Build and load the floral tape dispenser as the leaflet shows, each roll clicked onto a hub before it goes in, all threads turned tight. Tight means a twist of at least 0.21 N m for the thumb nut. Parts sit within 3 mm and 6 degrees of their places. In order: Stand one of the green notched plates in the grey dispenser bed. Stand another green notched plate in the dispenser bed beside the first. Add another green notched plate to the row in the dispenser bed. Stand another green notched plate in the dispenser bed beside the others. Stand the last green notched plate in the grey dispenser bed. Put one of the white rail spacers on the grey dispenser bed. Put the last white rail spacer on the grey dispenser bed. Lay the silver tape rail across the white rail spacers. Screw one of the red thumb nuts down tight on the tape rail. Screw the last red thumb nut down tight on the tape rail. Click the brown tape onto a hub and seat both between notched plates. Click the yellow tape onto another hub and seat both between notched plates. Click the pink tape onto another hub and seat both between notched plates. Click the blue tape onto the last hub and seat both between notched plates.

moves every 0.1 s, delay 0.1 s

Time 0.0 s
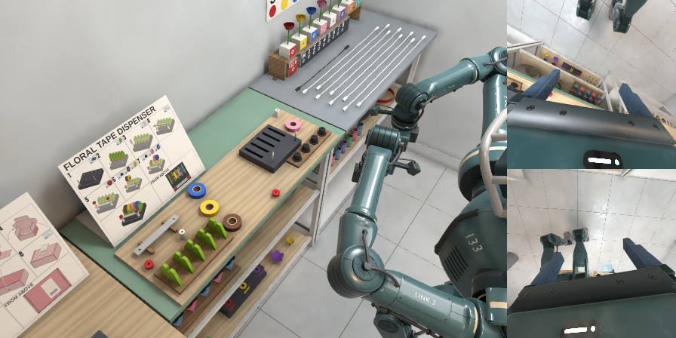C545 R605720478501600500534500594110e672663511 L572710425500600500467500406110e549673356

hold
B503500500
B512501499
B524503498
B535504497
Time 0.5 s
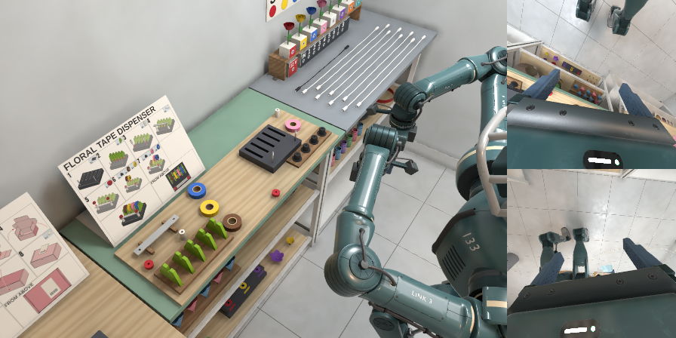C545 R602720479501600500534500594110e670663512 L570709426499600500467500406110e547673357

B545504497
B553505496
B558506495
B562506495
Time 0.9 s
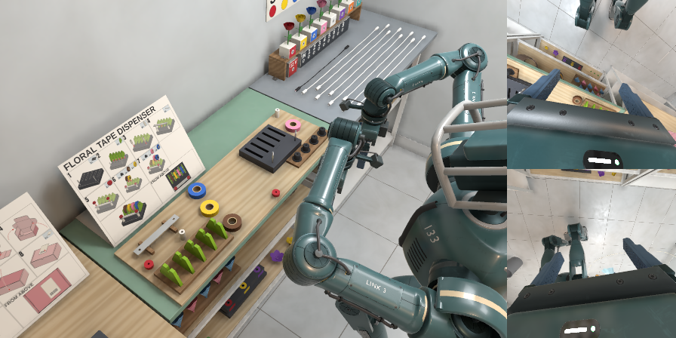C545 R582720484501600500535500594110e652663517 L549709433499600500466500406110e528672363

B563506495
B562506495
B558506496
B552505496
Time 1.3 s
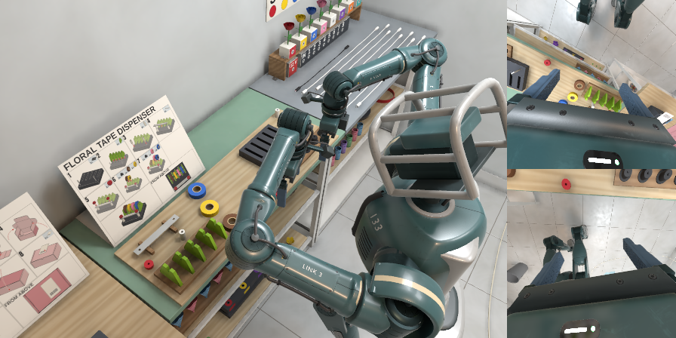C545 R556720492501600500537500593110e627663523 L522710441500600500464500407110e501672372

B544504497
B536504497
B525503498
B514501499
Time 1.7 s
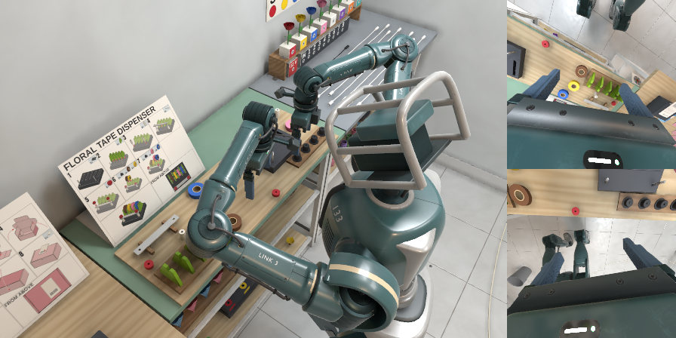C545 R539721498501600500538500593110e609663529 L504710447500600500463500407110e481673378

hold
hold
hold
hold
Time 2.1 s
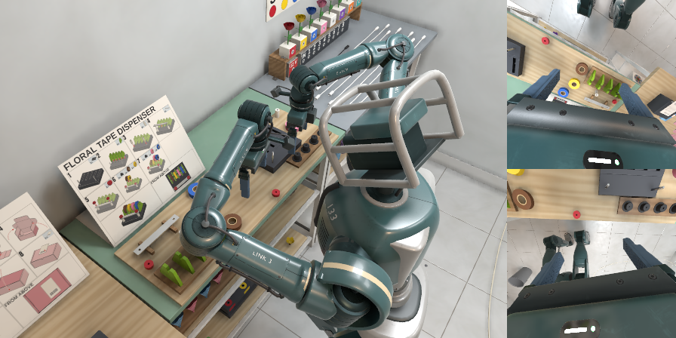C545 R538720499501600500538500593110e606663530 L503709448500600500463500407110e477673380

hold
hold
hold
R500500500500500500460 L496503489500492500500e499490485
R500500500500500500460 L491507476500482500500e496488470
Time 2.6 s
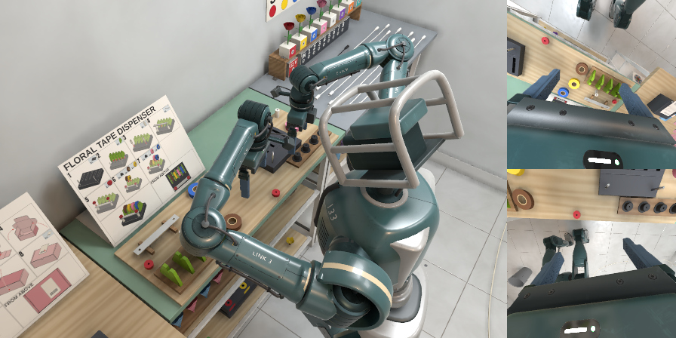C545 R537720499501600500538500593110e606663530 L503710448500600500463500407110e477673380

R500500499500500500460 L487510463500472500500
R500500500500500500460 L484513455500465500500
R500500500500500500460 L482514450500462500500
R500500500500500500460 L481514449500461499500
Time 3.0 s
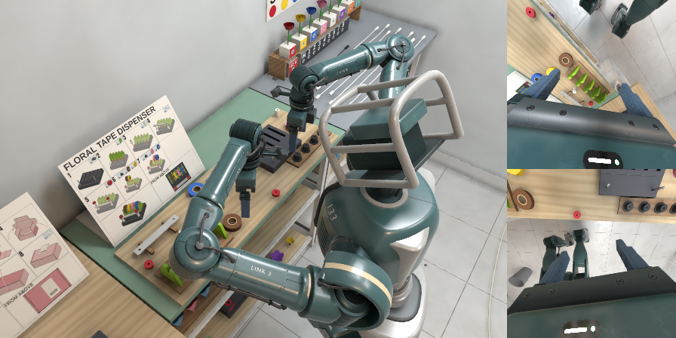C545 R537720499501600500538500593082e606663530 L497714433499600500503500400110e474670362

R500500500500500500460 L481514448499461499500
R500500500500500500460 L481514449499461500500e508508443
R500500500500500500468 L481514449500460500500e514508443
L481514449500460500500e518511444
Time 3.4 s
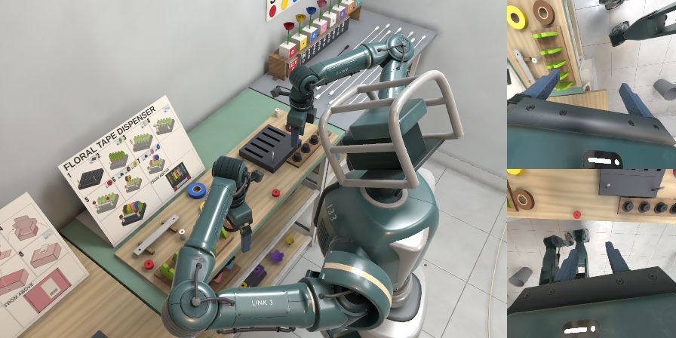C545 R537720499501600499538500593046e606663530 L489720410500600500559500419110e475674336

L481514448499461500500e522513448
L481514448499461500500
L481514449500461500500
L481514450500462500500
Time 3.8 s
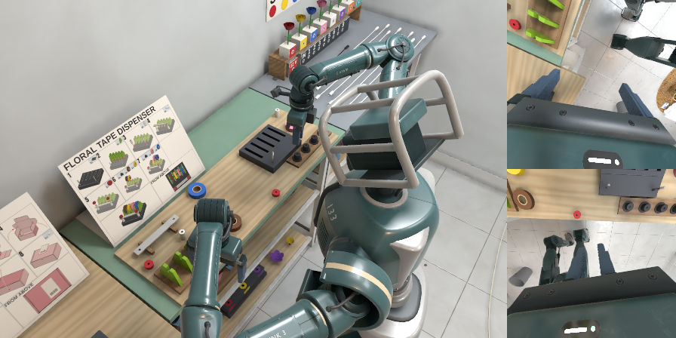C545 R537721499501600499538500593023e606663530 L480727386500600500595500469110e485681312

L483513453499465500500
L485512458499468500500
L488509468499475500500
L491506478499483500500
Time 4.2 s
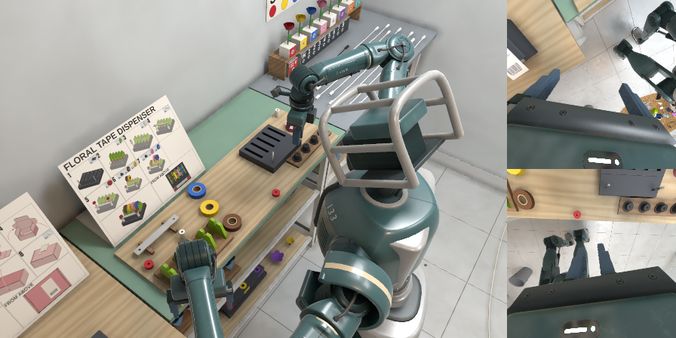C545 R537720499501600499538500593023e606663530 L473733365500600500597500523110e498689295

L495503488500491500500
hold
hold
hold
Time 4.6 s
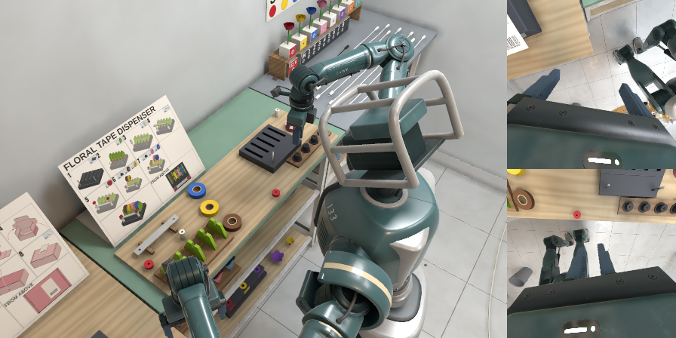C545 R537720499501600499538500593023e606663530 L470734359500600501592499539110e503691292

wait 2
R500500501500501500500
R499500503499502501500
R499500507498505502500
R499500511497507503500e509511502
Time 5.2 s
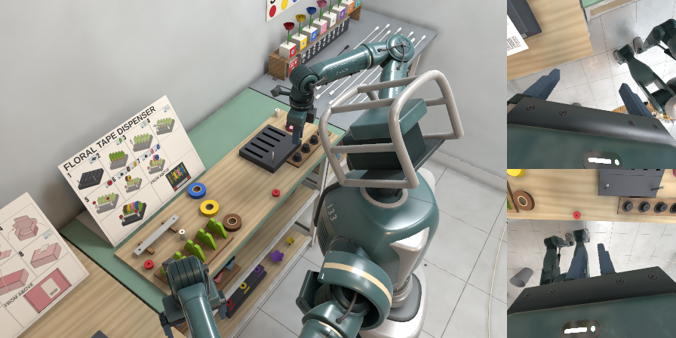C545 R537720499500600499539501592023e606664530 L470734359500600500592500539110e502691292

R498501513496509504500e512514503
R498502515495511504500e512519504
R497504517493512504500e512527506
R496507518492513505500e512532506
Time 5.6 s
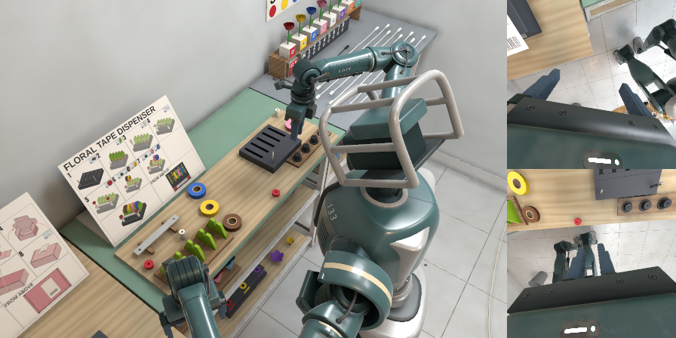C545 R537721505494600493551509585023e611671532 L470734359500600500592500539110e502691292

R495510517491514504500e510535506
R493513515489514504500e505538505
R489517512488513504500
R485520507487511503500e494545505
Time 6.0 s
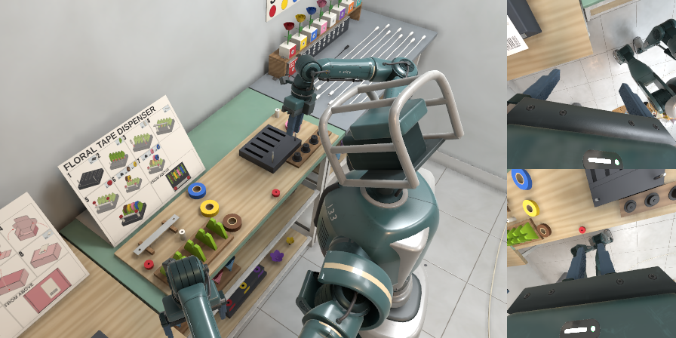C545 R534725512485597480567525570023e615687534 L470734359500600500592500539110e502691292

R481523501486510501500e487543503
R476524495487508500500e478543503
R470524487488504499500e468543502
R465522479488502498500e460541499
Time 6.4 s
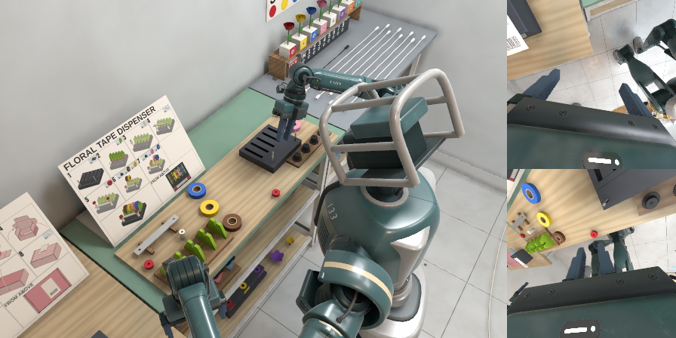C545 R526735513478591464575539552023e609707536 L471734359500600500592500539110e502691292

R462520472490499497500e454534496
R460518465493497496500e448527494
R459514459496495496500e444518492
R461510455500493496500e442511489
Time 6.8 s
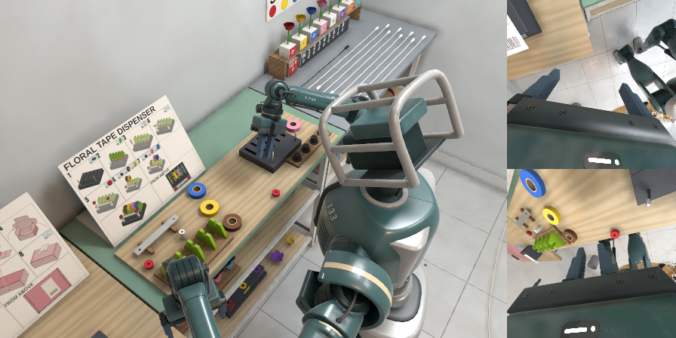C545 R509744501483585450577543547023e589723535 L470734359500600500592500539110e502691292

R464506453503492496500e442503486
R466503452506491496500e442495483
R470501454509491497500e444487481
R474499458511492498500e449483479
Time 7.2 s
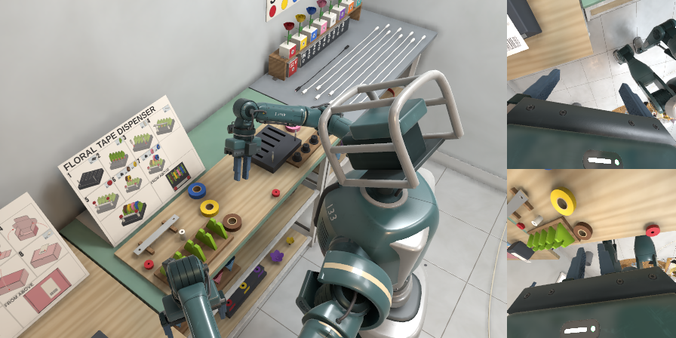C545 R492747480495588452573536558023e562725529 L470734359500600500592500539110e502691292

R478498462513493498500e454481477
R481497467514494499500e459477477
R484496472515494501500e465474478
R486496477514495502500e471477478
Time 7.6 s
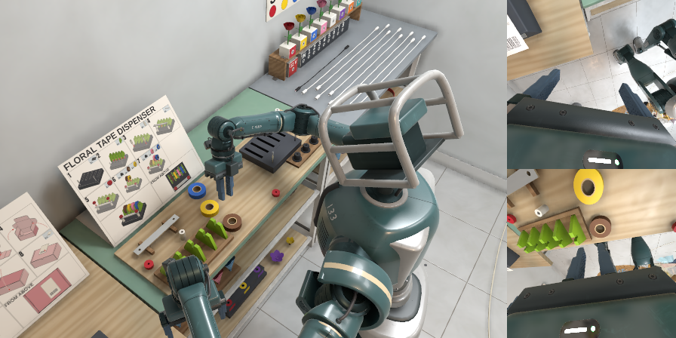C545 R482747463503595470567520572023e540716519 L470734359500600500592500539110e502691292

R488496482513497502500e476479479
R490497486512497502500e481480482
R492497489510498502500e486484485
R494497492508499502500e490488488
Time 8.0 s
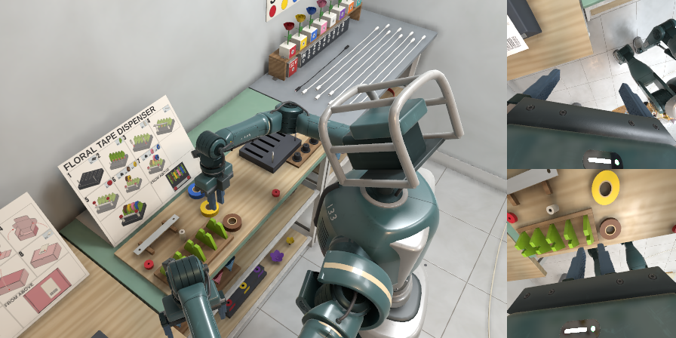C545 R476745455502600491562506579023e529706509 L470734359500600500592500539110e502691292

R496498496506499502500e494489493
R498499498e497494497
hold
hold
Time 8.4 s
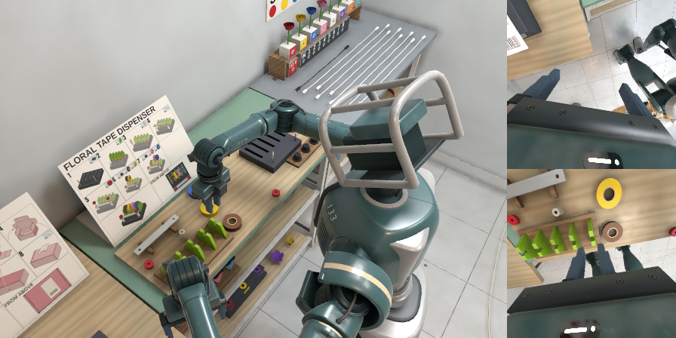C545 R475745452500600500560500580023e526701506 L470734359500600500592500539110e502692292

R500499500500500500500
R500500500
R500503500
R500515500
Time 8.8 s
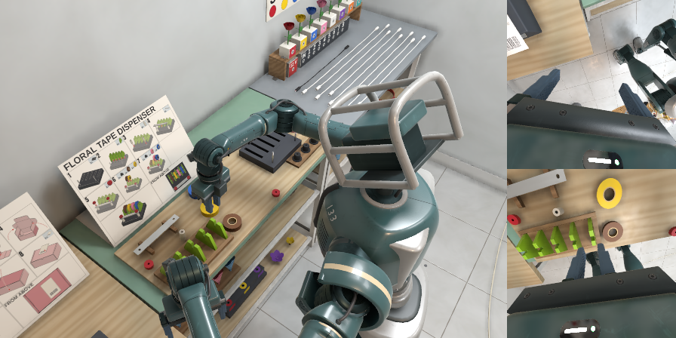C545 R474744452500600500560500580023e526701506 L470734359500600500592500539110e502692292

R500525500
R500527500
R500523500
R500512500
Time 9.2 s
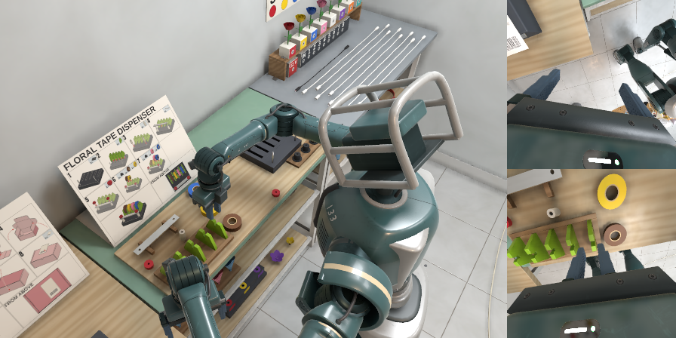C545 R475753452500600500560500580023e526706506 L470734359500600500592500539110e502692292

hold
hold
hold
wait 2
R501506500
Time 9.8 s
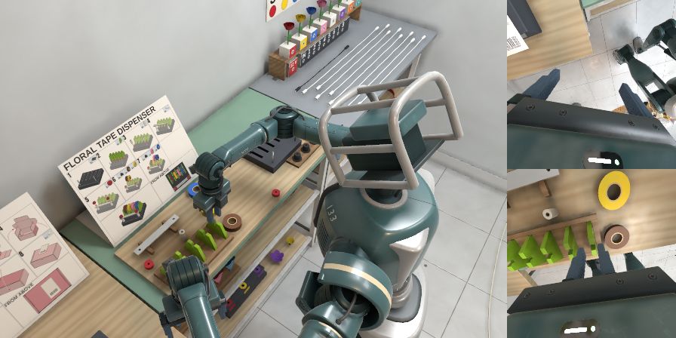C545 R475756452500600500560500580023e527707506 L470734359500600500592500539110e502692292

R502513500
R502519500
R502521500
R501518501
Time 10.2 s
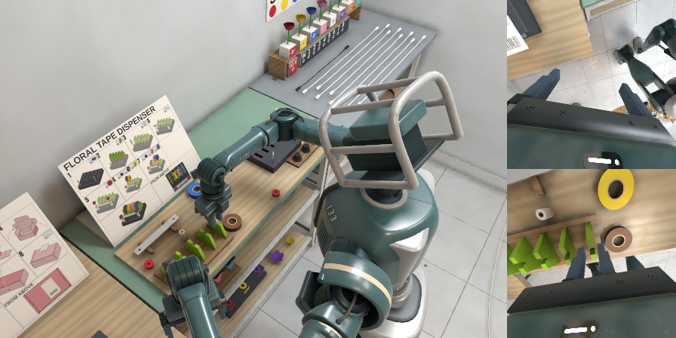C545 R475763452500600500560500580023e527710506 L470734359500600500592500539110e502692292

R500513501
R500507500
hold
hold
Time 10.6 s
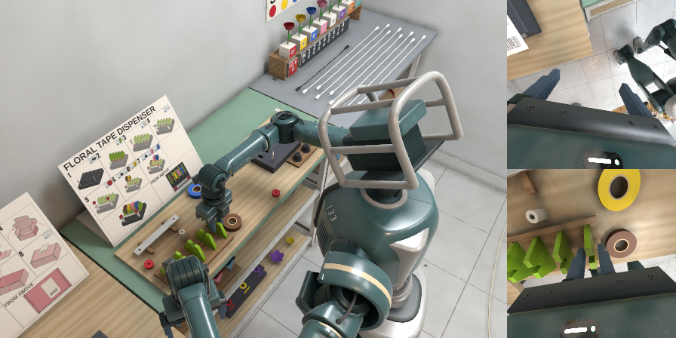C545 R476767452500600500560500580023e528712506 L470734359500600500592500539110e502692292

hold
R500499500500500500477
hold
hold
hold
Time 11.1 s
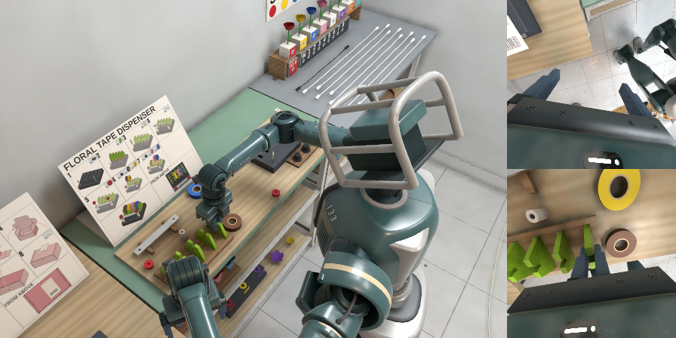C545 R476767452500600500560500580010e528712506 L470734359500600500592500539110e502692292

hold
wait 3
R500487500
R500473501
R502459505 L500500500
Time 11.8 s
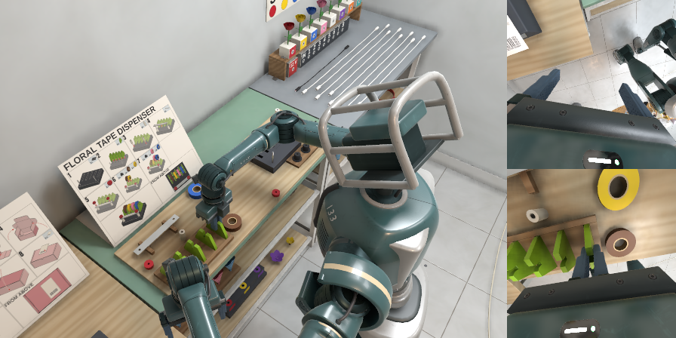C545 R476765452500600500560500580009e528711506 L470734359500600500592500539110e502692292

R506452511
R511454524
R517464538e522478528
R521479548e531481534 Le500496501
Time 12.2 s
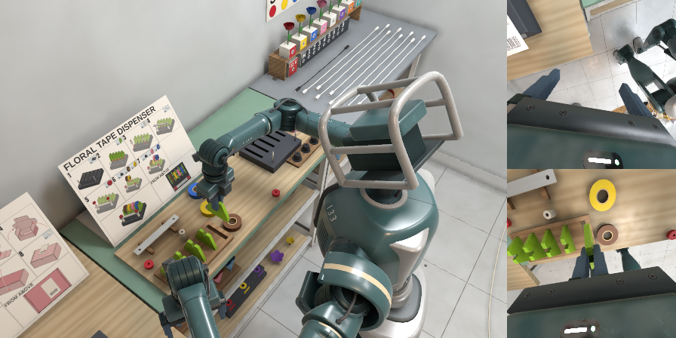C545 R478746458500600500560500580009e530702511 L470734359500600500592500539110e502692292

R523490552
R524497554
R524500554
R524500554
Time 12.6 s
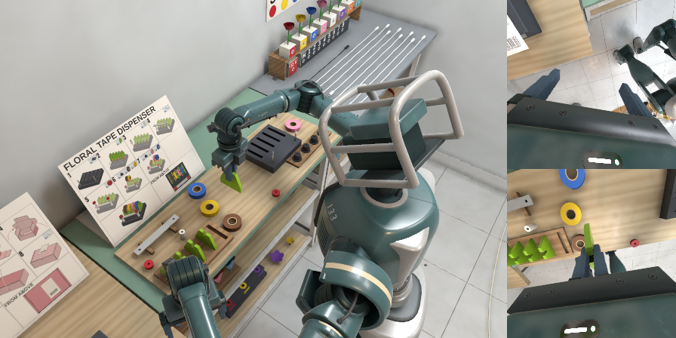C545 R488740481500600500560500580009e547697526 L470734359500600500592500539110e502691292

R524500554
R524500555
R523500554
R523500554
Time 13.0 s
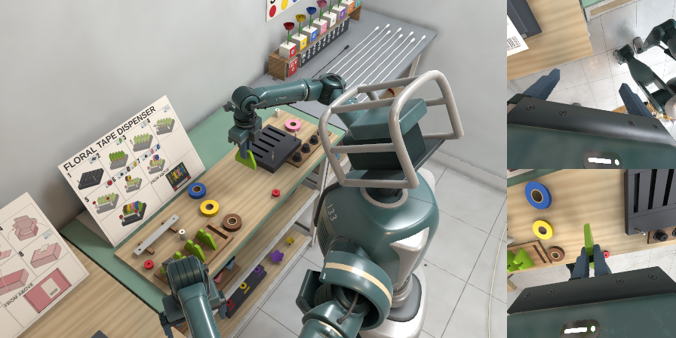C545 R499740505500600500560500580009e566698536 L470734359500600500592500539110e502691292

R524500554
R524500554
R524500555e530495504
R524500554
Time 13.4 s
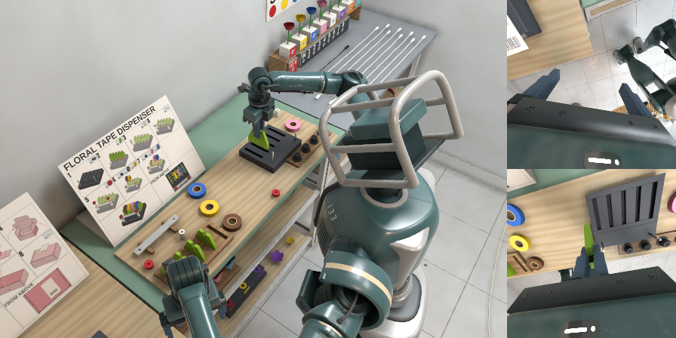C545 R510740529500600500560500580009e583698539 L470734359500600500592500539110e502691292

R524501553
R523507553
R521514550
R516524538
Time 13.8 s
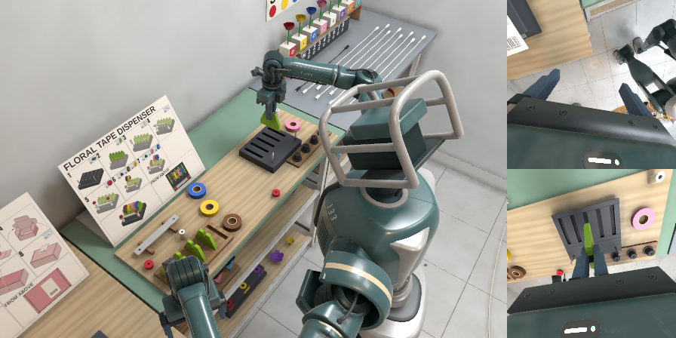C545 R520741553500600499560500580009e593697539 L470734359500600500592500539110e502691292

R511532525
R505530512
R501523504
R500512500
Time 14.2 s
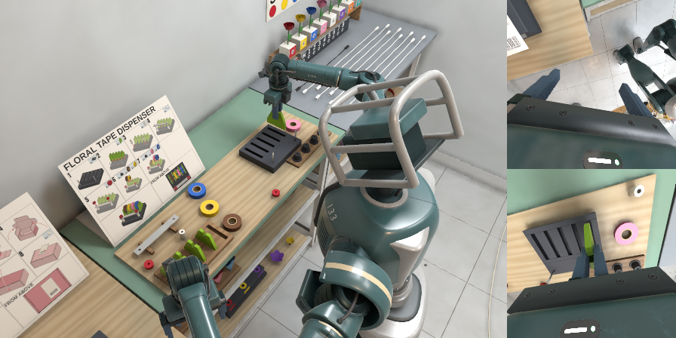C545 R526753565501600500560500580009e596700539 L470734359500600500592500539110e502691292

hold
R500500500
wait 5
R500501499
R500502499
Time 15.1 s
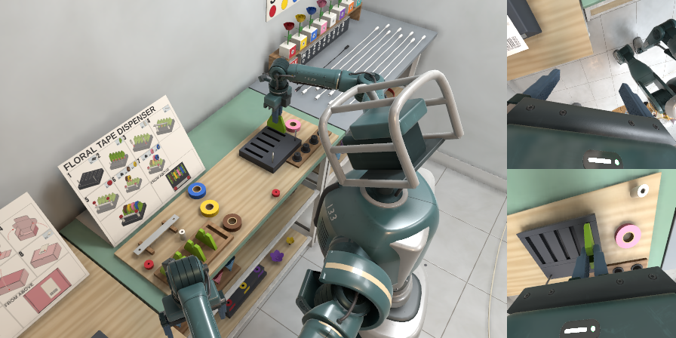C545 R526756565500600500560500580009e596700539 L470734359500600500592500539110e502691292

R500504499500501499500
R500505500
R501505500
R501505499501500500500
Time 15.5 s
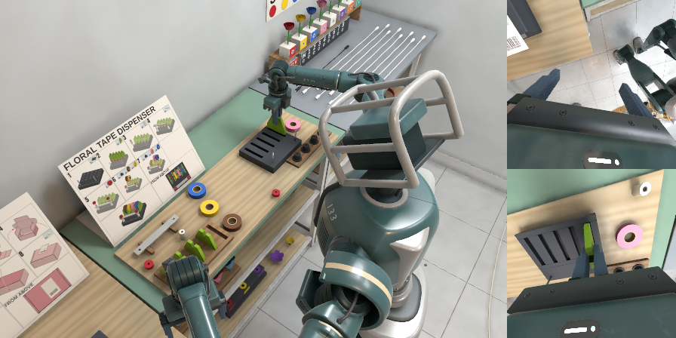C545 R526758565501600500561499579009e596701539 L470734359500600500592500539110e502691292

R500506499
R500506500
R500506500
R500505500
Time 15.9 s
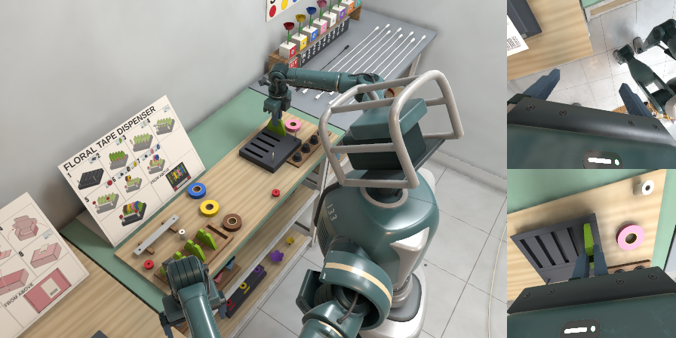C545 R526760565501600501561498579009e596701539 L470734359500600500592500539110e502691292

R500505500
R500504500
R500503500
R500502500
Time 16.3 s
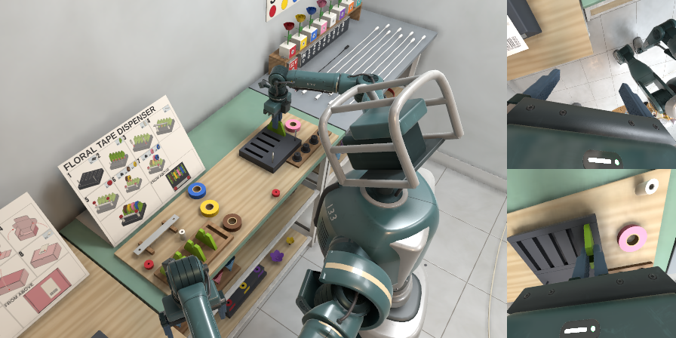C545 R526763565501600501561499579009e596702539 L470734359500600500592500539110e502691292

hold
hold
R500500500500500500514
hold
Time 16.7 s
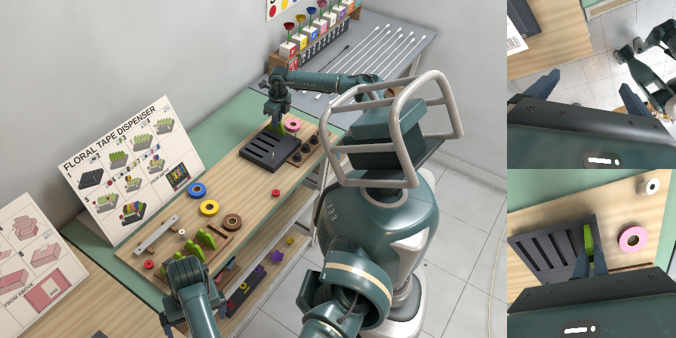C545 R526763565501600501561499579009e596702539 L470734359500600500592500539110e502691292

hold
hold
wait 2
R500497500
R500487500
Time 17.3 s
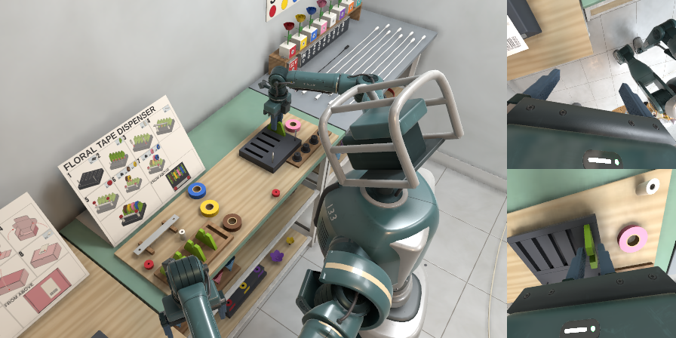C545 R526763565501600501561499579023e596702539 L470734359500600500592500539110e502691292

R500477499
R498476496
R495482490
R488490474
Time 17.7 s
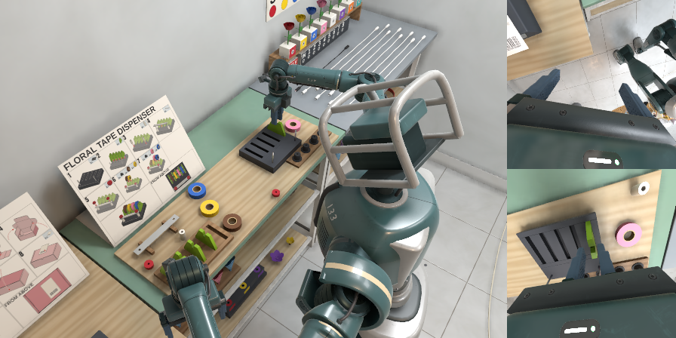C545 R526755564501600501561499579023e596700539 L470734359500600500592500539110e502691292

R480496458
R476499450
R475501447
R475503447
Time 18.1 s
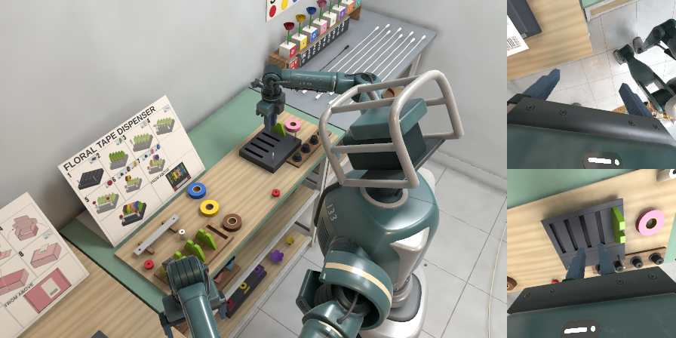C545 R518752548501600501561498579023e592701539 L470734359500600500592500539110e502691292

R475503447
R475502446e469501497
R475502446
R474502447
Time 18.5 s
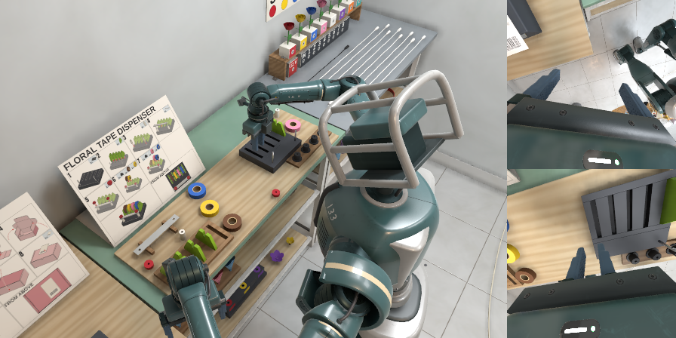C545 R507753524501600501561498579023e580702538 L470734359500600500592500539110e502691292

R474502447
R475502446
R475502446
R475502447
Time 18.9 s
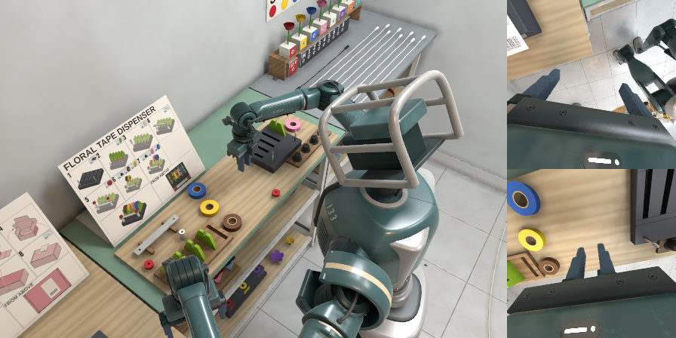C545 R495754500501600501561498579023e561705534 L470734359500600500592500539110e502691292

R475502447
R475502447
R475502447
R475502446
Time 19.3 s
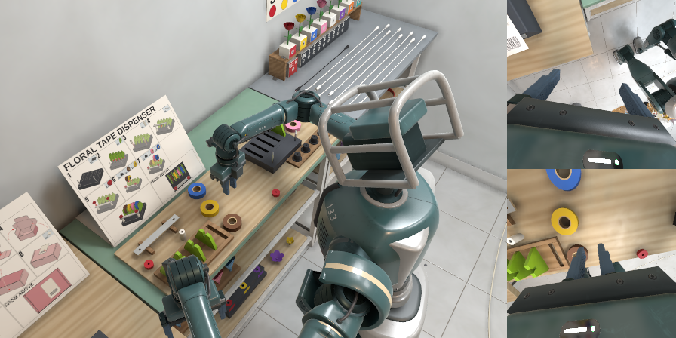C545 R484755476501600501561498579023e542706522 L470734359500600500592500539110e502691292

R475502447
R477502451499500501500
R480502457
R484501467
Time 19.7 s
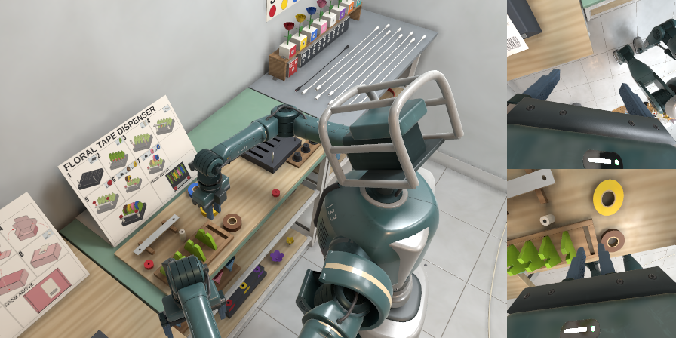C545 R473756453501600501561499579023e526707505 L470734359500600500592500539110e502691292

R489501477
R494500488
hold
hold
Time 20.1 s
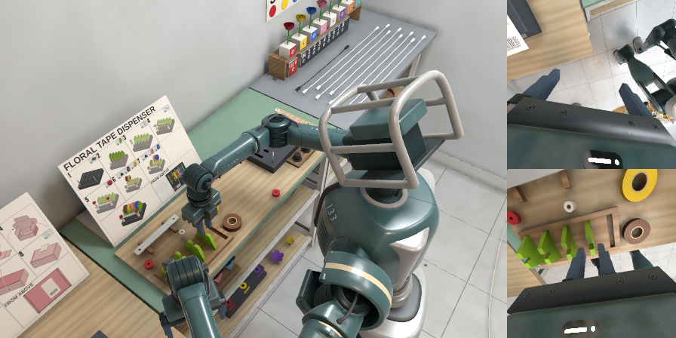C545 R468757442501600500561499579023e520706495 L470734359500600500592500539110e502691292

hold
hold
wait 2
R500506500
R500513500500499500500
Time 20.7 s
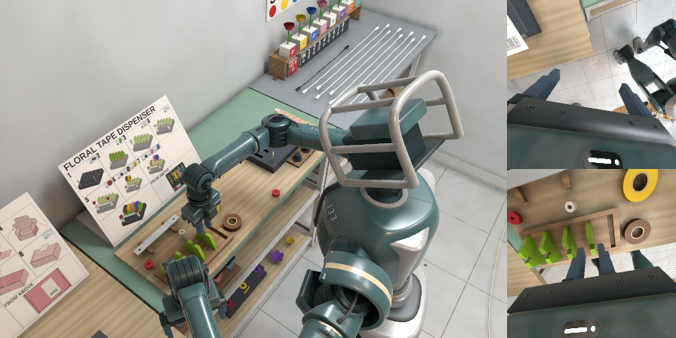C545 R468757442500600500561500579023e520706495 L470734359500600500592500539110e502691292

R500518500
R500520500
R500518500
R499512500
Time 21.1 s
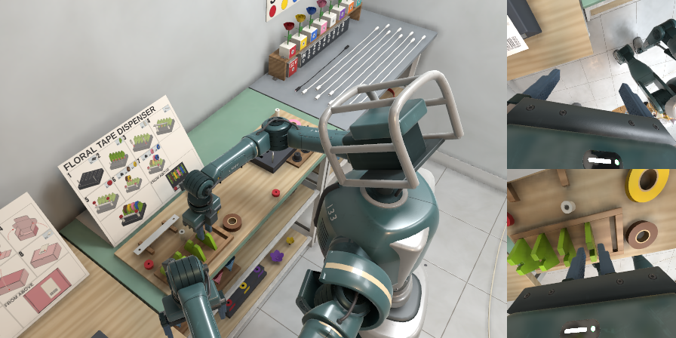C545 R468764442500600500560499580023e521710495 L470734359500600500592500539110e502691292

R500506500
hold
hold
hold
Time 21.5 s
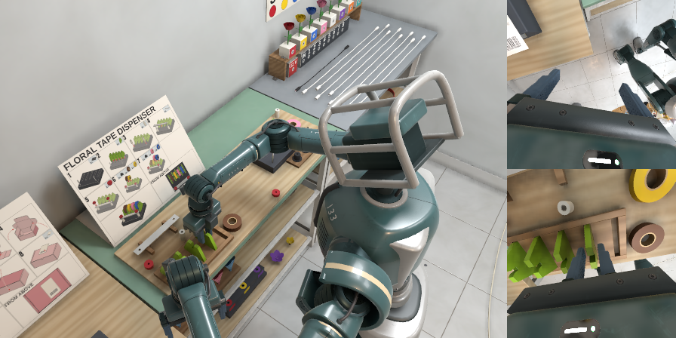C545 R468767442500600500560500580023e521712495 L470734359500600500592500539110e502691292

R500500500500500500477
hold
hold
hold
hold
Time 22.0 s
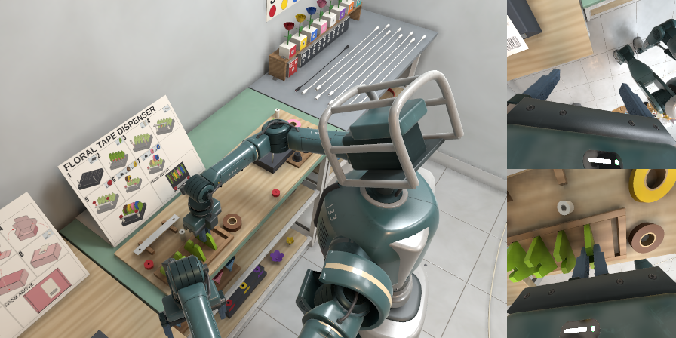C545 R468767442500600500560500580010e521712495 L470734359500600500592500539110e502691292

hold
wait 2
R500487500
R500474501
R503470506
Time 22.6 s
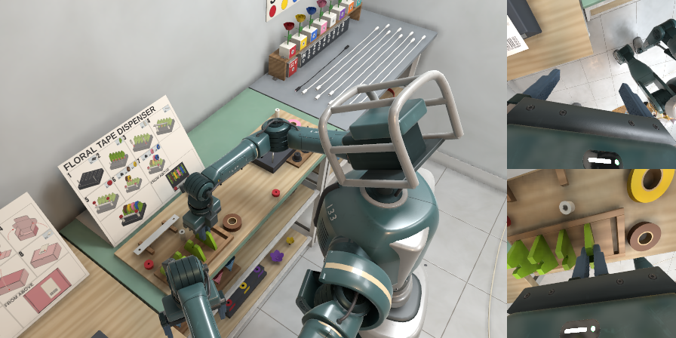C545 R468763442500600500560500580009e521710495 L470734359500600500592500539110e502691292

R507473514
R513480530
R519487544
R523494551
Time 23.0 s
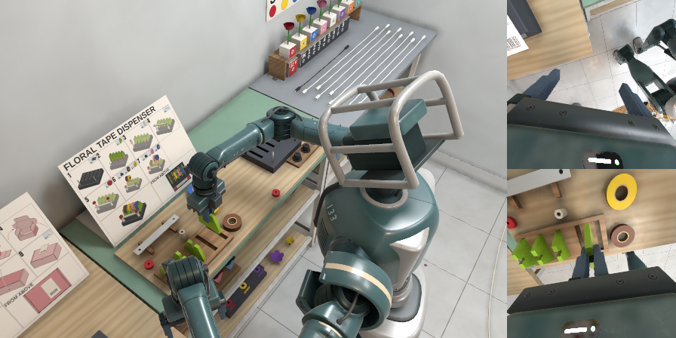C545 R472753452500600500560500580009e524705502 L470734359500600500592499539110e502691292

R525498554500500499500
R525500554
R524500554
R525500554
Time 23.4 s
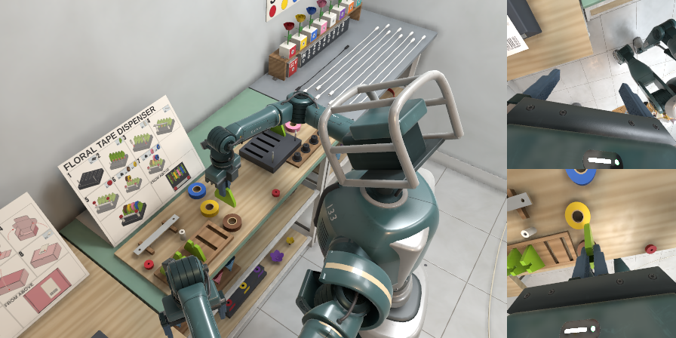C545 R483752476500600500560500580009e539705520 L470734359500600500592499539110e502691292

R525500555
R524499555
R524499554
R525500554
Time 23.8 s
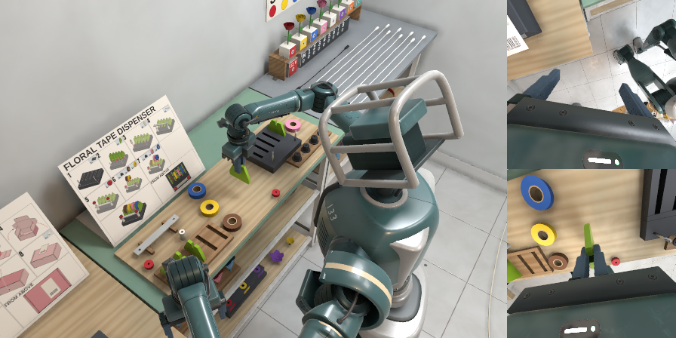C545 R494752500501600500560500580009e558704532 L470734359500600500592499539110e502691292

R525500555
R524499555
R524499554
R525500553
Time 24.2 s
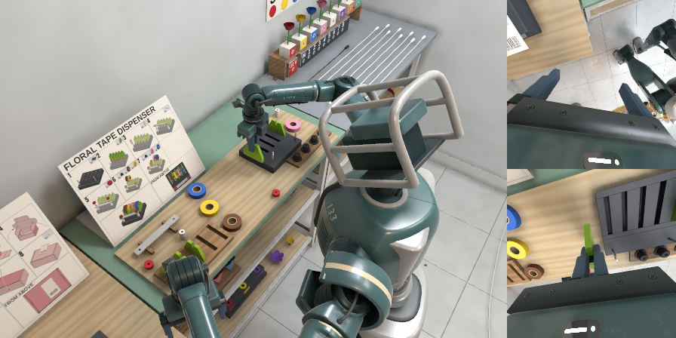C545 R505751525501600500560500580009e577703538 L470734359500600500592500539110e502691292

R525500554
R524500554
R523502551
R517505538
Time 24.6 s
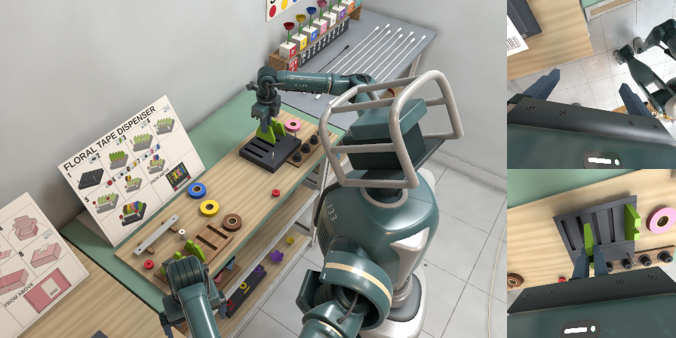C545 R516752548501600500560500580009e589701539 L470734359500600500592500539110e502691292

R510508523
R505510511
R502509503
R500505500
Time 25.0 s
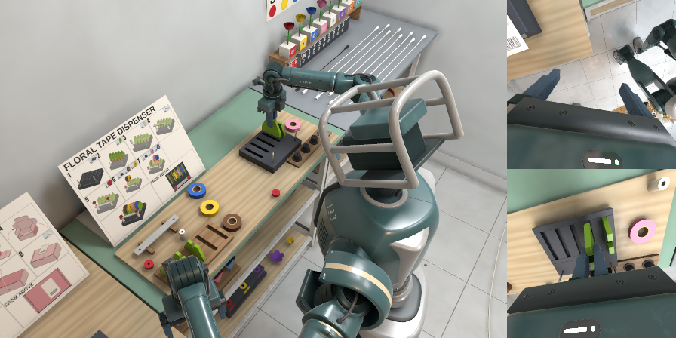C545 R521755558501600500560499580009e593702539 L470734359500600500592500539110e502691292

hold
hold
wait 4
R500502500
R500505500
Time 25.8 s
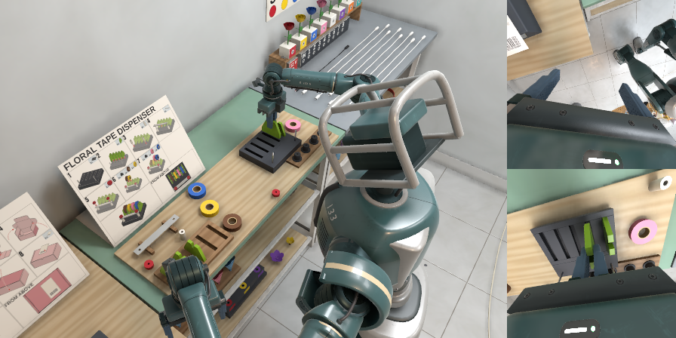C545 R521756558501600500560499580009e593702539 L470734359500600500592500539110e502691292

R500506500
R500505500
R500505500
R500506500
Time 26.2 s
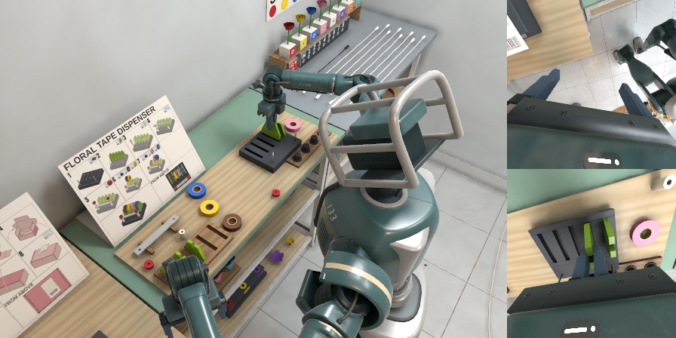C545 R521758558501600500560499580009e593702539 L470734359500600500592500539110e502691292

R500506500
R500505500
R500505500
R500506500
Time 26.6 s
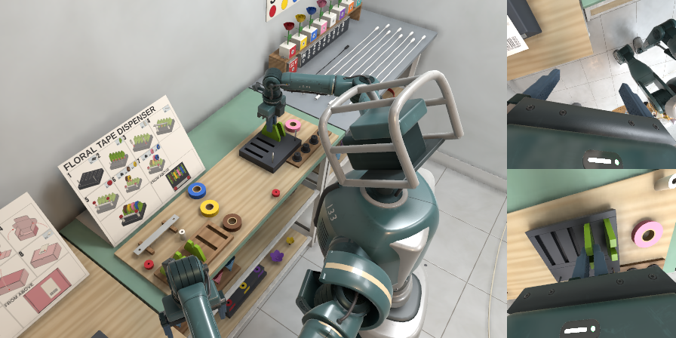C545 R521761558501600500560499580009e593703539 L470734359500600500592500539110e502691292

R500505500
R500503500e501497500
R500502500
hold
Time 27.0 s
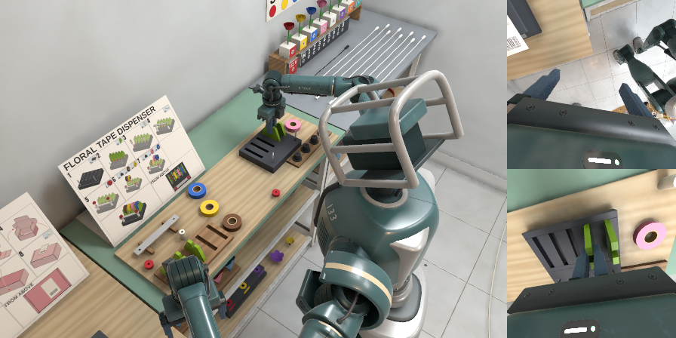C545 R521763558501600500560499580009e593703539 L470734359500600500592500539110e502691292

hold
R500500500500500500514
hold
hold
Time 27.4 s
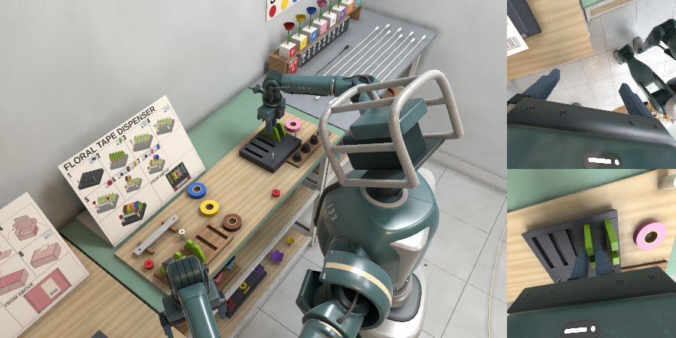C545 R521763558501600500561499580017e593703539 L470734359500600500592500539110e502691292

hold
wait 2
R500498500
R500488500
R500478499
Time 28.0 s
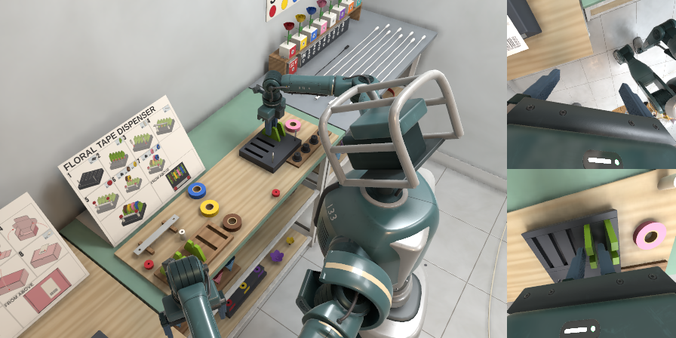C545 R521763558501600500561499580023e593703539 L470734359500600500592500539110e502691292

R499477496
R497482492
R490489479
R482494465
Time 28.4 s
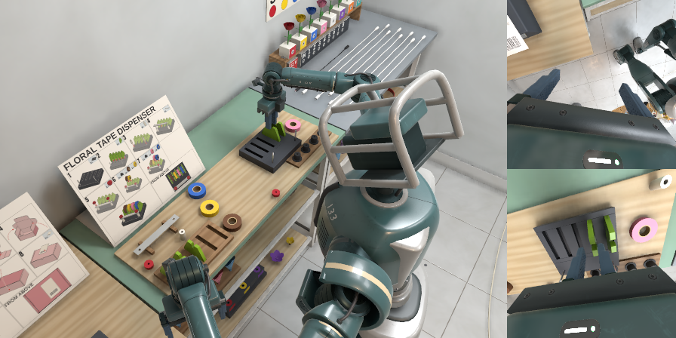C545 R520754556501600500561499580023e593701539 L470734359500600500592500539110e502691292

R478498456
R477501451
R476502450
R476502450e472500497
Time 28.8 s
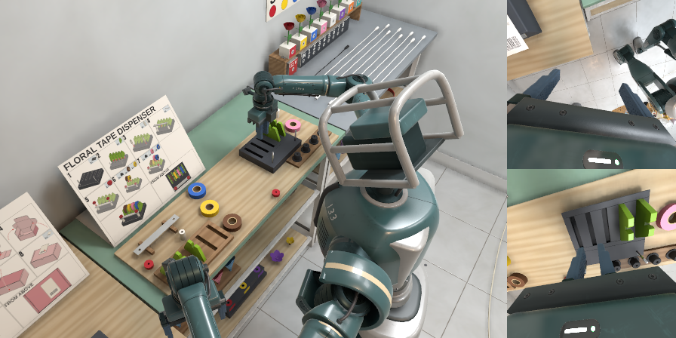C545 R511753537501600501561499580023e585702539 L470734359500600500592500539110e502691292

R476502450e469502495
R476502450e467503493
R476503450e463503490
R476502450e462506487
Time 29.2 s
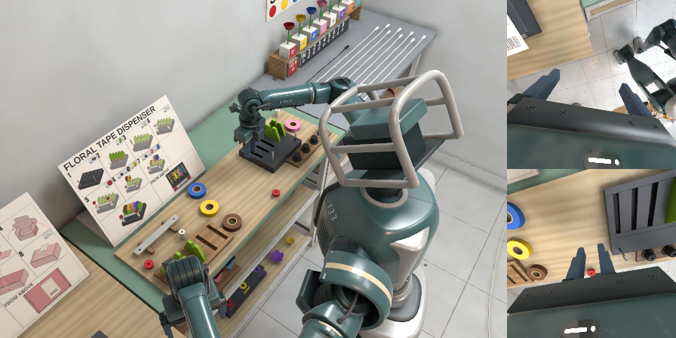C545 R500753515501600500561499580023e571703537 L470734359500600500592500539110e502691292

R476502450e461507484
R476502450e462504482
R476502450
R476502449
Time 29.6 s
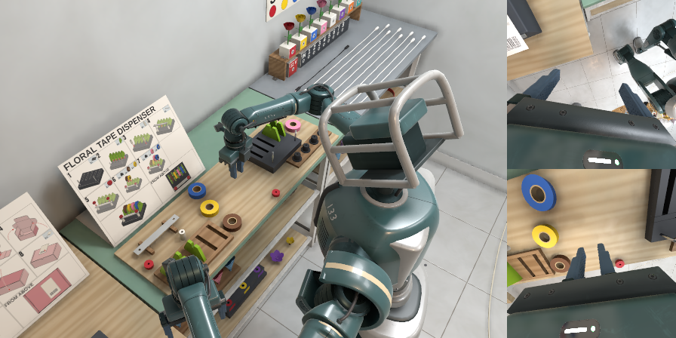C545 R489754493501600500561499580023e554705530 L470734359500600500592500539110e502691292

R476502450
R476502450
R476502450
R476501450
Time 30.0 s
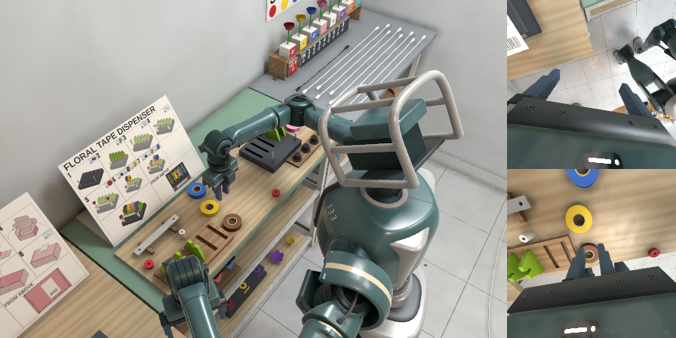C545 R478755470501600500561499580023e536706517 L470734359500600500592500539110e502691292

R476501450
R477502450
R478502454
R480502459
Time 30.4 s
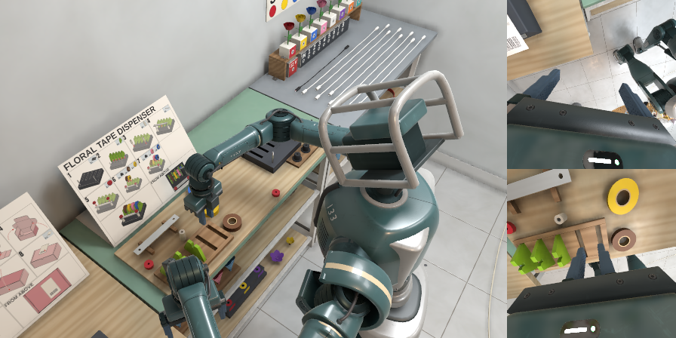C545 R468756448501600500561499580023e522706498 L470734359500600500592500539110e502691292

R485501468
R489501478
R494501488
hold
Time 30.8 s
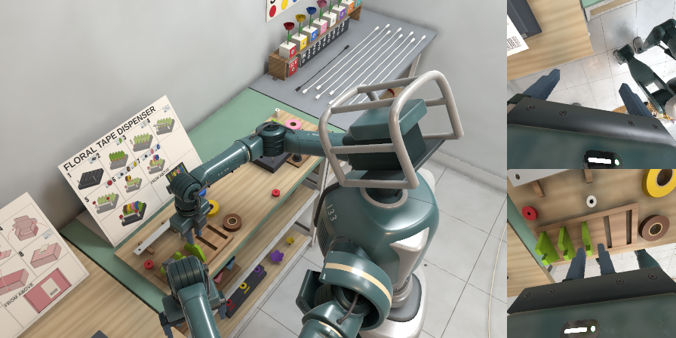C545 R461757433501600500561499579023e516705483 L470734359500600500592500539110e502691292

hold
hold
hold
hold
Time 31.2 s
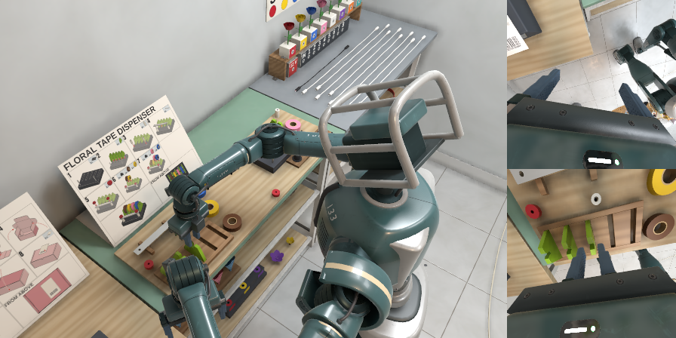C545 R460757432501600500561499580023e515705482 L470734359500600500592500539110e502691292

hold
R500506500
R500512501
R500517501
R499520500
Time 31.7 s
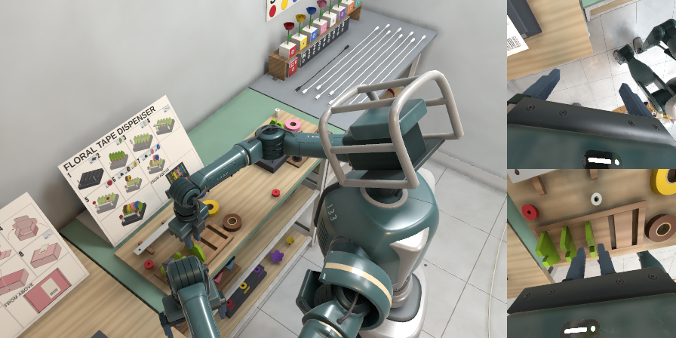C545 R460760432501600500560499580023e516706482 L470734359500600500592500539110e502691292

R499517500
R500512500
R500506500
R500502500
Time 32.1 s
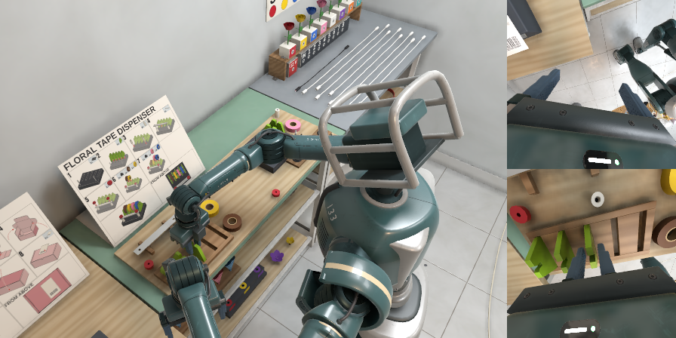C545 R460767432501600500560499580023e516710482 L470734359500600500592500539110e502691292

hold
hold
R500500500499500500477
hold
R500500500500500500500
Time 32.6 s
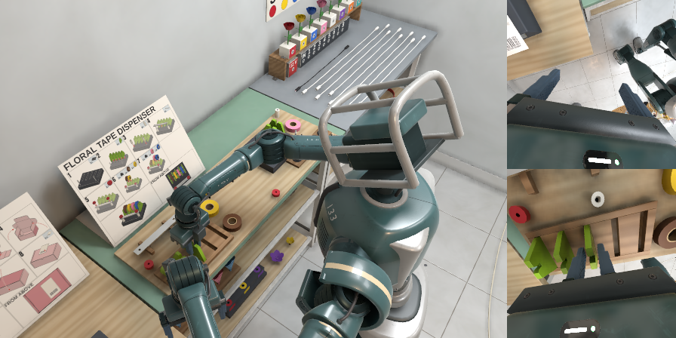C545 R460767432501600500560500580018e516710482 L470734359500600500592500539110e502691292

hold
hold
hold
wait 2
R500488500
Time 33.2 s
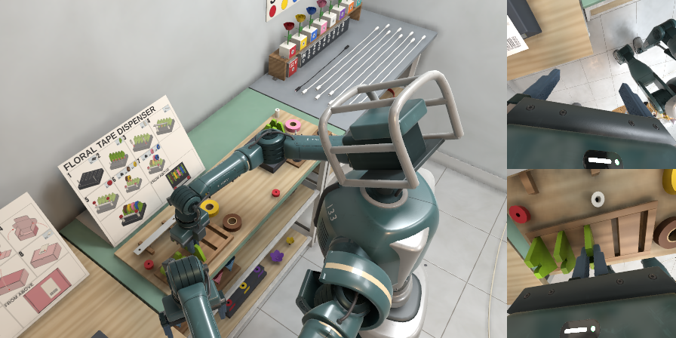C545 R460767432501600500560500580009e516710482 L470734359500600500592500539110e502691292

R501475501
R503471505
R506473512
R511479525
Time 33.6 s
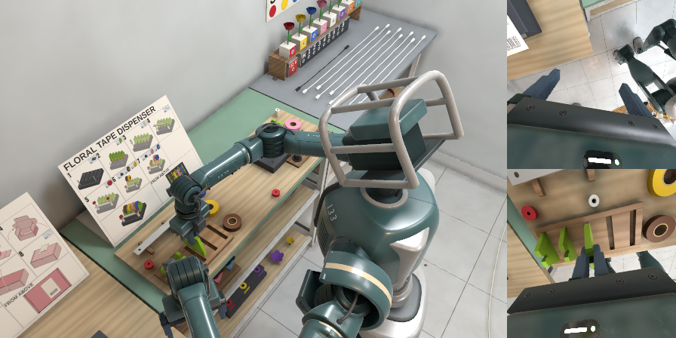C545 R461757434500600500561500580009e516706484 L470734359500600500592500539110e502691292

R517486539
R522493547
R523498550
R523500551
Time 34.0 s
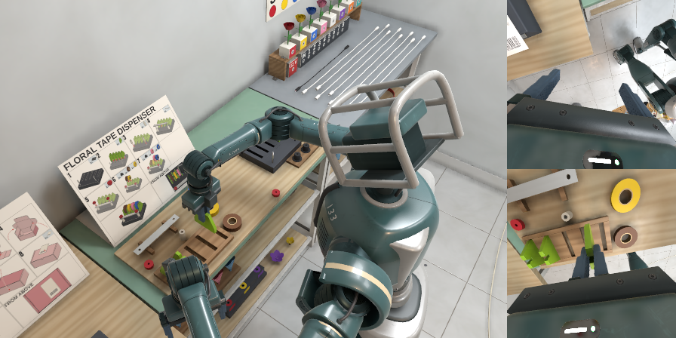C545 R469752452500600500561500580009e522703500 L470734359500600500592500539110e502691292

R523500551
R524500551
R524500551
R523500551
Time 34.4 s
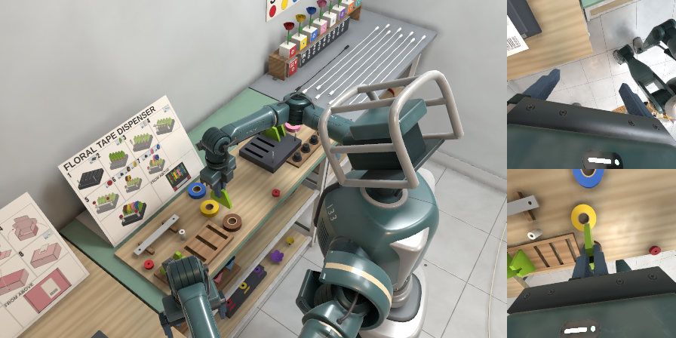C545 R480752474500600499560500580009e537704518 L470734359500600500592499539110e502691292

R523500551
R524500551
R524500551
R523500551
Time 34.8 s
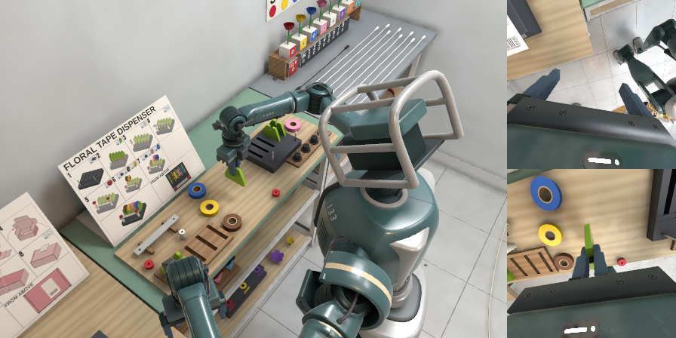C545 R490752497501600499561500580009e554704530 L470734359500600500592499539110e502691292

R523499551
R523499551
R523500550
R523500550
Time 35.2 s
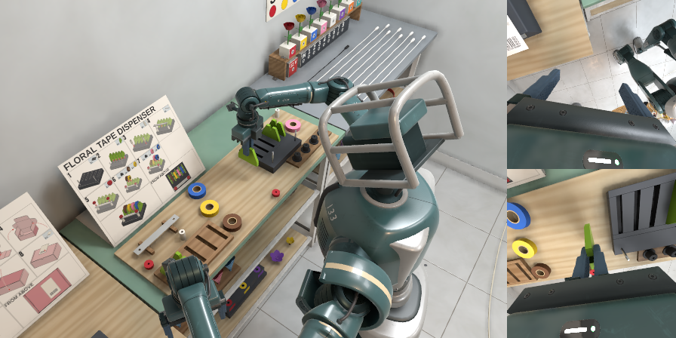C545 R501752520501600499560500580009e571703537 L470734359500600500592500539110e502691292

R524500551
R524500551
R522502549
R516506535
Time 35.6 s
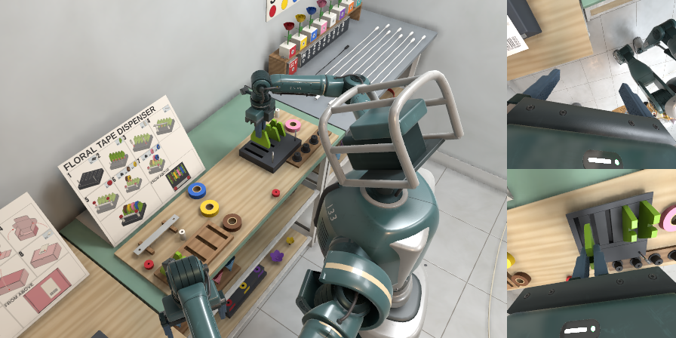C545 R511752543501600499560500580009e585702539 L470734359500600500592500539110e502691292

R509509519
R503509508
R500508502
hold
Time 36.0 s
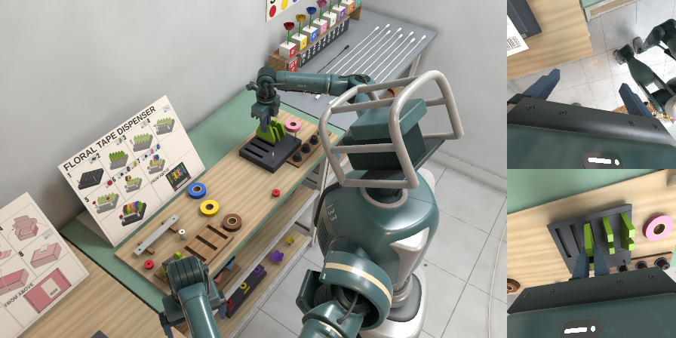C545 R515755550501600500560500580009e589702539 L470734359500600500592500539110e502691292

R500501500
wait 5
R500501500
R500503500
R500505500
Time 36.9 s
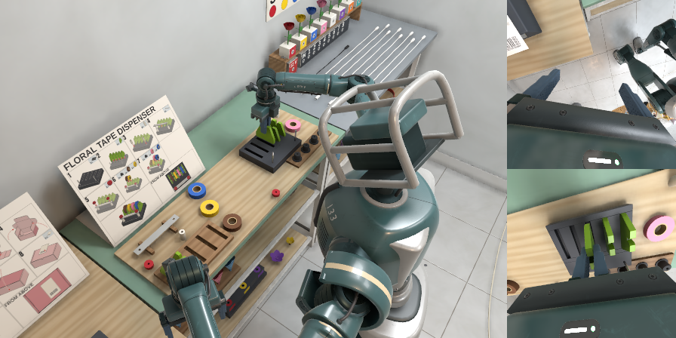C545 R515756550501600500561500580009e589702539 L470734359500600500592500539110e502691292

R500505500
R500505500
R500505500
R500505500
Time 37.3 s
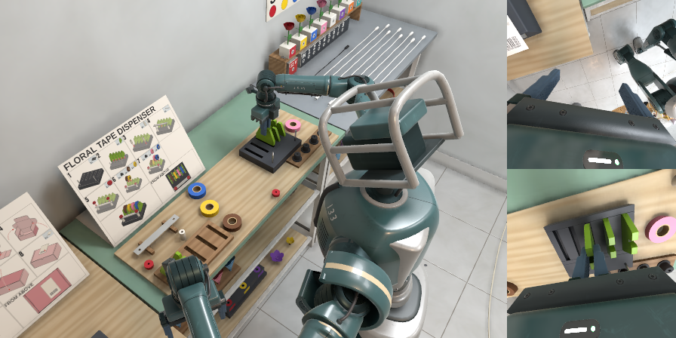C545 R515759550501600500561500580009e589703539 L470734359500600500592500539110e502691292

R500505500
R500506500
R500506500
R500505500
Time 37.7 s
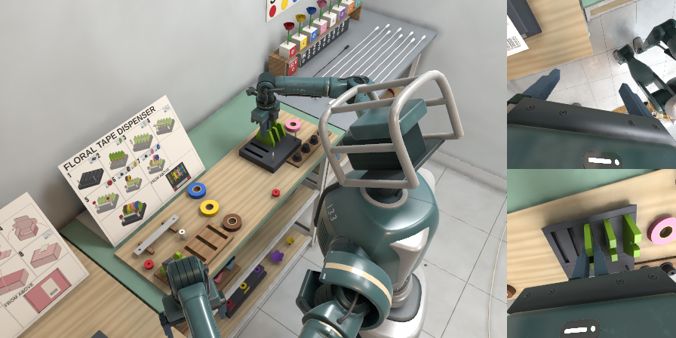C545 R515761550501600500561500580009e589704539 L470734359500600500592500539110e502691292

R500505500
R500504500
R500502500
hold
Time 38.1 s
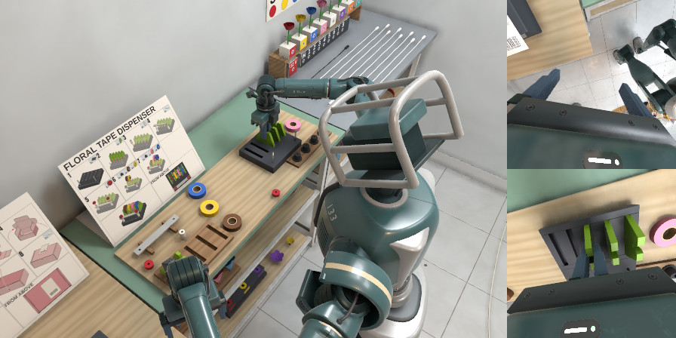C545 R515763551501600500561500580009e589704539 L470734359500600500592500539110e502691292

hold
R500500500500501500514
hold
hold
hold
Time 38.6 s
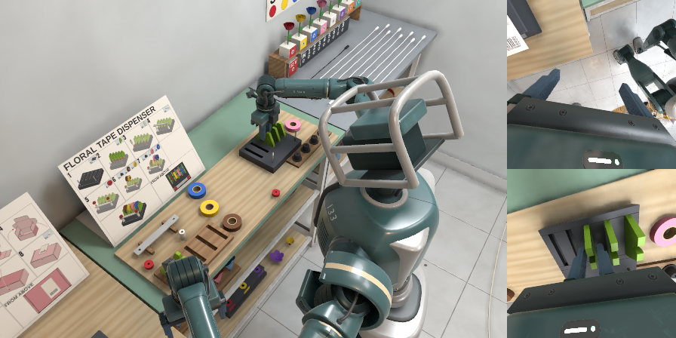C545 R515763551501600500561500579023e589704539 L470734359500600500592500539110e502691292

hold
hold
R500495500
R500483500
R500476499
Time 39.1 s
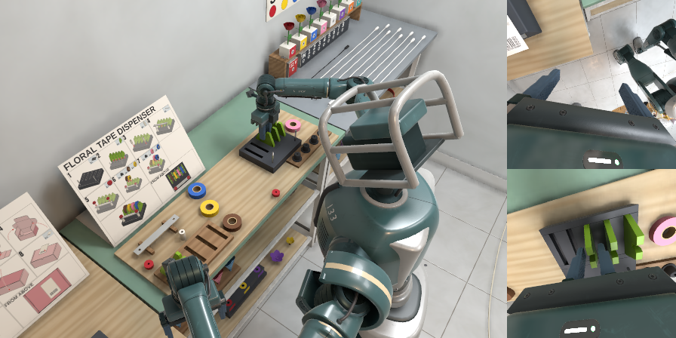C545 R515762551501600500561500579023e589704539 L470734359500600500592500539110e502691292

R498478495
R494485487
R486491472
R480496459e482499499
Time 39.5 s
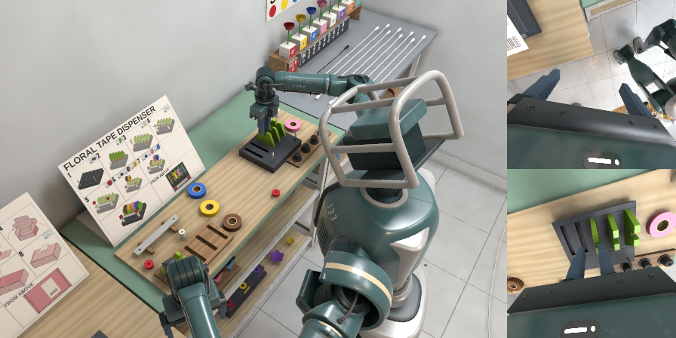C545 R513753546501600500561500579023e588702539 L470734359500600500592500539110e502691292

R477499452e478499498
R476501449
R475502448
R475503449
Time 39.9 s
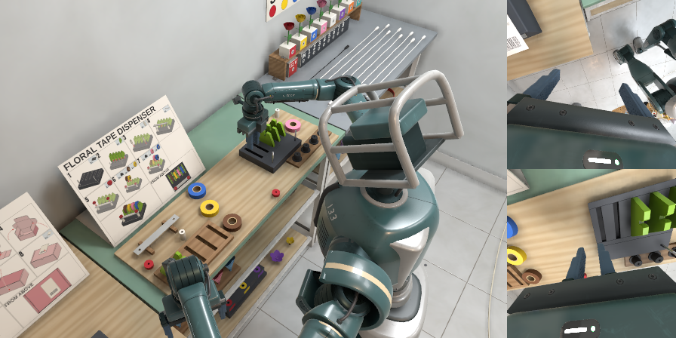C545 R502753524501600500561499579023e577702538 L470734359500600500592500539110e502691292

R475502449
R475502449
R475502449
R475502449
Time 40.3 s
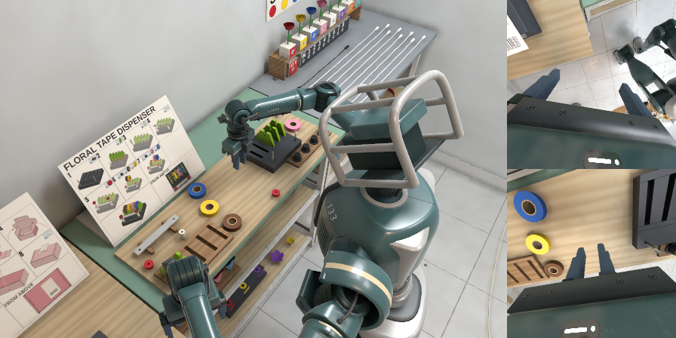C545 R491754502501600500561499579023e561705533 L470734359500600500592500539110e502691292

R476502449
R476502449500499501500
R475502449
R475502449
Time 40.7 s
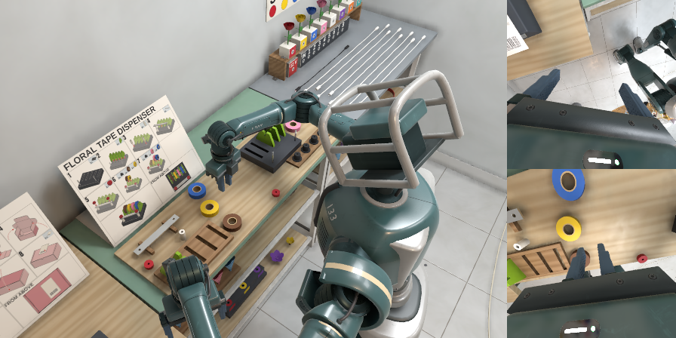C545 R480755479501600500561500579023e543706523 L470734359500600500592500539110e502691292

R476502448
R476502448
R475502449
R475501449
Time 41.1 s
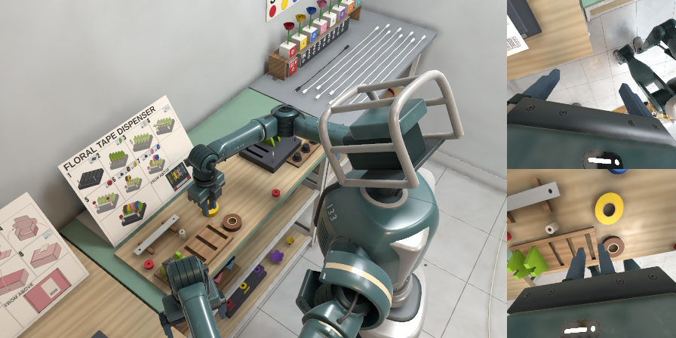C545 R469756456501600500561499579023e527707507 L470734359500600500592500539110e502691292

R475501449
R476502451
R479502455
R482501461
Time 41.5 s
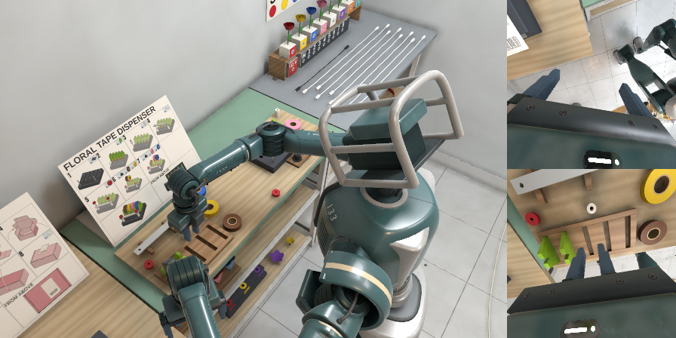C545 R458756434501600500561499579023e516705485 L470734359500600500592500539110e502691292

R485501471
R490501481
R496500492
R499500499500500500500
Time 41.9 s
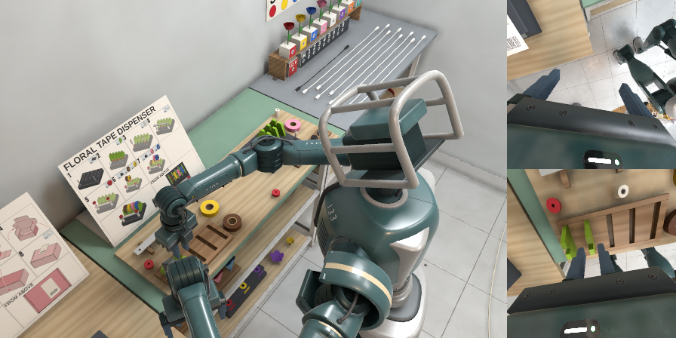C545 R453757422500600500561500579023e513704468 L470734359500600500592500539110e502691292

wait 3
R500500500
hold
hold
R499506500
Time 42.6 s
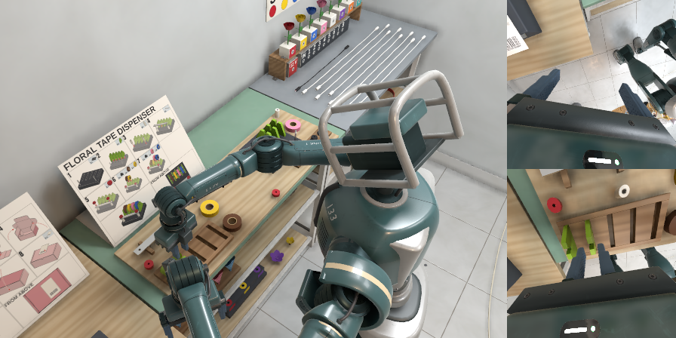C545 R453757422501600500561500579023e513703467 L470734359500600500592500539110e502691292

R499513500
R499518500
R499519500
R500517500
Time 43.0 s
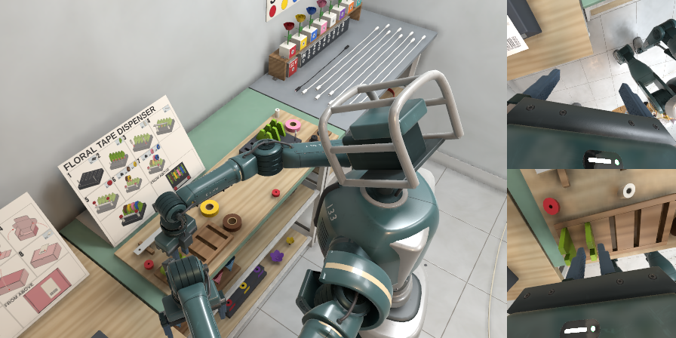C545 R452763422501600500561499579023e513706466 L470734359500600500592500539110e502691292

R500512500
R500506501
R500502500
hold
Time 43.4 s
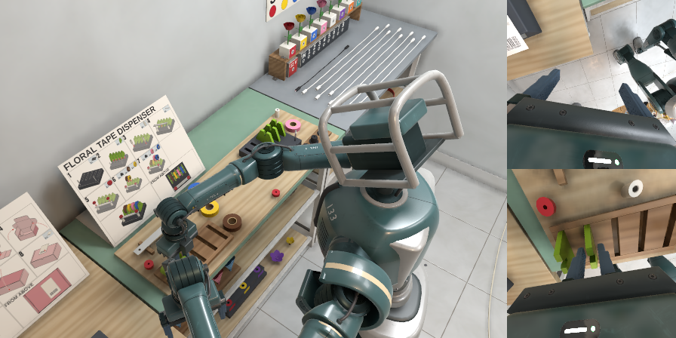C545 R452767422501600500561500579023e513708466 L470734359500600500592500539110e502691292

hold
R500500500500500500477
hold
hold
hold
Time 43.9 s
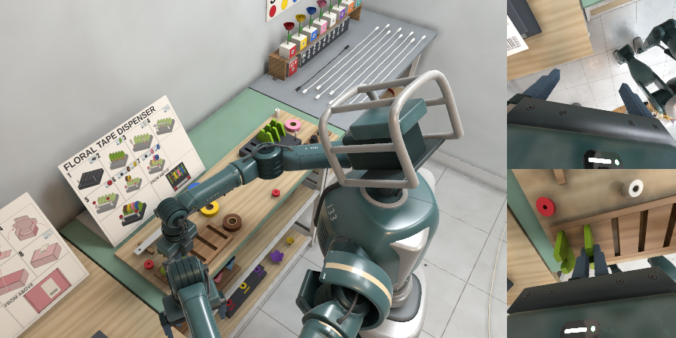C545 R452767422501600500561500580010e513709466 L470734359500600500592500539110e502691292

hold
hold
R500487500
R500475501
R503471505
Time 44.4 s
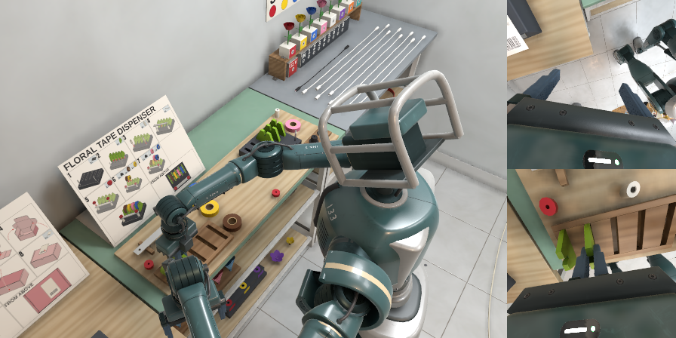C545 R452763422500600500561500580009e513707466 L470734359500600500592500539110e502691292

R507473512
R513479527
R518486541
R522493549
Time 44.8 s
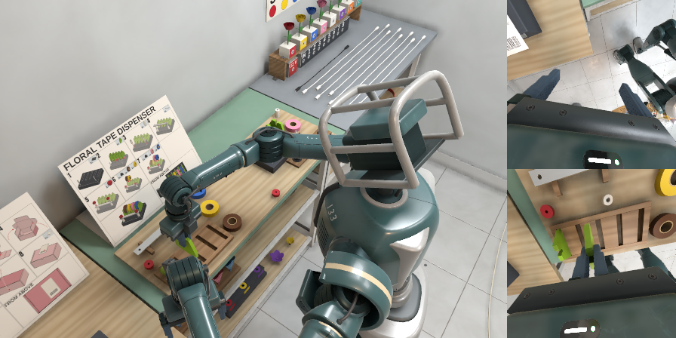C545 R457753431500600500561500580009e514702476 L470734359500600500592499539110e502691292

R524498552
R525500552
R525501552
R525501553e531508544
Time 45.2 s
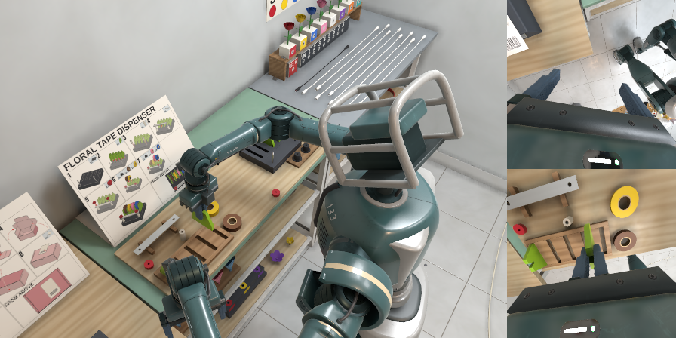C545 R467752454500600500561500579009e522703500 L470734359500600500592499539110e502691292

R525501553e533505541
R525500553e534501537
R524500552
R524500552500500500500
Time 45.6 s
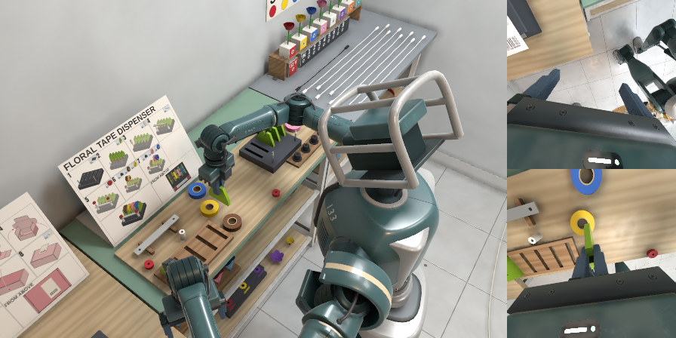C545 R478752477500600500561500579009e537705518 L470734359500600500592500539110e502691292

R524500552
R524499552
R525500552
R525500552
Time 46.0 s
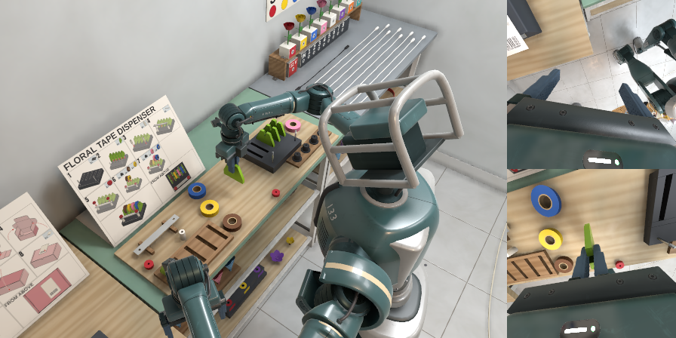C545 R489752500500600500561500579009e555705531 L470734359500600500592500539110e502691292

R524500552
R524499552
R524499552
R524501552
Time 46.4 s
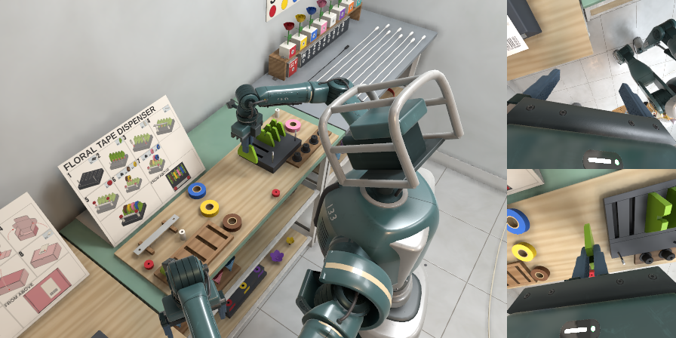C545 R500751524500600500561500580009e572703537 L470734359500600500592500539110e502691292

R523503549
R517506536
R510508521
R504509509
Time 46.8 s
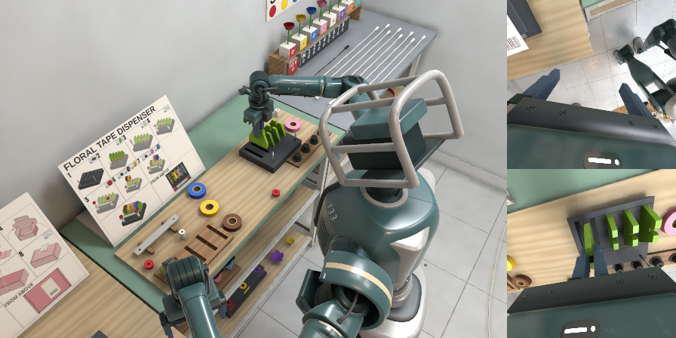C545 R509753542501600499561500579009e583703539 L470734359500600500592500539110e502691292

R501508502
R500505500
hold
hold
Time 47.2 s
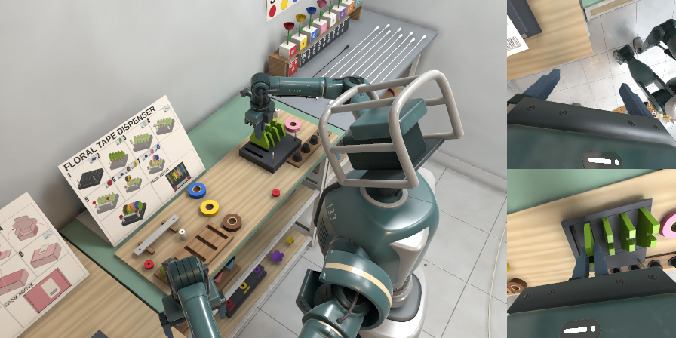C545 R510756543501600500561500579009e584703539 L470734359500600500592500539110e502691292

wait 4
R500501500
R500502500
R500504500
R500505500
R500506500
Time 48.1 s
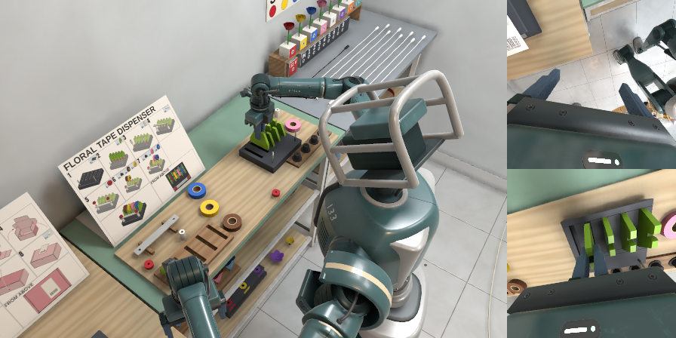C545 R510757543501600500561500579009e584704539 L470734359500600500592500539110e502691292

R500506500
R500505500
R500505500
R500506500
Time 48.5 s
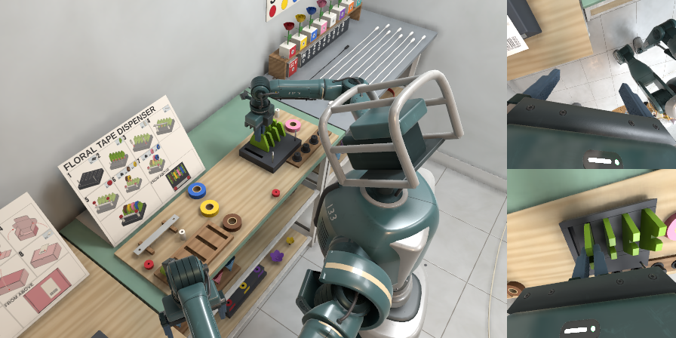C545 R510760543501600500561500579009e584704539 L470734359500600500592500539110e502691292

R500506500
R500505500
R500504500
R500504500
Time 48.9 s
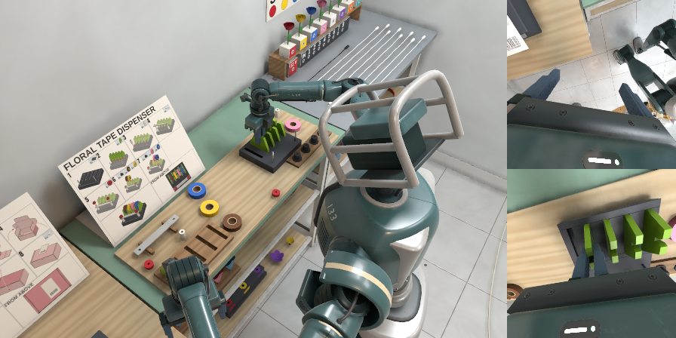C545 R510762543501600500561500580009e584705539 L470734359500600500592500539110e502691292

hold
hold
R500500500
hold
R500500500500500500524 L500500501500501500460
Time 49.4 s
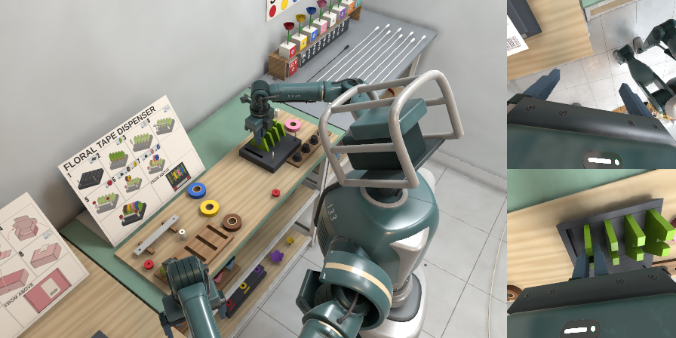C545 R510763543501600500561500580009e584705539 L470734359500600500592500539110e502691292

L496503507500510500460
L492506515500521500460
L488510524499533500460
R500498500 L485513531500544501460
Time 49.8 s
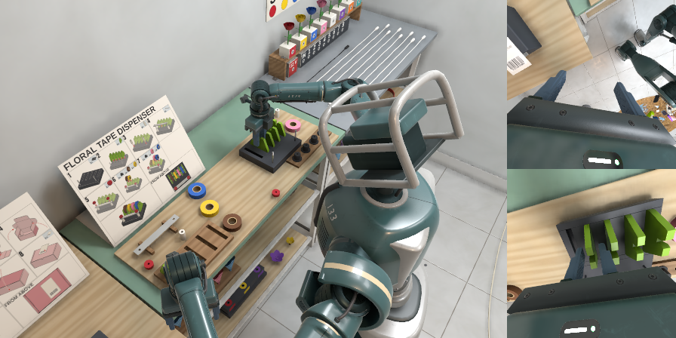C545 R510763543501600500561500580032e584705539 L468736364501600500599499517085e499690295

R500488500 L483514534500548501460
R500476500500502500500 L483514535500550500460e473495530
R502473500500518500500 L483514536501551500461e475495532
R505476500499537500500 L482514536501551500500
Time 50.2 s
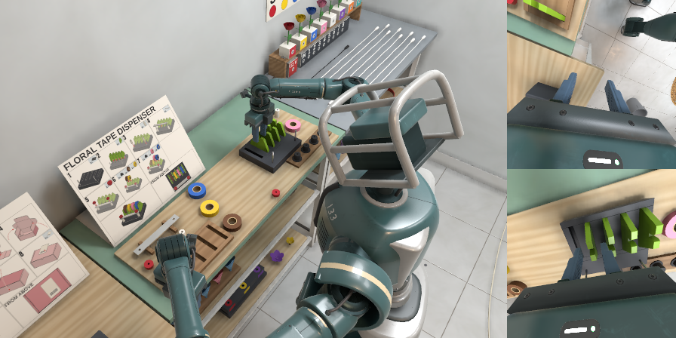C545 R510756543501600500565500576033e584704539 L461743379500600499584499445049e487688307

R509479501499548500500e510492501 L482515535500551501500
R512480502500552500500e512492501 L483515536501551501500
R513481502500553500500e512492501 L483514536501551500500
R513482502499553500500 L483514535500550500500
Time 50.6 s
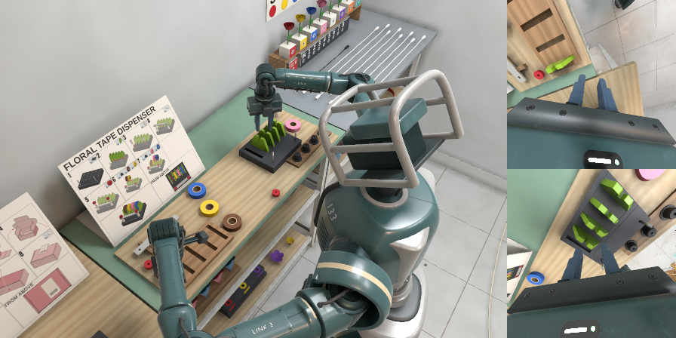C545 R514747544500600500599500513033e588701539 L453749395500600500520500402023e477689322

R514482502499554500500 L484513533500547501500
R514483502500553500500 L485512529501543501500
R513484502500549500500 L488509523501534501500
R512486502499544500500 L492506516501524501500
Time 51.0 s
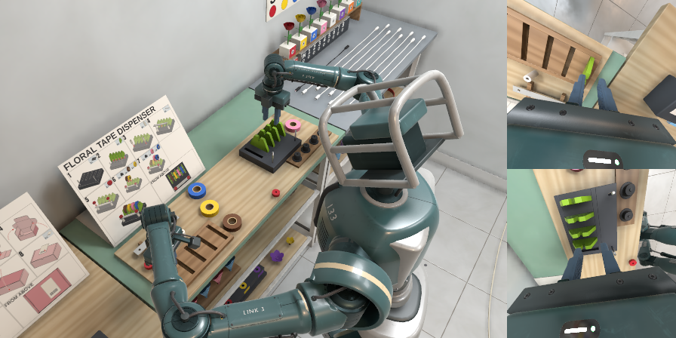C545 R520739545500600500578501437033e593698539 L446755409500600500453500411023e472692338

R510489502499535500500 L496503509500513500500
R507492500500525499500 L499501503500504500500
R503496500500513500500
R501498500500504500500
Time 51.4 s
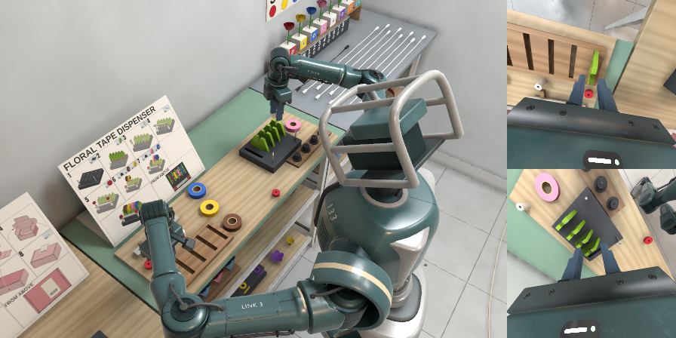C545 R524734545500600500540500408033e596697539 L444756413500600500439500421023e470694343

hold
hold
hold
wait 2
L499506499
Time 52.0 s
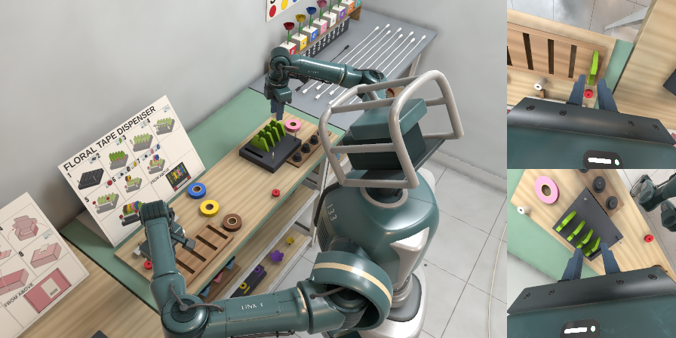C545 R524734545500600500539500408033e597697539 L444756412500600500439500420023e470694342

L499513499
L499519499
L500521500
L500518500499499500500
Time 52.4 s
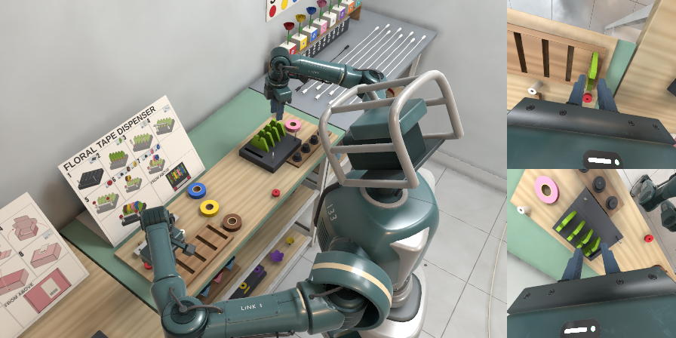C545 R524734545500600500539500408033e597697539 L444763412500600500439500420023e470696342

L500512500
L500506500
hold
hold
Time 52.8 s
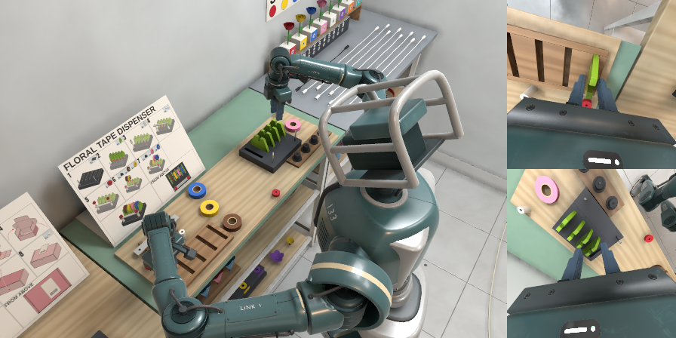C545 R524734545500600500539500408033e597697539 L444767412500600499440499420023e470699343

L500500500500501500477
hold
hold
hold
hold
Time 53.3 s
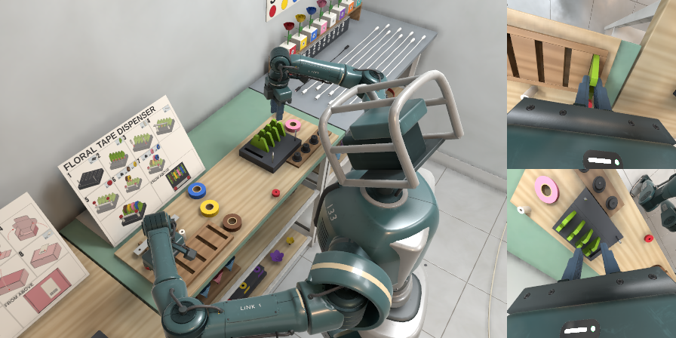C545 R524734545500600500539500408033e597697539 L444767412500600499439499420010e470699343

hold
L500487500e500491498
Re500498501 L500475501500499500500e500485498
L502474506500498500500
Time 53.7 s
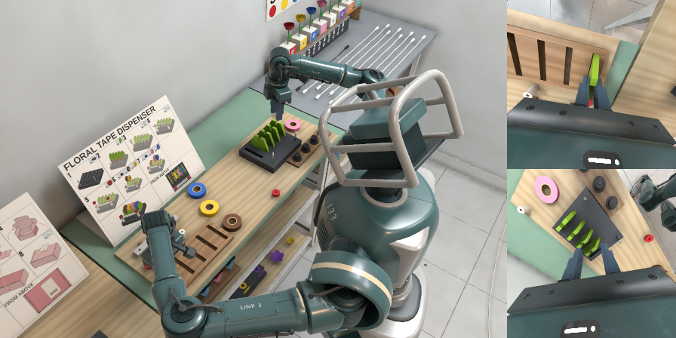C545 R524734545500600500539500408033e597697539 L444763412500600499440499420009e470697343

L506478513500497500500
L512477528500496500500
L518476543500494500500
L521477549500493500500
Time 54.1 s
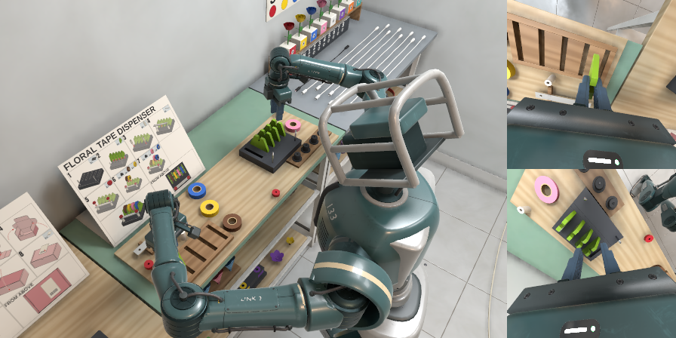C545 R524734545500600500539500408033e597697539 L448753421500600499444499417009e470692348

L521477549501493500500
R500500500 L521477549501493500500
L521478548500493500500
L519480545500494500500
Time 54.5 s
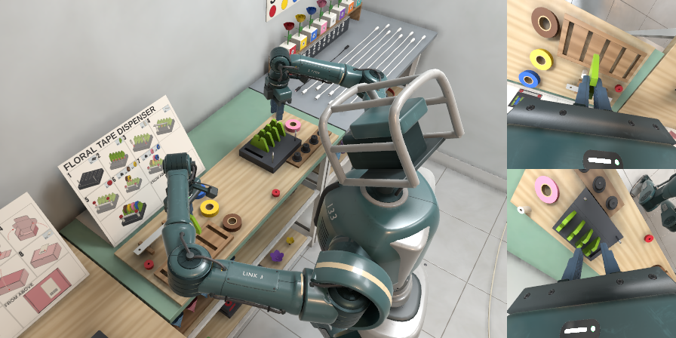C545 R524734545500600500539500408033e597697539 L457742443500600500454500411009e471687367

L517482539501495500500
L513486531501496500500
L510490521500497500500
L505495511500498500500
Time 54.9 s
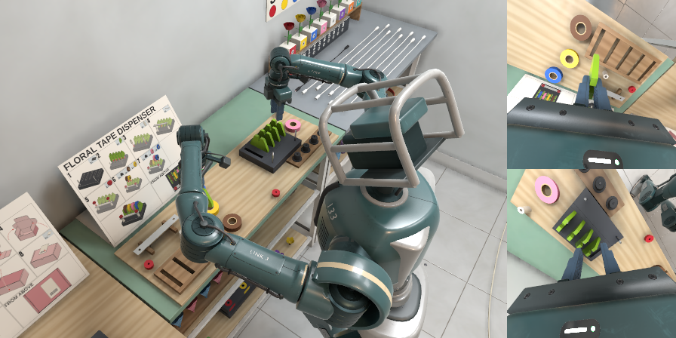C545 R524734545500600500539500408033e597697539 L464735459500600500461500408009e476684384

hold
hold
hold
hold
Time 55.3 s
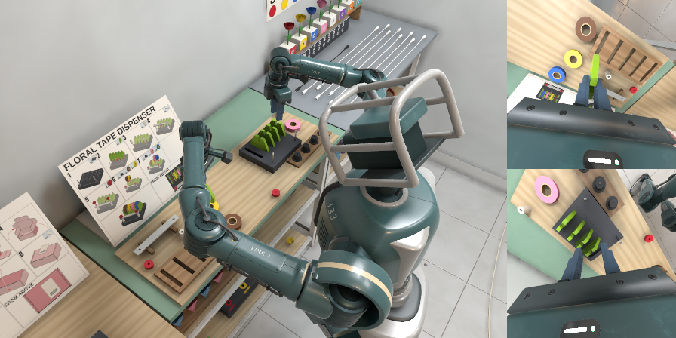C545 R524734545500600500539500408033e597697539 L465734461500600500462500407009e477683387

B500497498
B500492495
B501487491
B502482487
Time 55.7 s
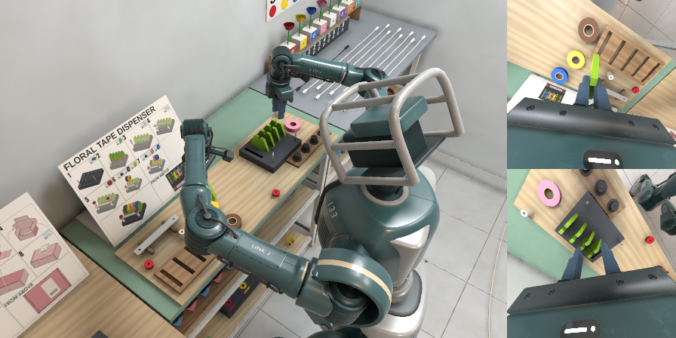C545 R526734548500600500538500408033e598697540 L466734464500600500461500408009e477683389

B503478484
B503474481
B503470479
B503467477
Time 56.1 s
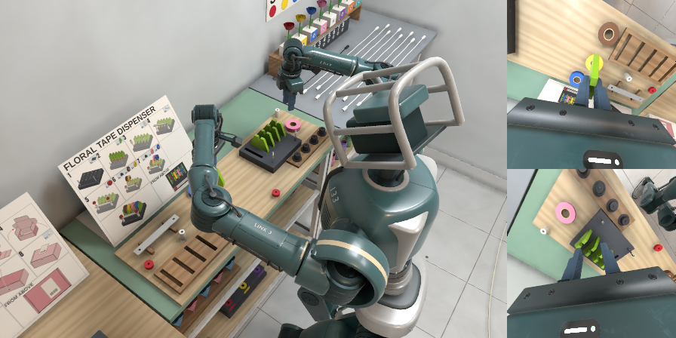C545 R537734561500600500533500406033e607697548 L472734480500600500456500410009e479683403

B503466475
B503465475
B504464475
B504465475
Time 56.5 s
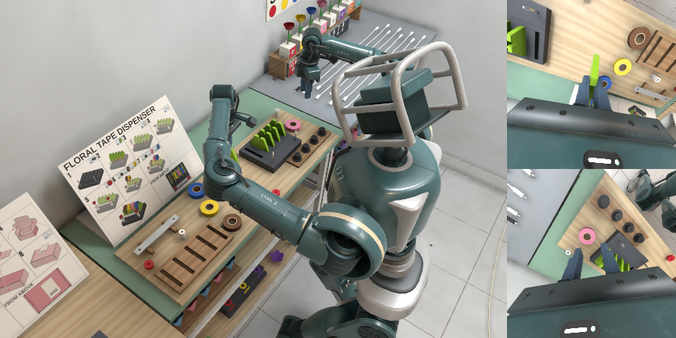C545 R554734578500600500526500403033e623697561 L483734503500600500449500414009e484683425

B503467476
B503469477
B503472479
L500500500 B503475482
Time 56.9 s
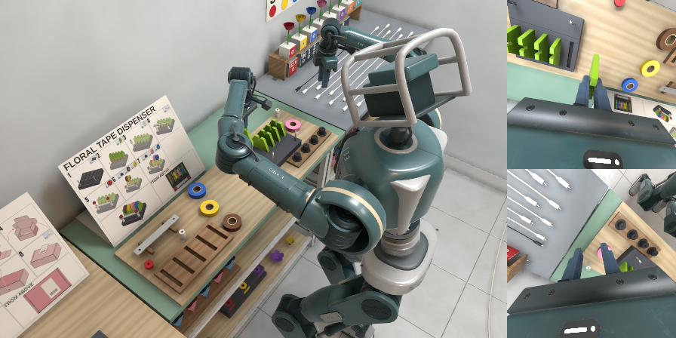C545 R571734594500600500519500402033e639697571 L495734524500600500443500418009e491683447

B502479486
B502484489
B501489492
B500495496
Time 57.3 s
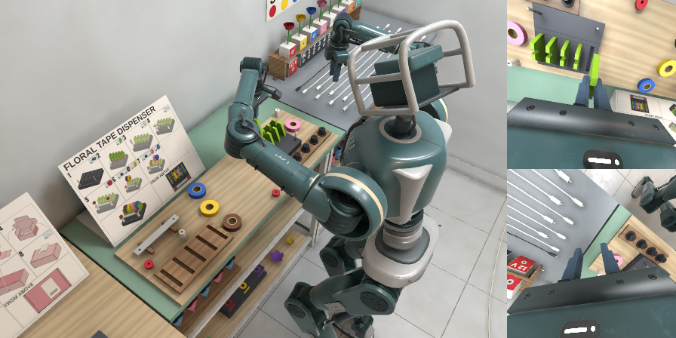C545 R581734603500600500514500401033e649697578 L503734536500600500440500420009e496683460

hold
hold
hold
hold
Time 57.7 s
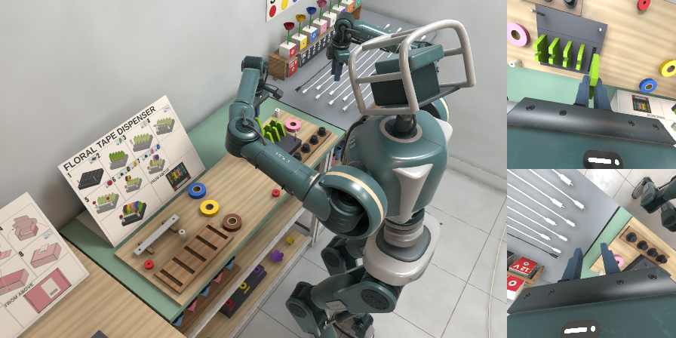C545 R582734603500600500514500401033e651697578 L503734536500600500440500420009e496683462

hold
hold
L500512500
L499526500
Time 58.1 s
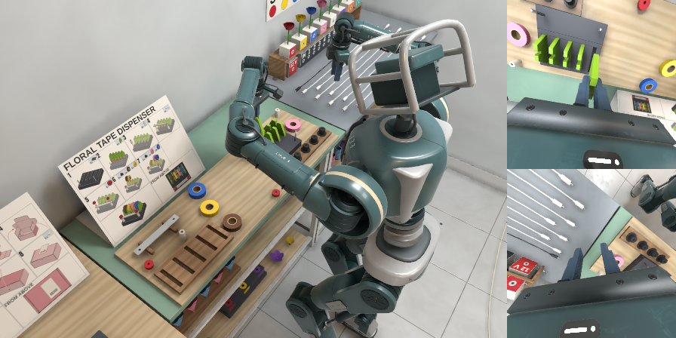C545 R582734603500600500514500401033e651697578 L504735537500600500440500420009e496683462

L498537499
L499541500
L500535500
L499524500499500500500
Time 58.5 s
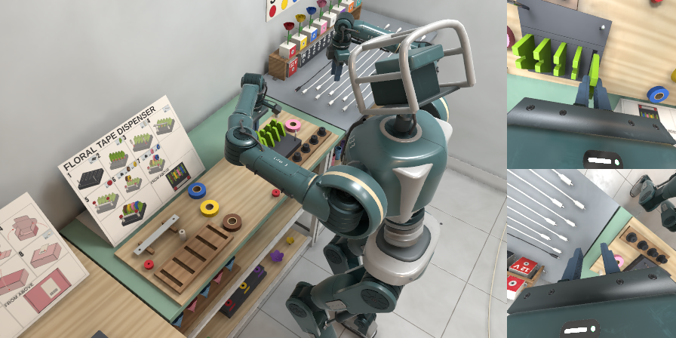C545 R582734603500600500514500401033e651697578 L503751536500600500439500420009e495691462

L499512499
L500504500
hold
hold
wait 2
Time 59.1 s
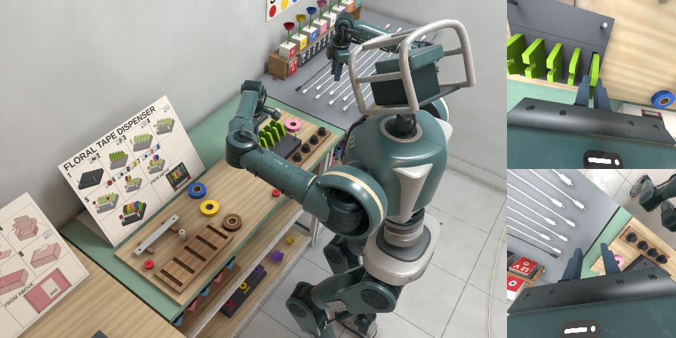C545 R582734603500600500514500401033e651697578 L503756536500600499439499420009e495694463

hold
L500501500
L501502500501500500500
L501504500
L500505500
L500506500500499501500
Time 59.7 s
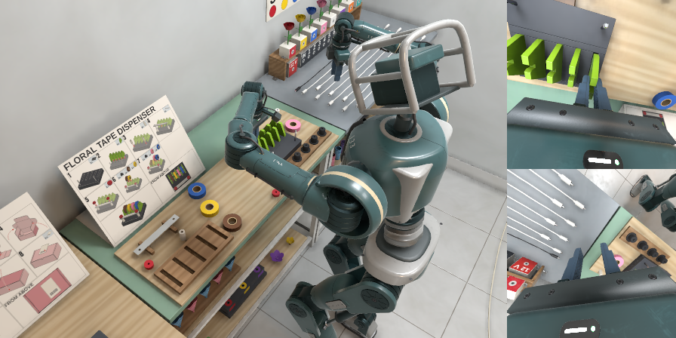C545 R582734603500600500514500401033e651697578 L503757536500600500439500420009e495695462

L501505500
L501505500
L500506500
L500506500
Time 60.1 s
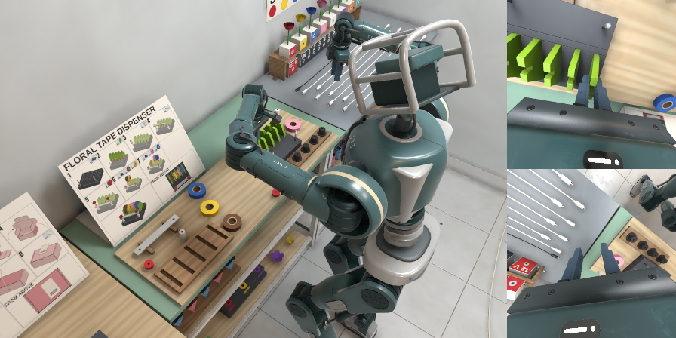C545 R582734603500600500514500401033e651697578 L503760536499600500440499420009e495696462

L500506500
L500505500
L500504500
L500503500
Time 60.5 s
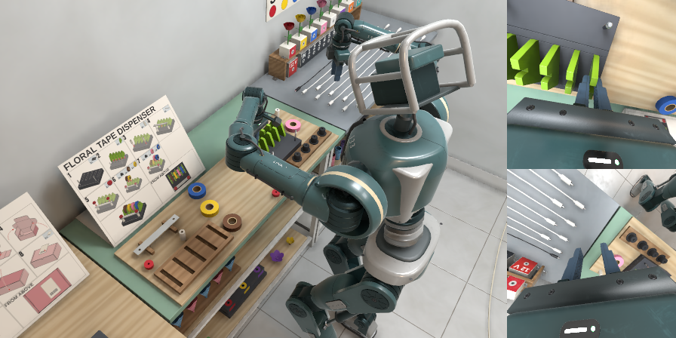C545 R582734603500600500514500401033e651697578 L503762536499600500440499420009e495697462

hold
hold
L500500500500500500524
hold
hold
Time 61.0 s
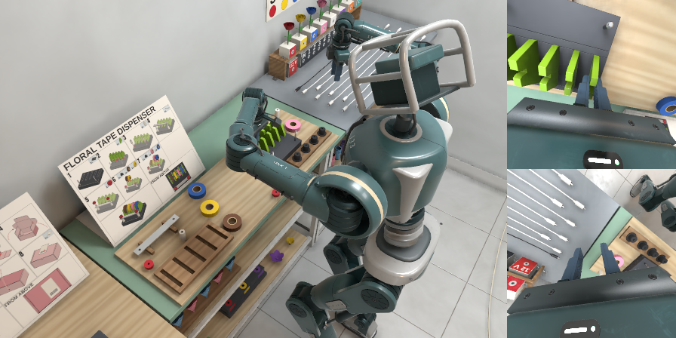C545 R582734603500600500514500401033e651697578 L503763536499600500440499420011e495698463

hold
hold
hold
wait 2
L500497500
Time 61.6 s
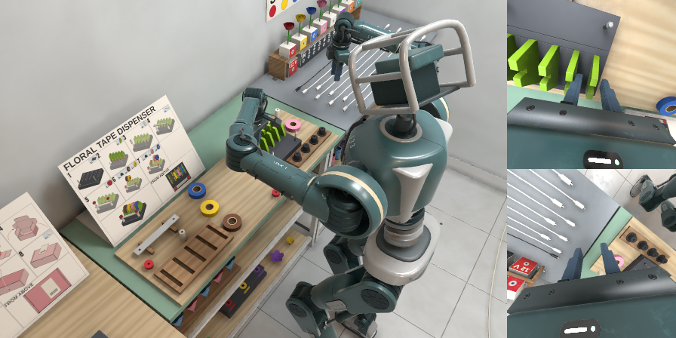C545 R582734603500600500514500401033e651697578 L503763536499600500440499420033e495698463

L500486500
L499477499
L498478496
L495484490
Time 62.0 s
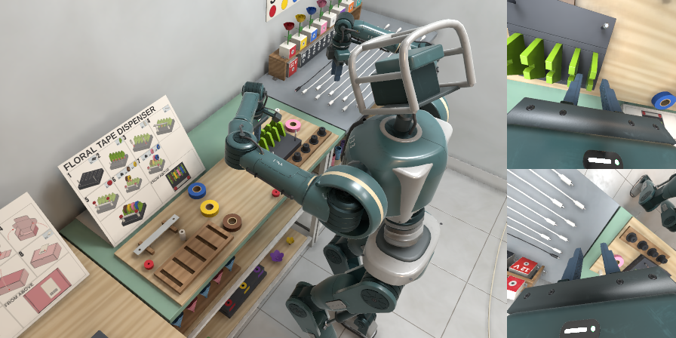C545 R582734603500600500514500401033e651697578 L503756536499600500440499420033e495695462

L485492477
L476499464
L472503456
L471506453
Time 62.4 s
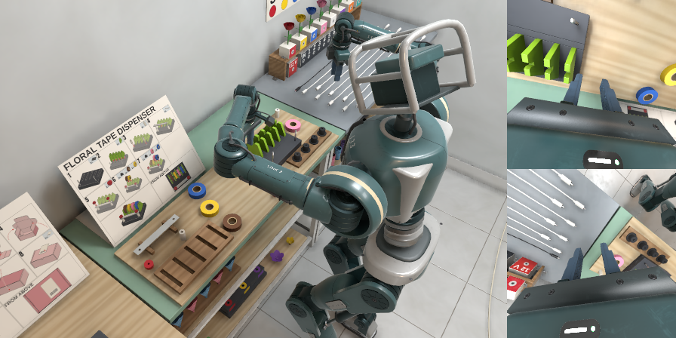C545 R582734603500600500514500401033e651697578 L495753524499600500440499420033e488692452

L470507452
L470507452
L470507452e490501453
L470507452e494498454
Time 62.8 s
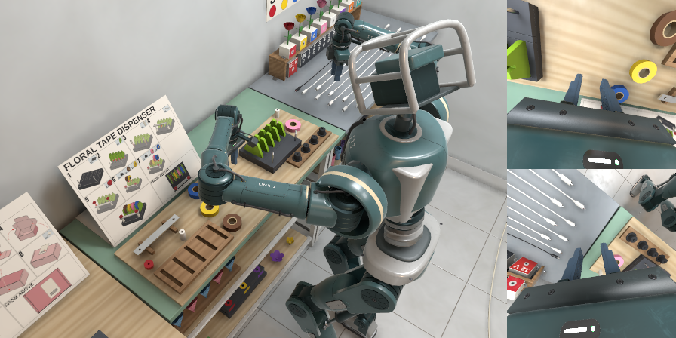C545 R582734603500600500514500401033e651697578 L482756502499600500440500420033e480693430

L470507453
L470506453
L470506452
L470507452
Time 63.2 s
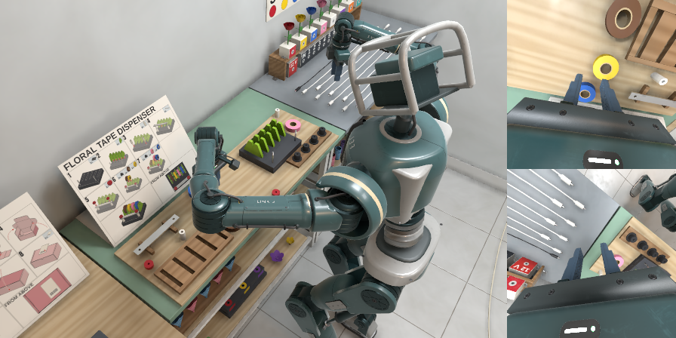C545 R582734603500600500514500401033e651698578 L469759481500600500440500420033e478694410

L470507453
L471507454
L473506457
L476506462e508499477
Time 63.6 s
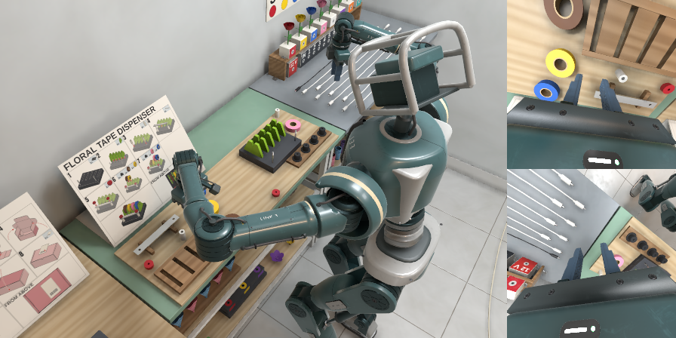C545 R582734603500600500514500401033e651698578 L456762460500600500440500420033e481696392

L482504471
L487502480
L494502490
L498501497
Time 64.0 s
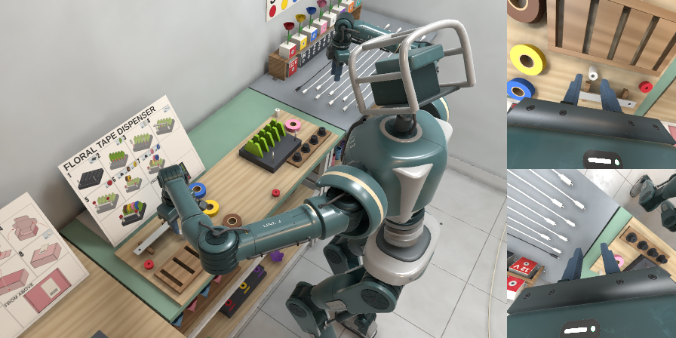C545 R582734603500600500514500401033e651697578 L448764449500600500440500420033e484696384

L500500500
hold
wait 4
L501505500
L501510500
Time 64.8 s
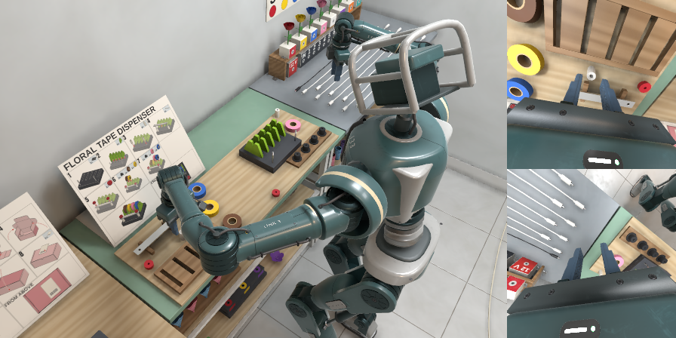C545 R582734603500600500514500401033e651697578 L448764448500600499440499420033e484696384

L501514500
L501516500
L501514499
L500509500
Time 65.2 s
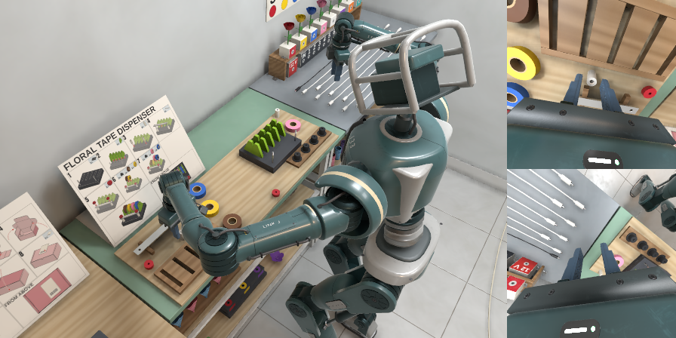C545 R582734603500600500514500401033e651697578 L449770448500600499440499420033e484698385

L500505500
hold
hold
hold
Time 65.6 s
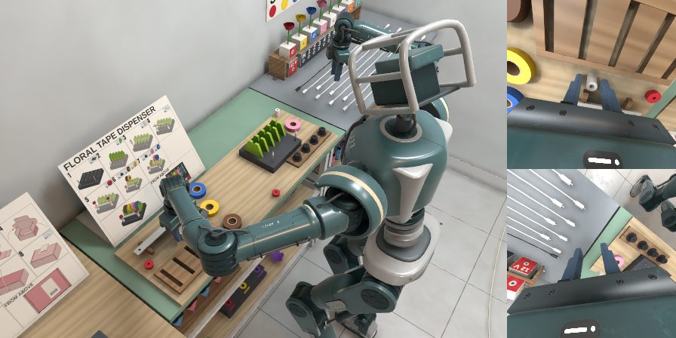C545 R582734603500600500514500401033e651697578 L449773448500600499440499420033e484699385

L499500500500500500467
hold
L500500500
hold
hold
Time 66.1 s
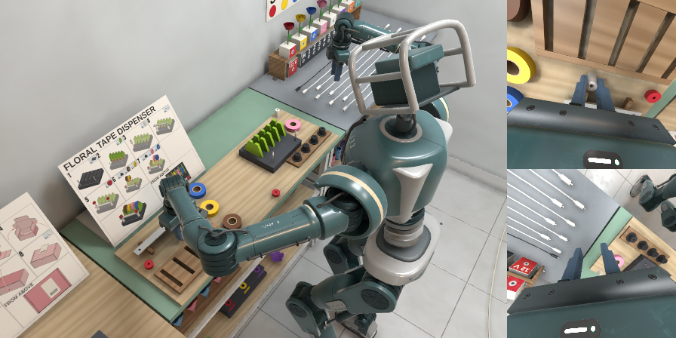C545 R582734603500600500514500401033e651697578 L449773448500600499440499420017e484699385

hold
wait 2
L501487501
L503473503
L511466511
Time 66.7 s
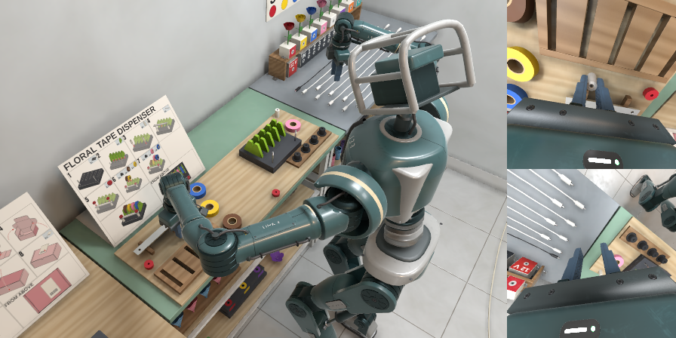C545 R582734603500600500514500401033e651697578 L449768449500600499440499420016e484698384

L520466520
L529474531
L537484539e492492523
L540490542e491492529
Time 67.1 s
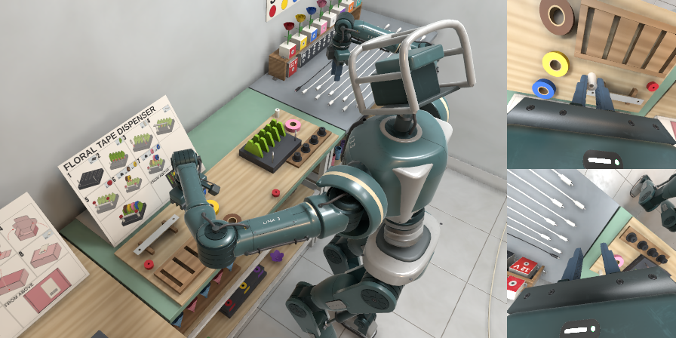C545 R582734603500600500514500401033e651697578 L459756459499600499440499420016e483694387

L540492543e492492531
L540492543501501500500
L541492543
L540492543
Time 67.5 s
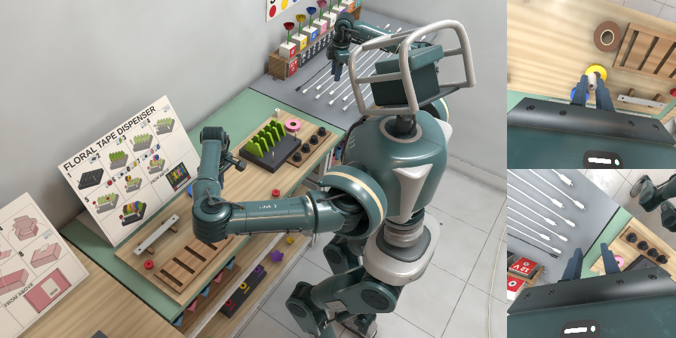C545 R582734603500600500514500401033e651697578 L477752479499600500440499420016e479691402

L540493542
L540493542
L540492543
L540492543e510492550
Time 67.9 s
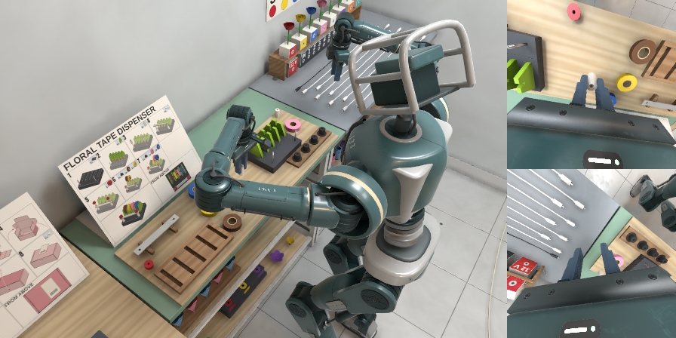C545 R582734603500600500514500401033e651697578 L495749498499600500440499420016e479689422

L540493543
L541493542
L539495540
L528500530
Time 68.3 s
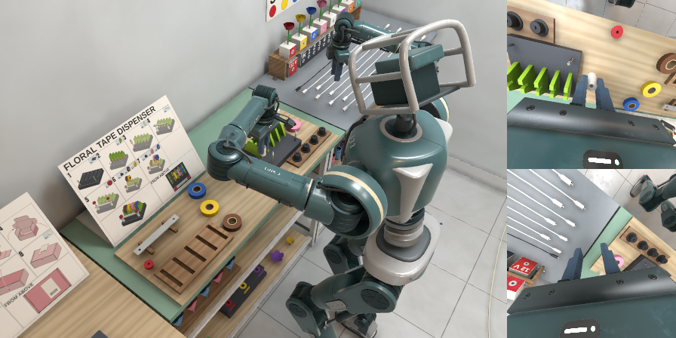C545 R582734603500600500514500401033e651697578 L513745517499600500440499420016e485687444

L516506517
L507509507
L502508503
L500505501
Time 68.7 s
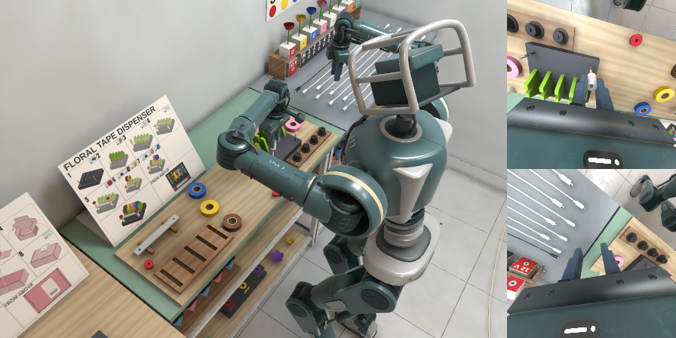C545 R582734603500600500514500401033e651697578 L520748524499600500439499420016e490688455

hold
hold
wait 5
L499502500
L499504500
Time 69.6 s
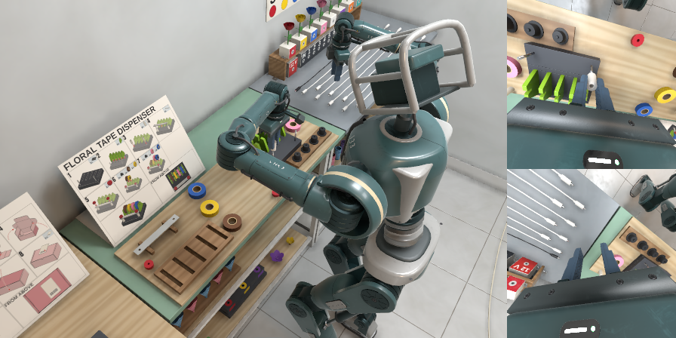C545 R582734603500600500514500401033e651697578 L520749524499600500439500420016e490688455

L499507500
L499509501
L500510501
L500510500
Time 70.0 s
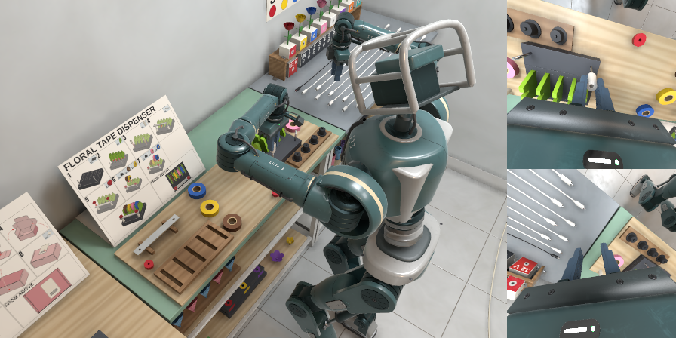C545 R582734603500600500514500401033e651697578 L520752524499600500440500420016e490690455

L500514500500500500500
L500517500
L500519500
L500519500
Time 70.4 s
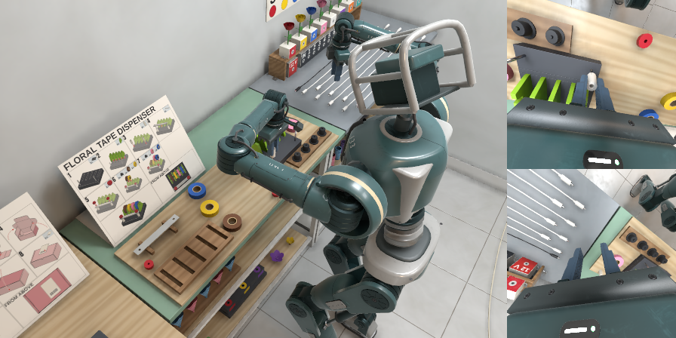C545 R582734603500600500514500401033e651697578 L520758524499600500439500420016e490693455

L500517500
L500512500
L500506500
hold
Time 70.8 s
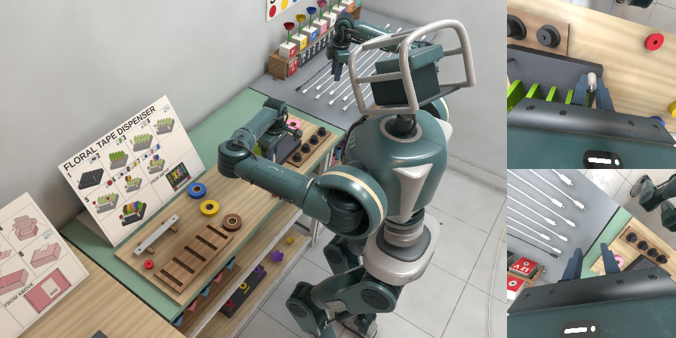C545 R582734603500600500514500401033e651697578 L520765524499600500439500420016e491697456

hold
R491505499500490500503 L500500500500500500534
R480511498500478500500
R469517497500467500500
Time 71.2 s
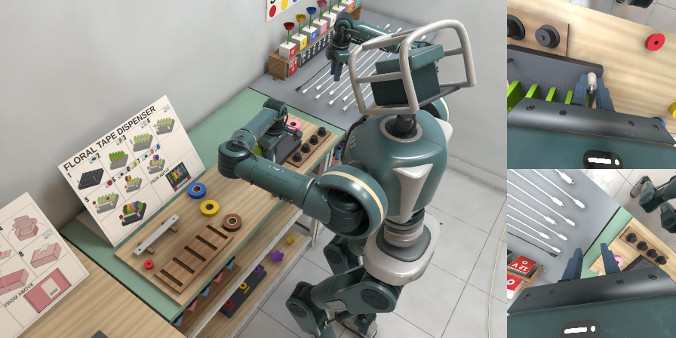C545 R581735603500600500520500402036e650697579 L520765524499600500439500420018e491697456

R462520496500459500500 L500498500
R459522495500454500500 L500487500
R457523495501452500500 L499476499500499500500
R457524495501452500500 L498474497500496500500
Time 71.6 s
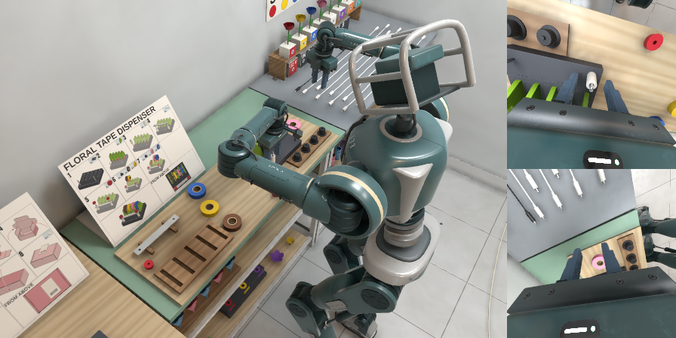C545 R565744601500600499572499430036e636701582 L520763524499600500439500420050e490696456

R457523495500452500500 L495476493500490500500
R458523495500452500500 L485480480500478500500
R458522495501453501500 L476483466500468499500e483487464
R461521495501457501500 L470486457500462499500e482488455
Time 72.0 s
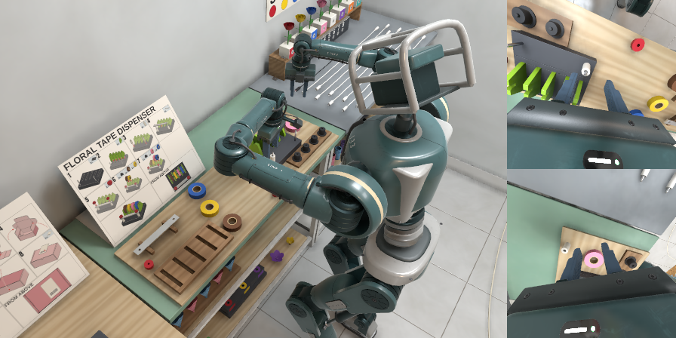C545 R546754599501600499600499497036e618705582 L516752519499600500455500411050e488690450

R466518496500462500500 L468488454499460500500e484490450
R474514497500470500500 L467489454499459500500e488491449
R481510498501478501500 L467490454500458500500
R490505499501488501500 L467489453500458499500
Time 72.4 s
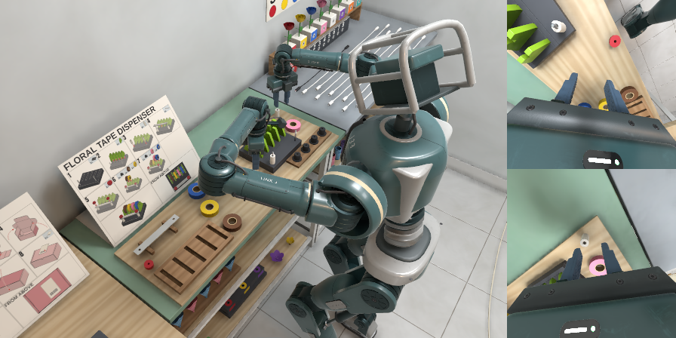C545 R531763597501600499585499553036e603707579 L502746500499600500514500401050e480685428

L467489453499459499500
L467489453499459500500
L467489454499459500500
L467489454500459500500
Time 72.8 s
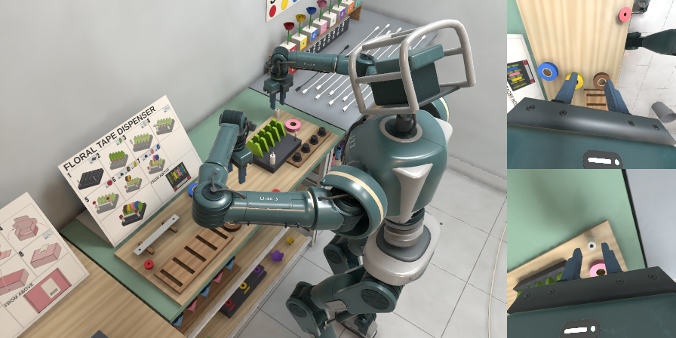C545 R528764597501600500579500562036e601708578 L488741479500600500571500430050e480684404

L467489454500459500500e513500455
L470490457499462500500e513500463
L474491463499467500500e512501471
L479493471500474500500
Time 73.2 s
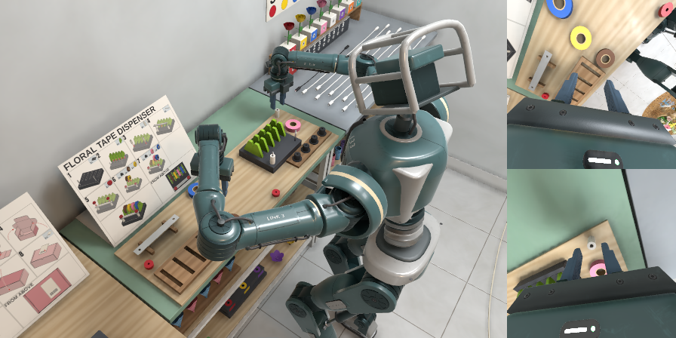C545 R528764597500600500579500561036e601708578 L473736459500600500599500484050e485685384

L485495480500482500500
L492498490499491500500
L498499497
hold
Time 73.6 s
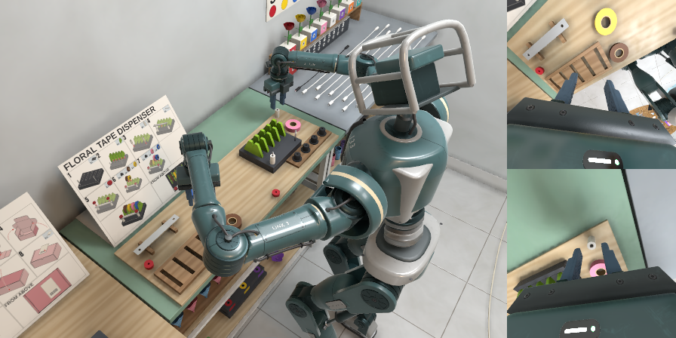C545 R528764597500600500579500561036e601708578 L467734449500600500599499514050e488686377

hold
hold
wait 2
R500505500
R500511500
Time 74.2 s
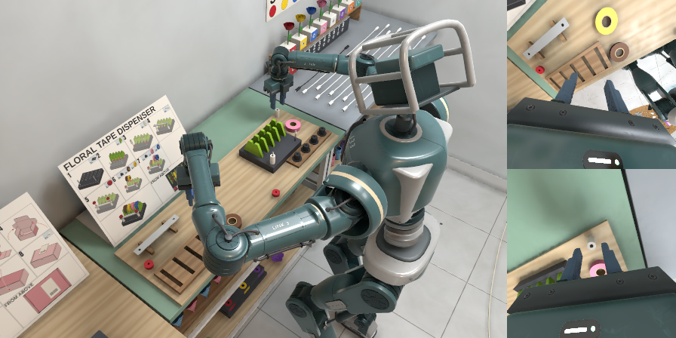C545 R528764597500600500579500561036e601708578 L467734449500600500599500513050e488686377

R500516500
R500517500
R500514500
R500510500
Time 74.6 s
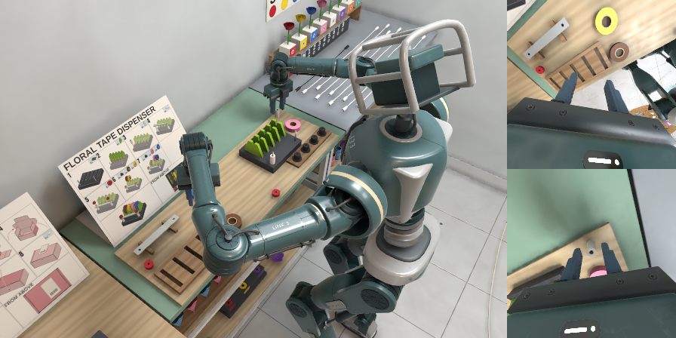C545 R528771597500600500579500561036e601710578 L467734449500600500599500513050e488686377

R500506499
hold
hold
hold
R500500501500500499464
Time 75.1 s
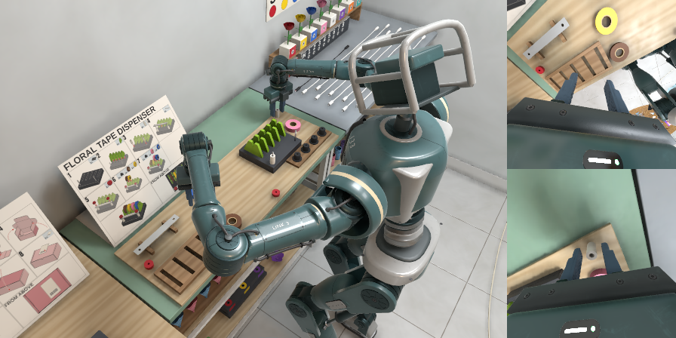C545 R528773597500600500579500561036e601712578 L467734449500600500599500513050e488686377

hold
R500500500500500500500
hold
hold
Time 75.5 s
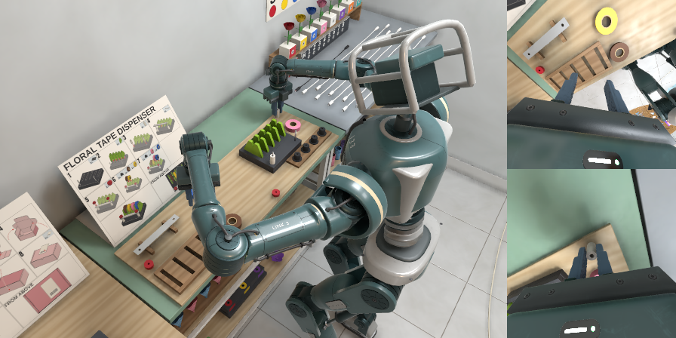C545 R528773597501600500579499561018e600712577 L467734449500600500599500513050e488686377

hold
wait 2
R500487499
R501473497
R504461489 L500500500
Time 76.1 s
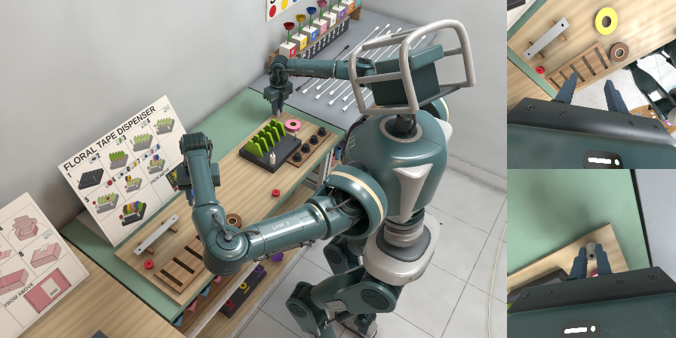C545 R528771597501600500579499561017e600711578 L467734449500600500599500513050e488686377

R507456479
R511461466
R515471455e515489505
R517481449e514493504
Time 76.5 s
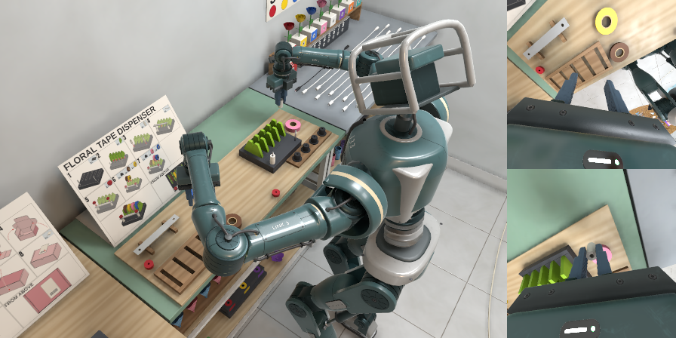C545 R531753588501600501579499561017e605704580 L467734449500600500599500513050e488686377

R518487446e512496503
R518490444
R517492447
R513499461
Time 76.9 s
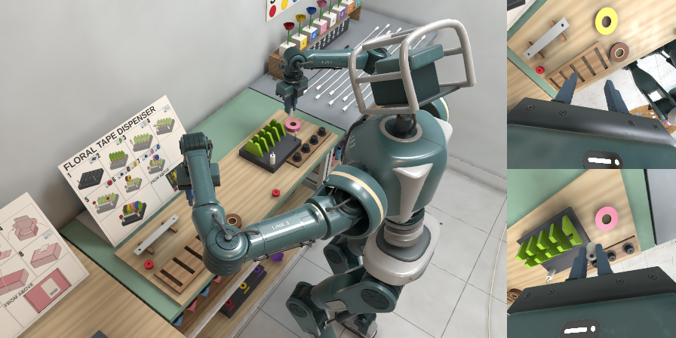C545 R539746564500600501579499561017e611702582 L467734449500600500599500513050e488686377

R508506477
R503509489
R501508496
R500505499
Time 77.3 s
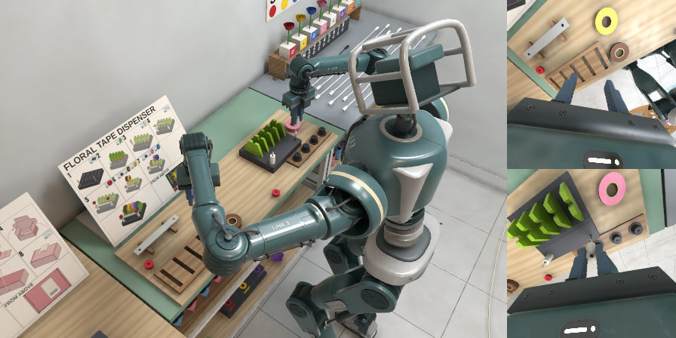C545 R543747552501600500579499561017e611703581 L467734449500600500599500513050e488686377

hold
hold
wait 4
R500502500
R500505500
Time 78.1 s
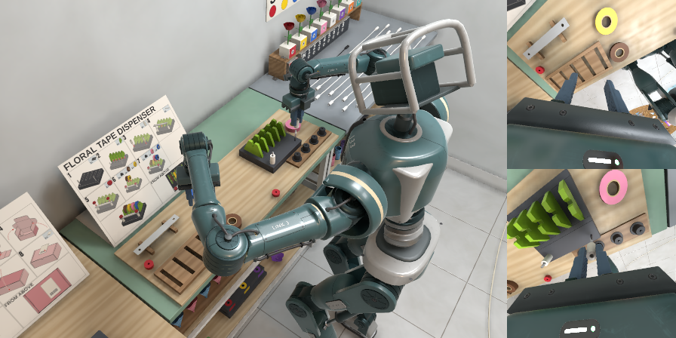C545 R543748552501600500579499561017e611704581 L467734449500600500599500513050e488686377

R500508500
R499509500
R499510500
R500511500
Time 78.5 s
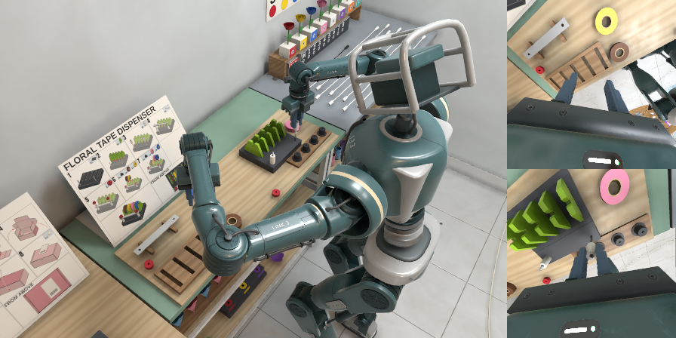C545 R543751552501600500579499561017e611705581 L467734449500600500599500513050e488686377

R500514500
R500517500
R500519500
R500520500
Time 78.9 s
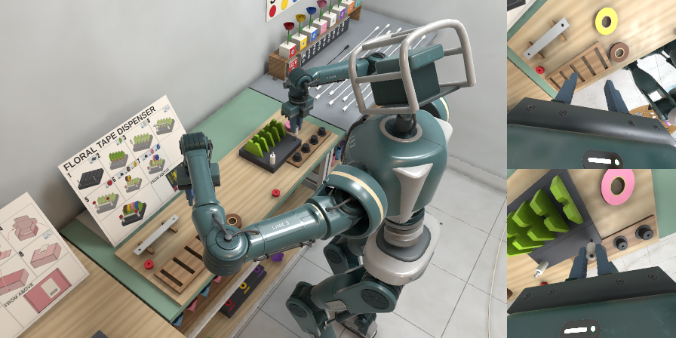C545 R543758552501600500579499561017e611708581 L467734449500600500599500513050e488686377

R499516500
R500512500
R500506500
hold
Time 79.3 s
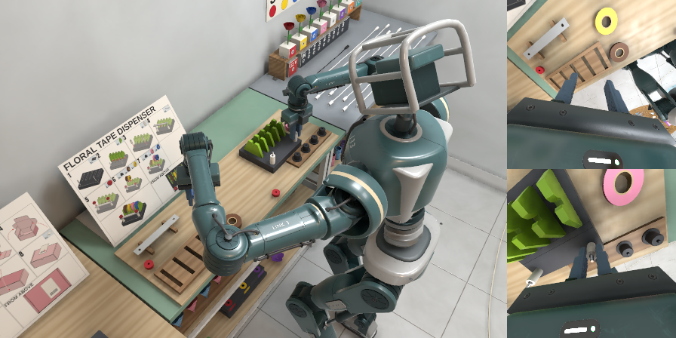C545 R543765552501600500579499561017e612711581 L467734449500600500599500513050e488686377

hold
R500501500500501500533 L492507500500504500492
R500500500 L483515500500510500500
L474522501500515500500
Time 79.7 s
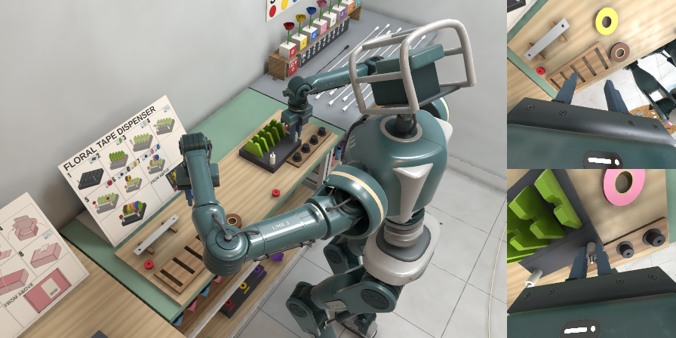C545 R543765552501600500579499561018e612711581 L465735449500600500599500511046e488686378

R499497500 L467527501500519501500
R500488500 L464531500500521500500
R500479500 L463532500500521500500
R501475502500506500500 L463532501501522501500
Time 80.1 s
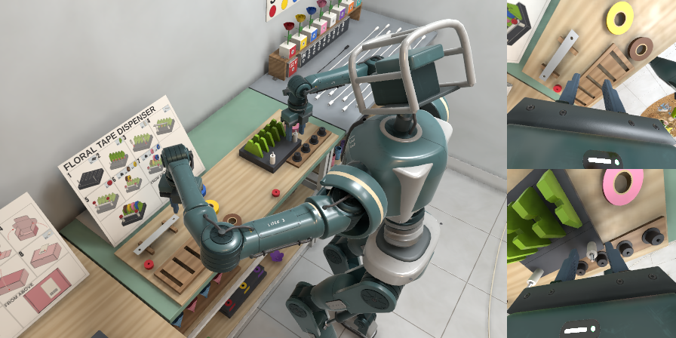C545 R543763552501600500580499561050e612710581 L452747449501600499599499484042e485689382

R504475504500514500500 L464531501501522501500
R510477512500527500500 L466529500500520501500
R516481520499539500500 L470526500500517501500
R520484526499545500500 L477520501500514501500
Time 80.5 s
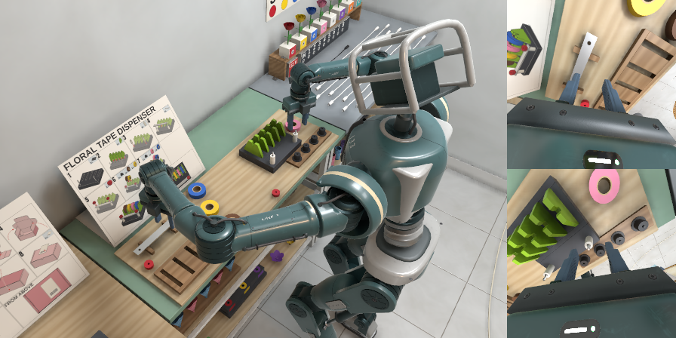C545 R545752555501600500591499541050e614706582 L436761449501600500588499453042e482694391

R522486528500546500500 L483513501500510501500
R522487528500547500500 L491506501500505501500
R522487528500547500500e527491500 L498502500
R523487528500547500500e527490499
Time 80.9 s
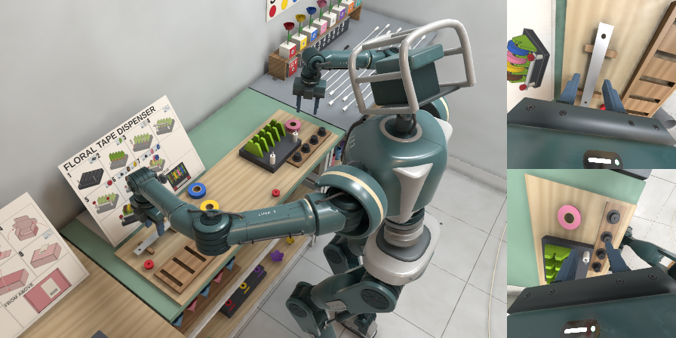C545 R554745567500600499596500471050e626703583 L428767449500600499580499440042e480697397

R522487529500547500500e524493498
R522488529500547500500e523495497
R522488528500547500500e520493497
R521489526500543500500
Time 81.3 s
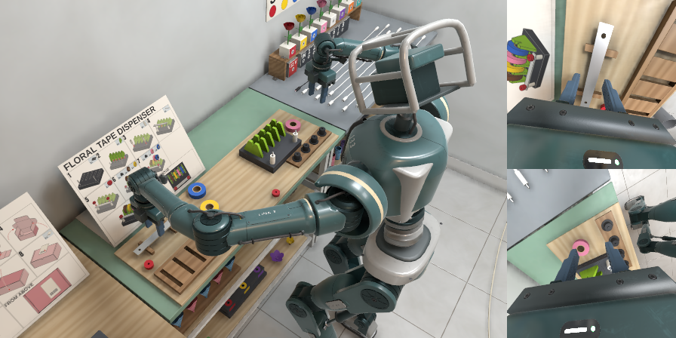C545 R564740579499600500552500415050e638700582 L428767449500600499580500440042e480697397

R518489523500538500500
R514491517500529499500
R510494512500521499500
R505497507500511500500
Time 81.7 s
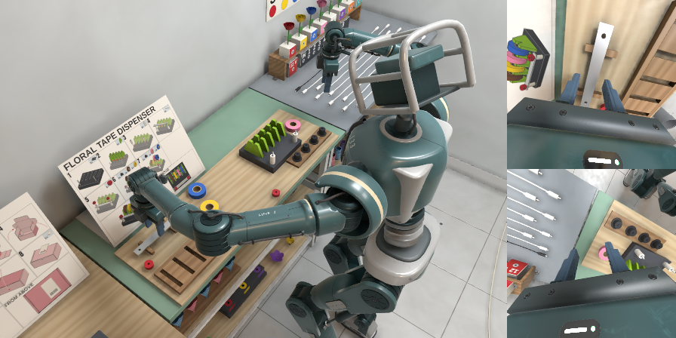C545 R572735589500600500497500400050e644698580 L428767449500600499580500440042e480697397

hold
hold
hold
hold
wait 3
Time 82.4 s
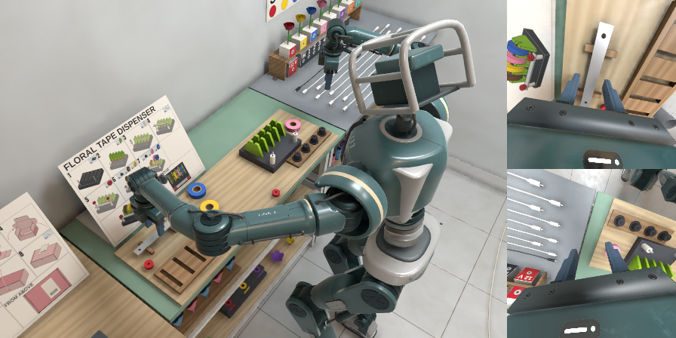C545 R573734591500600500487500401050e645697580 L428767449500600499580500440042e480697397

L500504500
L501509499500500499500
L501513499
L501515500e499503503
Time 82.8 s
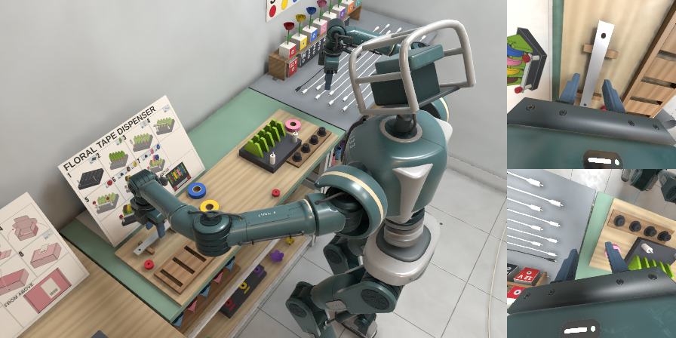C545 R573734591500600500488500401050e645697580 L429770449501600499580499440042e480698397

L501513500e500501502
L500508501
L500505500
hold
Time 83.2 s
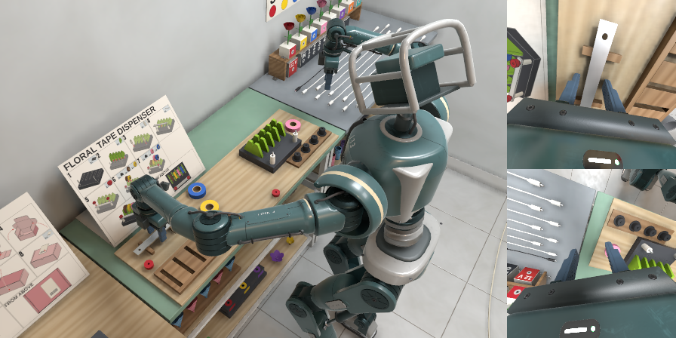C545 R573734591500600500488500401050e645697580 L429775449501600499580499440042e480699398

hold
hold
L500499500500500500470
hold
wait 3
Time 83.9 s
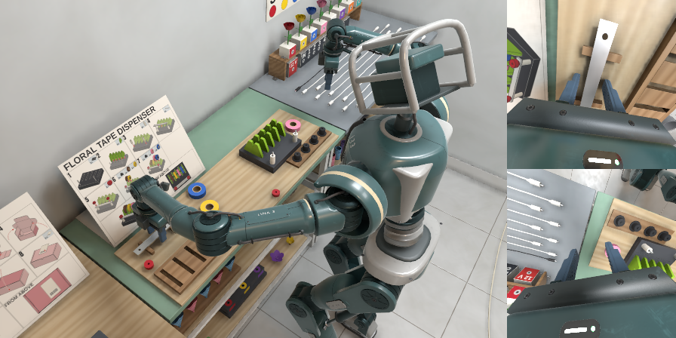C545 R573734591500600500488500401050e645697580 L429775449501600499580499440042e480699398

hold
hold
hold
hold
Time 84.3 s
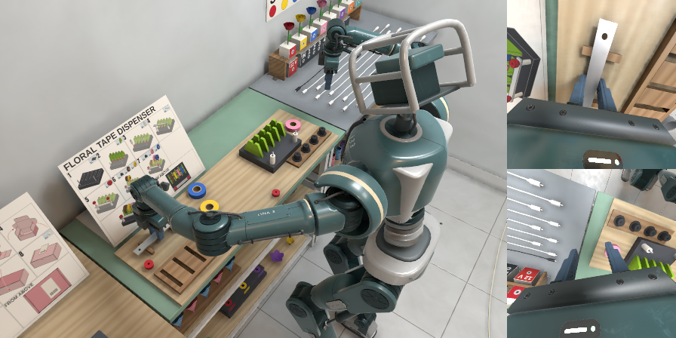C545 R573734591500600500488500401050e645697580 L429775449501600499580499440022e480699398

hold
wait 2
L501489500
L502477502
L509472508
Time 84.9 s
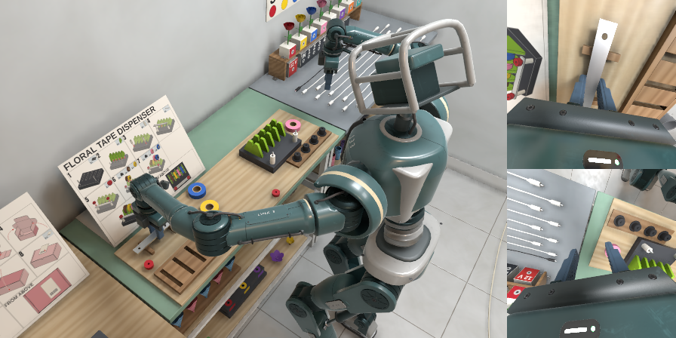C545 R573734591500600500488500401050e645697580 L429771449500600499580499440021e480699398

L518474515
L528480525
L538487533
L542492537
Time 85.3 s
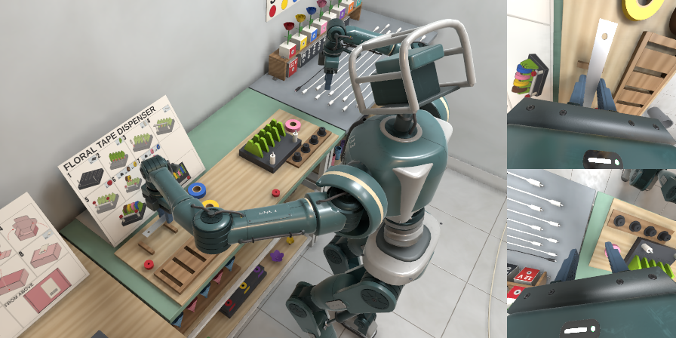C545 R573734591500600500488500401050e645697580 L439761458500600499580499440021e480694396

L542494537
L543495537500501500500e497493519
L543494537
R500500500 L542494537
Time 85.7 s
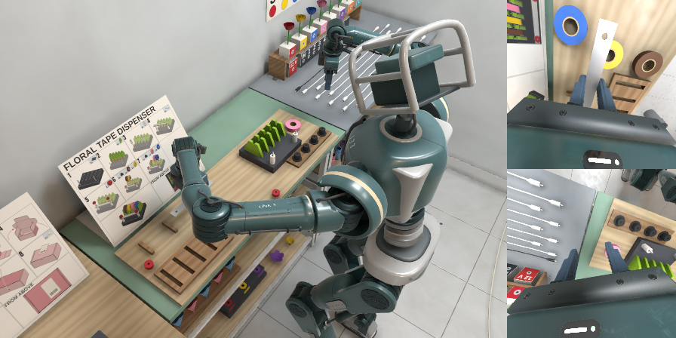C545 R573734591500600500488500401050e645697580 L458759474500600499579500439021e479692402

L542495537
L542495537
L542495537
L542495537e503495536
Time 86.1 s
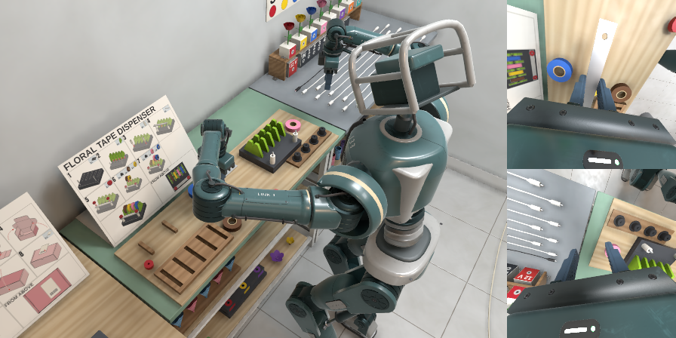C545 R573734591500600500488500401050e645697580 L477756491500600499580500439021e478690415

L542495537e506492540
L542494537e508495540
L542494537e511497542
L543495537
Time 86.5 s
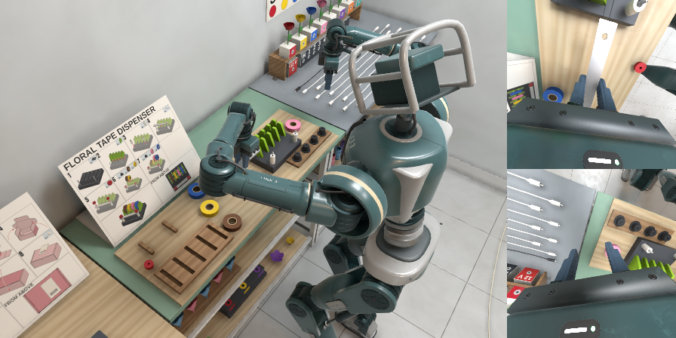C545 R573734591500600500488500401050e645697580 L496754508500600499580500439021e481688433

L542495537
L542495537
L542495537
L543496537
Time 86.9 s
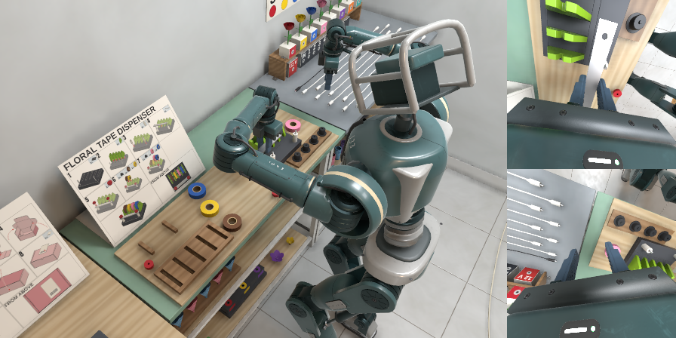C545 R573734591500600500488500401050e645697580 L515752524500600499579500439021e489687452

L540497535
L529502525
L516507514
L505508506
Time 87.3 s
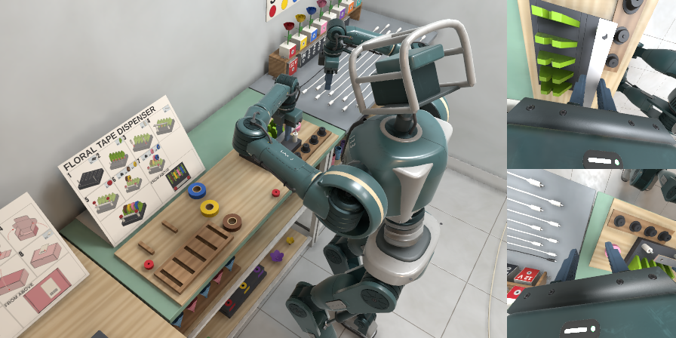C545 R573734591500600500488500401050e645697580 L530752537499600499579500439021e501688468

L501507502
L500505500
hold
hold
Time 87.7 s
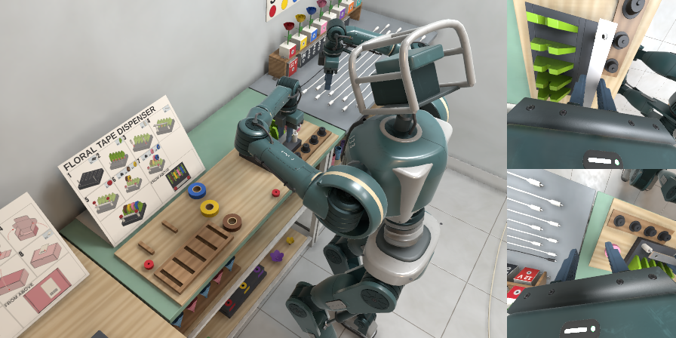C545 R573734591500600500488500401050e645697580 L531754538500600500579500439021e502690470

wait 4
L500500500
L500502500
L500504500
L500505500
L500505499
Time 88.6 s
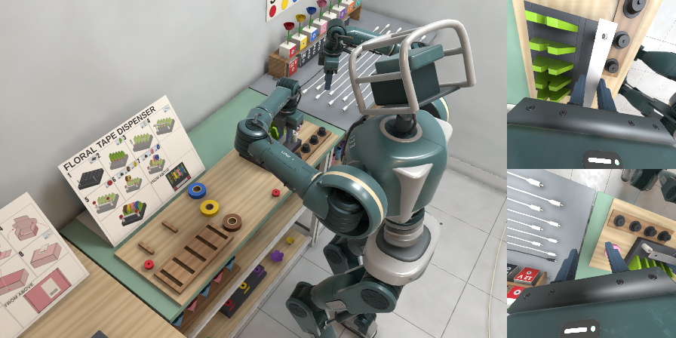C545 R573734591500600500488500401050e645697580 L531755538500600500579500439021e502690469

L500506499
L500506500
L500505500
L500505500
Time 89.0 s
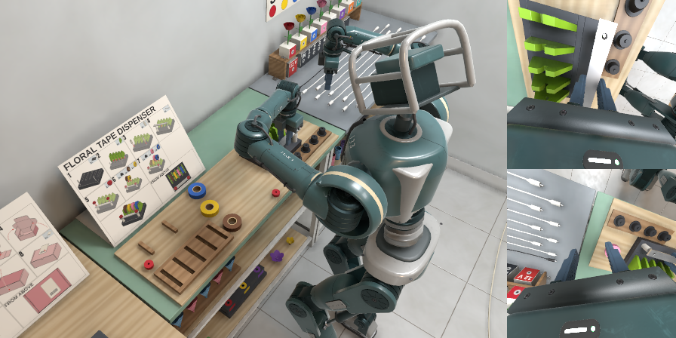C545 R573734591500600500488500401050e645697580 L531758538500600500579500439021e502692469

L500506500
L500506500
L500505500
L500504500501499500500
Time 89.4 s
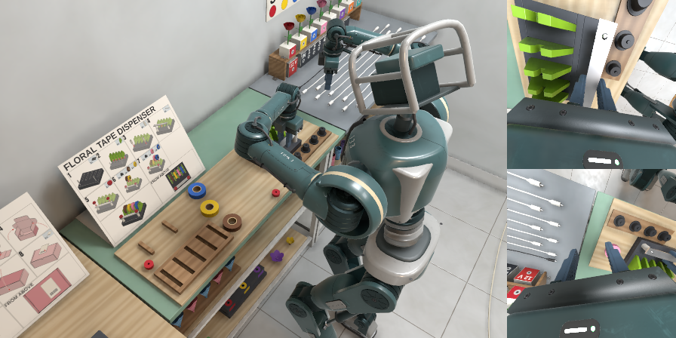C545 R573734591500600500488500401050e645697580 L531760538500600500579500439021e502693470

L500504500
L500503500500500500500
hold
hold
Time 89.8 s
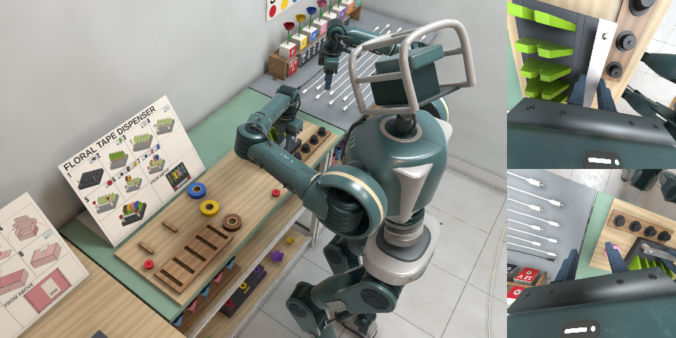C545 R573734591500600500488500401050e645697580 L531762538500600501580501440021e502694470

L500501500500500500525
hold
hold
hold
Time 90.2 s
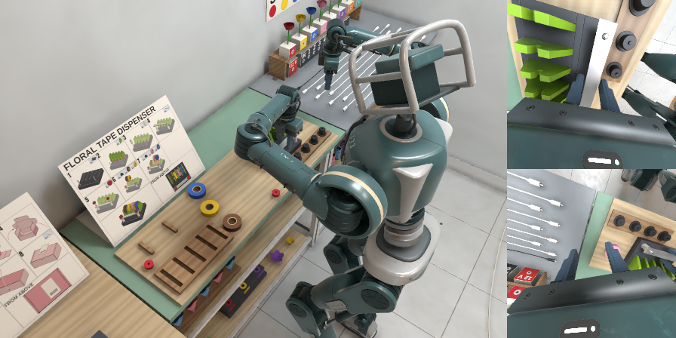C545 R573734591500600500488500401050e645697580 L531762538500600501580501440034e502694469

hold
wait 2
L500499500
L500494500
L500484500
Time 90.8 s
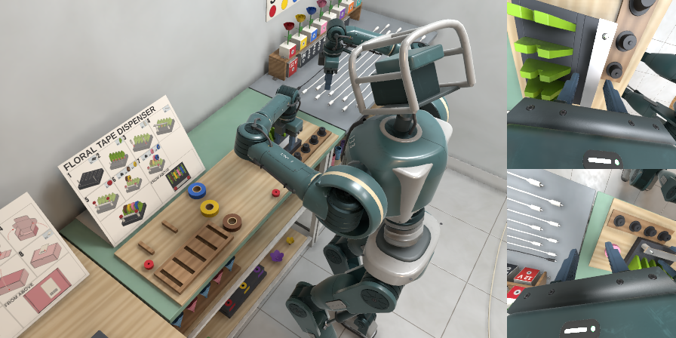C545 R573734591500600500488500401050e645697580 L531762538500600501580501440046e502694470

L499477499
L497479496
L490487489
L478494476
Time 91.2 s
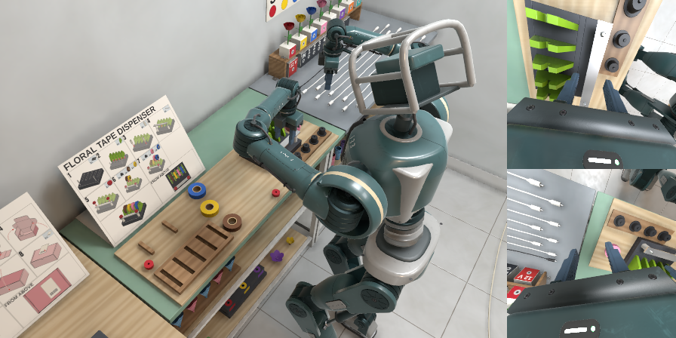C545 R573734591500600500488500401050e645697580 L530754537500600501580501440046e501690468

L468500465
L463504460
L462506459499497501500
L462506459499492501500
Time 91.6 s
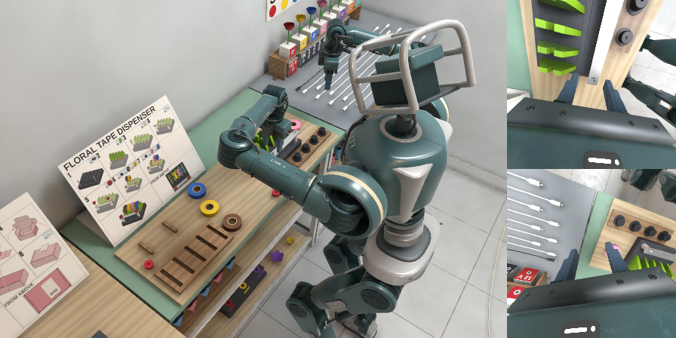C545 R573734591500600500488500401050e645697580 L517753523500600501580501440046e490688454

L462506458500487500500e481499453
L462506458500482500500e485498453
L462506458499480500500e489501455
L462506459499479500500e492502454
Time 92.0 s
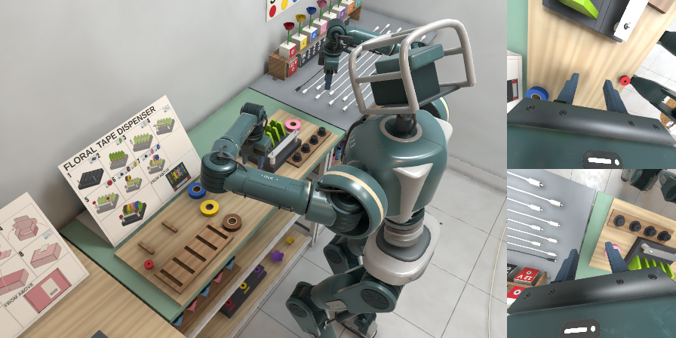C545 R573734591500600500488500401050e645697580 L500756505499600501590501456046e481688433

L462506458499479500500e495503454
L462506458500479500500e498504454
L462507458500479500500e501503457
L461507458499479500500e503503462
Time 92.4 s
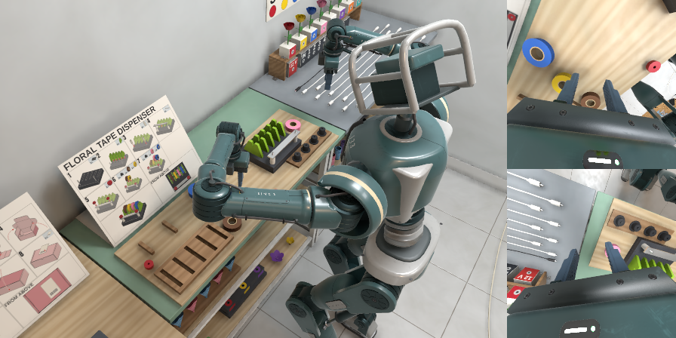C545 R573734591500600500488500401050e645697580 L483759486499600501599501487046e478689412

L461506459499479500500e505504464
L462506459500479500500e507504465
L462505459500479500500e508504468
L462505458500480500500e508503473
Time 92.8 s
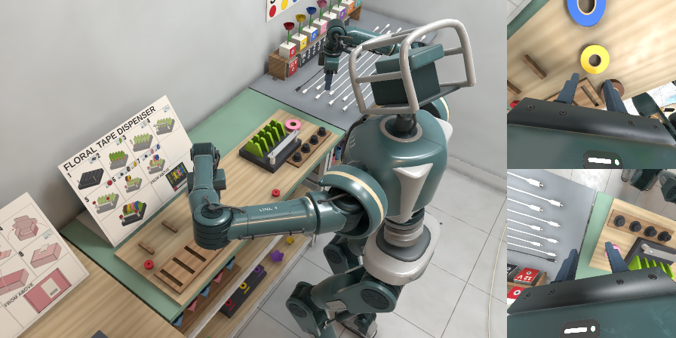C545 R573735591500600500488500401050e645697580 L466762467499600500598501520046e481691395

L462507458500480500500
L462506459500480500500
L462506458499481500500
L462506458499486500500
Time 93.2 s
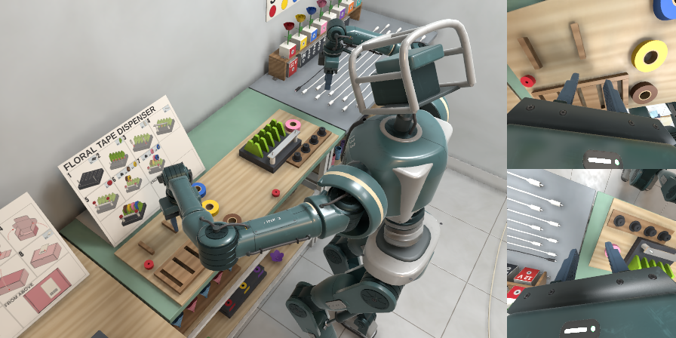C545 R573734591500600500488500401050e645697580 L449764449500600500587500550046e484693384

L464506460500492501500
L466505464
L471504469
L479504476
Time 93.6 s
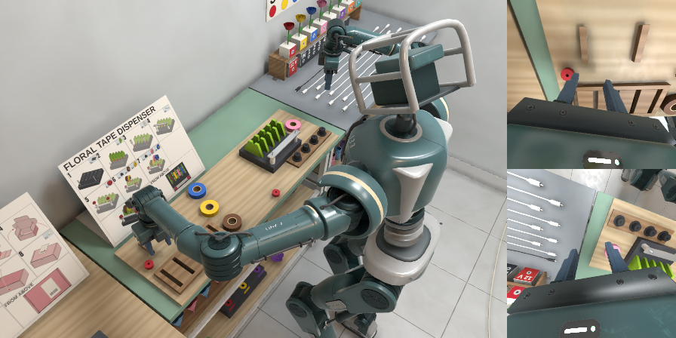C545 R573734591500600500488500401050e645697580 L433767431500600500579500562046e486695380

L486502484
L493501493
hold
hold
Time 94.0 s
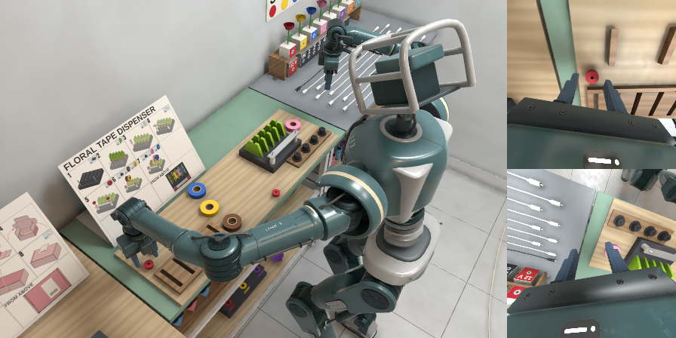C545 R573734591500600500488500401050e645697580 L426768423500600499579501561046e486696380

hold
hold
hold
L500501500500497500500
L501503500500494499500
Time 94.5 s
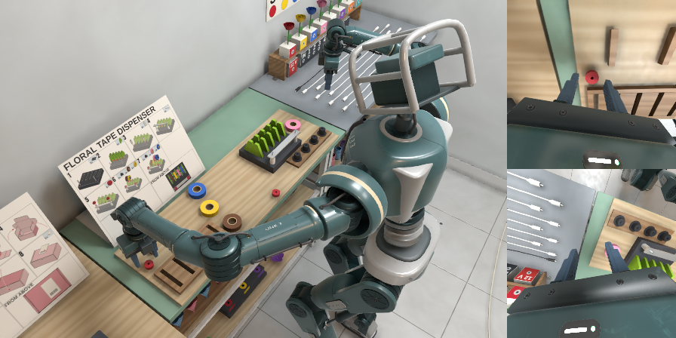C545 R573734591500600500488500401050e645697580 L426768423499600499579501561046e486696380

Re500500501 L502505500500491499500e499498502
L502507500500490500500
L501510500500492500500
L501513499500495500500
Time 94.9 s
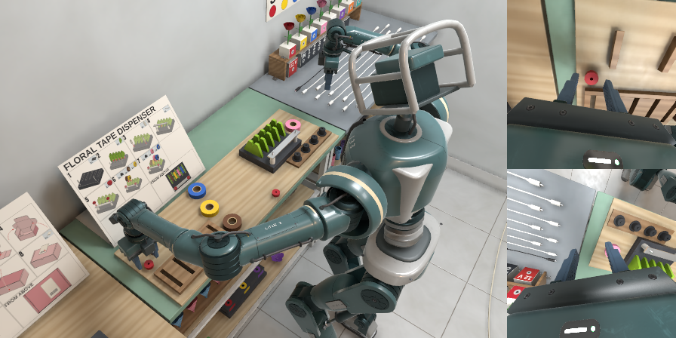C545 R573734591500600500488500401050e645697580 L427770423500600499571501571046e486696381

L500512500500497500500
L500510500
hold
L500502500
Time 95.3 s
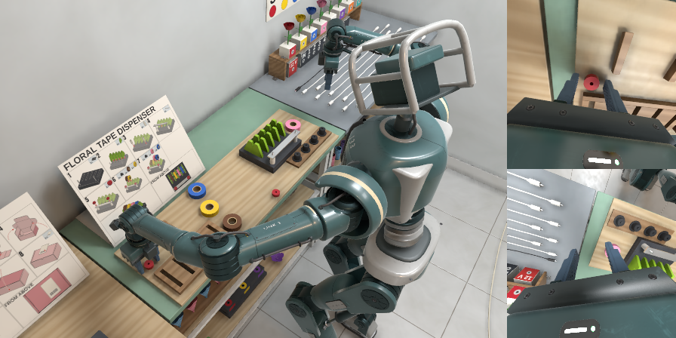C545 R573734591500600500488500401050e645697580 L427775423500600499567500574046e485698382

hold
L500500500
L500500500500500500470
hold
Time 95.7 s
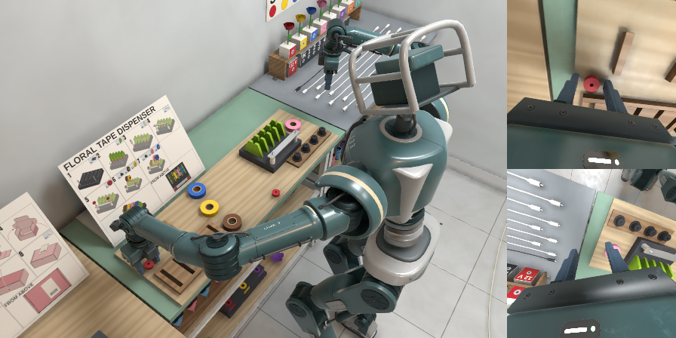C545 R573734591500600500488500401050e645697580 L427776423500600499567500574046e485698382

hold
hold
hold
hold
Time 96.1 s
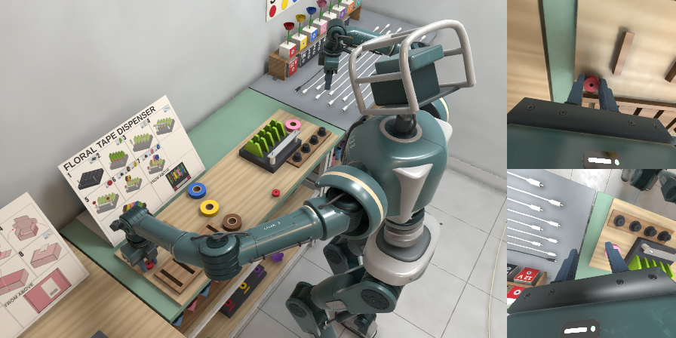C545 R573734591500600500488500401050e645697580 L427776423500600499567500574026e485698382

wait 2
L501489501500499500500
L502479502500497500500
L508476508500495500500
L515479516500492500500
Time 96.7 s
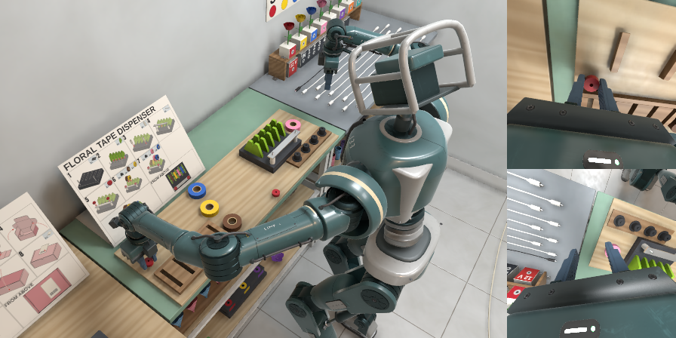C545 R573734591500600500488500401050e645697580 L427771423500600499565501576026e486696381

L525483528500488500500
L535487538500485499500
L539490542500484499500
L539492542500484500500e495493511
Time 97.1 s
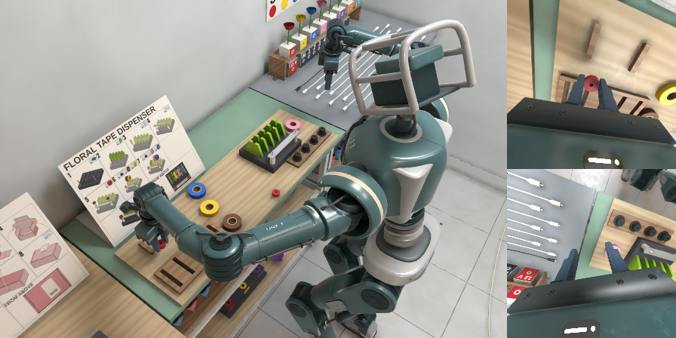C545 R573734591500600500488500401050e645697580 L438763435500600499551501586026e486694379

L539493542500484500500e493493516
L538493542500484499500e492494520
L538492542500483499500e492494522
L539492542500483499500e492492525
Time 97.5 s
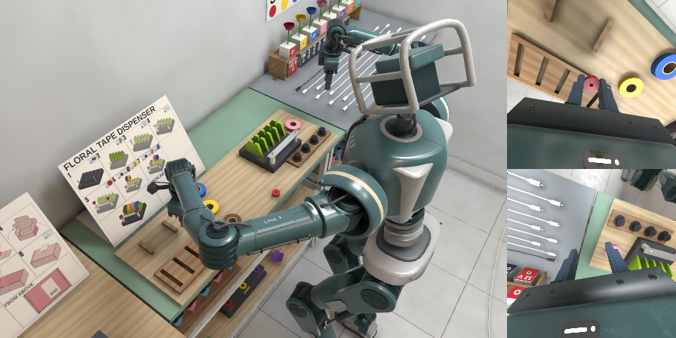C545 R573734591500600500488500401050e645697580 L455760454500600499529501596026e483691386

L539492542500484500500
L539492542501484500500
L539492542501483499500
L539493541500483499500
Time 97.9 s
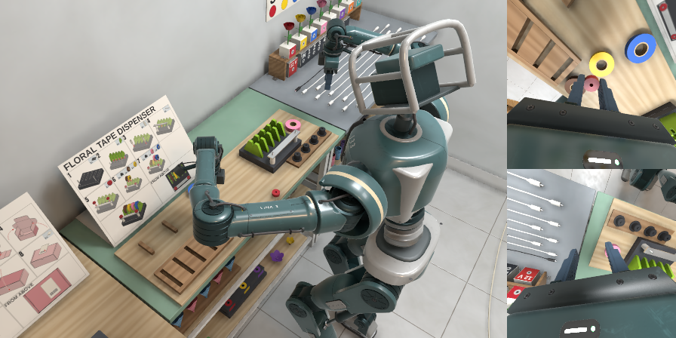C545 R573734591500600500488500401050e645697580 L473756473499600500504500600026e480688399

L539493542500484500500
L538492542500484500500e501491545
L538492541500484500500e504491545
L538492541501484500500e508492548
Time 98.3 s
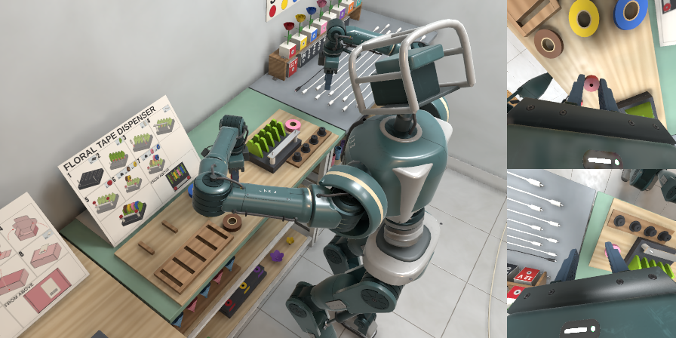C545 R573734591500600500488500401050e645697580 L490753491500600499479501598026e479685419

L539492542501484500500
L539492542500484500500
L539493542500484500500
L536495540501484500500
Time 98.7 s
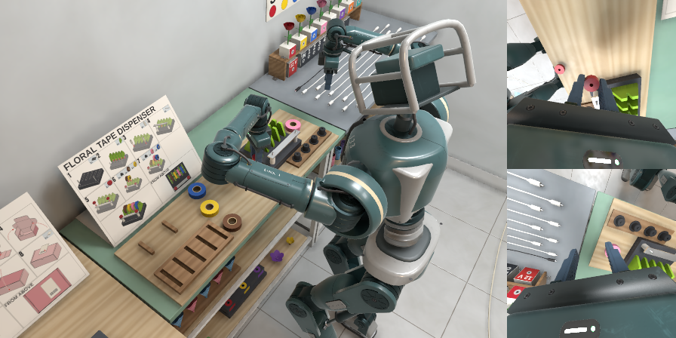C545 R573734591500600500488500401050e645697580 L508749510499600499455500589026e484682440

L526500528501488500500
L515506516500493499500
L506509507500497499500
L502508502500498500500
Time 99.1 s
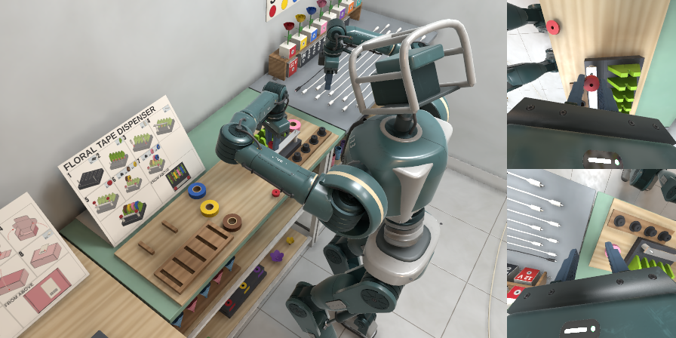C545 R573734591500600500488500401050e645697580 L520749523499600500440500580026e491682455

L500505500
hold
L500500500
hold
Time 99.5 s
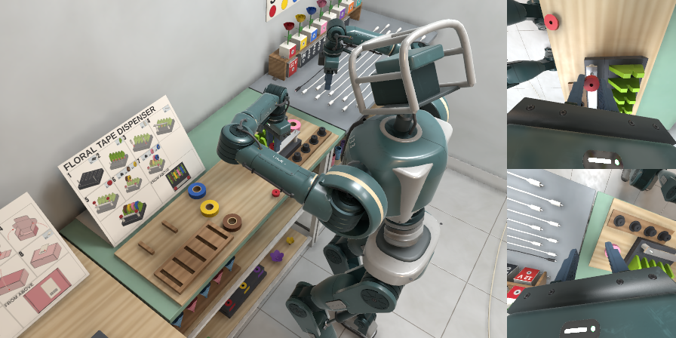C545 R573734591500600500488500401050e645697580 L520751524499600499438500579026e492683456

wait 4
L500502500
L500504500
L499507500
L499509501501500500500
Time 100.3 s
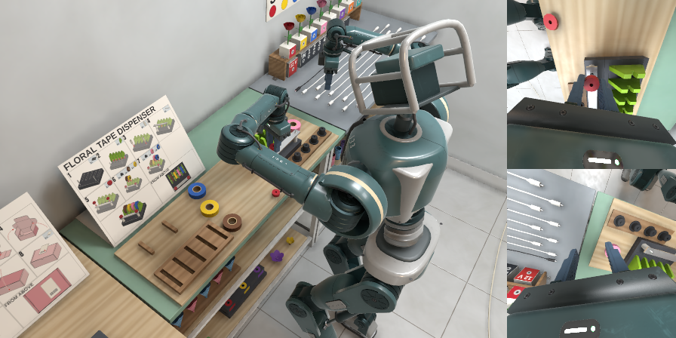C545 R573734591500600500488500401050e645697580 L520753524499600500438500579026e492684456

L500509501
L500508500
L500507500
L500507500
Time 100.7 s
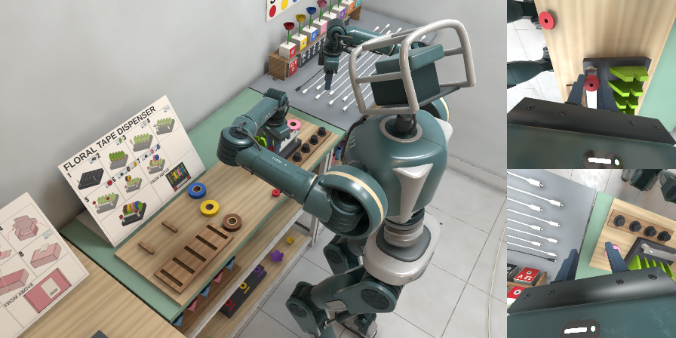C545 R573734591500600500488500401050e645697580 L520755524499600501438499579026e491685456

hold
hold
hold
L500501501500515500500
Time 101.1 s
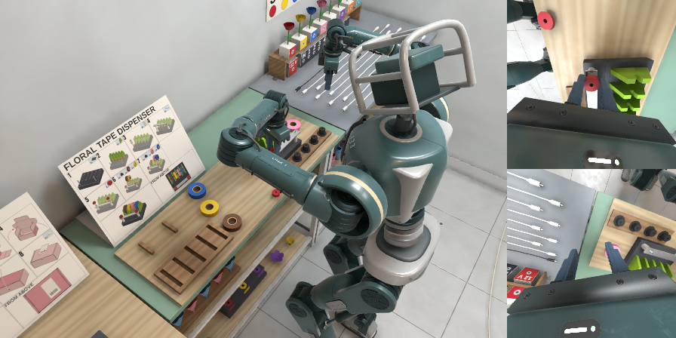C545 R573734591500600500488500401050e645697580 L520757524499600500439500579026e491686456

L500501501500531500500
L499501501500544500500
L499501501500553500500
L500501501500557500500
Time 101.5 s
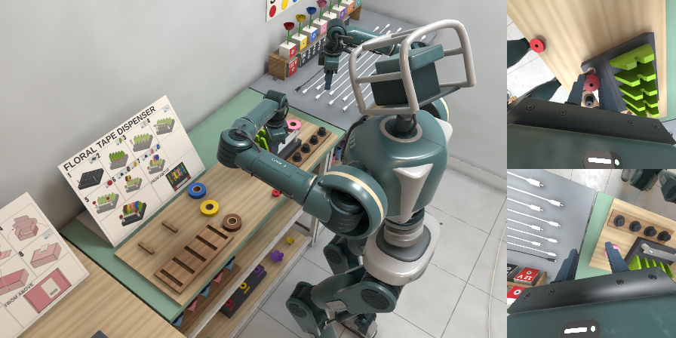C545 R573734591500600500488500401050e645697580 L520757524500600500486500599026e491687456

L500501501500558500500
L500501501500558500500
L500501501500558500500
L500501501500558500500
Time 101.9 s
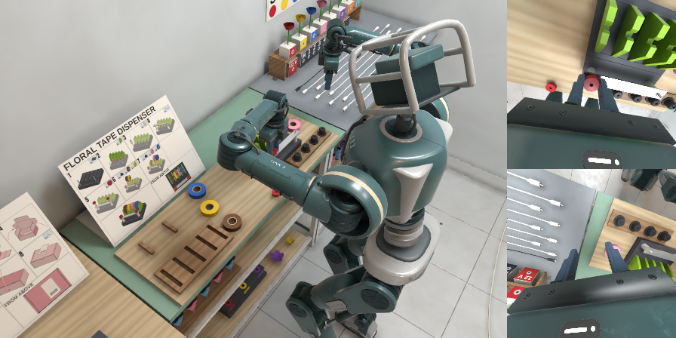C545 R573734591500600500488500401050e645697580 L520757524500600500567501574026e491689456

L500501501500558500500e500501500
L500501500501558500500
L500501500501558500500
L500501500500558500500
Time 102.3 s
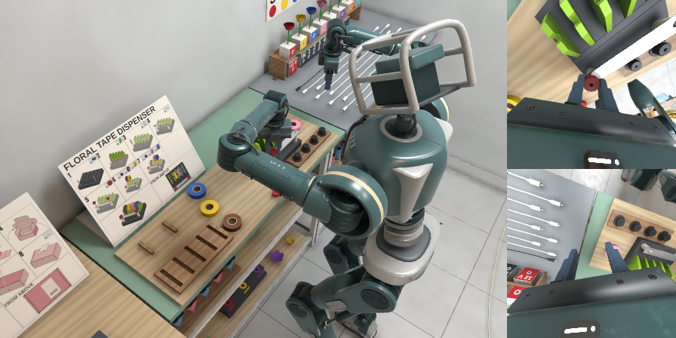C545 R573734591500600500488500401050e645697580 L520757524500600500600500495026e491690456

L500501500500558500500
L500501500500558500500
L500501500500558500500
L499501500500558500500
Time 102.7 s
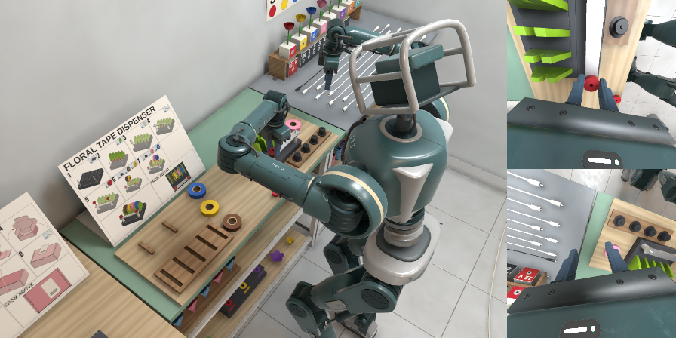C545 R573734591500600500488500401050e645697580 L520757524500600500559500420026e491692456

L499501500500557500500
L499501500501558501500e499498498
L499501500501558500500
L499501500500558500500
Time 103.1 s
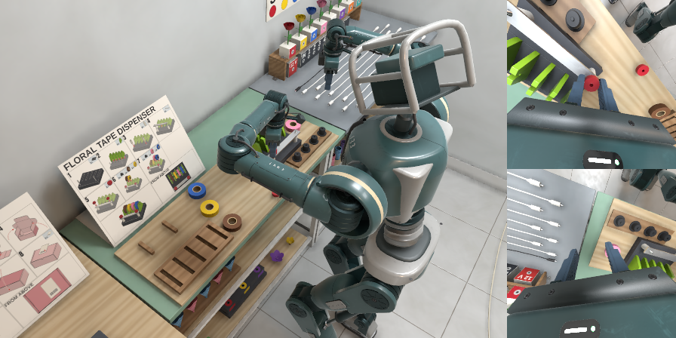C545 R573734591500600500488500401050e645697580 L520757524499600500475500403026e491692456

L499501500500557500500
L499501500500557500500
L499501500500558500500
L499501500500558500500
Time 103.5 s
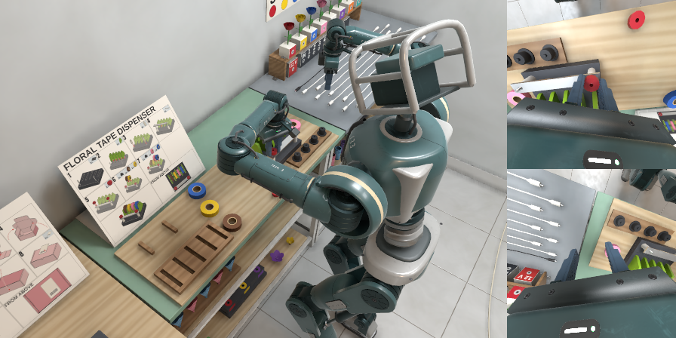C545 R573734591500600500487500401050e645697580 L520757524499600500410499457026e490693455

L499501500500554500500
L499501500500533500500
hold
L499501500500502500500
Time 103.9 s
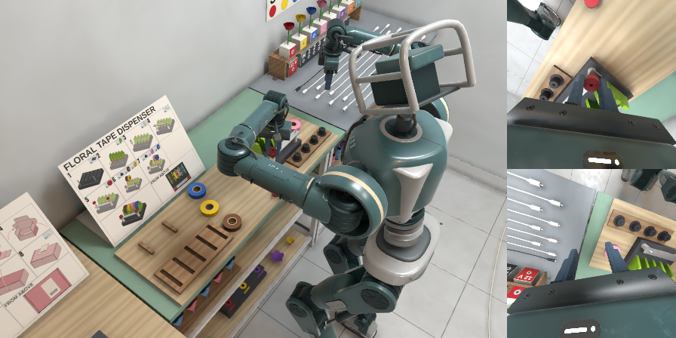C545 R573734591500600500488500401050e645697580 L520757524500600500402500518026e490694455

hold
hold
L499501500500492500510
L499501500500483500508
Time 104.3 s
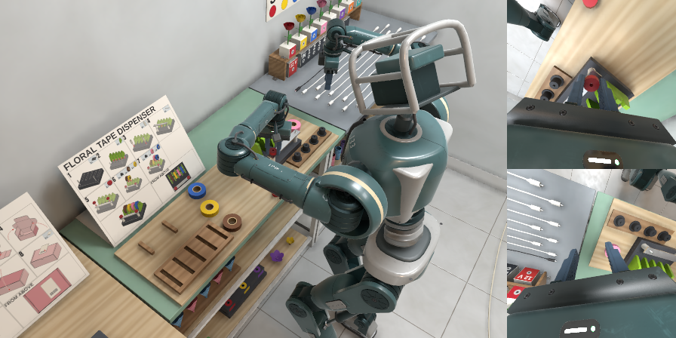C545 R573734591500600500488500401050e645697580 L520757524500600500402500517026e490694455

L499501500500467500500
L500500500500452500500
L501499500500446500500e501494501
L501499500500444500500
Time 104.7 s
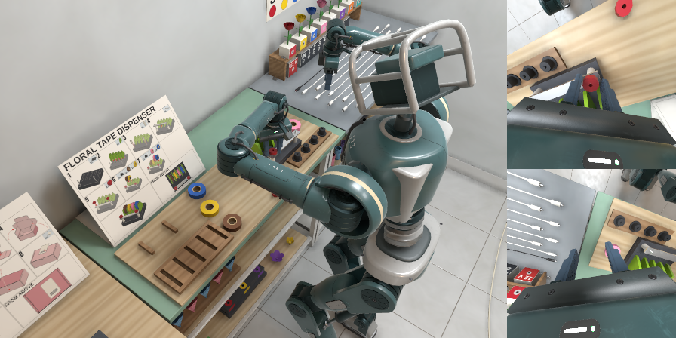C545 R573734591500600500488500401050e645697580 L520758524499600500408499461034e490694455

L500500500500444500500
L500500500500445500500
L500500500500445500500
L500500501500444500500
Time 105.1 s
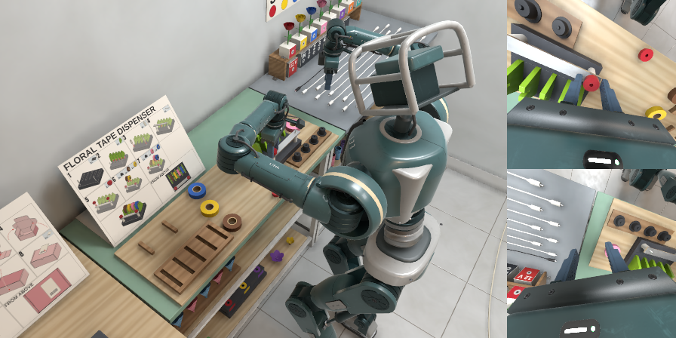C545 R573734591500600500487500401050e645698580 L520758524499600500469500405034e491692456

L500500501500444500500
L500500500500445500500
L500500500500445500500
L500500500500445500500
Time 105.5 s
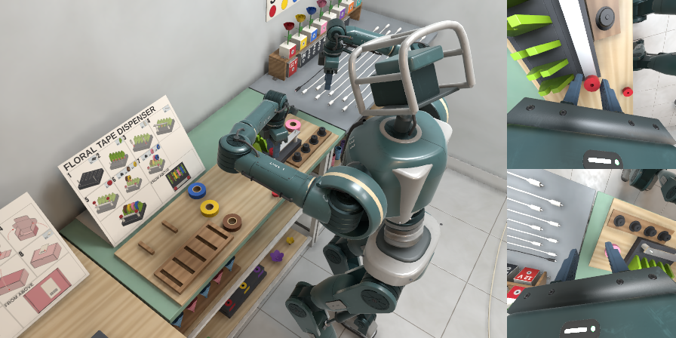C545 R573734591500600500488500401050e645698580 L520758524499600499552500414034e491692456

L500500500501444500500
L500500500501444500500
L500500500500445500500
L500500500500445500500
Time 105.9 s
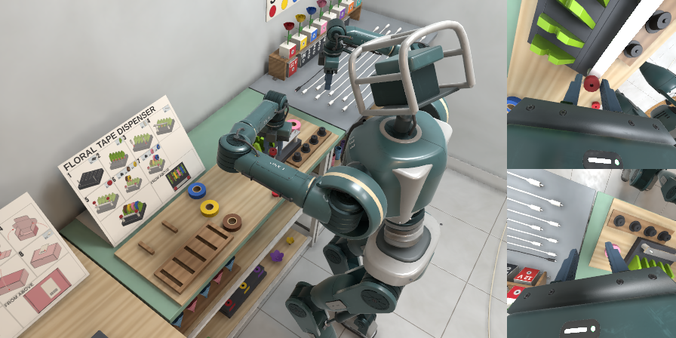C545 R573734591500600500488500401050e645698580 L520758524499600500599501483034e491691456

L500500500500445500500
L500500500500444500500
L500500500500444500500
L500500500500445499500
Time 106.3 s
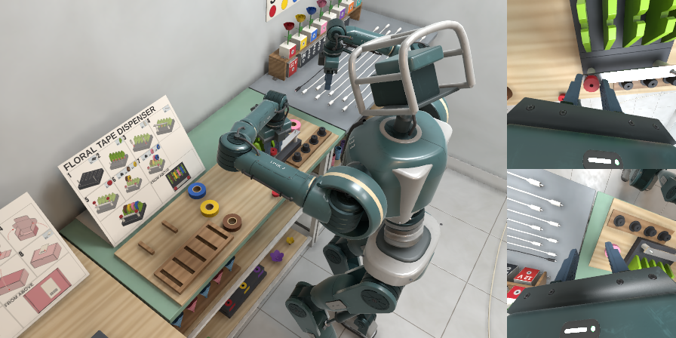C545 R573734591500600500488500401050e645698580 L520758524499600500578501563034e491690456

L500500500500445499500
L500500500500444500500e501493501
L500500500500445500500
L500500500500445500500
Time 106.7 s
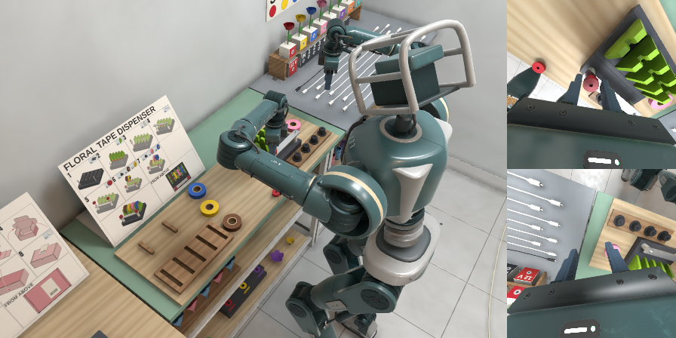C545 R573734591500600500487500401050e645697580 L520757524499600500504500600034e491688456

L500501500500444500500
L501500500500448500500
L501500500500468500500
L500500500
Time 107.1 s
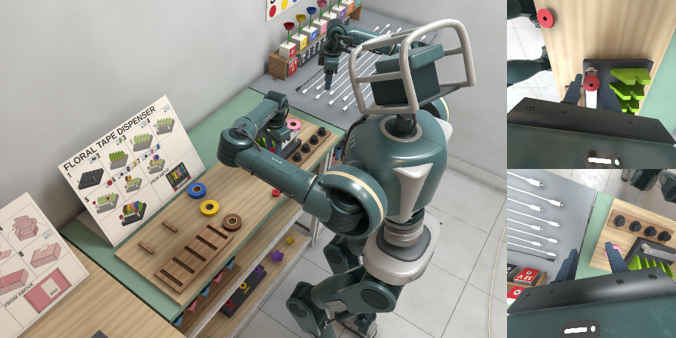C545 R573734591500600500488500401050e645697580 L520758524499600500432499574034e491687456

hold
hold
hold
L500500500500507500482
L500500500500517500500
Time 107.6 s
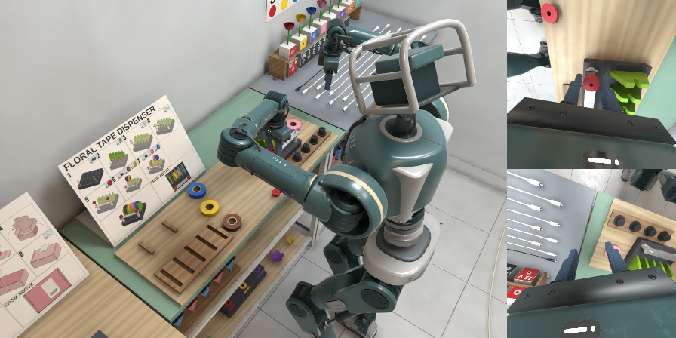C545 R573734591500600500488500401050e645697580 L520758524499600500430499571034e491686456

L500500500500533500500
L499500500500548500500
L499500500500554500500
L499500500500555500500
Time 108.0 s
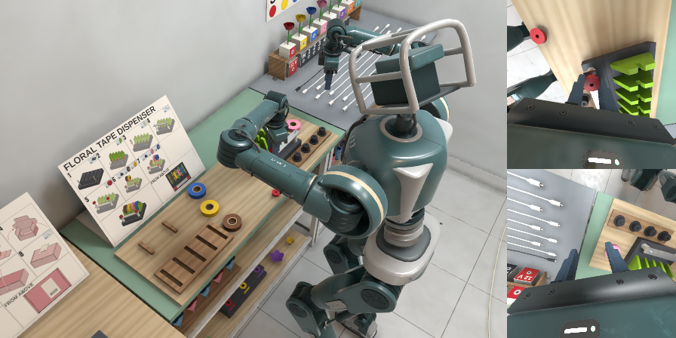C545 R573734591500600500488500401050e646697580 L520758524499600500471499596025e491688456

L499500500500555500500
L499500501500555500500
L499500501500555501500
L499500501500556501500
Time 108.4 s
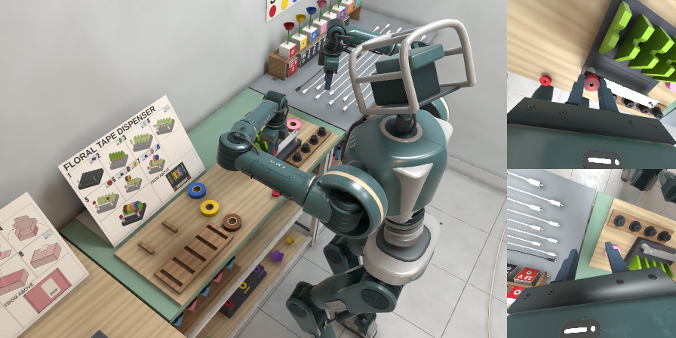C545 R573734591500600500488500401050e645697580 L520758524500600500553500585025e491690456

L499500501500556500500
L499500501500556500500e500498499
L499500501501555501500
L499500501501555500500
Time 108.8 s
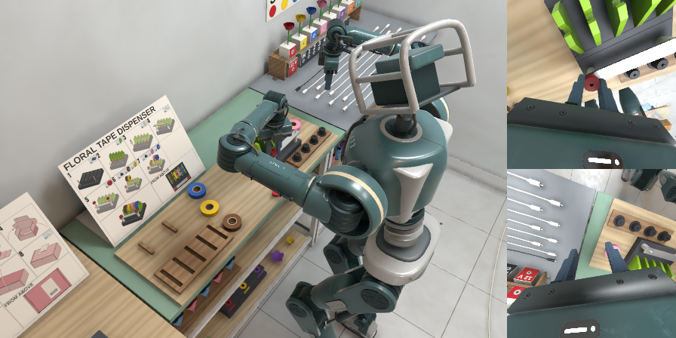C545 R573734591500600500488500401050e645697580 L520758524500600499599500516025e491691456

L500500501500556500500
L500500501501556500500
L500500501501555500500
L500500501500556500500
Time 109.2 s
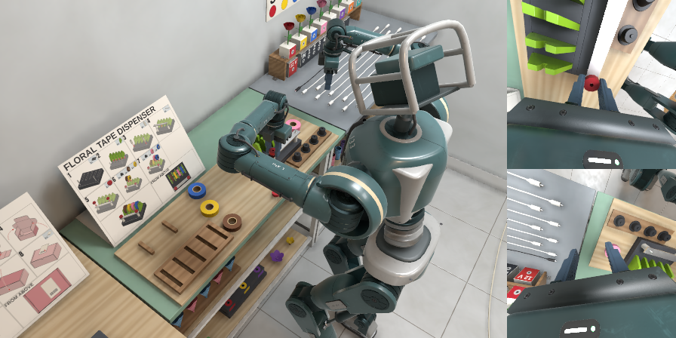C545 R573734591500600500488500401050e645697580 L520758524500600500577500436025e491692456

L500500501500556500500
L500500501501555500500
L500500501501555500500
L500500500500556500500
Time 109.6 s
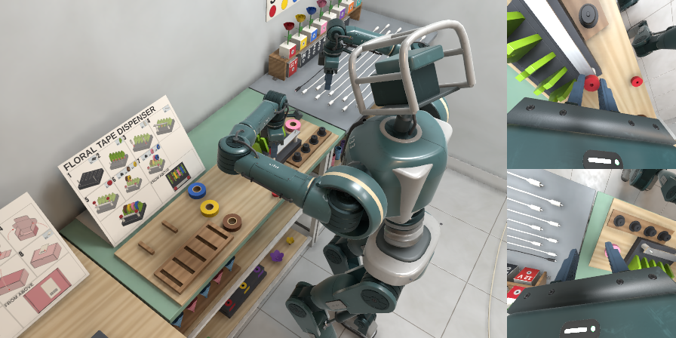C545 R573734591500600500488500401050e645697580 L520758524499600500503500400025e491693456

L500500500500556500500e500499500
L500500500501556500500
L500500500500555500500
L500500500500555500500
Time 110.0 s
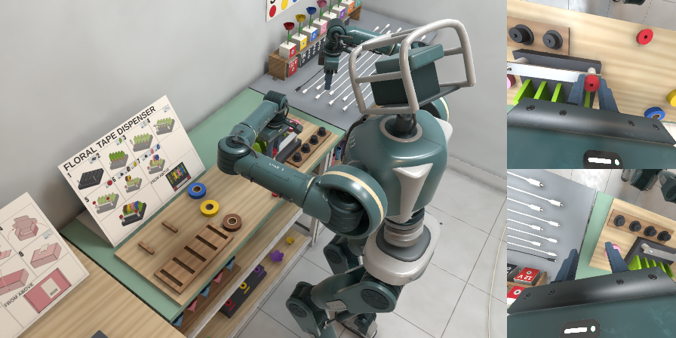C545 R573734591500600500488500401050e645697580 L520758524499600500426499433025e490693456

L500500500500556500500
L500500500500552500500
L499500500500531500500
L499500500500510500500
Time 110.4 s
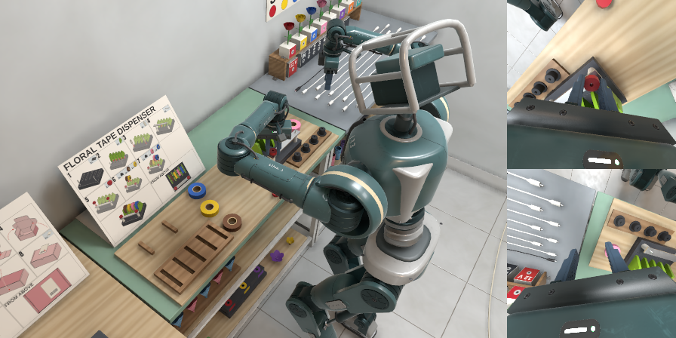C545 R573734591500600500488500401050e645697580 L520758524499600500400499509025e490694455

L499500500500502500500
hold
hold
L499500500500492500510
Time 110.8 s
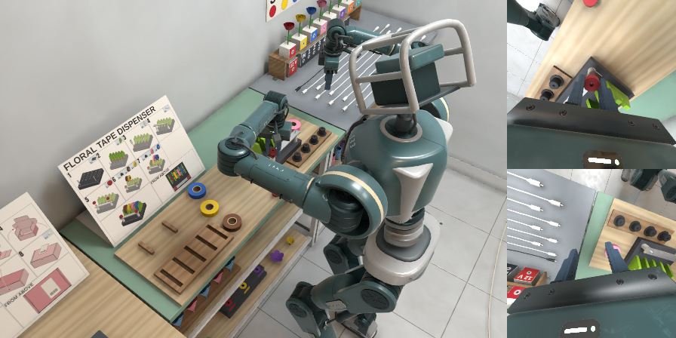C545 R573734591500600500488500401050e646697580 L520758524499600500402499519025e490694455

L499500500500482500509
L500500500500467500500
L501500500500452500500
L501500500500446500500e501495501
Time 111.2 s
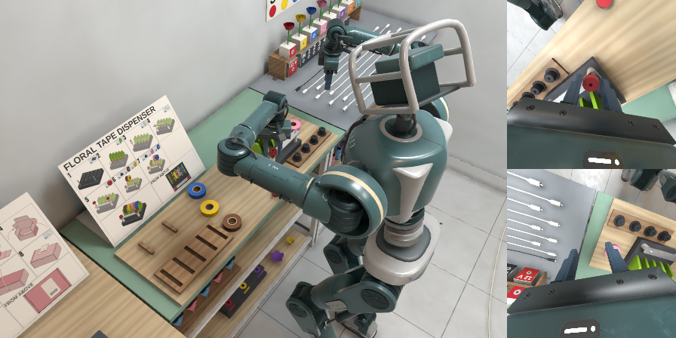C545 R573734591500600500488500401050e645697580 L520758524499600500400499490034e490694455

L500500500500445500500
L500500500500444500500
L500500500500444500500
L500500500500445500500
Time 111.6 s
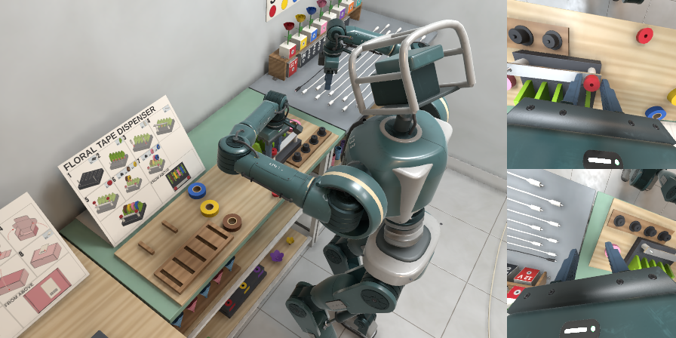C545 R573734591500600500488500401050e645697580 L520758524499600500441499419034e491693456

L500500500500445500500
L500500500501445500500
L500500500501444500500
L500500500500444499500
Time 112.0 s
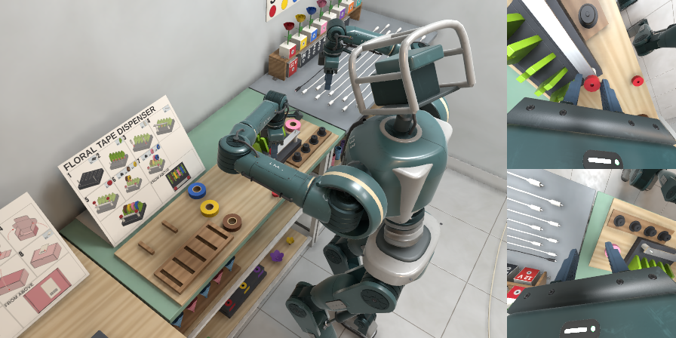C545 R573734591500600500488500401050e645697580 L520758524499600500522500402034e491692456

L500500500500445499500
L500500500500445500500
L500500500500445500500
L501500500500445500500
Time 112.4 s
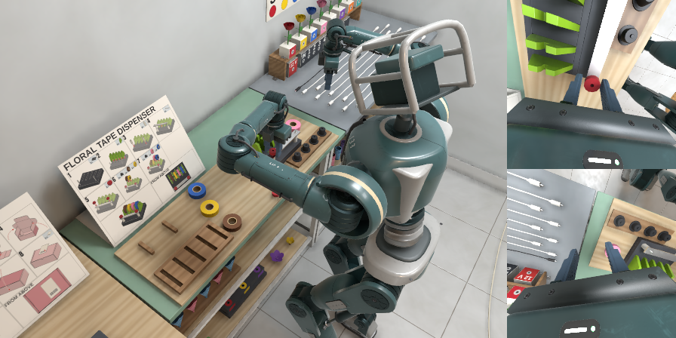C545 R573734591500600500488500401050e645697580 L520758524499600500588500453034e491692456

L500500500500444500500e501494501
L500500500500444500500
L500500500500445500500
L500500500500445500500
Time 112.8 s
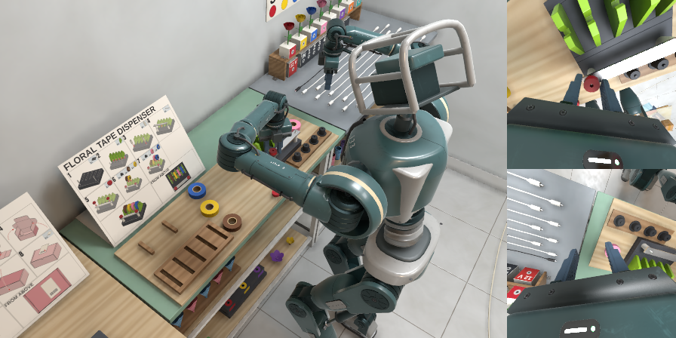C545 R573734591500600500488500401050e645697580 L520758524499600500593501536034e491690456

L500500500500444500500
L500500500500444500500
L500500500500445500500
L500500500500445500500
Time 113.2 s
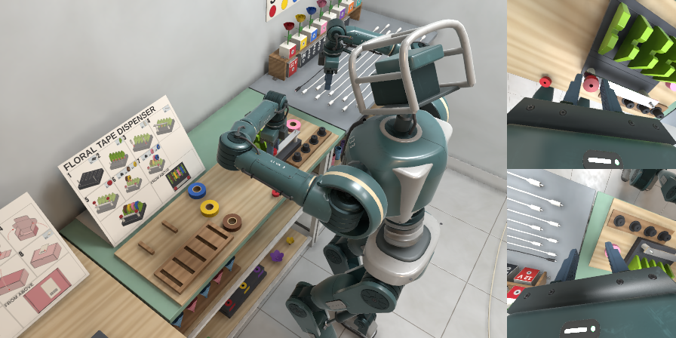C545 R573734591500600500488500401050e645697580 L520758524499600500535500594034e491689456

L500500500500445500500
L500500500500445500500
L500500500500449500500
L500500500500468500500
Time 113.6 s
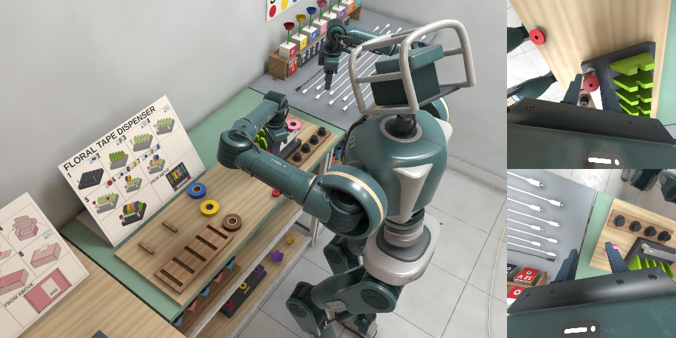C545 R573734591500600500488500401050e645697580 L520758524499600500453499588034e491688456

L500500500500489499500
hold
L500500500500500500500
hold
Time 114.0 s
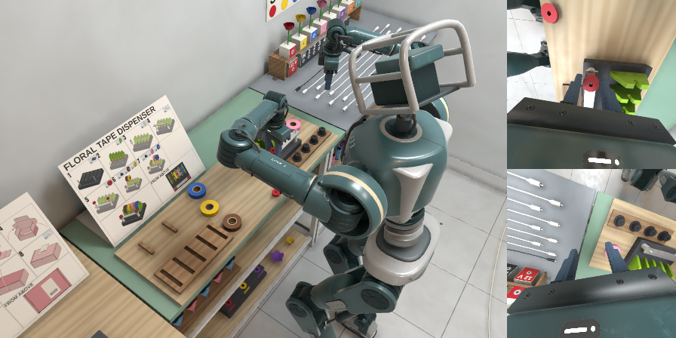C545 R573734591500600500488500401050e645697580 L520758524500600500429500571034e491688456

L501500500500501500482
L500500500500507500500
L500500500500517500500
L499500500500533500500
L499500500500548500500e500500500
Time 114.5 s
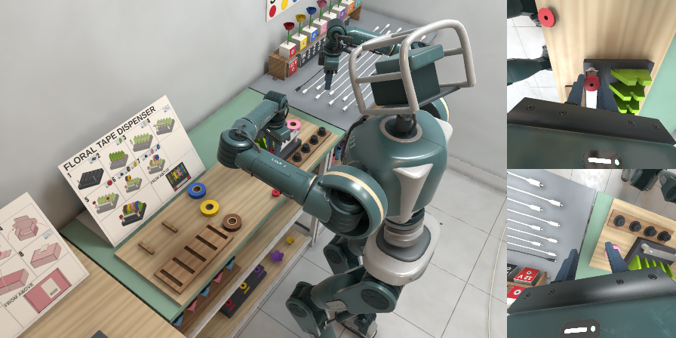C545 R573734591500600500488500401050e645697580 L520758524500600500439500579026e491688456

L499500500500554500500
L499500500500555500500
L499500500500555500500
L499500501500555500500
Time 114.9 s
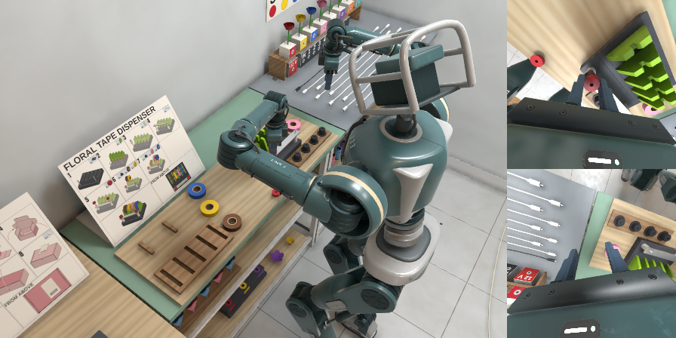C545 R573734591500600500487500401050e645697580 L520758524500600500513500599026e491689456

L499500501501556500500
L499500501501556500500
L499500501501555501500
L500500500500555501500
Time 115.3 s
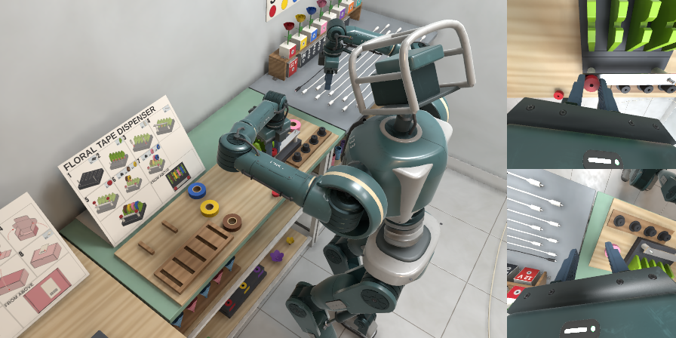C545 R573734591500600500488500401050e645697580 L520758524500600500583500555025e491691456

L500500500500555500500
L500500500500556500500
L499500500500556500500e500500500
L499500500500555500500
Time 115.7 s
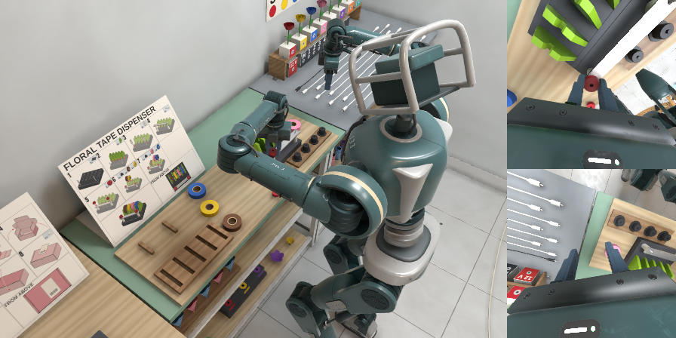C545 R573734591500600500488500401050e645697580 L520758524500600500597500474025e491692456

L499500500500555500500
L499500500500556500500
L499500500500555500500
L499500500500555500500
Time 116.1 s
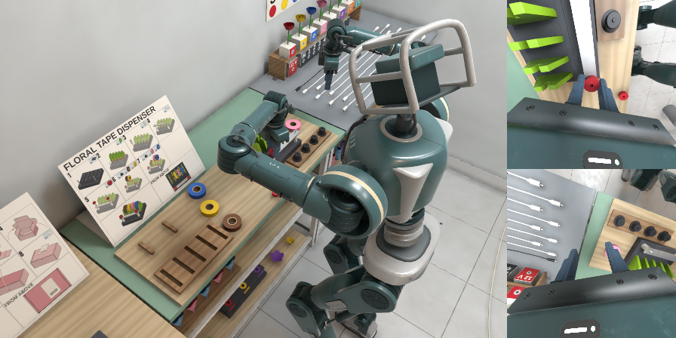C545 R573734591500600500488500401050e645697580 L520758524499600500544500410025e491693456

L499500500500556500500
L499500500500556500500
L499500501500555500500e500497499
L499500501500555500500
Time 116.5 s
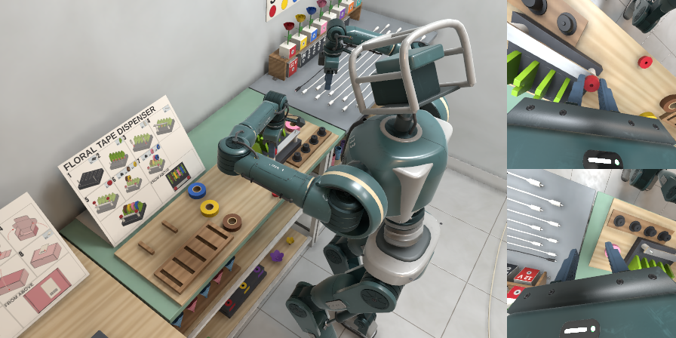C545 R573734591500600500488500401050e645697580 L520758524499600500461499408025e490694456

L499500501500556500500
L499500501500555500500
L499500501501555500500
L499500501501551500500
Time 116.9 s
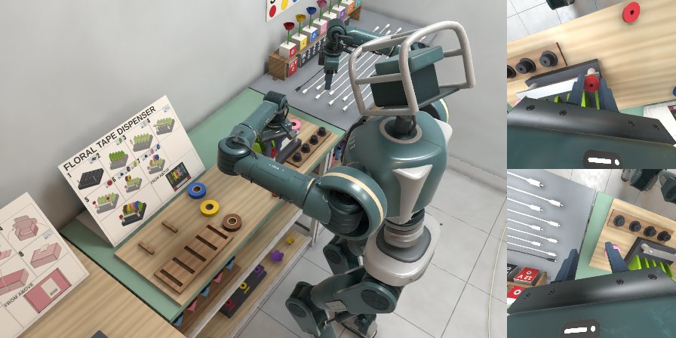C545 R573734591500600500488500401050e645698580 L520758524499600500405499469025e490694456

L499500501500532500500
hold
L499500501501502500500
hold
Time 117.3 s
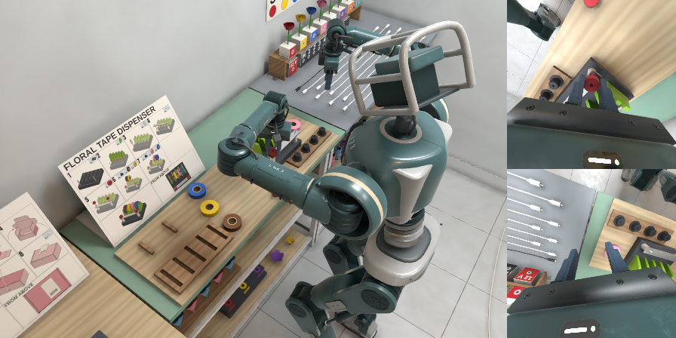C545 R573734591500600500488500401050e645698580 L520758524499600500402499518025e490694456

hold
L499500501500492500510
L499500501500482500509
L500501500500466500500
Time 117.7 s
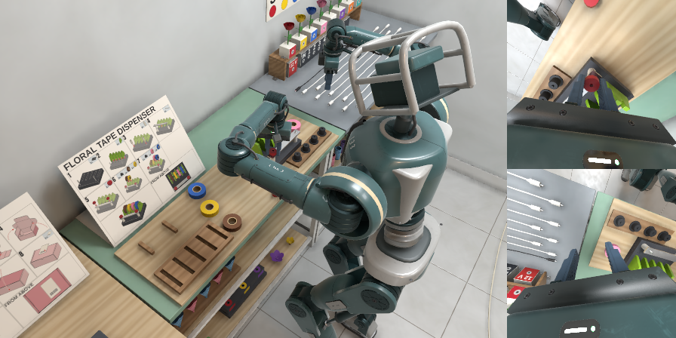C545 R573734591500600500488500401050e645698580 L520758524499600500401499514029e490694456

L501500500501452500500
L501500500501446500500
L500500500500445500500
L500500500500445500500e500497500
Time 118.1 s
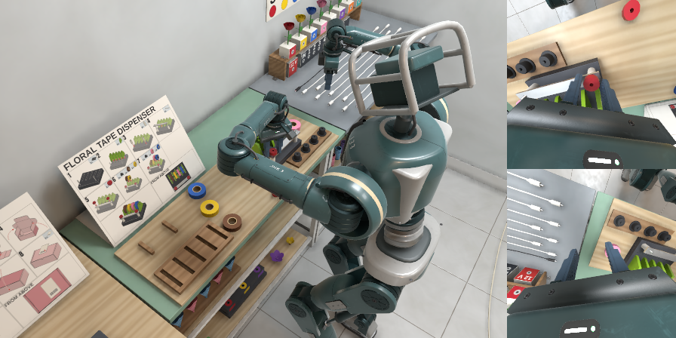C545 R573734591500600500488500401050e645698580 L520758524499600500413499451034e490694456

L500500500500444500500
L501501499500444499500
L501501500500444499500
L500500500500445500500e500494499
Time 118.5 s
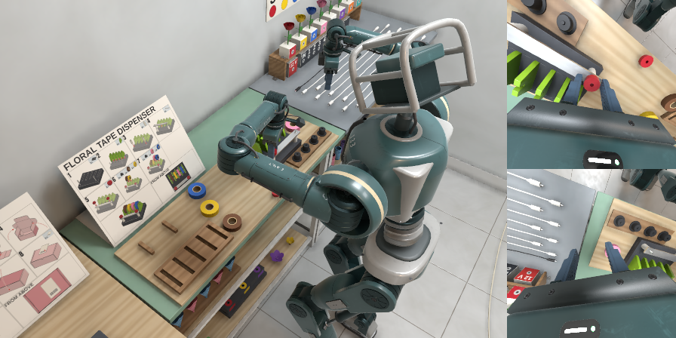C545 R573734591500600500488500401050e646697580 L520758524499600500480500402034e490693456

L500499500500445500500
L500499500500445500500
L500500500500444500500
L500500500500444500500
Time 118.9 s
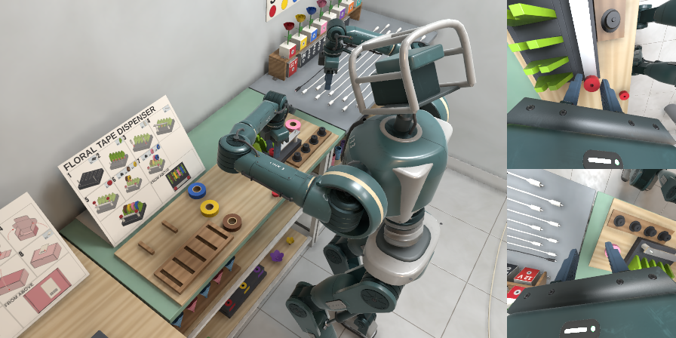C545 R573734591500600500487500401050e645697580 L520758524499600500561500421034e491692456

L500500500500445500500
L500500500500445500500
L500500500500445500500
L500500500500445500500
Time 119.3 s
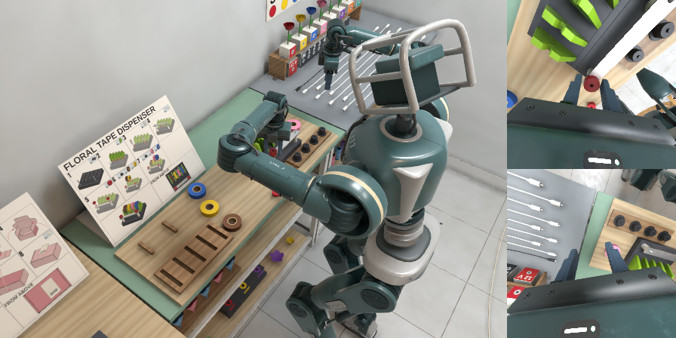C545 R573734591500600500488500401050e645697580 L520758524500600500600500494034e491691456

L500500500500444500500
L500500500500444500500
L500500500500445500500
L500500500500445500500
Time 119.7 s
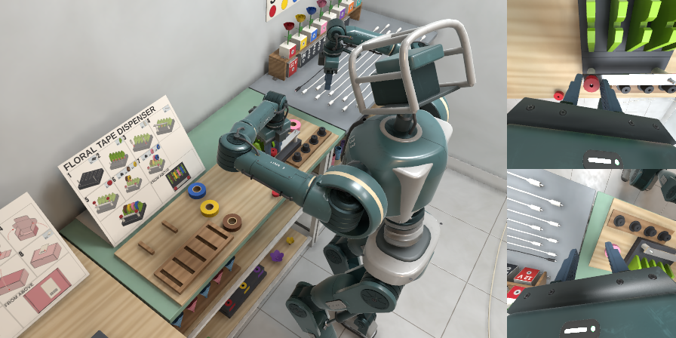C545 R573734591500600500488500401050e645697580 L520758524500600500570500571034e491690456

L500500500500445500500
L500500500500444500500
L500500500500444500500
L500500500500445500500e502493502
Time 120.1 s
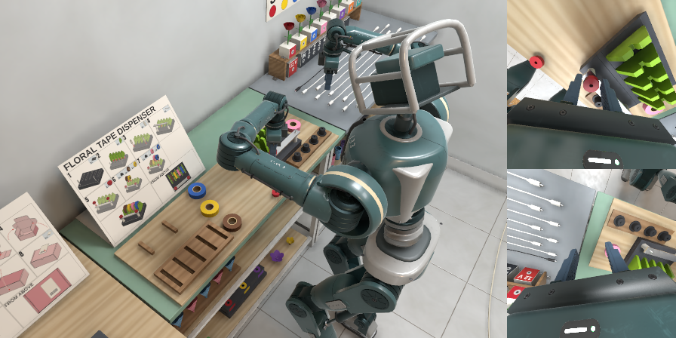C545 R573734591500600500488500401050e645697580 L520758524499600500492500600034e491689456

L500500500500449500500
L500500500500468500500
hold
hold
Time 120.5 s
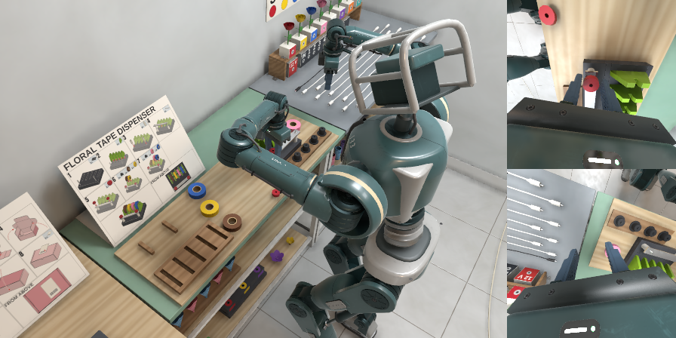C545 R573734591500600500488500401050e645697580 L520758524499600500430499572034e491687456

L500500500500500500500
hold
hold
L500500500500507500482
L500500500500517500500
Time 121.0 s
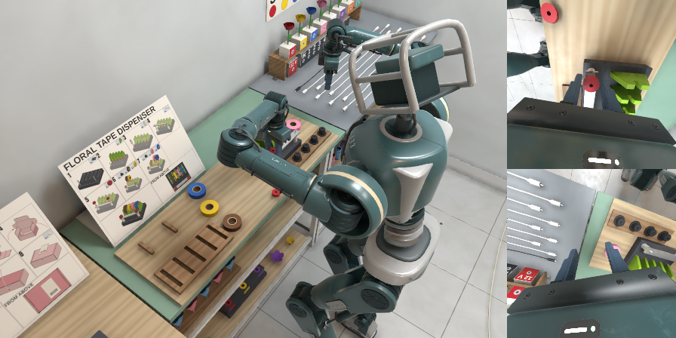C545 R573734591500600500488500401050e645697580 L520758524499600500429499571034e491687456

L500500500500533500500
L500500500500548500500
L500500500500554500500
L500500500500555500500
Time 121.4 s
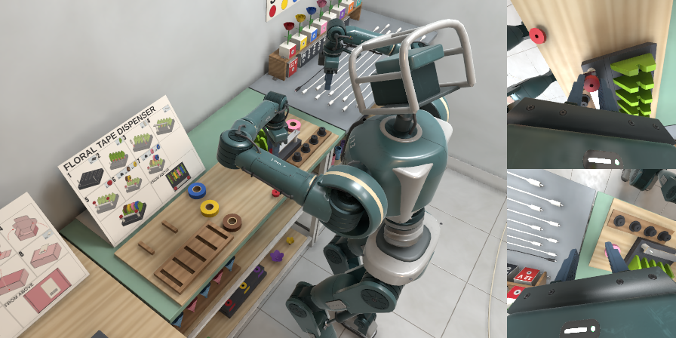C545 R573734591500600500488500401050e645697580 L520758524499600500470499596026e491688456

L500500500500556500500
L500500500500556500500
L500500500500555500500
L500500500500555500500
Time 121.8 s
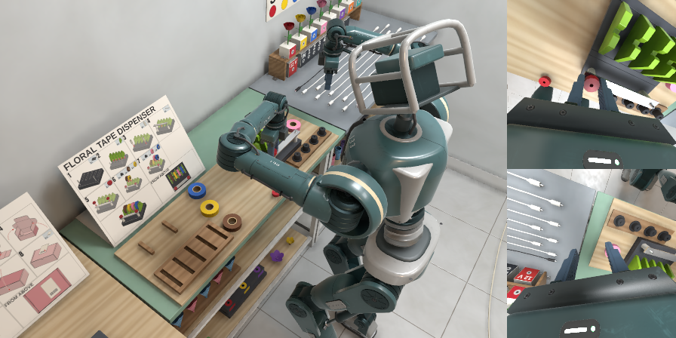C545 R573734591500600500488500401050e645697580 L520758524500600500553500585026e491690456

L500500500500556501500
L500500500500556501500
L500500500500555500500
L500500500500555500500
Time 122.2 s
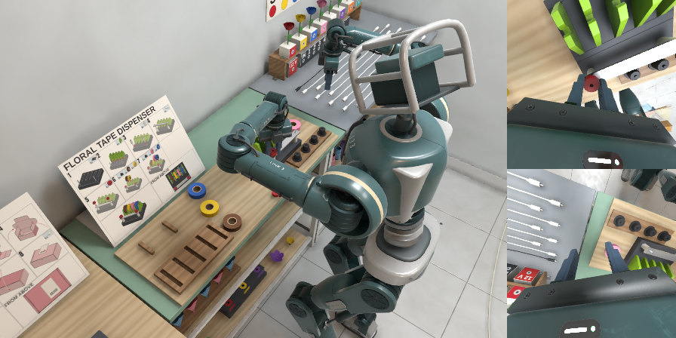C545 R573734591500600500488500401050e645697580 L520758524499600500599501516026e491692456

L500500500500556500500e501499502
L500500500500556500500
L500500500500556501500
L499500500500555501500
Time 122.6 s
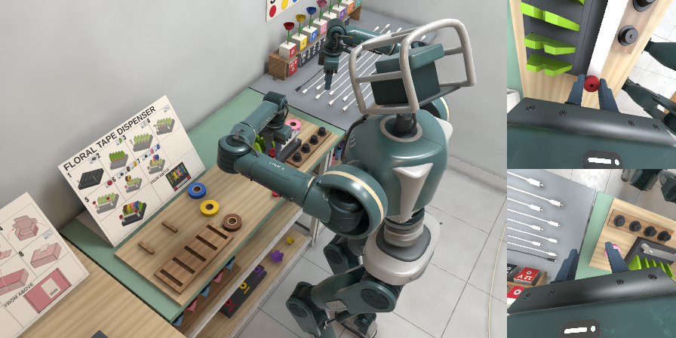C545 R573734591500600500488500401050e646697580 L520758524500600500577500436026e491692456

L500500500500555500500
L500500501500555500500
L500500500500556500500
L500500500500556500500
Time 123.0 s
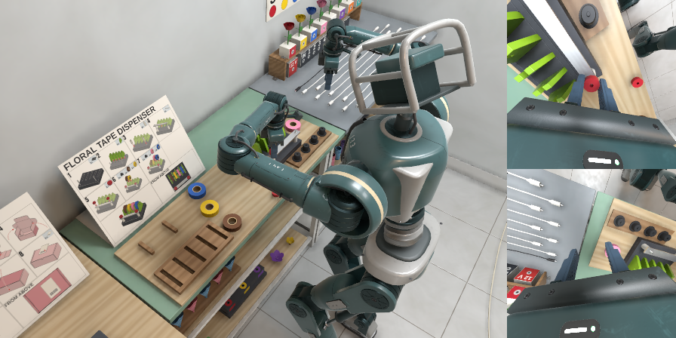C545 R573734591500600500488500401050e646697580 L520758524499600500503500400026e491693456

L499500500500556500500
L499500500500556500500
L499500500500555500500
L500500500500555500500
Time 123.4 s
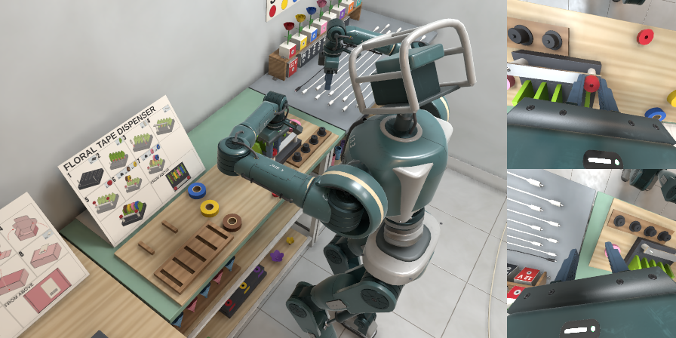C545 R573734591500600500487500401050e646697580 L520759524499600500426499433026e490694456

L500500500500556500500
L500500500500552500500
L499500500500532500500
hold
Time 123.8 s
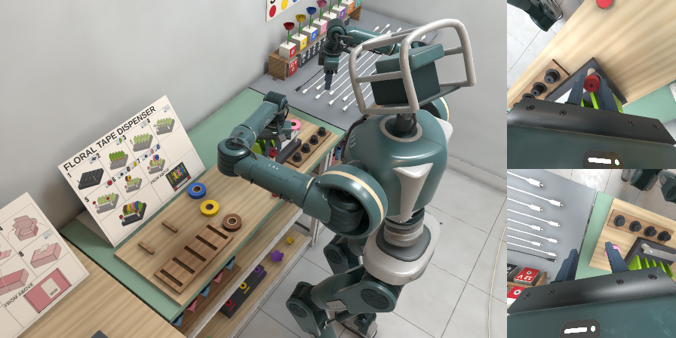C545 R573734591500600500488500401050e646697580 L520759524499600500400499509026e490695456

hold
L499500500501500500500
hold
L499500500500500500500
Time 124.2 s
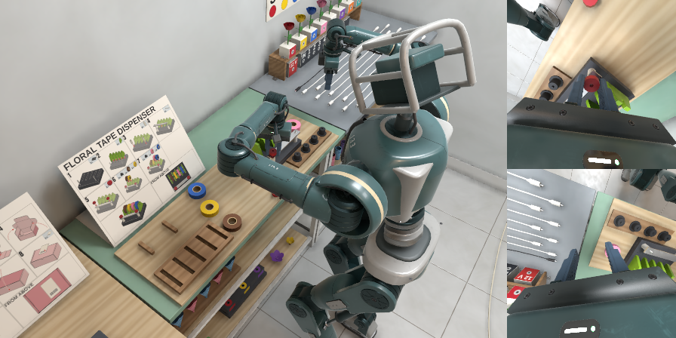C545 R573734591500600500488500401050e646697580 L520759524499600500402499519026e490695455

hold
L499500500500498500510
L499500500500492500508e501497502
L499500500500484500500
L499500500500468500500
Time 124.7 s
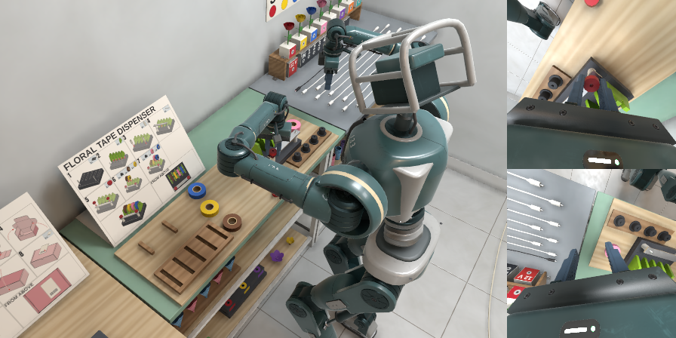C545 R573734591500600500488500401050e646697580 L520759524499600500401499514025e490694455

L499500500500453500500
L500500500500446500500
L501500500500446500500
L501500500500446500500
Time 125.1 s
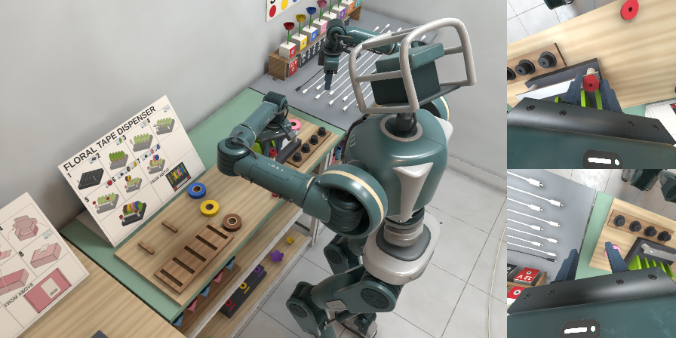C545 R573734591500600500488500401050e646697580 L520759524499600500412499452033e490694456

L500500500500446500500e500495499
L500500500500446500500
L501500500500446499500
L500500500501446500500
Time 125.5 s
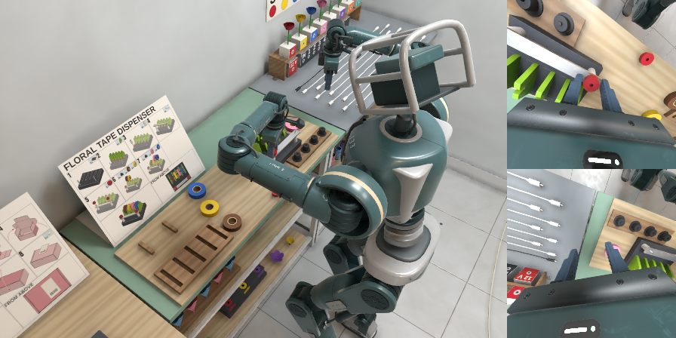C545 R573734591500600500488500401050e645697580 L520759524499600499476499403033e491693456

L500500500500446500500
L500500500500446500500
L500500500500446500500
L500500500500446500500
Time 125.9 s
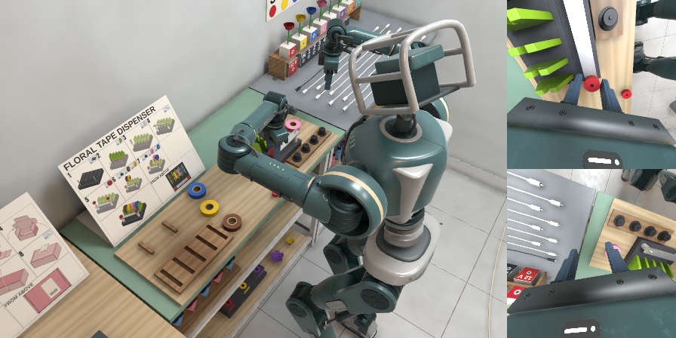C545 R573734591500600500487500401050e645697580 L520759524499600500556500417033e491692456

L500500500500446500500
L501500500500446500500
L501500500500445500500
L500500500500446500500
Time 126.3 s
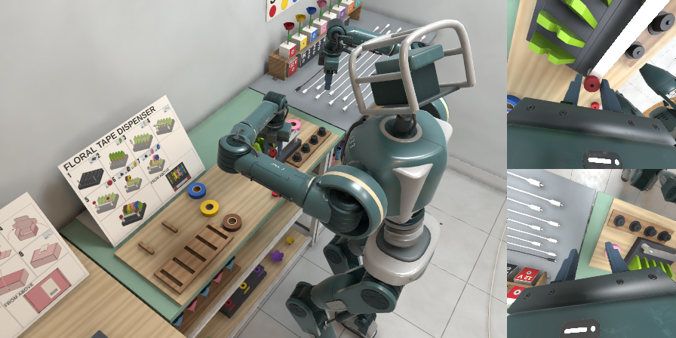C545 R573734591500600500488500401050e645697580 L520759524499600499599501485033e491692456

L500500500500446500500
L500500500500446500500
L500500500500446500500e501494501
L500500500500446500500
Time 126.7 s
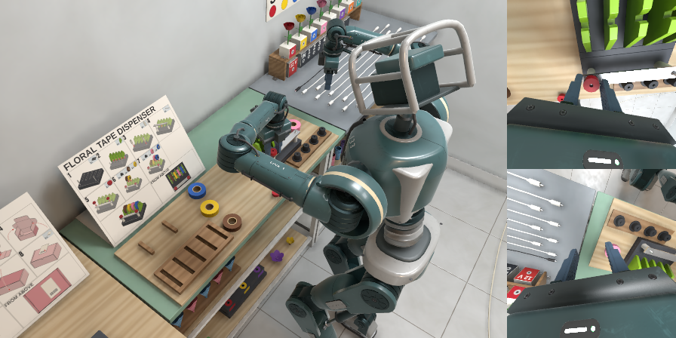C545 R573734591500600500488500401050e645697580 L520759524500600500577500564033e491691456

L500500500500450500500
L500500500500469500500
L500500500500489500500
hold
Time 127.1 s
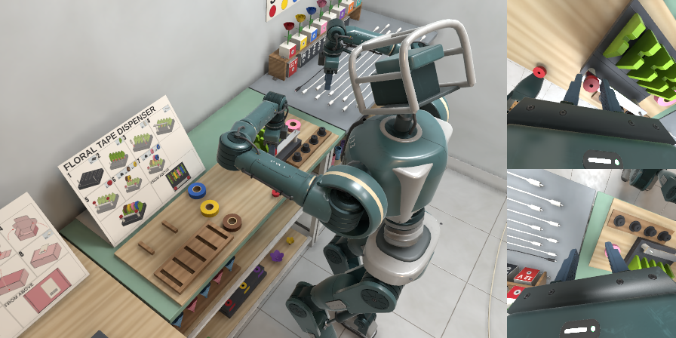C545 R573734591500600500488500401050e645697580 L520759524500600500520500598033e491689456

hold
L500500500500501500482
hold
hold
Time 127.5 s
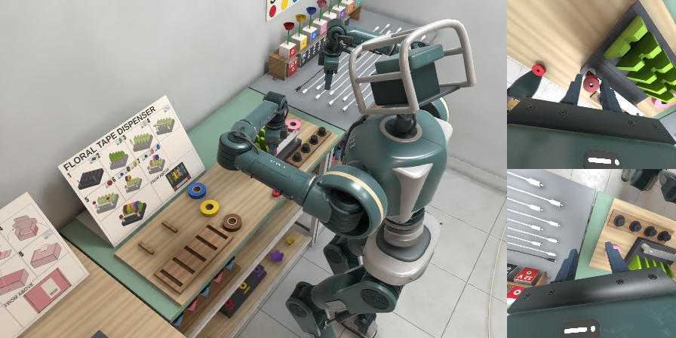C545 R573734591500600500488500401050e645697580 L520759524500600500519500598029e491689456

hold
L500500500500502500500
L500500500500514500500
L500500500500528500500
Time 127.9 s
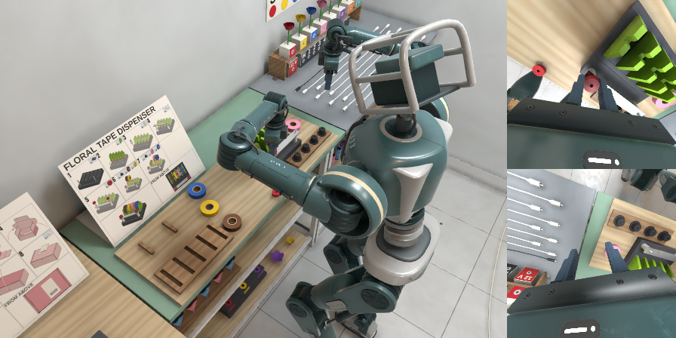C545 R573734591500600500488500401050e645697580 L520759524500600500520500598025e491689456

L500500500500542500500
L500500500500551500500
L500500500500554500500
L500500500500555500500
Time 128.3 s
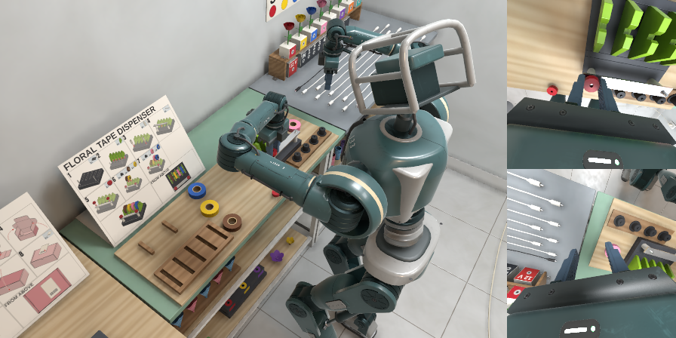C545 R573734591500600500488500401050e645697580 L520759524500600500572500570025e491691456

L500500500500556500500
L500500500500556500500
L500500500500555500500
L500500500500555500500
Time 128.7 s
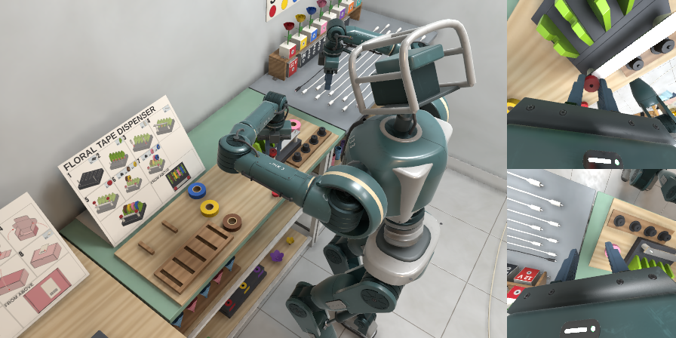C545 R573734591500600500488500401050e645697580 L520759524500600499600500491025e491692456

L499500500501555500500
L499500500501556500500e500497500
L499500500500556500500
L500500500500553501500
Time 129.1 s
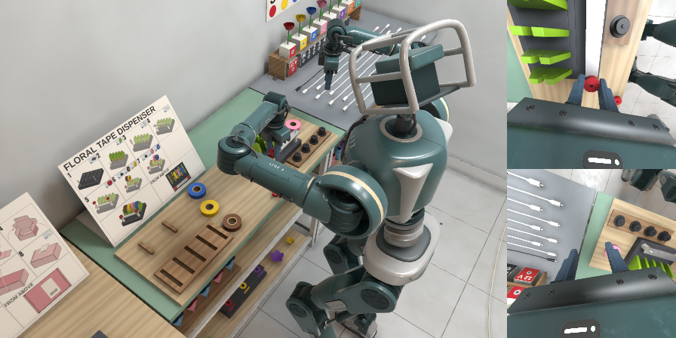C545 R573734591500600500488500401050e645697580 L520759524500600500559500420025e491692456

L499500500500543501500
L500500500500533500500
L499500500500529500500
L499500500500527500500
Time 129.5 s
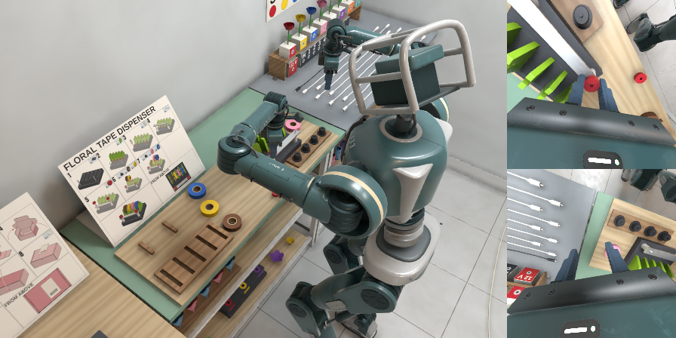C545 R573734591500600500488500401050e645697580 L520759524499600500497500400025e490693456

L499500500500520500500
L500500500500500500500
hold
hold
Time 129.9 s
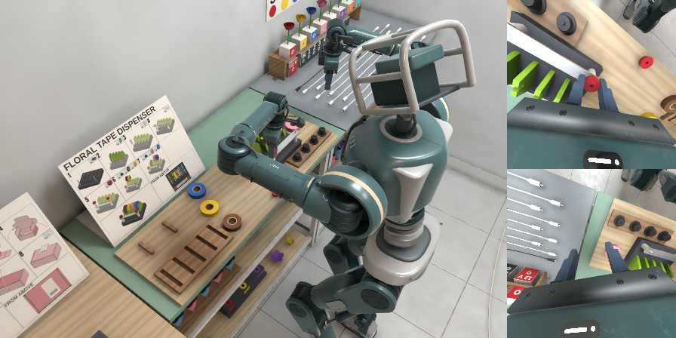C545 R573734591500600500488500401050e645697580 L520759524499600500474500404025e491693456

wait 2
L500500500500500500500
L500500500500506500500
L500500500500512500500
L500500500500515500500
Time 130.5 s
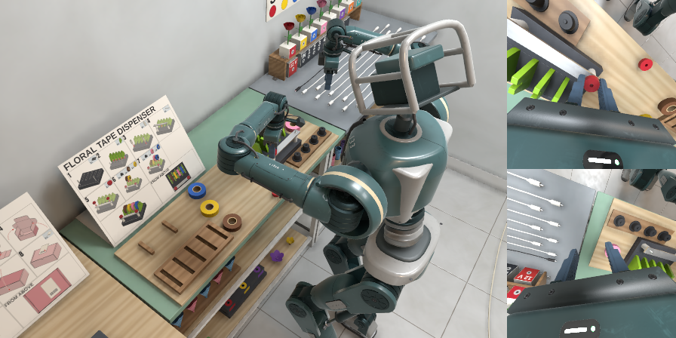C545 R573734591500600500488500401050e645697580 L520759524499600500473500404025e491693456

L500500500500515500500
L500500500500510500500
hold
hold
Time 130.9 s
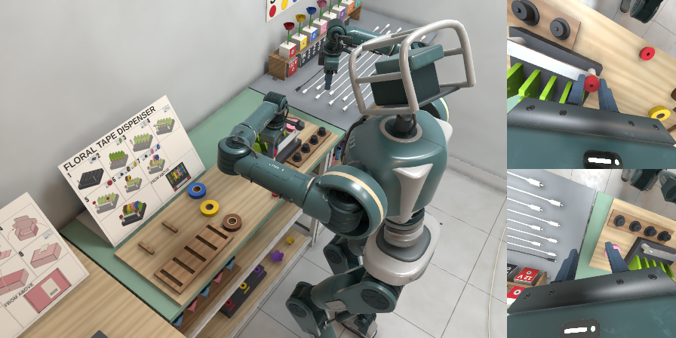C545 R573734591500600500488500401050e645697580 L520759524499600500456500410025e490694456

R500500500500500500496 L500500500500501500540
L500500500500501500540
L500500500500501500540
L500500500500500500540
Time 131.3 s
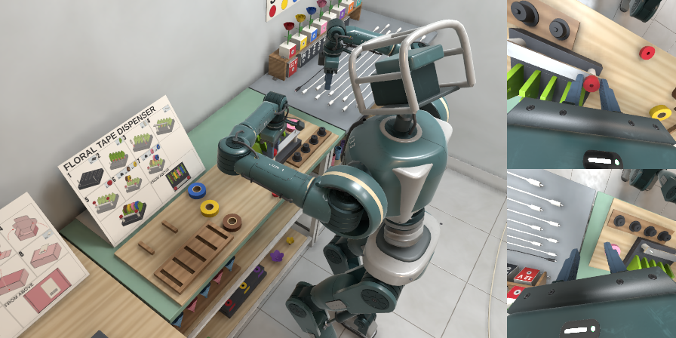C545 R573734591500600500488500401046e645697580 L520759524499600500455499411035e490694456

L500500500500500500533
hold
hold
hold
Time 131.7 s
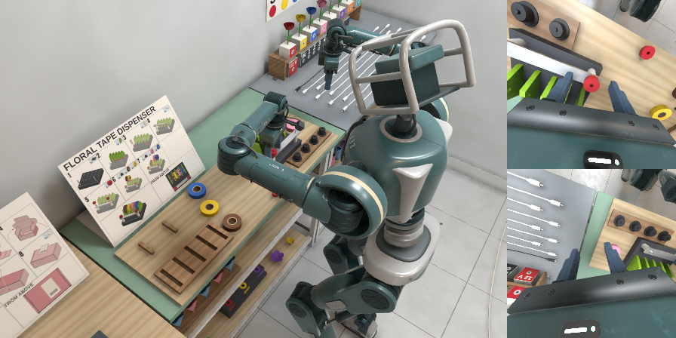C545 R573734591500600500488500401046e645697580 L520759524499600500455499411071e490694456

R499501498500498500500
R494504489500490500500
R488507477500480500500 L500498500
R482512465500469500500 L500488499
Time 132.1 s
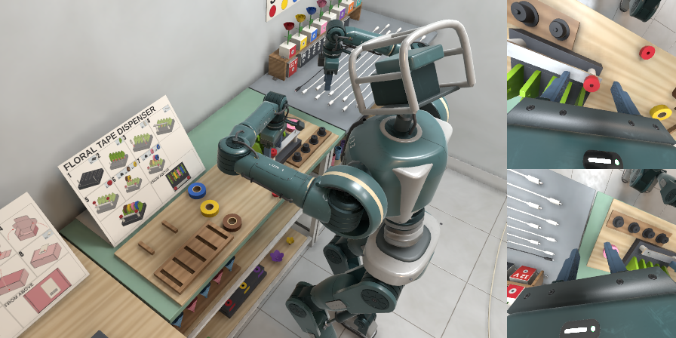C545 R572735589500600500494500400046e645698580 L520759524499600500455499411077e490694456

R477515456500461500500 L499479499500499500500
R475517450500457500500 L496479495500494500500
R474517449500455500500 L492484489500489500500
R474517449500455500500 L481488475500480500500
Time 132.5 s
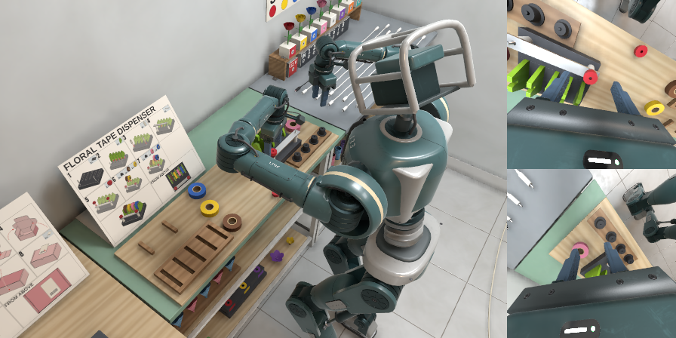C545 R563741570500600500549500413046e636700582 L519752523499600500458499409077e490690454

R474517448500455500500e458507500 L471491460500471499500
R474517448500455500500 L467492453500468499500
R473517448500455500500 L466493453500467500500
R474518449500459500500 L466494454499467500500
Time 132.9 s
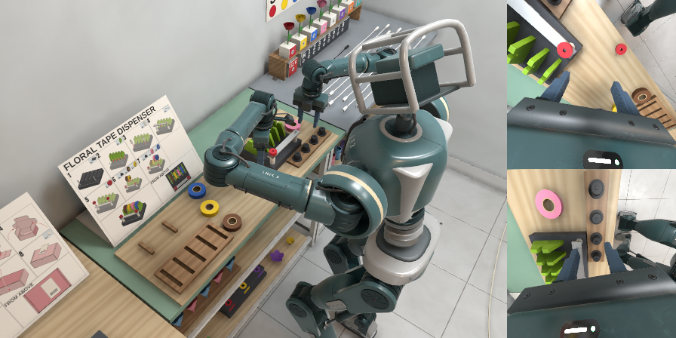C545 R551749547500600500594500465046e617704582 L508747507500600500496500400077e482687437

R474517449500467500500 L466494453499467500500
R474517449500481500500 L466494453499467500500e498495447
R474517449 L466494453500467500500
R474517449 L467493454500467500500
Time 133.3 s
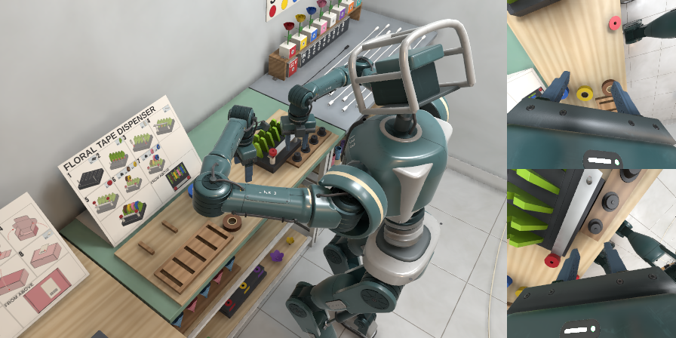C545 R539757525501600500599499513046e594710575 L493744486500600500546500411077e479685413

R475517449 L467494453499467500500
R477516453 L466494453499468500500
R479514459 L466494454500468500500
R484511468 L466493454500467500500e515502462
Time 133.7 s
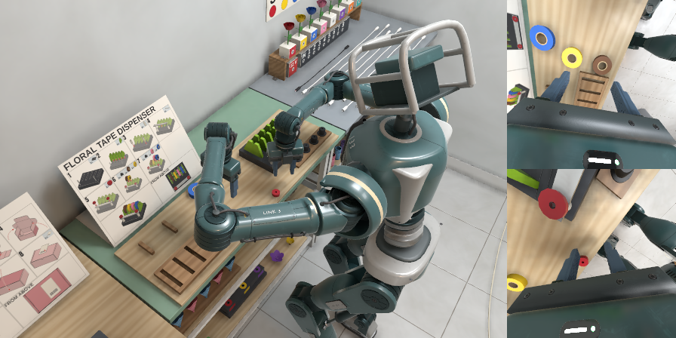C545 R528764502501600500599499514046e574715561 L478741466500600500584500445077e482687391

R489507477 L466493454500467500500e516500466
R494503489 L467493454499468500500
R498501497 L467494454499468500500
L466494454500467500500
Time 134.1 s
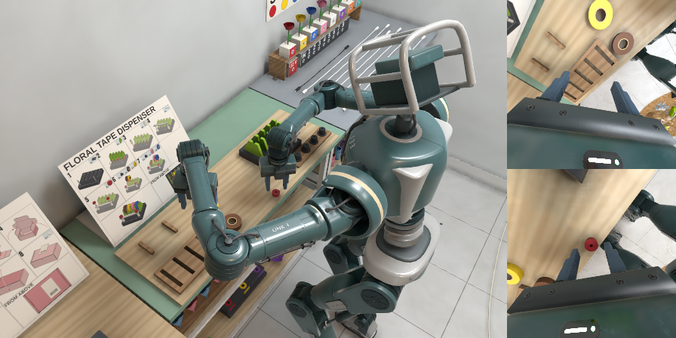C545 R523768492501600500599499513046e566717553 L463738445500600500600500493077e489688375

L466494454500467500500
L469494457499470500500
L473495463499474501500
L479496472500480501500
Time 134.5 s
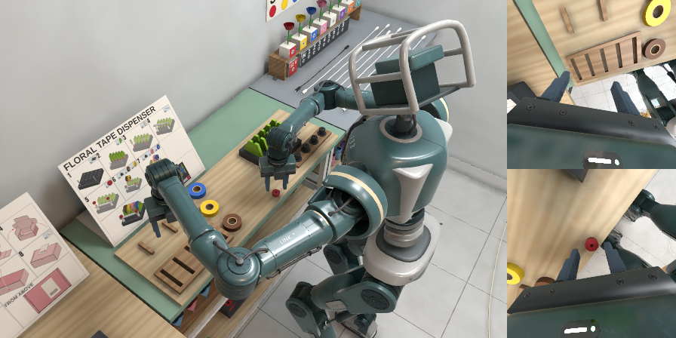C545 R523768492500600500599500513046e566717553 L448736424501600500591499542077e494691366

L485497480500486500500
L492499489499493500500
L498500497
hold
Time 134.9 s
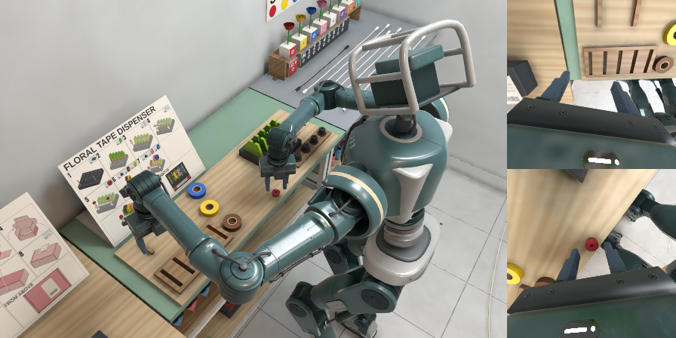C545 R523768492500600500599500513046e566717553 L441734415500600500579500562077e496691365

L500500501500500500500
L500500500
hold
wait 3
R500502500500497500500
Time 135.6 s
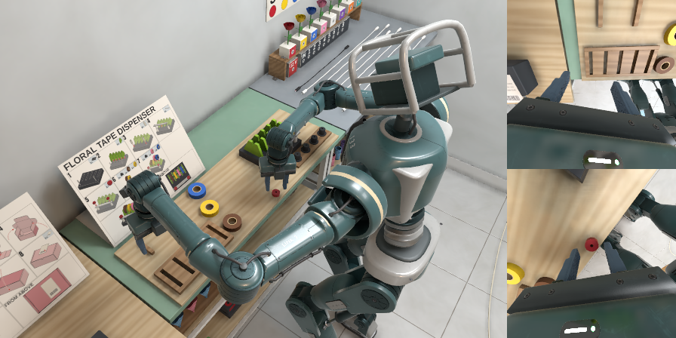C545 R523768492500600500599500513046e566717553 L441734415500600500579500562077e496691365

R500503500500494500500
R500505500500491499500
R500506500500488500500
R500510499499490500500
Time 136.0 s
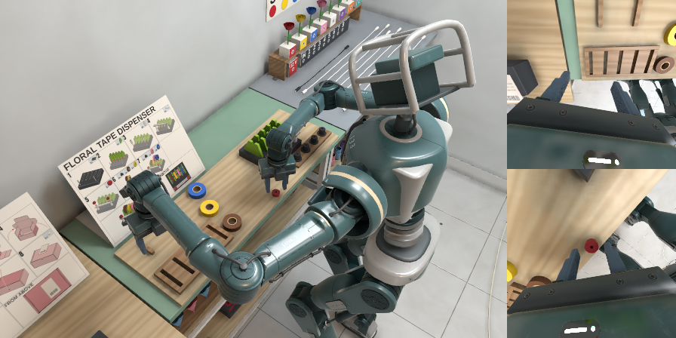C545 R523770492501600500597499524046e566717553 L441734415500600500579500562077e496691365

R500513500499493500500
R500513501500496500500
R500510500
R500505500
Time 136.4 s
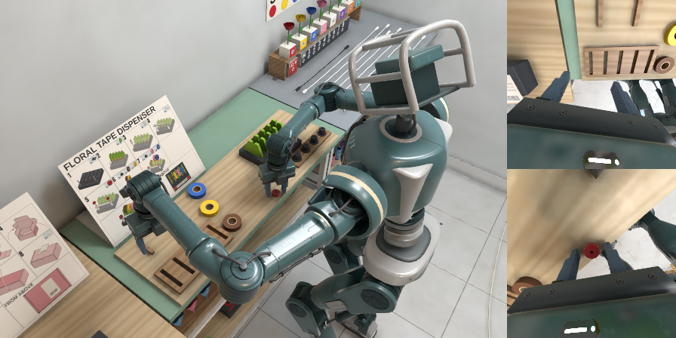C545 R523775492501600500594499533046e567719553 L441734415500600500579500562077e496691365

hold
R500500500
hold
R500500500500500500470
hold
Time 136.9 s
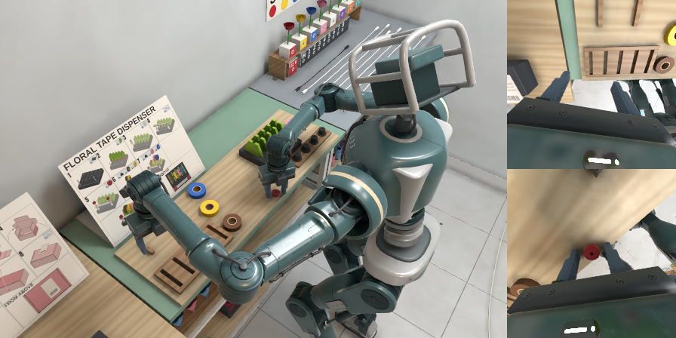C545 R523775492501600500594499533044e567719552 L441734415500600500579500562077e496691365

hold
hold
hold
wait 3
R501488500500498500500
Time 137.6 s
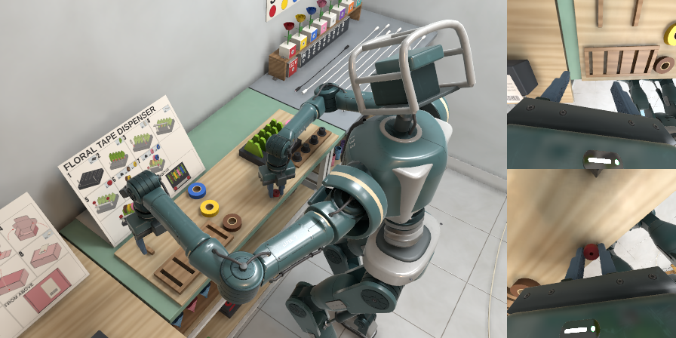C545 R523775492501600500594499533026e567719552 L441734415500600500579500562077e496691365

R501475501500496500500
R502463506500491500500
R505457513500486500500
R508459525500484500500
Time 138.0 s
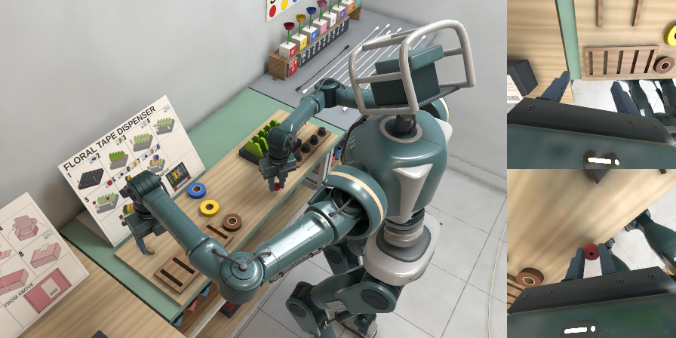C545 R523765493500600500592500540026e567714554 L441735415500600500579500562077e496691365

R512466535500484499500
R514477544500484499500
R516487549500483499500
R516493550500483500500
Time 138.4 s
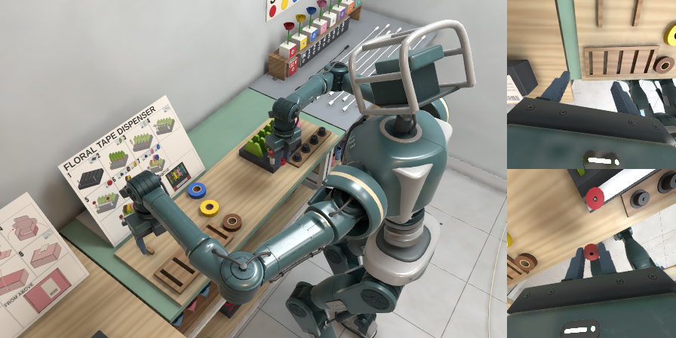C545 R528751508500600500579500561026e576705565 L441735415500600500579500562077e496691365

R516496550500484500500
R516498551501484499500
R517498551501483499500
R517499551501483500500
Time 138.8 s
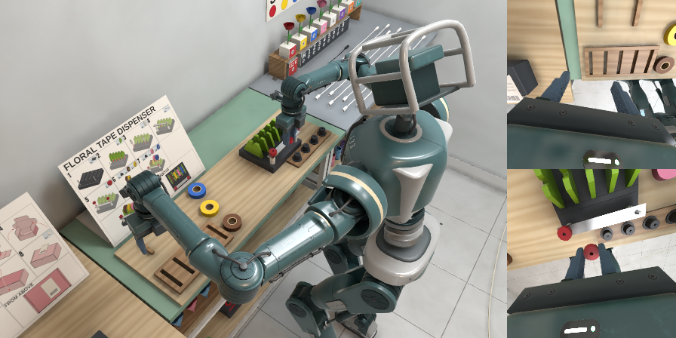C545 R536748530501600500561500579026e594704576 L441734415500600500579500562077e496691365

R515501548500484500500
R510504534500489500500
R506507518501493500500
R502509507501496500500
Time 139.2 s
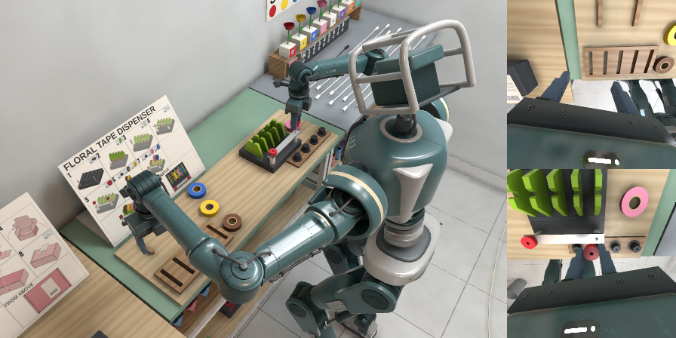C545 R542749550501600499542500591026e609703581 L441734415500600500579500562077e496691365

R500508502
hold
R500501500
hold
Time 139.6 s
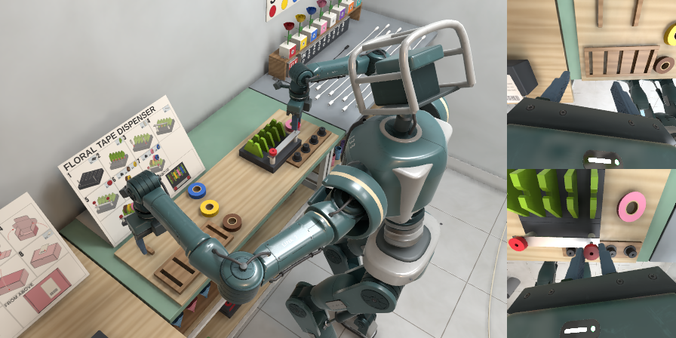C545 R543752552501600500538500592026e611704581 L441734415500600500579500562077e496691365

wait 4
R500502500
R500505500
R500507500
R500508500
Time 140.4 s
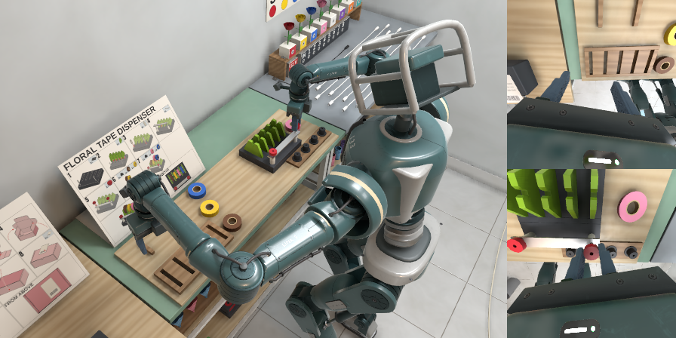C545 R543753552501600500538500592026e611705581 L441734415500600500579500562077e496691365

R500508500
R500507500
R500506500
R500507500
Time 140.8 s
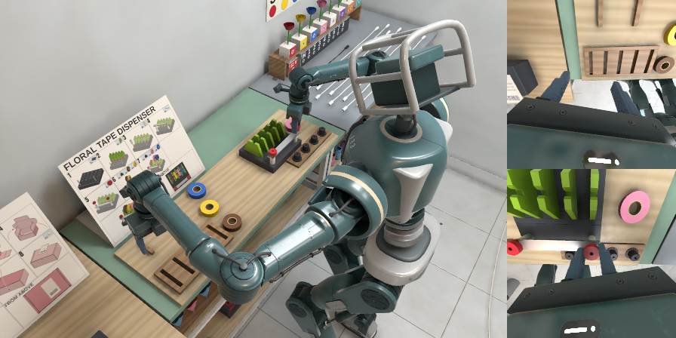C545 R543756552500600500538499592026e611706581 L441734415500600500579500562077e496691365

hold
R500507500
R500502500
hold
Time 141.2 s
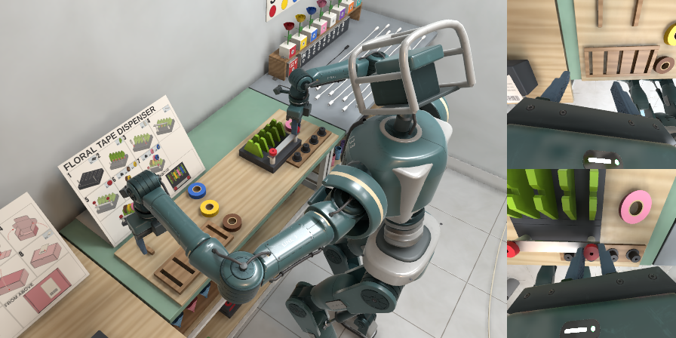C545 R543757552501600500538499592025e611707581 L441735415500600500579500562077e496691365

R500501500500502500500
R500501500500514500500
R500501500500529500500
R500501499500544500500
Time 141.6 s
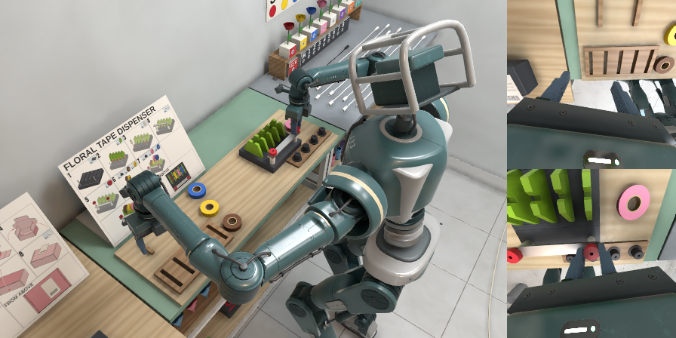C545 R543757552501600500552499585025e611707581 L441734415500600500579500562077e496691365

R500501499500554500500
R500501499500557500500
R500501499500558500500
R500501499500558500500e500500500
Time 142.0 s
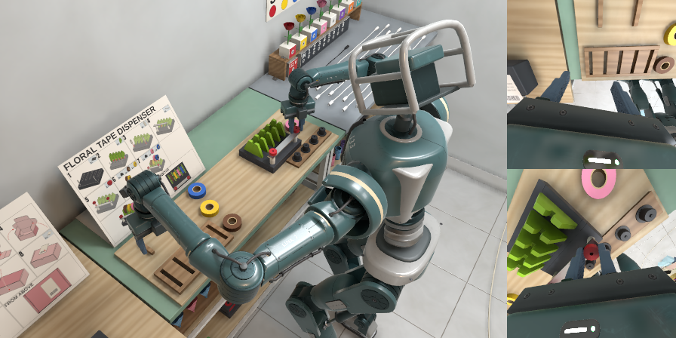C545 R543757552501600500598499522025e611708581 L441734415500600500579500562077e496691365

R500501499500558500500
R499501499500558500500
R499501499500558500500
R499501499500558500500
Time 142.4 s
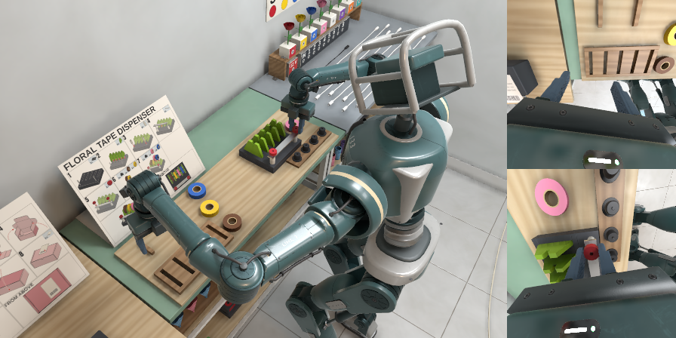C545 R543757552501600500578499438025e611709581 L441734415500600500579500562077e496691365

R499501499501557500500
R499501499501558500500
R499501499500558501500
R499501499500558501500
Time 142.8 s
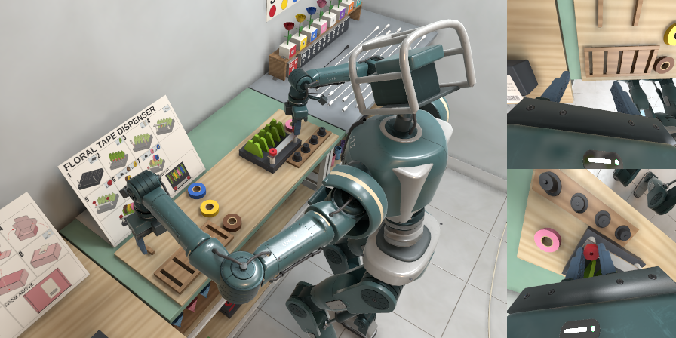C545 R543757552501600500502500400025e611711580 L441734415500600500579500562077e496691365

R499501499501558500500
R499501499501558500500
R499501499501557500500
R499501500501557500500e500501500
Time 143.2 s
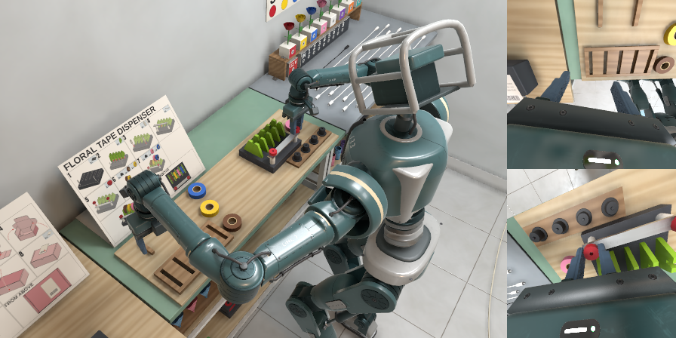C545 R543757552501600500424501435025e611713580 L441734415500600500579500562077e496691365

R499501500501558500500
R499501500501558500500
R499501500501558500500
R499501500501558500500
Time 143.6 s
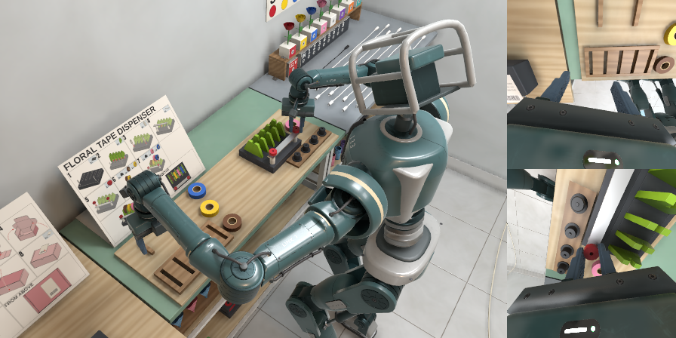C545 R543757552501600500402501518025e611714580 L441734415500600500579500562077e496691365

R499501500501554500500
R499501500501533500500
R499501500500511500500
hold
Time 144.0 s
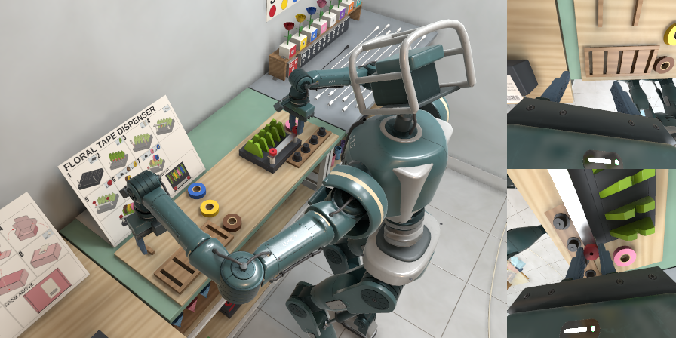C545 R543757552501600500430500572025e611716579 L441734415500600500579500562077e496691365

hold
R500500500
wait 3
R499501500500493500510
R499501500500483500509
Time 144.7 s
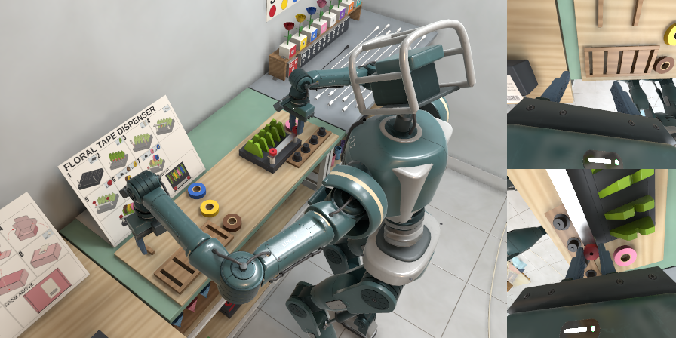C545 R543757552501600500430500571025e611716579 L441734415500600500579500562077e496691365

R499501500500467500500
R500500500500452500500
R500500500500446500500
R500500500500445500500
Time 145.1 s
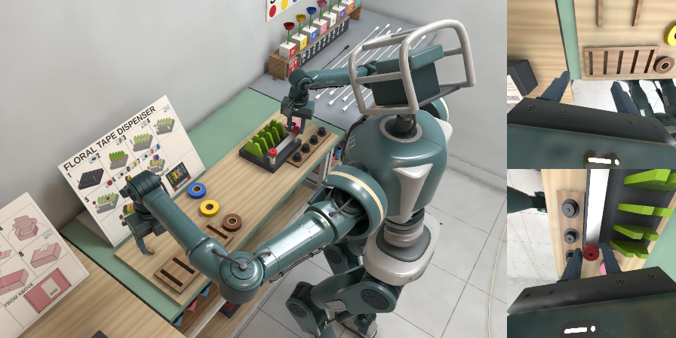C545 R543758552501600500402501522035e611715579 L441734415500600500579500562077e496691365

R500500500500445500500
R500500500500445500500
R500500499500445499500
R500500499500445500500
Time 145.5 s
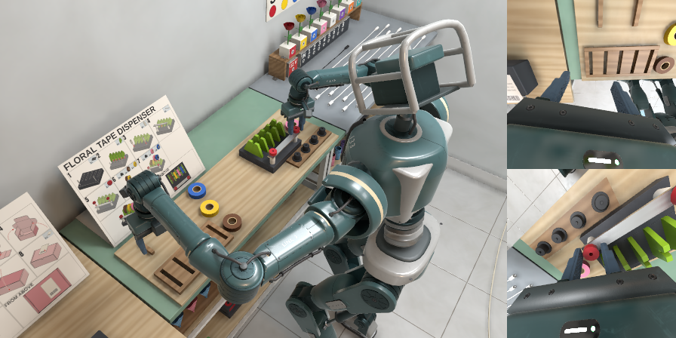C545 R543758552501600500419501441034e611714580 L441734415500600500579500562077e496691365

R500500500499445500500
R500500500500445500500
R500500500500445500500
R500500500500445500500
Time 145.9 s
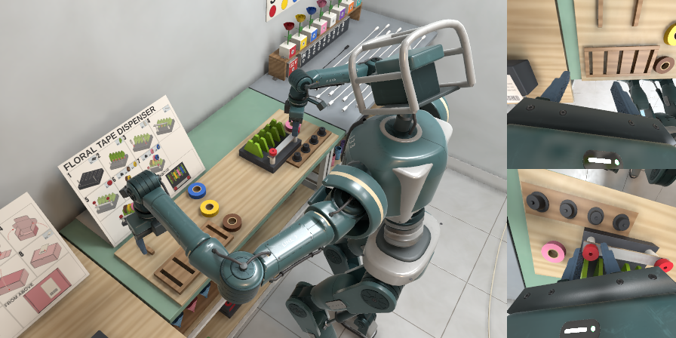C545 R543758552501600500491500400034e611712580 L441734415500600500579500562077e496691365

R500499501500445500500e500493501
R500500500500445500500
R500500500499445500500 L500500500
R500500500499445499500
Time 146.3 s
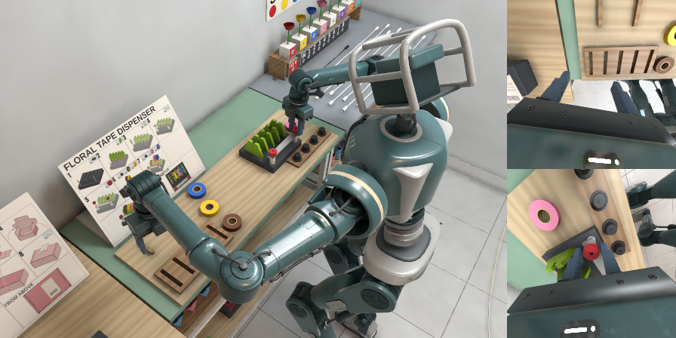C545 R543758552500600500569500427034e611710581 L441734415500600500579500562077e496691365

R500500500500445500500
R500500500500445500500
R500500500500445500500
R500500500500445500500
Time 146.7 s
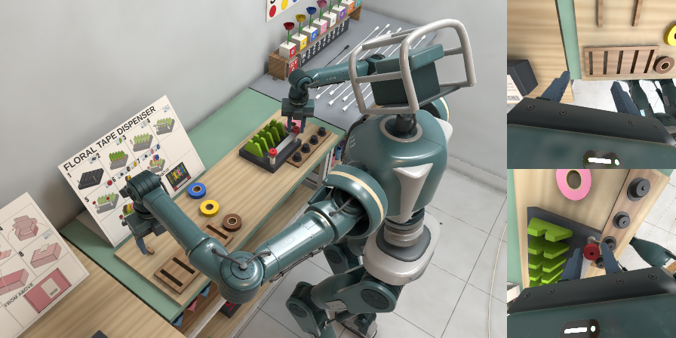C545 R543758552501600500600499504034e611709581 L441734415500600500579500562077e496691365

R500500500500445500500
R500500500500444500500
R500500500500445499500
R500500500500445499500
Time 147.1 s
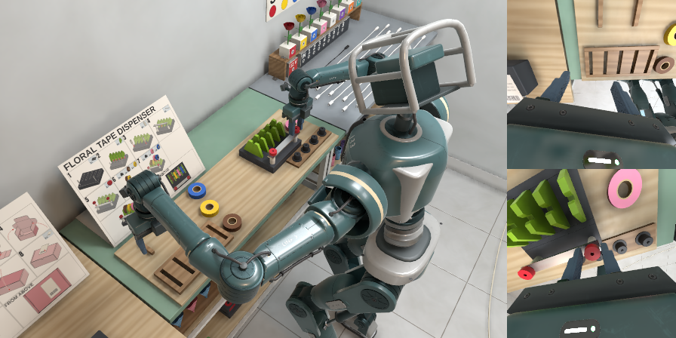C545 R543758552501600500563499578034e611708581 L441734415500600500579500562077e496691365

R500500500500445500500e500494501
R500500500500449500500
R500499500500468500500
R500500500
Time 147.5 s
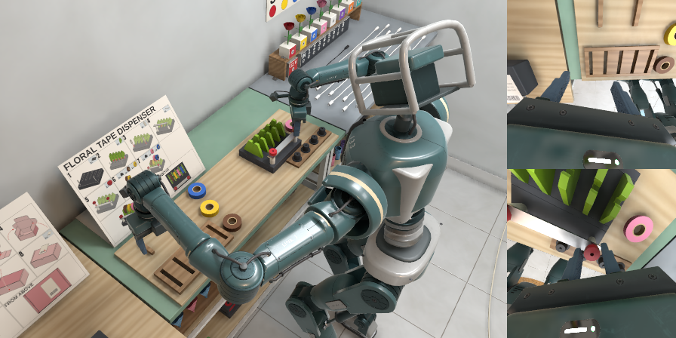C545 R543758552501600500491500600034e611706581 L441734415500600500579500562077e496691365

hold
R500500500500500500500
hold
R500500500500501500482
R500500500500507500500
R500500500500517500500
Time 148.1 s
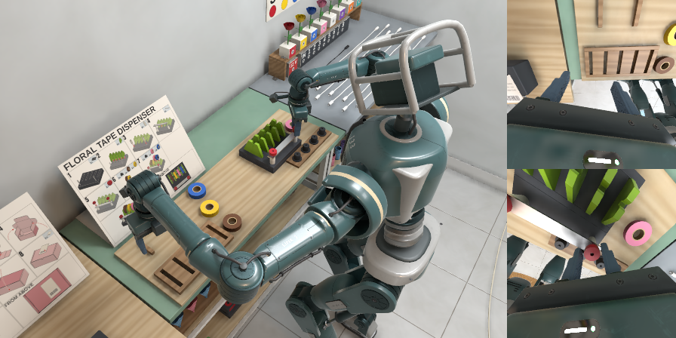C545 R543758552501600500487500599032e611706581 L441734415500600500579500562077e496691365

R500500500500533500500
R500500499500547500500
R500501499500554500500
R500501499500555500500
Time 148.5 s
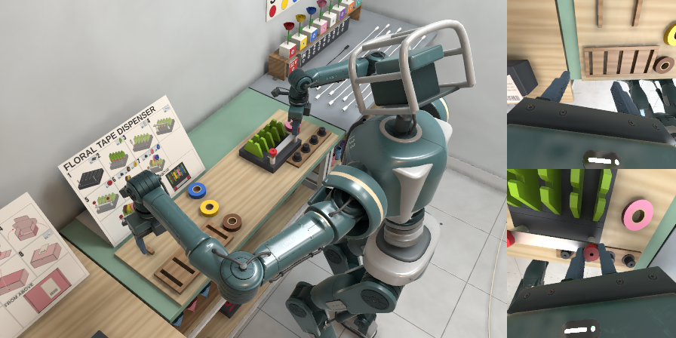C545 R543758552501600500534499594026e611707581 L441734415500600500579500562077e496691365

R500501499500555500500
R500501499500555500500
R500501499500555501500
R500501498500555500500
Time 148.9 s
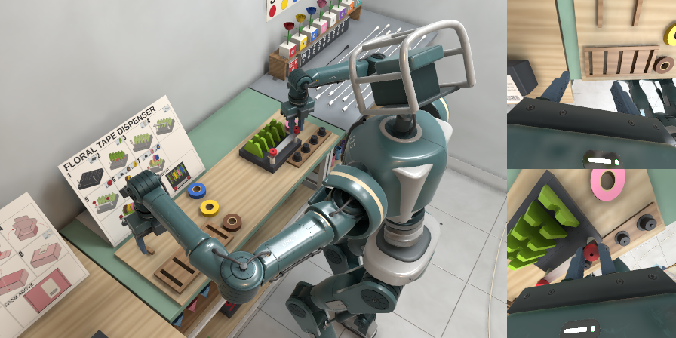C545 R543758552501600500593499536026e611708581 L441734415500600500579500562077e496691365

R500501498500555500500e500500500
R499501499500555500500
R499501499500555500500
R499501499501555500500
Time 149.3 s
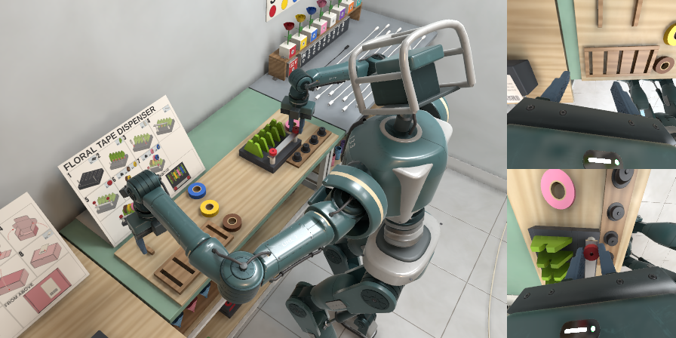C545 R543758552501600500589499454025e611709581 L441734415500600500579500562077e496691365

R499501499501555500500
R499501499500555500500
R499501499500555501500
R499501499501555501500
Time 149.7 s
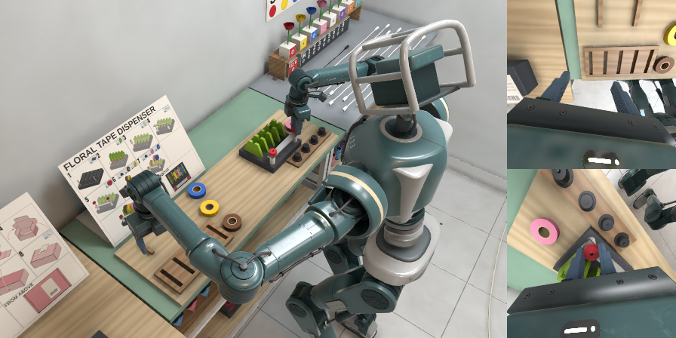C545 R543758552501600500524499403025e611711580 L441734415500600500579500562077e496691365

R499501500501555500500
R499501500501555500500
R499501500501555500500
R499501500501555500500
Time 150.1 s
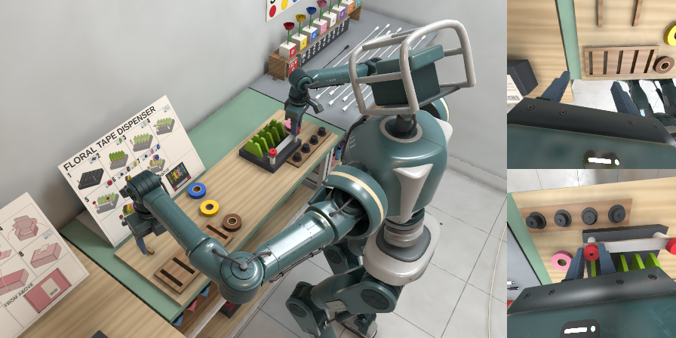C545 R543758552501600500443500418025e611713580 L441734415500600500579500562077e496691365

R499501500501555500500e498501499
R499501500501556500500
R499501500501555500500
R500501500501555500500
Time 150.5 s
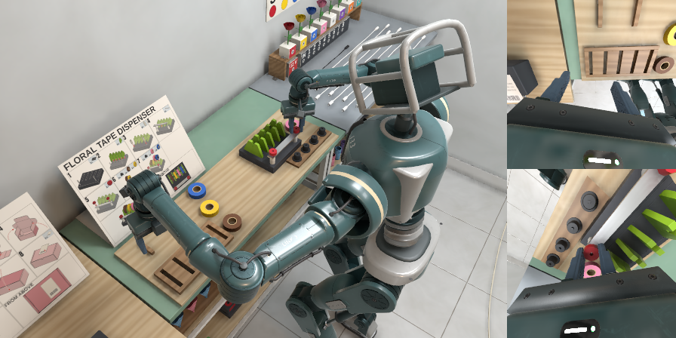C545 R543758552501600499401501489025e611714580 L441734415500600500579500562077e496691365

R500501500501555500500
R500501500501551499500
R500501500501532499500
R500501500500511500500
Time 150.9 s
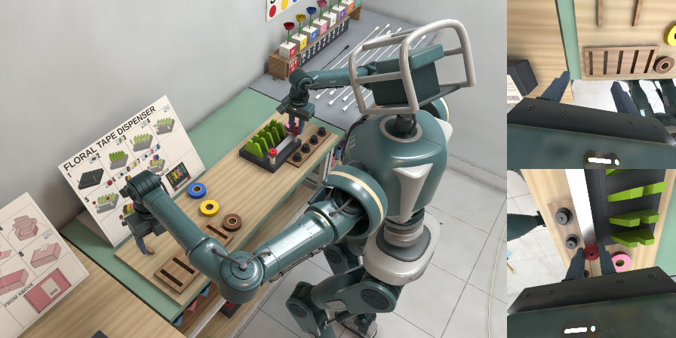C545 R543758552501600500424500565025e611716579 L441734415500600500579500562077e496691365

R500501500500502500500
hold
hold
R500501500500492500510
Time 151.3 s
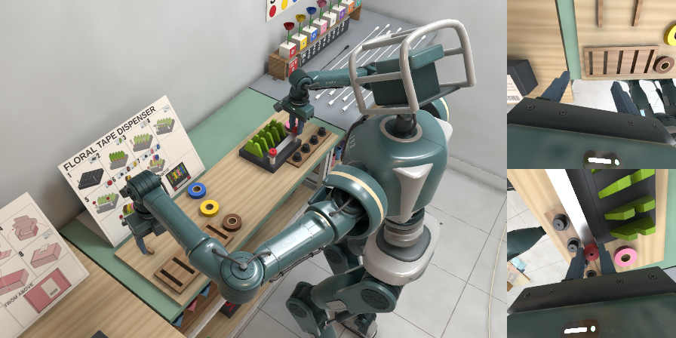C545 R543758552501600500431500572025e611717579 L441734415500600500579500562077e496691365

R500501500500482499509
R500501500500467499500
R500500500500452500500
R500499500499446500500
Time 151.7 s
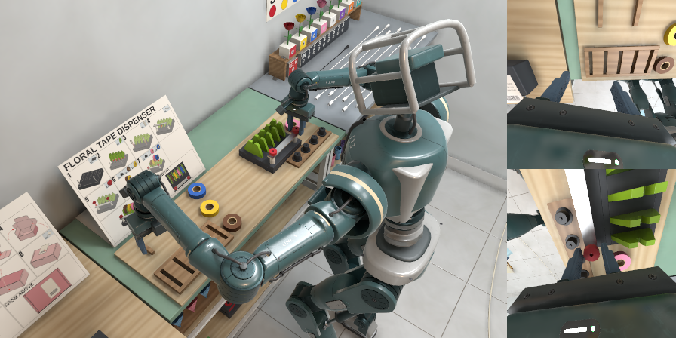C545 R543758552501600500414501550034e611716579 L441734415500600500579500562077e496691365

R500500500499445500500
R499500500500445500500
R500500500500445500500
R500500500500445500500
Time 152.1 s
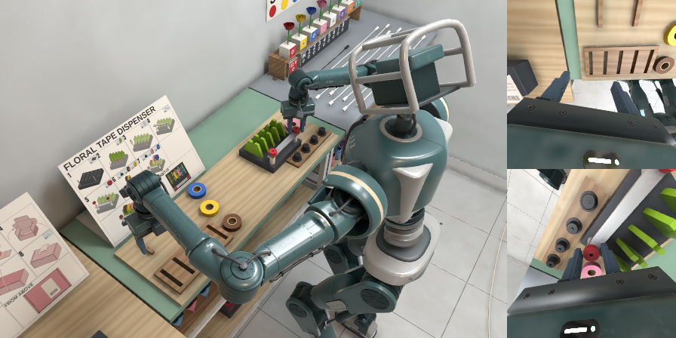C545 R543758552501600500405501469034e611714580 L441734415500600500579500562077e496691365

R500500500500445500500
R500500500499444500500e501492502
R500500500499444500500
R500500500500445500500
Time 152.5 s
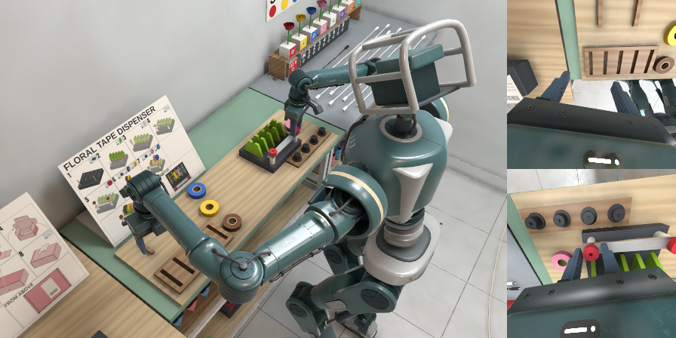C545 R543758552501600500461500408034e611712580 L441734415500600500579500562077e496691365

R500500500500445500500
R500500500500445500500
R500500500500445500500
R500500500499445500500
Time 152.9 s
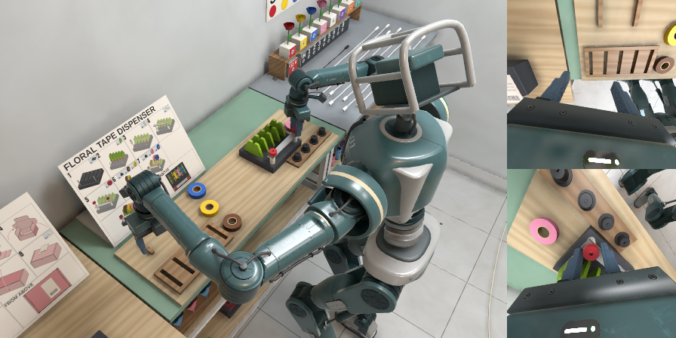C545 R543758552501600500543500410034e611710581 L441734415500600500579500562077e496691365

R500500500499445499500
R500500500500445500500
R500500500500445500500
R500500500500445500500
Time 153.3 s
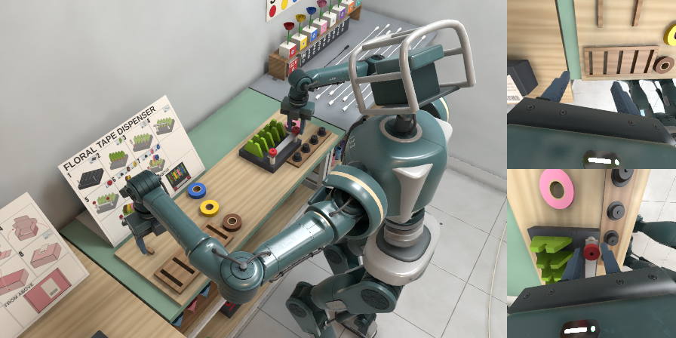C545 R543758552501600500596499473034e611709581 L441734415500600500579500562077e496691365

R500500500500445500500
R500500500500444500500
R500499500500445500500e500493501
R500499500500445499500
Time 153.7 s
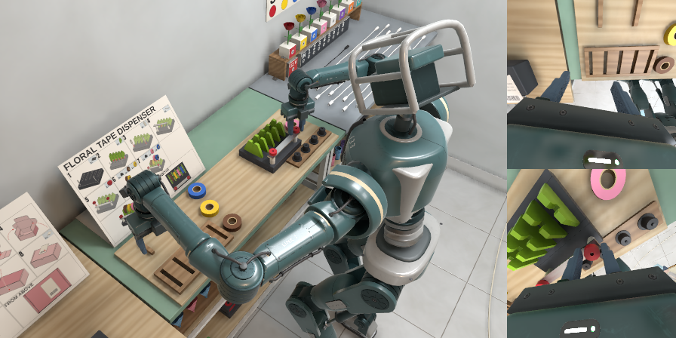C545 R543758552501600500584499555034e611708581 L441734415500600500579500562077e496691365

R500500500500445499500
R500500500499445500500
R500500500499448500500
R500500500500469500500
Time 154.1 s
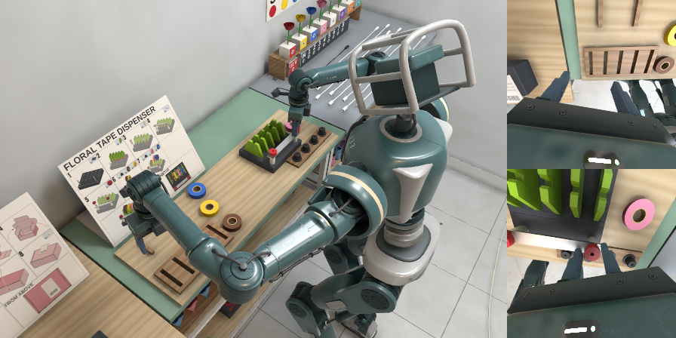C545 R543758552501600500514500599034e611706581 L441734415500600500579500562077e496691365

R500500500500490500500
hold
hold
R500501500501507500482
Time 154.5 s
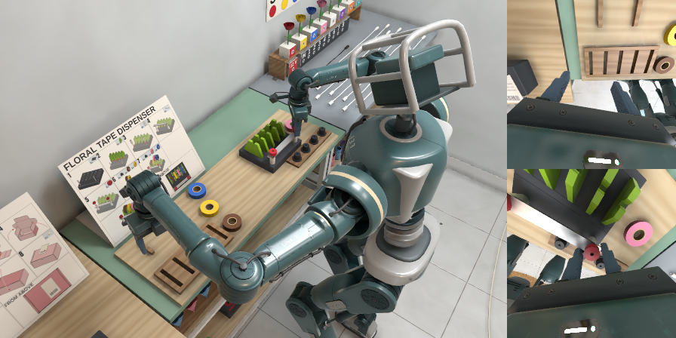C545 R543758552501600500486500599034e611706581 L441734415500600500579500562077e496691365

R500501500501517500500
R500500500500533500500
R500500499500548500500
R500500499500554500500
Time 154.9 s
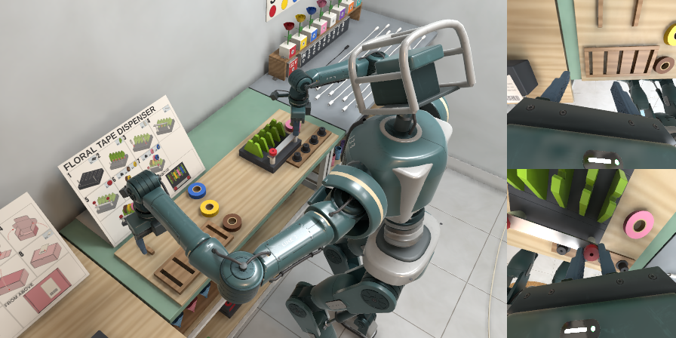C545 R543758552501600500514499599025e611707581 L441734415500600500579500562077e496691365

R500500499500555500500
R500500499500555500500
R500500499500555501500e501500500
R500500499500555501500
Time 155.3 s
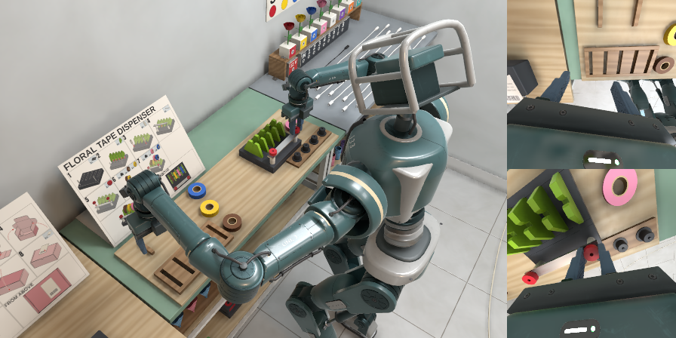C545 R543758552501600500583499555025e611708581 L441734415500600500579500562077e496691365

R500500499500555500500
R499500499500555500500
R499500499501556500500
R499500499501556500500
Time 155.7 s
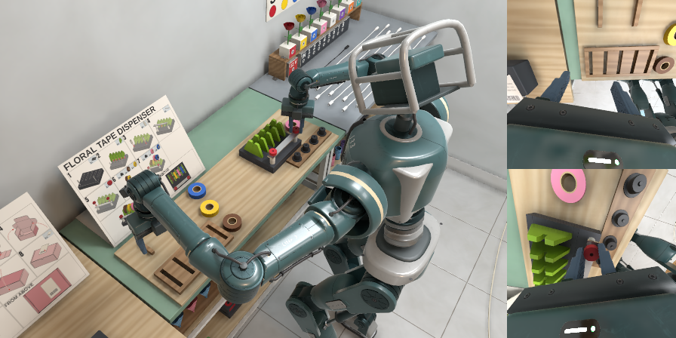C545 R543758552501600499597499474025e611709581 L441734415500600500579500562077e496691365

R499500499500555500500
R499500499500555500500
R499500499501555500500
R499500499501555500500
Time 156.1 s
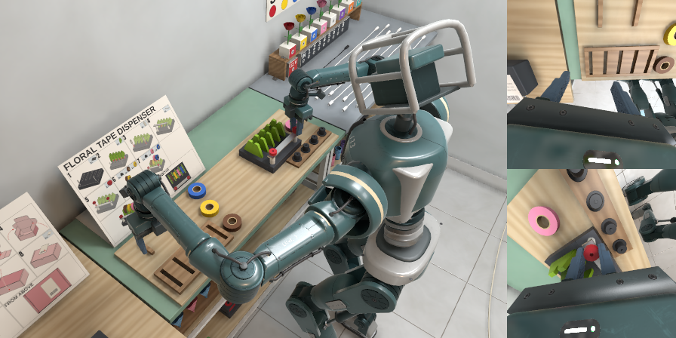C545 R543758552501600500544499410025e611711581 L441734415500600500579500562077e496691365

R499500499501555501500
R499500500501556501500e500501500
R499500500501555501500
R499500500501555500500
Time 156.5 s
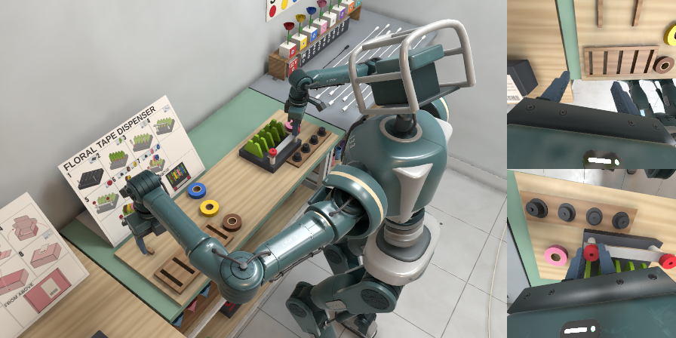C545 R543758552501600500462500408025e611712580 L441734415500600500579500562077e496691365

R499500500501556500500
R499501500501556500500
R499501500501555500500
R499501500501555500500
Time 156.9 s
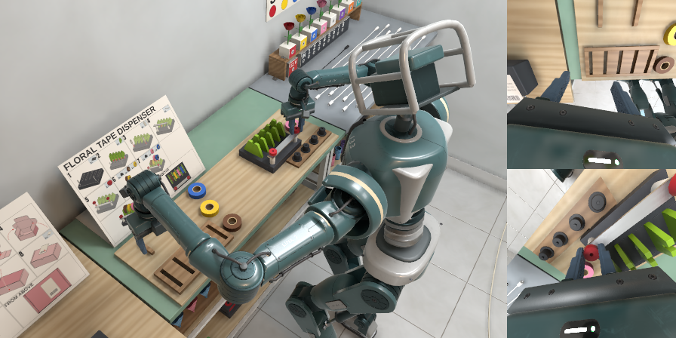C545 R543758552501600499405500468025e611714580 L441734415500600500579500562077e496691365

R499501500501555500500
R500501500501556499500
R500501500501552499500
R500501500501532499500
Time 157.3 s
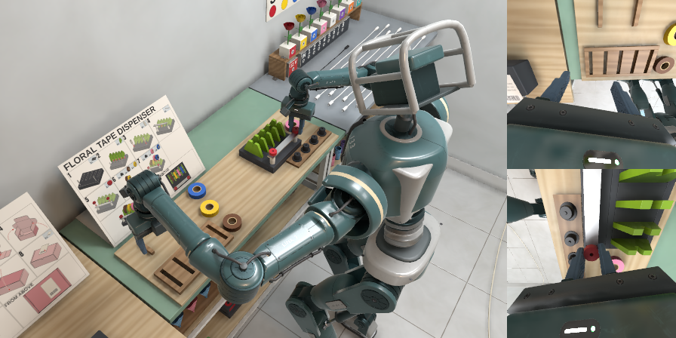C545 R543758552500600500414501550025e611716579 L441734415500600500579500562077e496691365

hold
hold
R500501500500500500500
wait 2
R500501500500493500510
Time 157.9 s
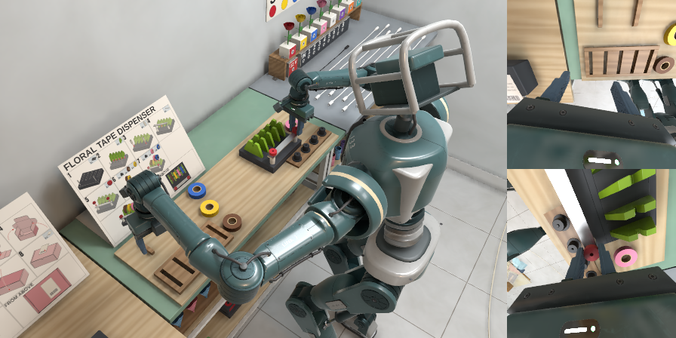C545 R543758552501600500431500573025e611717579 L441734415500600500579500562077e496691365

R500501500500483500509
R500501500500467500500
R500499500500452500500e500491502
R500499500500446500500
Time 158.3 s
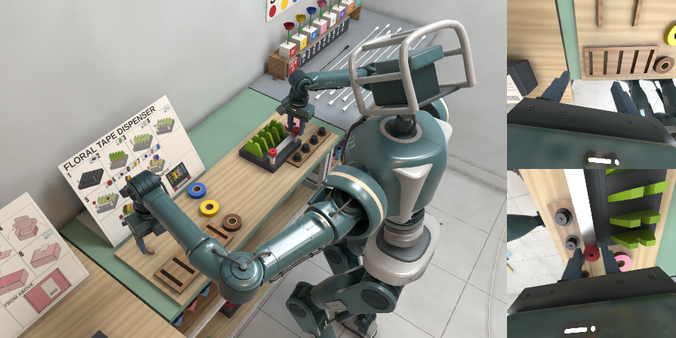C545 R543759552501600500414500551034e611717579 L441734415500600500579500562077e496691365

R500500500500445500500
R500500500500445500500
R500500500500445500500
R500500500500445500500
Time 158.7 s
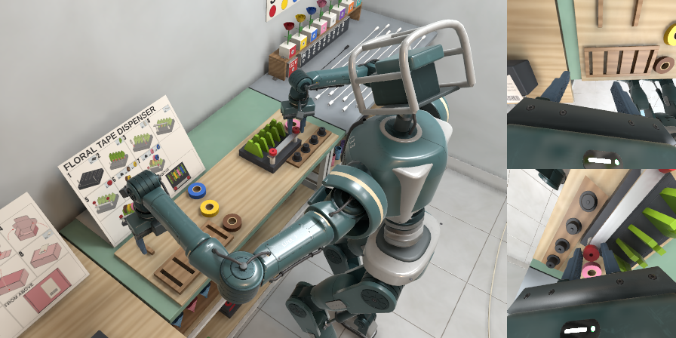C545 R543758552501600500405501470034e611714580 L441734415500600500579500562077e496691365

R500500500500445500500
R500500500500445499500
R500500500500444499500
R500500500499445500500
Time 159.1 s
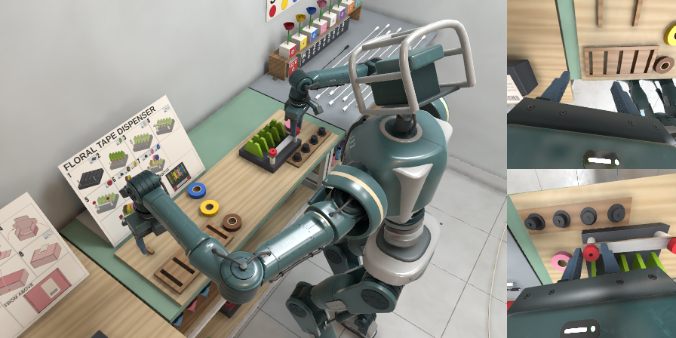C545 R543758552501600500460501408034e611712580 L441734415500600500579500562077e496691365

R500500501499445500500
R500500501500445500500
R500500500500445500500
R500500499500445500500e499492501
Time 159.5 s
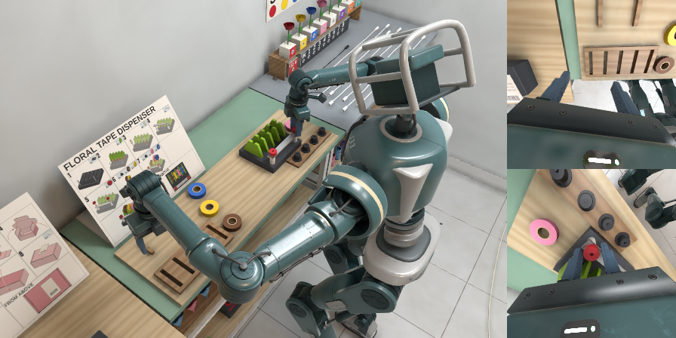C545 R543758552501600500542500409034e611711580 L441734415500600500579500562077e496691365

R500500500499445500500
R500499500499445500500
R500500500500445500500
R500500500500444500500
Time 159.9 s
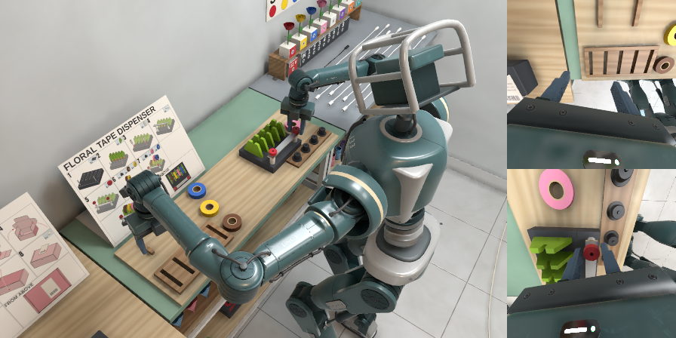C545 R543758552501600500596499472034e611709581 L441734415500600500579500562077e496691365

R500500500500445500500
R500500500500445500500
R500500500500445500500
R500500500500445499500
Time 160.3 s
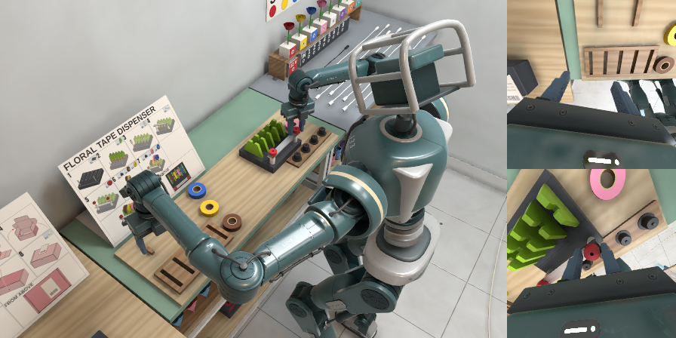C545 R543758552501600500584499554034e611708581 L441734415500600500579500562077e496691365

R500500500500445499500
R500500500500445500500
R500500500500449500500
R500500500500468500500
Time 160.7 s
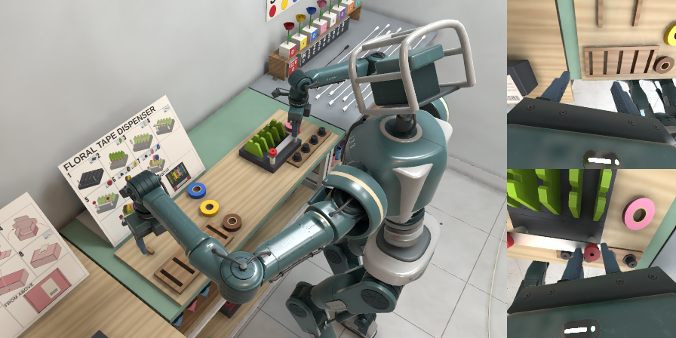C545 R543758552501600500516500599034e611707581 L441734415500600500579500562077e496691365

R499500500500489500500
hold
hold
R500500500500508500482
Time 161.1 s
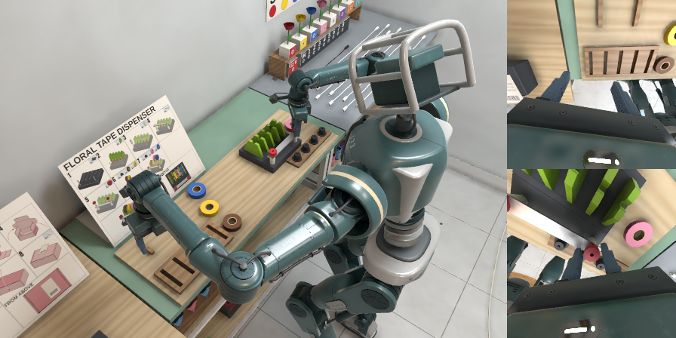C545 R543758552501600500487500599034e611707581 L441734415500600500579500562077e496691365

R500500500500517500500
R500500500500533500500
R501500499500548500500e500499500
R501500499500554500500
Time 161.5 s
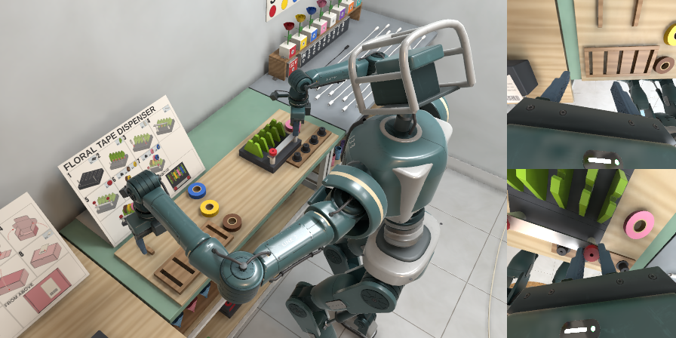C545 R543758552501600501515499599025e611707581 L441734415500600500579500562077e496691365

R500500499500555500500
R500500499500555500500
R500500499500555501500
R500500499500555501500
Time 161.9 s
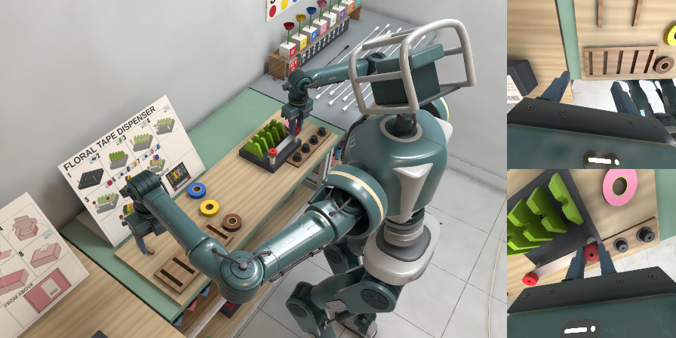C545 R543758552501600500584499555025e611708581 L441734415500600500579500562077e496691365

R500500498500555500500
R500500498501555500500
R499500498501555501500
R499500498501555501500
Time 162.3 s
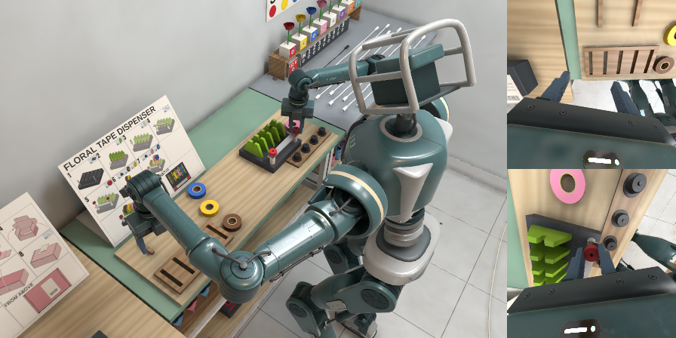C545 R543759552501600500596499474025e611709581 L441734415500600500579500562077e496691365

R499500499500555501500e500500500
R499500499500555501500
R498500499501555501500
R498500499501555501500
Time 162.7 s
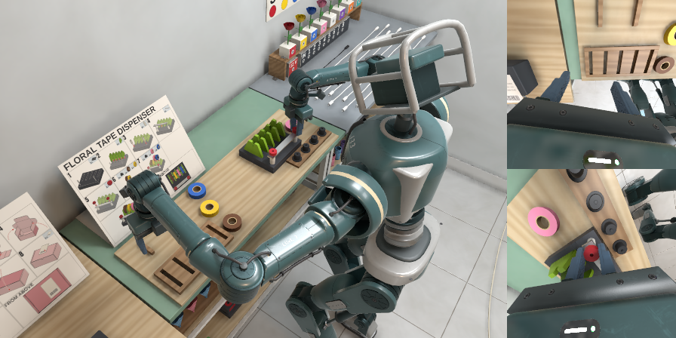C545 R543759552501600500544499410025e612710581 L441734415500600500579500562077e496691365

R498500499501556501500
R498500500501556501500
R498500500501555500500
R498500500501555500500
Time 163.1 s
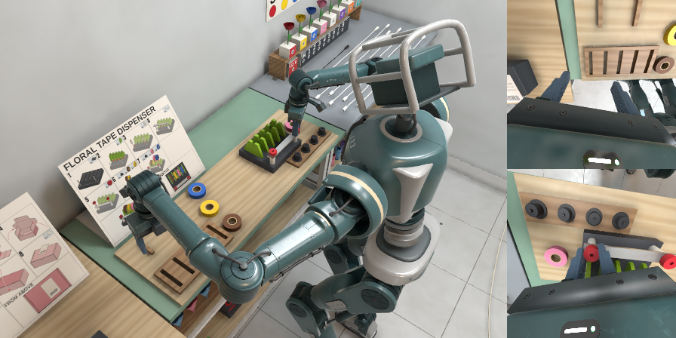C545 R543759552501600499461500408025e612712580 L441734415500600500579500562077e496691365

R498500500501555500500
R499500501501555500500
R499500501502555500500
R499500501502556500500
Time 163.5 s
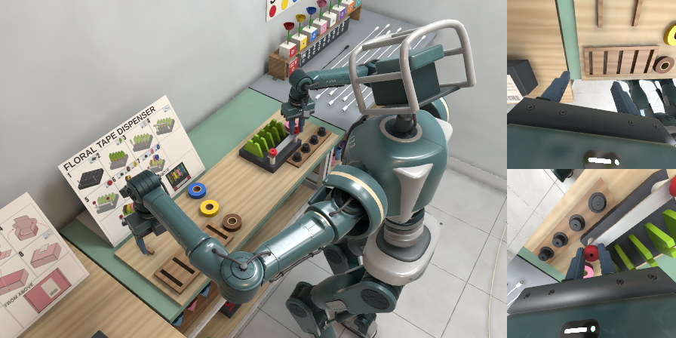C545 R543759552501600499405500468025e612714580 L441734415500600500579500562077e496691365

R499500501501556499500e497502499
R500500501501555499500
R500500501501551499500
R500500501501532499500
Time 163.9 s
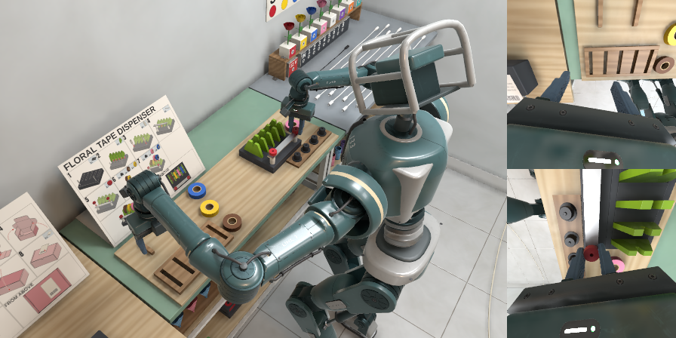C545 R543759552500600500414501550025e611716579 L441734415500600500579500562077e496691365

hold
hold
hold
R501500501500493500510
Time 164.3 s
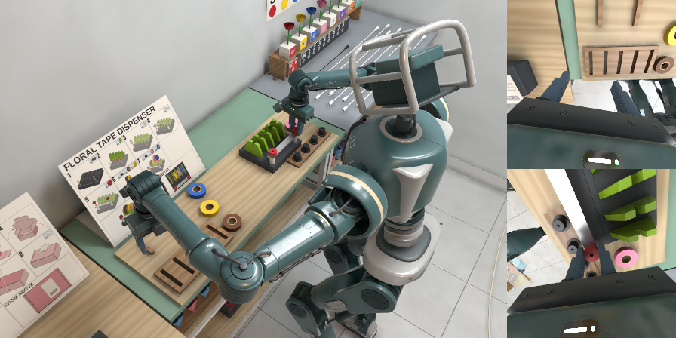C545 R543759552501600500431500572025e611717579 L441734415500600500579500562077e496691365

R500500500500484499509
R500500500500468499500
R500500500500453500500
R500500500500447500500
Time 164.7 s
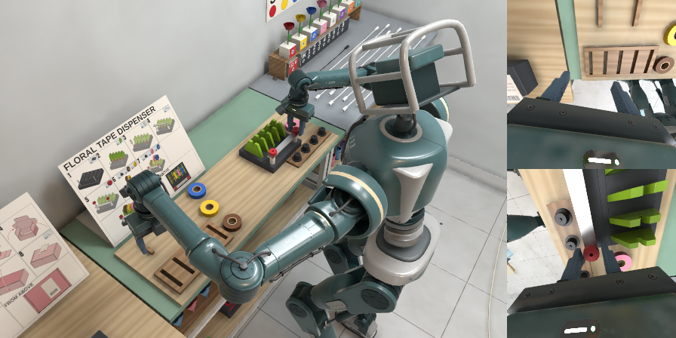C545 R543759552501600500414501551035e611716579 L441734415500600500579500562077e496691365

R500500499500446500500
R500500500500446500500
R500500500500446500500
R500500500500446500500
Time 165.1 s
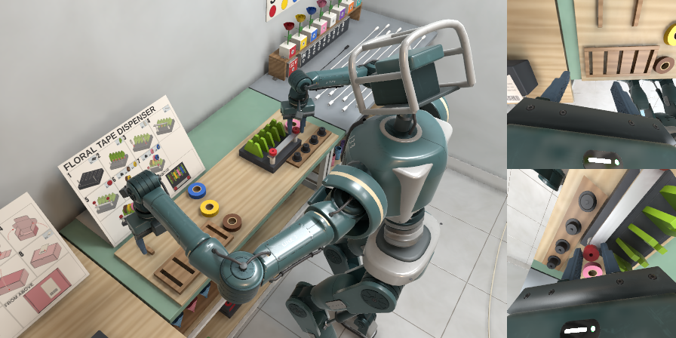C545 R543759552501600500404501472034e611714580 L441734415500600500579500562077e496691365

R500500500500445500500
R500500500499445500500e502493502
R500500500499446500500
R500500500500447500500
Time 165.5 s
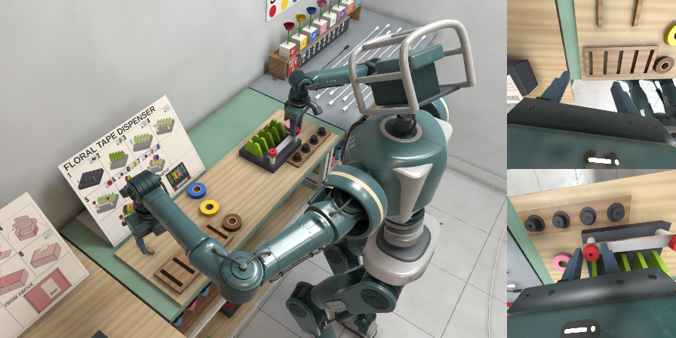C545 R543759552501600500457500410034e611712580 L441734415500600500579500562077e496691365

R500500500500446500500
R500500500500446500500
R500500500500446500500
R500500500500446500500
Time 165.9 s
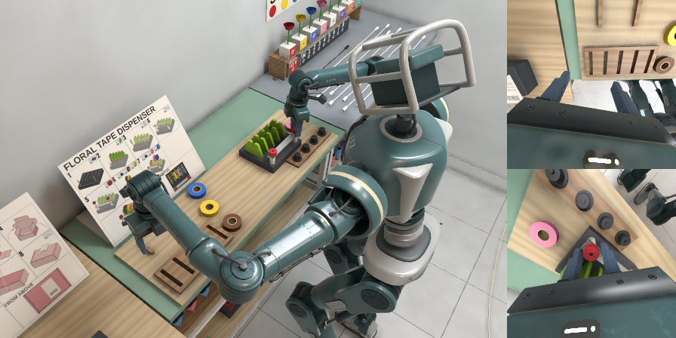C545 R543759552501600500537500407034e611711580 L441734415500600500579500562077e496691365

R500500500500446499500
R500500500500446499500
R500500500499446500500
R500500500499446500500
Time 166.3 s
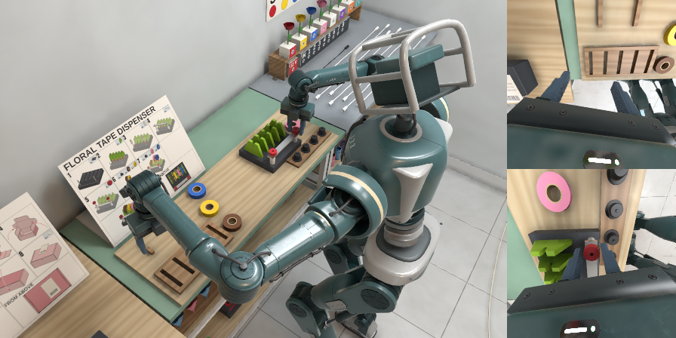C545 R543759552501600500594499465034e611710581 L441734415500600500579500562077e496691365

R500500500500446500500
R500500500500446500500e500494501
R500500500500449500500
R500500500500469500500
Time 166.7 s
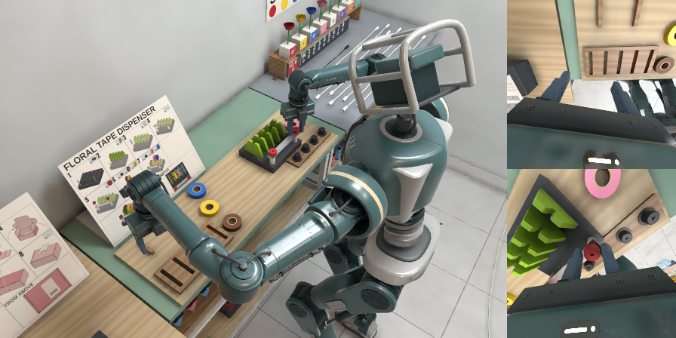C545 R543759552501600500589499546034e611708581 L441734415500600500579500562077e496691365

R500500500500490500500
hold
hold
R500500500500500500482
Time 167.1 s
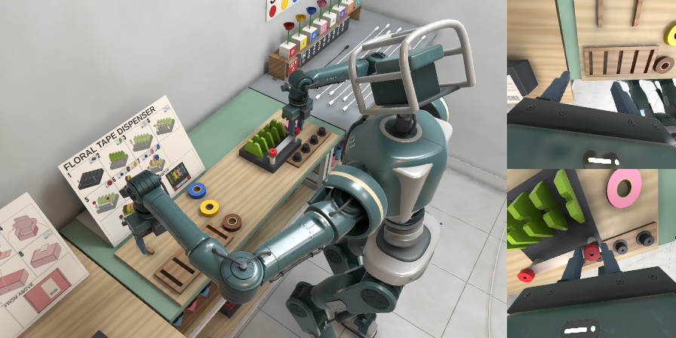C545 R543759552501600500573499569034e611707581 L441734415500600500579500562077e496691365

hold
hold
hold
R500500499500503500500
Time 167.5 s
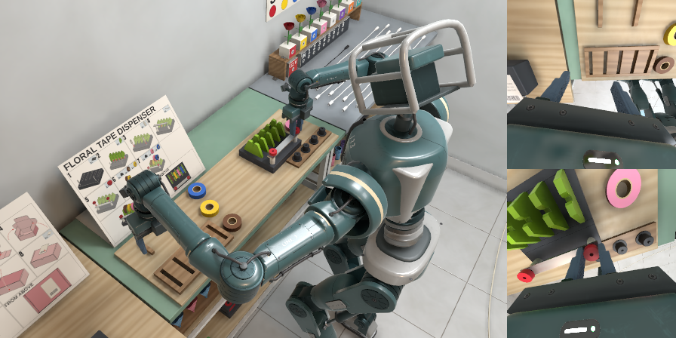C545 R543759552501600500572499569025e611707581 L441734415500600500579500562077e496691365

R500500499500514500500
R500500499500528500500
R500500499500542500500
R499500499500551500500
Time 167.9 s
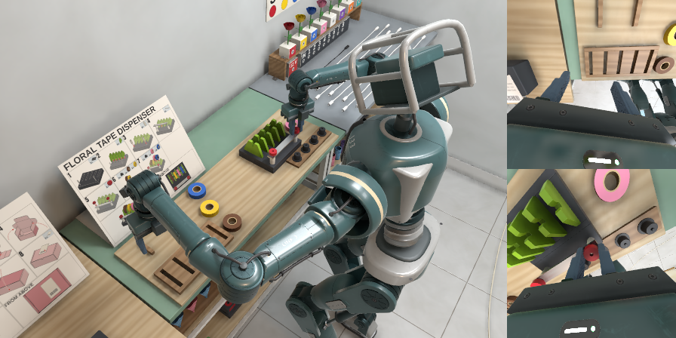C545 R543759552501600500590499544025e611708581 L441734415500600500579500562077e496691365

R499500499500555500500
R499500499500556500500
R499500499500556500500
R499500499500556500500
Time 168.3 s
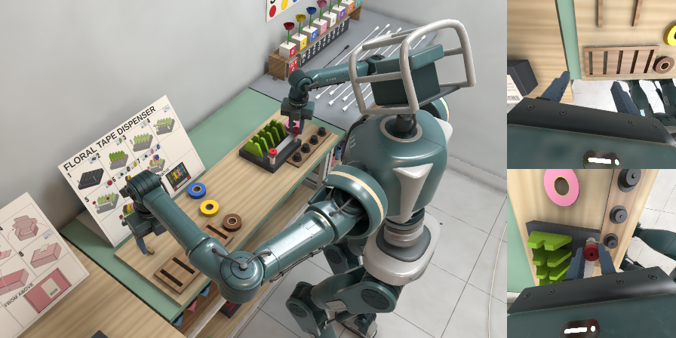C545 R543759552501600500593499462025e611709581 L441734415500600500579500562077e496691365

R499500499501555501500e500500500
R499500499501555500500
R499500500501556500500
R499500500501556500500
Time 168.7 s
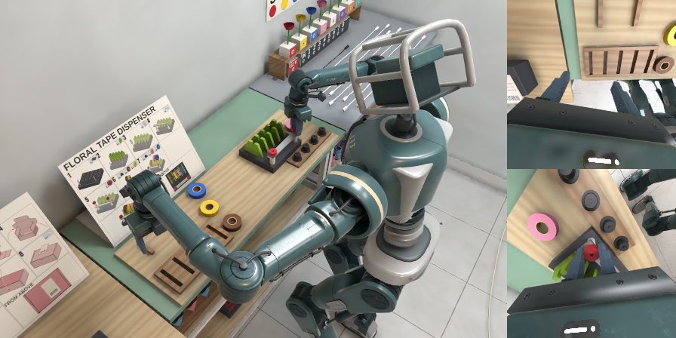C545 R543759552501600499533499406025e611710581 L441734415500600500579500562077e496691365

R499500500501556500500
R499500500501556500500
R499500500501555500500
R499500500501554500500
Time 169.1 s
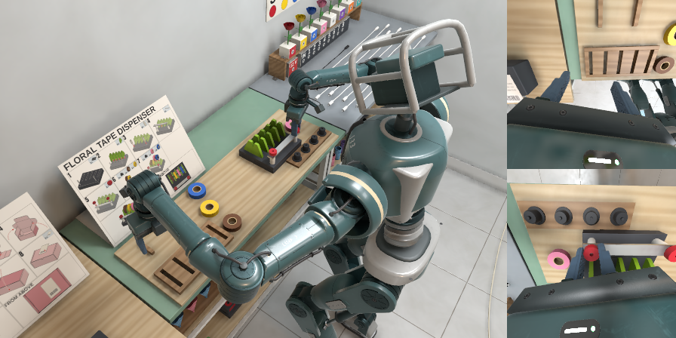C545 R543759552501600499451500413025e612712580 L441734415500600500579500562077e496691365

R499500500501544500500
R499500500501533500500
R499500500501529500500
R499500500501528499500
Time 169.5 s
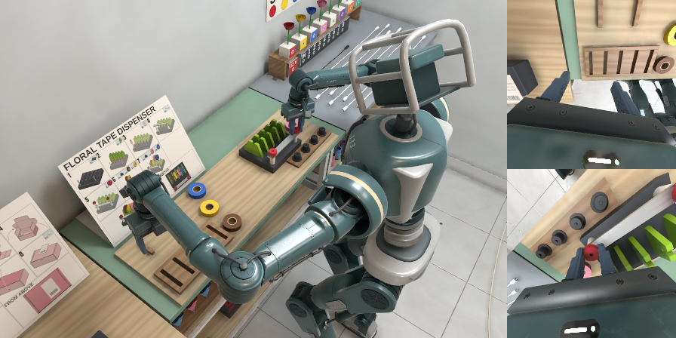C545 R543759552500600499409500458025e612714580 L441734415500600500579500562077e496691365

R499500500501528499500
R500500500501527500500
R500500500501520500500
R500500500501513499500
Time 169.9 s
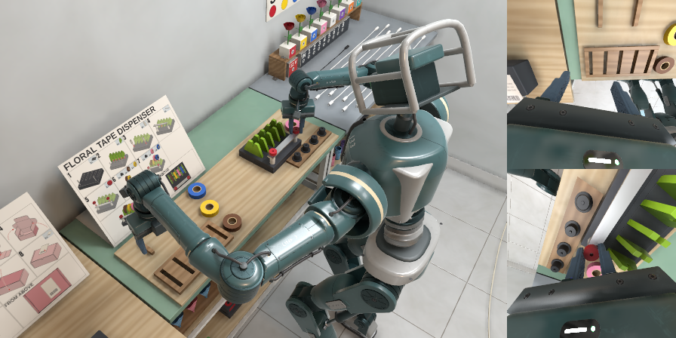C545 R543759552500600500400500496025e611715580 L441734415500600500579500562077e496691365

R500500500500494500500
hold
hold
hold
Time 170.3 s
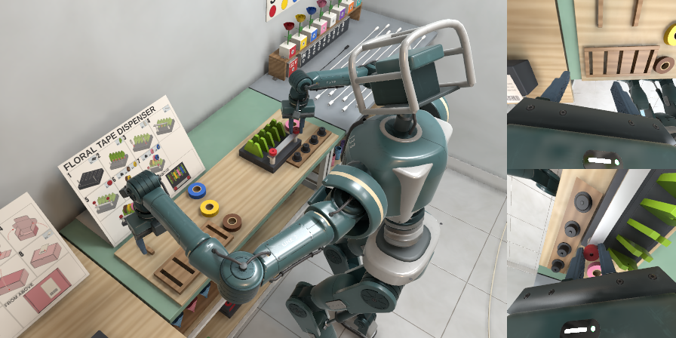C545 R543759552500600500400500494025e611715579 L441734415500600500579500562077e496691365

hold
R500500500500506500500
R500500500500512500500
R500500500500515500500
R500500500500515500500
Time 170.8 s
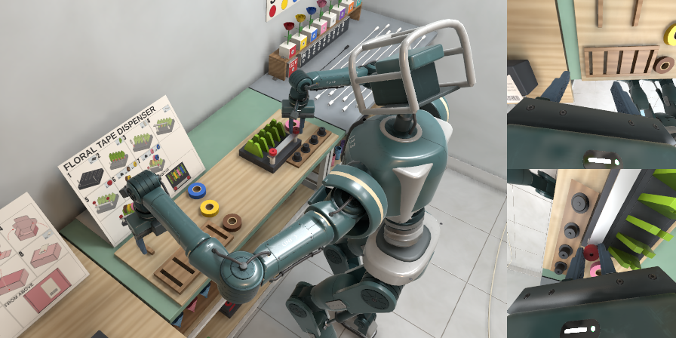C545 R543759552500600500400500505025e611715579 L441734415500600500579500562077e496691365

R500500500500510500500
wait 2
R500500500500501500540
R500500500500501500540
R500500500500501500540
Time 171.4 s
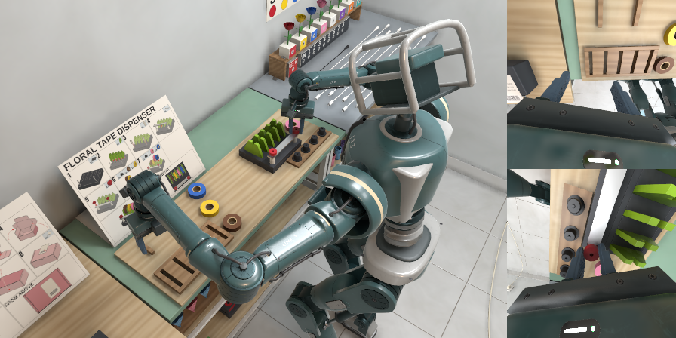C545 R543759552500600500401500515025e611716579 L441734415500600500579500562077e496691365

R500500500500501500540
R500500500500501500540
R500500500500501500540
R500500500500500500540
R500500500500500500537
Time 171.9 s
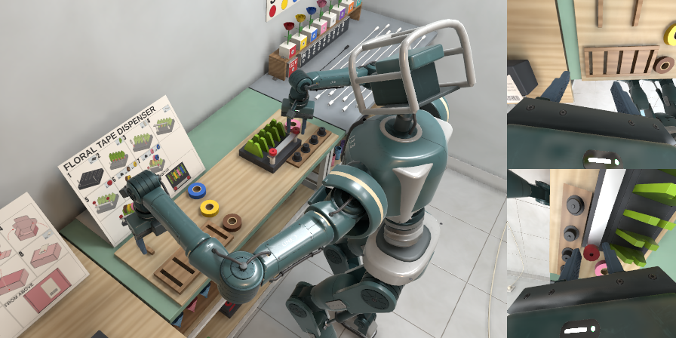C545 R543759552501600500401501516045e611716579 L441734415500600500579500562077e496691365

hold
hold
hold
hold
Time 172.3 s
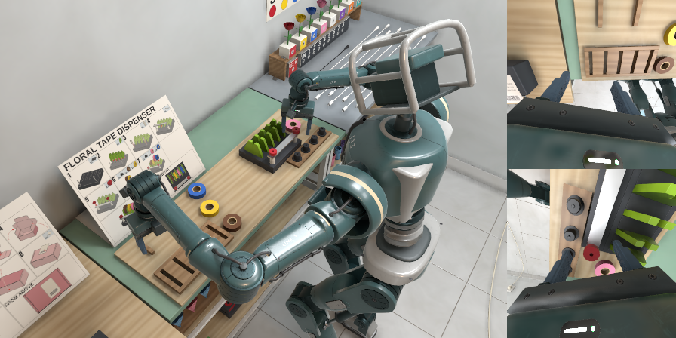C545 R543759552501600500401501516077e611716579 L441734415500600500579500562077e496691365

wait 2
R500497500
R500488500
R499479498499500500500e497486503
R497480494498500501500e495481503
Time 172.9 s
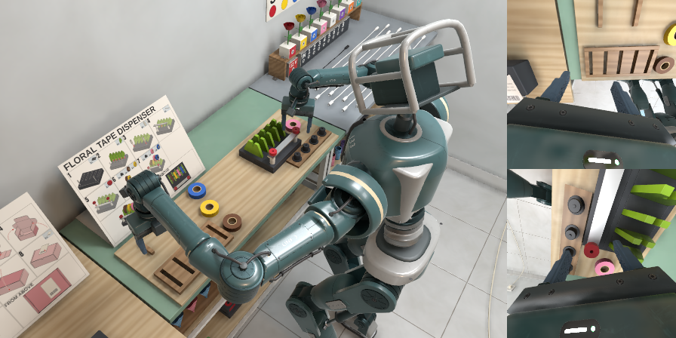C545 R543755552500600500401501516077e611715579 L441734415500600500579500562077e496691365

R492487487496501501500
R482494470493502501500
R472499455490503502500
R468501447488504502500
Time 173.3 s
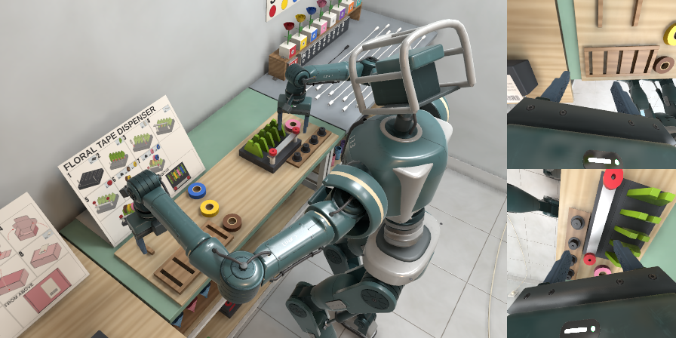C545 R537750542499600491402500518077e605711579 L441734415500600500579500562077e496691365

R468503446488504502500
R468503447488503503500
R468503448488503504500
R468503447488504504500
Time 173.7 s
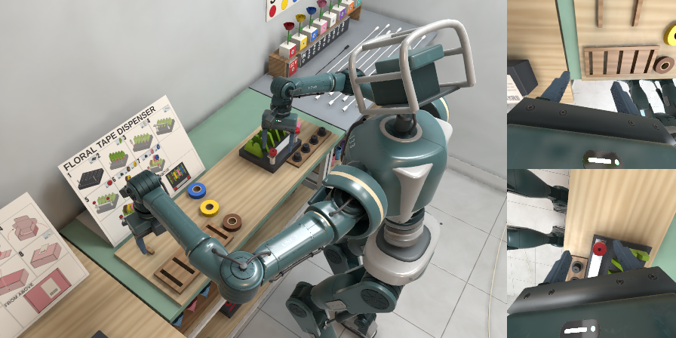C545 R522751518494596474403501523077e589716572 L441734415500600500579500562077e496691365

R468503447488504503500
R467503447489503504500
R467503447489503504500
R467502448488504504500
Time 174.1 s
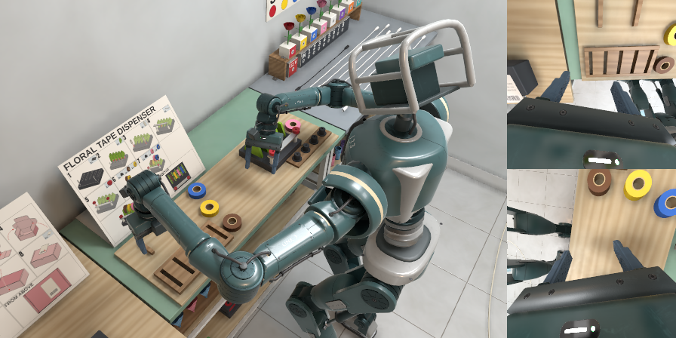C545 R508752494488590458404500529077e576721560 L441734415500600500579500562077e496691365

R467503448488504505500
R467506448489504505500
R469509451489503505500
R475517461490503505500
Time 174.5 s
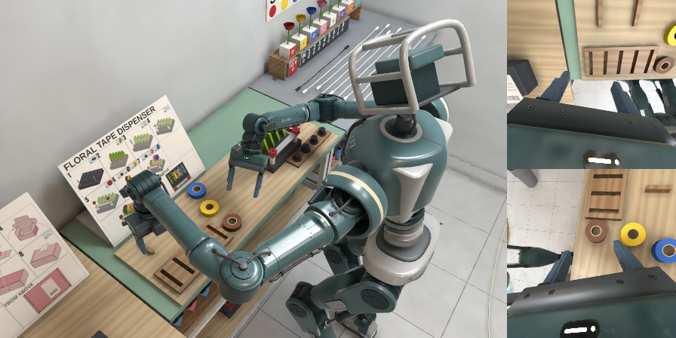C545 R493754471480580443406501534077e565726546 L441734415500600500579500562077e496691365

R482524473492503504500
R489525485494502503500
R495523494495502502500
R498514500
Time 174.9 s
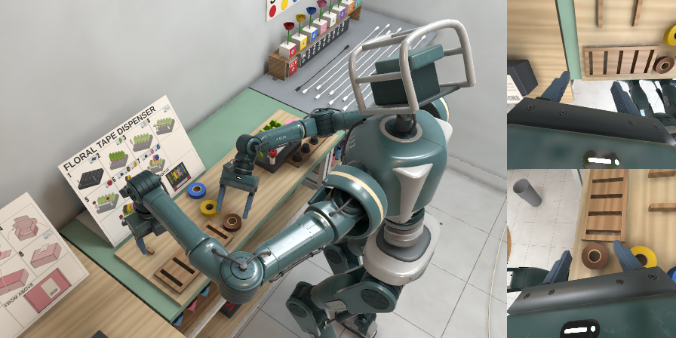C545 R486764460475572435407501537077e563733535 L441734415500600500579500562077e496691365

hold
R500500501500500501500
hold
hold
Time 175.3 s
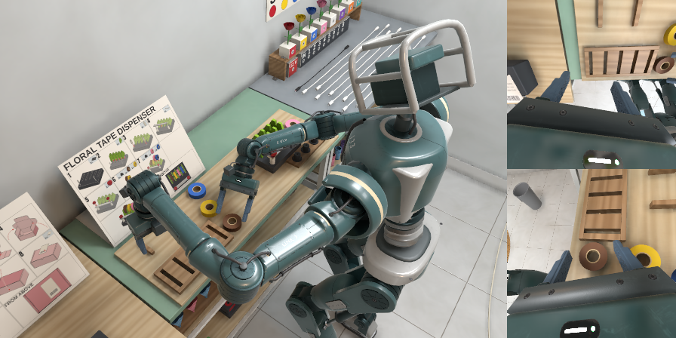C545 R486766460473571434407500538077e564736535 L441734415500600500579500562077e496691365

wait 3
R500505499
R501510498
R501514498
R500515499
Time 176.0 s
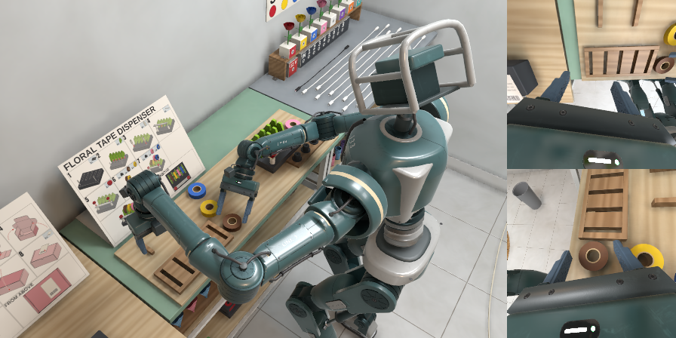C545 R487768460473571434407500537077e565737534 L441734415500600500579500562077e496691365

R500513500
R500510500
R500506500
hold
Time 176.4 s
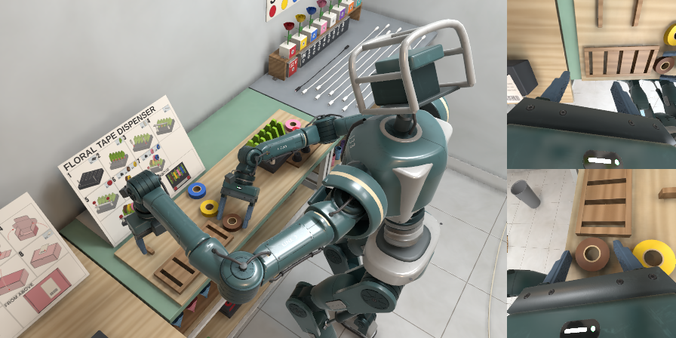C545 R487774459473571434407500537077e566739533 L441734415500600500579500562077e496691365

hold
hold
R500500501500500500473
hold
R500499500
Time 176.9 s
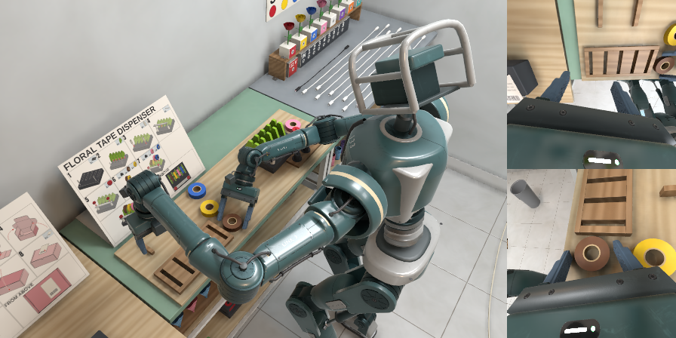C545 R487774460473571434407500537072e566739533 L441734415500600500579500562077e496691365

hold
hold
hold
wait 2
R500488500
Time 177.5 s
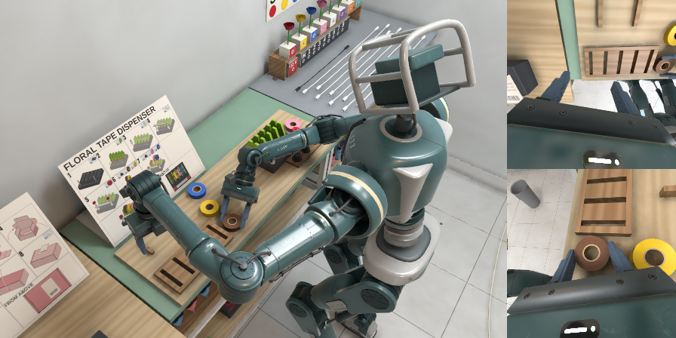C545 R487774459473571434407500537058e566739533 L441734415500600500579500562077e496691365

R501474500
R502460502
R503450503
R505445505
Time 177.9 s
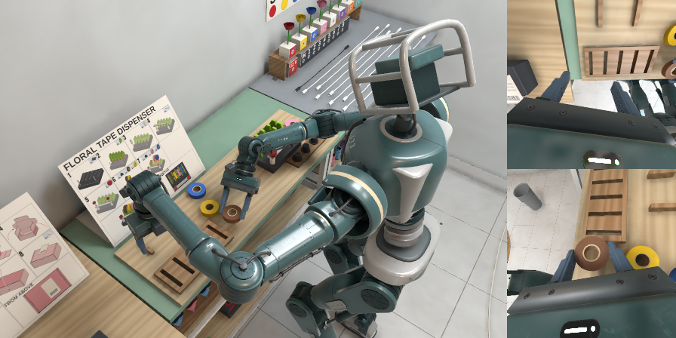C545 R487761460473571435407500538058e564735536 L441734415500600500579500562077e496691365

R507445508
R511446512
R515448516
R519452522
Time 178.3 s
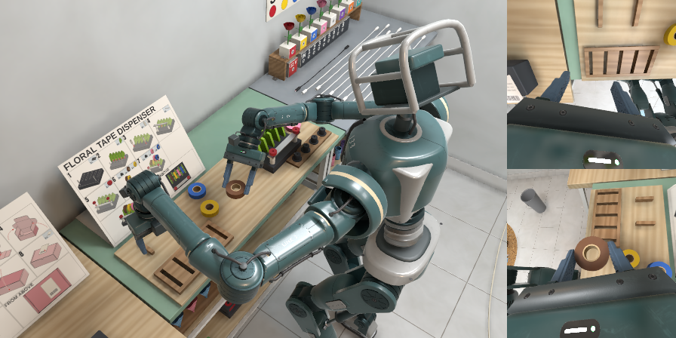C545 R491736465473571435407500538058e562724542 L441734415500600500579500562077e496691365

R524457527499498500500
R530465531499490500500
R534473533500479499500e510493516
R535483533501465499500e502493505
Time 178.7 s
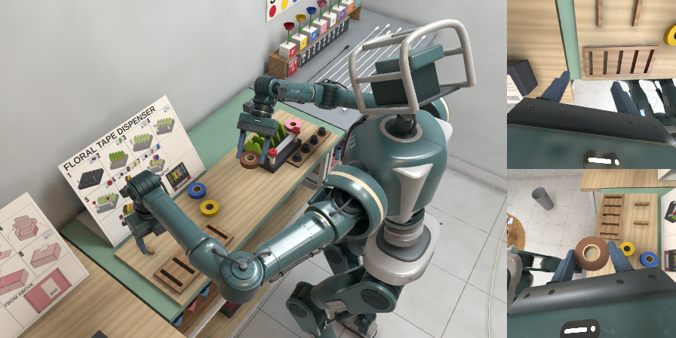C545 R503718477480570432404500528058e566717552 L441734415500600500579500562077e496691365

R535491531500453500500e494486498
R535495530500448500500e492471500
R533498530500450500500e493461502
R527499529500458500500e495463501
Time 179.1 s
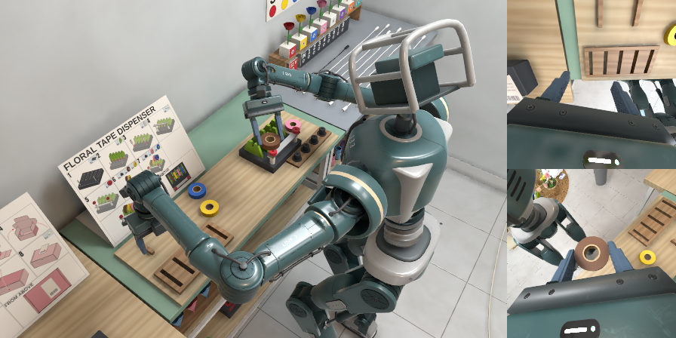C545 R518714491528571435408500460058e565710554 L441735415500600500579500562077e496691365

R522500525500465500500e498460501 Le500501500
R520501522500467500500e501446500
R519503522500468500500e503434494
R518505523501469500500e504434485
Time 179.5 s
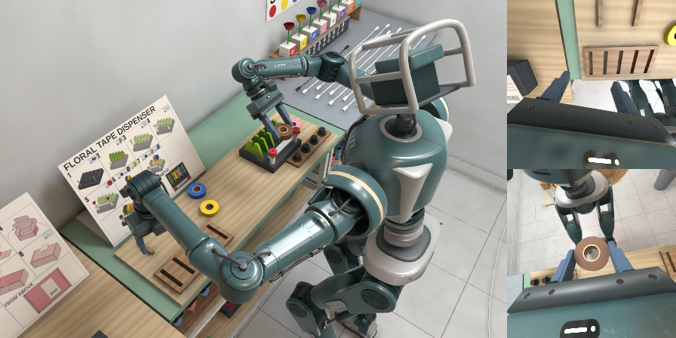C545 R529715502558571460443500418058e565690554 L441734415500600500579500562077e496691365

R517505524501469501500e503444479
R518508527500463500500e502455475
R521513532500455500500e503465478
R520519534501450501500e506468480
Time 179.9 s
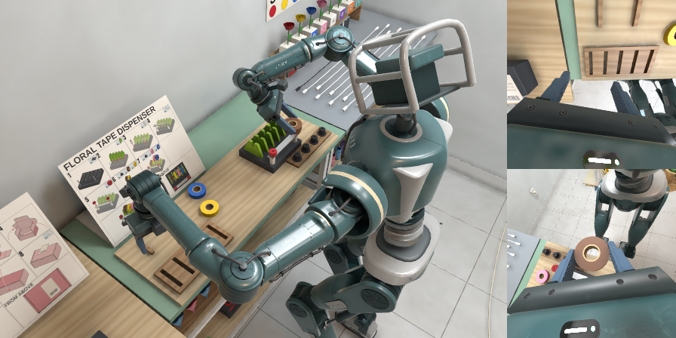C545 R537718514571571495493500400058e566665546 L441734415500600500579500562077e496691365

R518524534501449500500e507476487
R514528530501448500500e507489498
R509531526500448500500e507497506
R504533521500449500500e506499508
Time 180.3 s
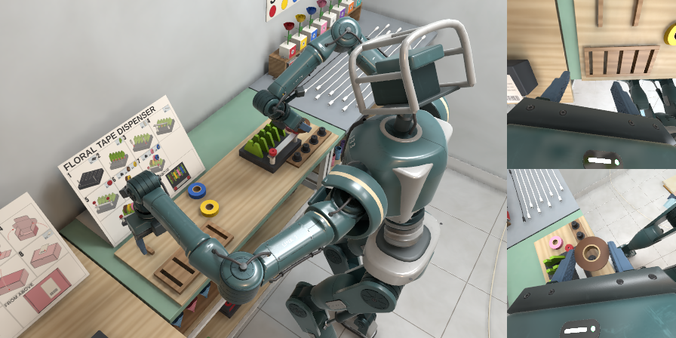C545 R545729528553571547567500425058e569655541 L441735415500600500579500562077e496691365

R501536516500449500500e504501507
R498537512500449500500e503508512
R495538509500449500500e502512514
R494537505500451500500
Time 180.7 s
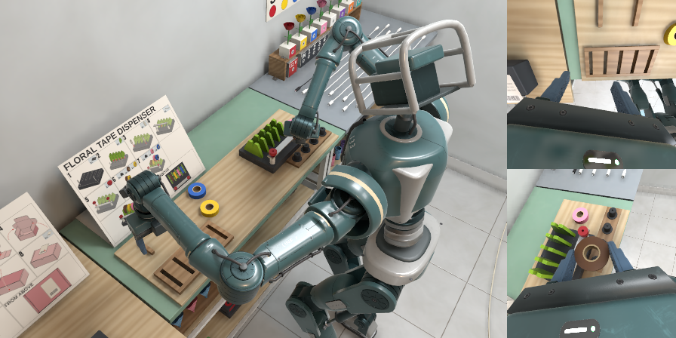C545 R545745535504571571600500495058e571657545 L441734415500600500579500562077e496691365

R494534501500455500500
R494528498500464500500
R496521498500476500500
R498513498500486500500
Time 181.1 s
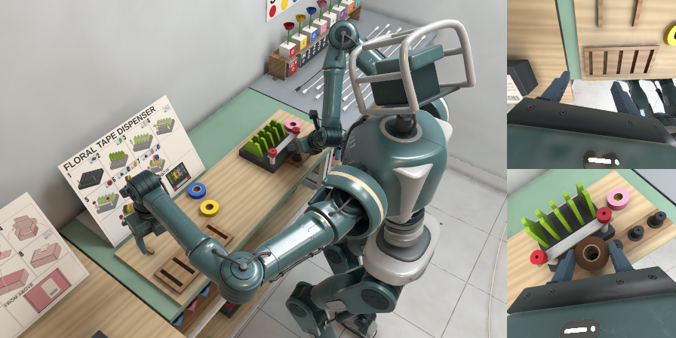C545 R543759535462571560584499554058e571661549 L441734415500600500579500562077e496691365

hold
R499500500500499501500
hold
R500500500500500500500
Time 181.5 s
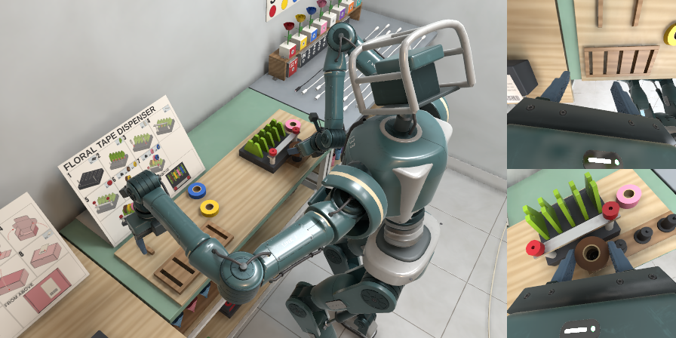C545 R543762535457571556579500561058e570663550 L441734415500600500579500562077e496691365

R500500500
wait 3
R500503501
R500506501
R501510500
R501512500
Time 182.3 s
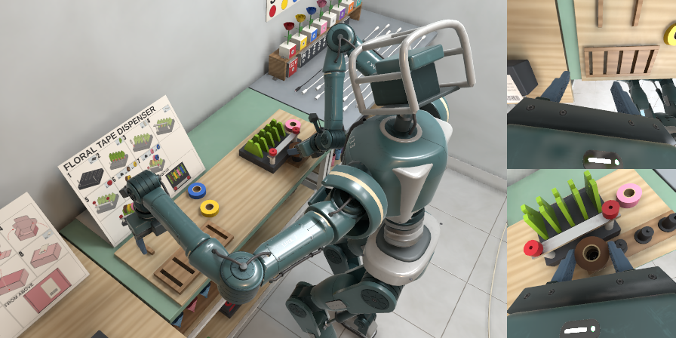C545 R543763535457571556579500561058e570664550 L441734415500600500579500562077e496691365

R501513500
R501514500
R500514500
R500515501e497516505
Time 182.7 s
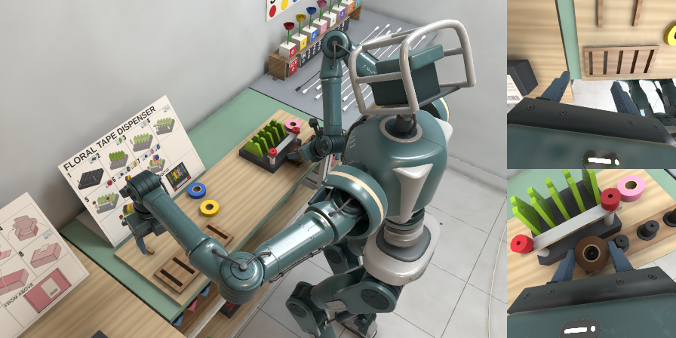C545 R543768535456570556579500561059e567670550 L441734415500600500579500562077e496691365

R499516502e500518509
R499518502e501518509
R499517502e501513507
hold
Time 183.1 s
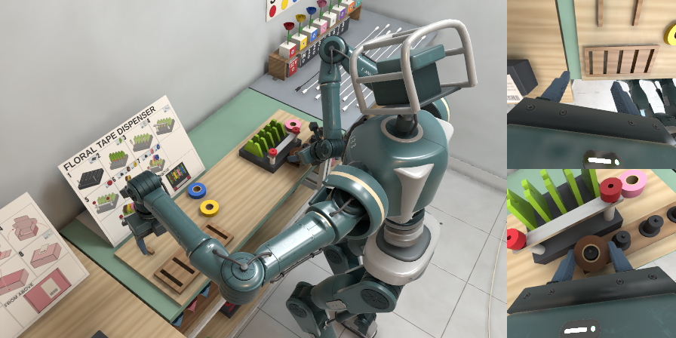C545 R543772534457570557579499561058e566675552 L441735415500600500579500562077e496691365

R500506501499500499500
R500506501499500499490
R500504501
R500493501
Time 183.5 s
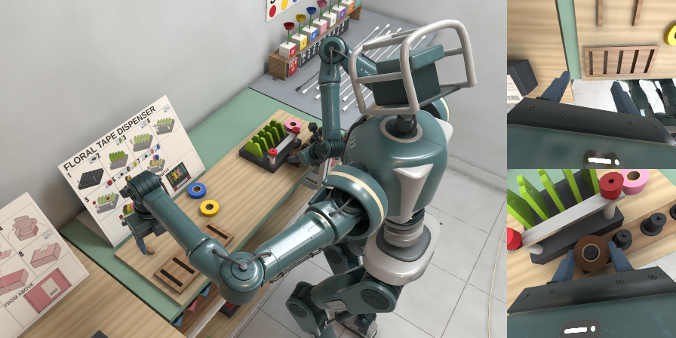C545 R543772535457571556579500561058e567676553 L441734415500600500579500562077e496691365

R499478501
R495460502
R490451504500501500500
R484457506497504497500
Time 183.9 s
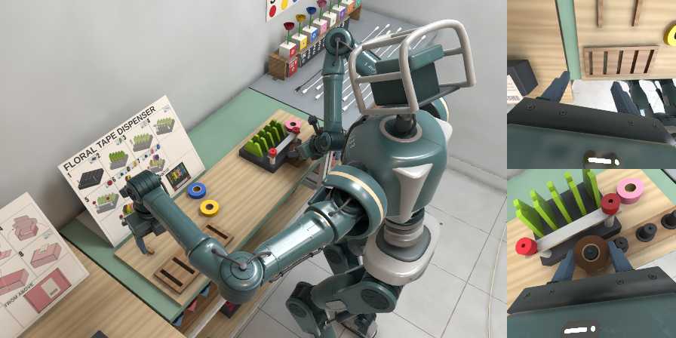C545 R542763535457571556579500561058e572667554 L441734415500600500579500562077e496691365

R478467508492508495500
R482480506486513492500
R487491503481517490500
R489496501478519490500
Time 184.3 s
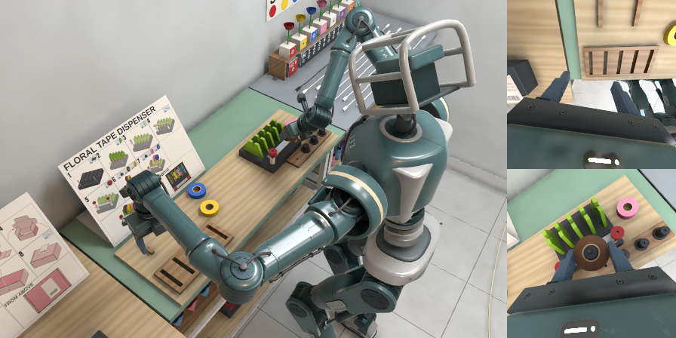C545 R535748538470581551586500551058e584655557 L441734415500600500579500562077e496691365

R489498501477520491500
R488500501477520493500
R486500500477520495500
R485500500476519497500
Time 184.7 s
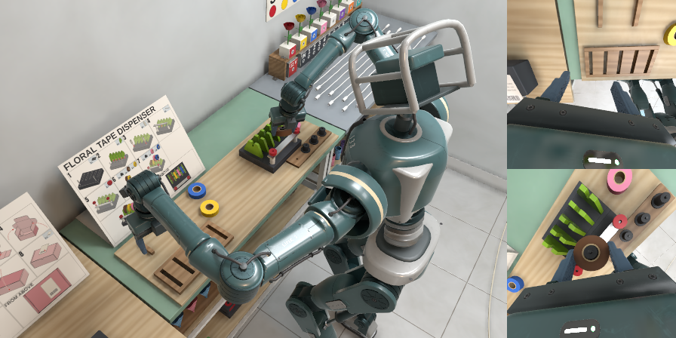C545 R529747539494597525598500522058e588661564 L441734415500600500579500562077e496691365

R485500500476519499500
R484499500476520501500
R483498500476520502500
R482498501476519504500
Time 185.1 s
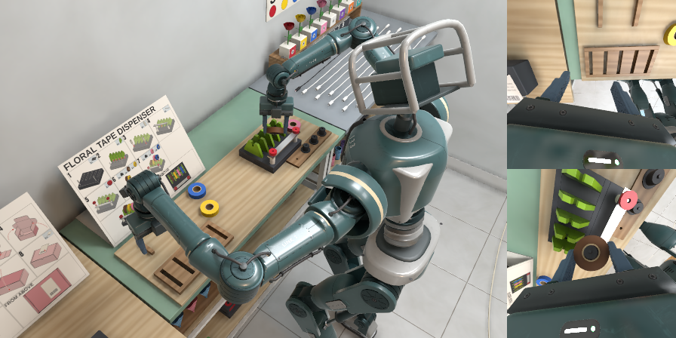C545 R522747539499599489600500491058e590671570 L441734415500600500579500562077e496691365

R481498501477519506500e513520512
R480499502478520508500
R480499502479520509500
R482502502481518510500
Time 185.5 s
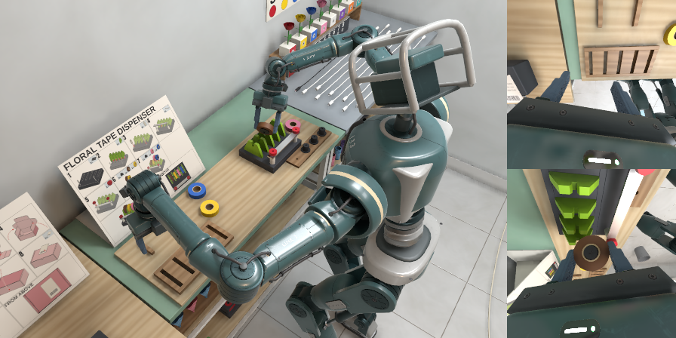C545 R514746539483589458592500462058e595681576 L441734415500600500579500562077e496691365

R486504502484515510500
R492506501489510507500
R496506501494506504500
R498504500497503502500
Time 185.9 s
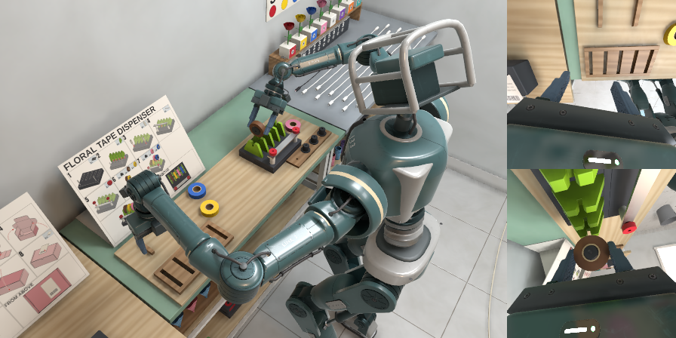C545 R507747540461573444581499442058e602691579 L441734415500600500579500562077e496691365

hold
hold
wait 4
R500501499
R500503498499500501500
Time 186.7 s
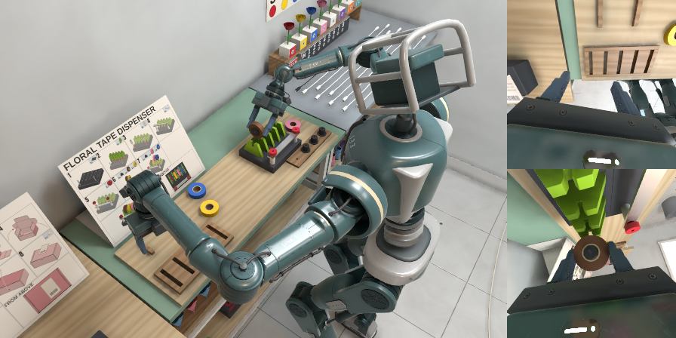C545 R507748540458571444580499439058e603692580 L441734415500600500579500562077e496691365

R500505498498501502500
R500505499497501502500
R500505499
R500506500
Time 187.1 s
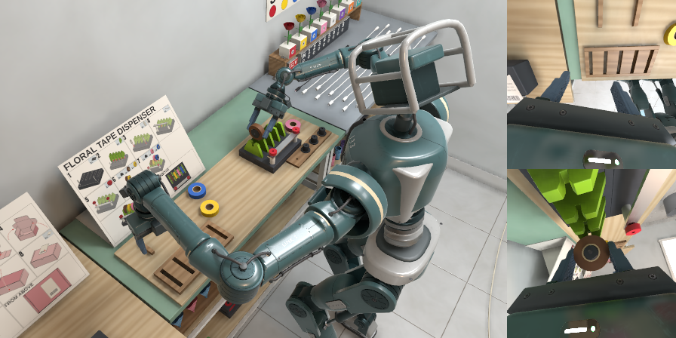C545 R507750539456569442579499439058e604694580 L441734415500600500579500562077e496691365

R500506500
R500506500
R500506500
R500506500
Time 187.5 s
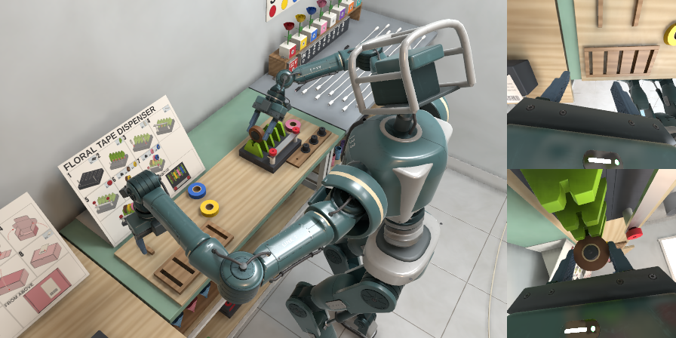C545 R507753539456568442579499439058e603696580 L441734415500600500579500562077e496691365

R499505499
R499505499
R499505499
R500506500
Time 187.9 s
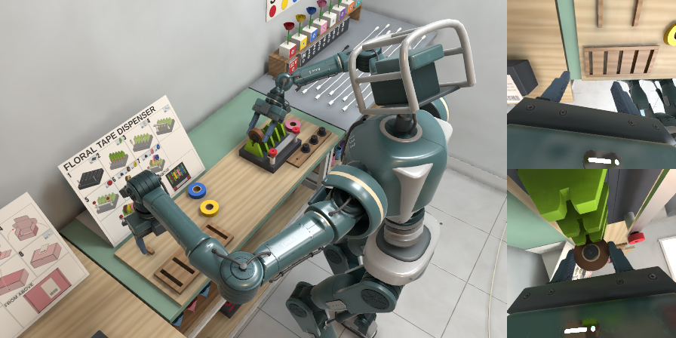C545 R507755539456568442579499439058e603697580 L441734415500600500579500562077e496691365

R500506500
R500505500
R500505500
R500505500
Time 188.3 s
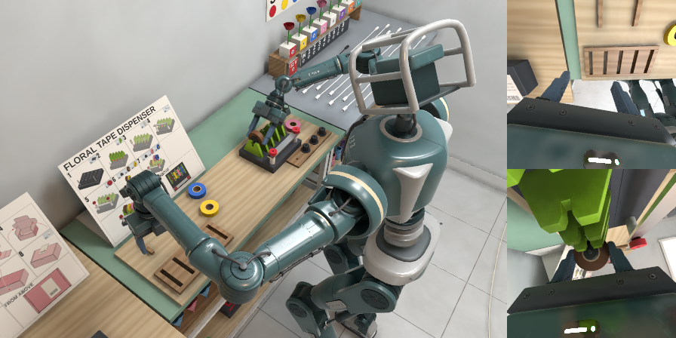C545 R507758539456568442579499439058e602699580 L441734415500600500579500562077e496691365

R500506500
R500506500
R500505500
R500505500
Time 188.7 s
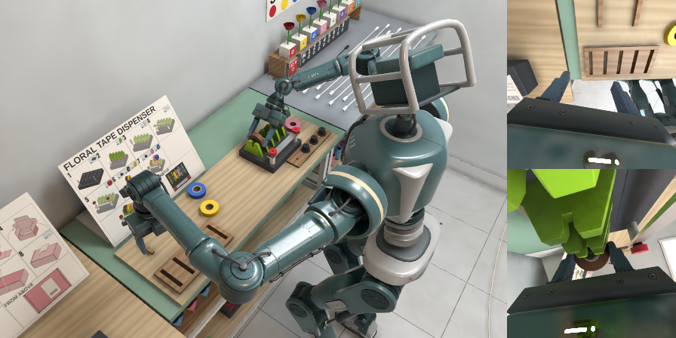C545 R507760539456568442579499439058e602700580 L441734415500600500579500562077e496691365

R500504500
hold
hold
R500501500500500500519
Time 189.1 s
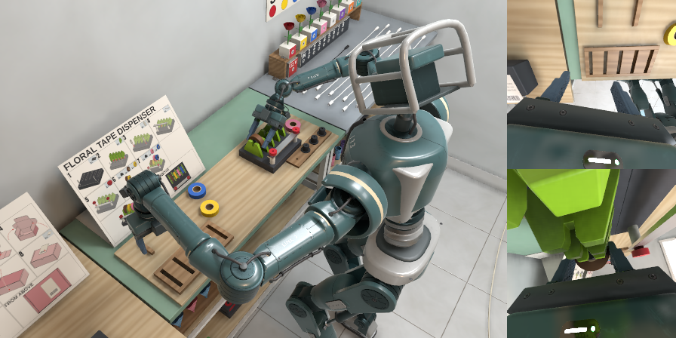C545 R507762539456568442579499439058e602701580 L441734415500600500579500562077e496691365

hold
R500500500
hold
hold
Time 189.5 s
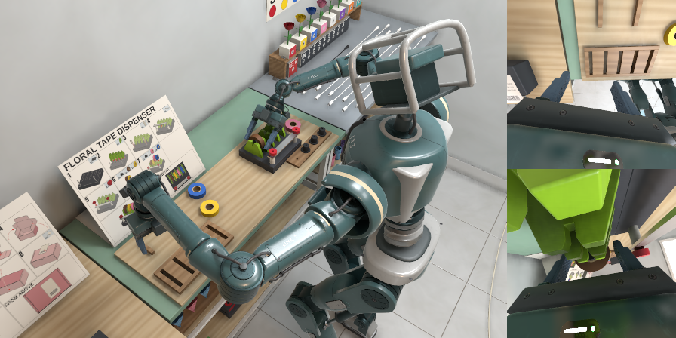C545 R507762539456568442579499439077e602701580 L441734415500600500579500562077e496691365

hold
R500496500
R500485500e501487501
R500476500501499499500e500482501
R500475498505495497500
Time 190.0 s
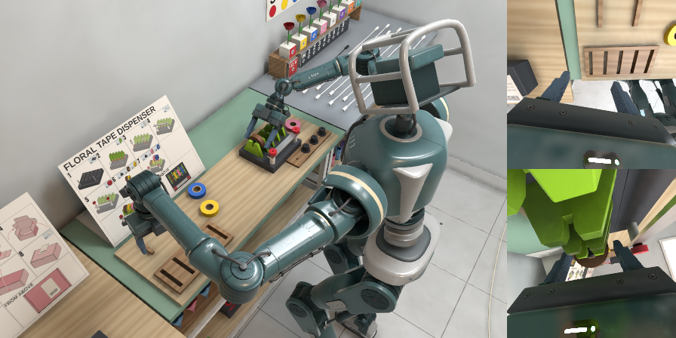C545 R507759539456568442579499439077e602699580 L441734415500600500579500562077e496691365

R498480494509490494500
R494488489514484492500
R491494485517481491500
R489497484519480492500
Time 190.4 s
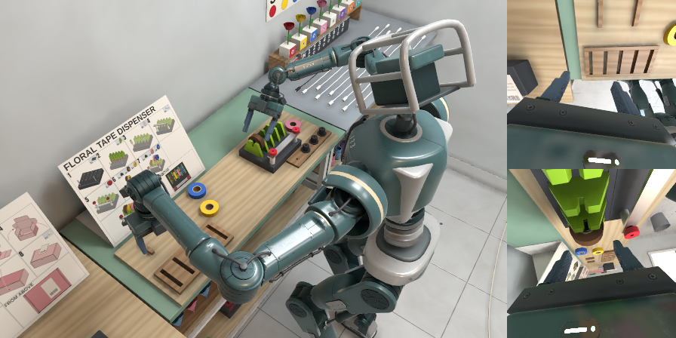C545 R505750536470579446587500452077e594690577 L441734415500600500579500562077e496691365

R488499484521479493500
R487500484521479494500
R486499484521479496500
R485499485522479499500
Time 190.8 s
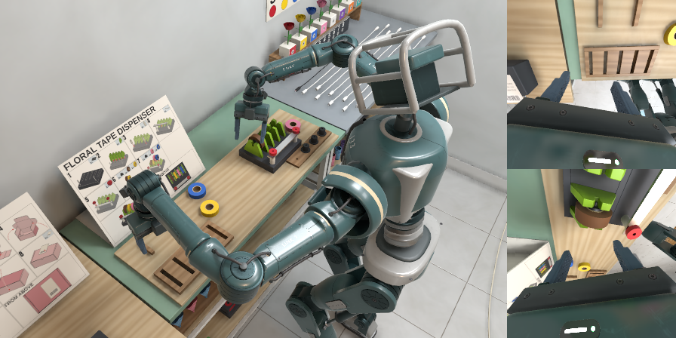C545 R500750529494594467598499482077e575682563 L441734415500600500579500562077e496691365

R485498485522479501500e472484462
R484498486522480502500e476485462
R483498486521480504500e479488464
R482497485521479505500
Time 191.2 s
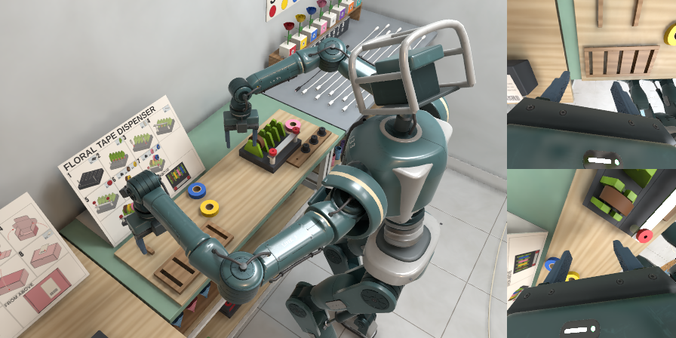C545 R493749523500600500599500515077e562675547 L441734415500600500579500562077e496691365

R481496485521479507500
R480496484519480509500
R480496484518479510500
R479495484518479512500e495499485
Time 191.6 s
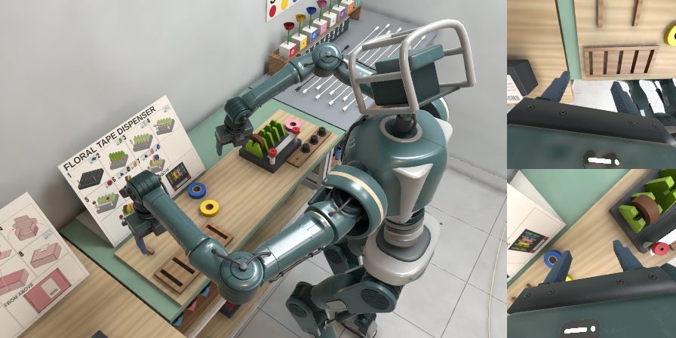C545 R485747516485595529589500545077e556671533 L441734415500600500579500562077e496691365

R480495483517480513500e495506493
R481496483514482513500e496506495
R483496485512484512500e497508498
R487496488509487510500e498509502
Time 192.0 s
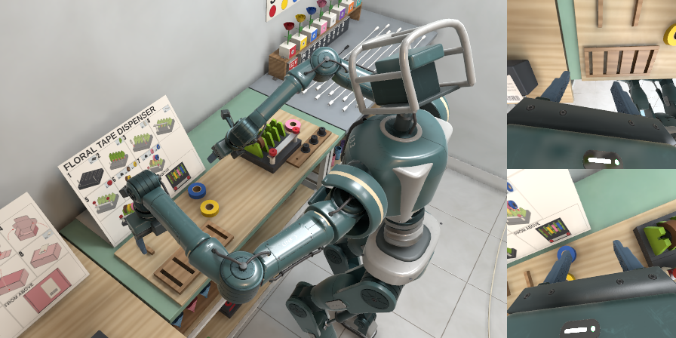C545 R476745509458580542571500571077e554672528 L441734415500600500579500562077e496691365

R491497493506491507500e499508504
R496498497e499506503
R499500499e500502501
hold
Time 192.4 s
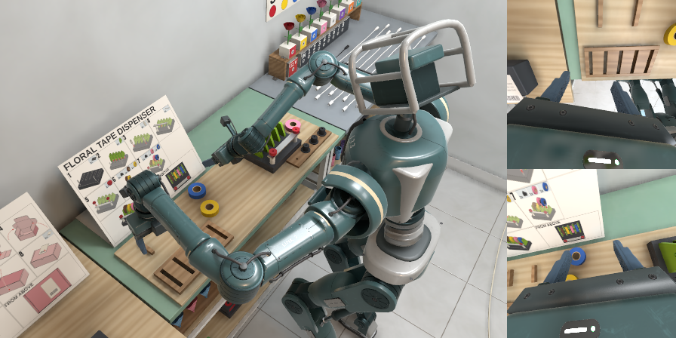C545 R471744505444571543560500580077e553675528 L441734415500600500579500562077e496691365

hold
B500501500
B497505500
R500500500 B494512500
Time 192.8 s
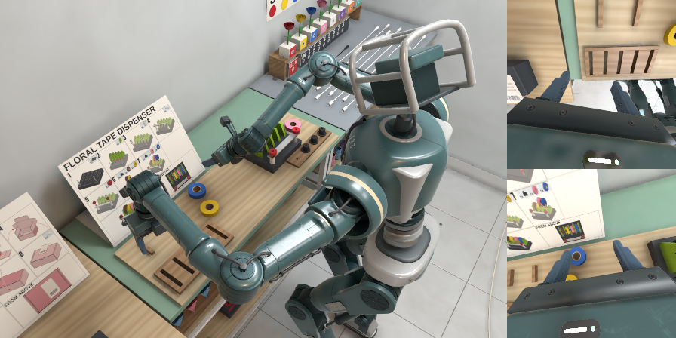C545 R471744505444571542560500580077e553675528 L441734415500600500579500562077e496691365

B491520500
B488526500
B486530499
B485531499
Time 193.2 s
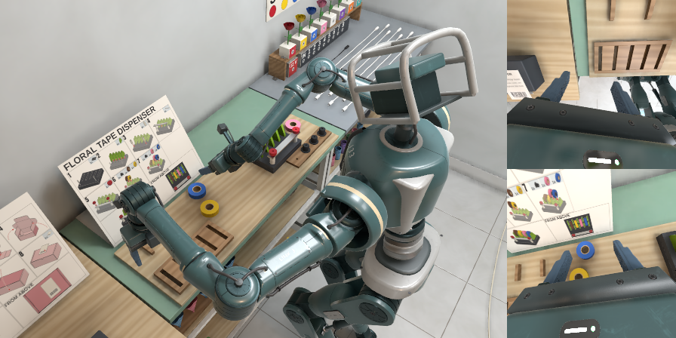C545 R469744494444571543560500580077e552675520 L439734405500600500579500562077e494691356

B485530499
B487527500
B490522500
B493516500
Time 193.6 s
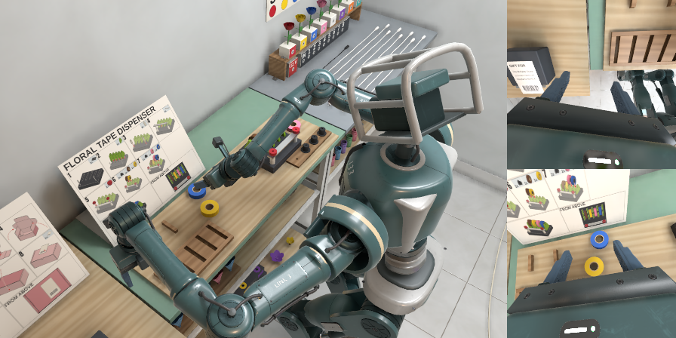C545 R467744480444571543560500580077e549675505 L436734391500600500579500562077e491691342

B496509500
hold
hold
hold
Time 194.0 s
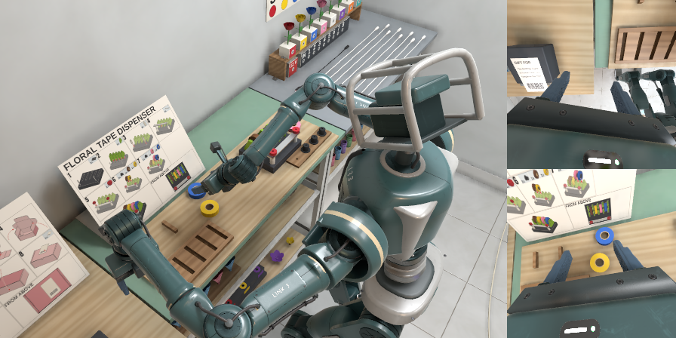C545 R466744477444571543560500580077e548675500 L435734387500600500579500562077e490691337

hold
hold
R501512500
R501526501e495519501
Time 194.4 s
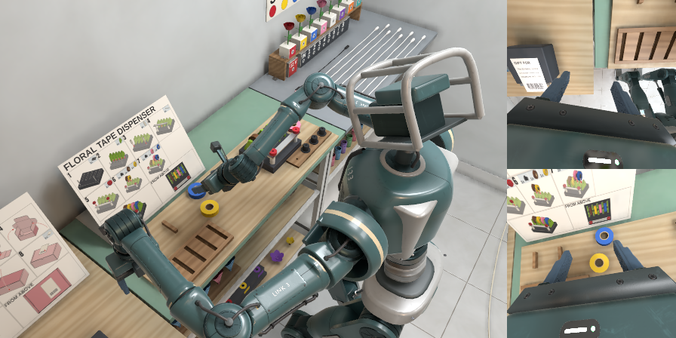C545 R466744477444571543560500580077e548675500 L435734387500600500579500562077e490691337

R501537501e494530503
R501542501e495537504
R502536500e497534504
R502526500e498524501
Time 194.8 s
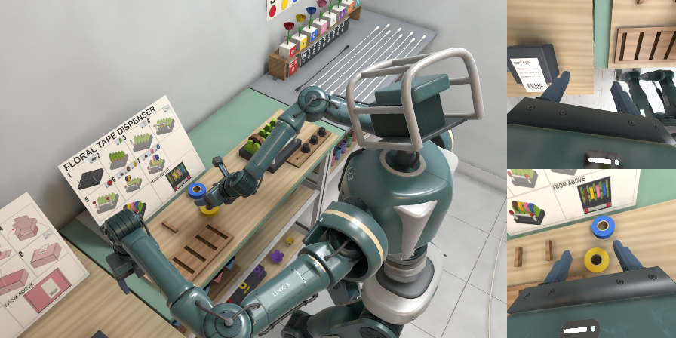C545 R466761477444571543560500580077e546687501 L435734387500600500579500562077e490691337

R501513501
R500504500
hold
hold
hold
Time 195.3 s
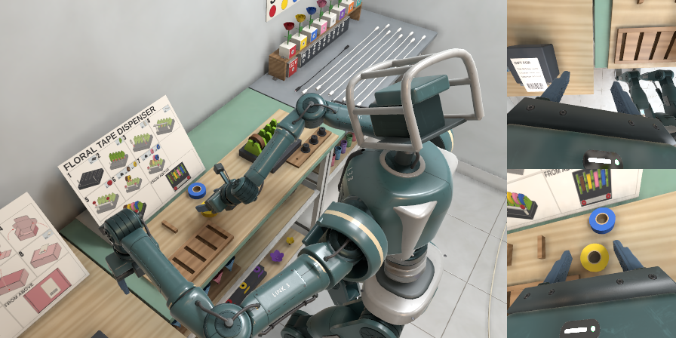C545 R467766477444571543560500580077e545694502 L435734387500600500579500562077e490692337

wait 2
R500505500
R500510500500501500500
R500515499e500515499 Le500499500
R500517499e501520501
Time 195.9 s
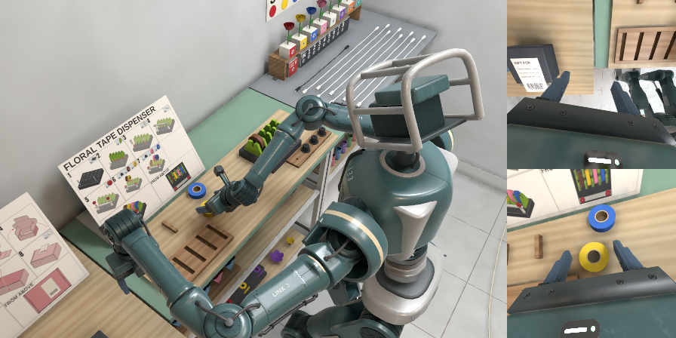C545 R467769477444571543561500579077e545695501 L435734387500600500579500562077e490692337

R501515500e501517501
R501510501
R500505501
hold
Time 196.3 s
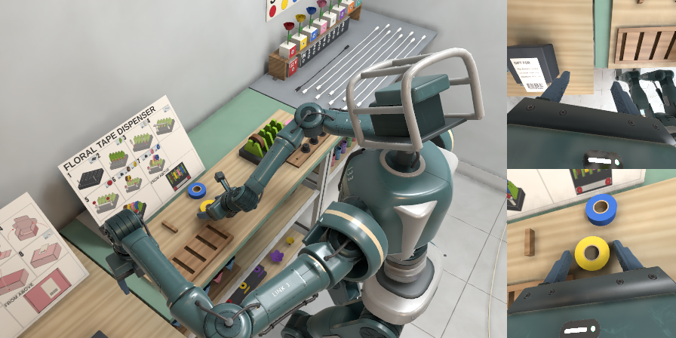C545 R467775477444571543561500579077e545702501 L435734387500600500579500562077e490692337

hold
hold
R500500500500500500473
hold
hold
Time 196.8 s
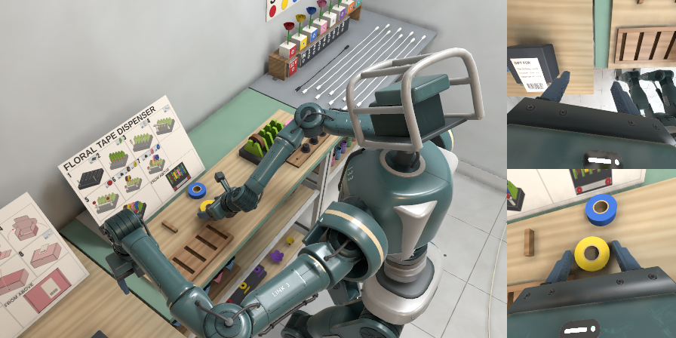C545 R467775477444571543561500579068e545702501 L435734387500600500579500562077e490691337

hold
hold
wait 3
R500487500
R501472500
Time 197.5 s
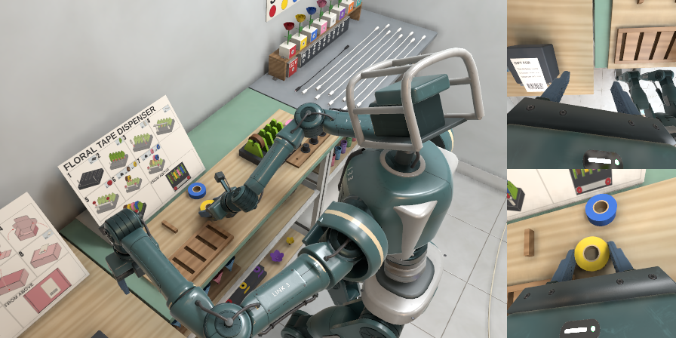C545 R467775477444571543561500579058e545702501 L435734387500600500579500562077e490691337

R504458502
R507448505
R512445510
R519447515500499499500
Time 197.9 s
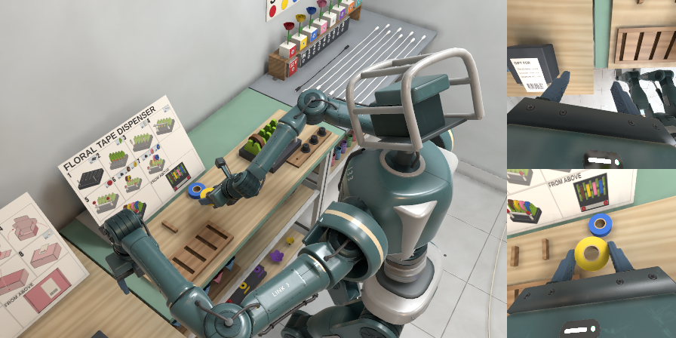C545 R469757478444571543561500579058e547690506 L435734387500600500579500562077e490691337

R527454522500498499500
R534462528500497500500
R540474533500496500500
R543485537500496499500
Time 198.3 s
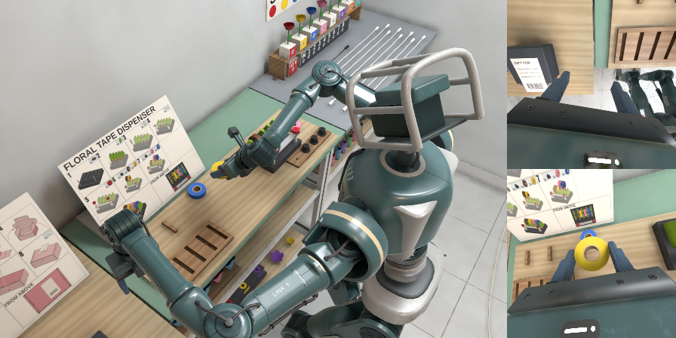C545 R480737487443571541558500581060e558676520 L435734387500600500579500562077e490691337

R545493538500496499500
R546498539500496500500
R547501539500496500500
R547501539501495499500
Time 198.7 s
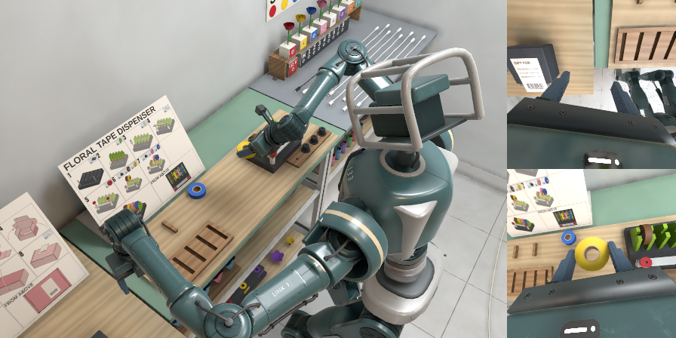C545 R500732504440571537553500585058e579671539 L435734387500600500579500562077e490691337

R547502539500495499500
R546502539500496499500
R546501538500496499500
R546502538500496500500
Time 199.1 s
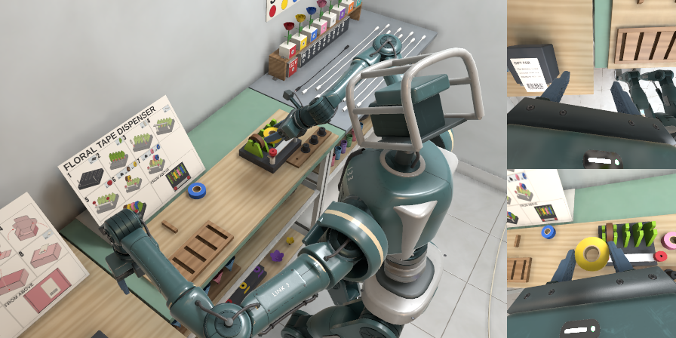C545 R521732521438571532546500589058e610675551 L435734387500600500579500562077e490691337

R546508538500496500500
R544516537500496499500
R538528532500497499500
R531540526501498500500
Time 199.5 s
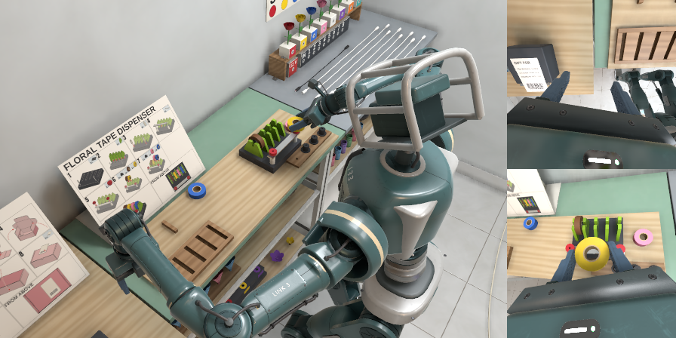C545 R541736537436571528540500592058e645688550 L435734387500600500579500562077e490691337

R521545518
R512545510
R506537505
R502525501
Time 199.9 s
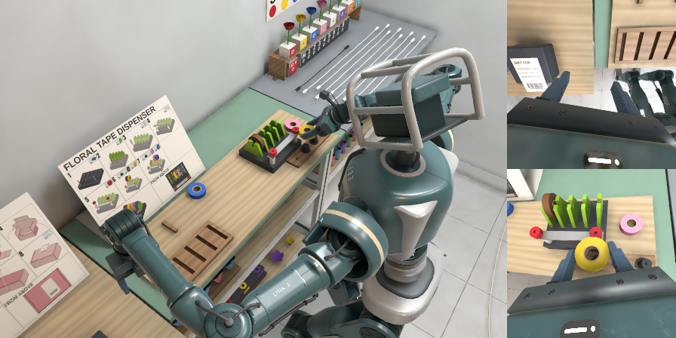C545 R551754545435571527538500593058e658697544 L435734387500600500579500562077e490691337

R500512500
R500504500
hold
hold
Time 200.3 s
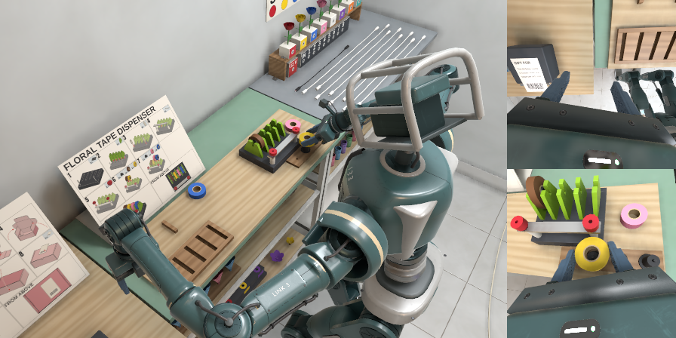C545 R551761545435571527538500592058e657697545 L435734387500600500579500562077e490691337

hold
hold
R500499501
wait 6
R499503499
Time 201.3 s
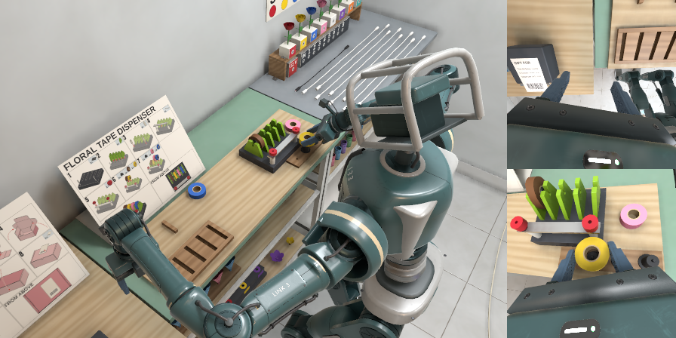C545 R551761546435571527538500592058e657697545 L435734387500600500579500562077e490691337

R498506499
R498509499499499500500
R498512499499499501500
R499514499
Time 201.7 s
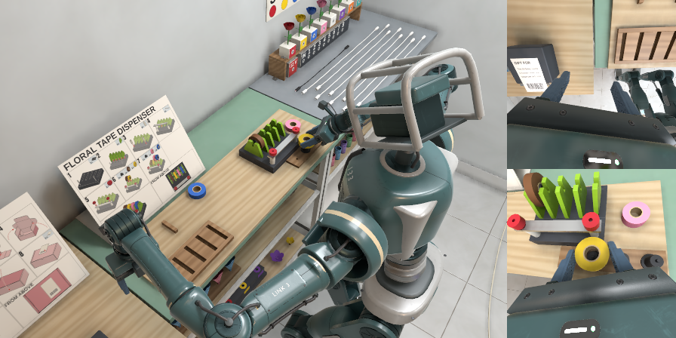C545 R551763545435571526538501593058e655697546 L435734387500600500579500562077e490691337

R500514499e495505502 Le500500499
R500513500e495506501
R501516500
R500518501
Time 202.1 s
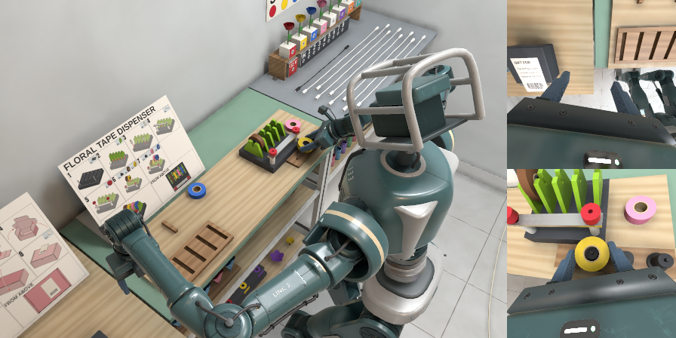C545 R551768545433570526537500593059e654699546 L436734387500600500579500562077e490691337

R499517501
R499516501
hold
hold
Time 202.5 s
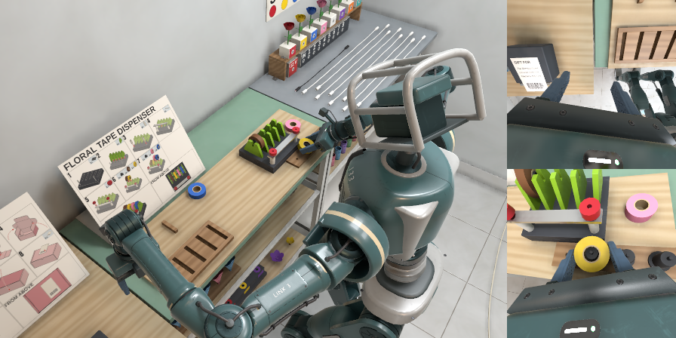C545 R551769545432569527537500593058e653699547 L436734387500600500579500562077e490691337

R499510501
R499505501
R499497501
R499488501
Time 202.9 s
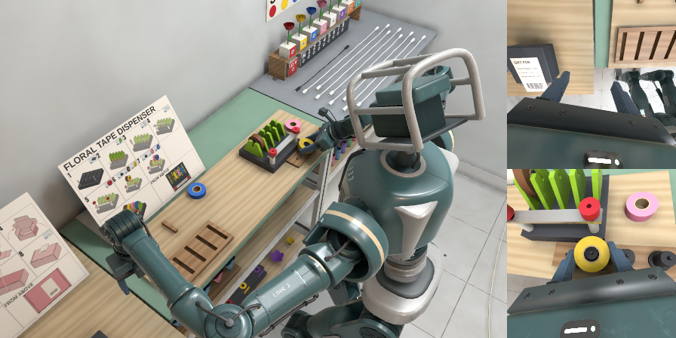C545 R551769545434570526537501593058e653699547 L435735387500600500579500562077e490691337

R498481501
R499481500
R500486500
R500491500
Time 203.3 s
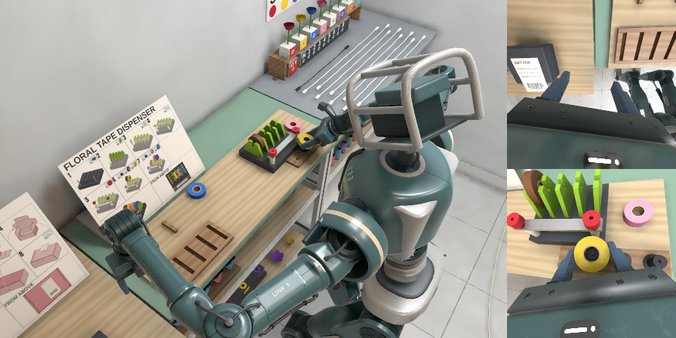C545 R550763545434571526537501593058e656698545 L435734387500600500579500562077e490691337

R500495500
hold
hold
hold
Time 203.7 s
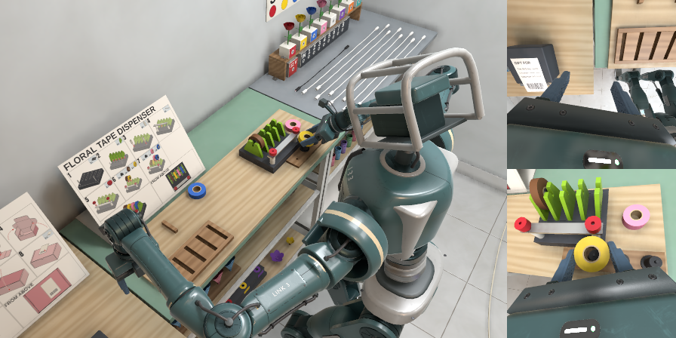C545 R551761545434571526537501593058e657698545 L435734387500600500579500562077e490691337

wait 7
R500501500499500498500
R500502500498500495500
R499502500497500493500
R498502500497500492500
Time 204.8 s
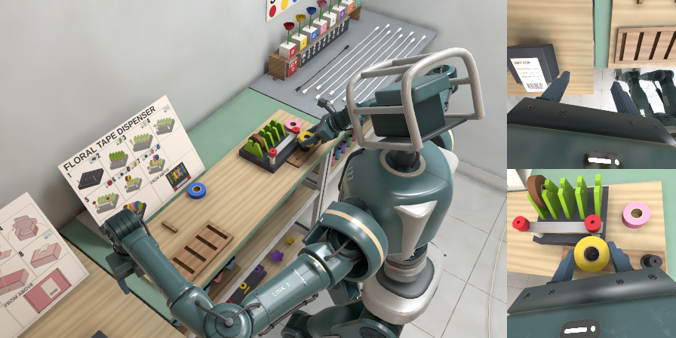C545 R551761545437574525537501593058e655698546 L435734387500600500579500562077e490691337

R498501501497500492500
R499501501497500492500
R499501500497500494500
R499501500498499496500
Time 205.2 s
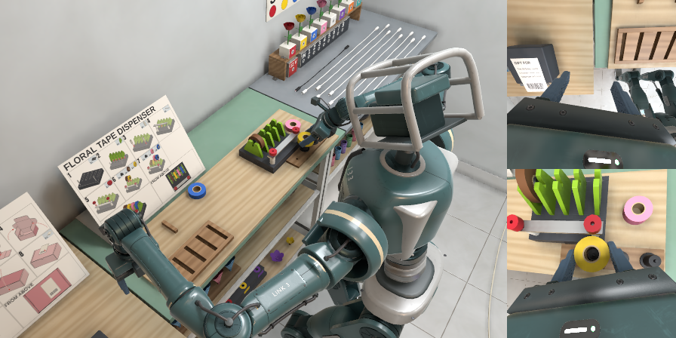C545 R550762545446582521538501593058e650696548 L435734387500600500579500562077e490691337

R500501500499500498500
hold
hold
hold
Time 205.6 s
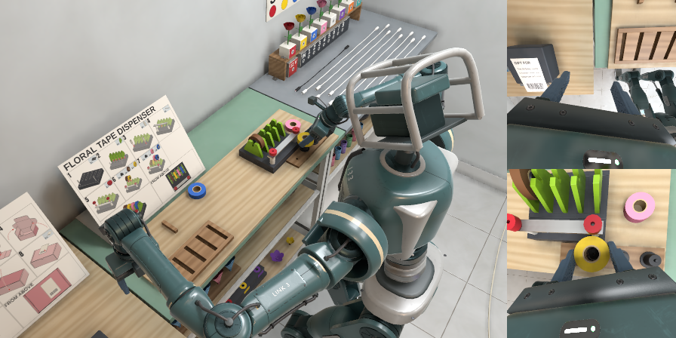C545 R550762545450584519538501593058e649696549 L435734387500600500579500562077e490691337

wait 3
R500501501
R500503501
R500504501
R500505501
R500506500
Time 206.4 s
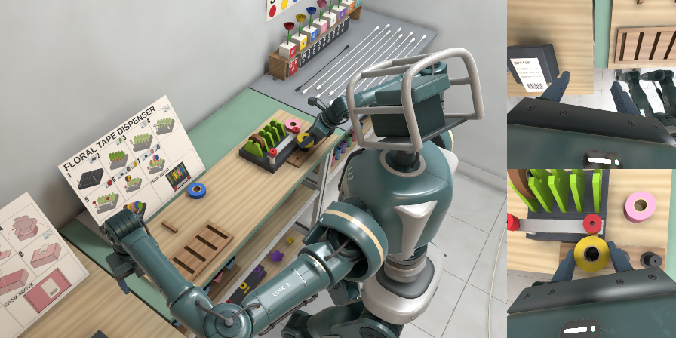C545 R550763545449584519537501593058e648696549 L435734387500600500579500562077e490691337

R500506500
R500505501
R500505500
R501505500
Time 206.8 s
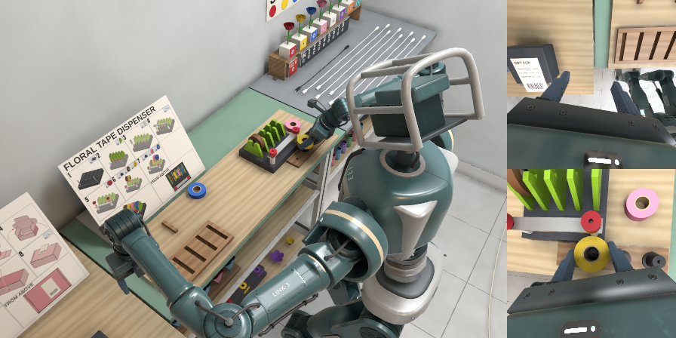C545 R550766546449584519537501593058e648697549 L435734387500600500579500562077e490691337

R501503500
R501501500
R501501499
R502501499
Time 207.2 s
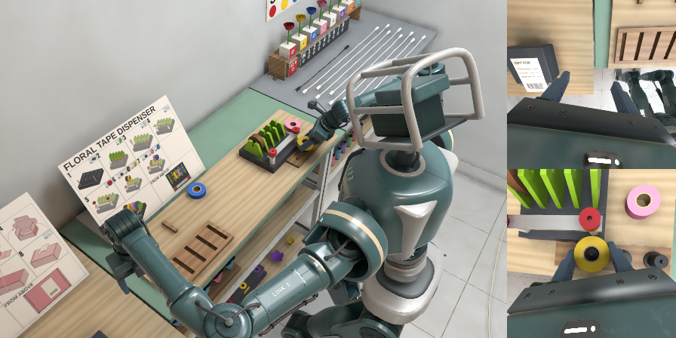C545 R550767545449584519538501593058e648697549 L435734387500600500579500562077e490691337

R502500499
R502499499
hold
R501500500
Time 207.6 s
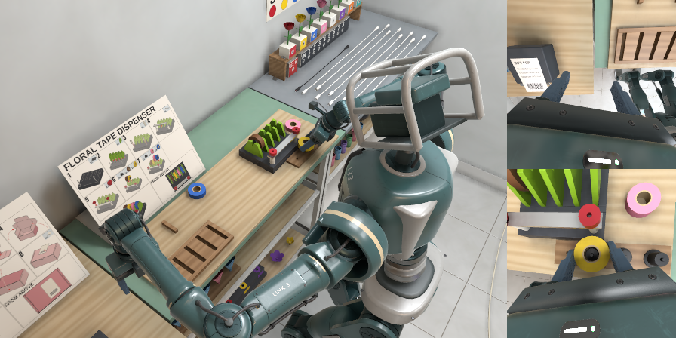C545 R551767545449584519537501593058e648697549 L435734387500600500579500562077e490691337

hold
hold
hold
hold
hold
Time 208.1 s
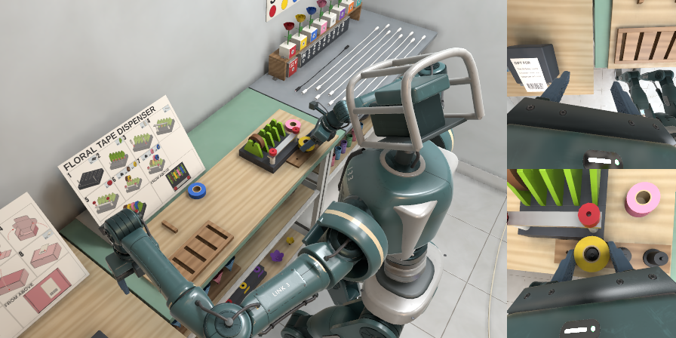C545 R551767545449584519537501593058e649697549 L435734387500600500579500562077e490691337

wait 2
R501500499
R502500499
R502500500
hold
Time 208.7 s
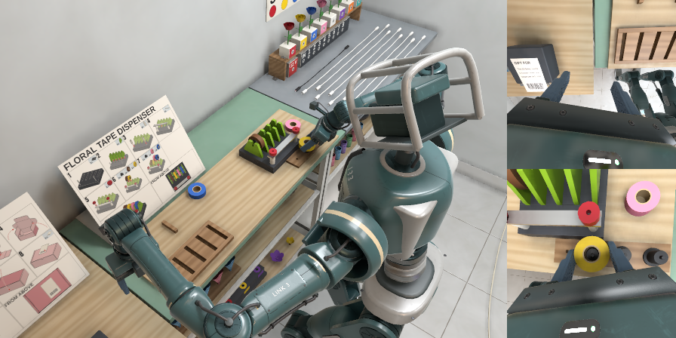C545 R552767545449584519538501593058e649697549 L435734387500600500579500562077e490691337

R499500500
hold
R498501499
hold
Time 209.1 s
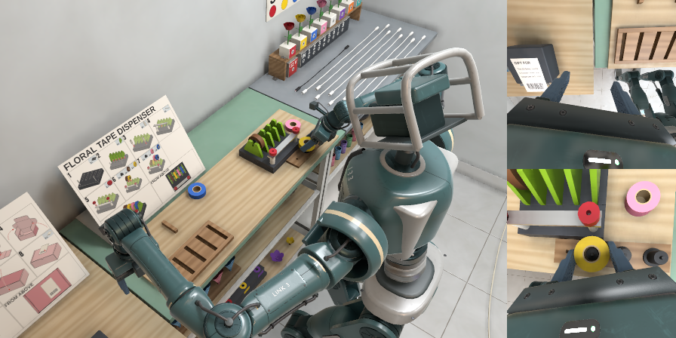C545 R551767545449584519538501593058e649697549 L435734387500600500579500562077e490691337

R499502500
R500504500
R500505500
R500504501
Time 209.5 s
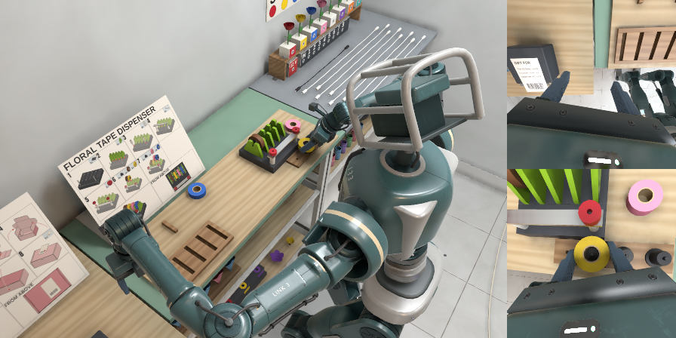C545 R551769545449584519537501593058e648697549 L435734387500600500579500562077e490691337

R499504501
R499503500
hold
hold
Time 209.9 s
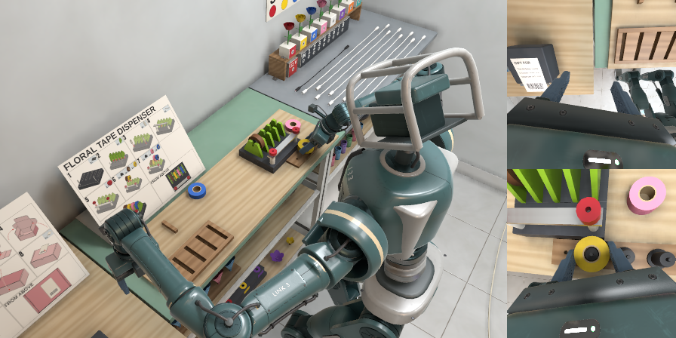C545 R551770545449584519538501593058e647698549 L435734387500600500579500562077e490691337

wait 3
R500502500
R501505500
R501506500
R500507500
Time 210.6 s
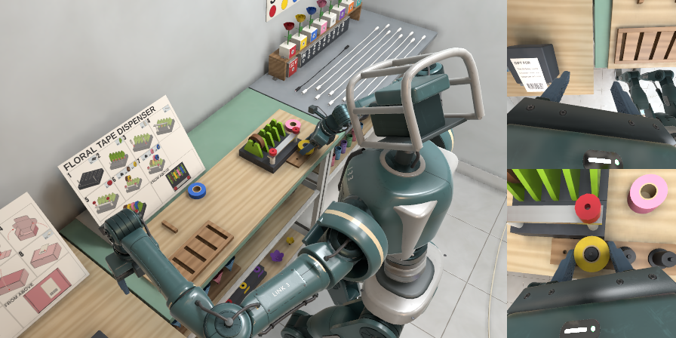C545 R551772545449584519537501593058e647698549 L435734387500600500579500562077e490691337

R500508500
R500510500
hold
hold
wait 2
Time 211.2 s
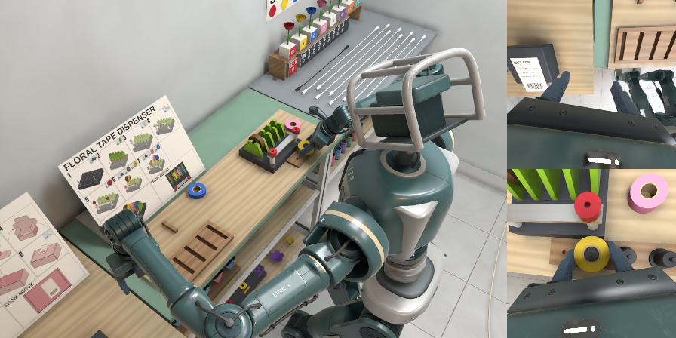C545 R551772545449584520537501593058e647698549 L435734387500600500579500562077e490691337

hold
R500507500499500498500
R500505500
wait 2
R500500500500500500500
hold
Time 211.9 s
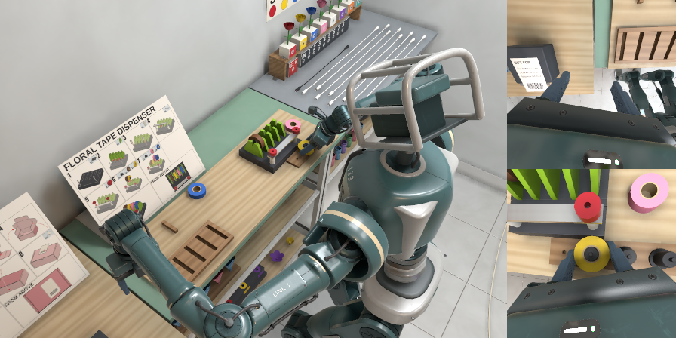C545 R551772545450584519537501593058e647698550 L435734387500600500579500562077e490691337

hold
hold
R500501500500500500510
R500500500500500500506
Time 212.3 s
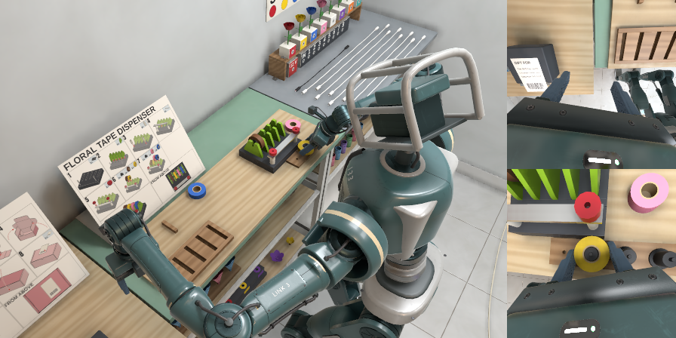C545 R551772545450584519537501593058e647698550 L435734387500600500579500562077e490691337

hold
hold
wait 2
R500501501500501501500
R500503501501502504500
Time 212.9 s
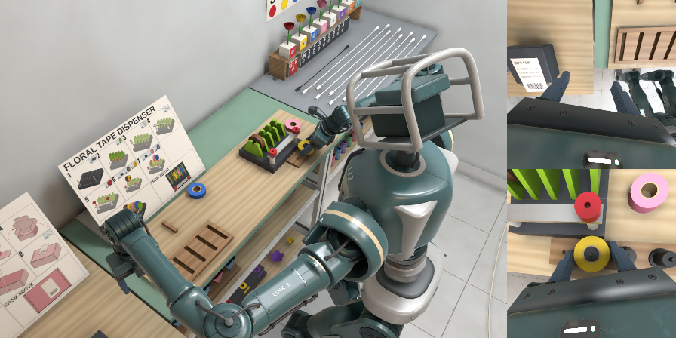C545 R551772545450584520537501593064e647698550 L435734387500600500579500562077e490691337

R500503501503502507500
R501501500504503509500
R501501500504504510500
R502501499503503508500
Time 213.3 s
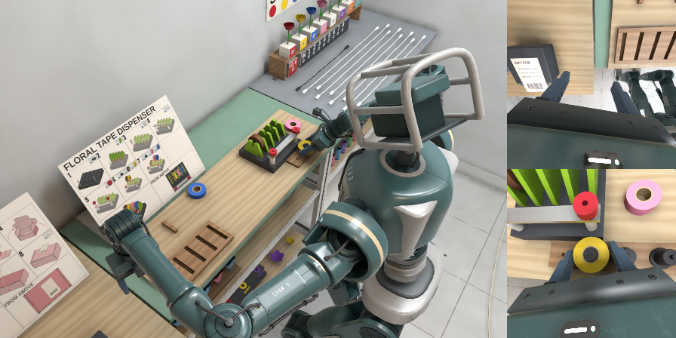C545 R551772545441576526541500591064e649700548 L435734387500600500579500562077e490691337

R502502499501503505500
R502503499500502503500
hold
hold
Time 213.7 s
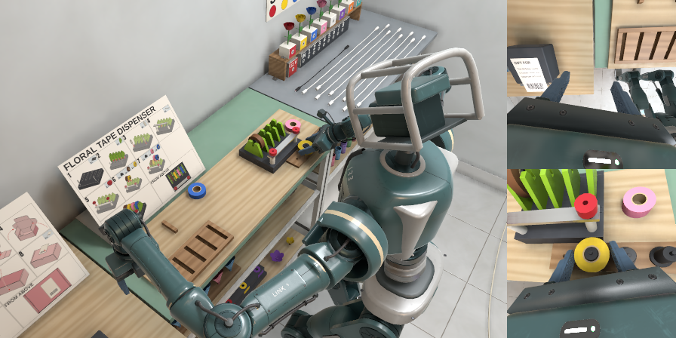C545 R551771545436571531543500590064e651701548 L435734387500600500579500562077e490691337

hold
R502504500498501499486
hold
R501504500
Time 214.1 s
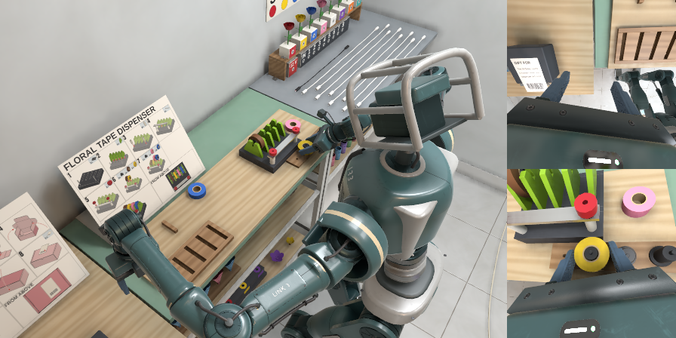C545 R551771545437571531543500590059e651701548 L435734387500600500579500562077e490691337

hold
hold
hold
R501492499
R501478499
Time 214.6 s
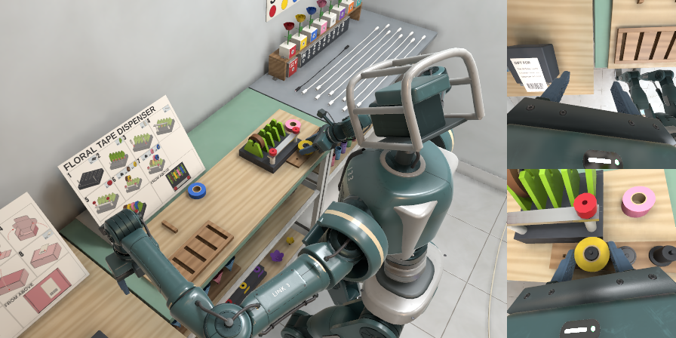C545 R551771545437571531543500590059e651701548 L435734387500600500579500562077e490691337

R498461500
R495450501
R488447502
R483449503499501499500
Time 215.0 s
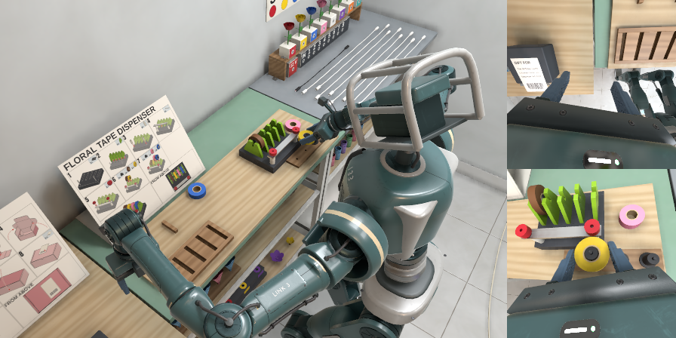C545 R550756545437572530544501590059e655698546 L435734387500600500579500562077e490691337

R483464504495509494500
R486479504491518487500e454480518
R488488503489522484500e445476515
R489492503488523484500
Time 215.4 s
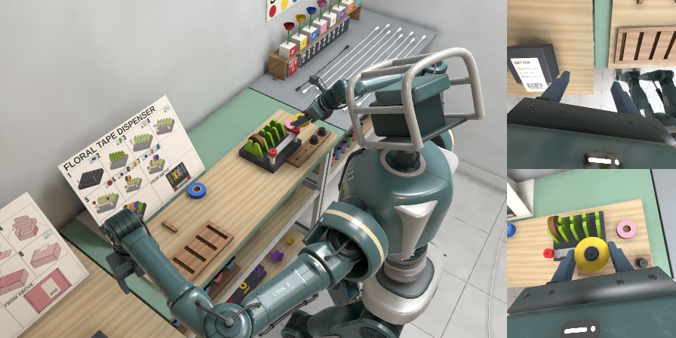C545 R543739547449580532556502583059e643692551 L435734387500600500579500562077e490691337

R488495502486523486500
R486496500485522487500
R485499500484522489500
R485500500483522490500
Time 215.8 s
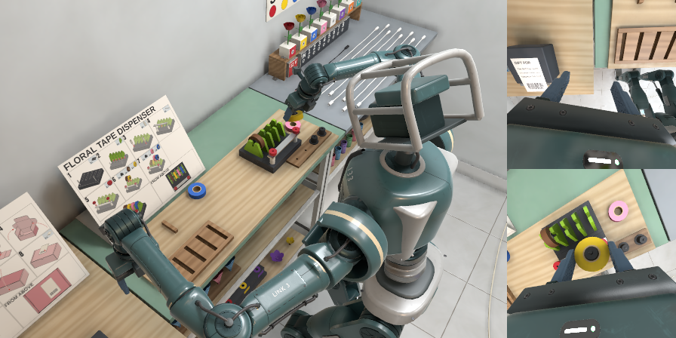C545 R538737548480594526582501558059e621684554 L435734387500600500579500562077e490692337

R485501500482522492500
R483501499482522494500
R482502499481522495500
R482503499480522497500
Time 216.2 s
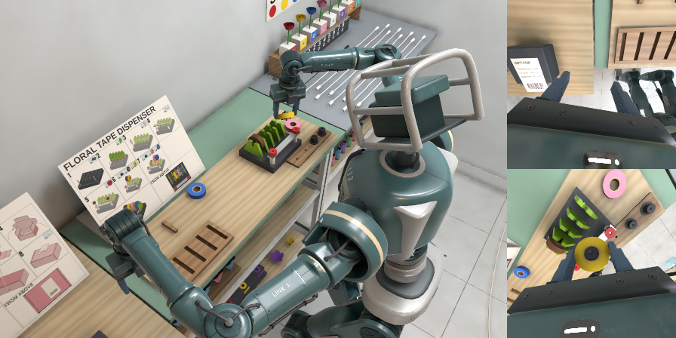C545 R531737548499600503596500526059e606684553 L435734387500600500579500562077e490692337

R482505499480522499500
R481506499480522501500
R481508499480523502500
R482510499481523503500
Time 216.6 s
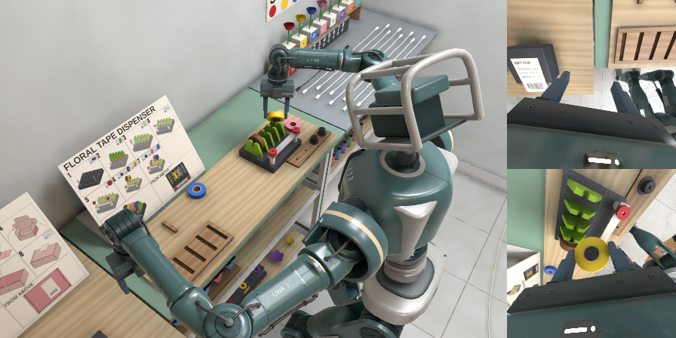C545 R522739547497596472600500492058e598689552 L435734387500600500579500562077e490692337

R485512499481522505500
R488514500481522507500
R490514500483521508500e519516505
R493513500486518508500e521515504
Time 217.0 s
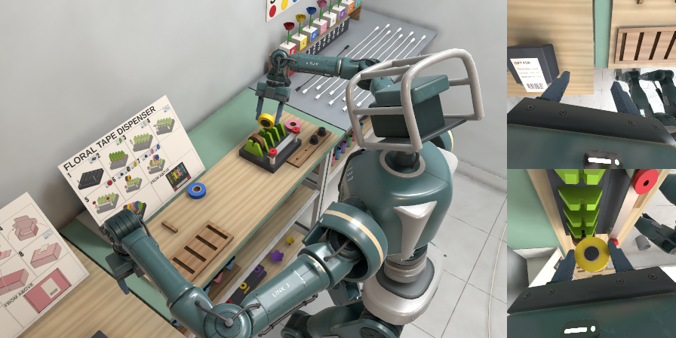C545 R515744547477583449591499458059e600697552 L435734387500600500579500562077e490692337

R496510500490513507500
R498509500494508505500
R499506500498504502500
hold
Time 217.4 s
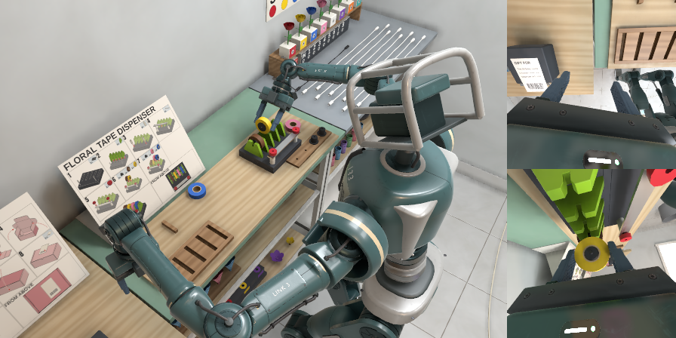C545 R513749547458571444580499440059e607703554 L435734387500600500579500562077e490691337

R500499500500500500500
hold
R500500500
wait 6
R499500499
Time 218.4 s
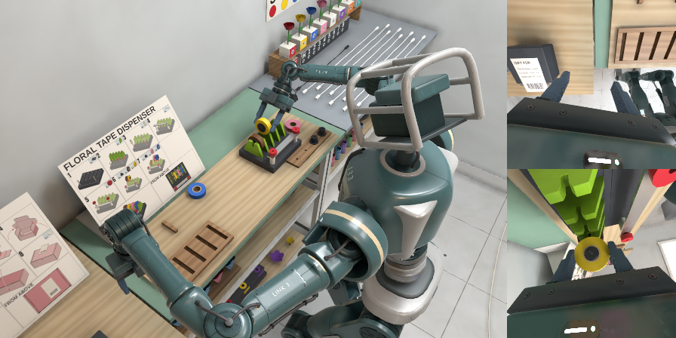C545 R513750547457571444579499439058e607703554 L435734387500600500579500562077e490691337

hold
hold
hold
R500501500
R500503500500499499500
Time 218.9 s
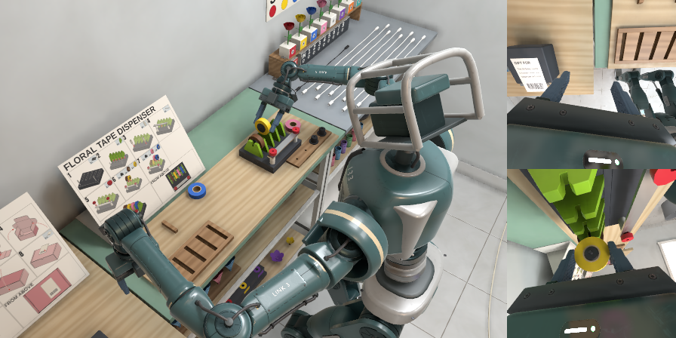C545 R513750547457571444579499439058e607703554 L435734387500600500579500562077e490691337

R499505501
R499506501
R500506500
R500505499
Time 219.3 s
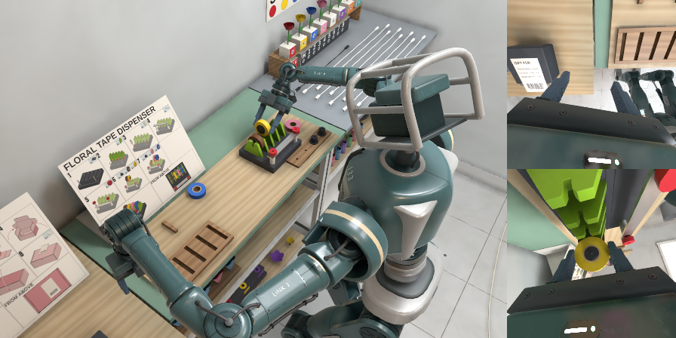C545 R513752547458571443580499440058e606704553 L435734387500600500579500562077e490691337

R500505500
R500506500
R500506500
R499505499
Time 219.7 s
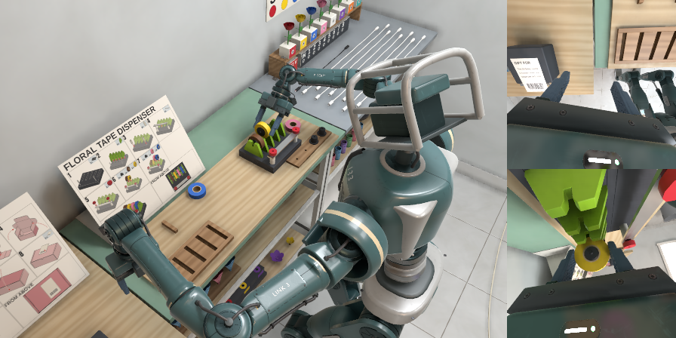C545 R513755547458571443580499440058e606705553 L435734387500600500579500562077e490691337

R499505499
R499505499
R500505499
R500506500
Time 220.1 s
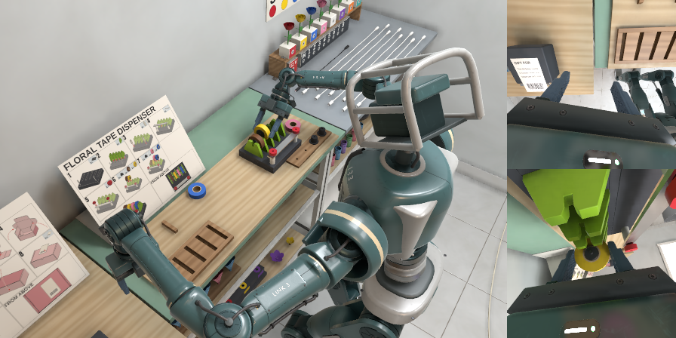C545 R512757546458571444580499440058e605706553 L435734387500600500579500562077e490691337

R500506500
R500505500
R500505500
R500506500
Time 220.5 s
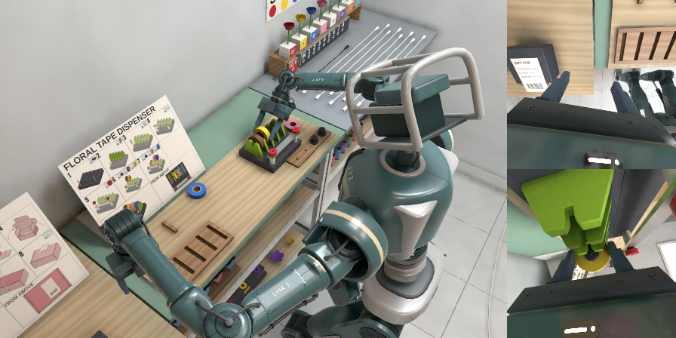C545 R512759546458571443580499440058e605707553 L435734387500600500579500562077e490691337

R500506500
R500505501
R500505501
R500504500
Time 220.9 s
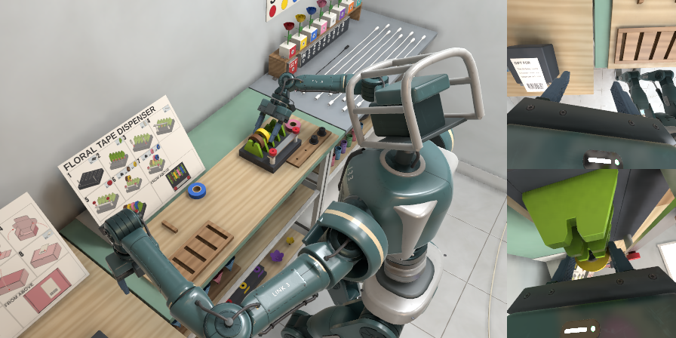C545 R512762546458571443580499440058e605709553 L435734387500600500579500562077e490691337

hold
hold
R500502500500500500518
hold
hold
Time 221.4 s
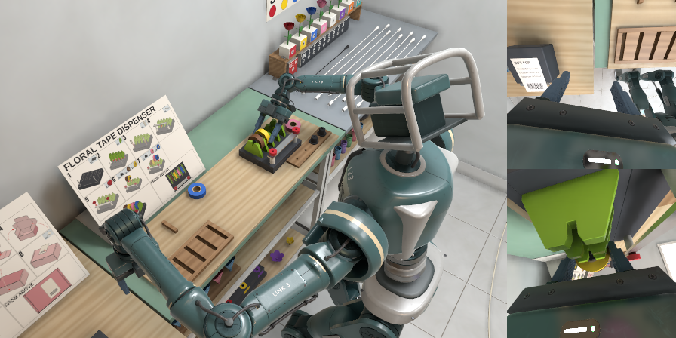C545 R512762546458571443580499440062e605709552 L435734387500600500579500562077e490691337

hold
hold
hold
R500496500
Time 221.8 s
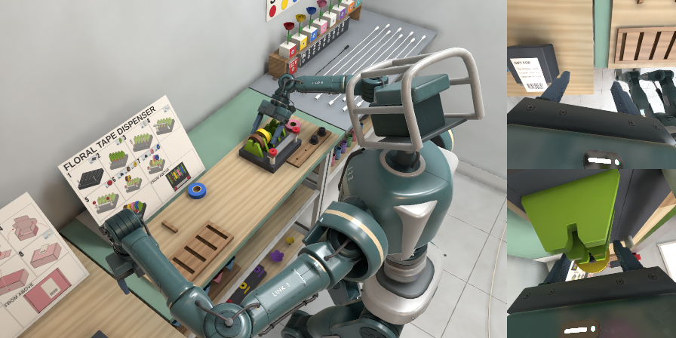C545 R512763546458571443580499440076e605709552 L435734387500600500579500562077e490691337

R501485500
R502476501501499499500
R504475502505494497500
R507479504509489494500
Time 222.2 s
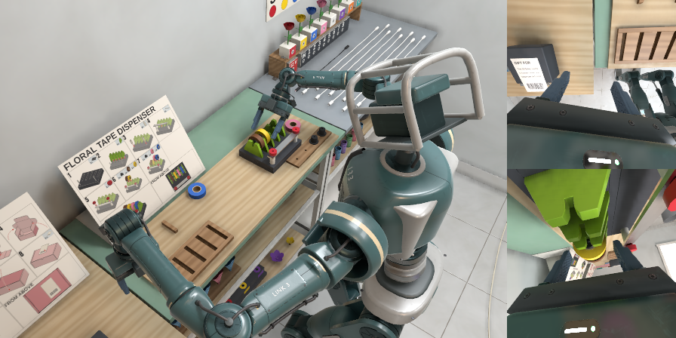C545 R513755547460572444581499441076e605707553 L435734387500600500579500562077e490691337

R513487509513485492500
R518493514516482492500
R521498518519480492500
R522501519520480493500e495482499
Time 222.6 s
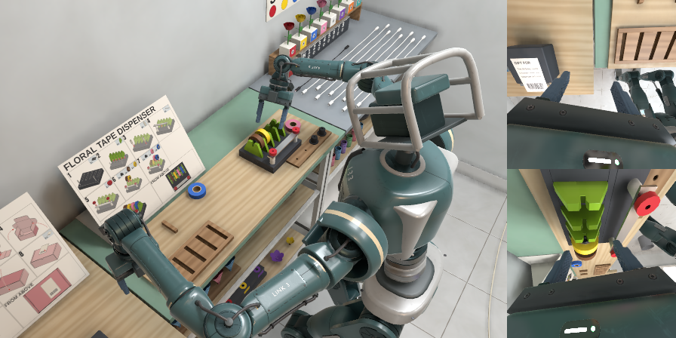C545 R519750552482587454593500463076e601699553 L435734387500600500579500562077e490691337

R521502520520480495500
R521501521521479497500
R521501522521479498500
R519501521521480500500
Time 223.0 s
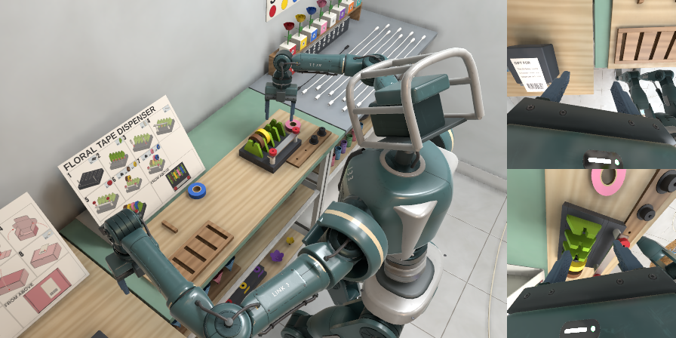C545 R529751561499598481600500494076e602692553 L435734387500600500579500562077e490691337

R518502521521480501500
R517504522521479503500
R516506521520479505500
R515508520520480507500
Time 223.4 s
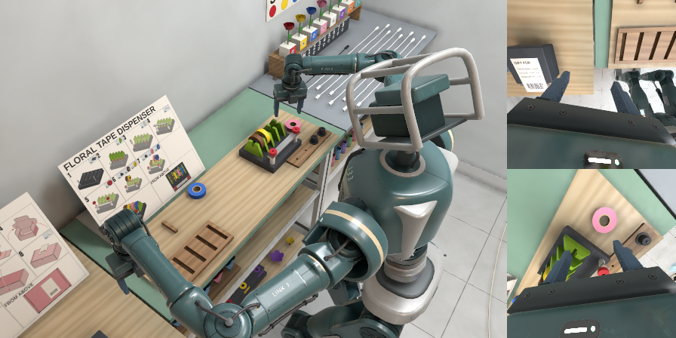C545 R537752570496599512596500527076e611690554 L435734387500600500579500562077e490691337

R512510519520480508500
R510514516519480509500
R506517513517479511500
R504518510516480512500
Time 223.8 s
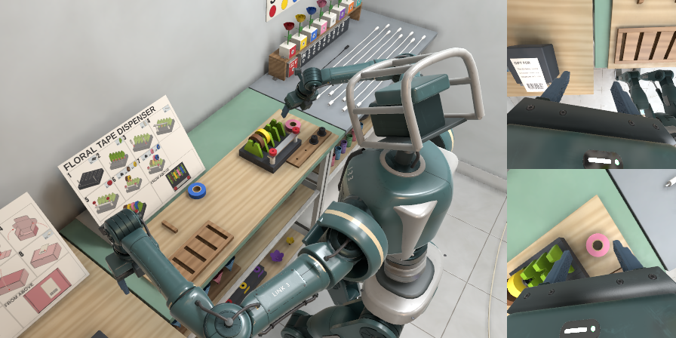C545 R542757578475590536583500556076e627693554 L435734387500600500579500562077e490691337

R501517507514482513500
R499516504512484512500
R498513501509487509500
R498508500505491506500
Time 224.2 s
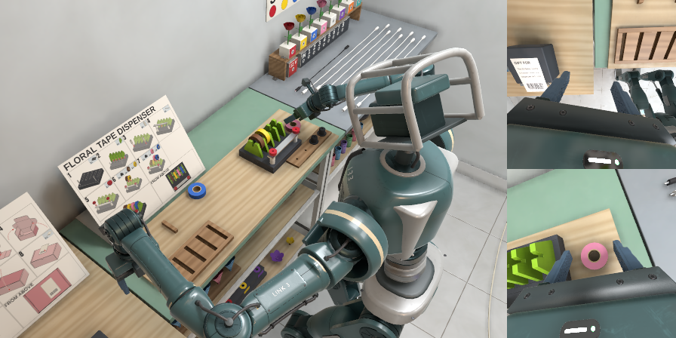C545 R542765580449575543565500576076e640698552 L435734387500600500579500562077e490691337

R499504500502496503500
hold
hold
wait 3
R500505500
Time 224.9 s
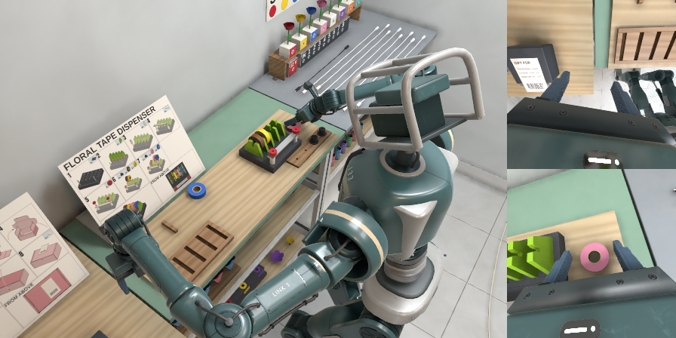C545 R542766580444572542560501580076e642699551 L435734387500600500579500562077e490691337

R501510500
R501514500
R500516500
R500515500
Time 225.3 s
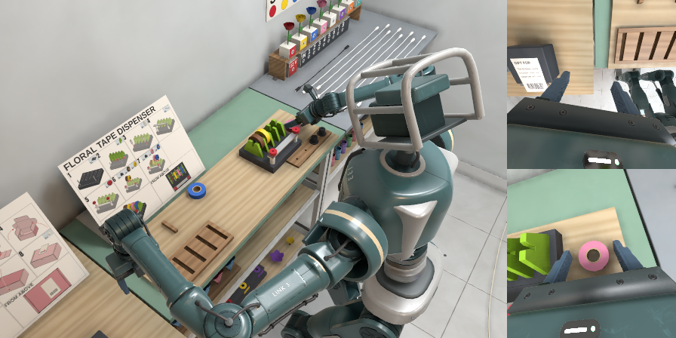C545 R542770580444572542560501580076e641701551 L435734387500600500579500562077e490691337

R500511500
hold
R500501500
hold
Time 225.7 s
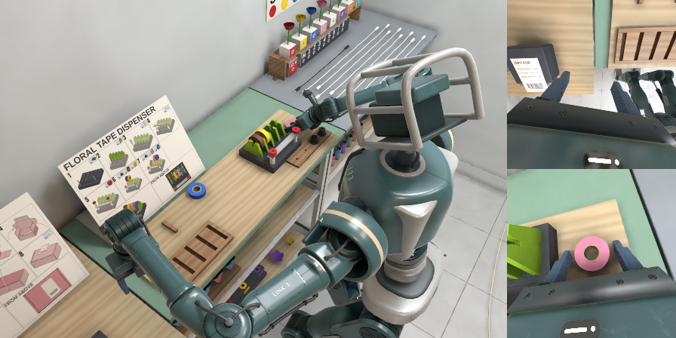C545 R542775580444572542560501580076e640702552 L435734387500600500579500562077e490691337

hold
R500500500501500500473
hold
hold
hold
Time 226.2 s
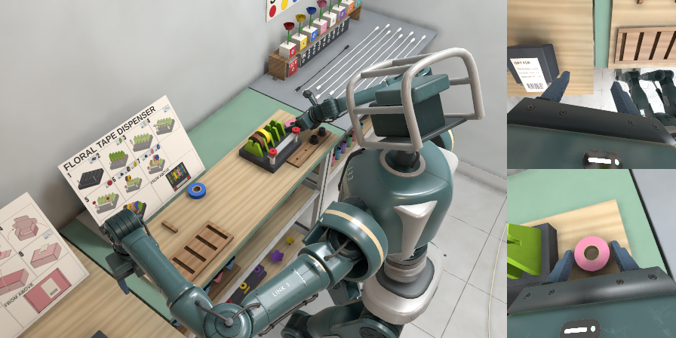C545 R542775580444571542560500580065e640702552 L435734387500600500579500562077e490691337

hold
hold
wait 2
R501489500
R503478499e508488499
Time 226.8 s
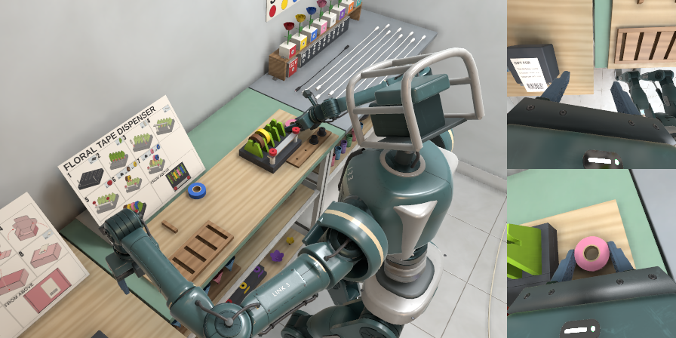C545 R542775580444571542560500580058e640702552 L435734387500600500579500562077e490691337

R510472494e518488495
R518472490499502500500
R523479490499511500500
R524487491500520500500
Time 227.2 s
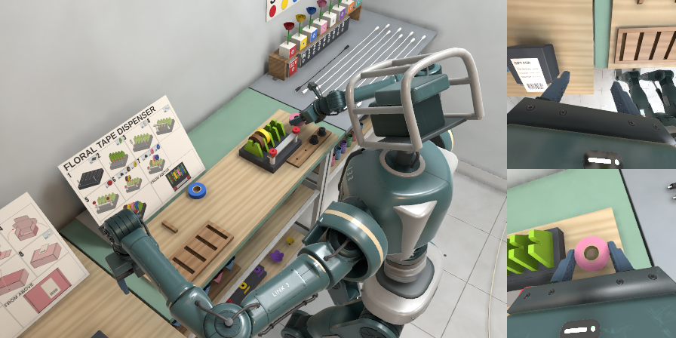C545 R546764578444571543561500579058e647698549 L435734387500600500579500562077e490691337

R522492493500525500500
R521495494500528500500
R521497493500529500500
R521498493500529500500
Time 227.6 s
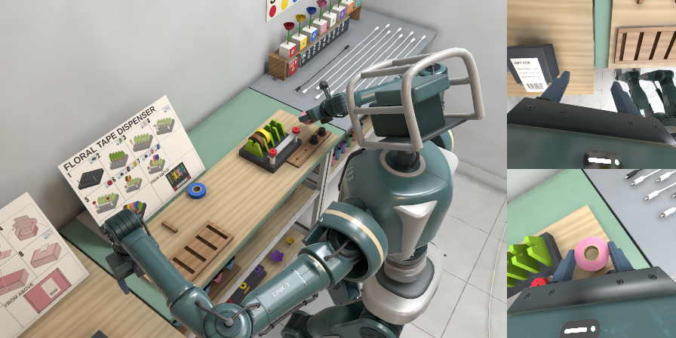C545 R556759574463572559585501553058e649698549 L435734387500600500579500562077e490691337

R522498492500529500500
R521500491500529500500e477498508
R518503493500525499500e477500506
R513505495500521499500e480503505
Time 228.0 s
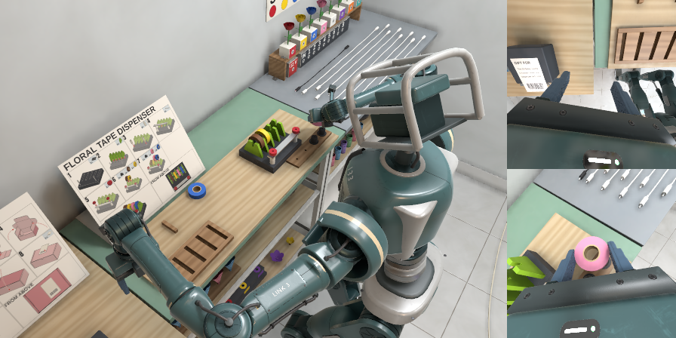C545 R566758570491572569599501512058e641699552 L435734387500600500579500562077e490692337

R508508496500514500500
R503507498501508500500
R502504500500504500500
R500502500
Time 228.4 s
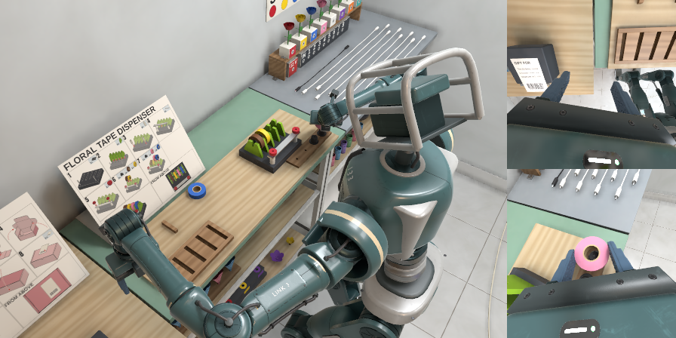C545 R570761569508571570599500489058e634700553 L435734387500600500579500562077e490691337

hold
hold
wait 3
R500503501
R500506501501500500500
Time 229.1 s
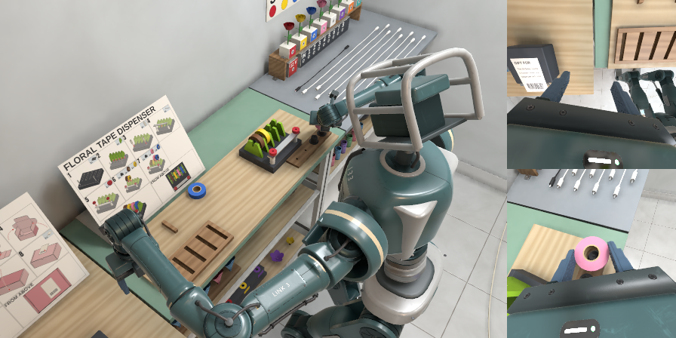C545 R570761569509571569599500488058e634700553 L435734387500600500579500562077e490691337

R500510501
R500513501
R500514501
R500513500
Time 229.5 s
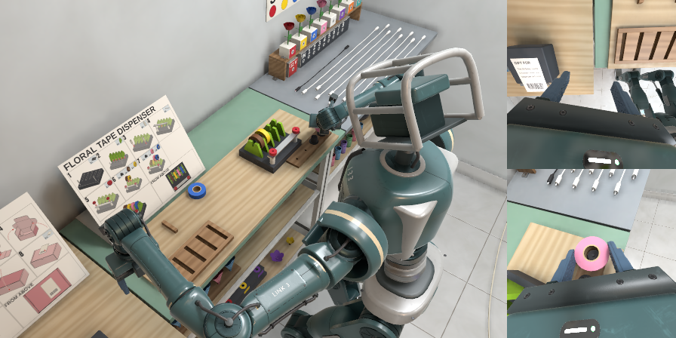C545 R570766569509571570599500488058e633702553 L435734387500600500579500562077e490691337

R500513499
R500513500
R500511500
R500510500
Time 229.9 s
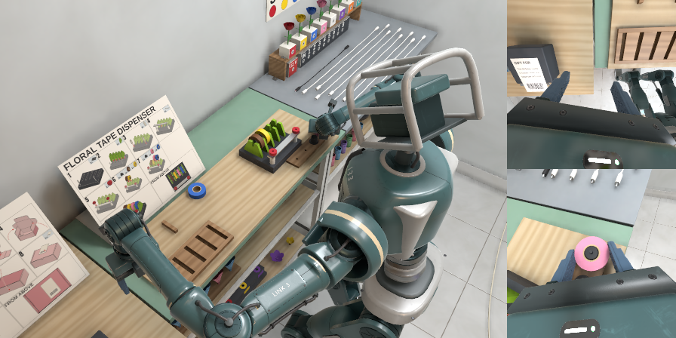C545 R570771570509571570599500488058e631704553 L435734387500600500579500562077e490691337

R500510500499500499500
hold
hold
R500497500
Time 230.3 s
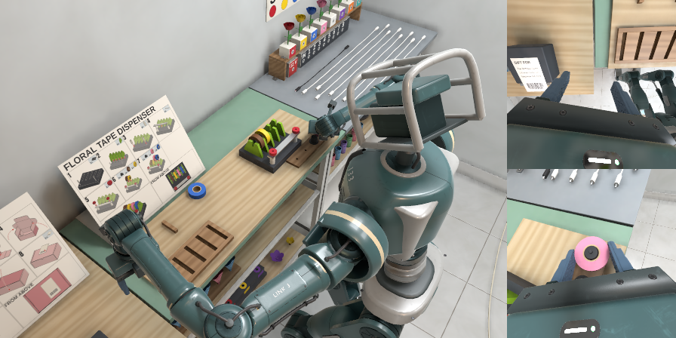C545 R570771569509569571599500487058e630704554 L435734387500600500579500562077e490691337

R500482500
R497461500
R494450498498501501500
R490457496488504502500
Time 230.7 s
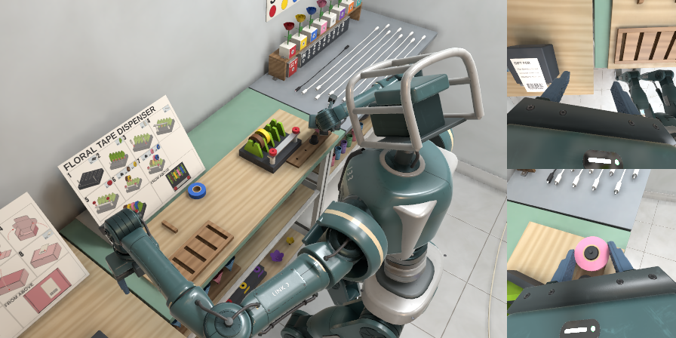C545 R570763569509571570599499488058e633701553 L435734387500600500579500562077e490692337

R487468494477508503500
R483476491472510505500
R479480489471510507500e489488501
R475484489471509508500
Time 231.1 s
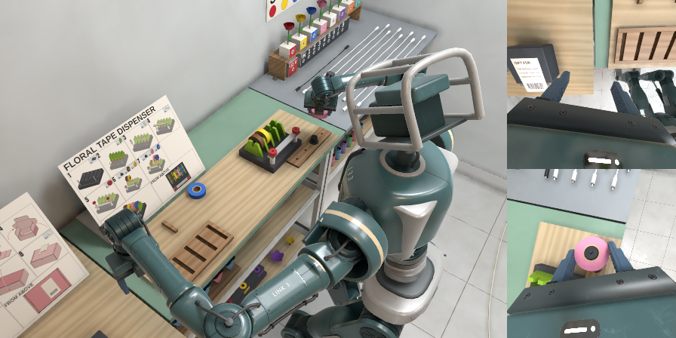C545 R564747567511588546597499477058e632695554 L435734387500600500579500562077e490691337

R471487488472509509500
R469492488472510510500
R467495488472510512500
R466496489473510513500
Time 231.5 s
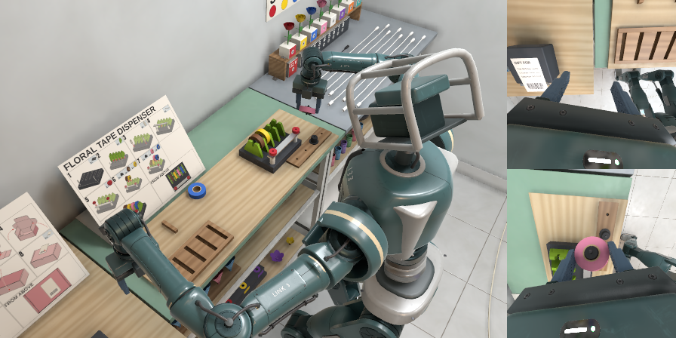C545 R551741562502600503593499463058e625693554 L435734387500600500579500562077e490692337

R465497490473510513500
R465498490474510514500
R465498490475510516500
R463500491477509516500
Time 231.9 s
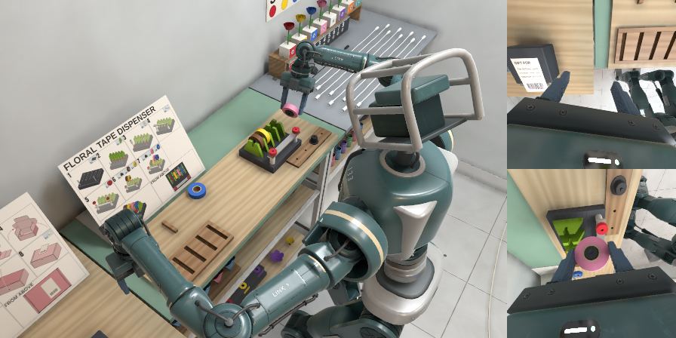C545 R536740557480591463586498449058e618698555 L435734387500600500579500562077e490692337

R463505493481508514500
R471512495489505508500
R481518497
R490518498
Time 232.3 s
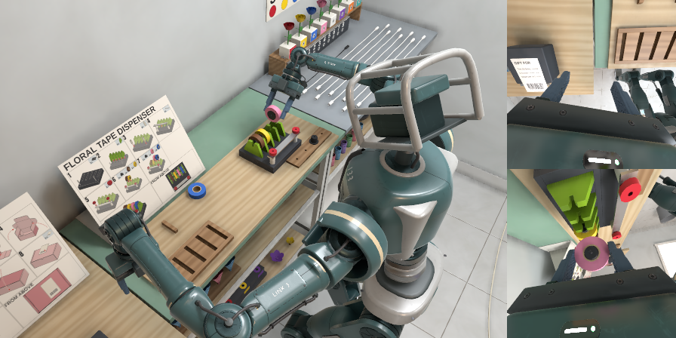C545 R521742554459572444580499440058e612705554 L435734387500600500579500562077e490692337

R497515499500500500500
R500509500
R500503500
hold
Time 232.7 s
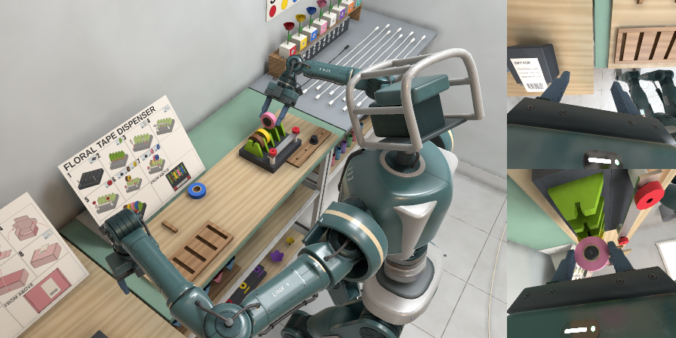C545 R518749554458571444579499439058e609708553 L435734387500600500579500562077e490692337

hold
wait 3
R500501500
R501503501501500500500
R501505502501500499500
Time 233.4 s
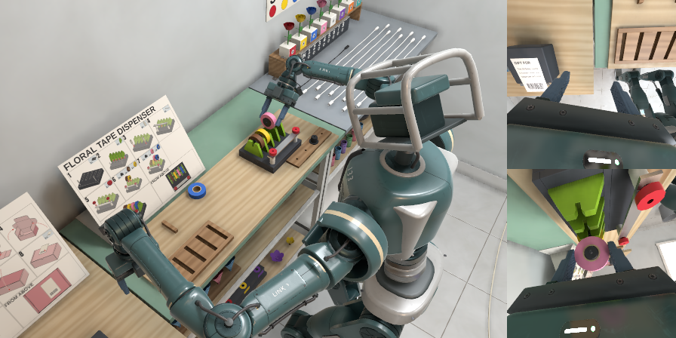C545 R518749554458572444580499439058e609708553 L435734387500600500579500562077e490692337

R501506502501500499500e500497500
R501506500
R500505500
R500506500
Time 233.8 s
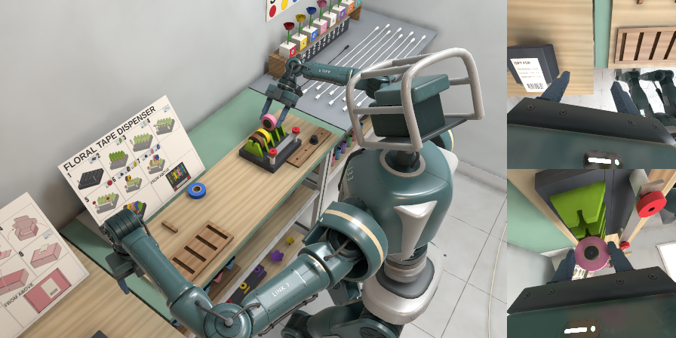C545 R519751554459573445580499439058e609707553 L435734387500600500579500562077e490691337

R500506500
R500505500
R499505500
R499506499
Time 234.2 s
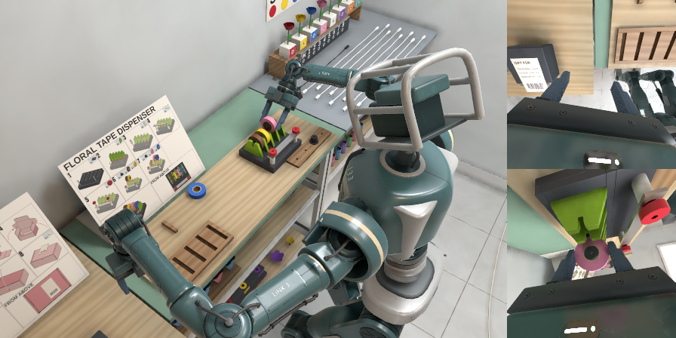C545 R518754554459573445580499439058e609708553 L435734387500600500579500562077e490691337

R499506498
R500505499
R500505500
R500506500
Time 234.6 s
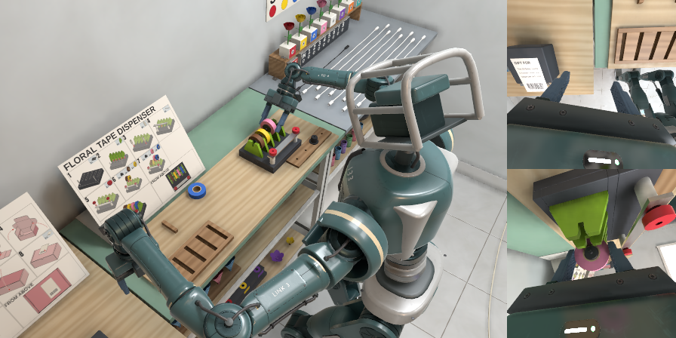C545 R518756554459573445580499439058e609710553 L435734387500600500579500562077e490691337

R500506500
R500505501
R500505501
R500506500
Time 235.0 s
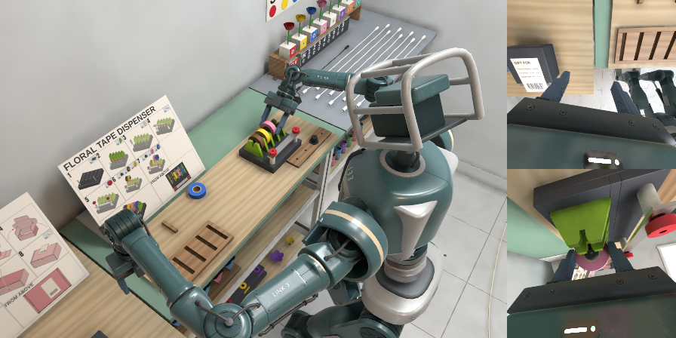C545 R518759554459573445580499439058e608711553 L435734387500600500579500562077e490691337

R500506500
R500505500
R500505500
hold
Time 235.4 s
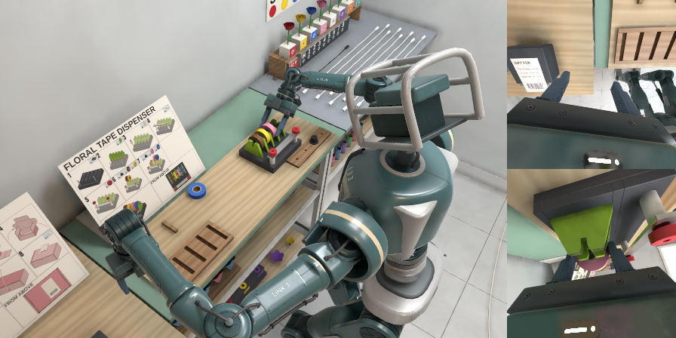C545 R518762554459573445580499439058e608712553 L435734387500600500579500562077e490691337

hold
hold
R500501500500500500519
hold
hold
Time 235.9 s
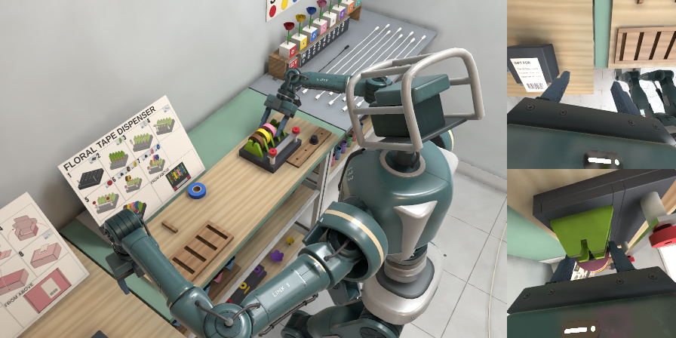C545 R518762554459572445580499440065e608712552 L435734387500600500579500562077e490691337

hold
hold
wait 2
R500499500
R500492500
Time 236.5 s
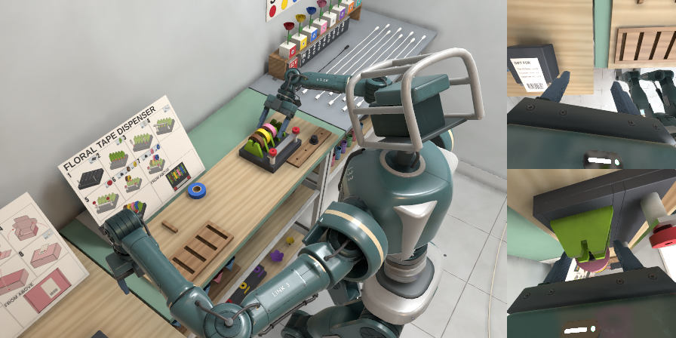C545 R518762554459573445580499439077e608712552 L435734387500600500579500562077e490691337

R501480500
R500474499
R497475497
R488481488
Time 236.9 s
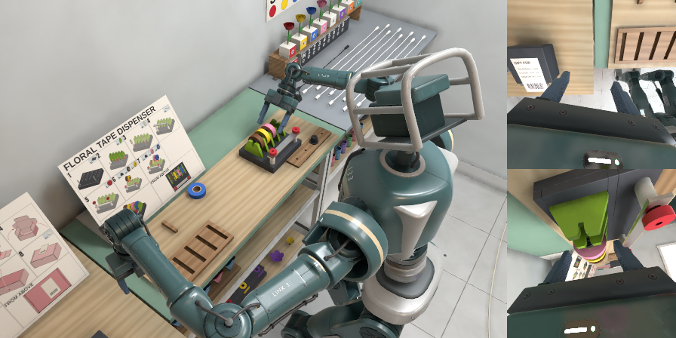C545 R518755554459573445580499439077e609709553 L435734387500600500579500562077e490691337

R477488475
R470494468503496498500
R469499466507490495500
R474502470511485493500
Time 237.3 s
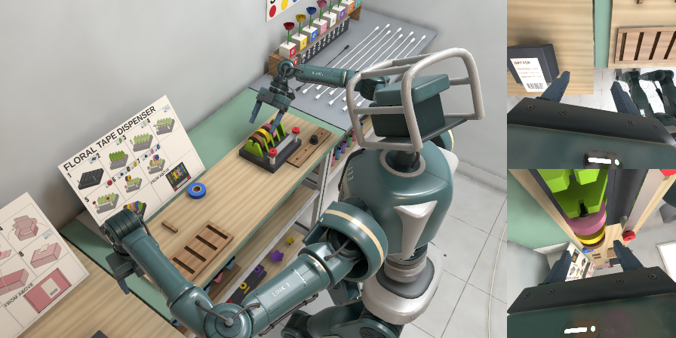C545 R509749544461574445581499441077e602707552 L435734387500600500579500562077e490691337

R480503476516480492500
R483503480519476493500
R483502481520475494500
R483502482520476496500
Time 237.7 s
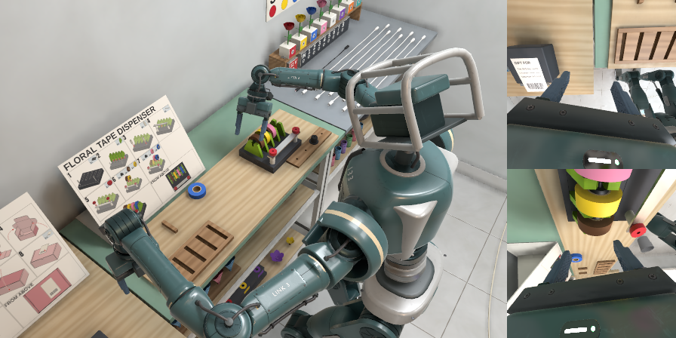C545 R499750533485588456595500468077e581702545 L435734387500600500579500562077e490691337

R482502483520476498500
R480501484521476499500
R479500483521476501500
R479500483521477504500e482486480
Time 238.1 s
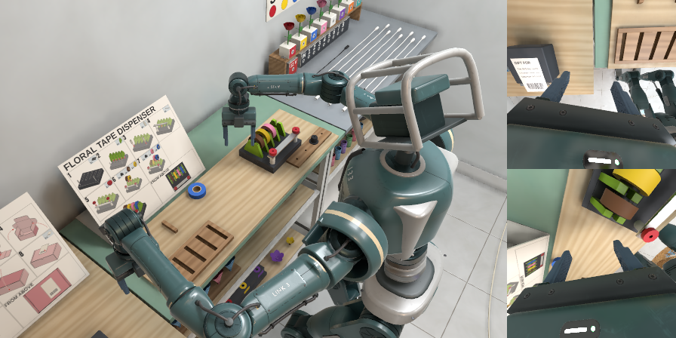C545 R491750526501599483600499506077e565695533 L435734387500600500579500562077e490691337

R478500483520477506500
R477500483519476507500
R476500482518476509500
R475498482518476511500
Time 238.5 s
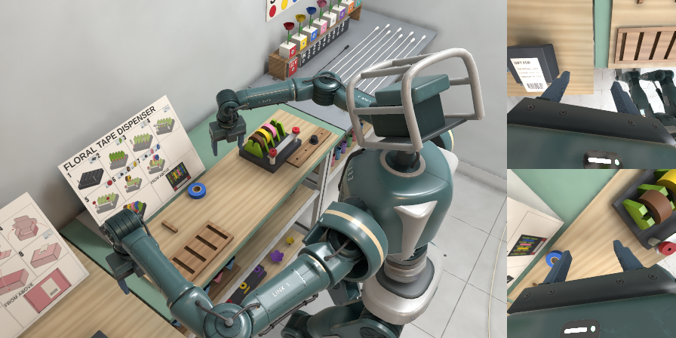C545 R481751518494599513591500541077e558691525 L435734387500600500579500562077e490691337

R474498482517476512500
R474499480515476514500
R474500479514476515500
R474502480512476516500
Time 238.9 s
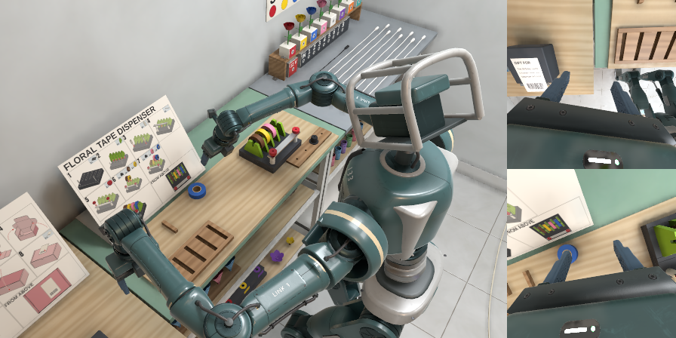C545 R470750510468589531569500572077e556688521 L435734387500600500579500562077e490691337

R474506480511476518500
R477515480508481515500
R481528481503490507500
R486533486500497503500
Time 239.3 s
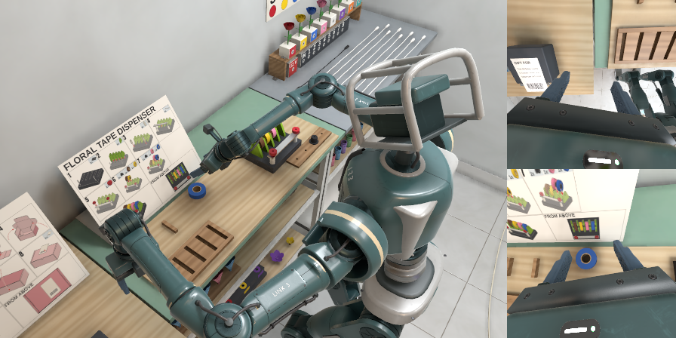C545 R458753500437573528540499591077e555691521 L435734387500600500579500562077e490691337

R493529493500500501500
R498520498
hold
hold
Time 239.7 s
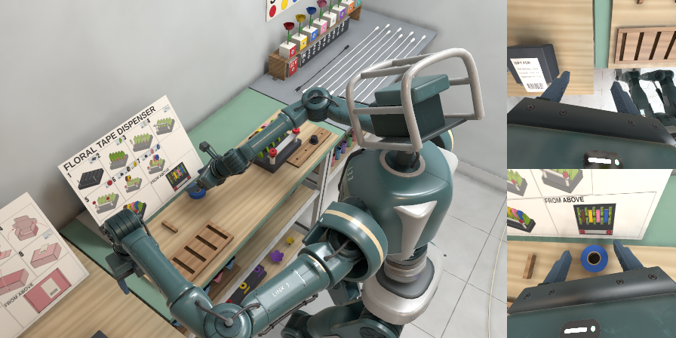C545 R455766496435571527538499593077e551699516 L435734387500600500579500562077e490691337

hold
R500500500
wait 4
R500505500
R500511499
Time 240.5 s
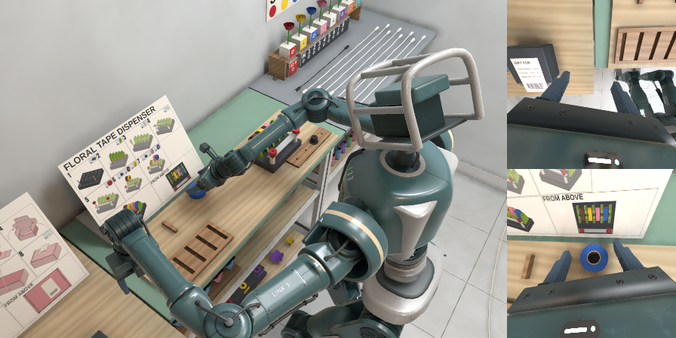C545 R455766496435571527538500592077e551699516 L435734387500600500579500562077e490692337

R501515499
R501517499
R500515500500500501500
R500511500
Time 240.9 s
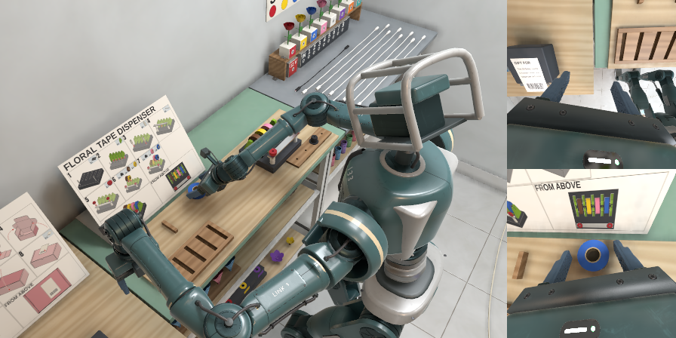C545 R455772496435571527538500592077e551703514 L435734387500600500579500562077e490692337

R500505500
R500501500
hold
hold
R500500500499500500473
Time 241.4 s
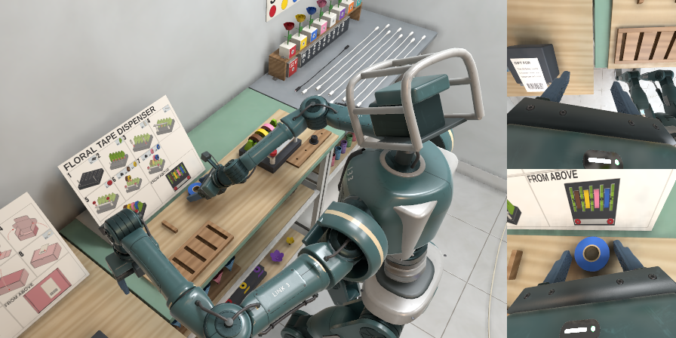C545 R455775496435571527538500593077e551705514 L435734387500600500579500562077e490691337

hold
hold
hold
hold
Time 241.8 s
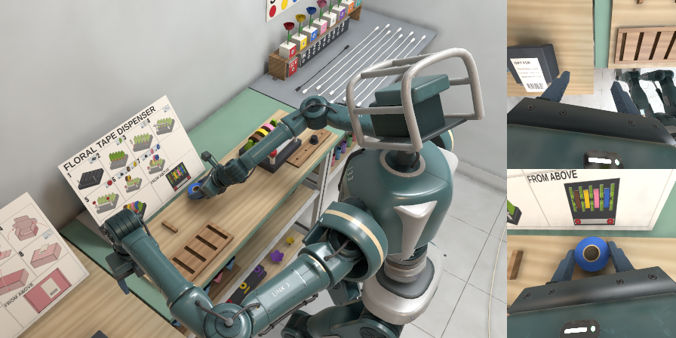C545 R455775496434571526538501593059e551705514 L435734387500600500579500562077e490691337

hold
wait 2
R500488500
R502474501
R506460503
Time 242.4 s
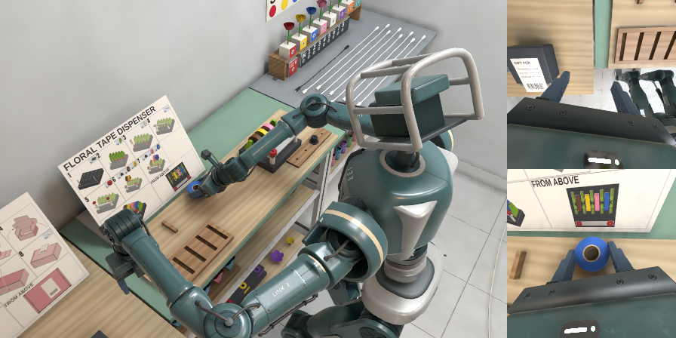C545 R455771496434571526538501593058e551704515 L435734387500600500579500562077e490692337

R511453506
R520453512
R530460518500502499500
R540472525500510500500
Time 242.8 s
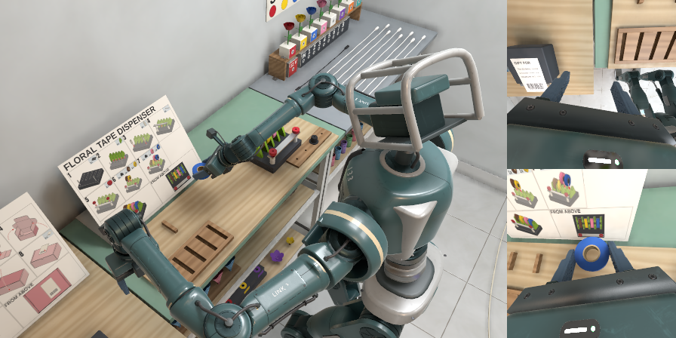C545 R462752500434571527538501592058e556691523 L435734387500600500579500562077e490691337

R547483530500518500500
R550492532500522499500
R551498533500523499500
R552501533500524500500
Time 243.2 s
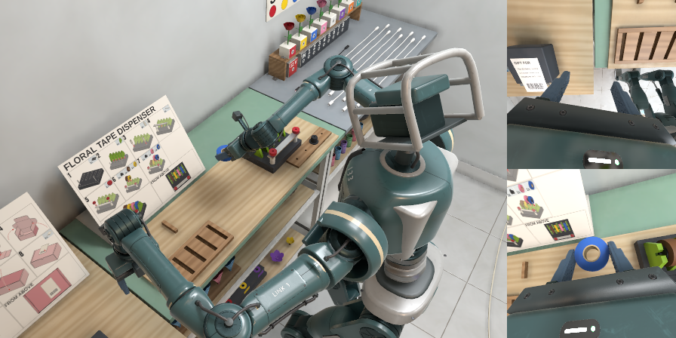C545 R483745513444571543561501579058e567682534 L435734387500600500579500562077e490692337

R553501533500524500500
R553501532500524499500
R554501532500524499500
R554501532501524499500
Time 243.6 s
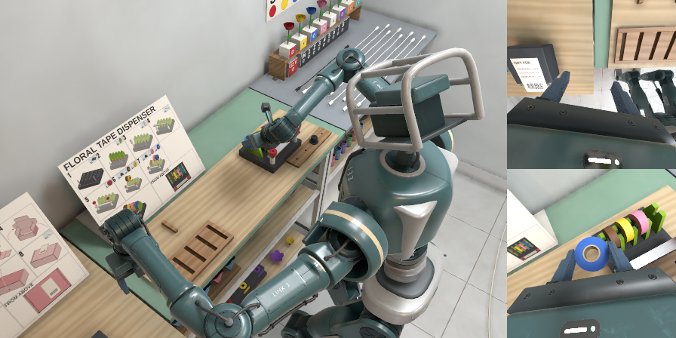C545 R506745527462571559585501553058e578681541 L435734387500600500579500562077e490692337

R554501531501524500500
R554501531500524500500
R554501531500524499500
R554502530500524499500
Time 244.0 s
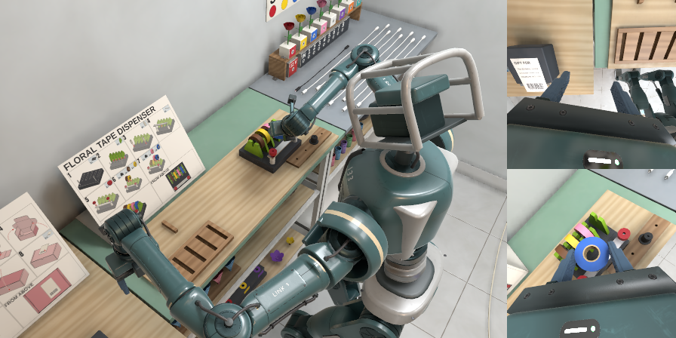C545 R530745540486571569598501520058e590681548 L435734387500600500579500562077e490692337

R554503529500523500500
R552508529500517500500e541504510
R547515527500511499500
R535525520500506499500
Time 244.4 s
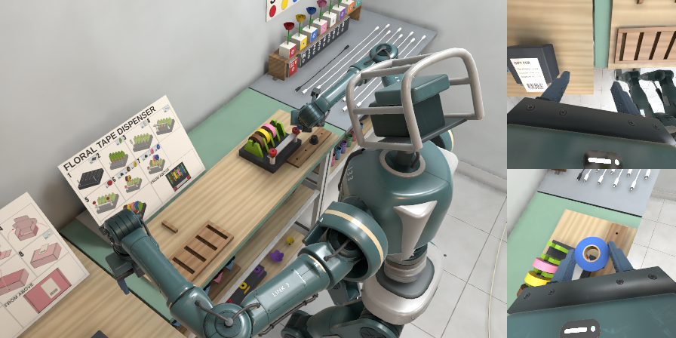C545 R553747553506571570600500491058e607683553 L435734387500600500579500562077e490691337

R522532513
R510529507
R504522503
R501511500
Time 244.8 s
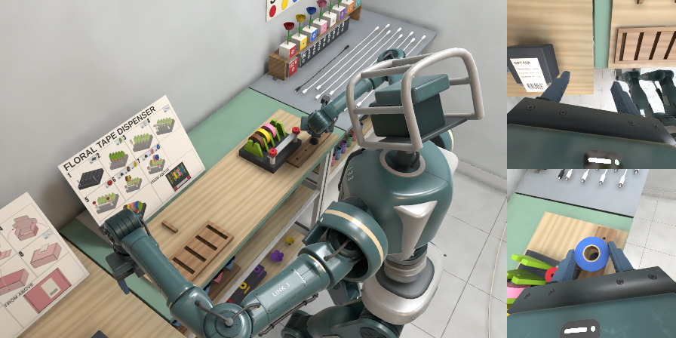C545 R561759558509571570599500488058e616689554 L435734387500600500579500562077e490691337

hold
R500500499
R500500500
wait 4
R500503500
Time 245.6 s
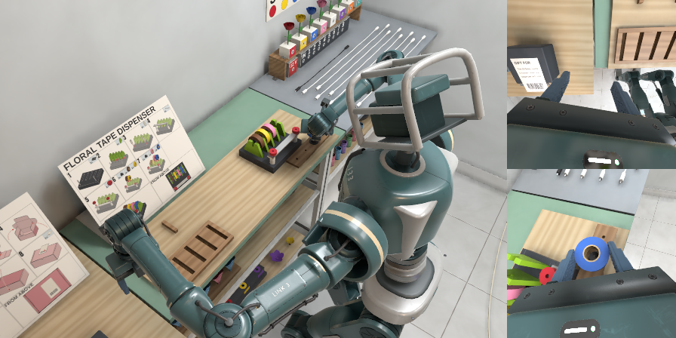C545 R562761558509571570599500488058e615690554 L435734387500600500579500562077e490691337

R500507500
R500510501501500500500
R500512501
R500514500
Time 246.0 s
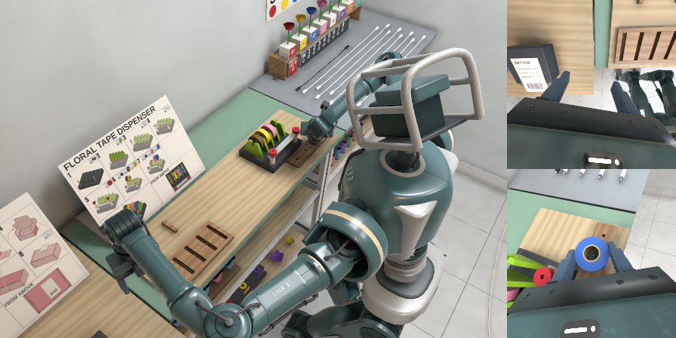C545 R562765558509570570599500488058e614692555 L435734387500600500579500562077e490691337

R500514500
R500514500
R500513500
R500510500
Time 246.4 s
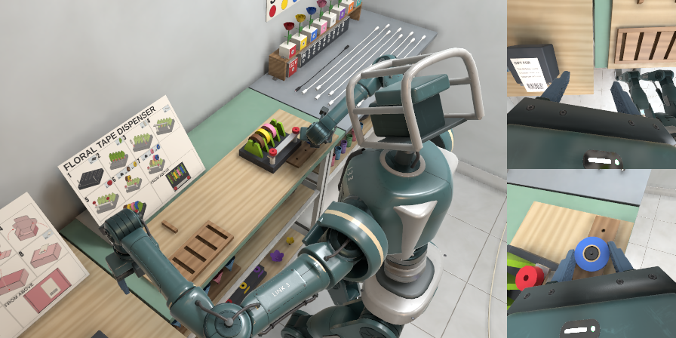C545 R562771558509570571599500488058e612695554 L435734387500600500579500562077e490691337

R500510500
hold
hold
hold
R500498500
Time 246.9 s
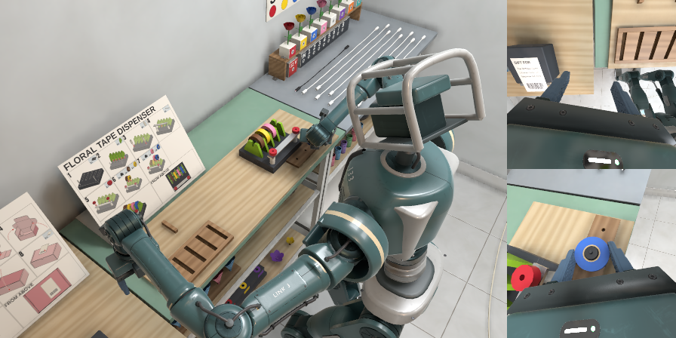C545 R562771558509569572599500487058e611695554 L435734387500600500579500562077e490691337

R500484500
R497463501499500501500e511479500
R494451501
R486453504496502500500
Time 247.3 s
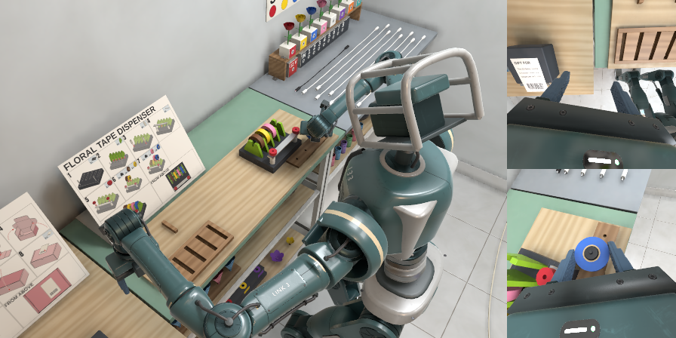C545 R561760558508571570599501488058e614691554 L435734387500600500579500562077e490692337

R480461506491503501500
R479475504483506503500
R482489501476508504500
R482496500473509506500
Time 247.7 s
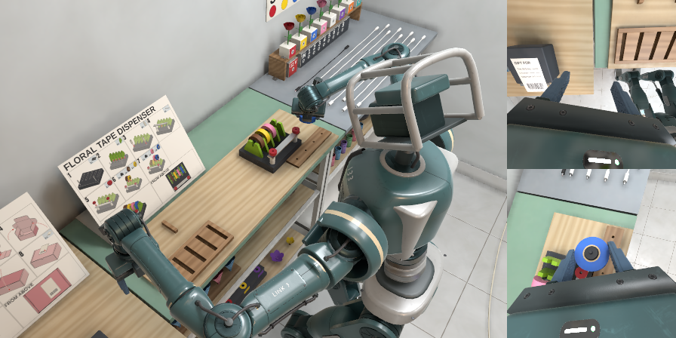C545 R552746560511583554598500481058e616683554 L435734387500600500579500562077e490691337

R481498500473509508500
R480500500473509508500
R479501500474509509500
R478500500474509510500
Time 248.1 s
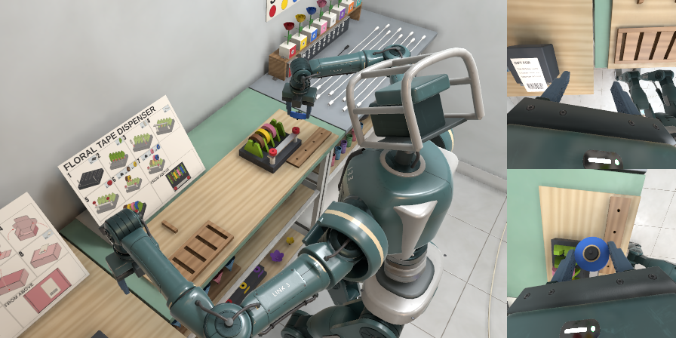C545 R544746560505599514594500466058e616685554 L435734387500600500579500562077e490691337

R478499500474509511500
R478499500475509512500
R478499501476509513500
R477500502476510514500
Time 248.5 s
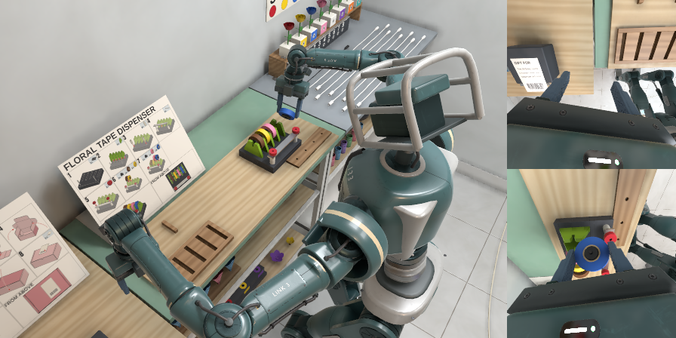C545 R534745560488596475588499453058e614690554 L435734387500600500579500562077e490691337

R478501502476509514500e494515499
R482503501480508513500
R487505501484507511500
R492507501489505508500
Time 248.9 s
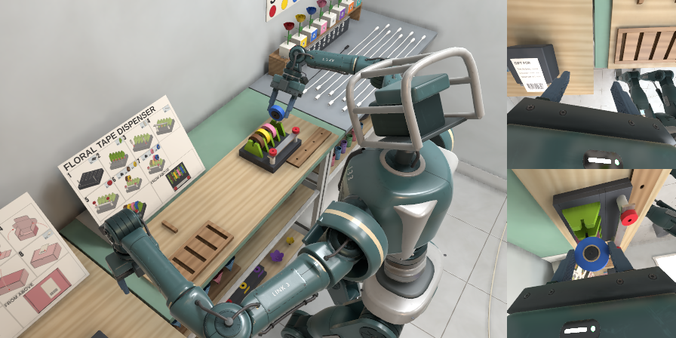C545 R525746561465579449581499442058e611697554 L435734387500600500579500562077e490691337

R496507500494503505500
hold
hold
hold
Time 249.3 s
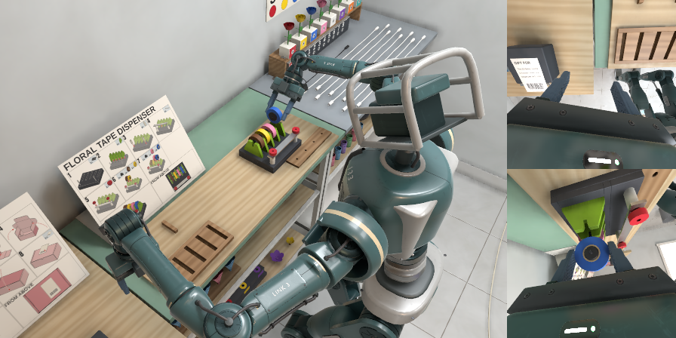C545 R524749561458572445579499439058e611701554 L435734387500600500579500562077e490691337

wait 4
R500501500
R501504500
R501506501
R500506501
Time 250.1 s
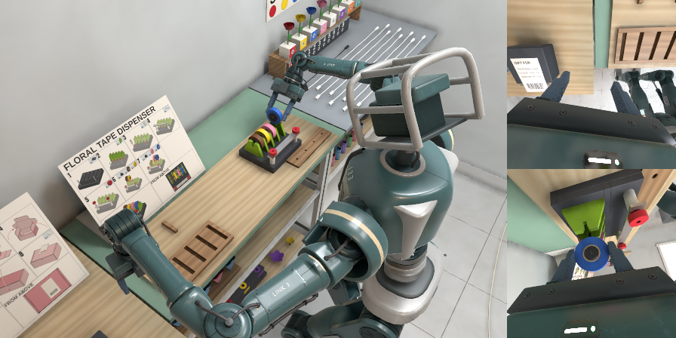C545 R524750561458572445579499439058e612702554 L435734387500600500579500562077e490691337

R500505500
R500505500
R500506500
R500506500
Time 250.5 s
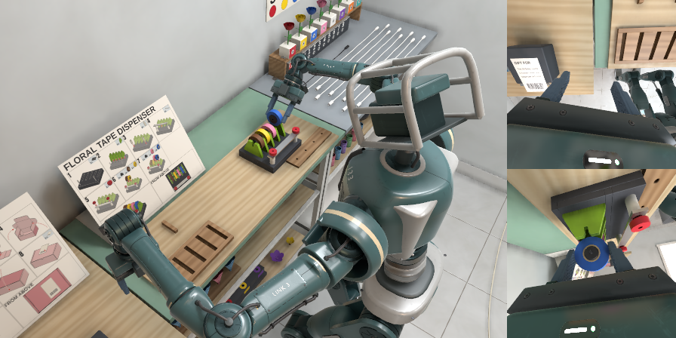C545 R524752561458572445579499439058e611703554 L435734387500600500579500562077e490691337

R500505500
R500505500
R499506500
R499506499
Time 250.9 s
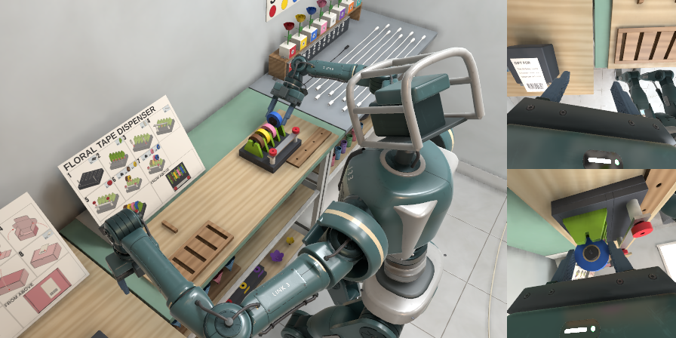C545 R524755561458572445579499439058e611704554 L435734387500600500579500562077e490691337

R499505499
R500505499
R500505500
R500505500
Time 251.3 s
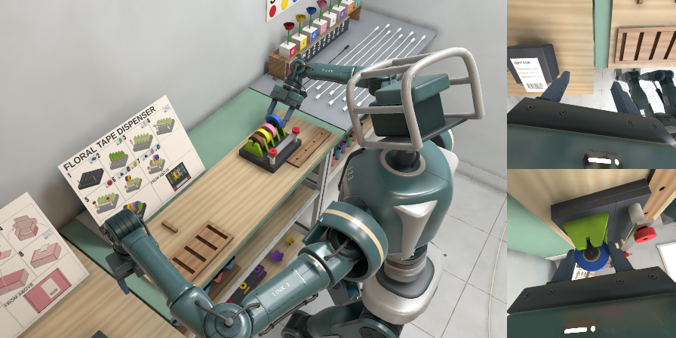C545 R524757561458572445579499439058e611705554 L435734387500600500579500562077e490691337

R500505500
R500506500
R500506500
R500506500
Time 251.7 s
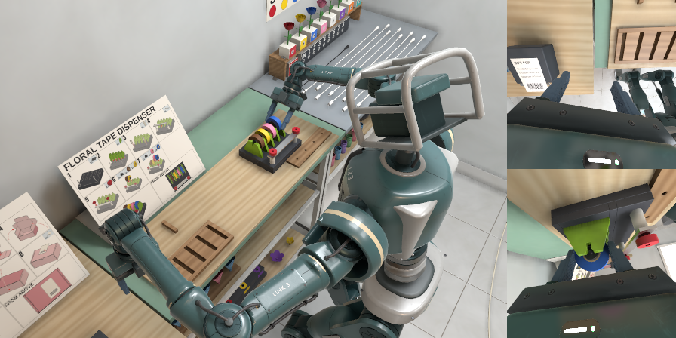C545 R524760561458572445579499439058e610706554 L435734387500600500579500562077e490691337

R500505501
R500505501
R500504500
hold
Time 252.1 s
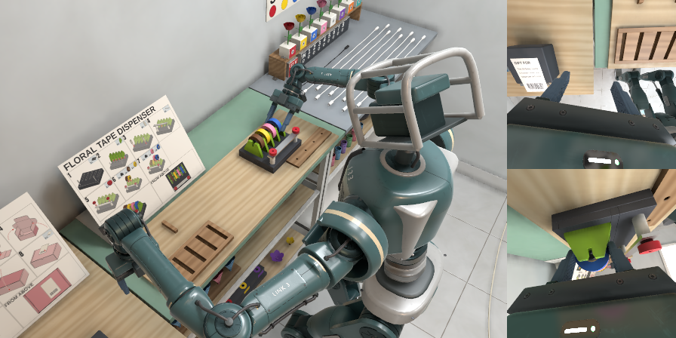C545 R524762561458572444579499439058e610707553 L435734387500600500579500562077e490691337

R501502500500500499500
hold
hold
R501502500500500500518
hold
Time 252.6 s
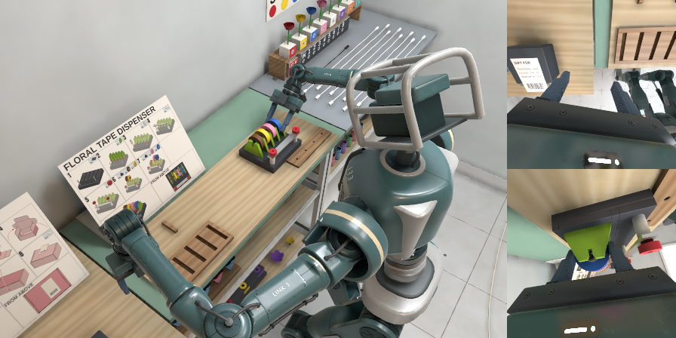C545 R524762561458572445579499439058e609707553 L435734387500600500579500562077e490691337

R500501500
hold
hold
hold
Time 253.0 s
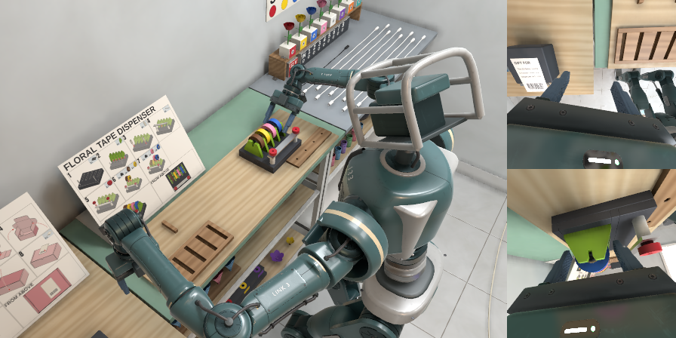C545 R524762561458572445579499439076e610707553 L435734387500600500579500562077e490691337

hold
hold
R500495500
R500486500
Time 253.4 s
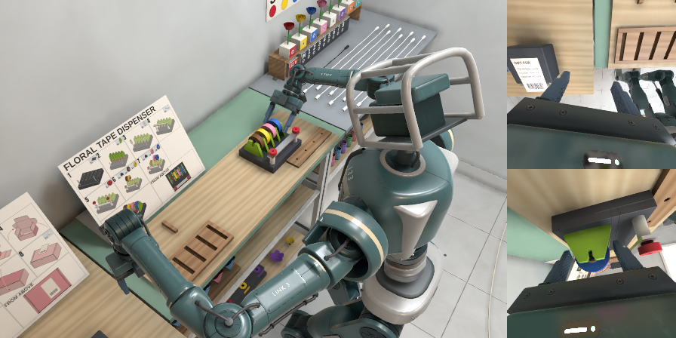C545 R524762561458572445579499439076e610707553 L435734387500600500579500562077e490691337

R502477503
R506470507
R509467511
R513468516
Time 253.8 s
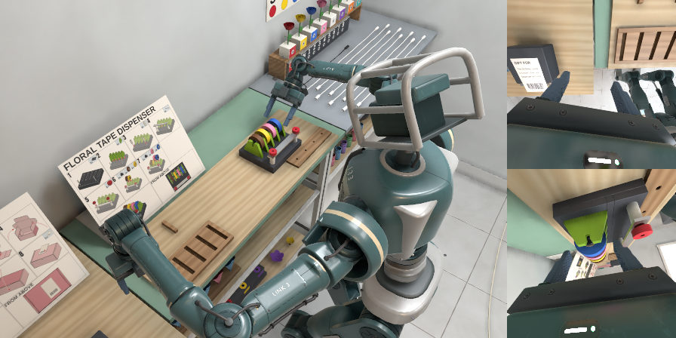C545 R525753563458572445579499439076e611704554 L435734387500600500579500562077e490691337

R514470519
R514474518
R511479514
R509484511
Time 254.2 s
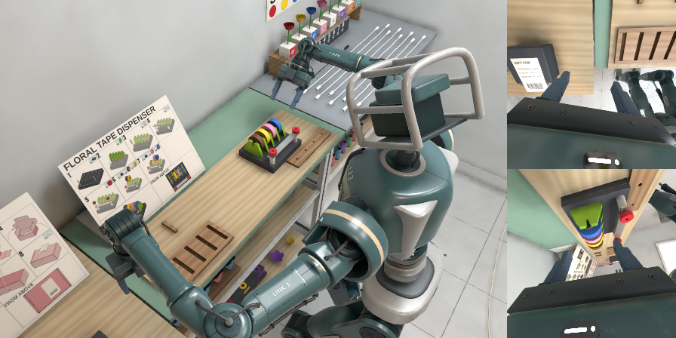C545 R531739570458572445579499439076e613699555 L435734387500600500579500562077e490691337

R505490507
hold
hold
R500500500
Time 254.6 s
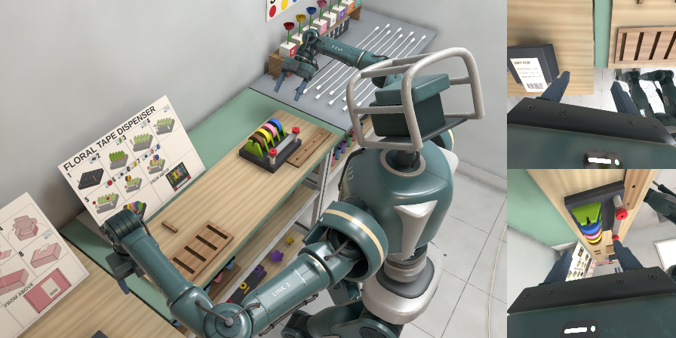C545 R533735574458572445579499439076e613697555 L435734387500600500579500562077e490691337

hold
hold
hold
hold
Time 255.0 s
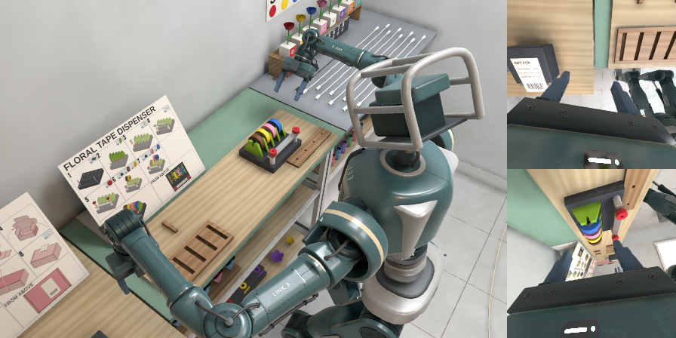C545 R533735574458572445579499439076e613697555 L435734387500600500579500562077e490691337

hold
hold
hold
hold
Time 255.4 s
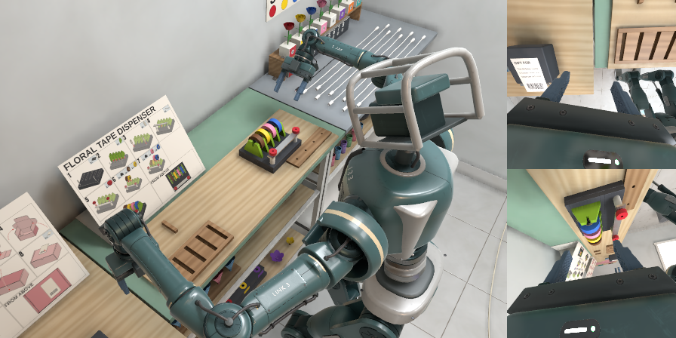C545 R533735574458572445579499439076e613697555 L435734387500600500579500562077e490691337

done
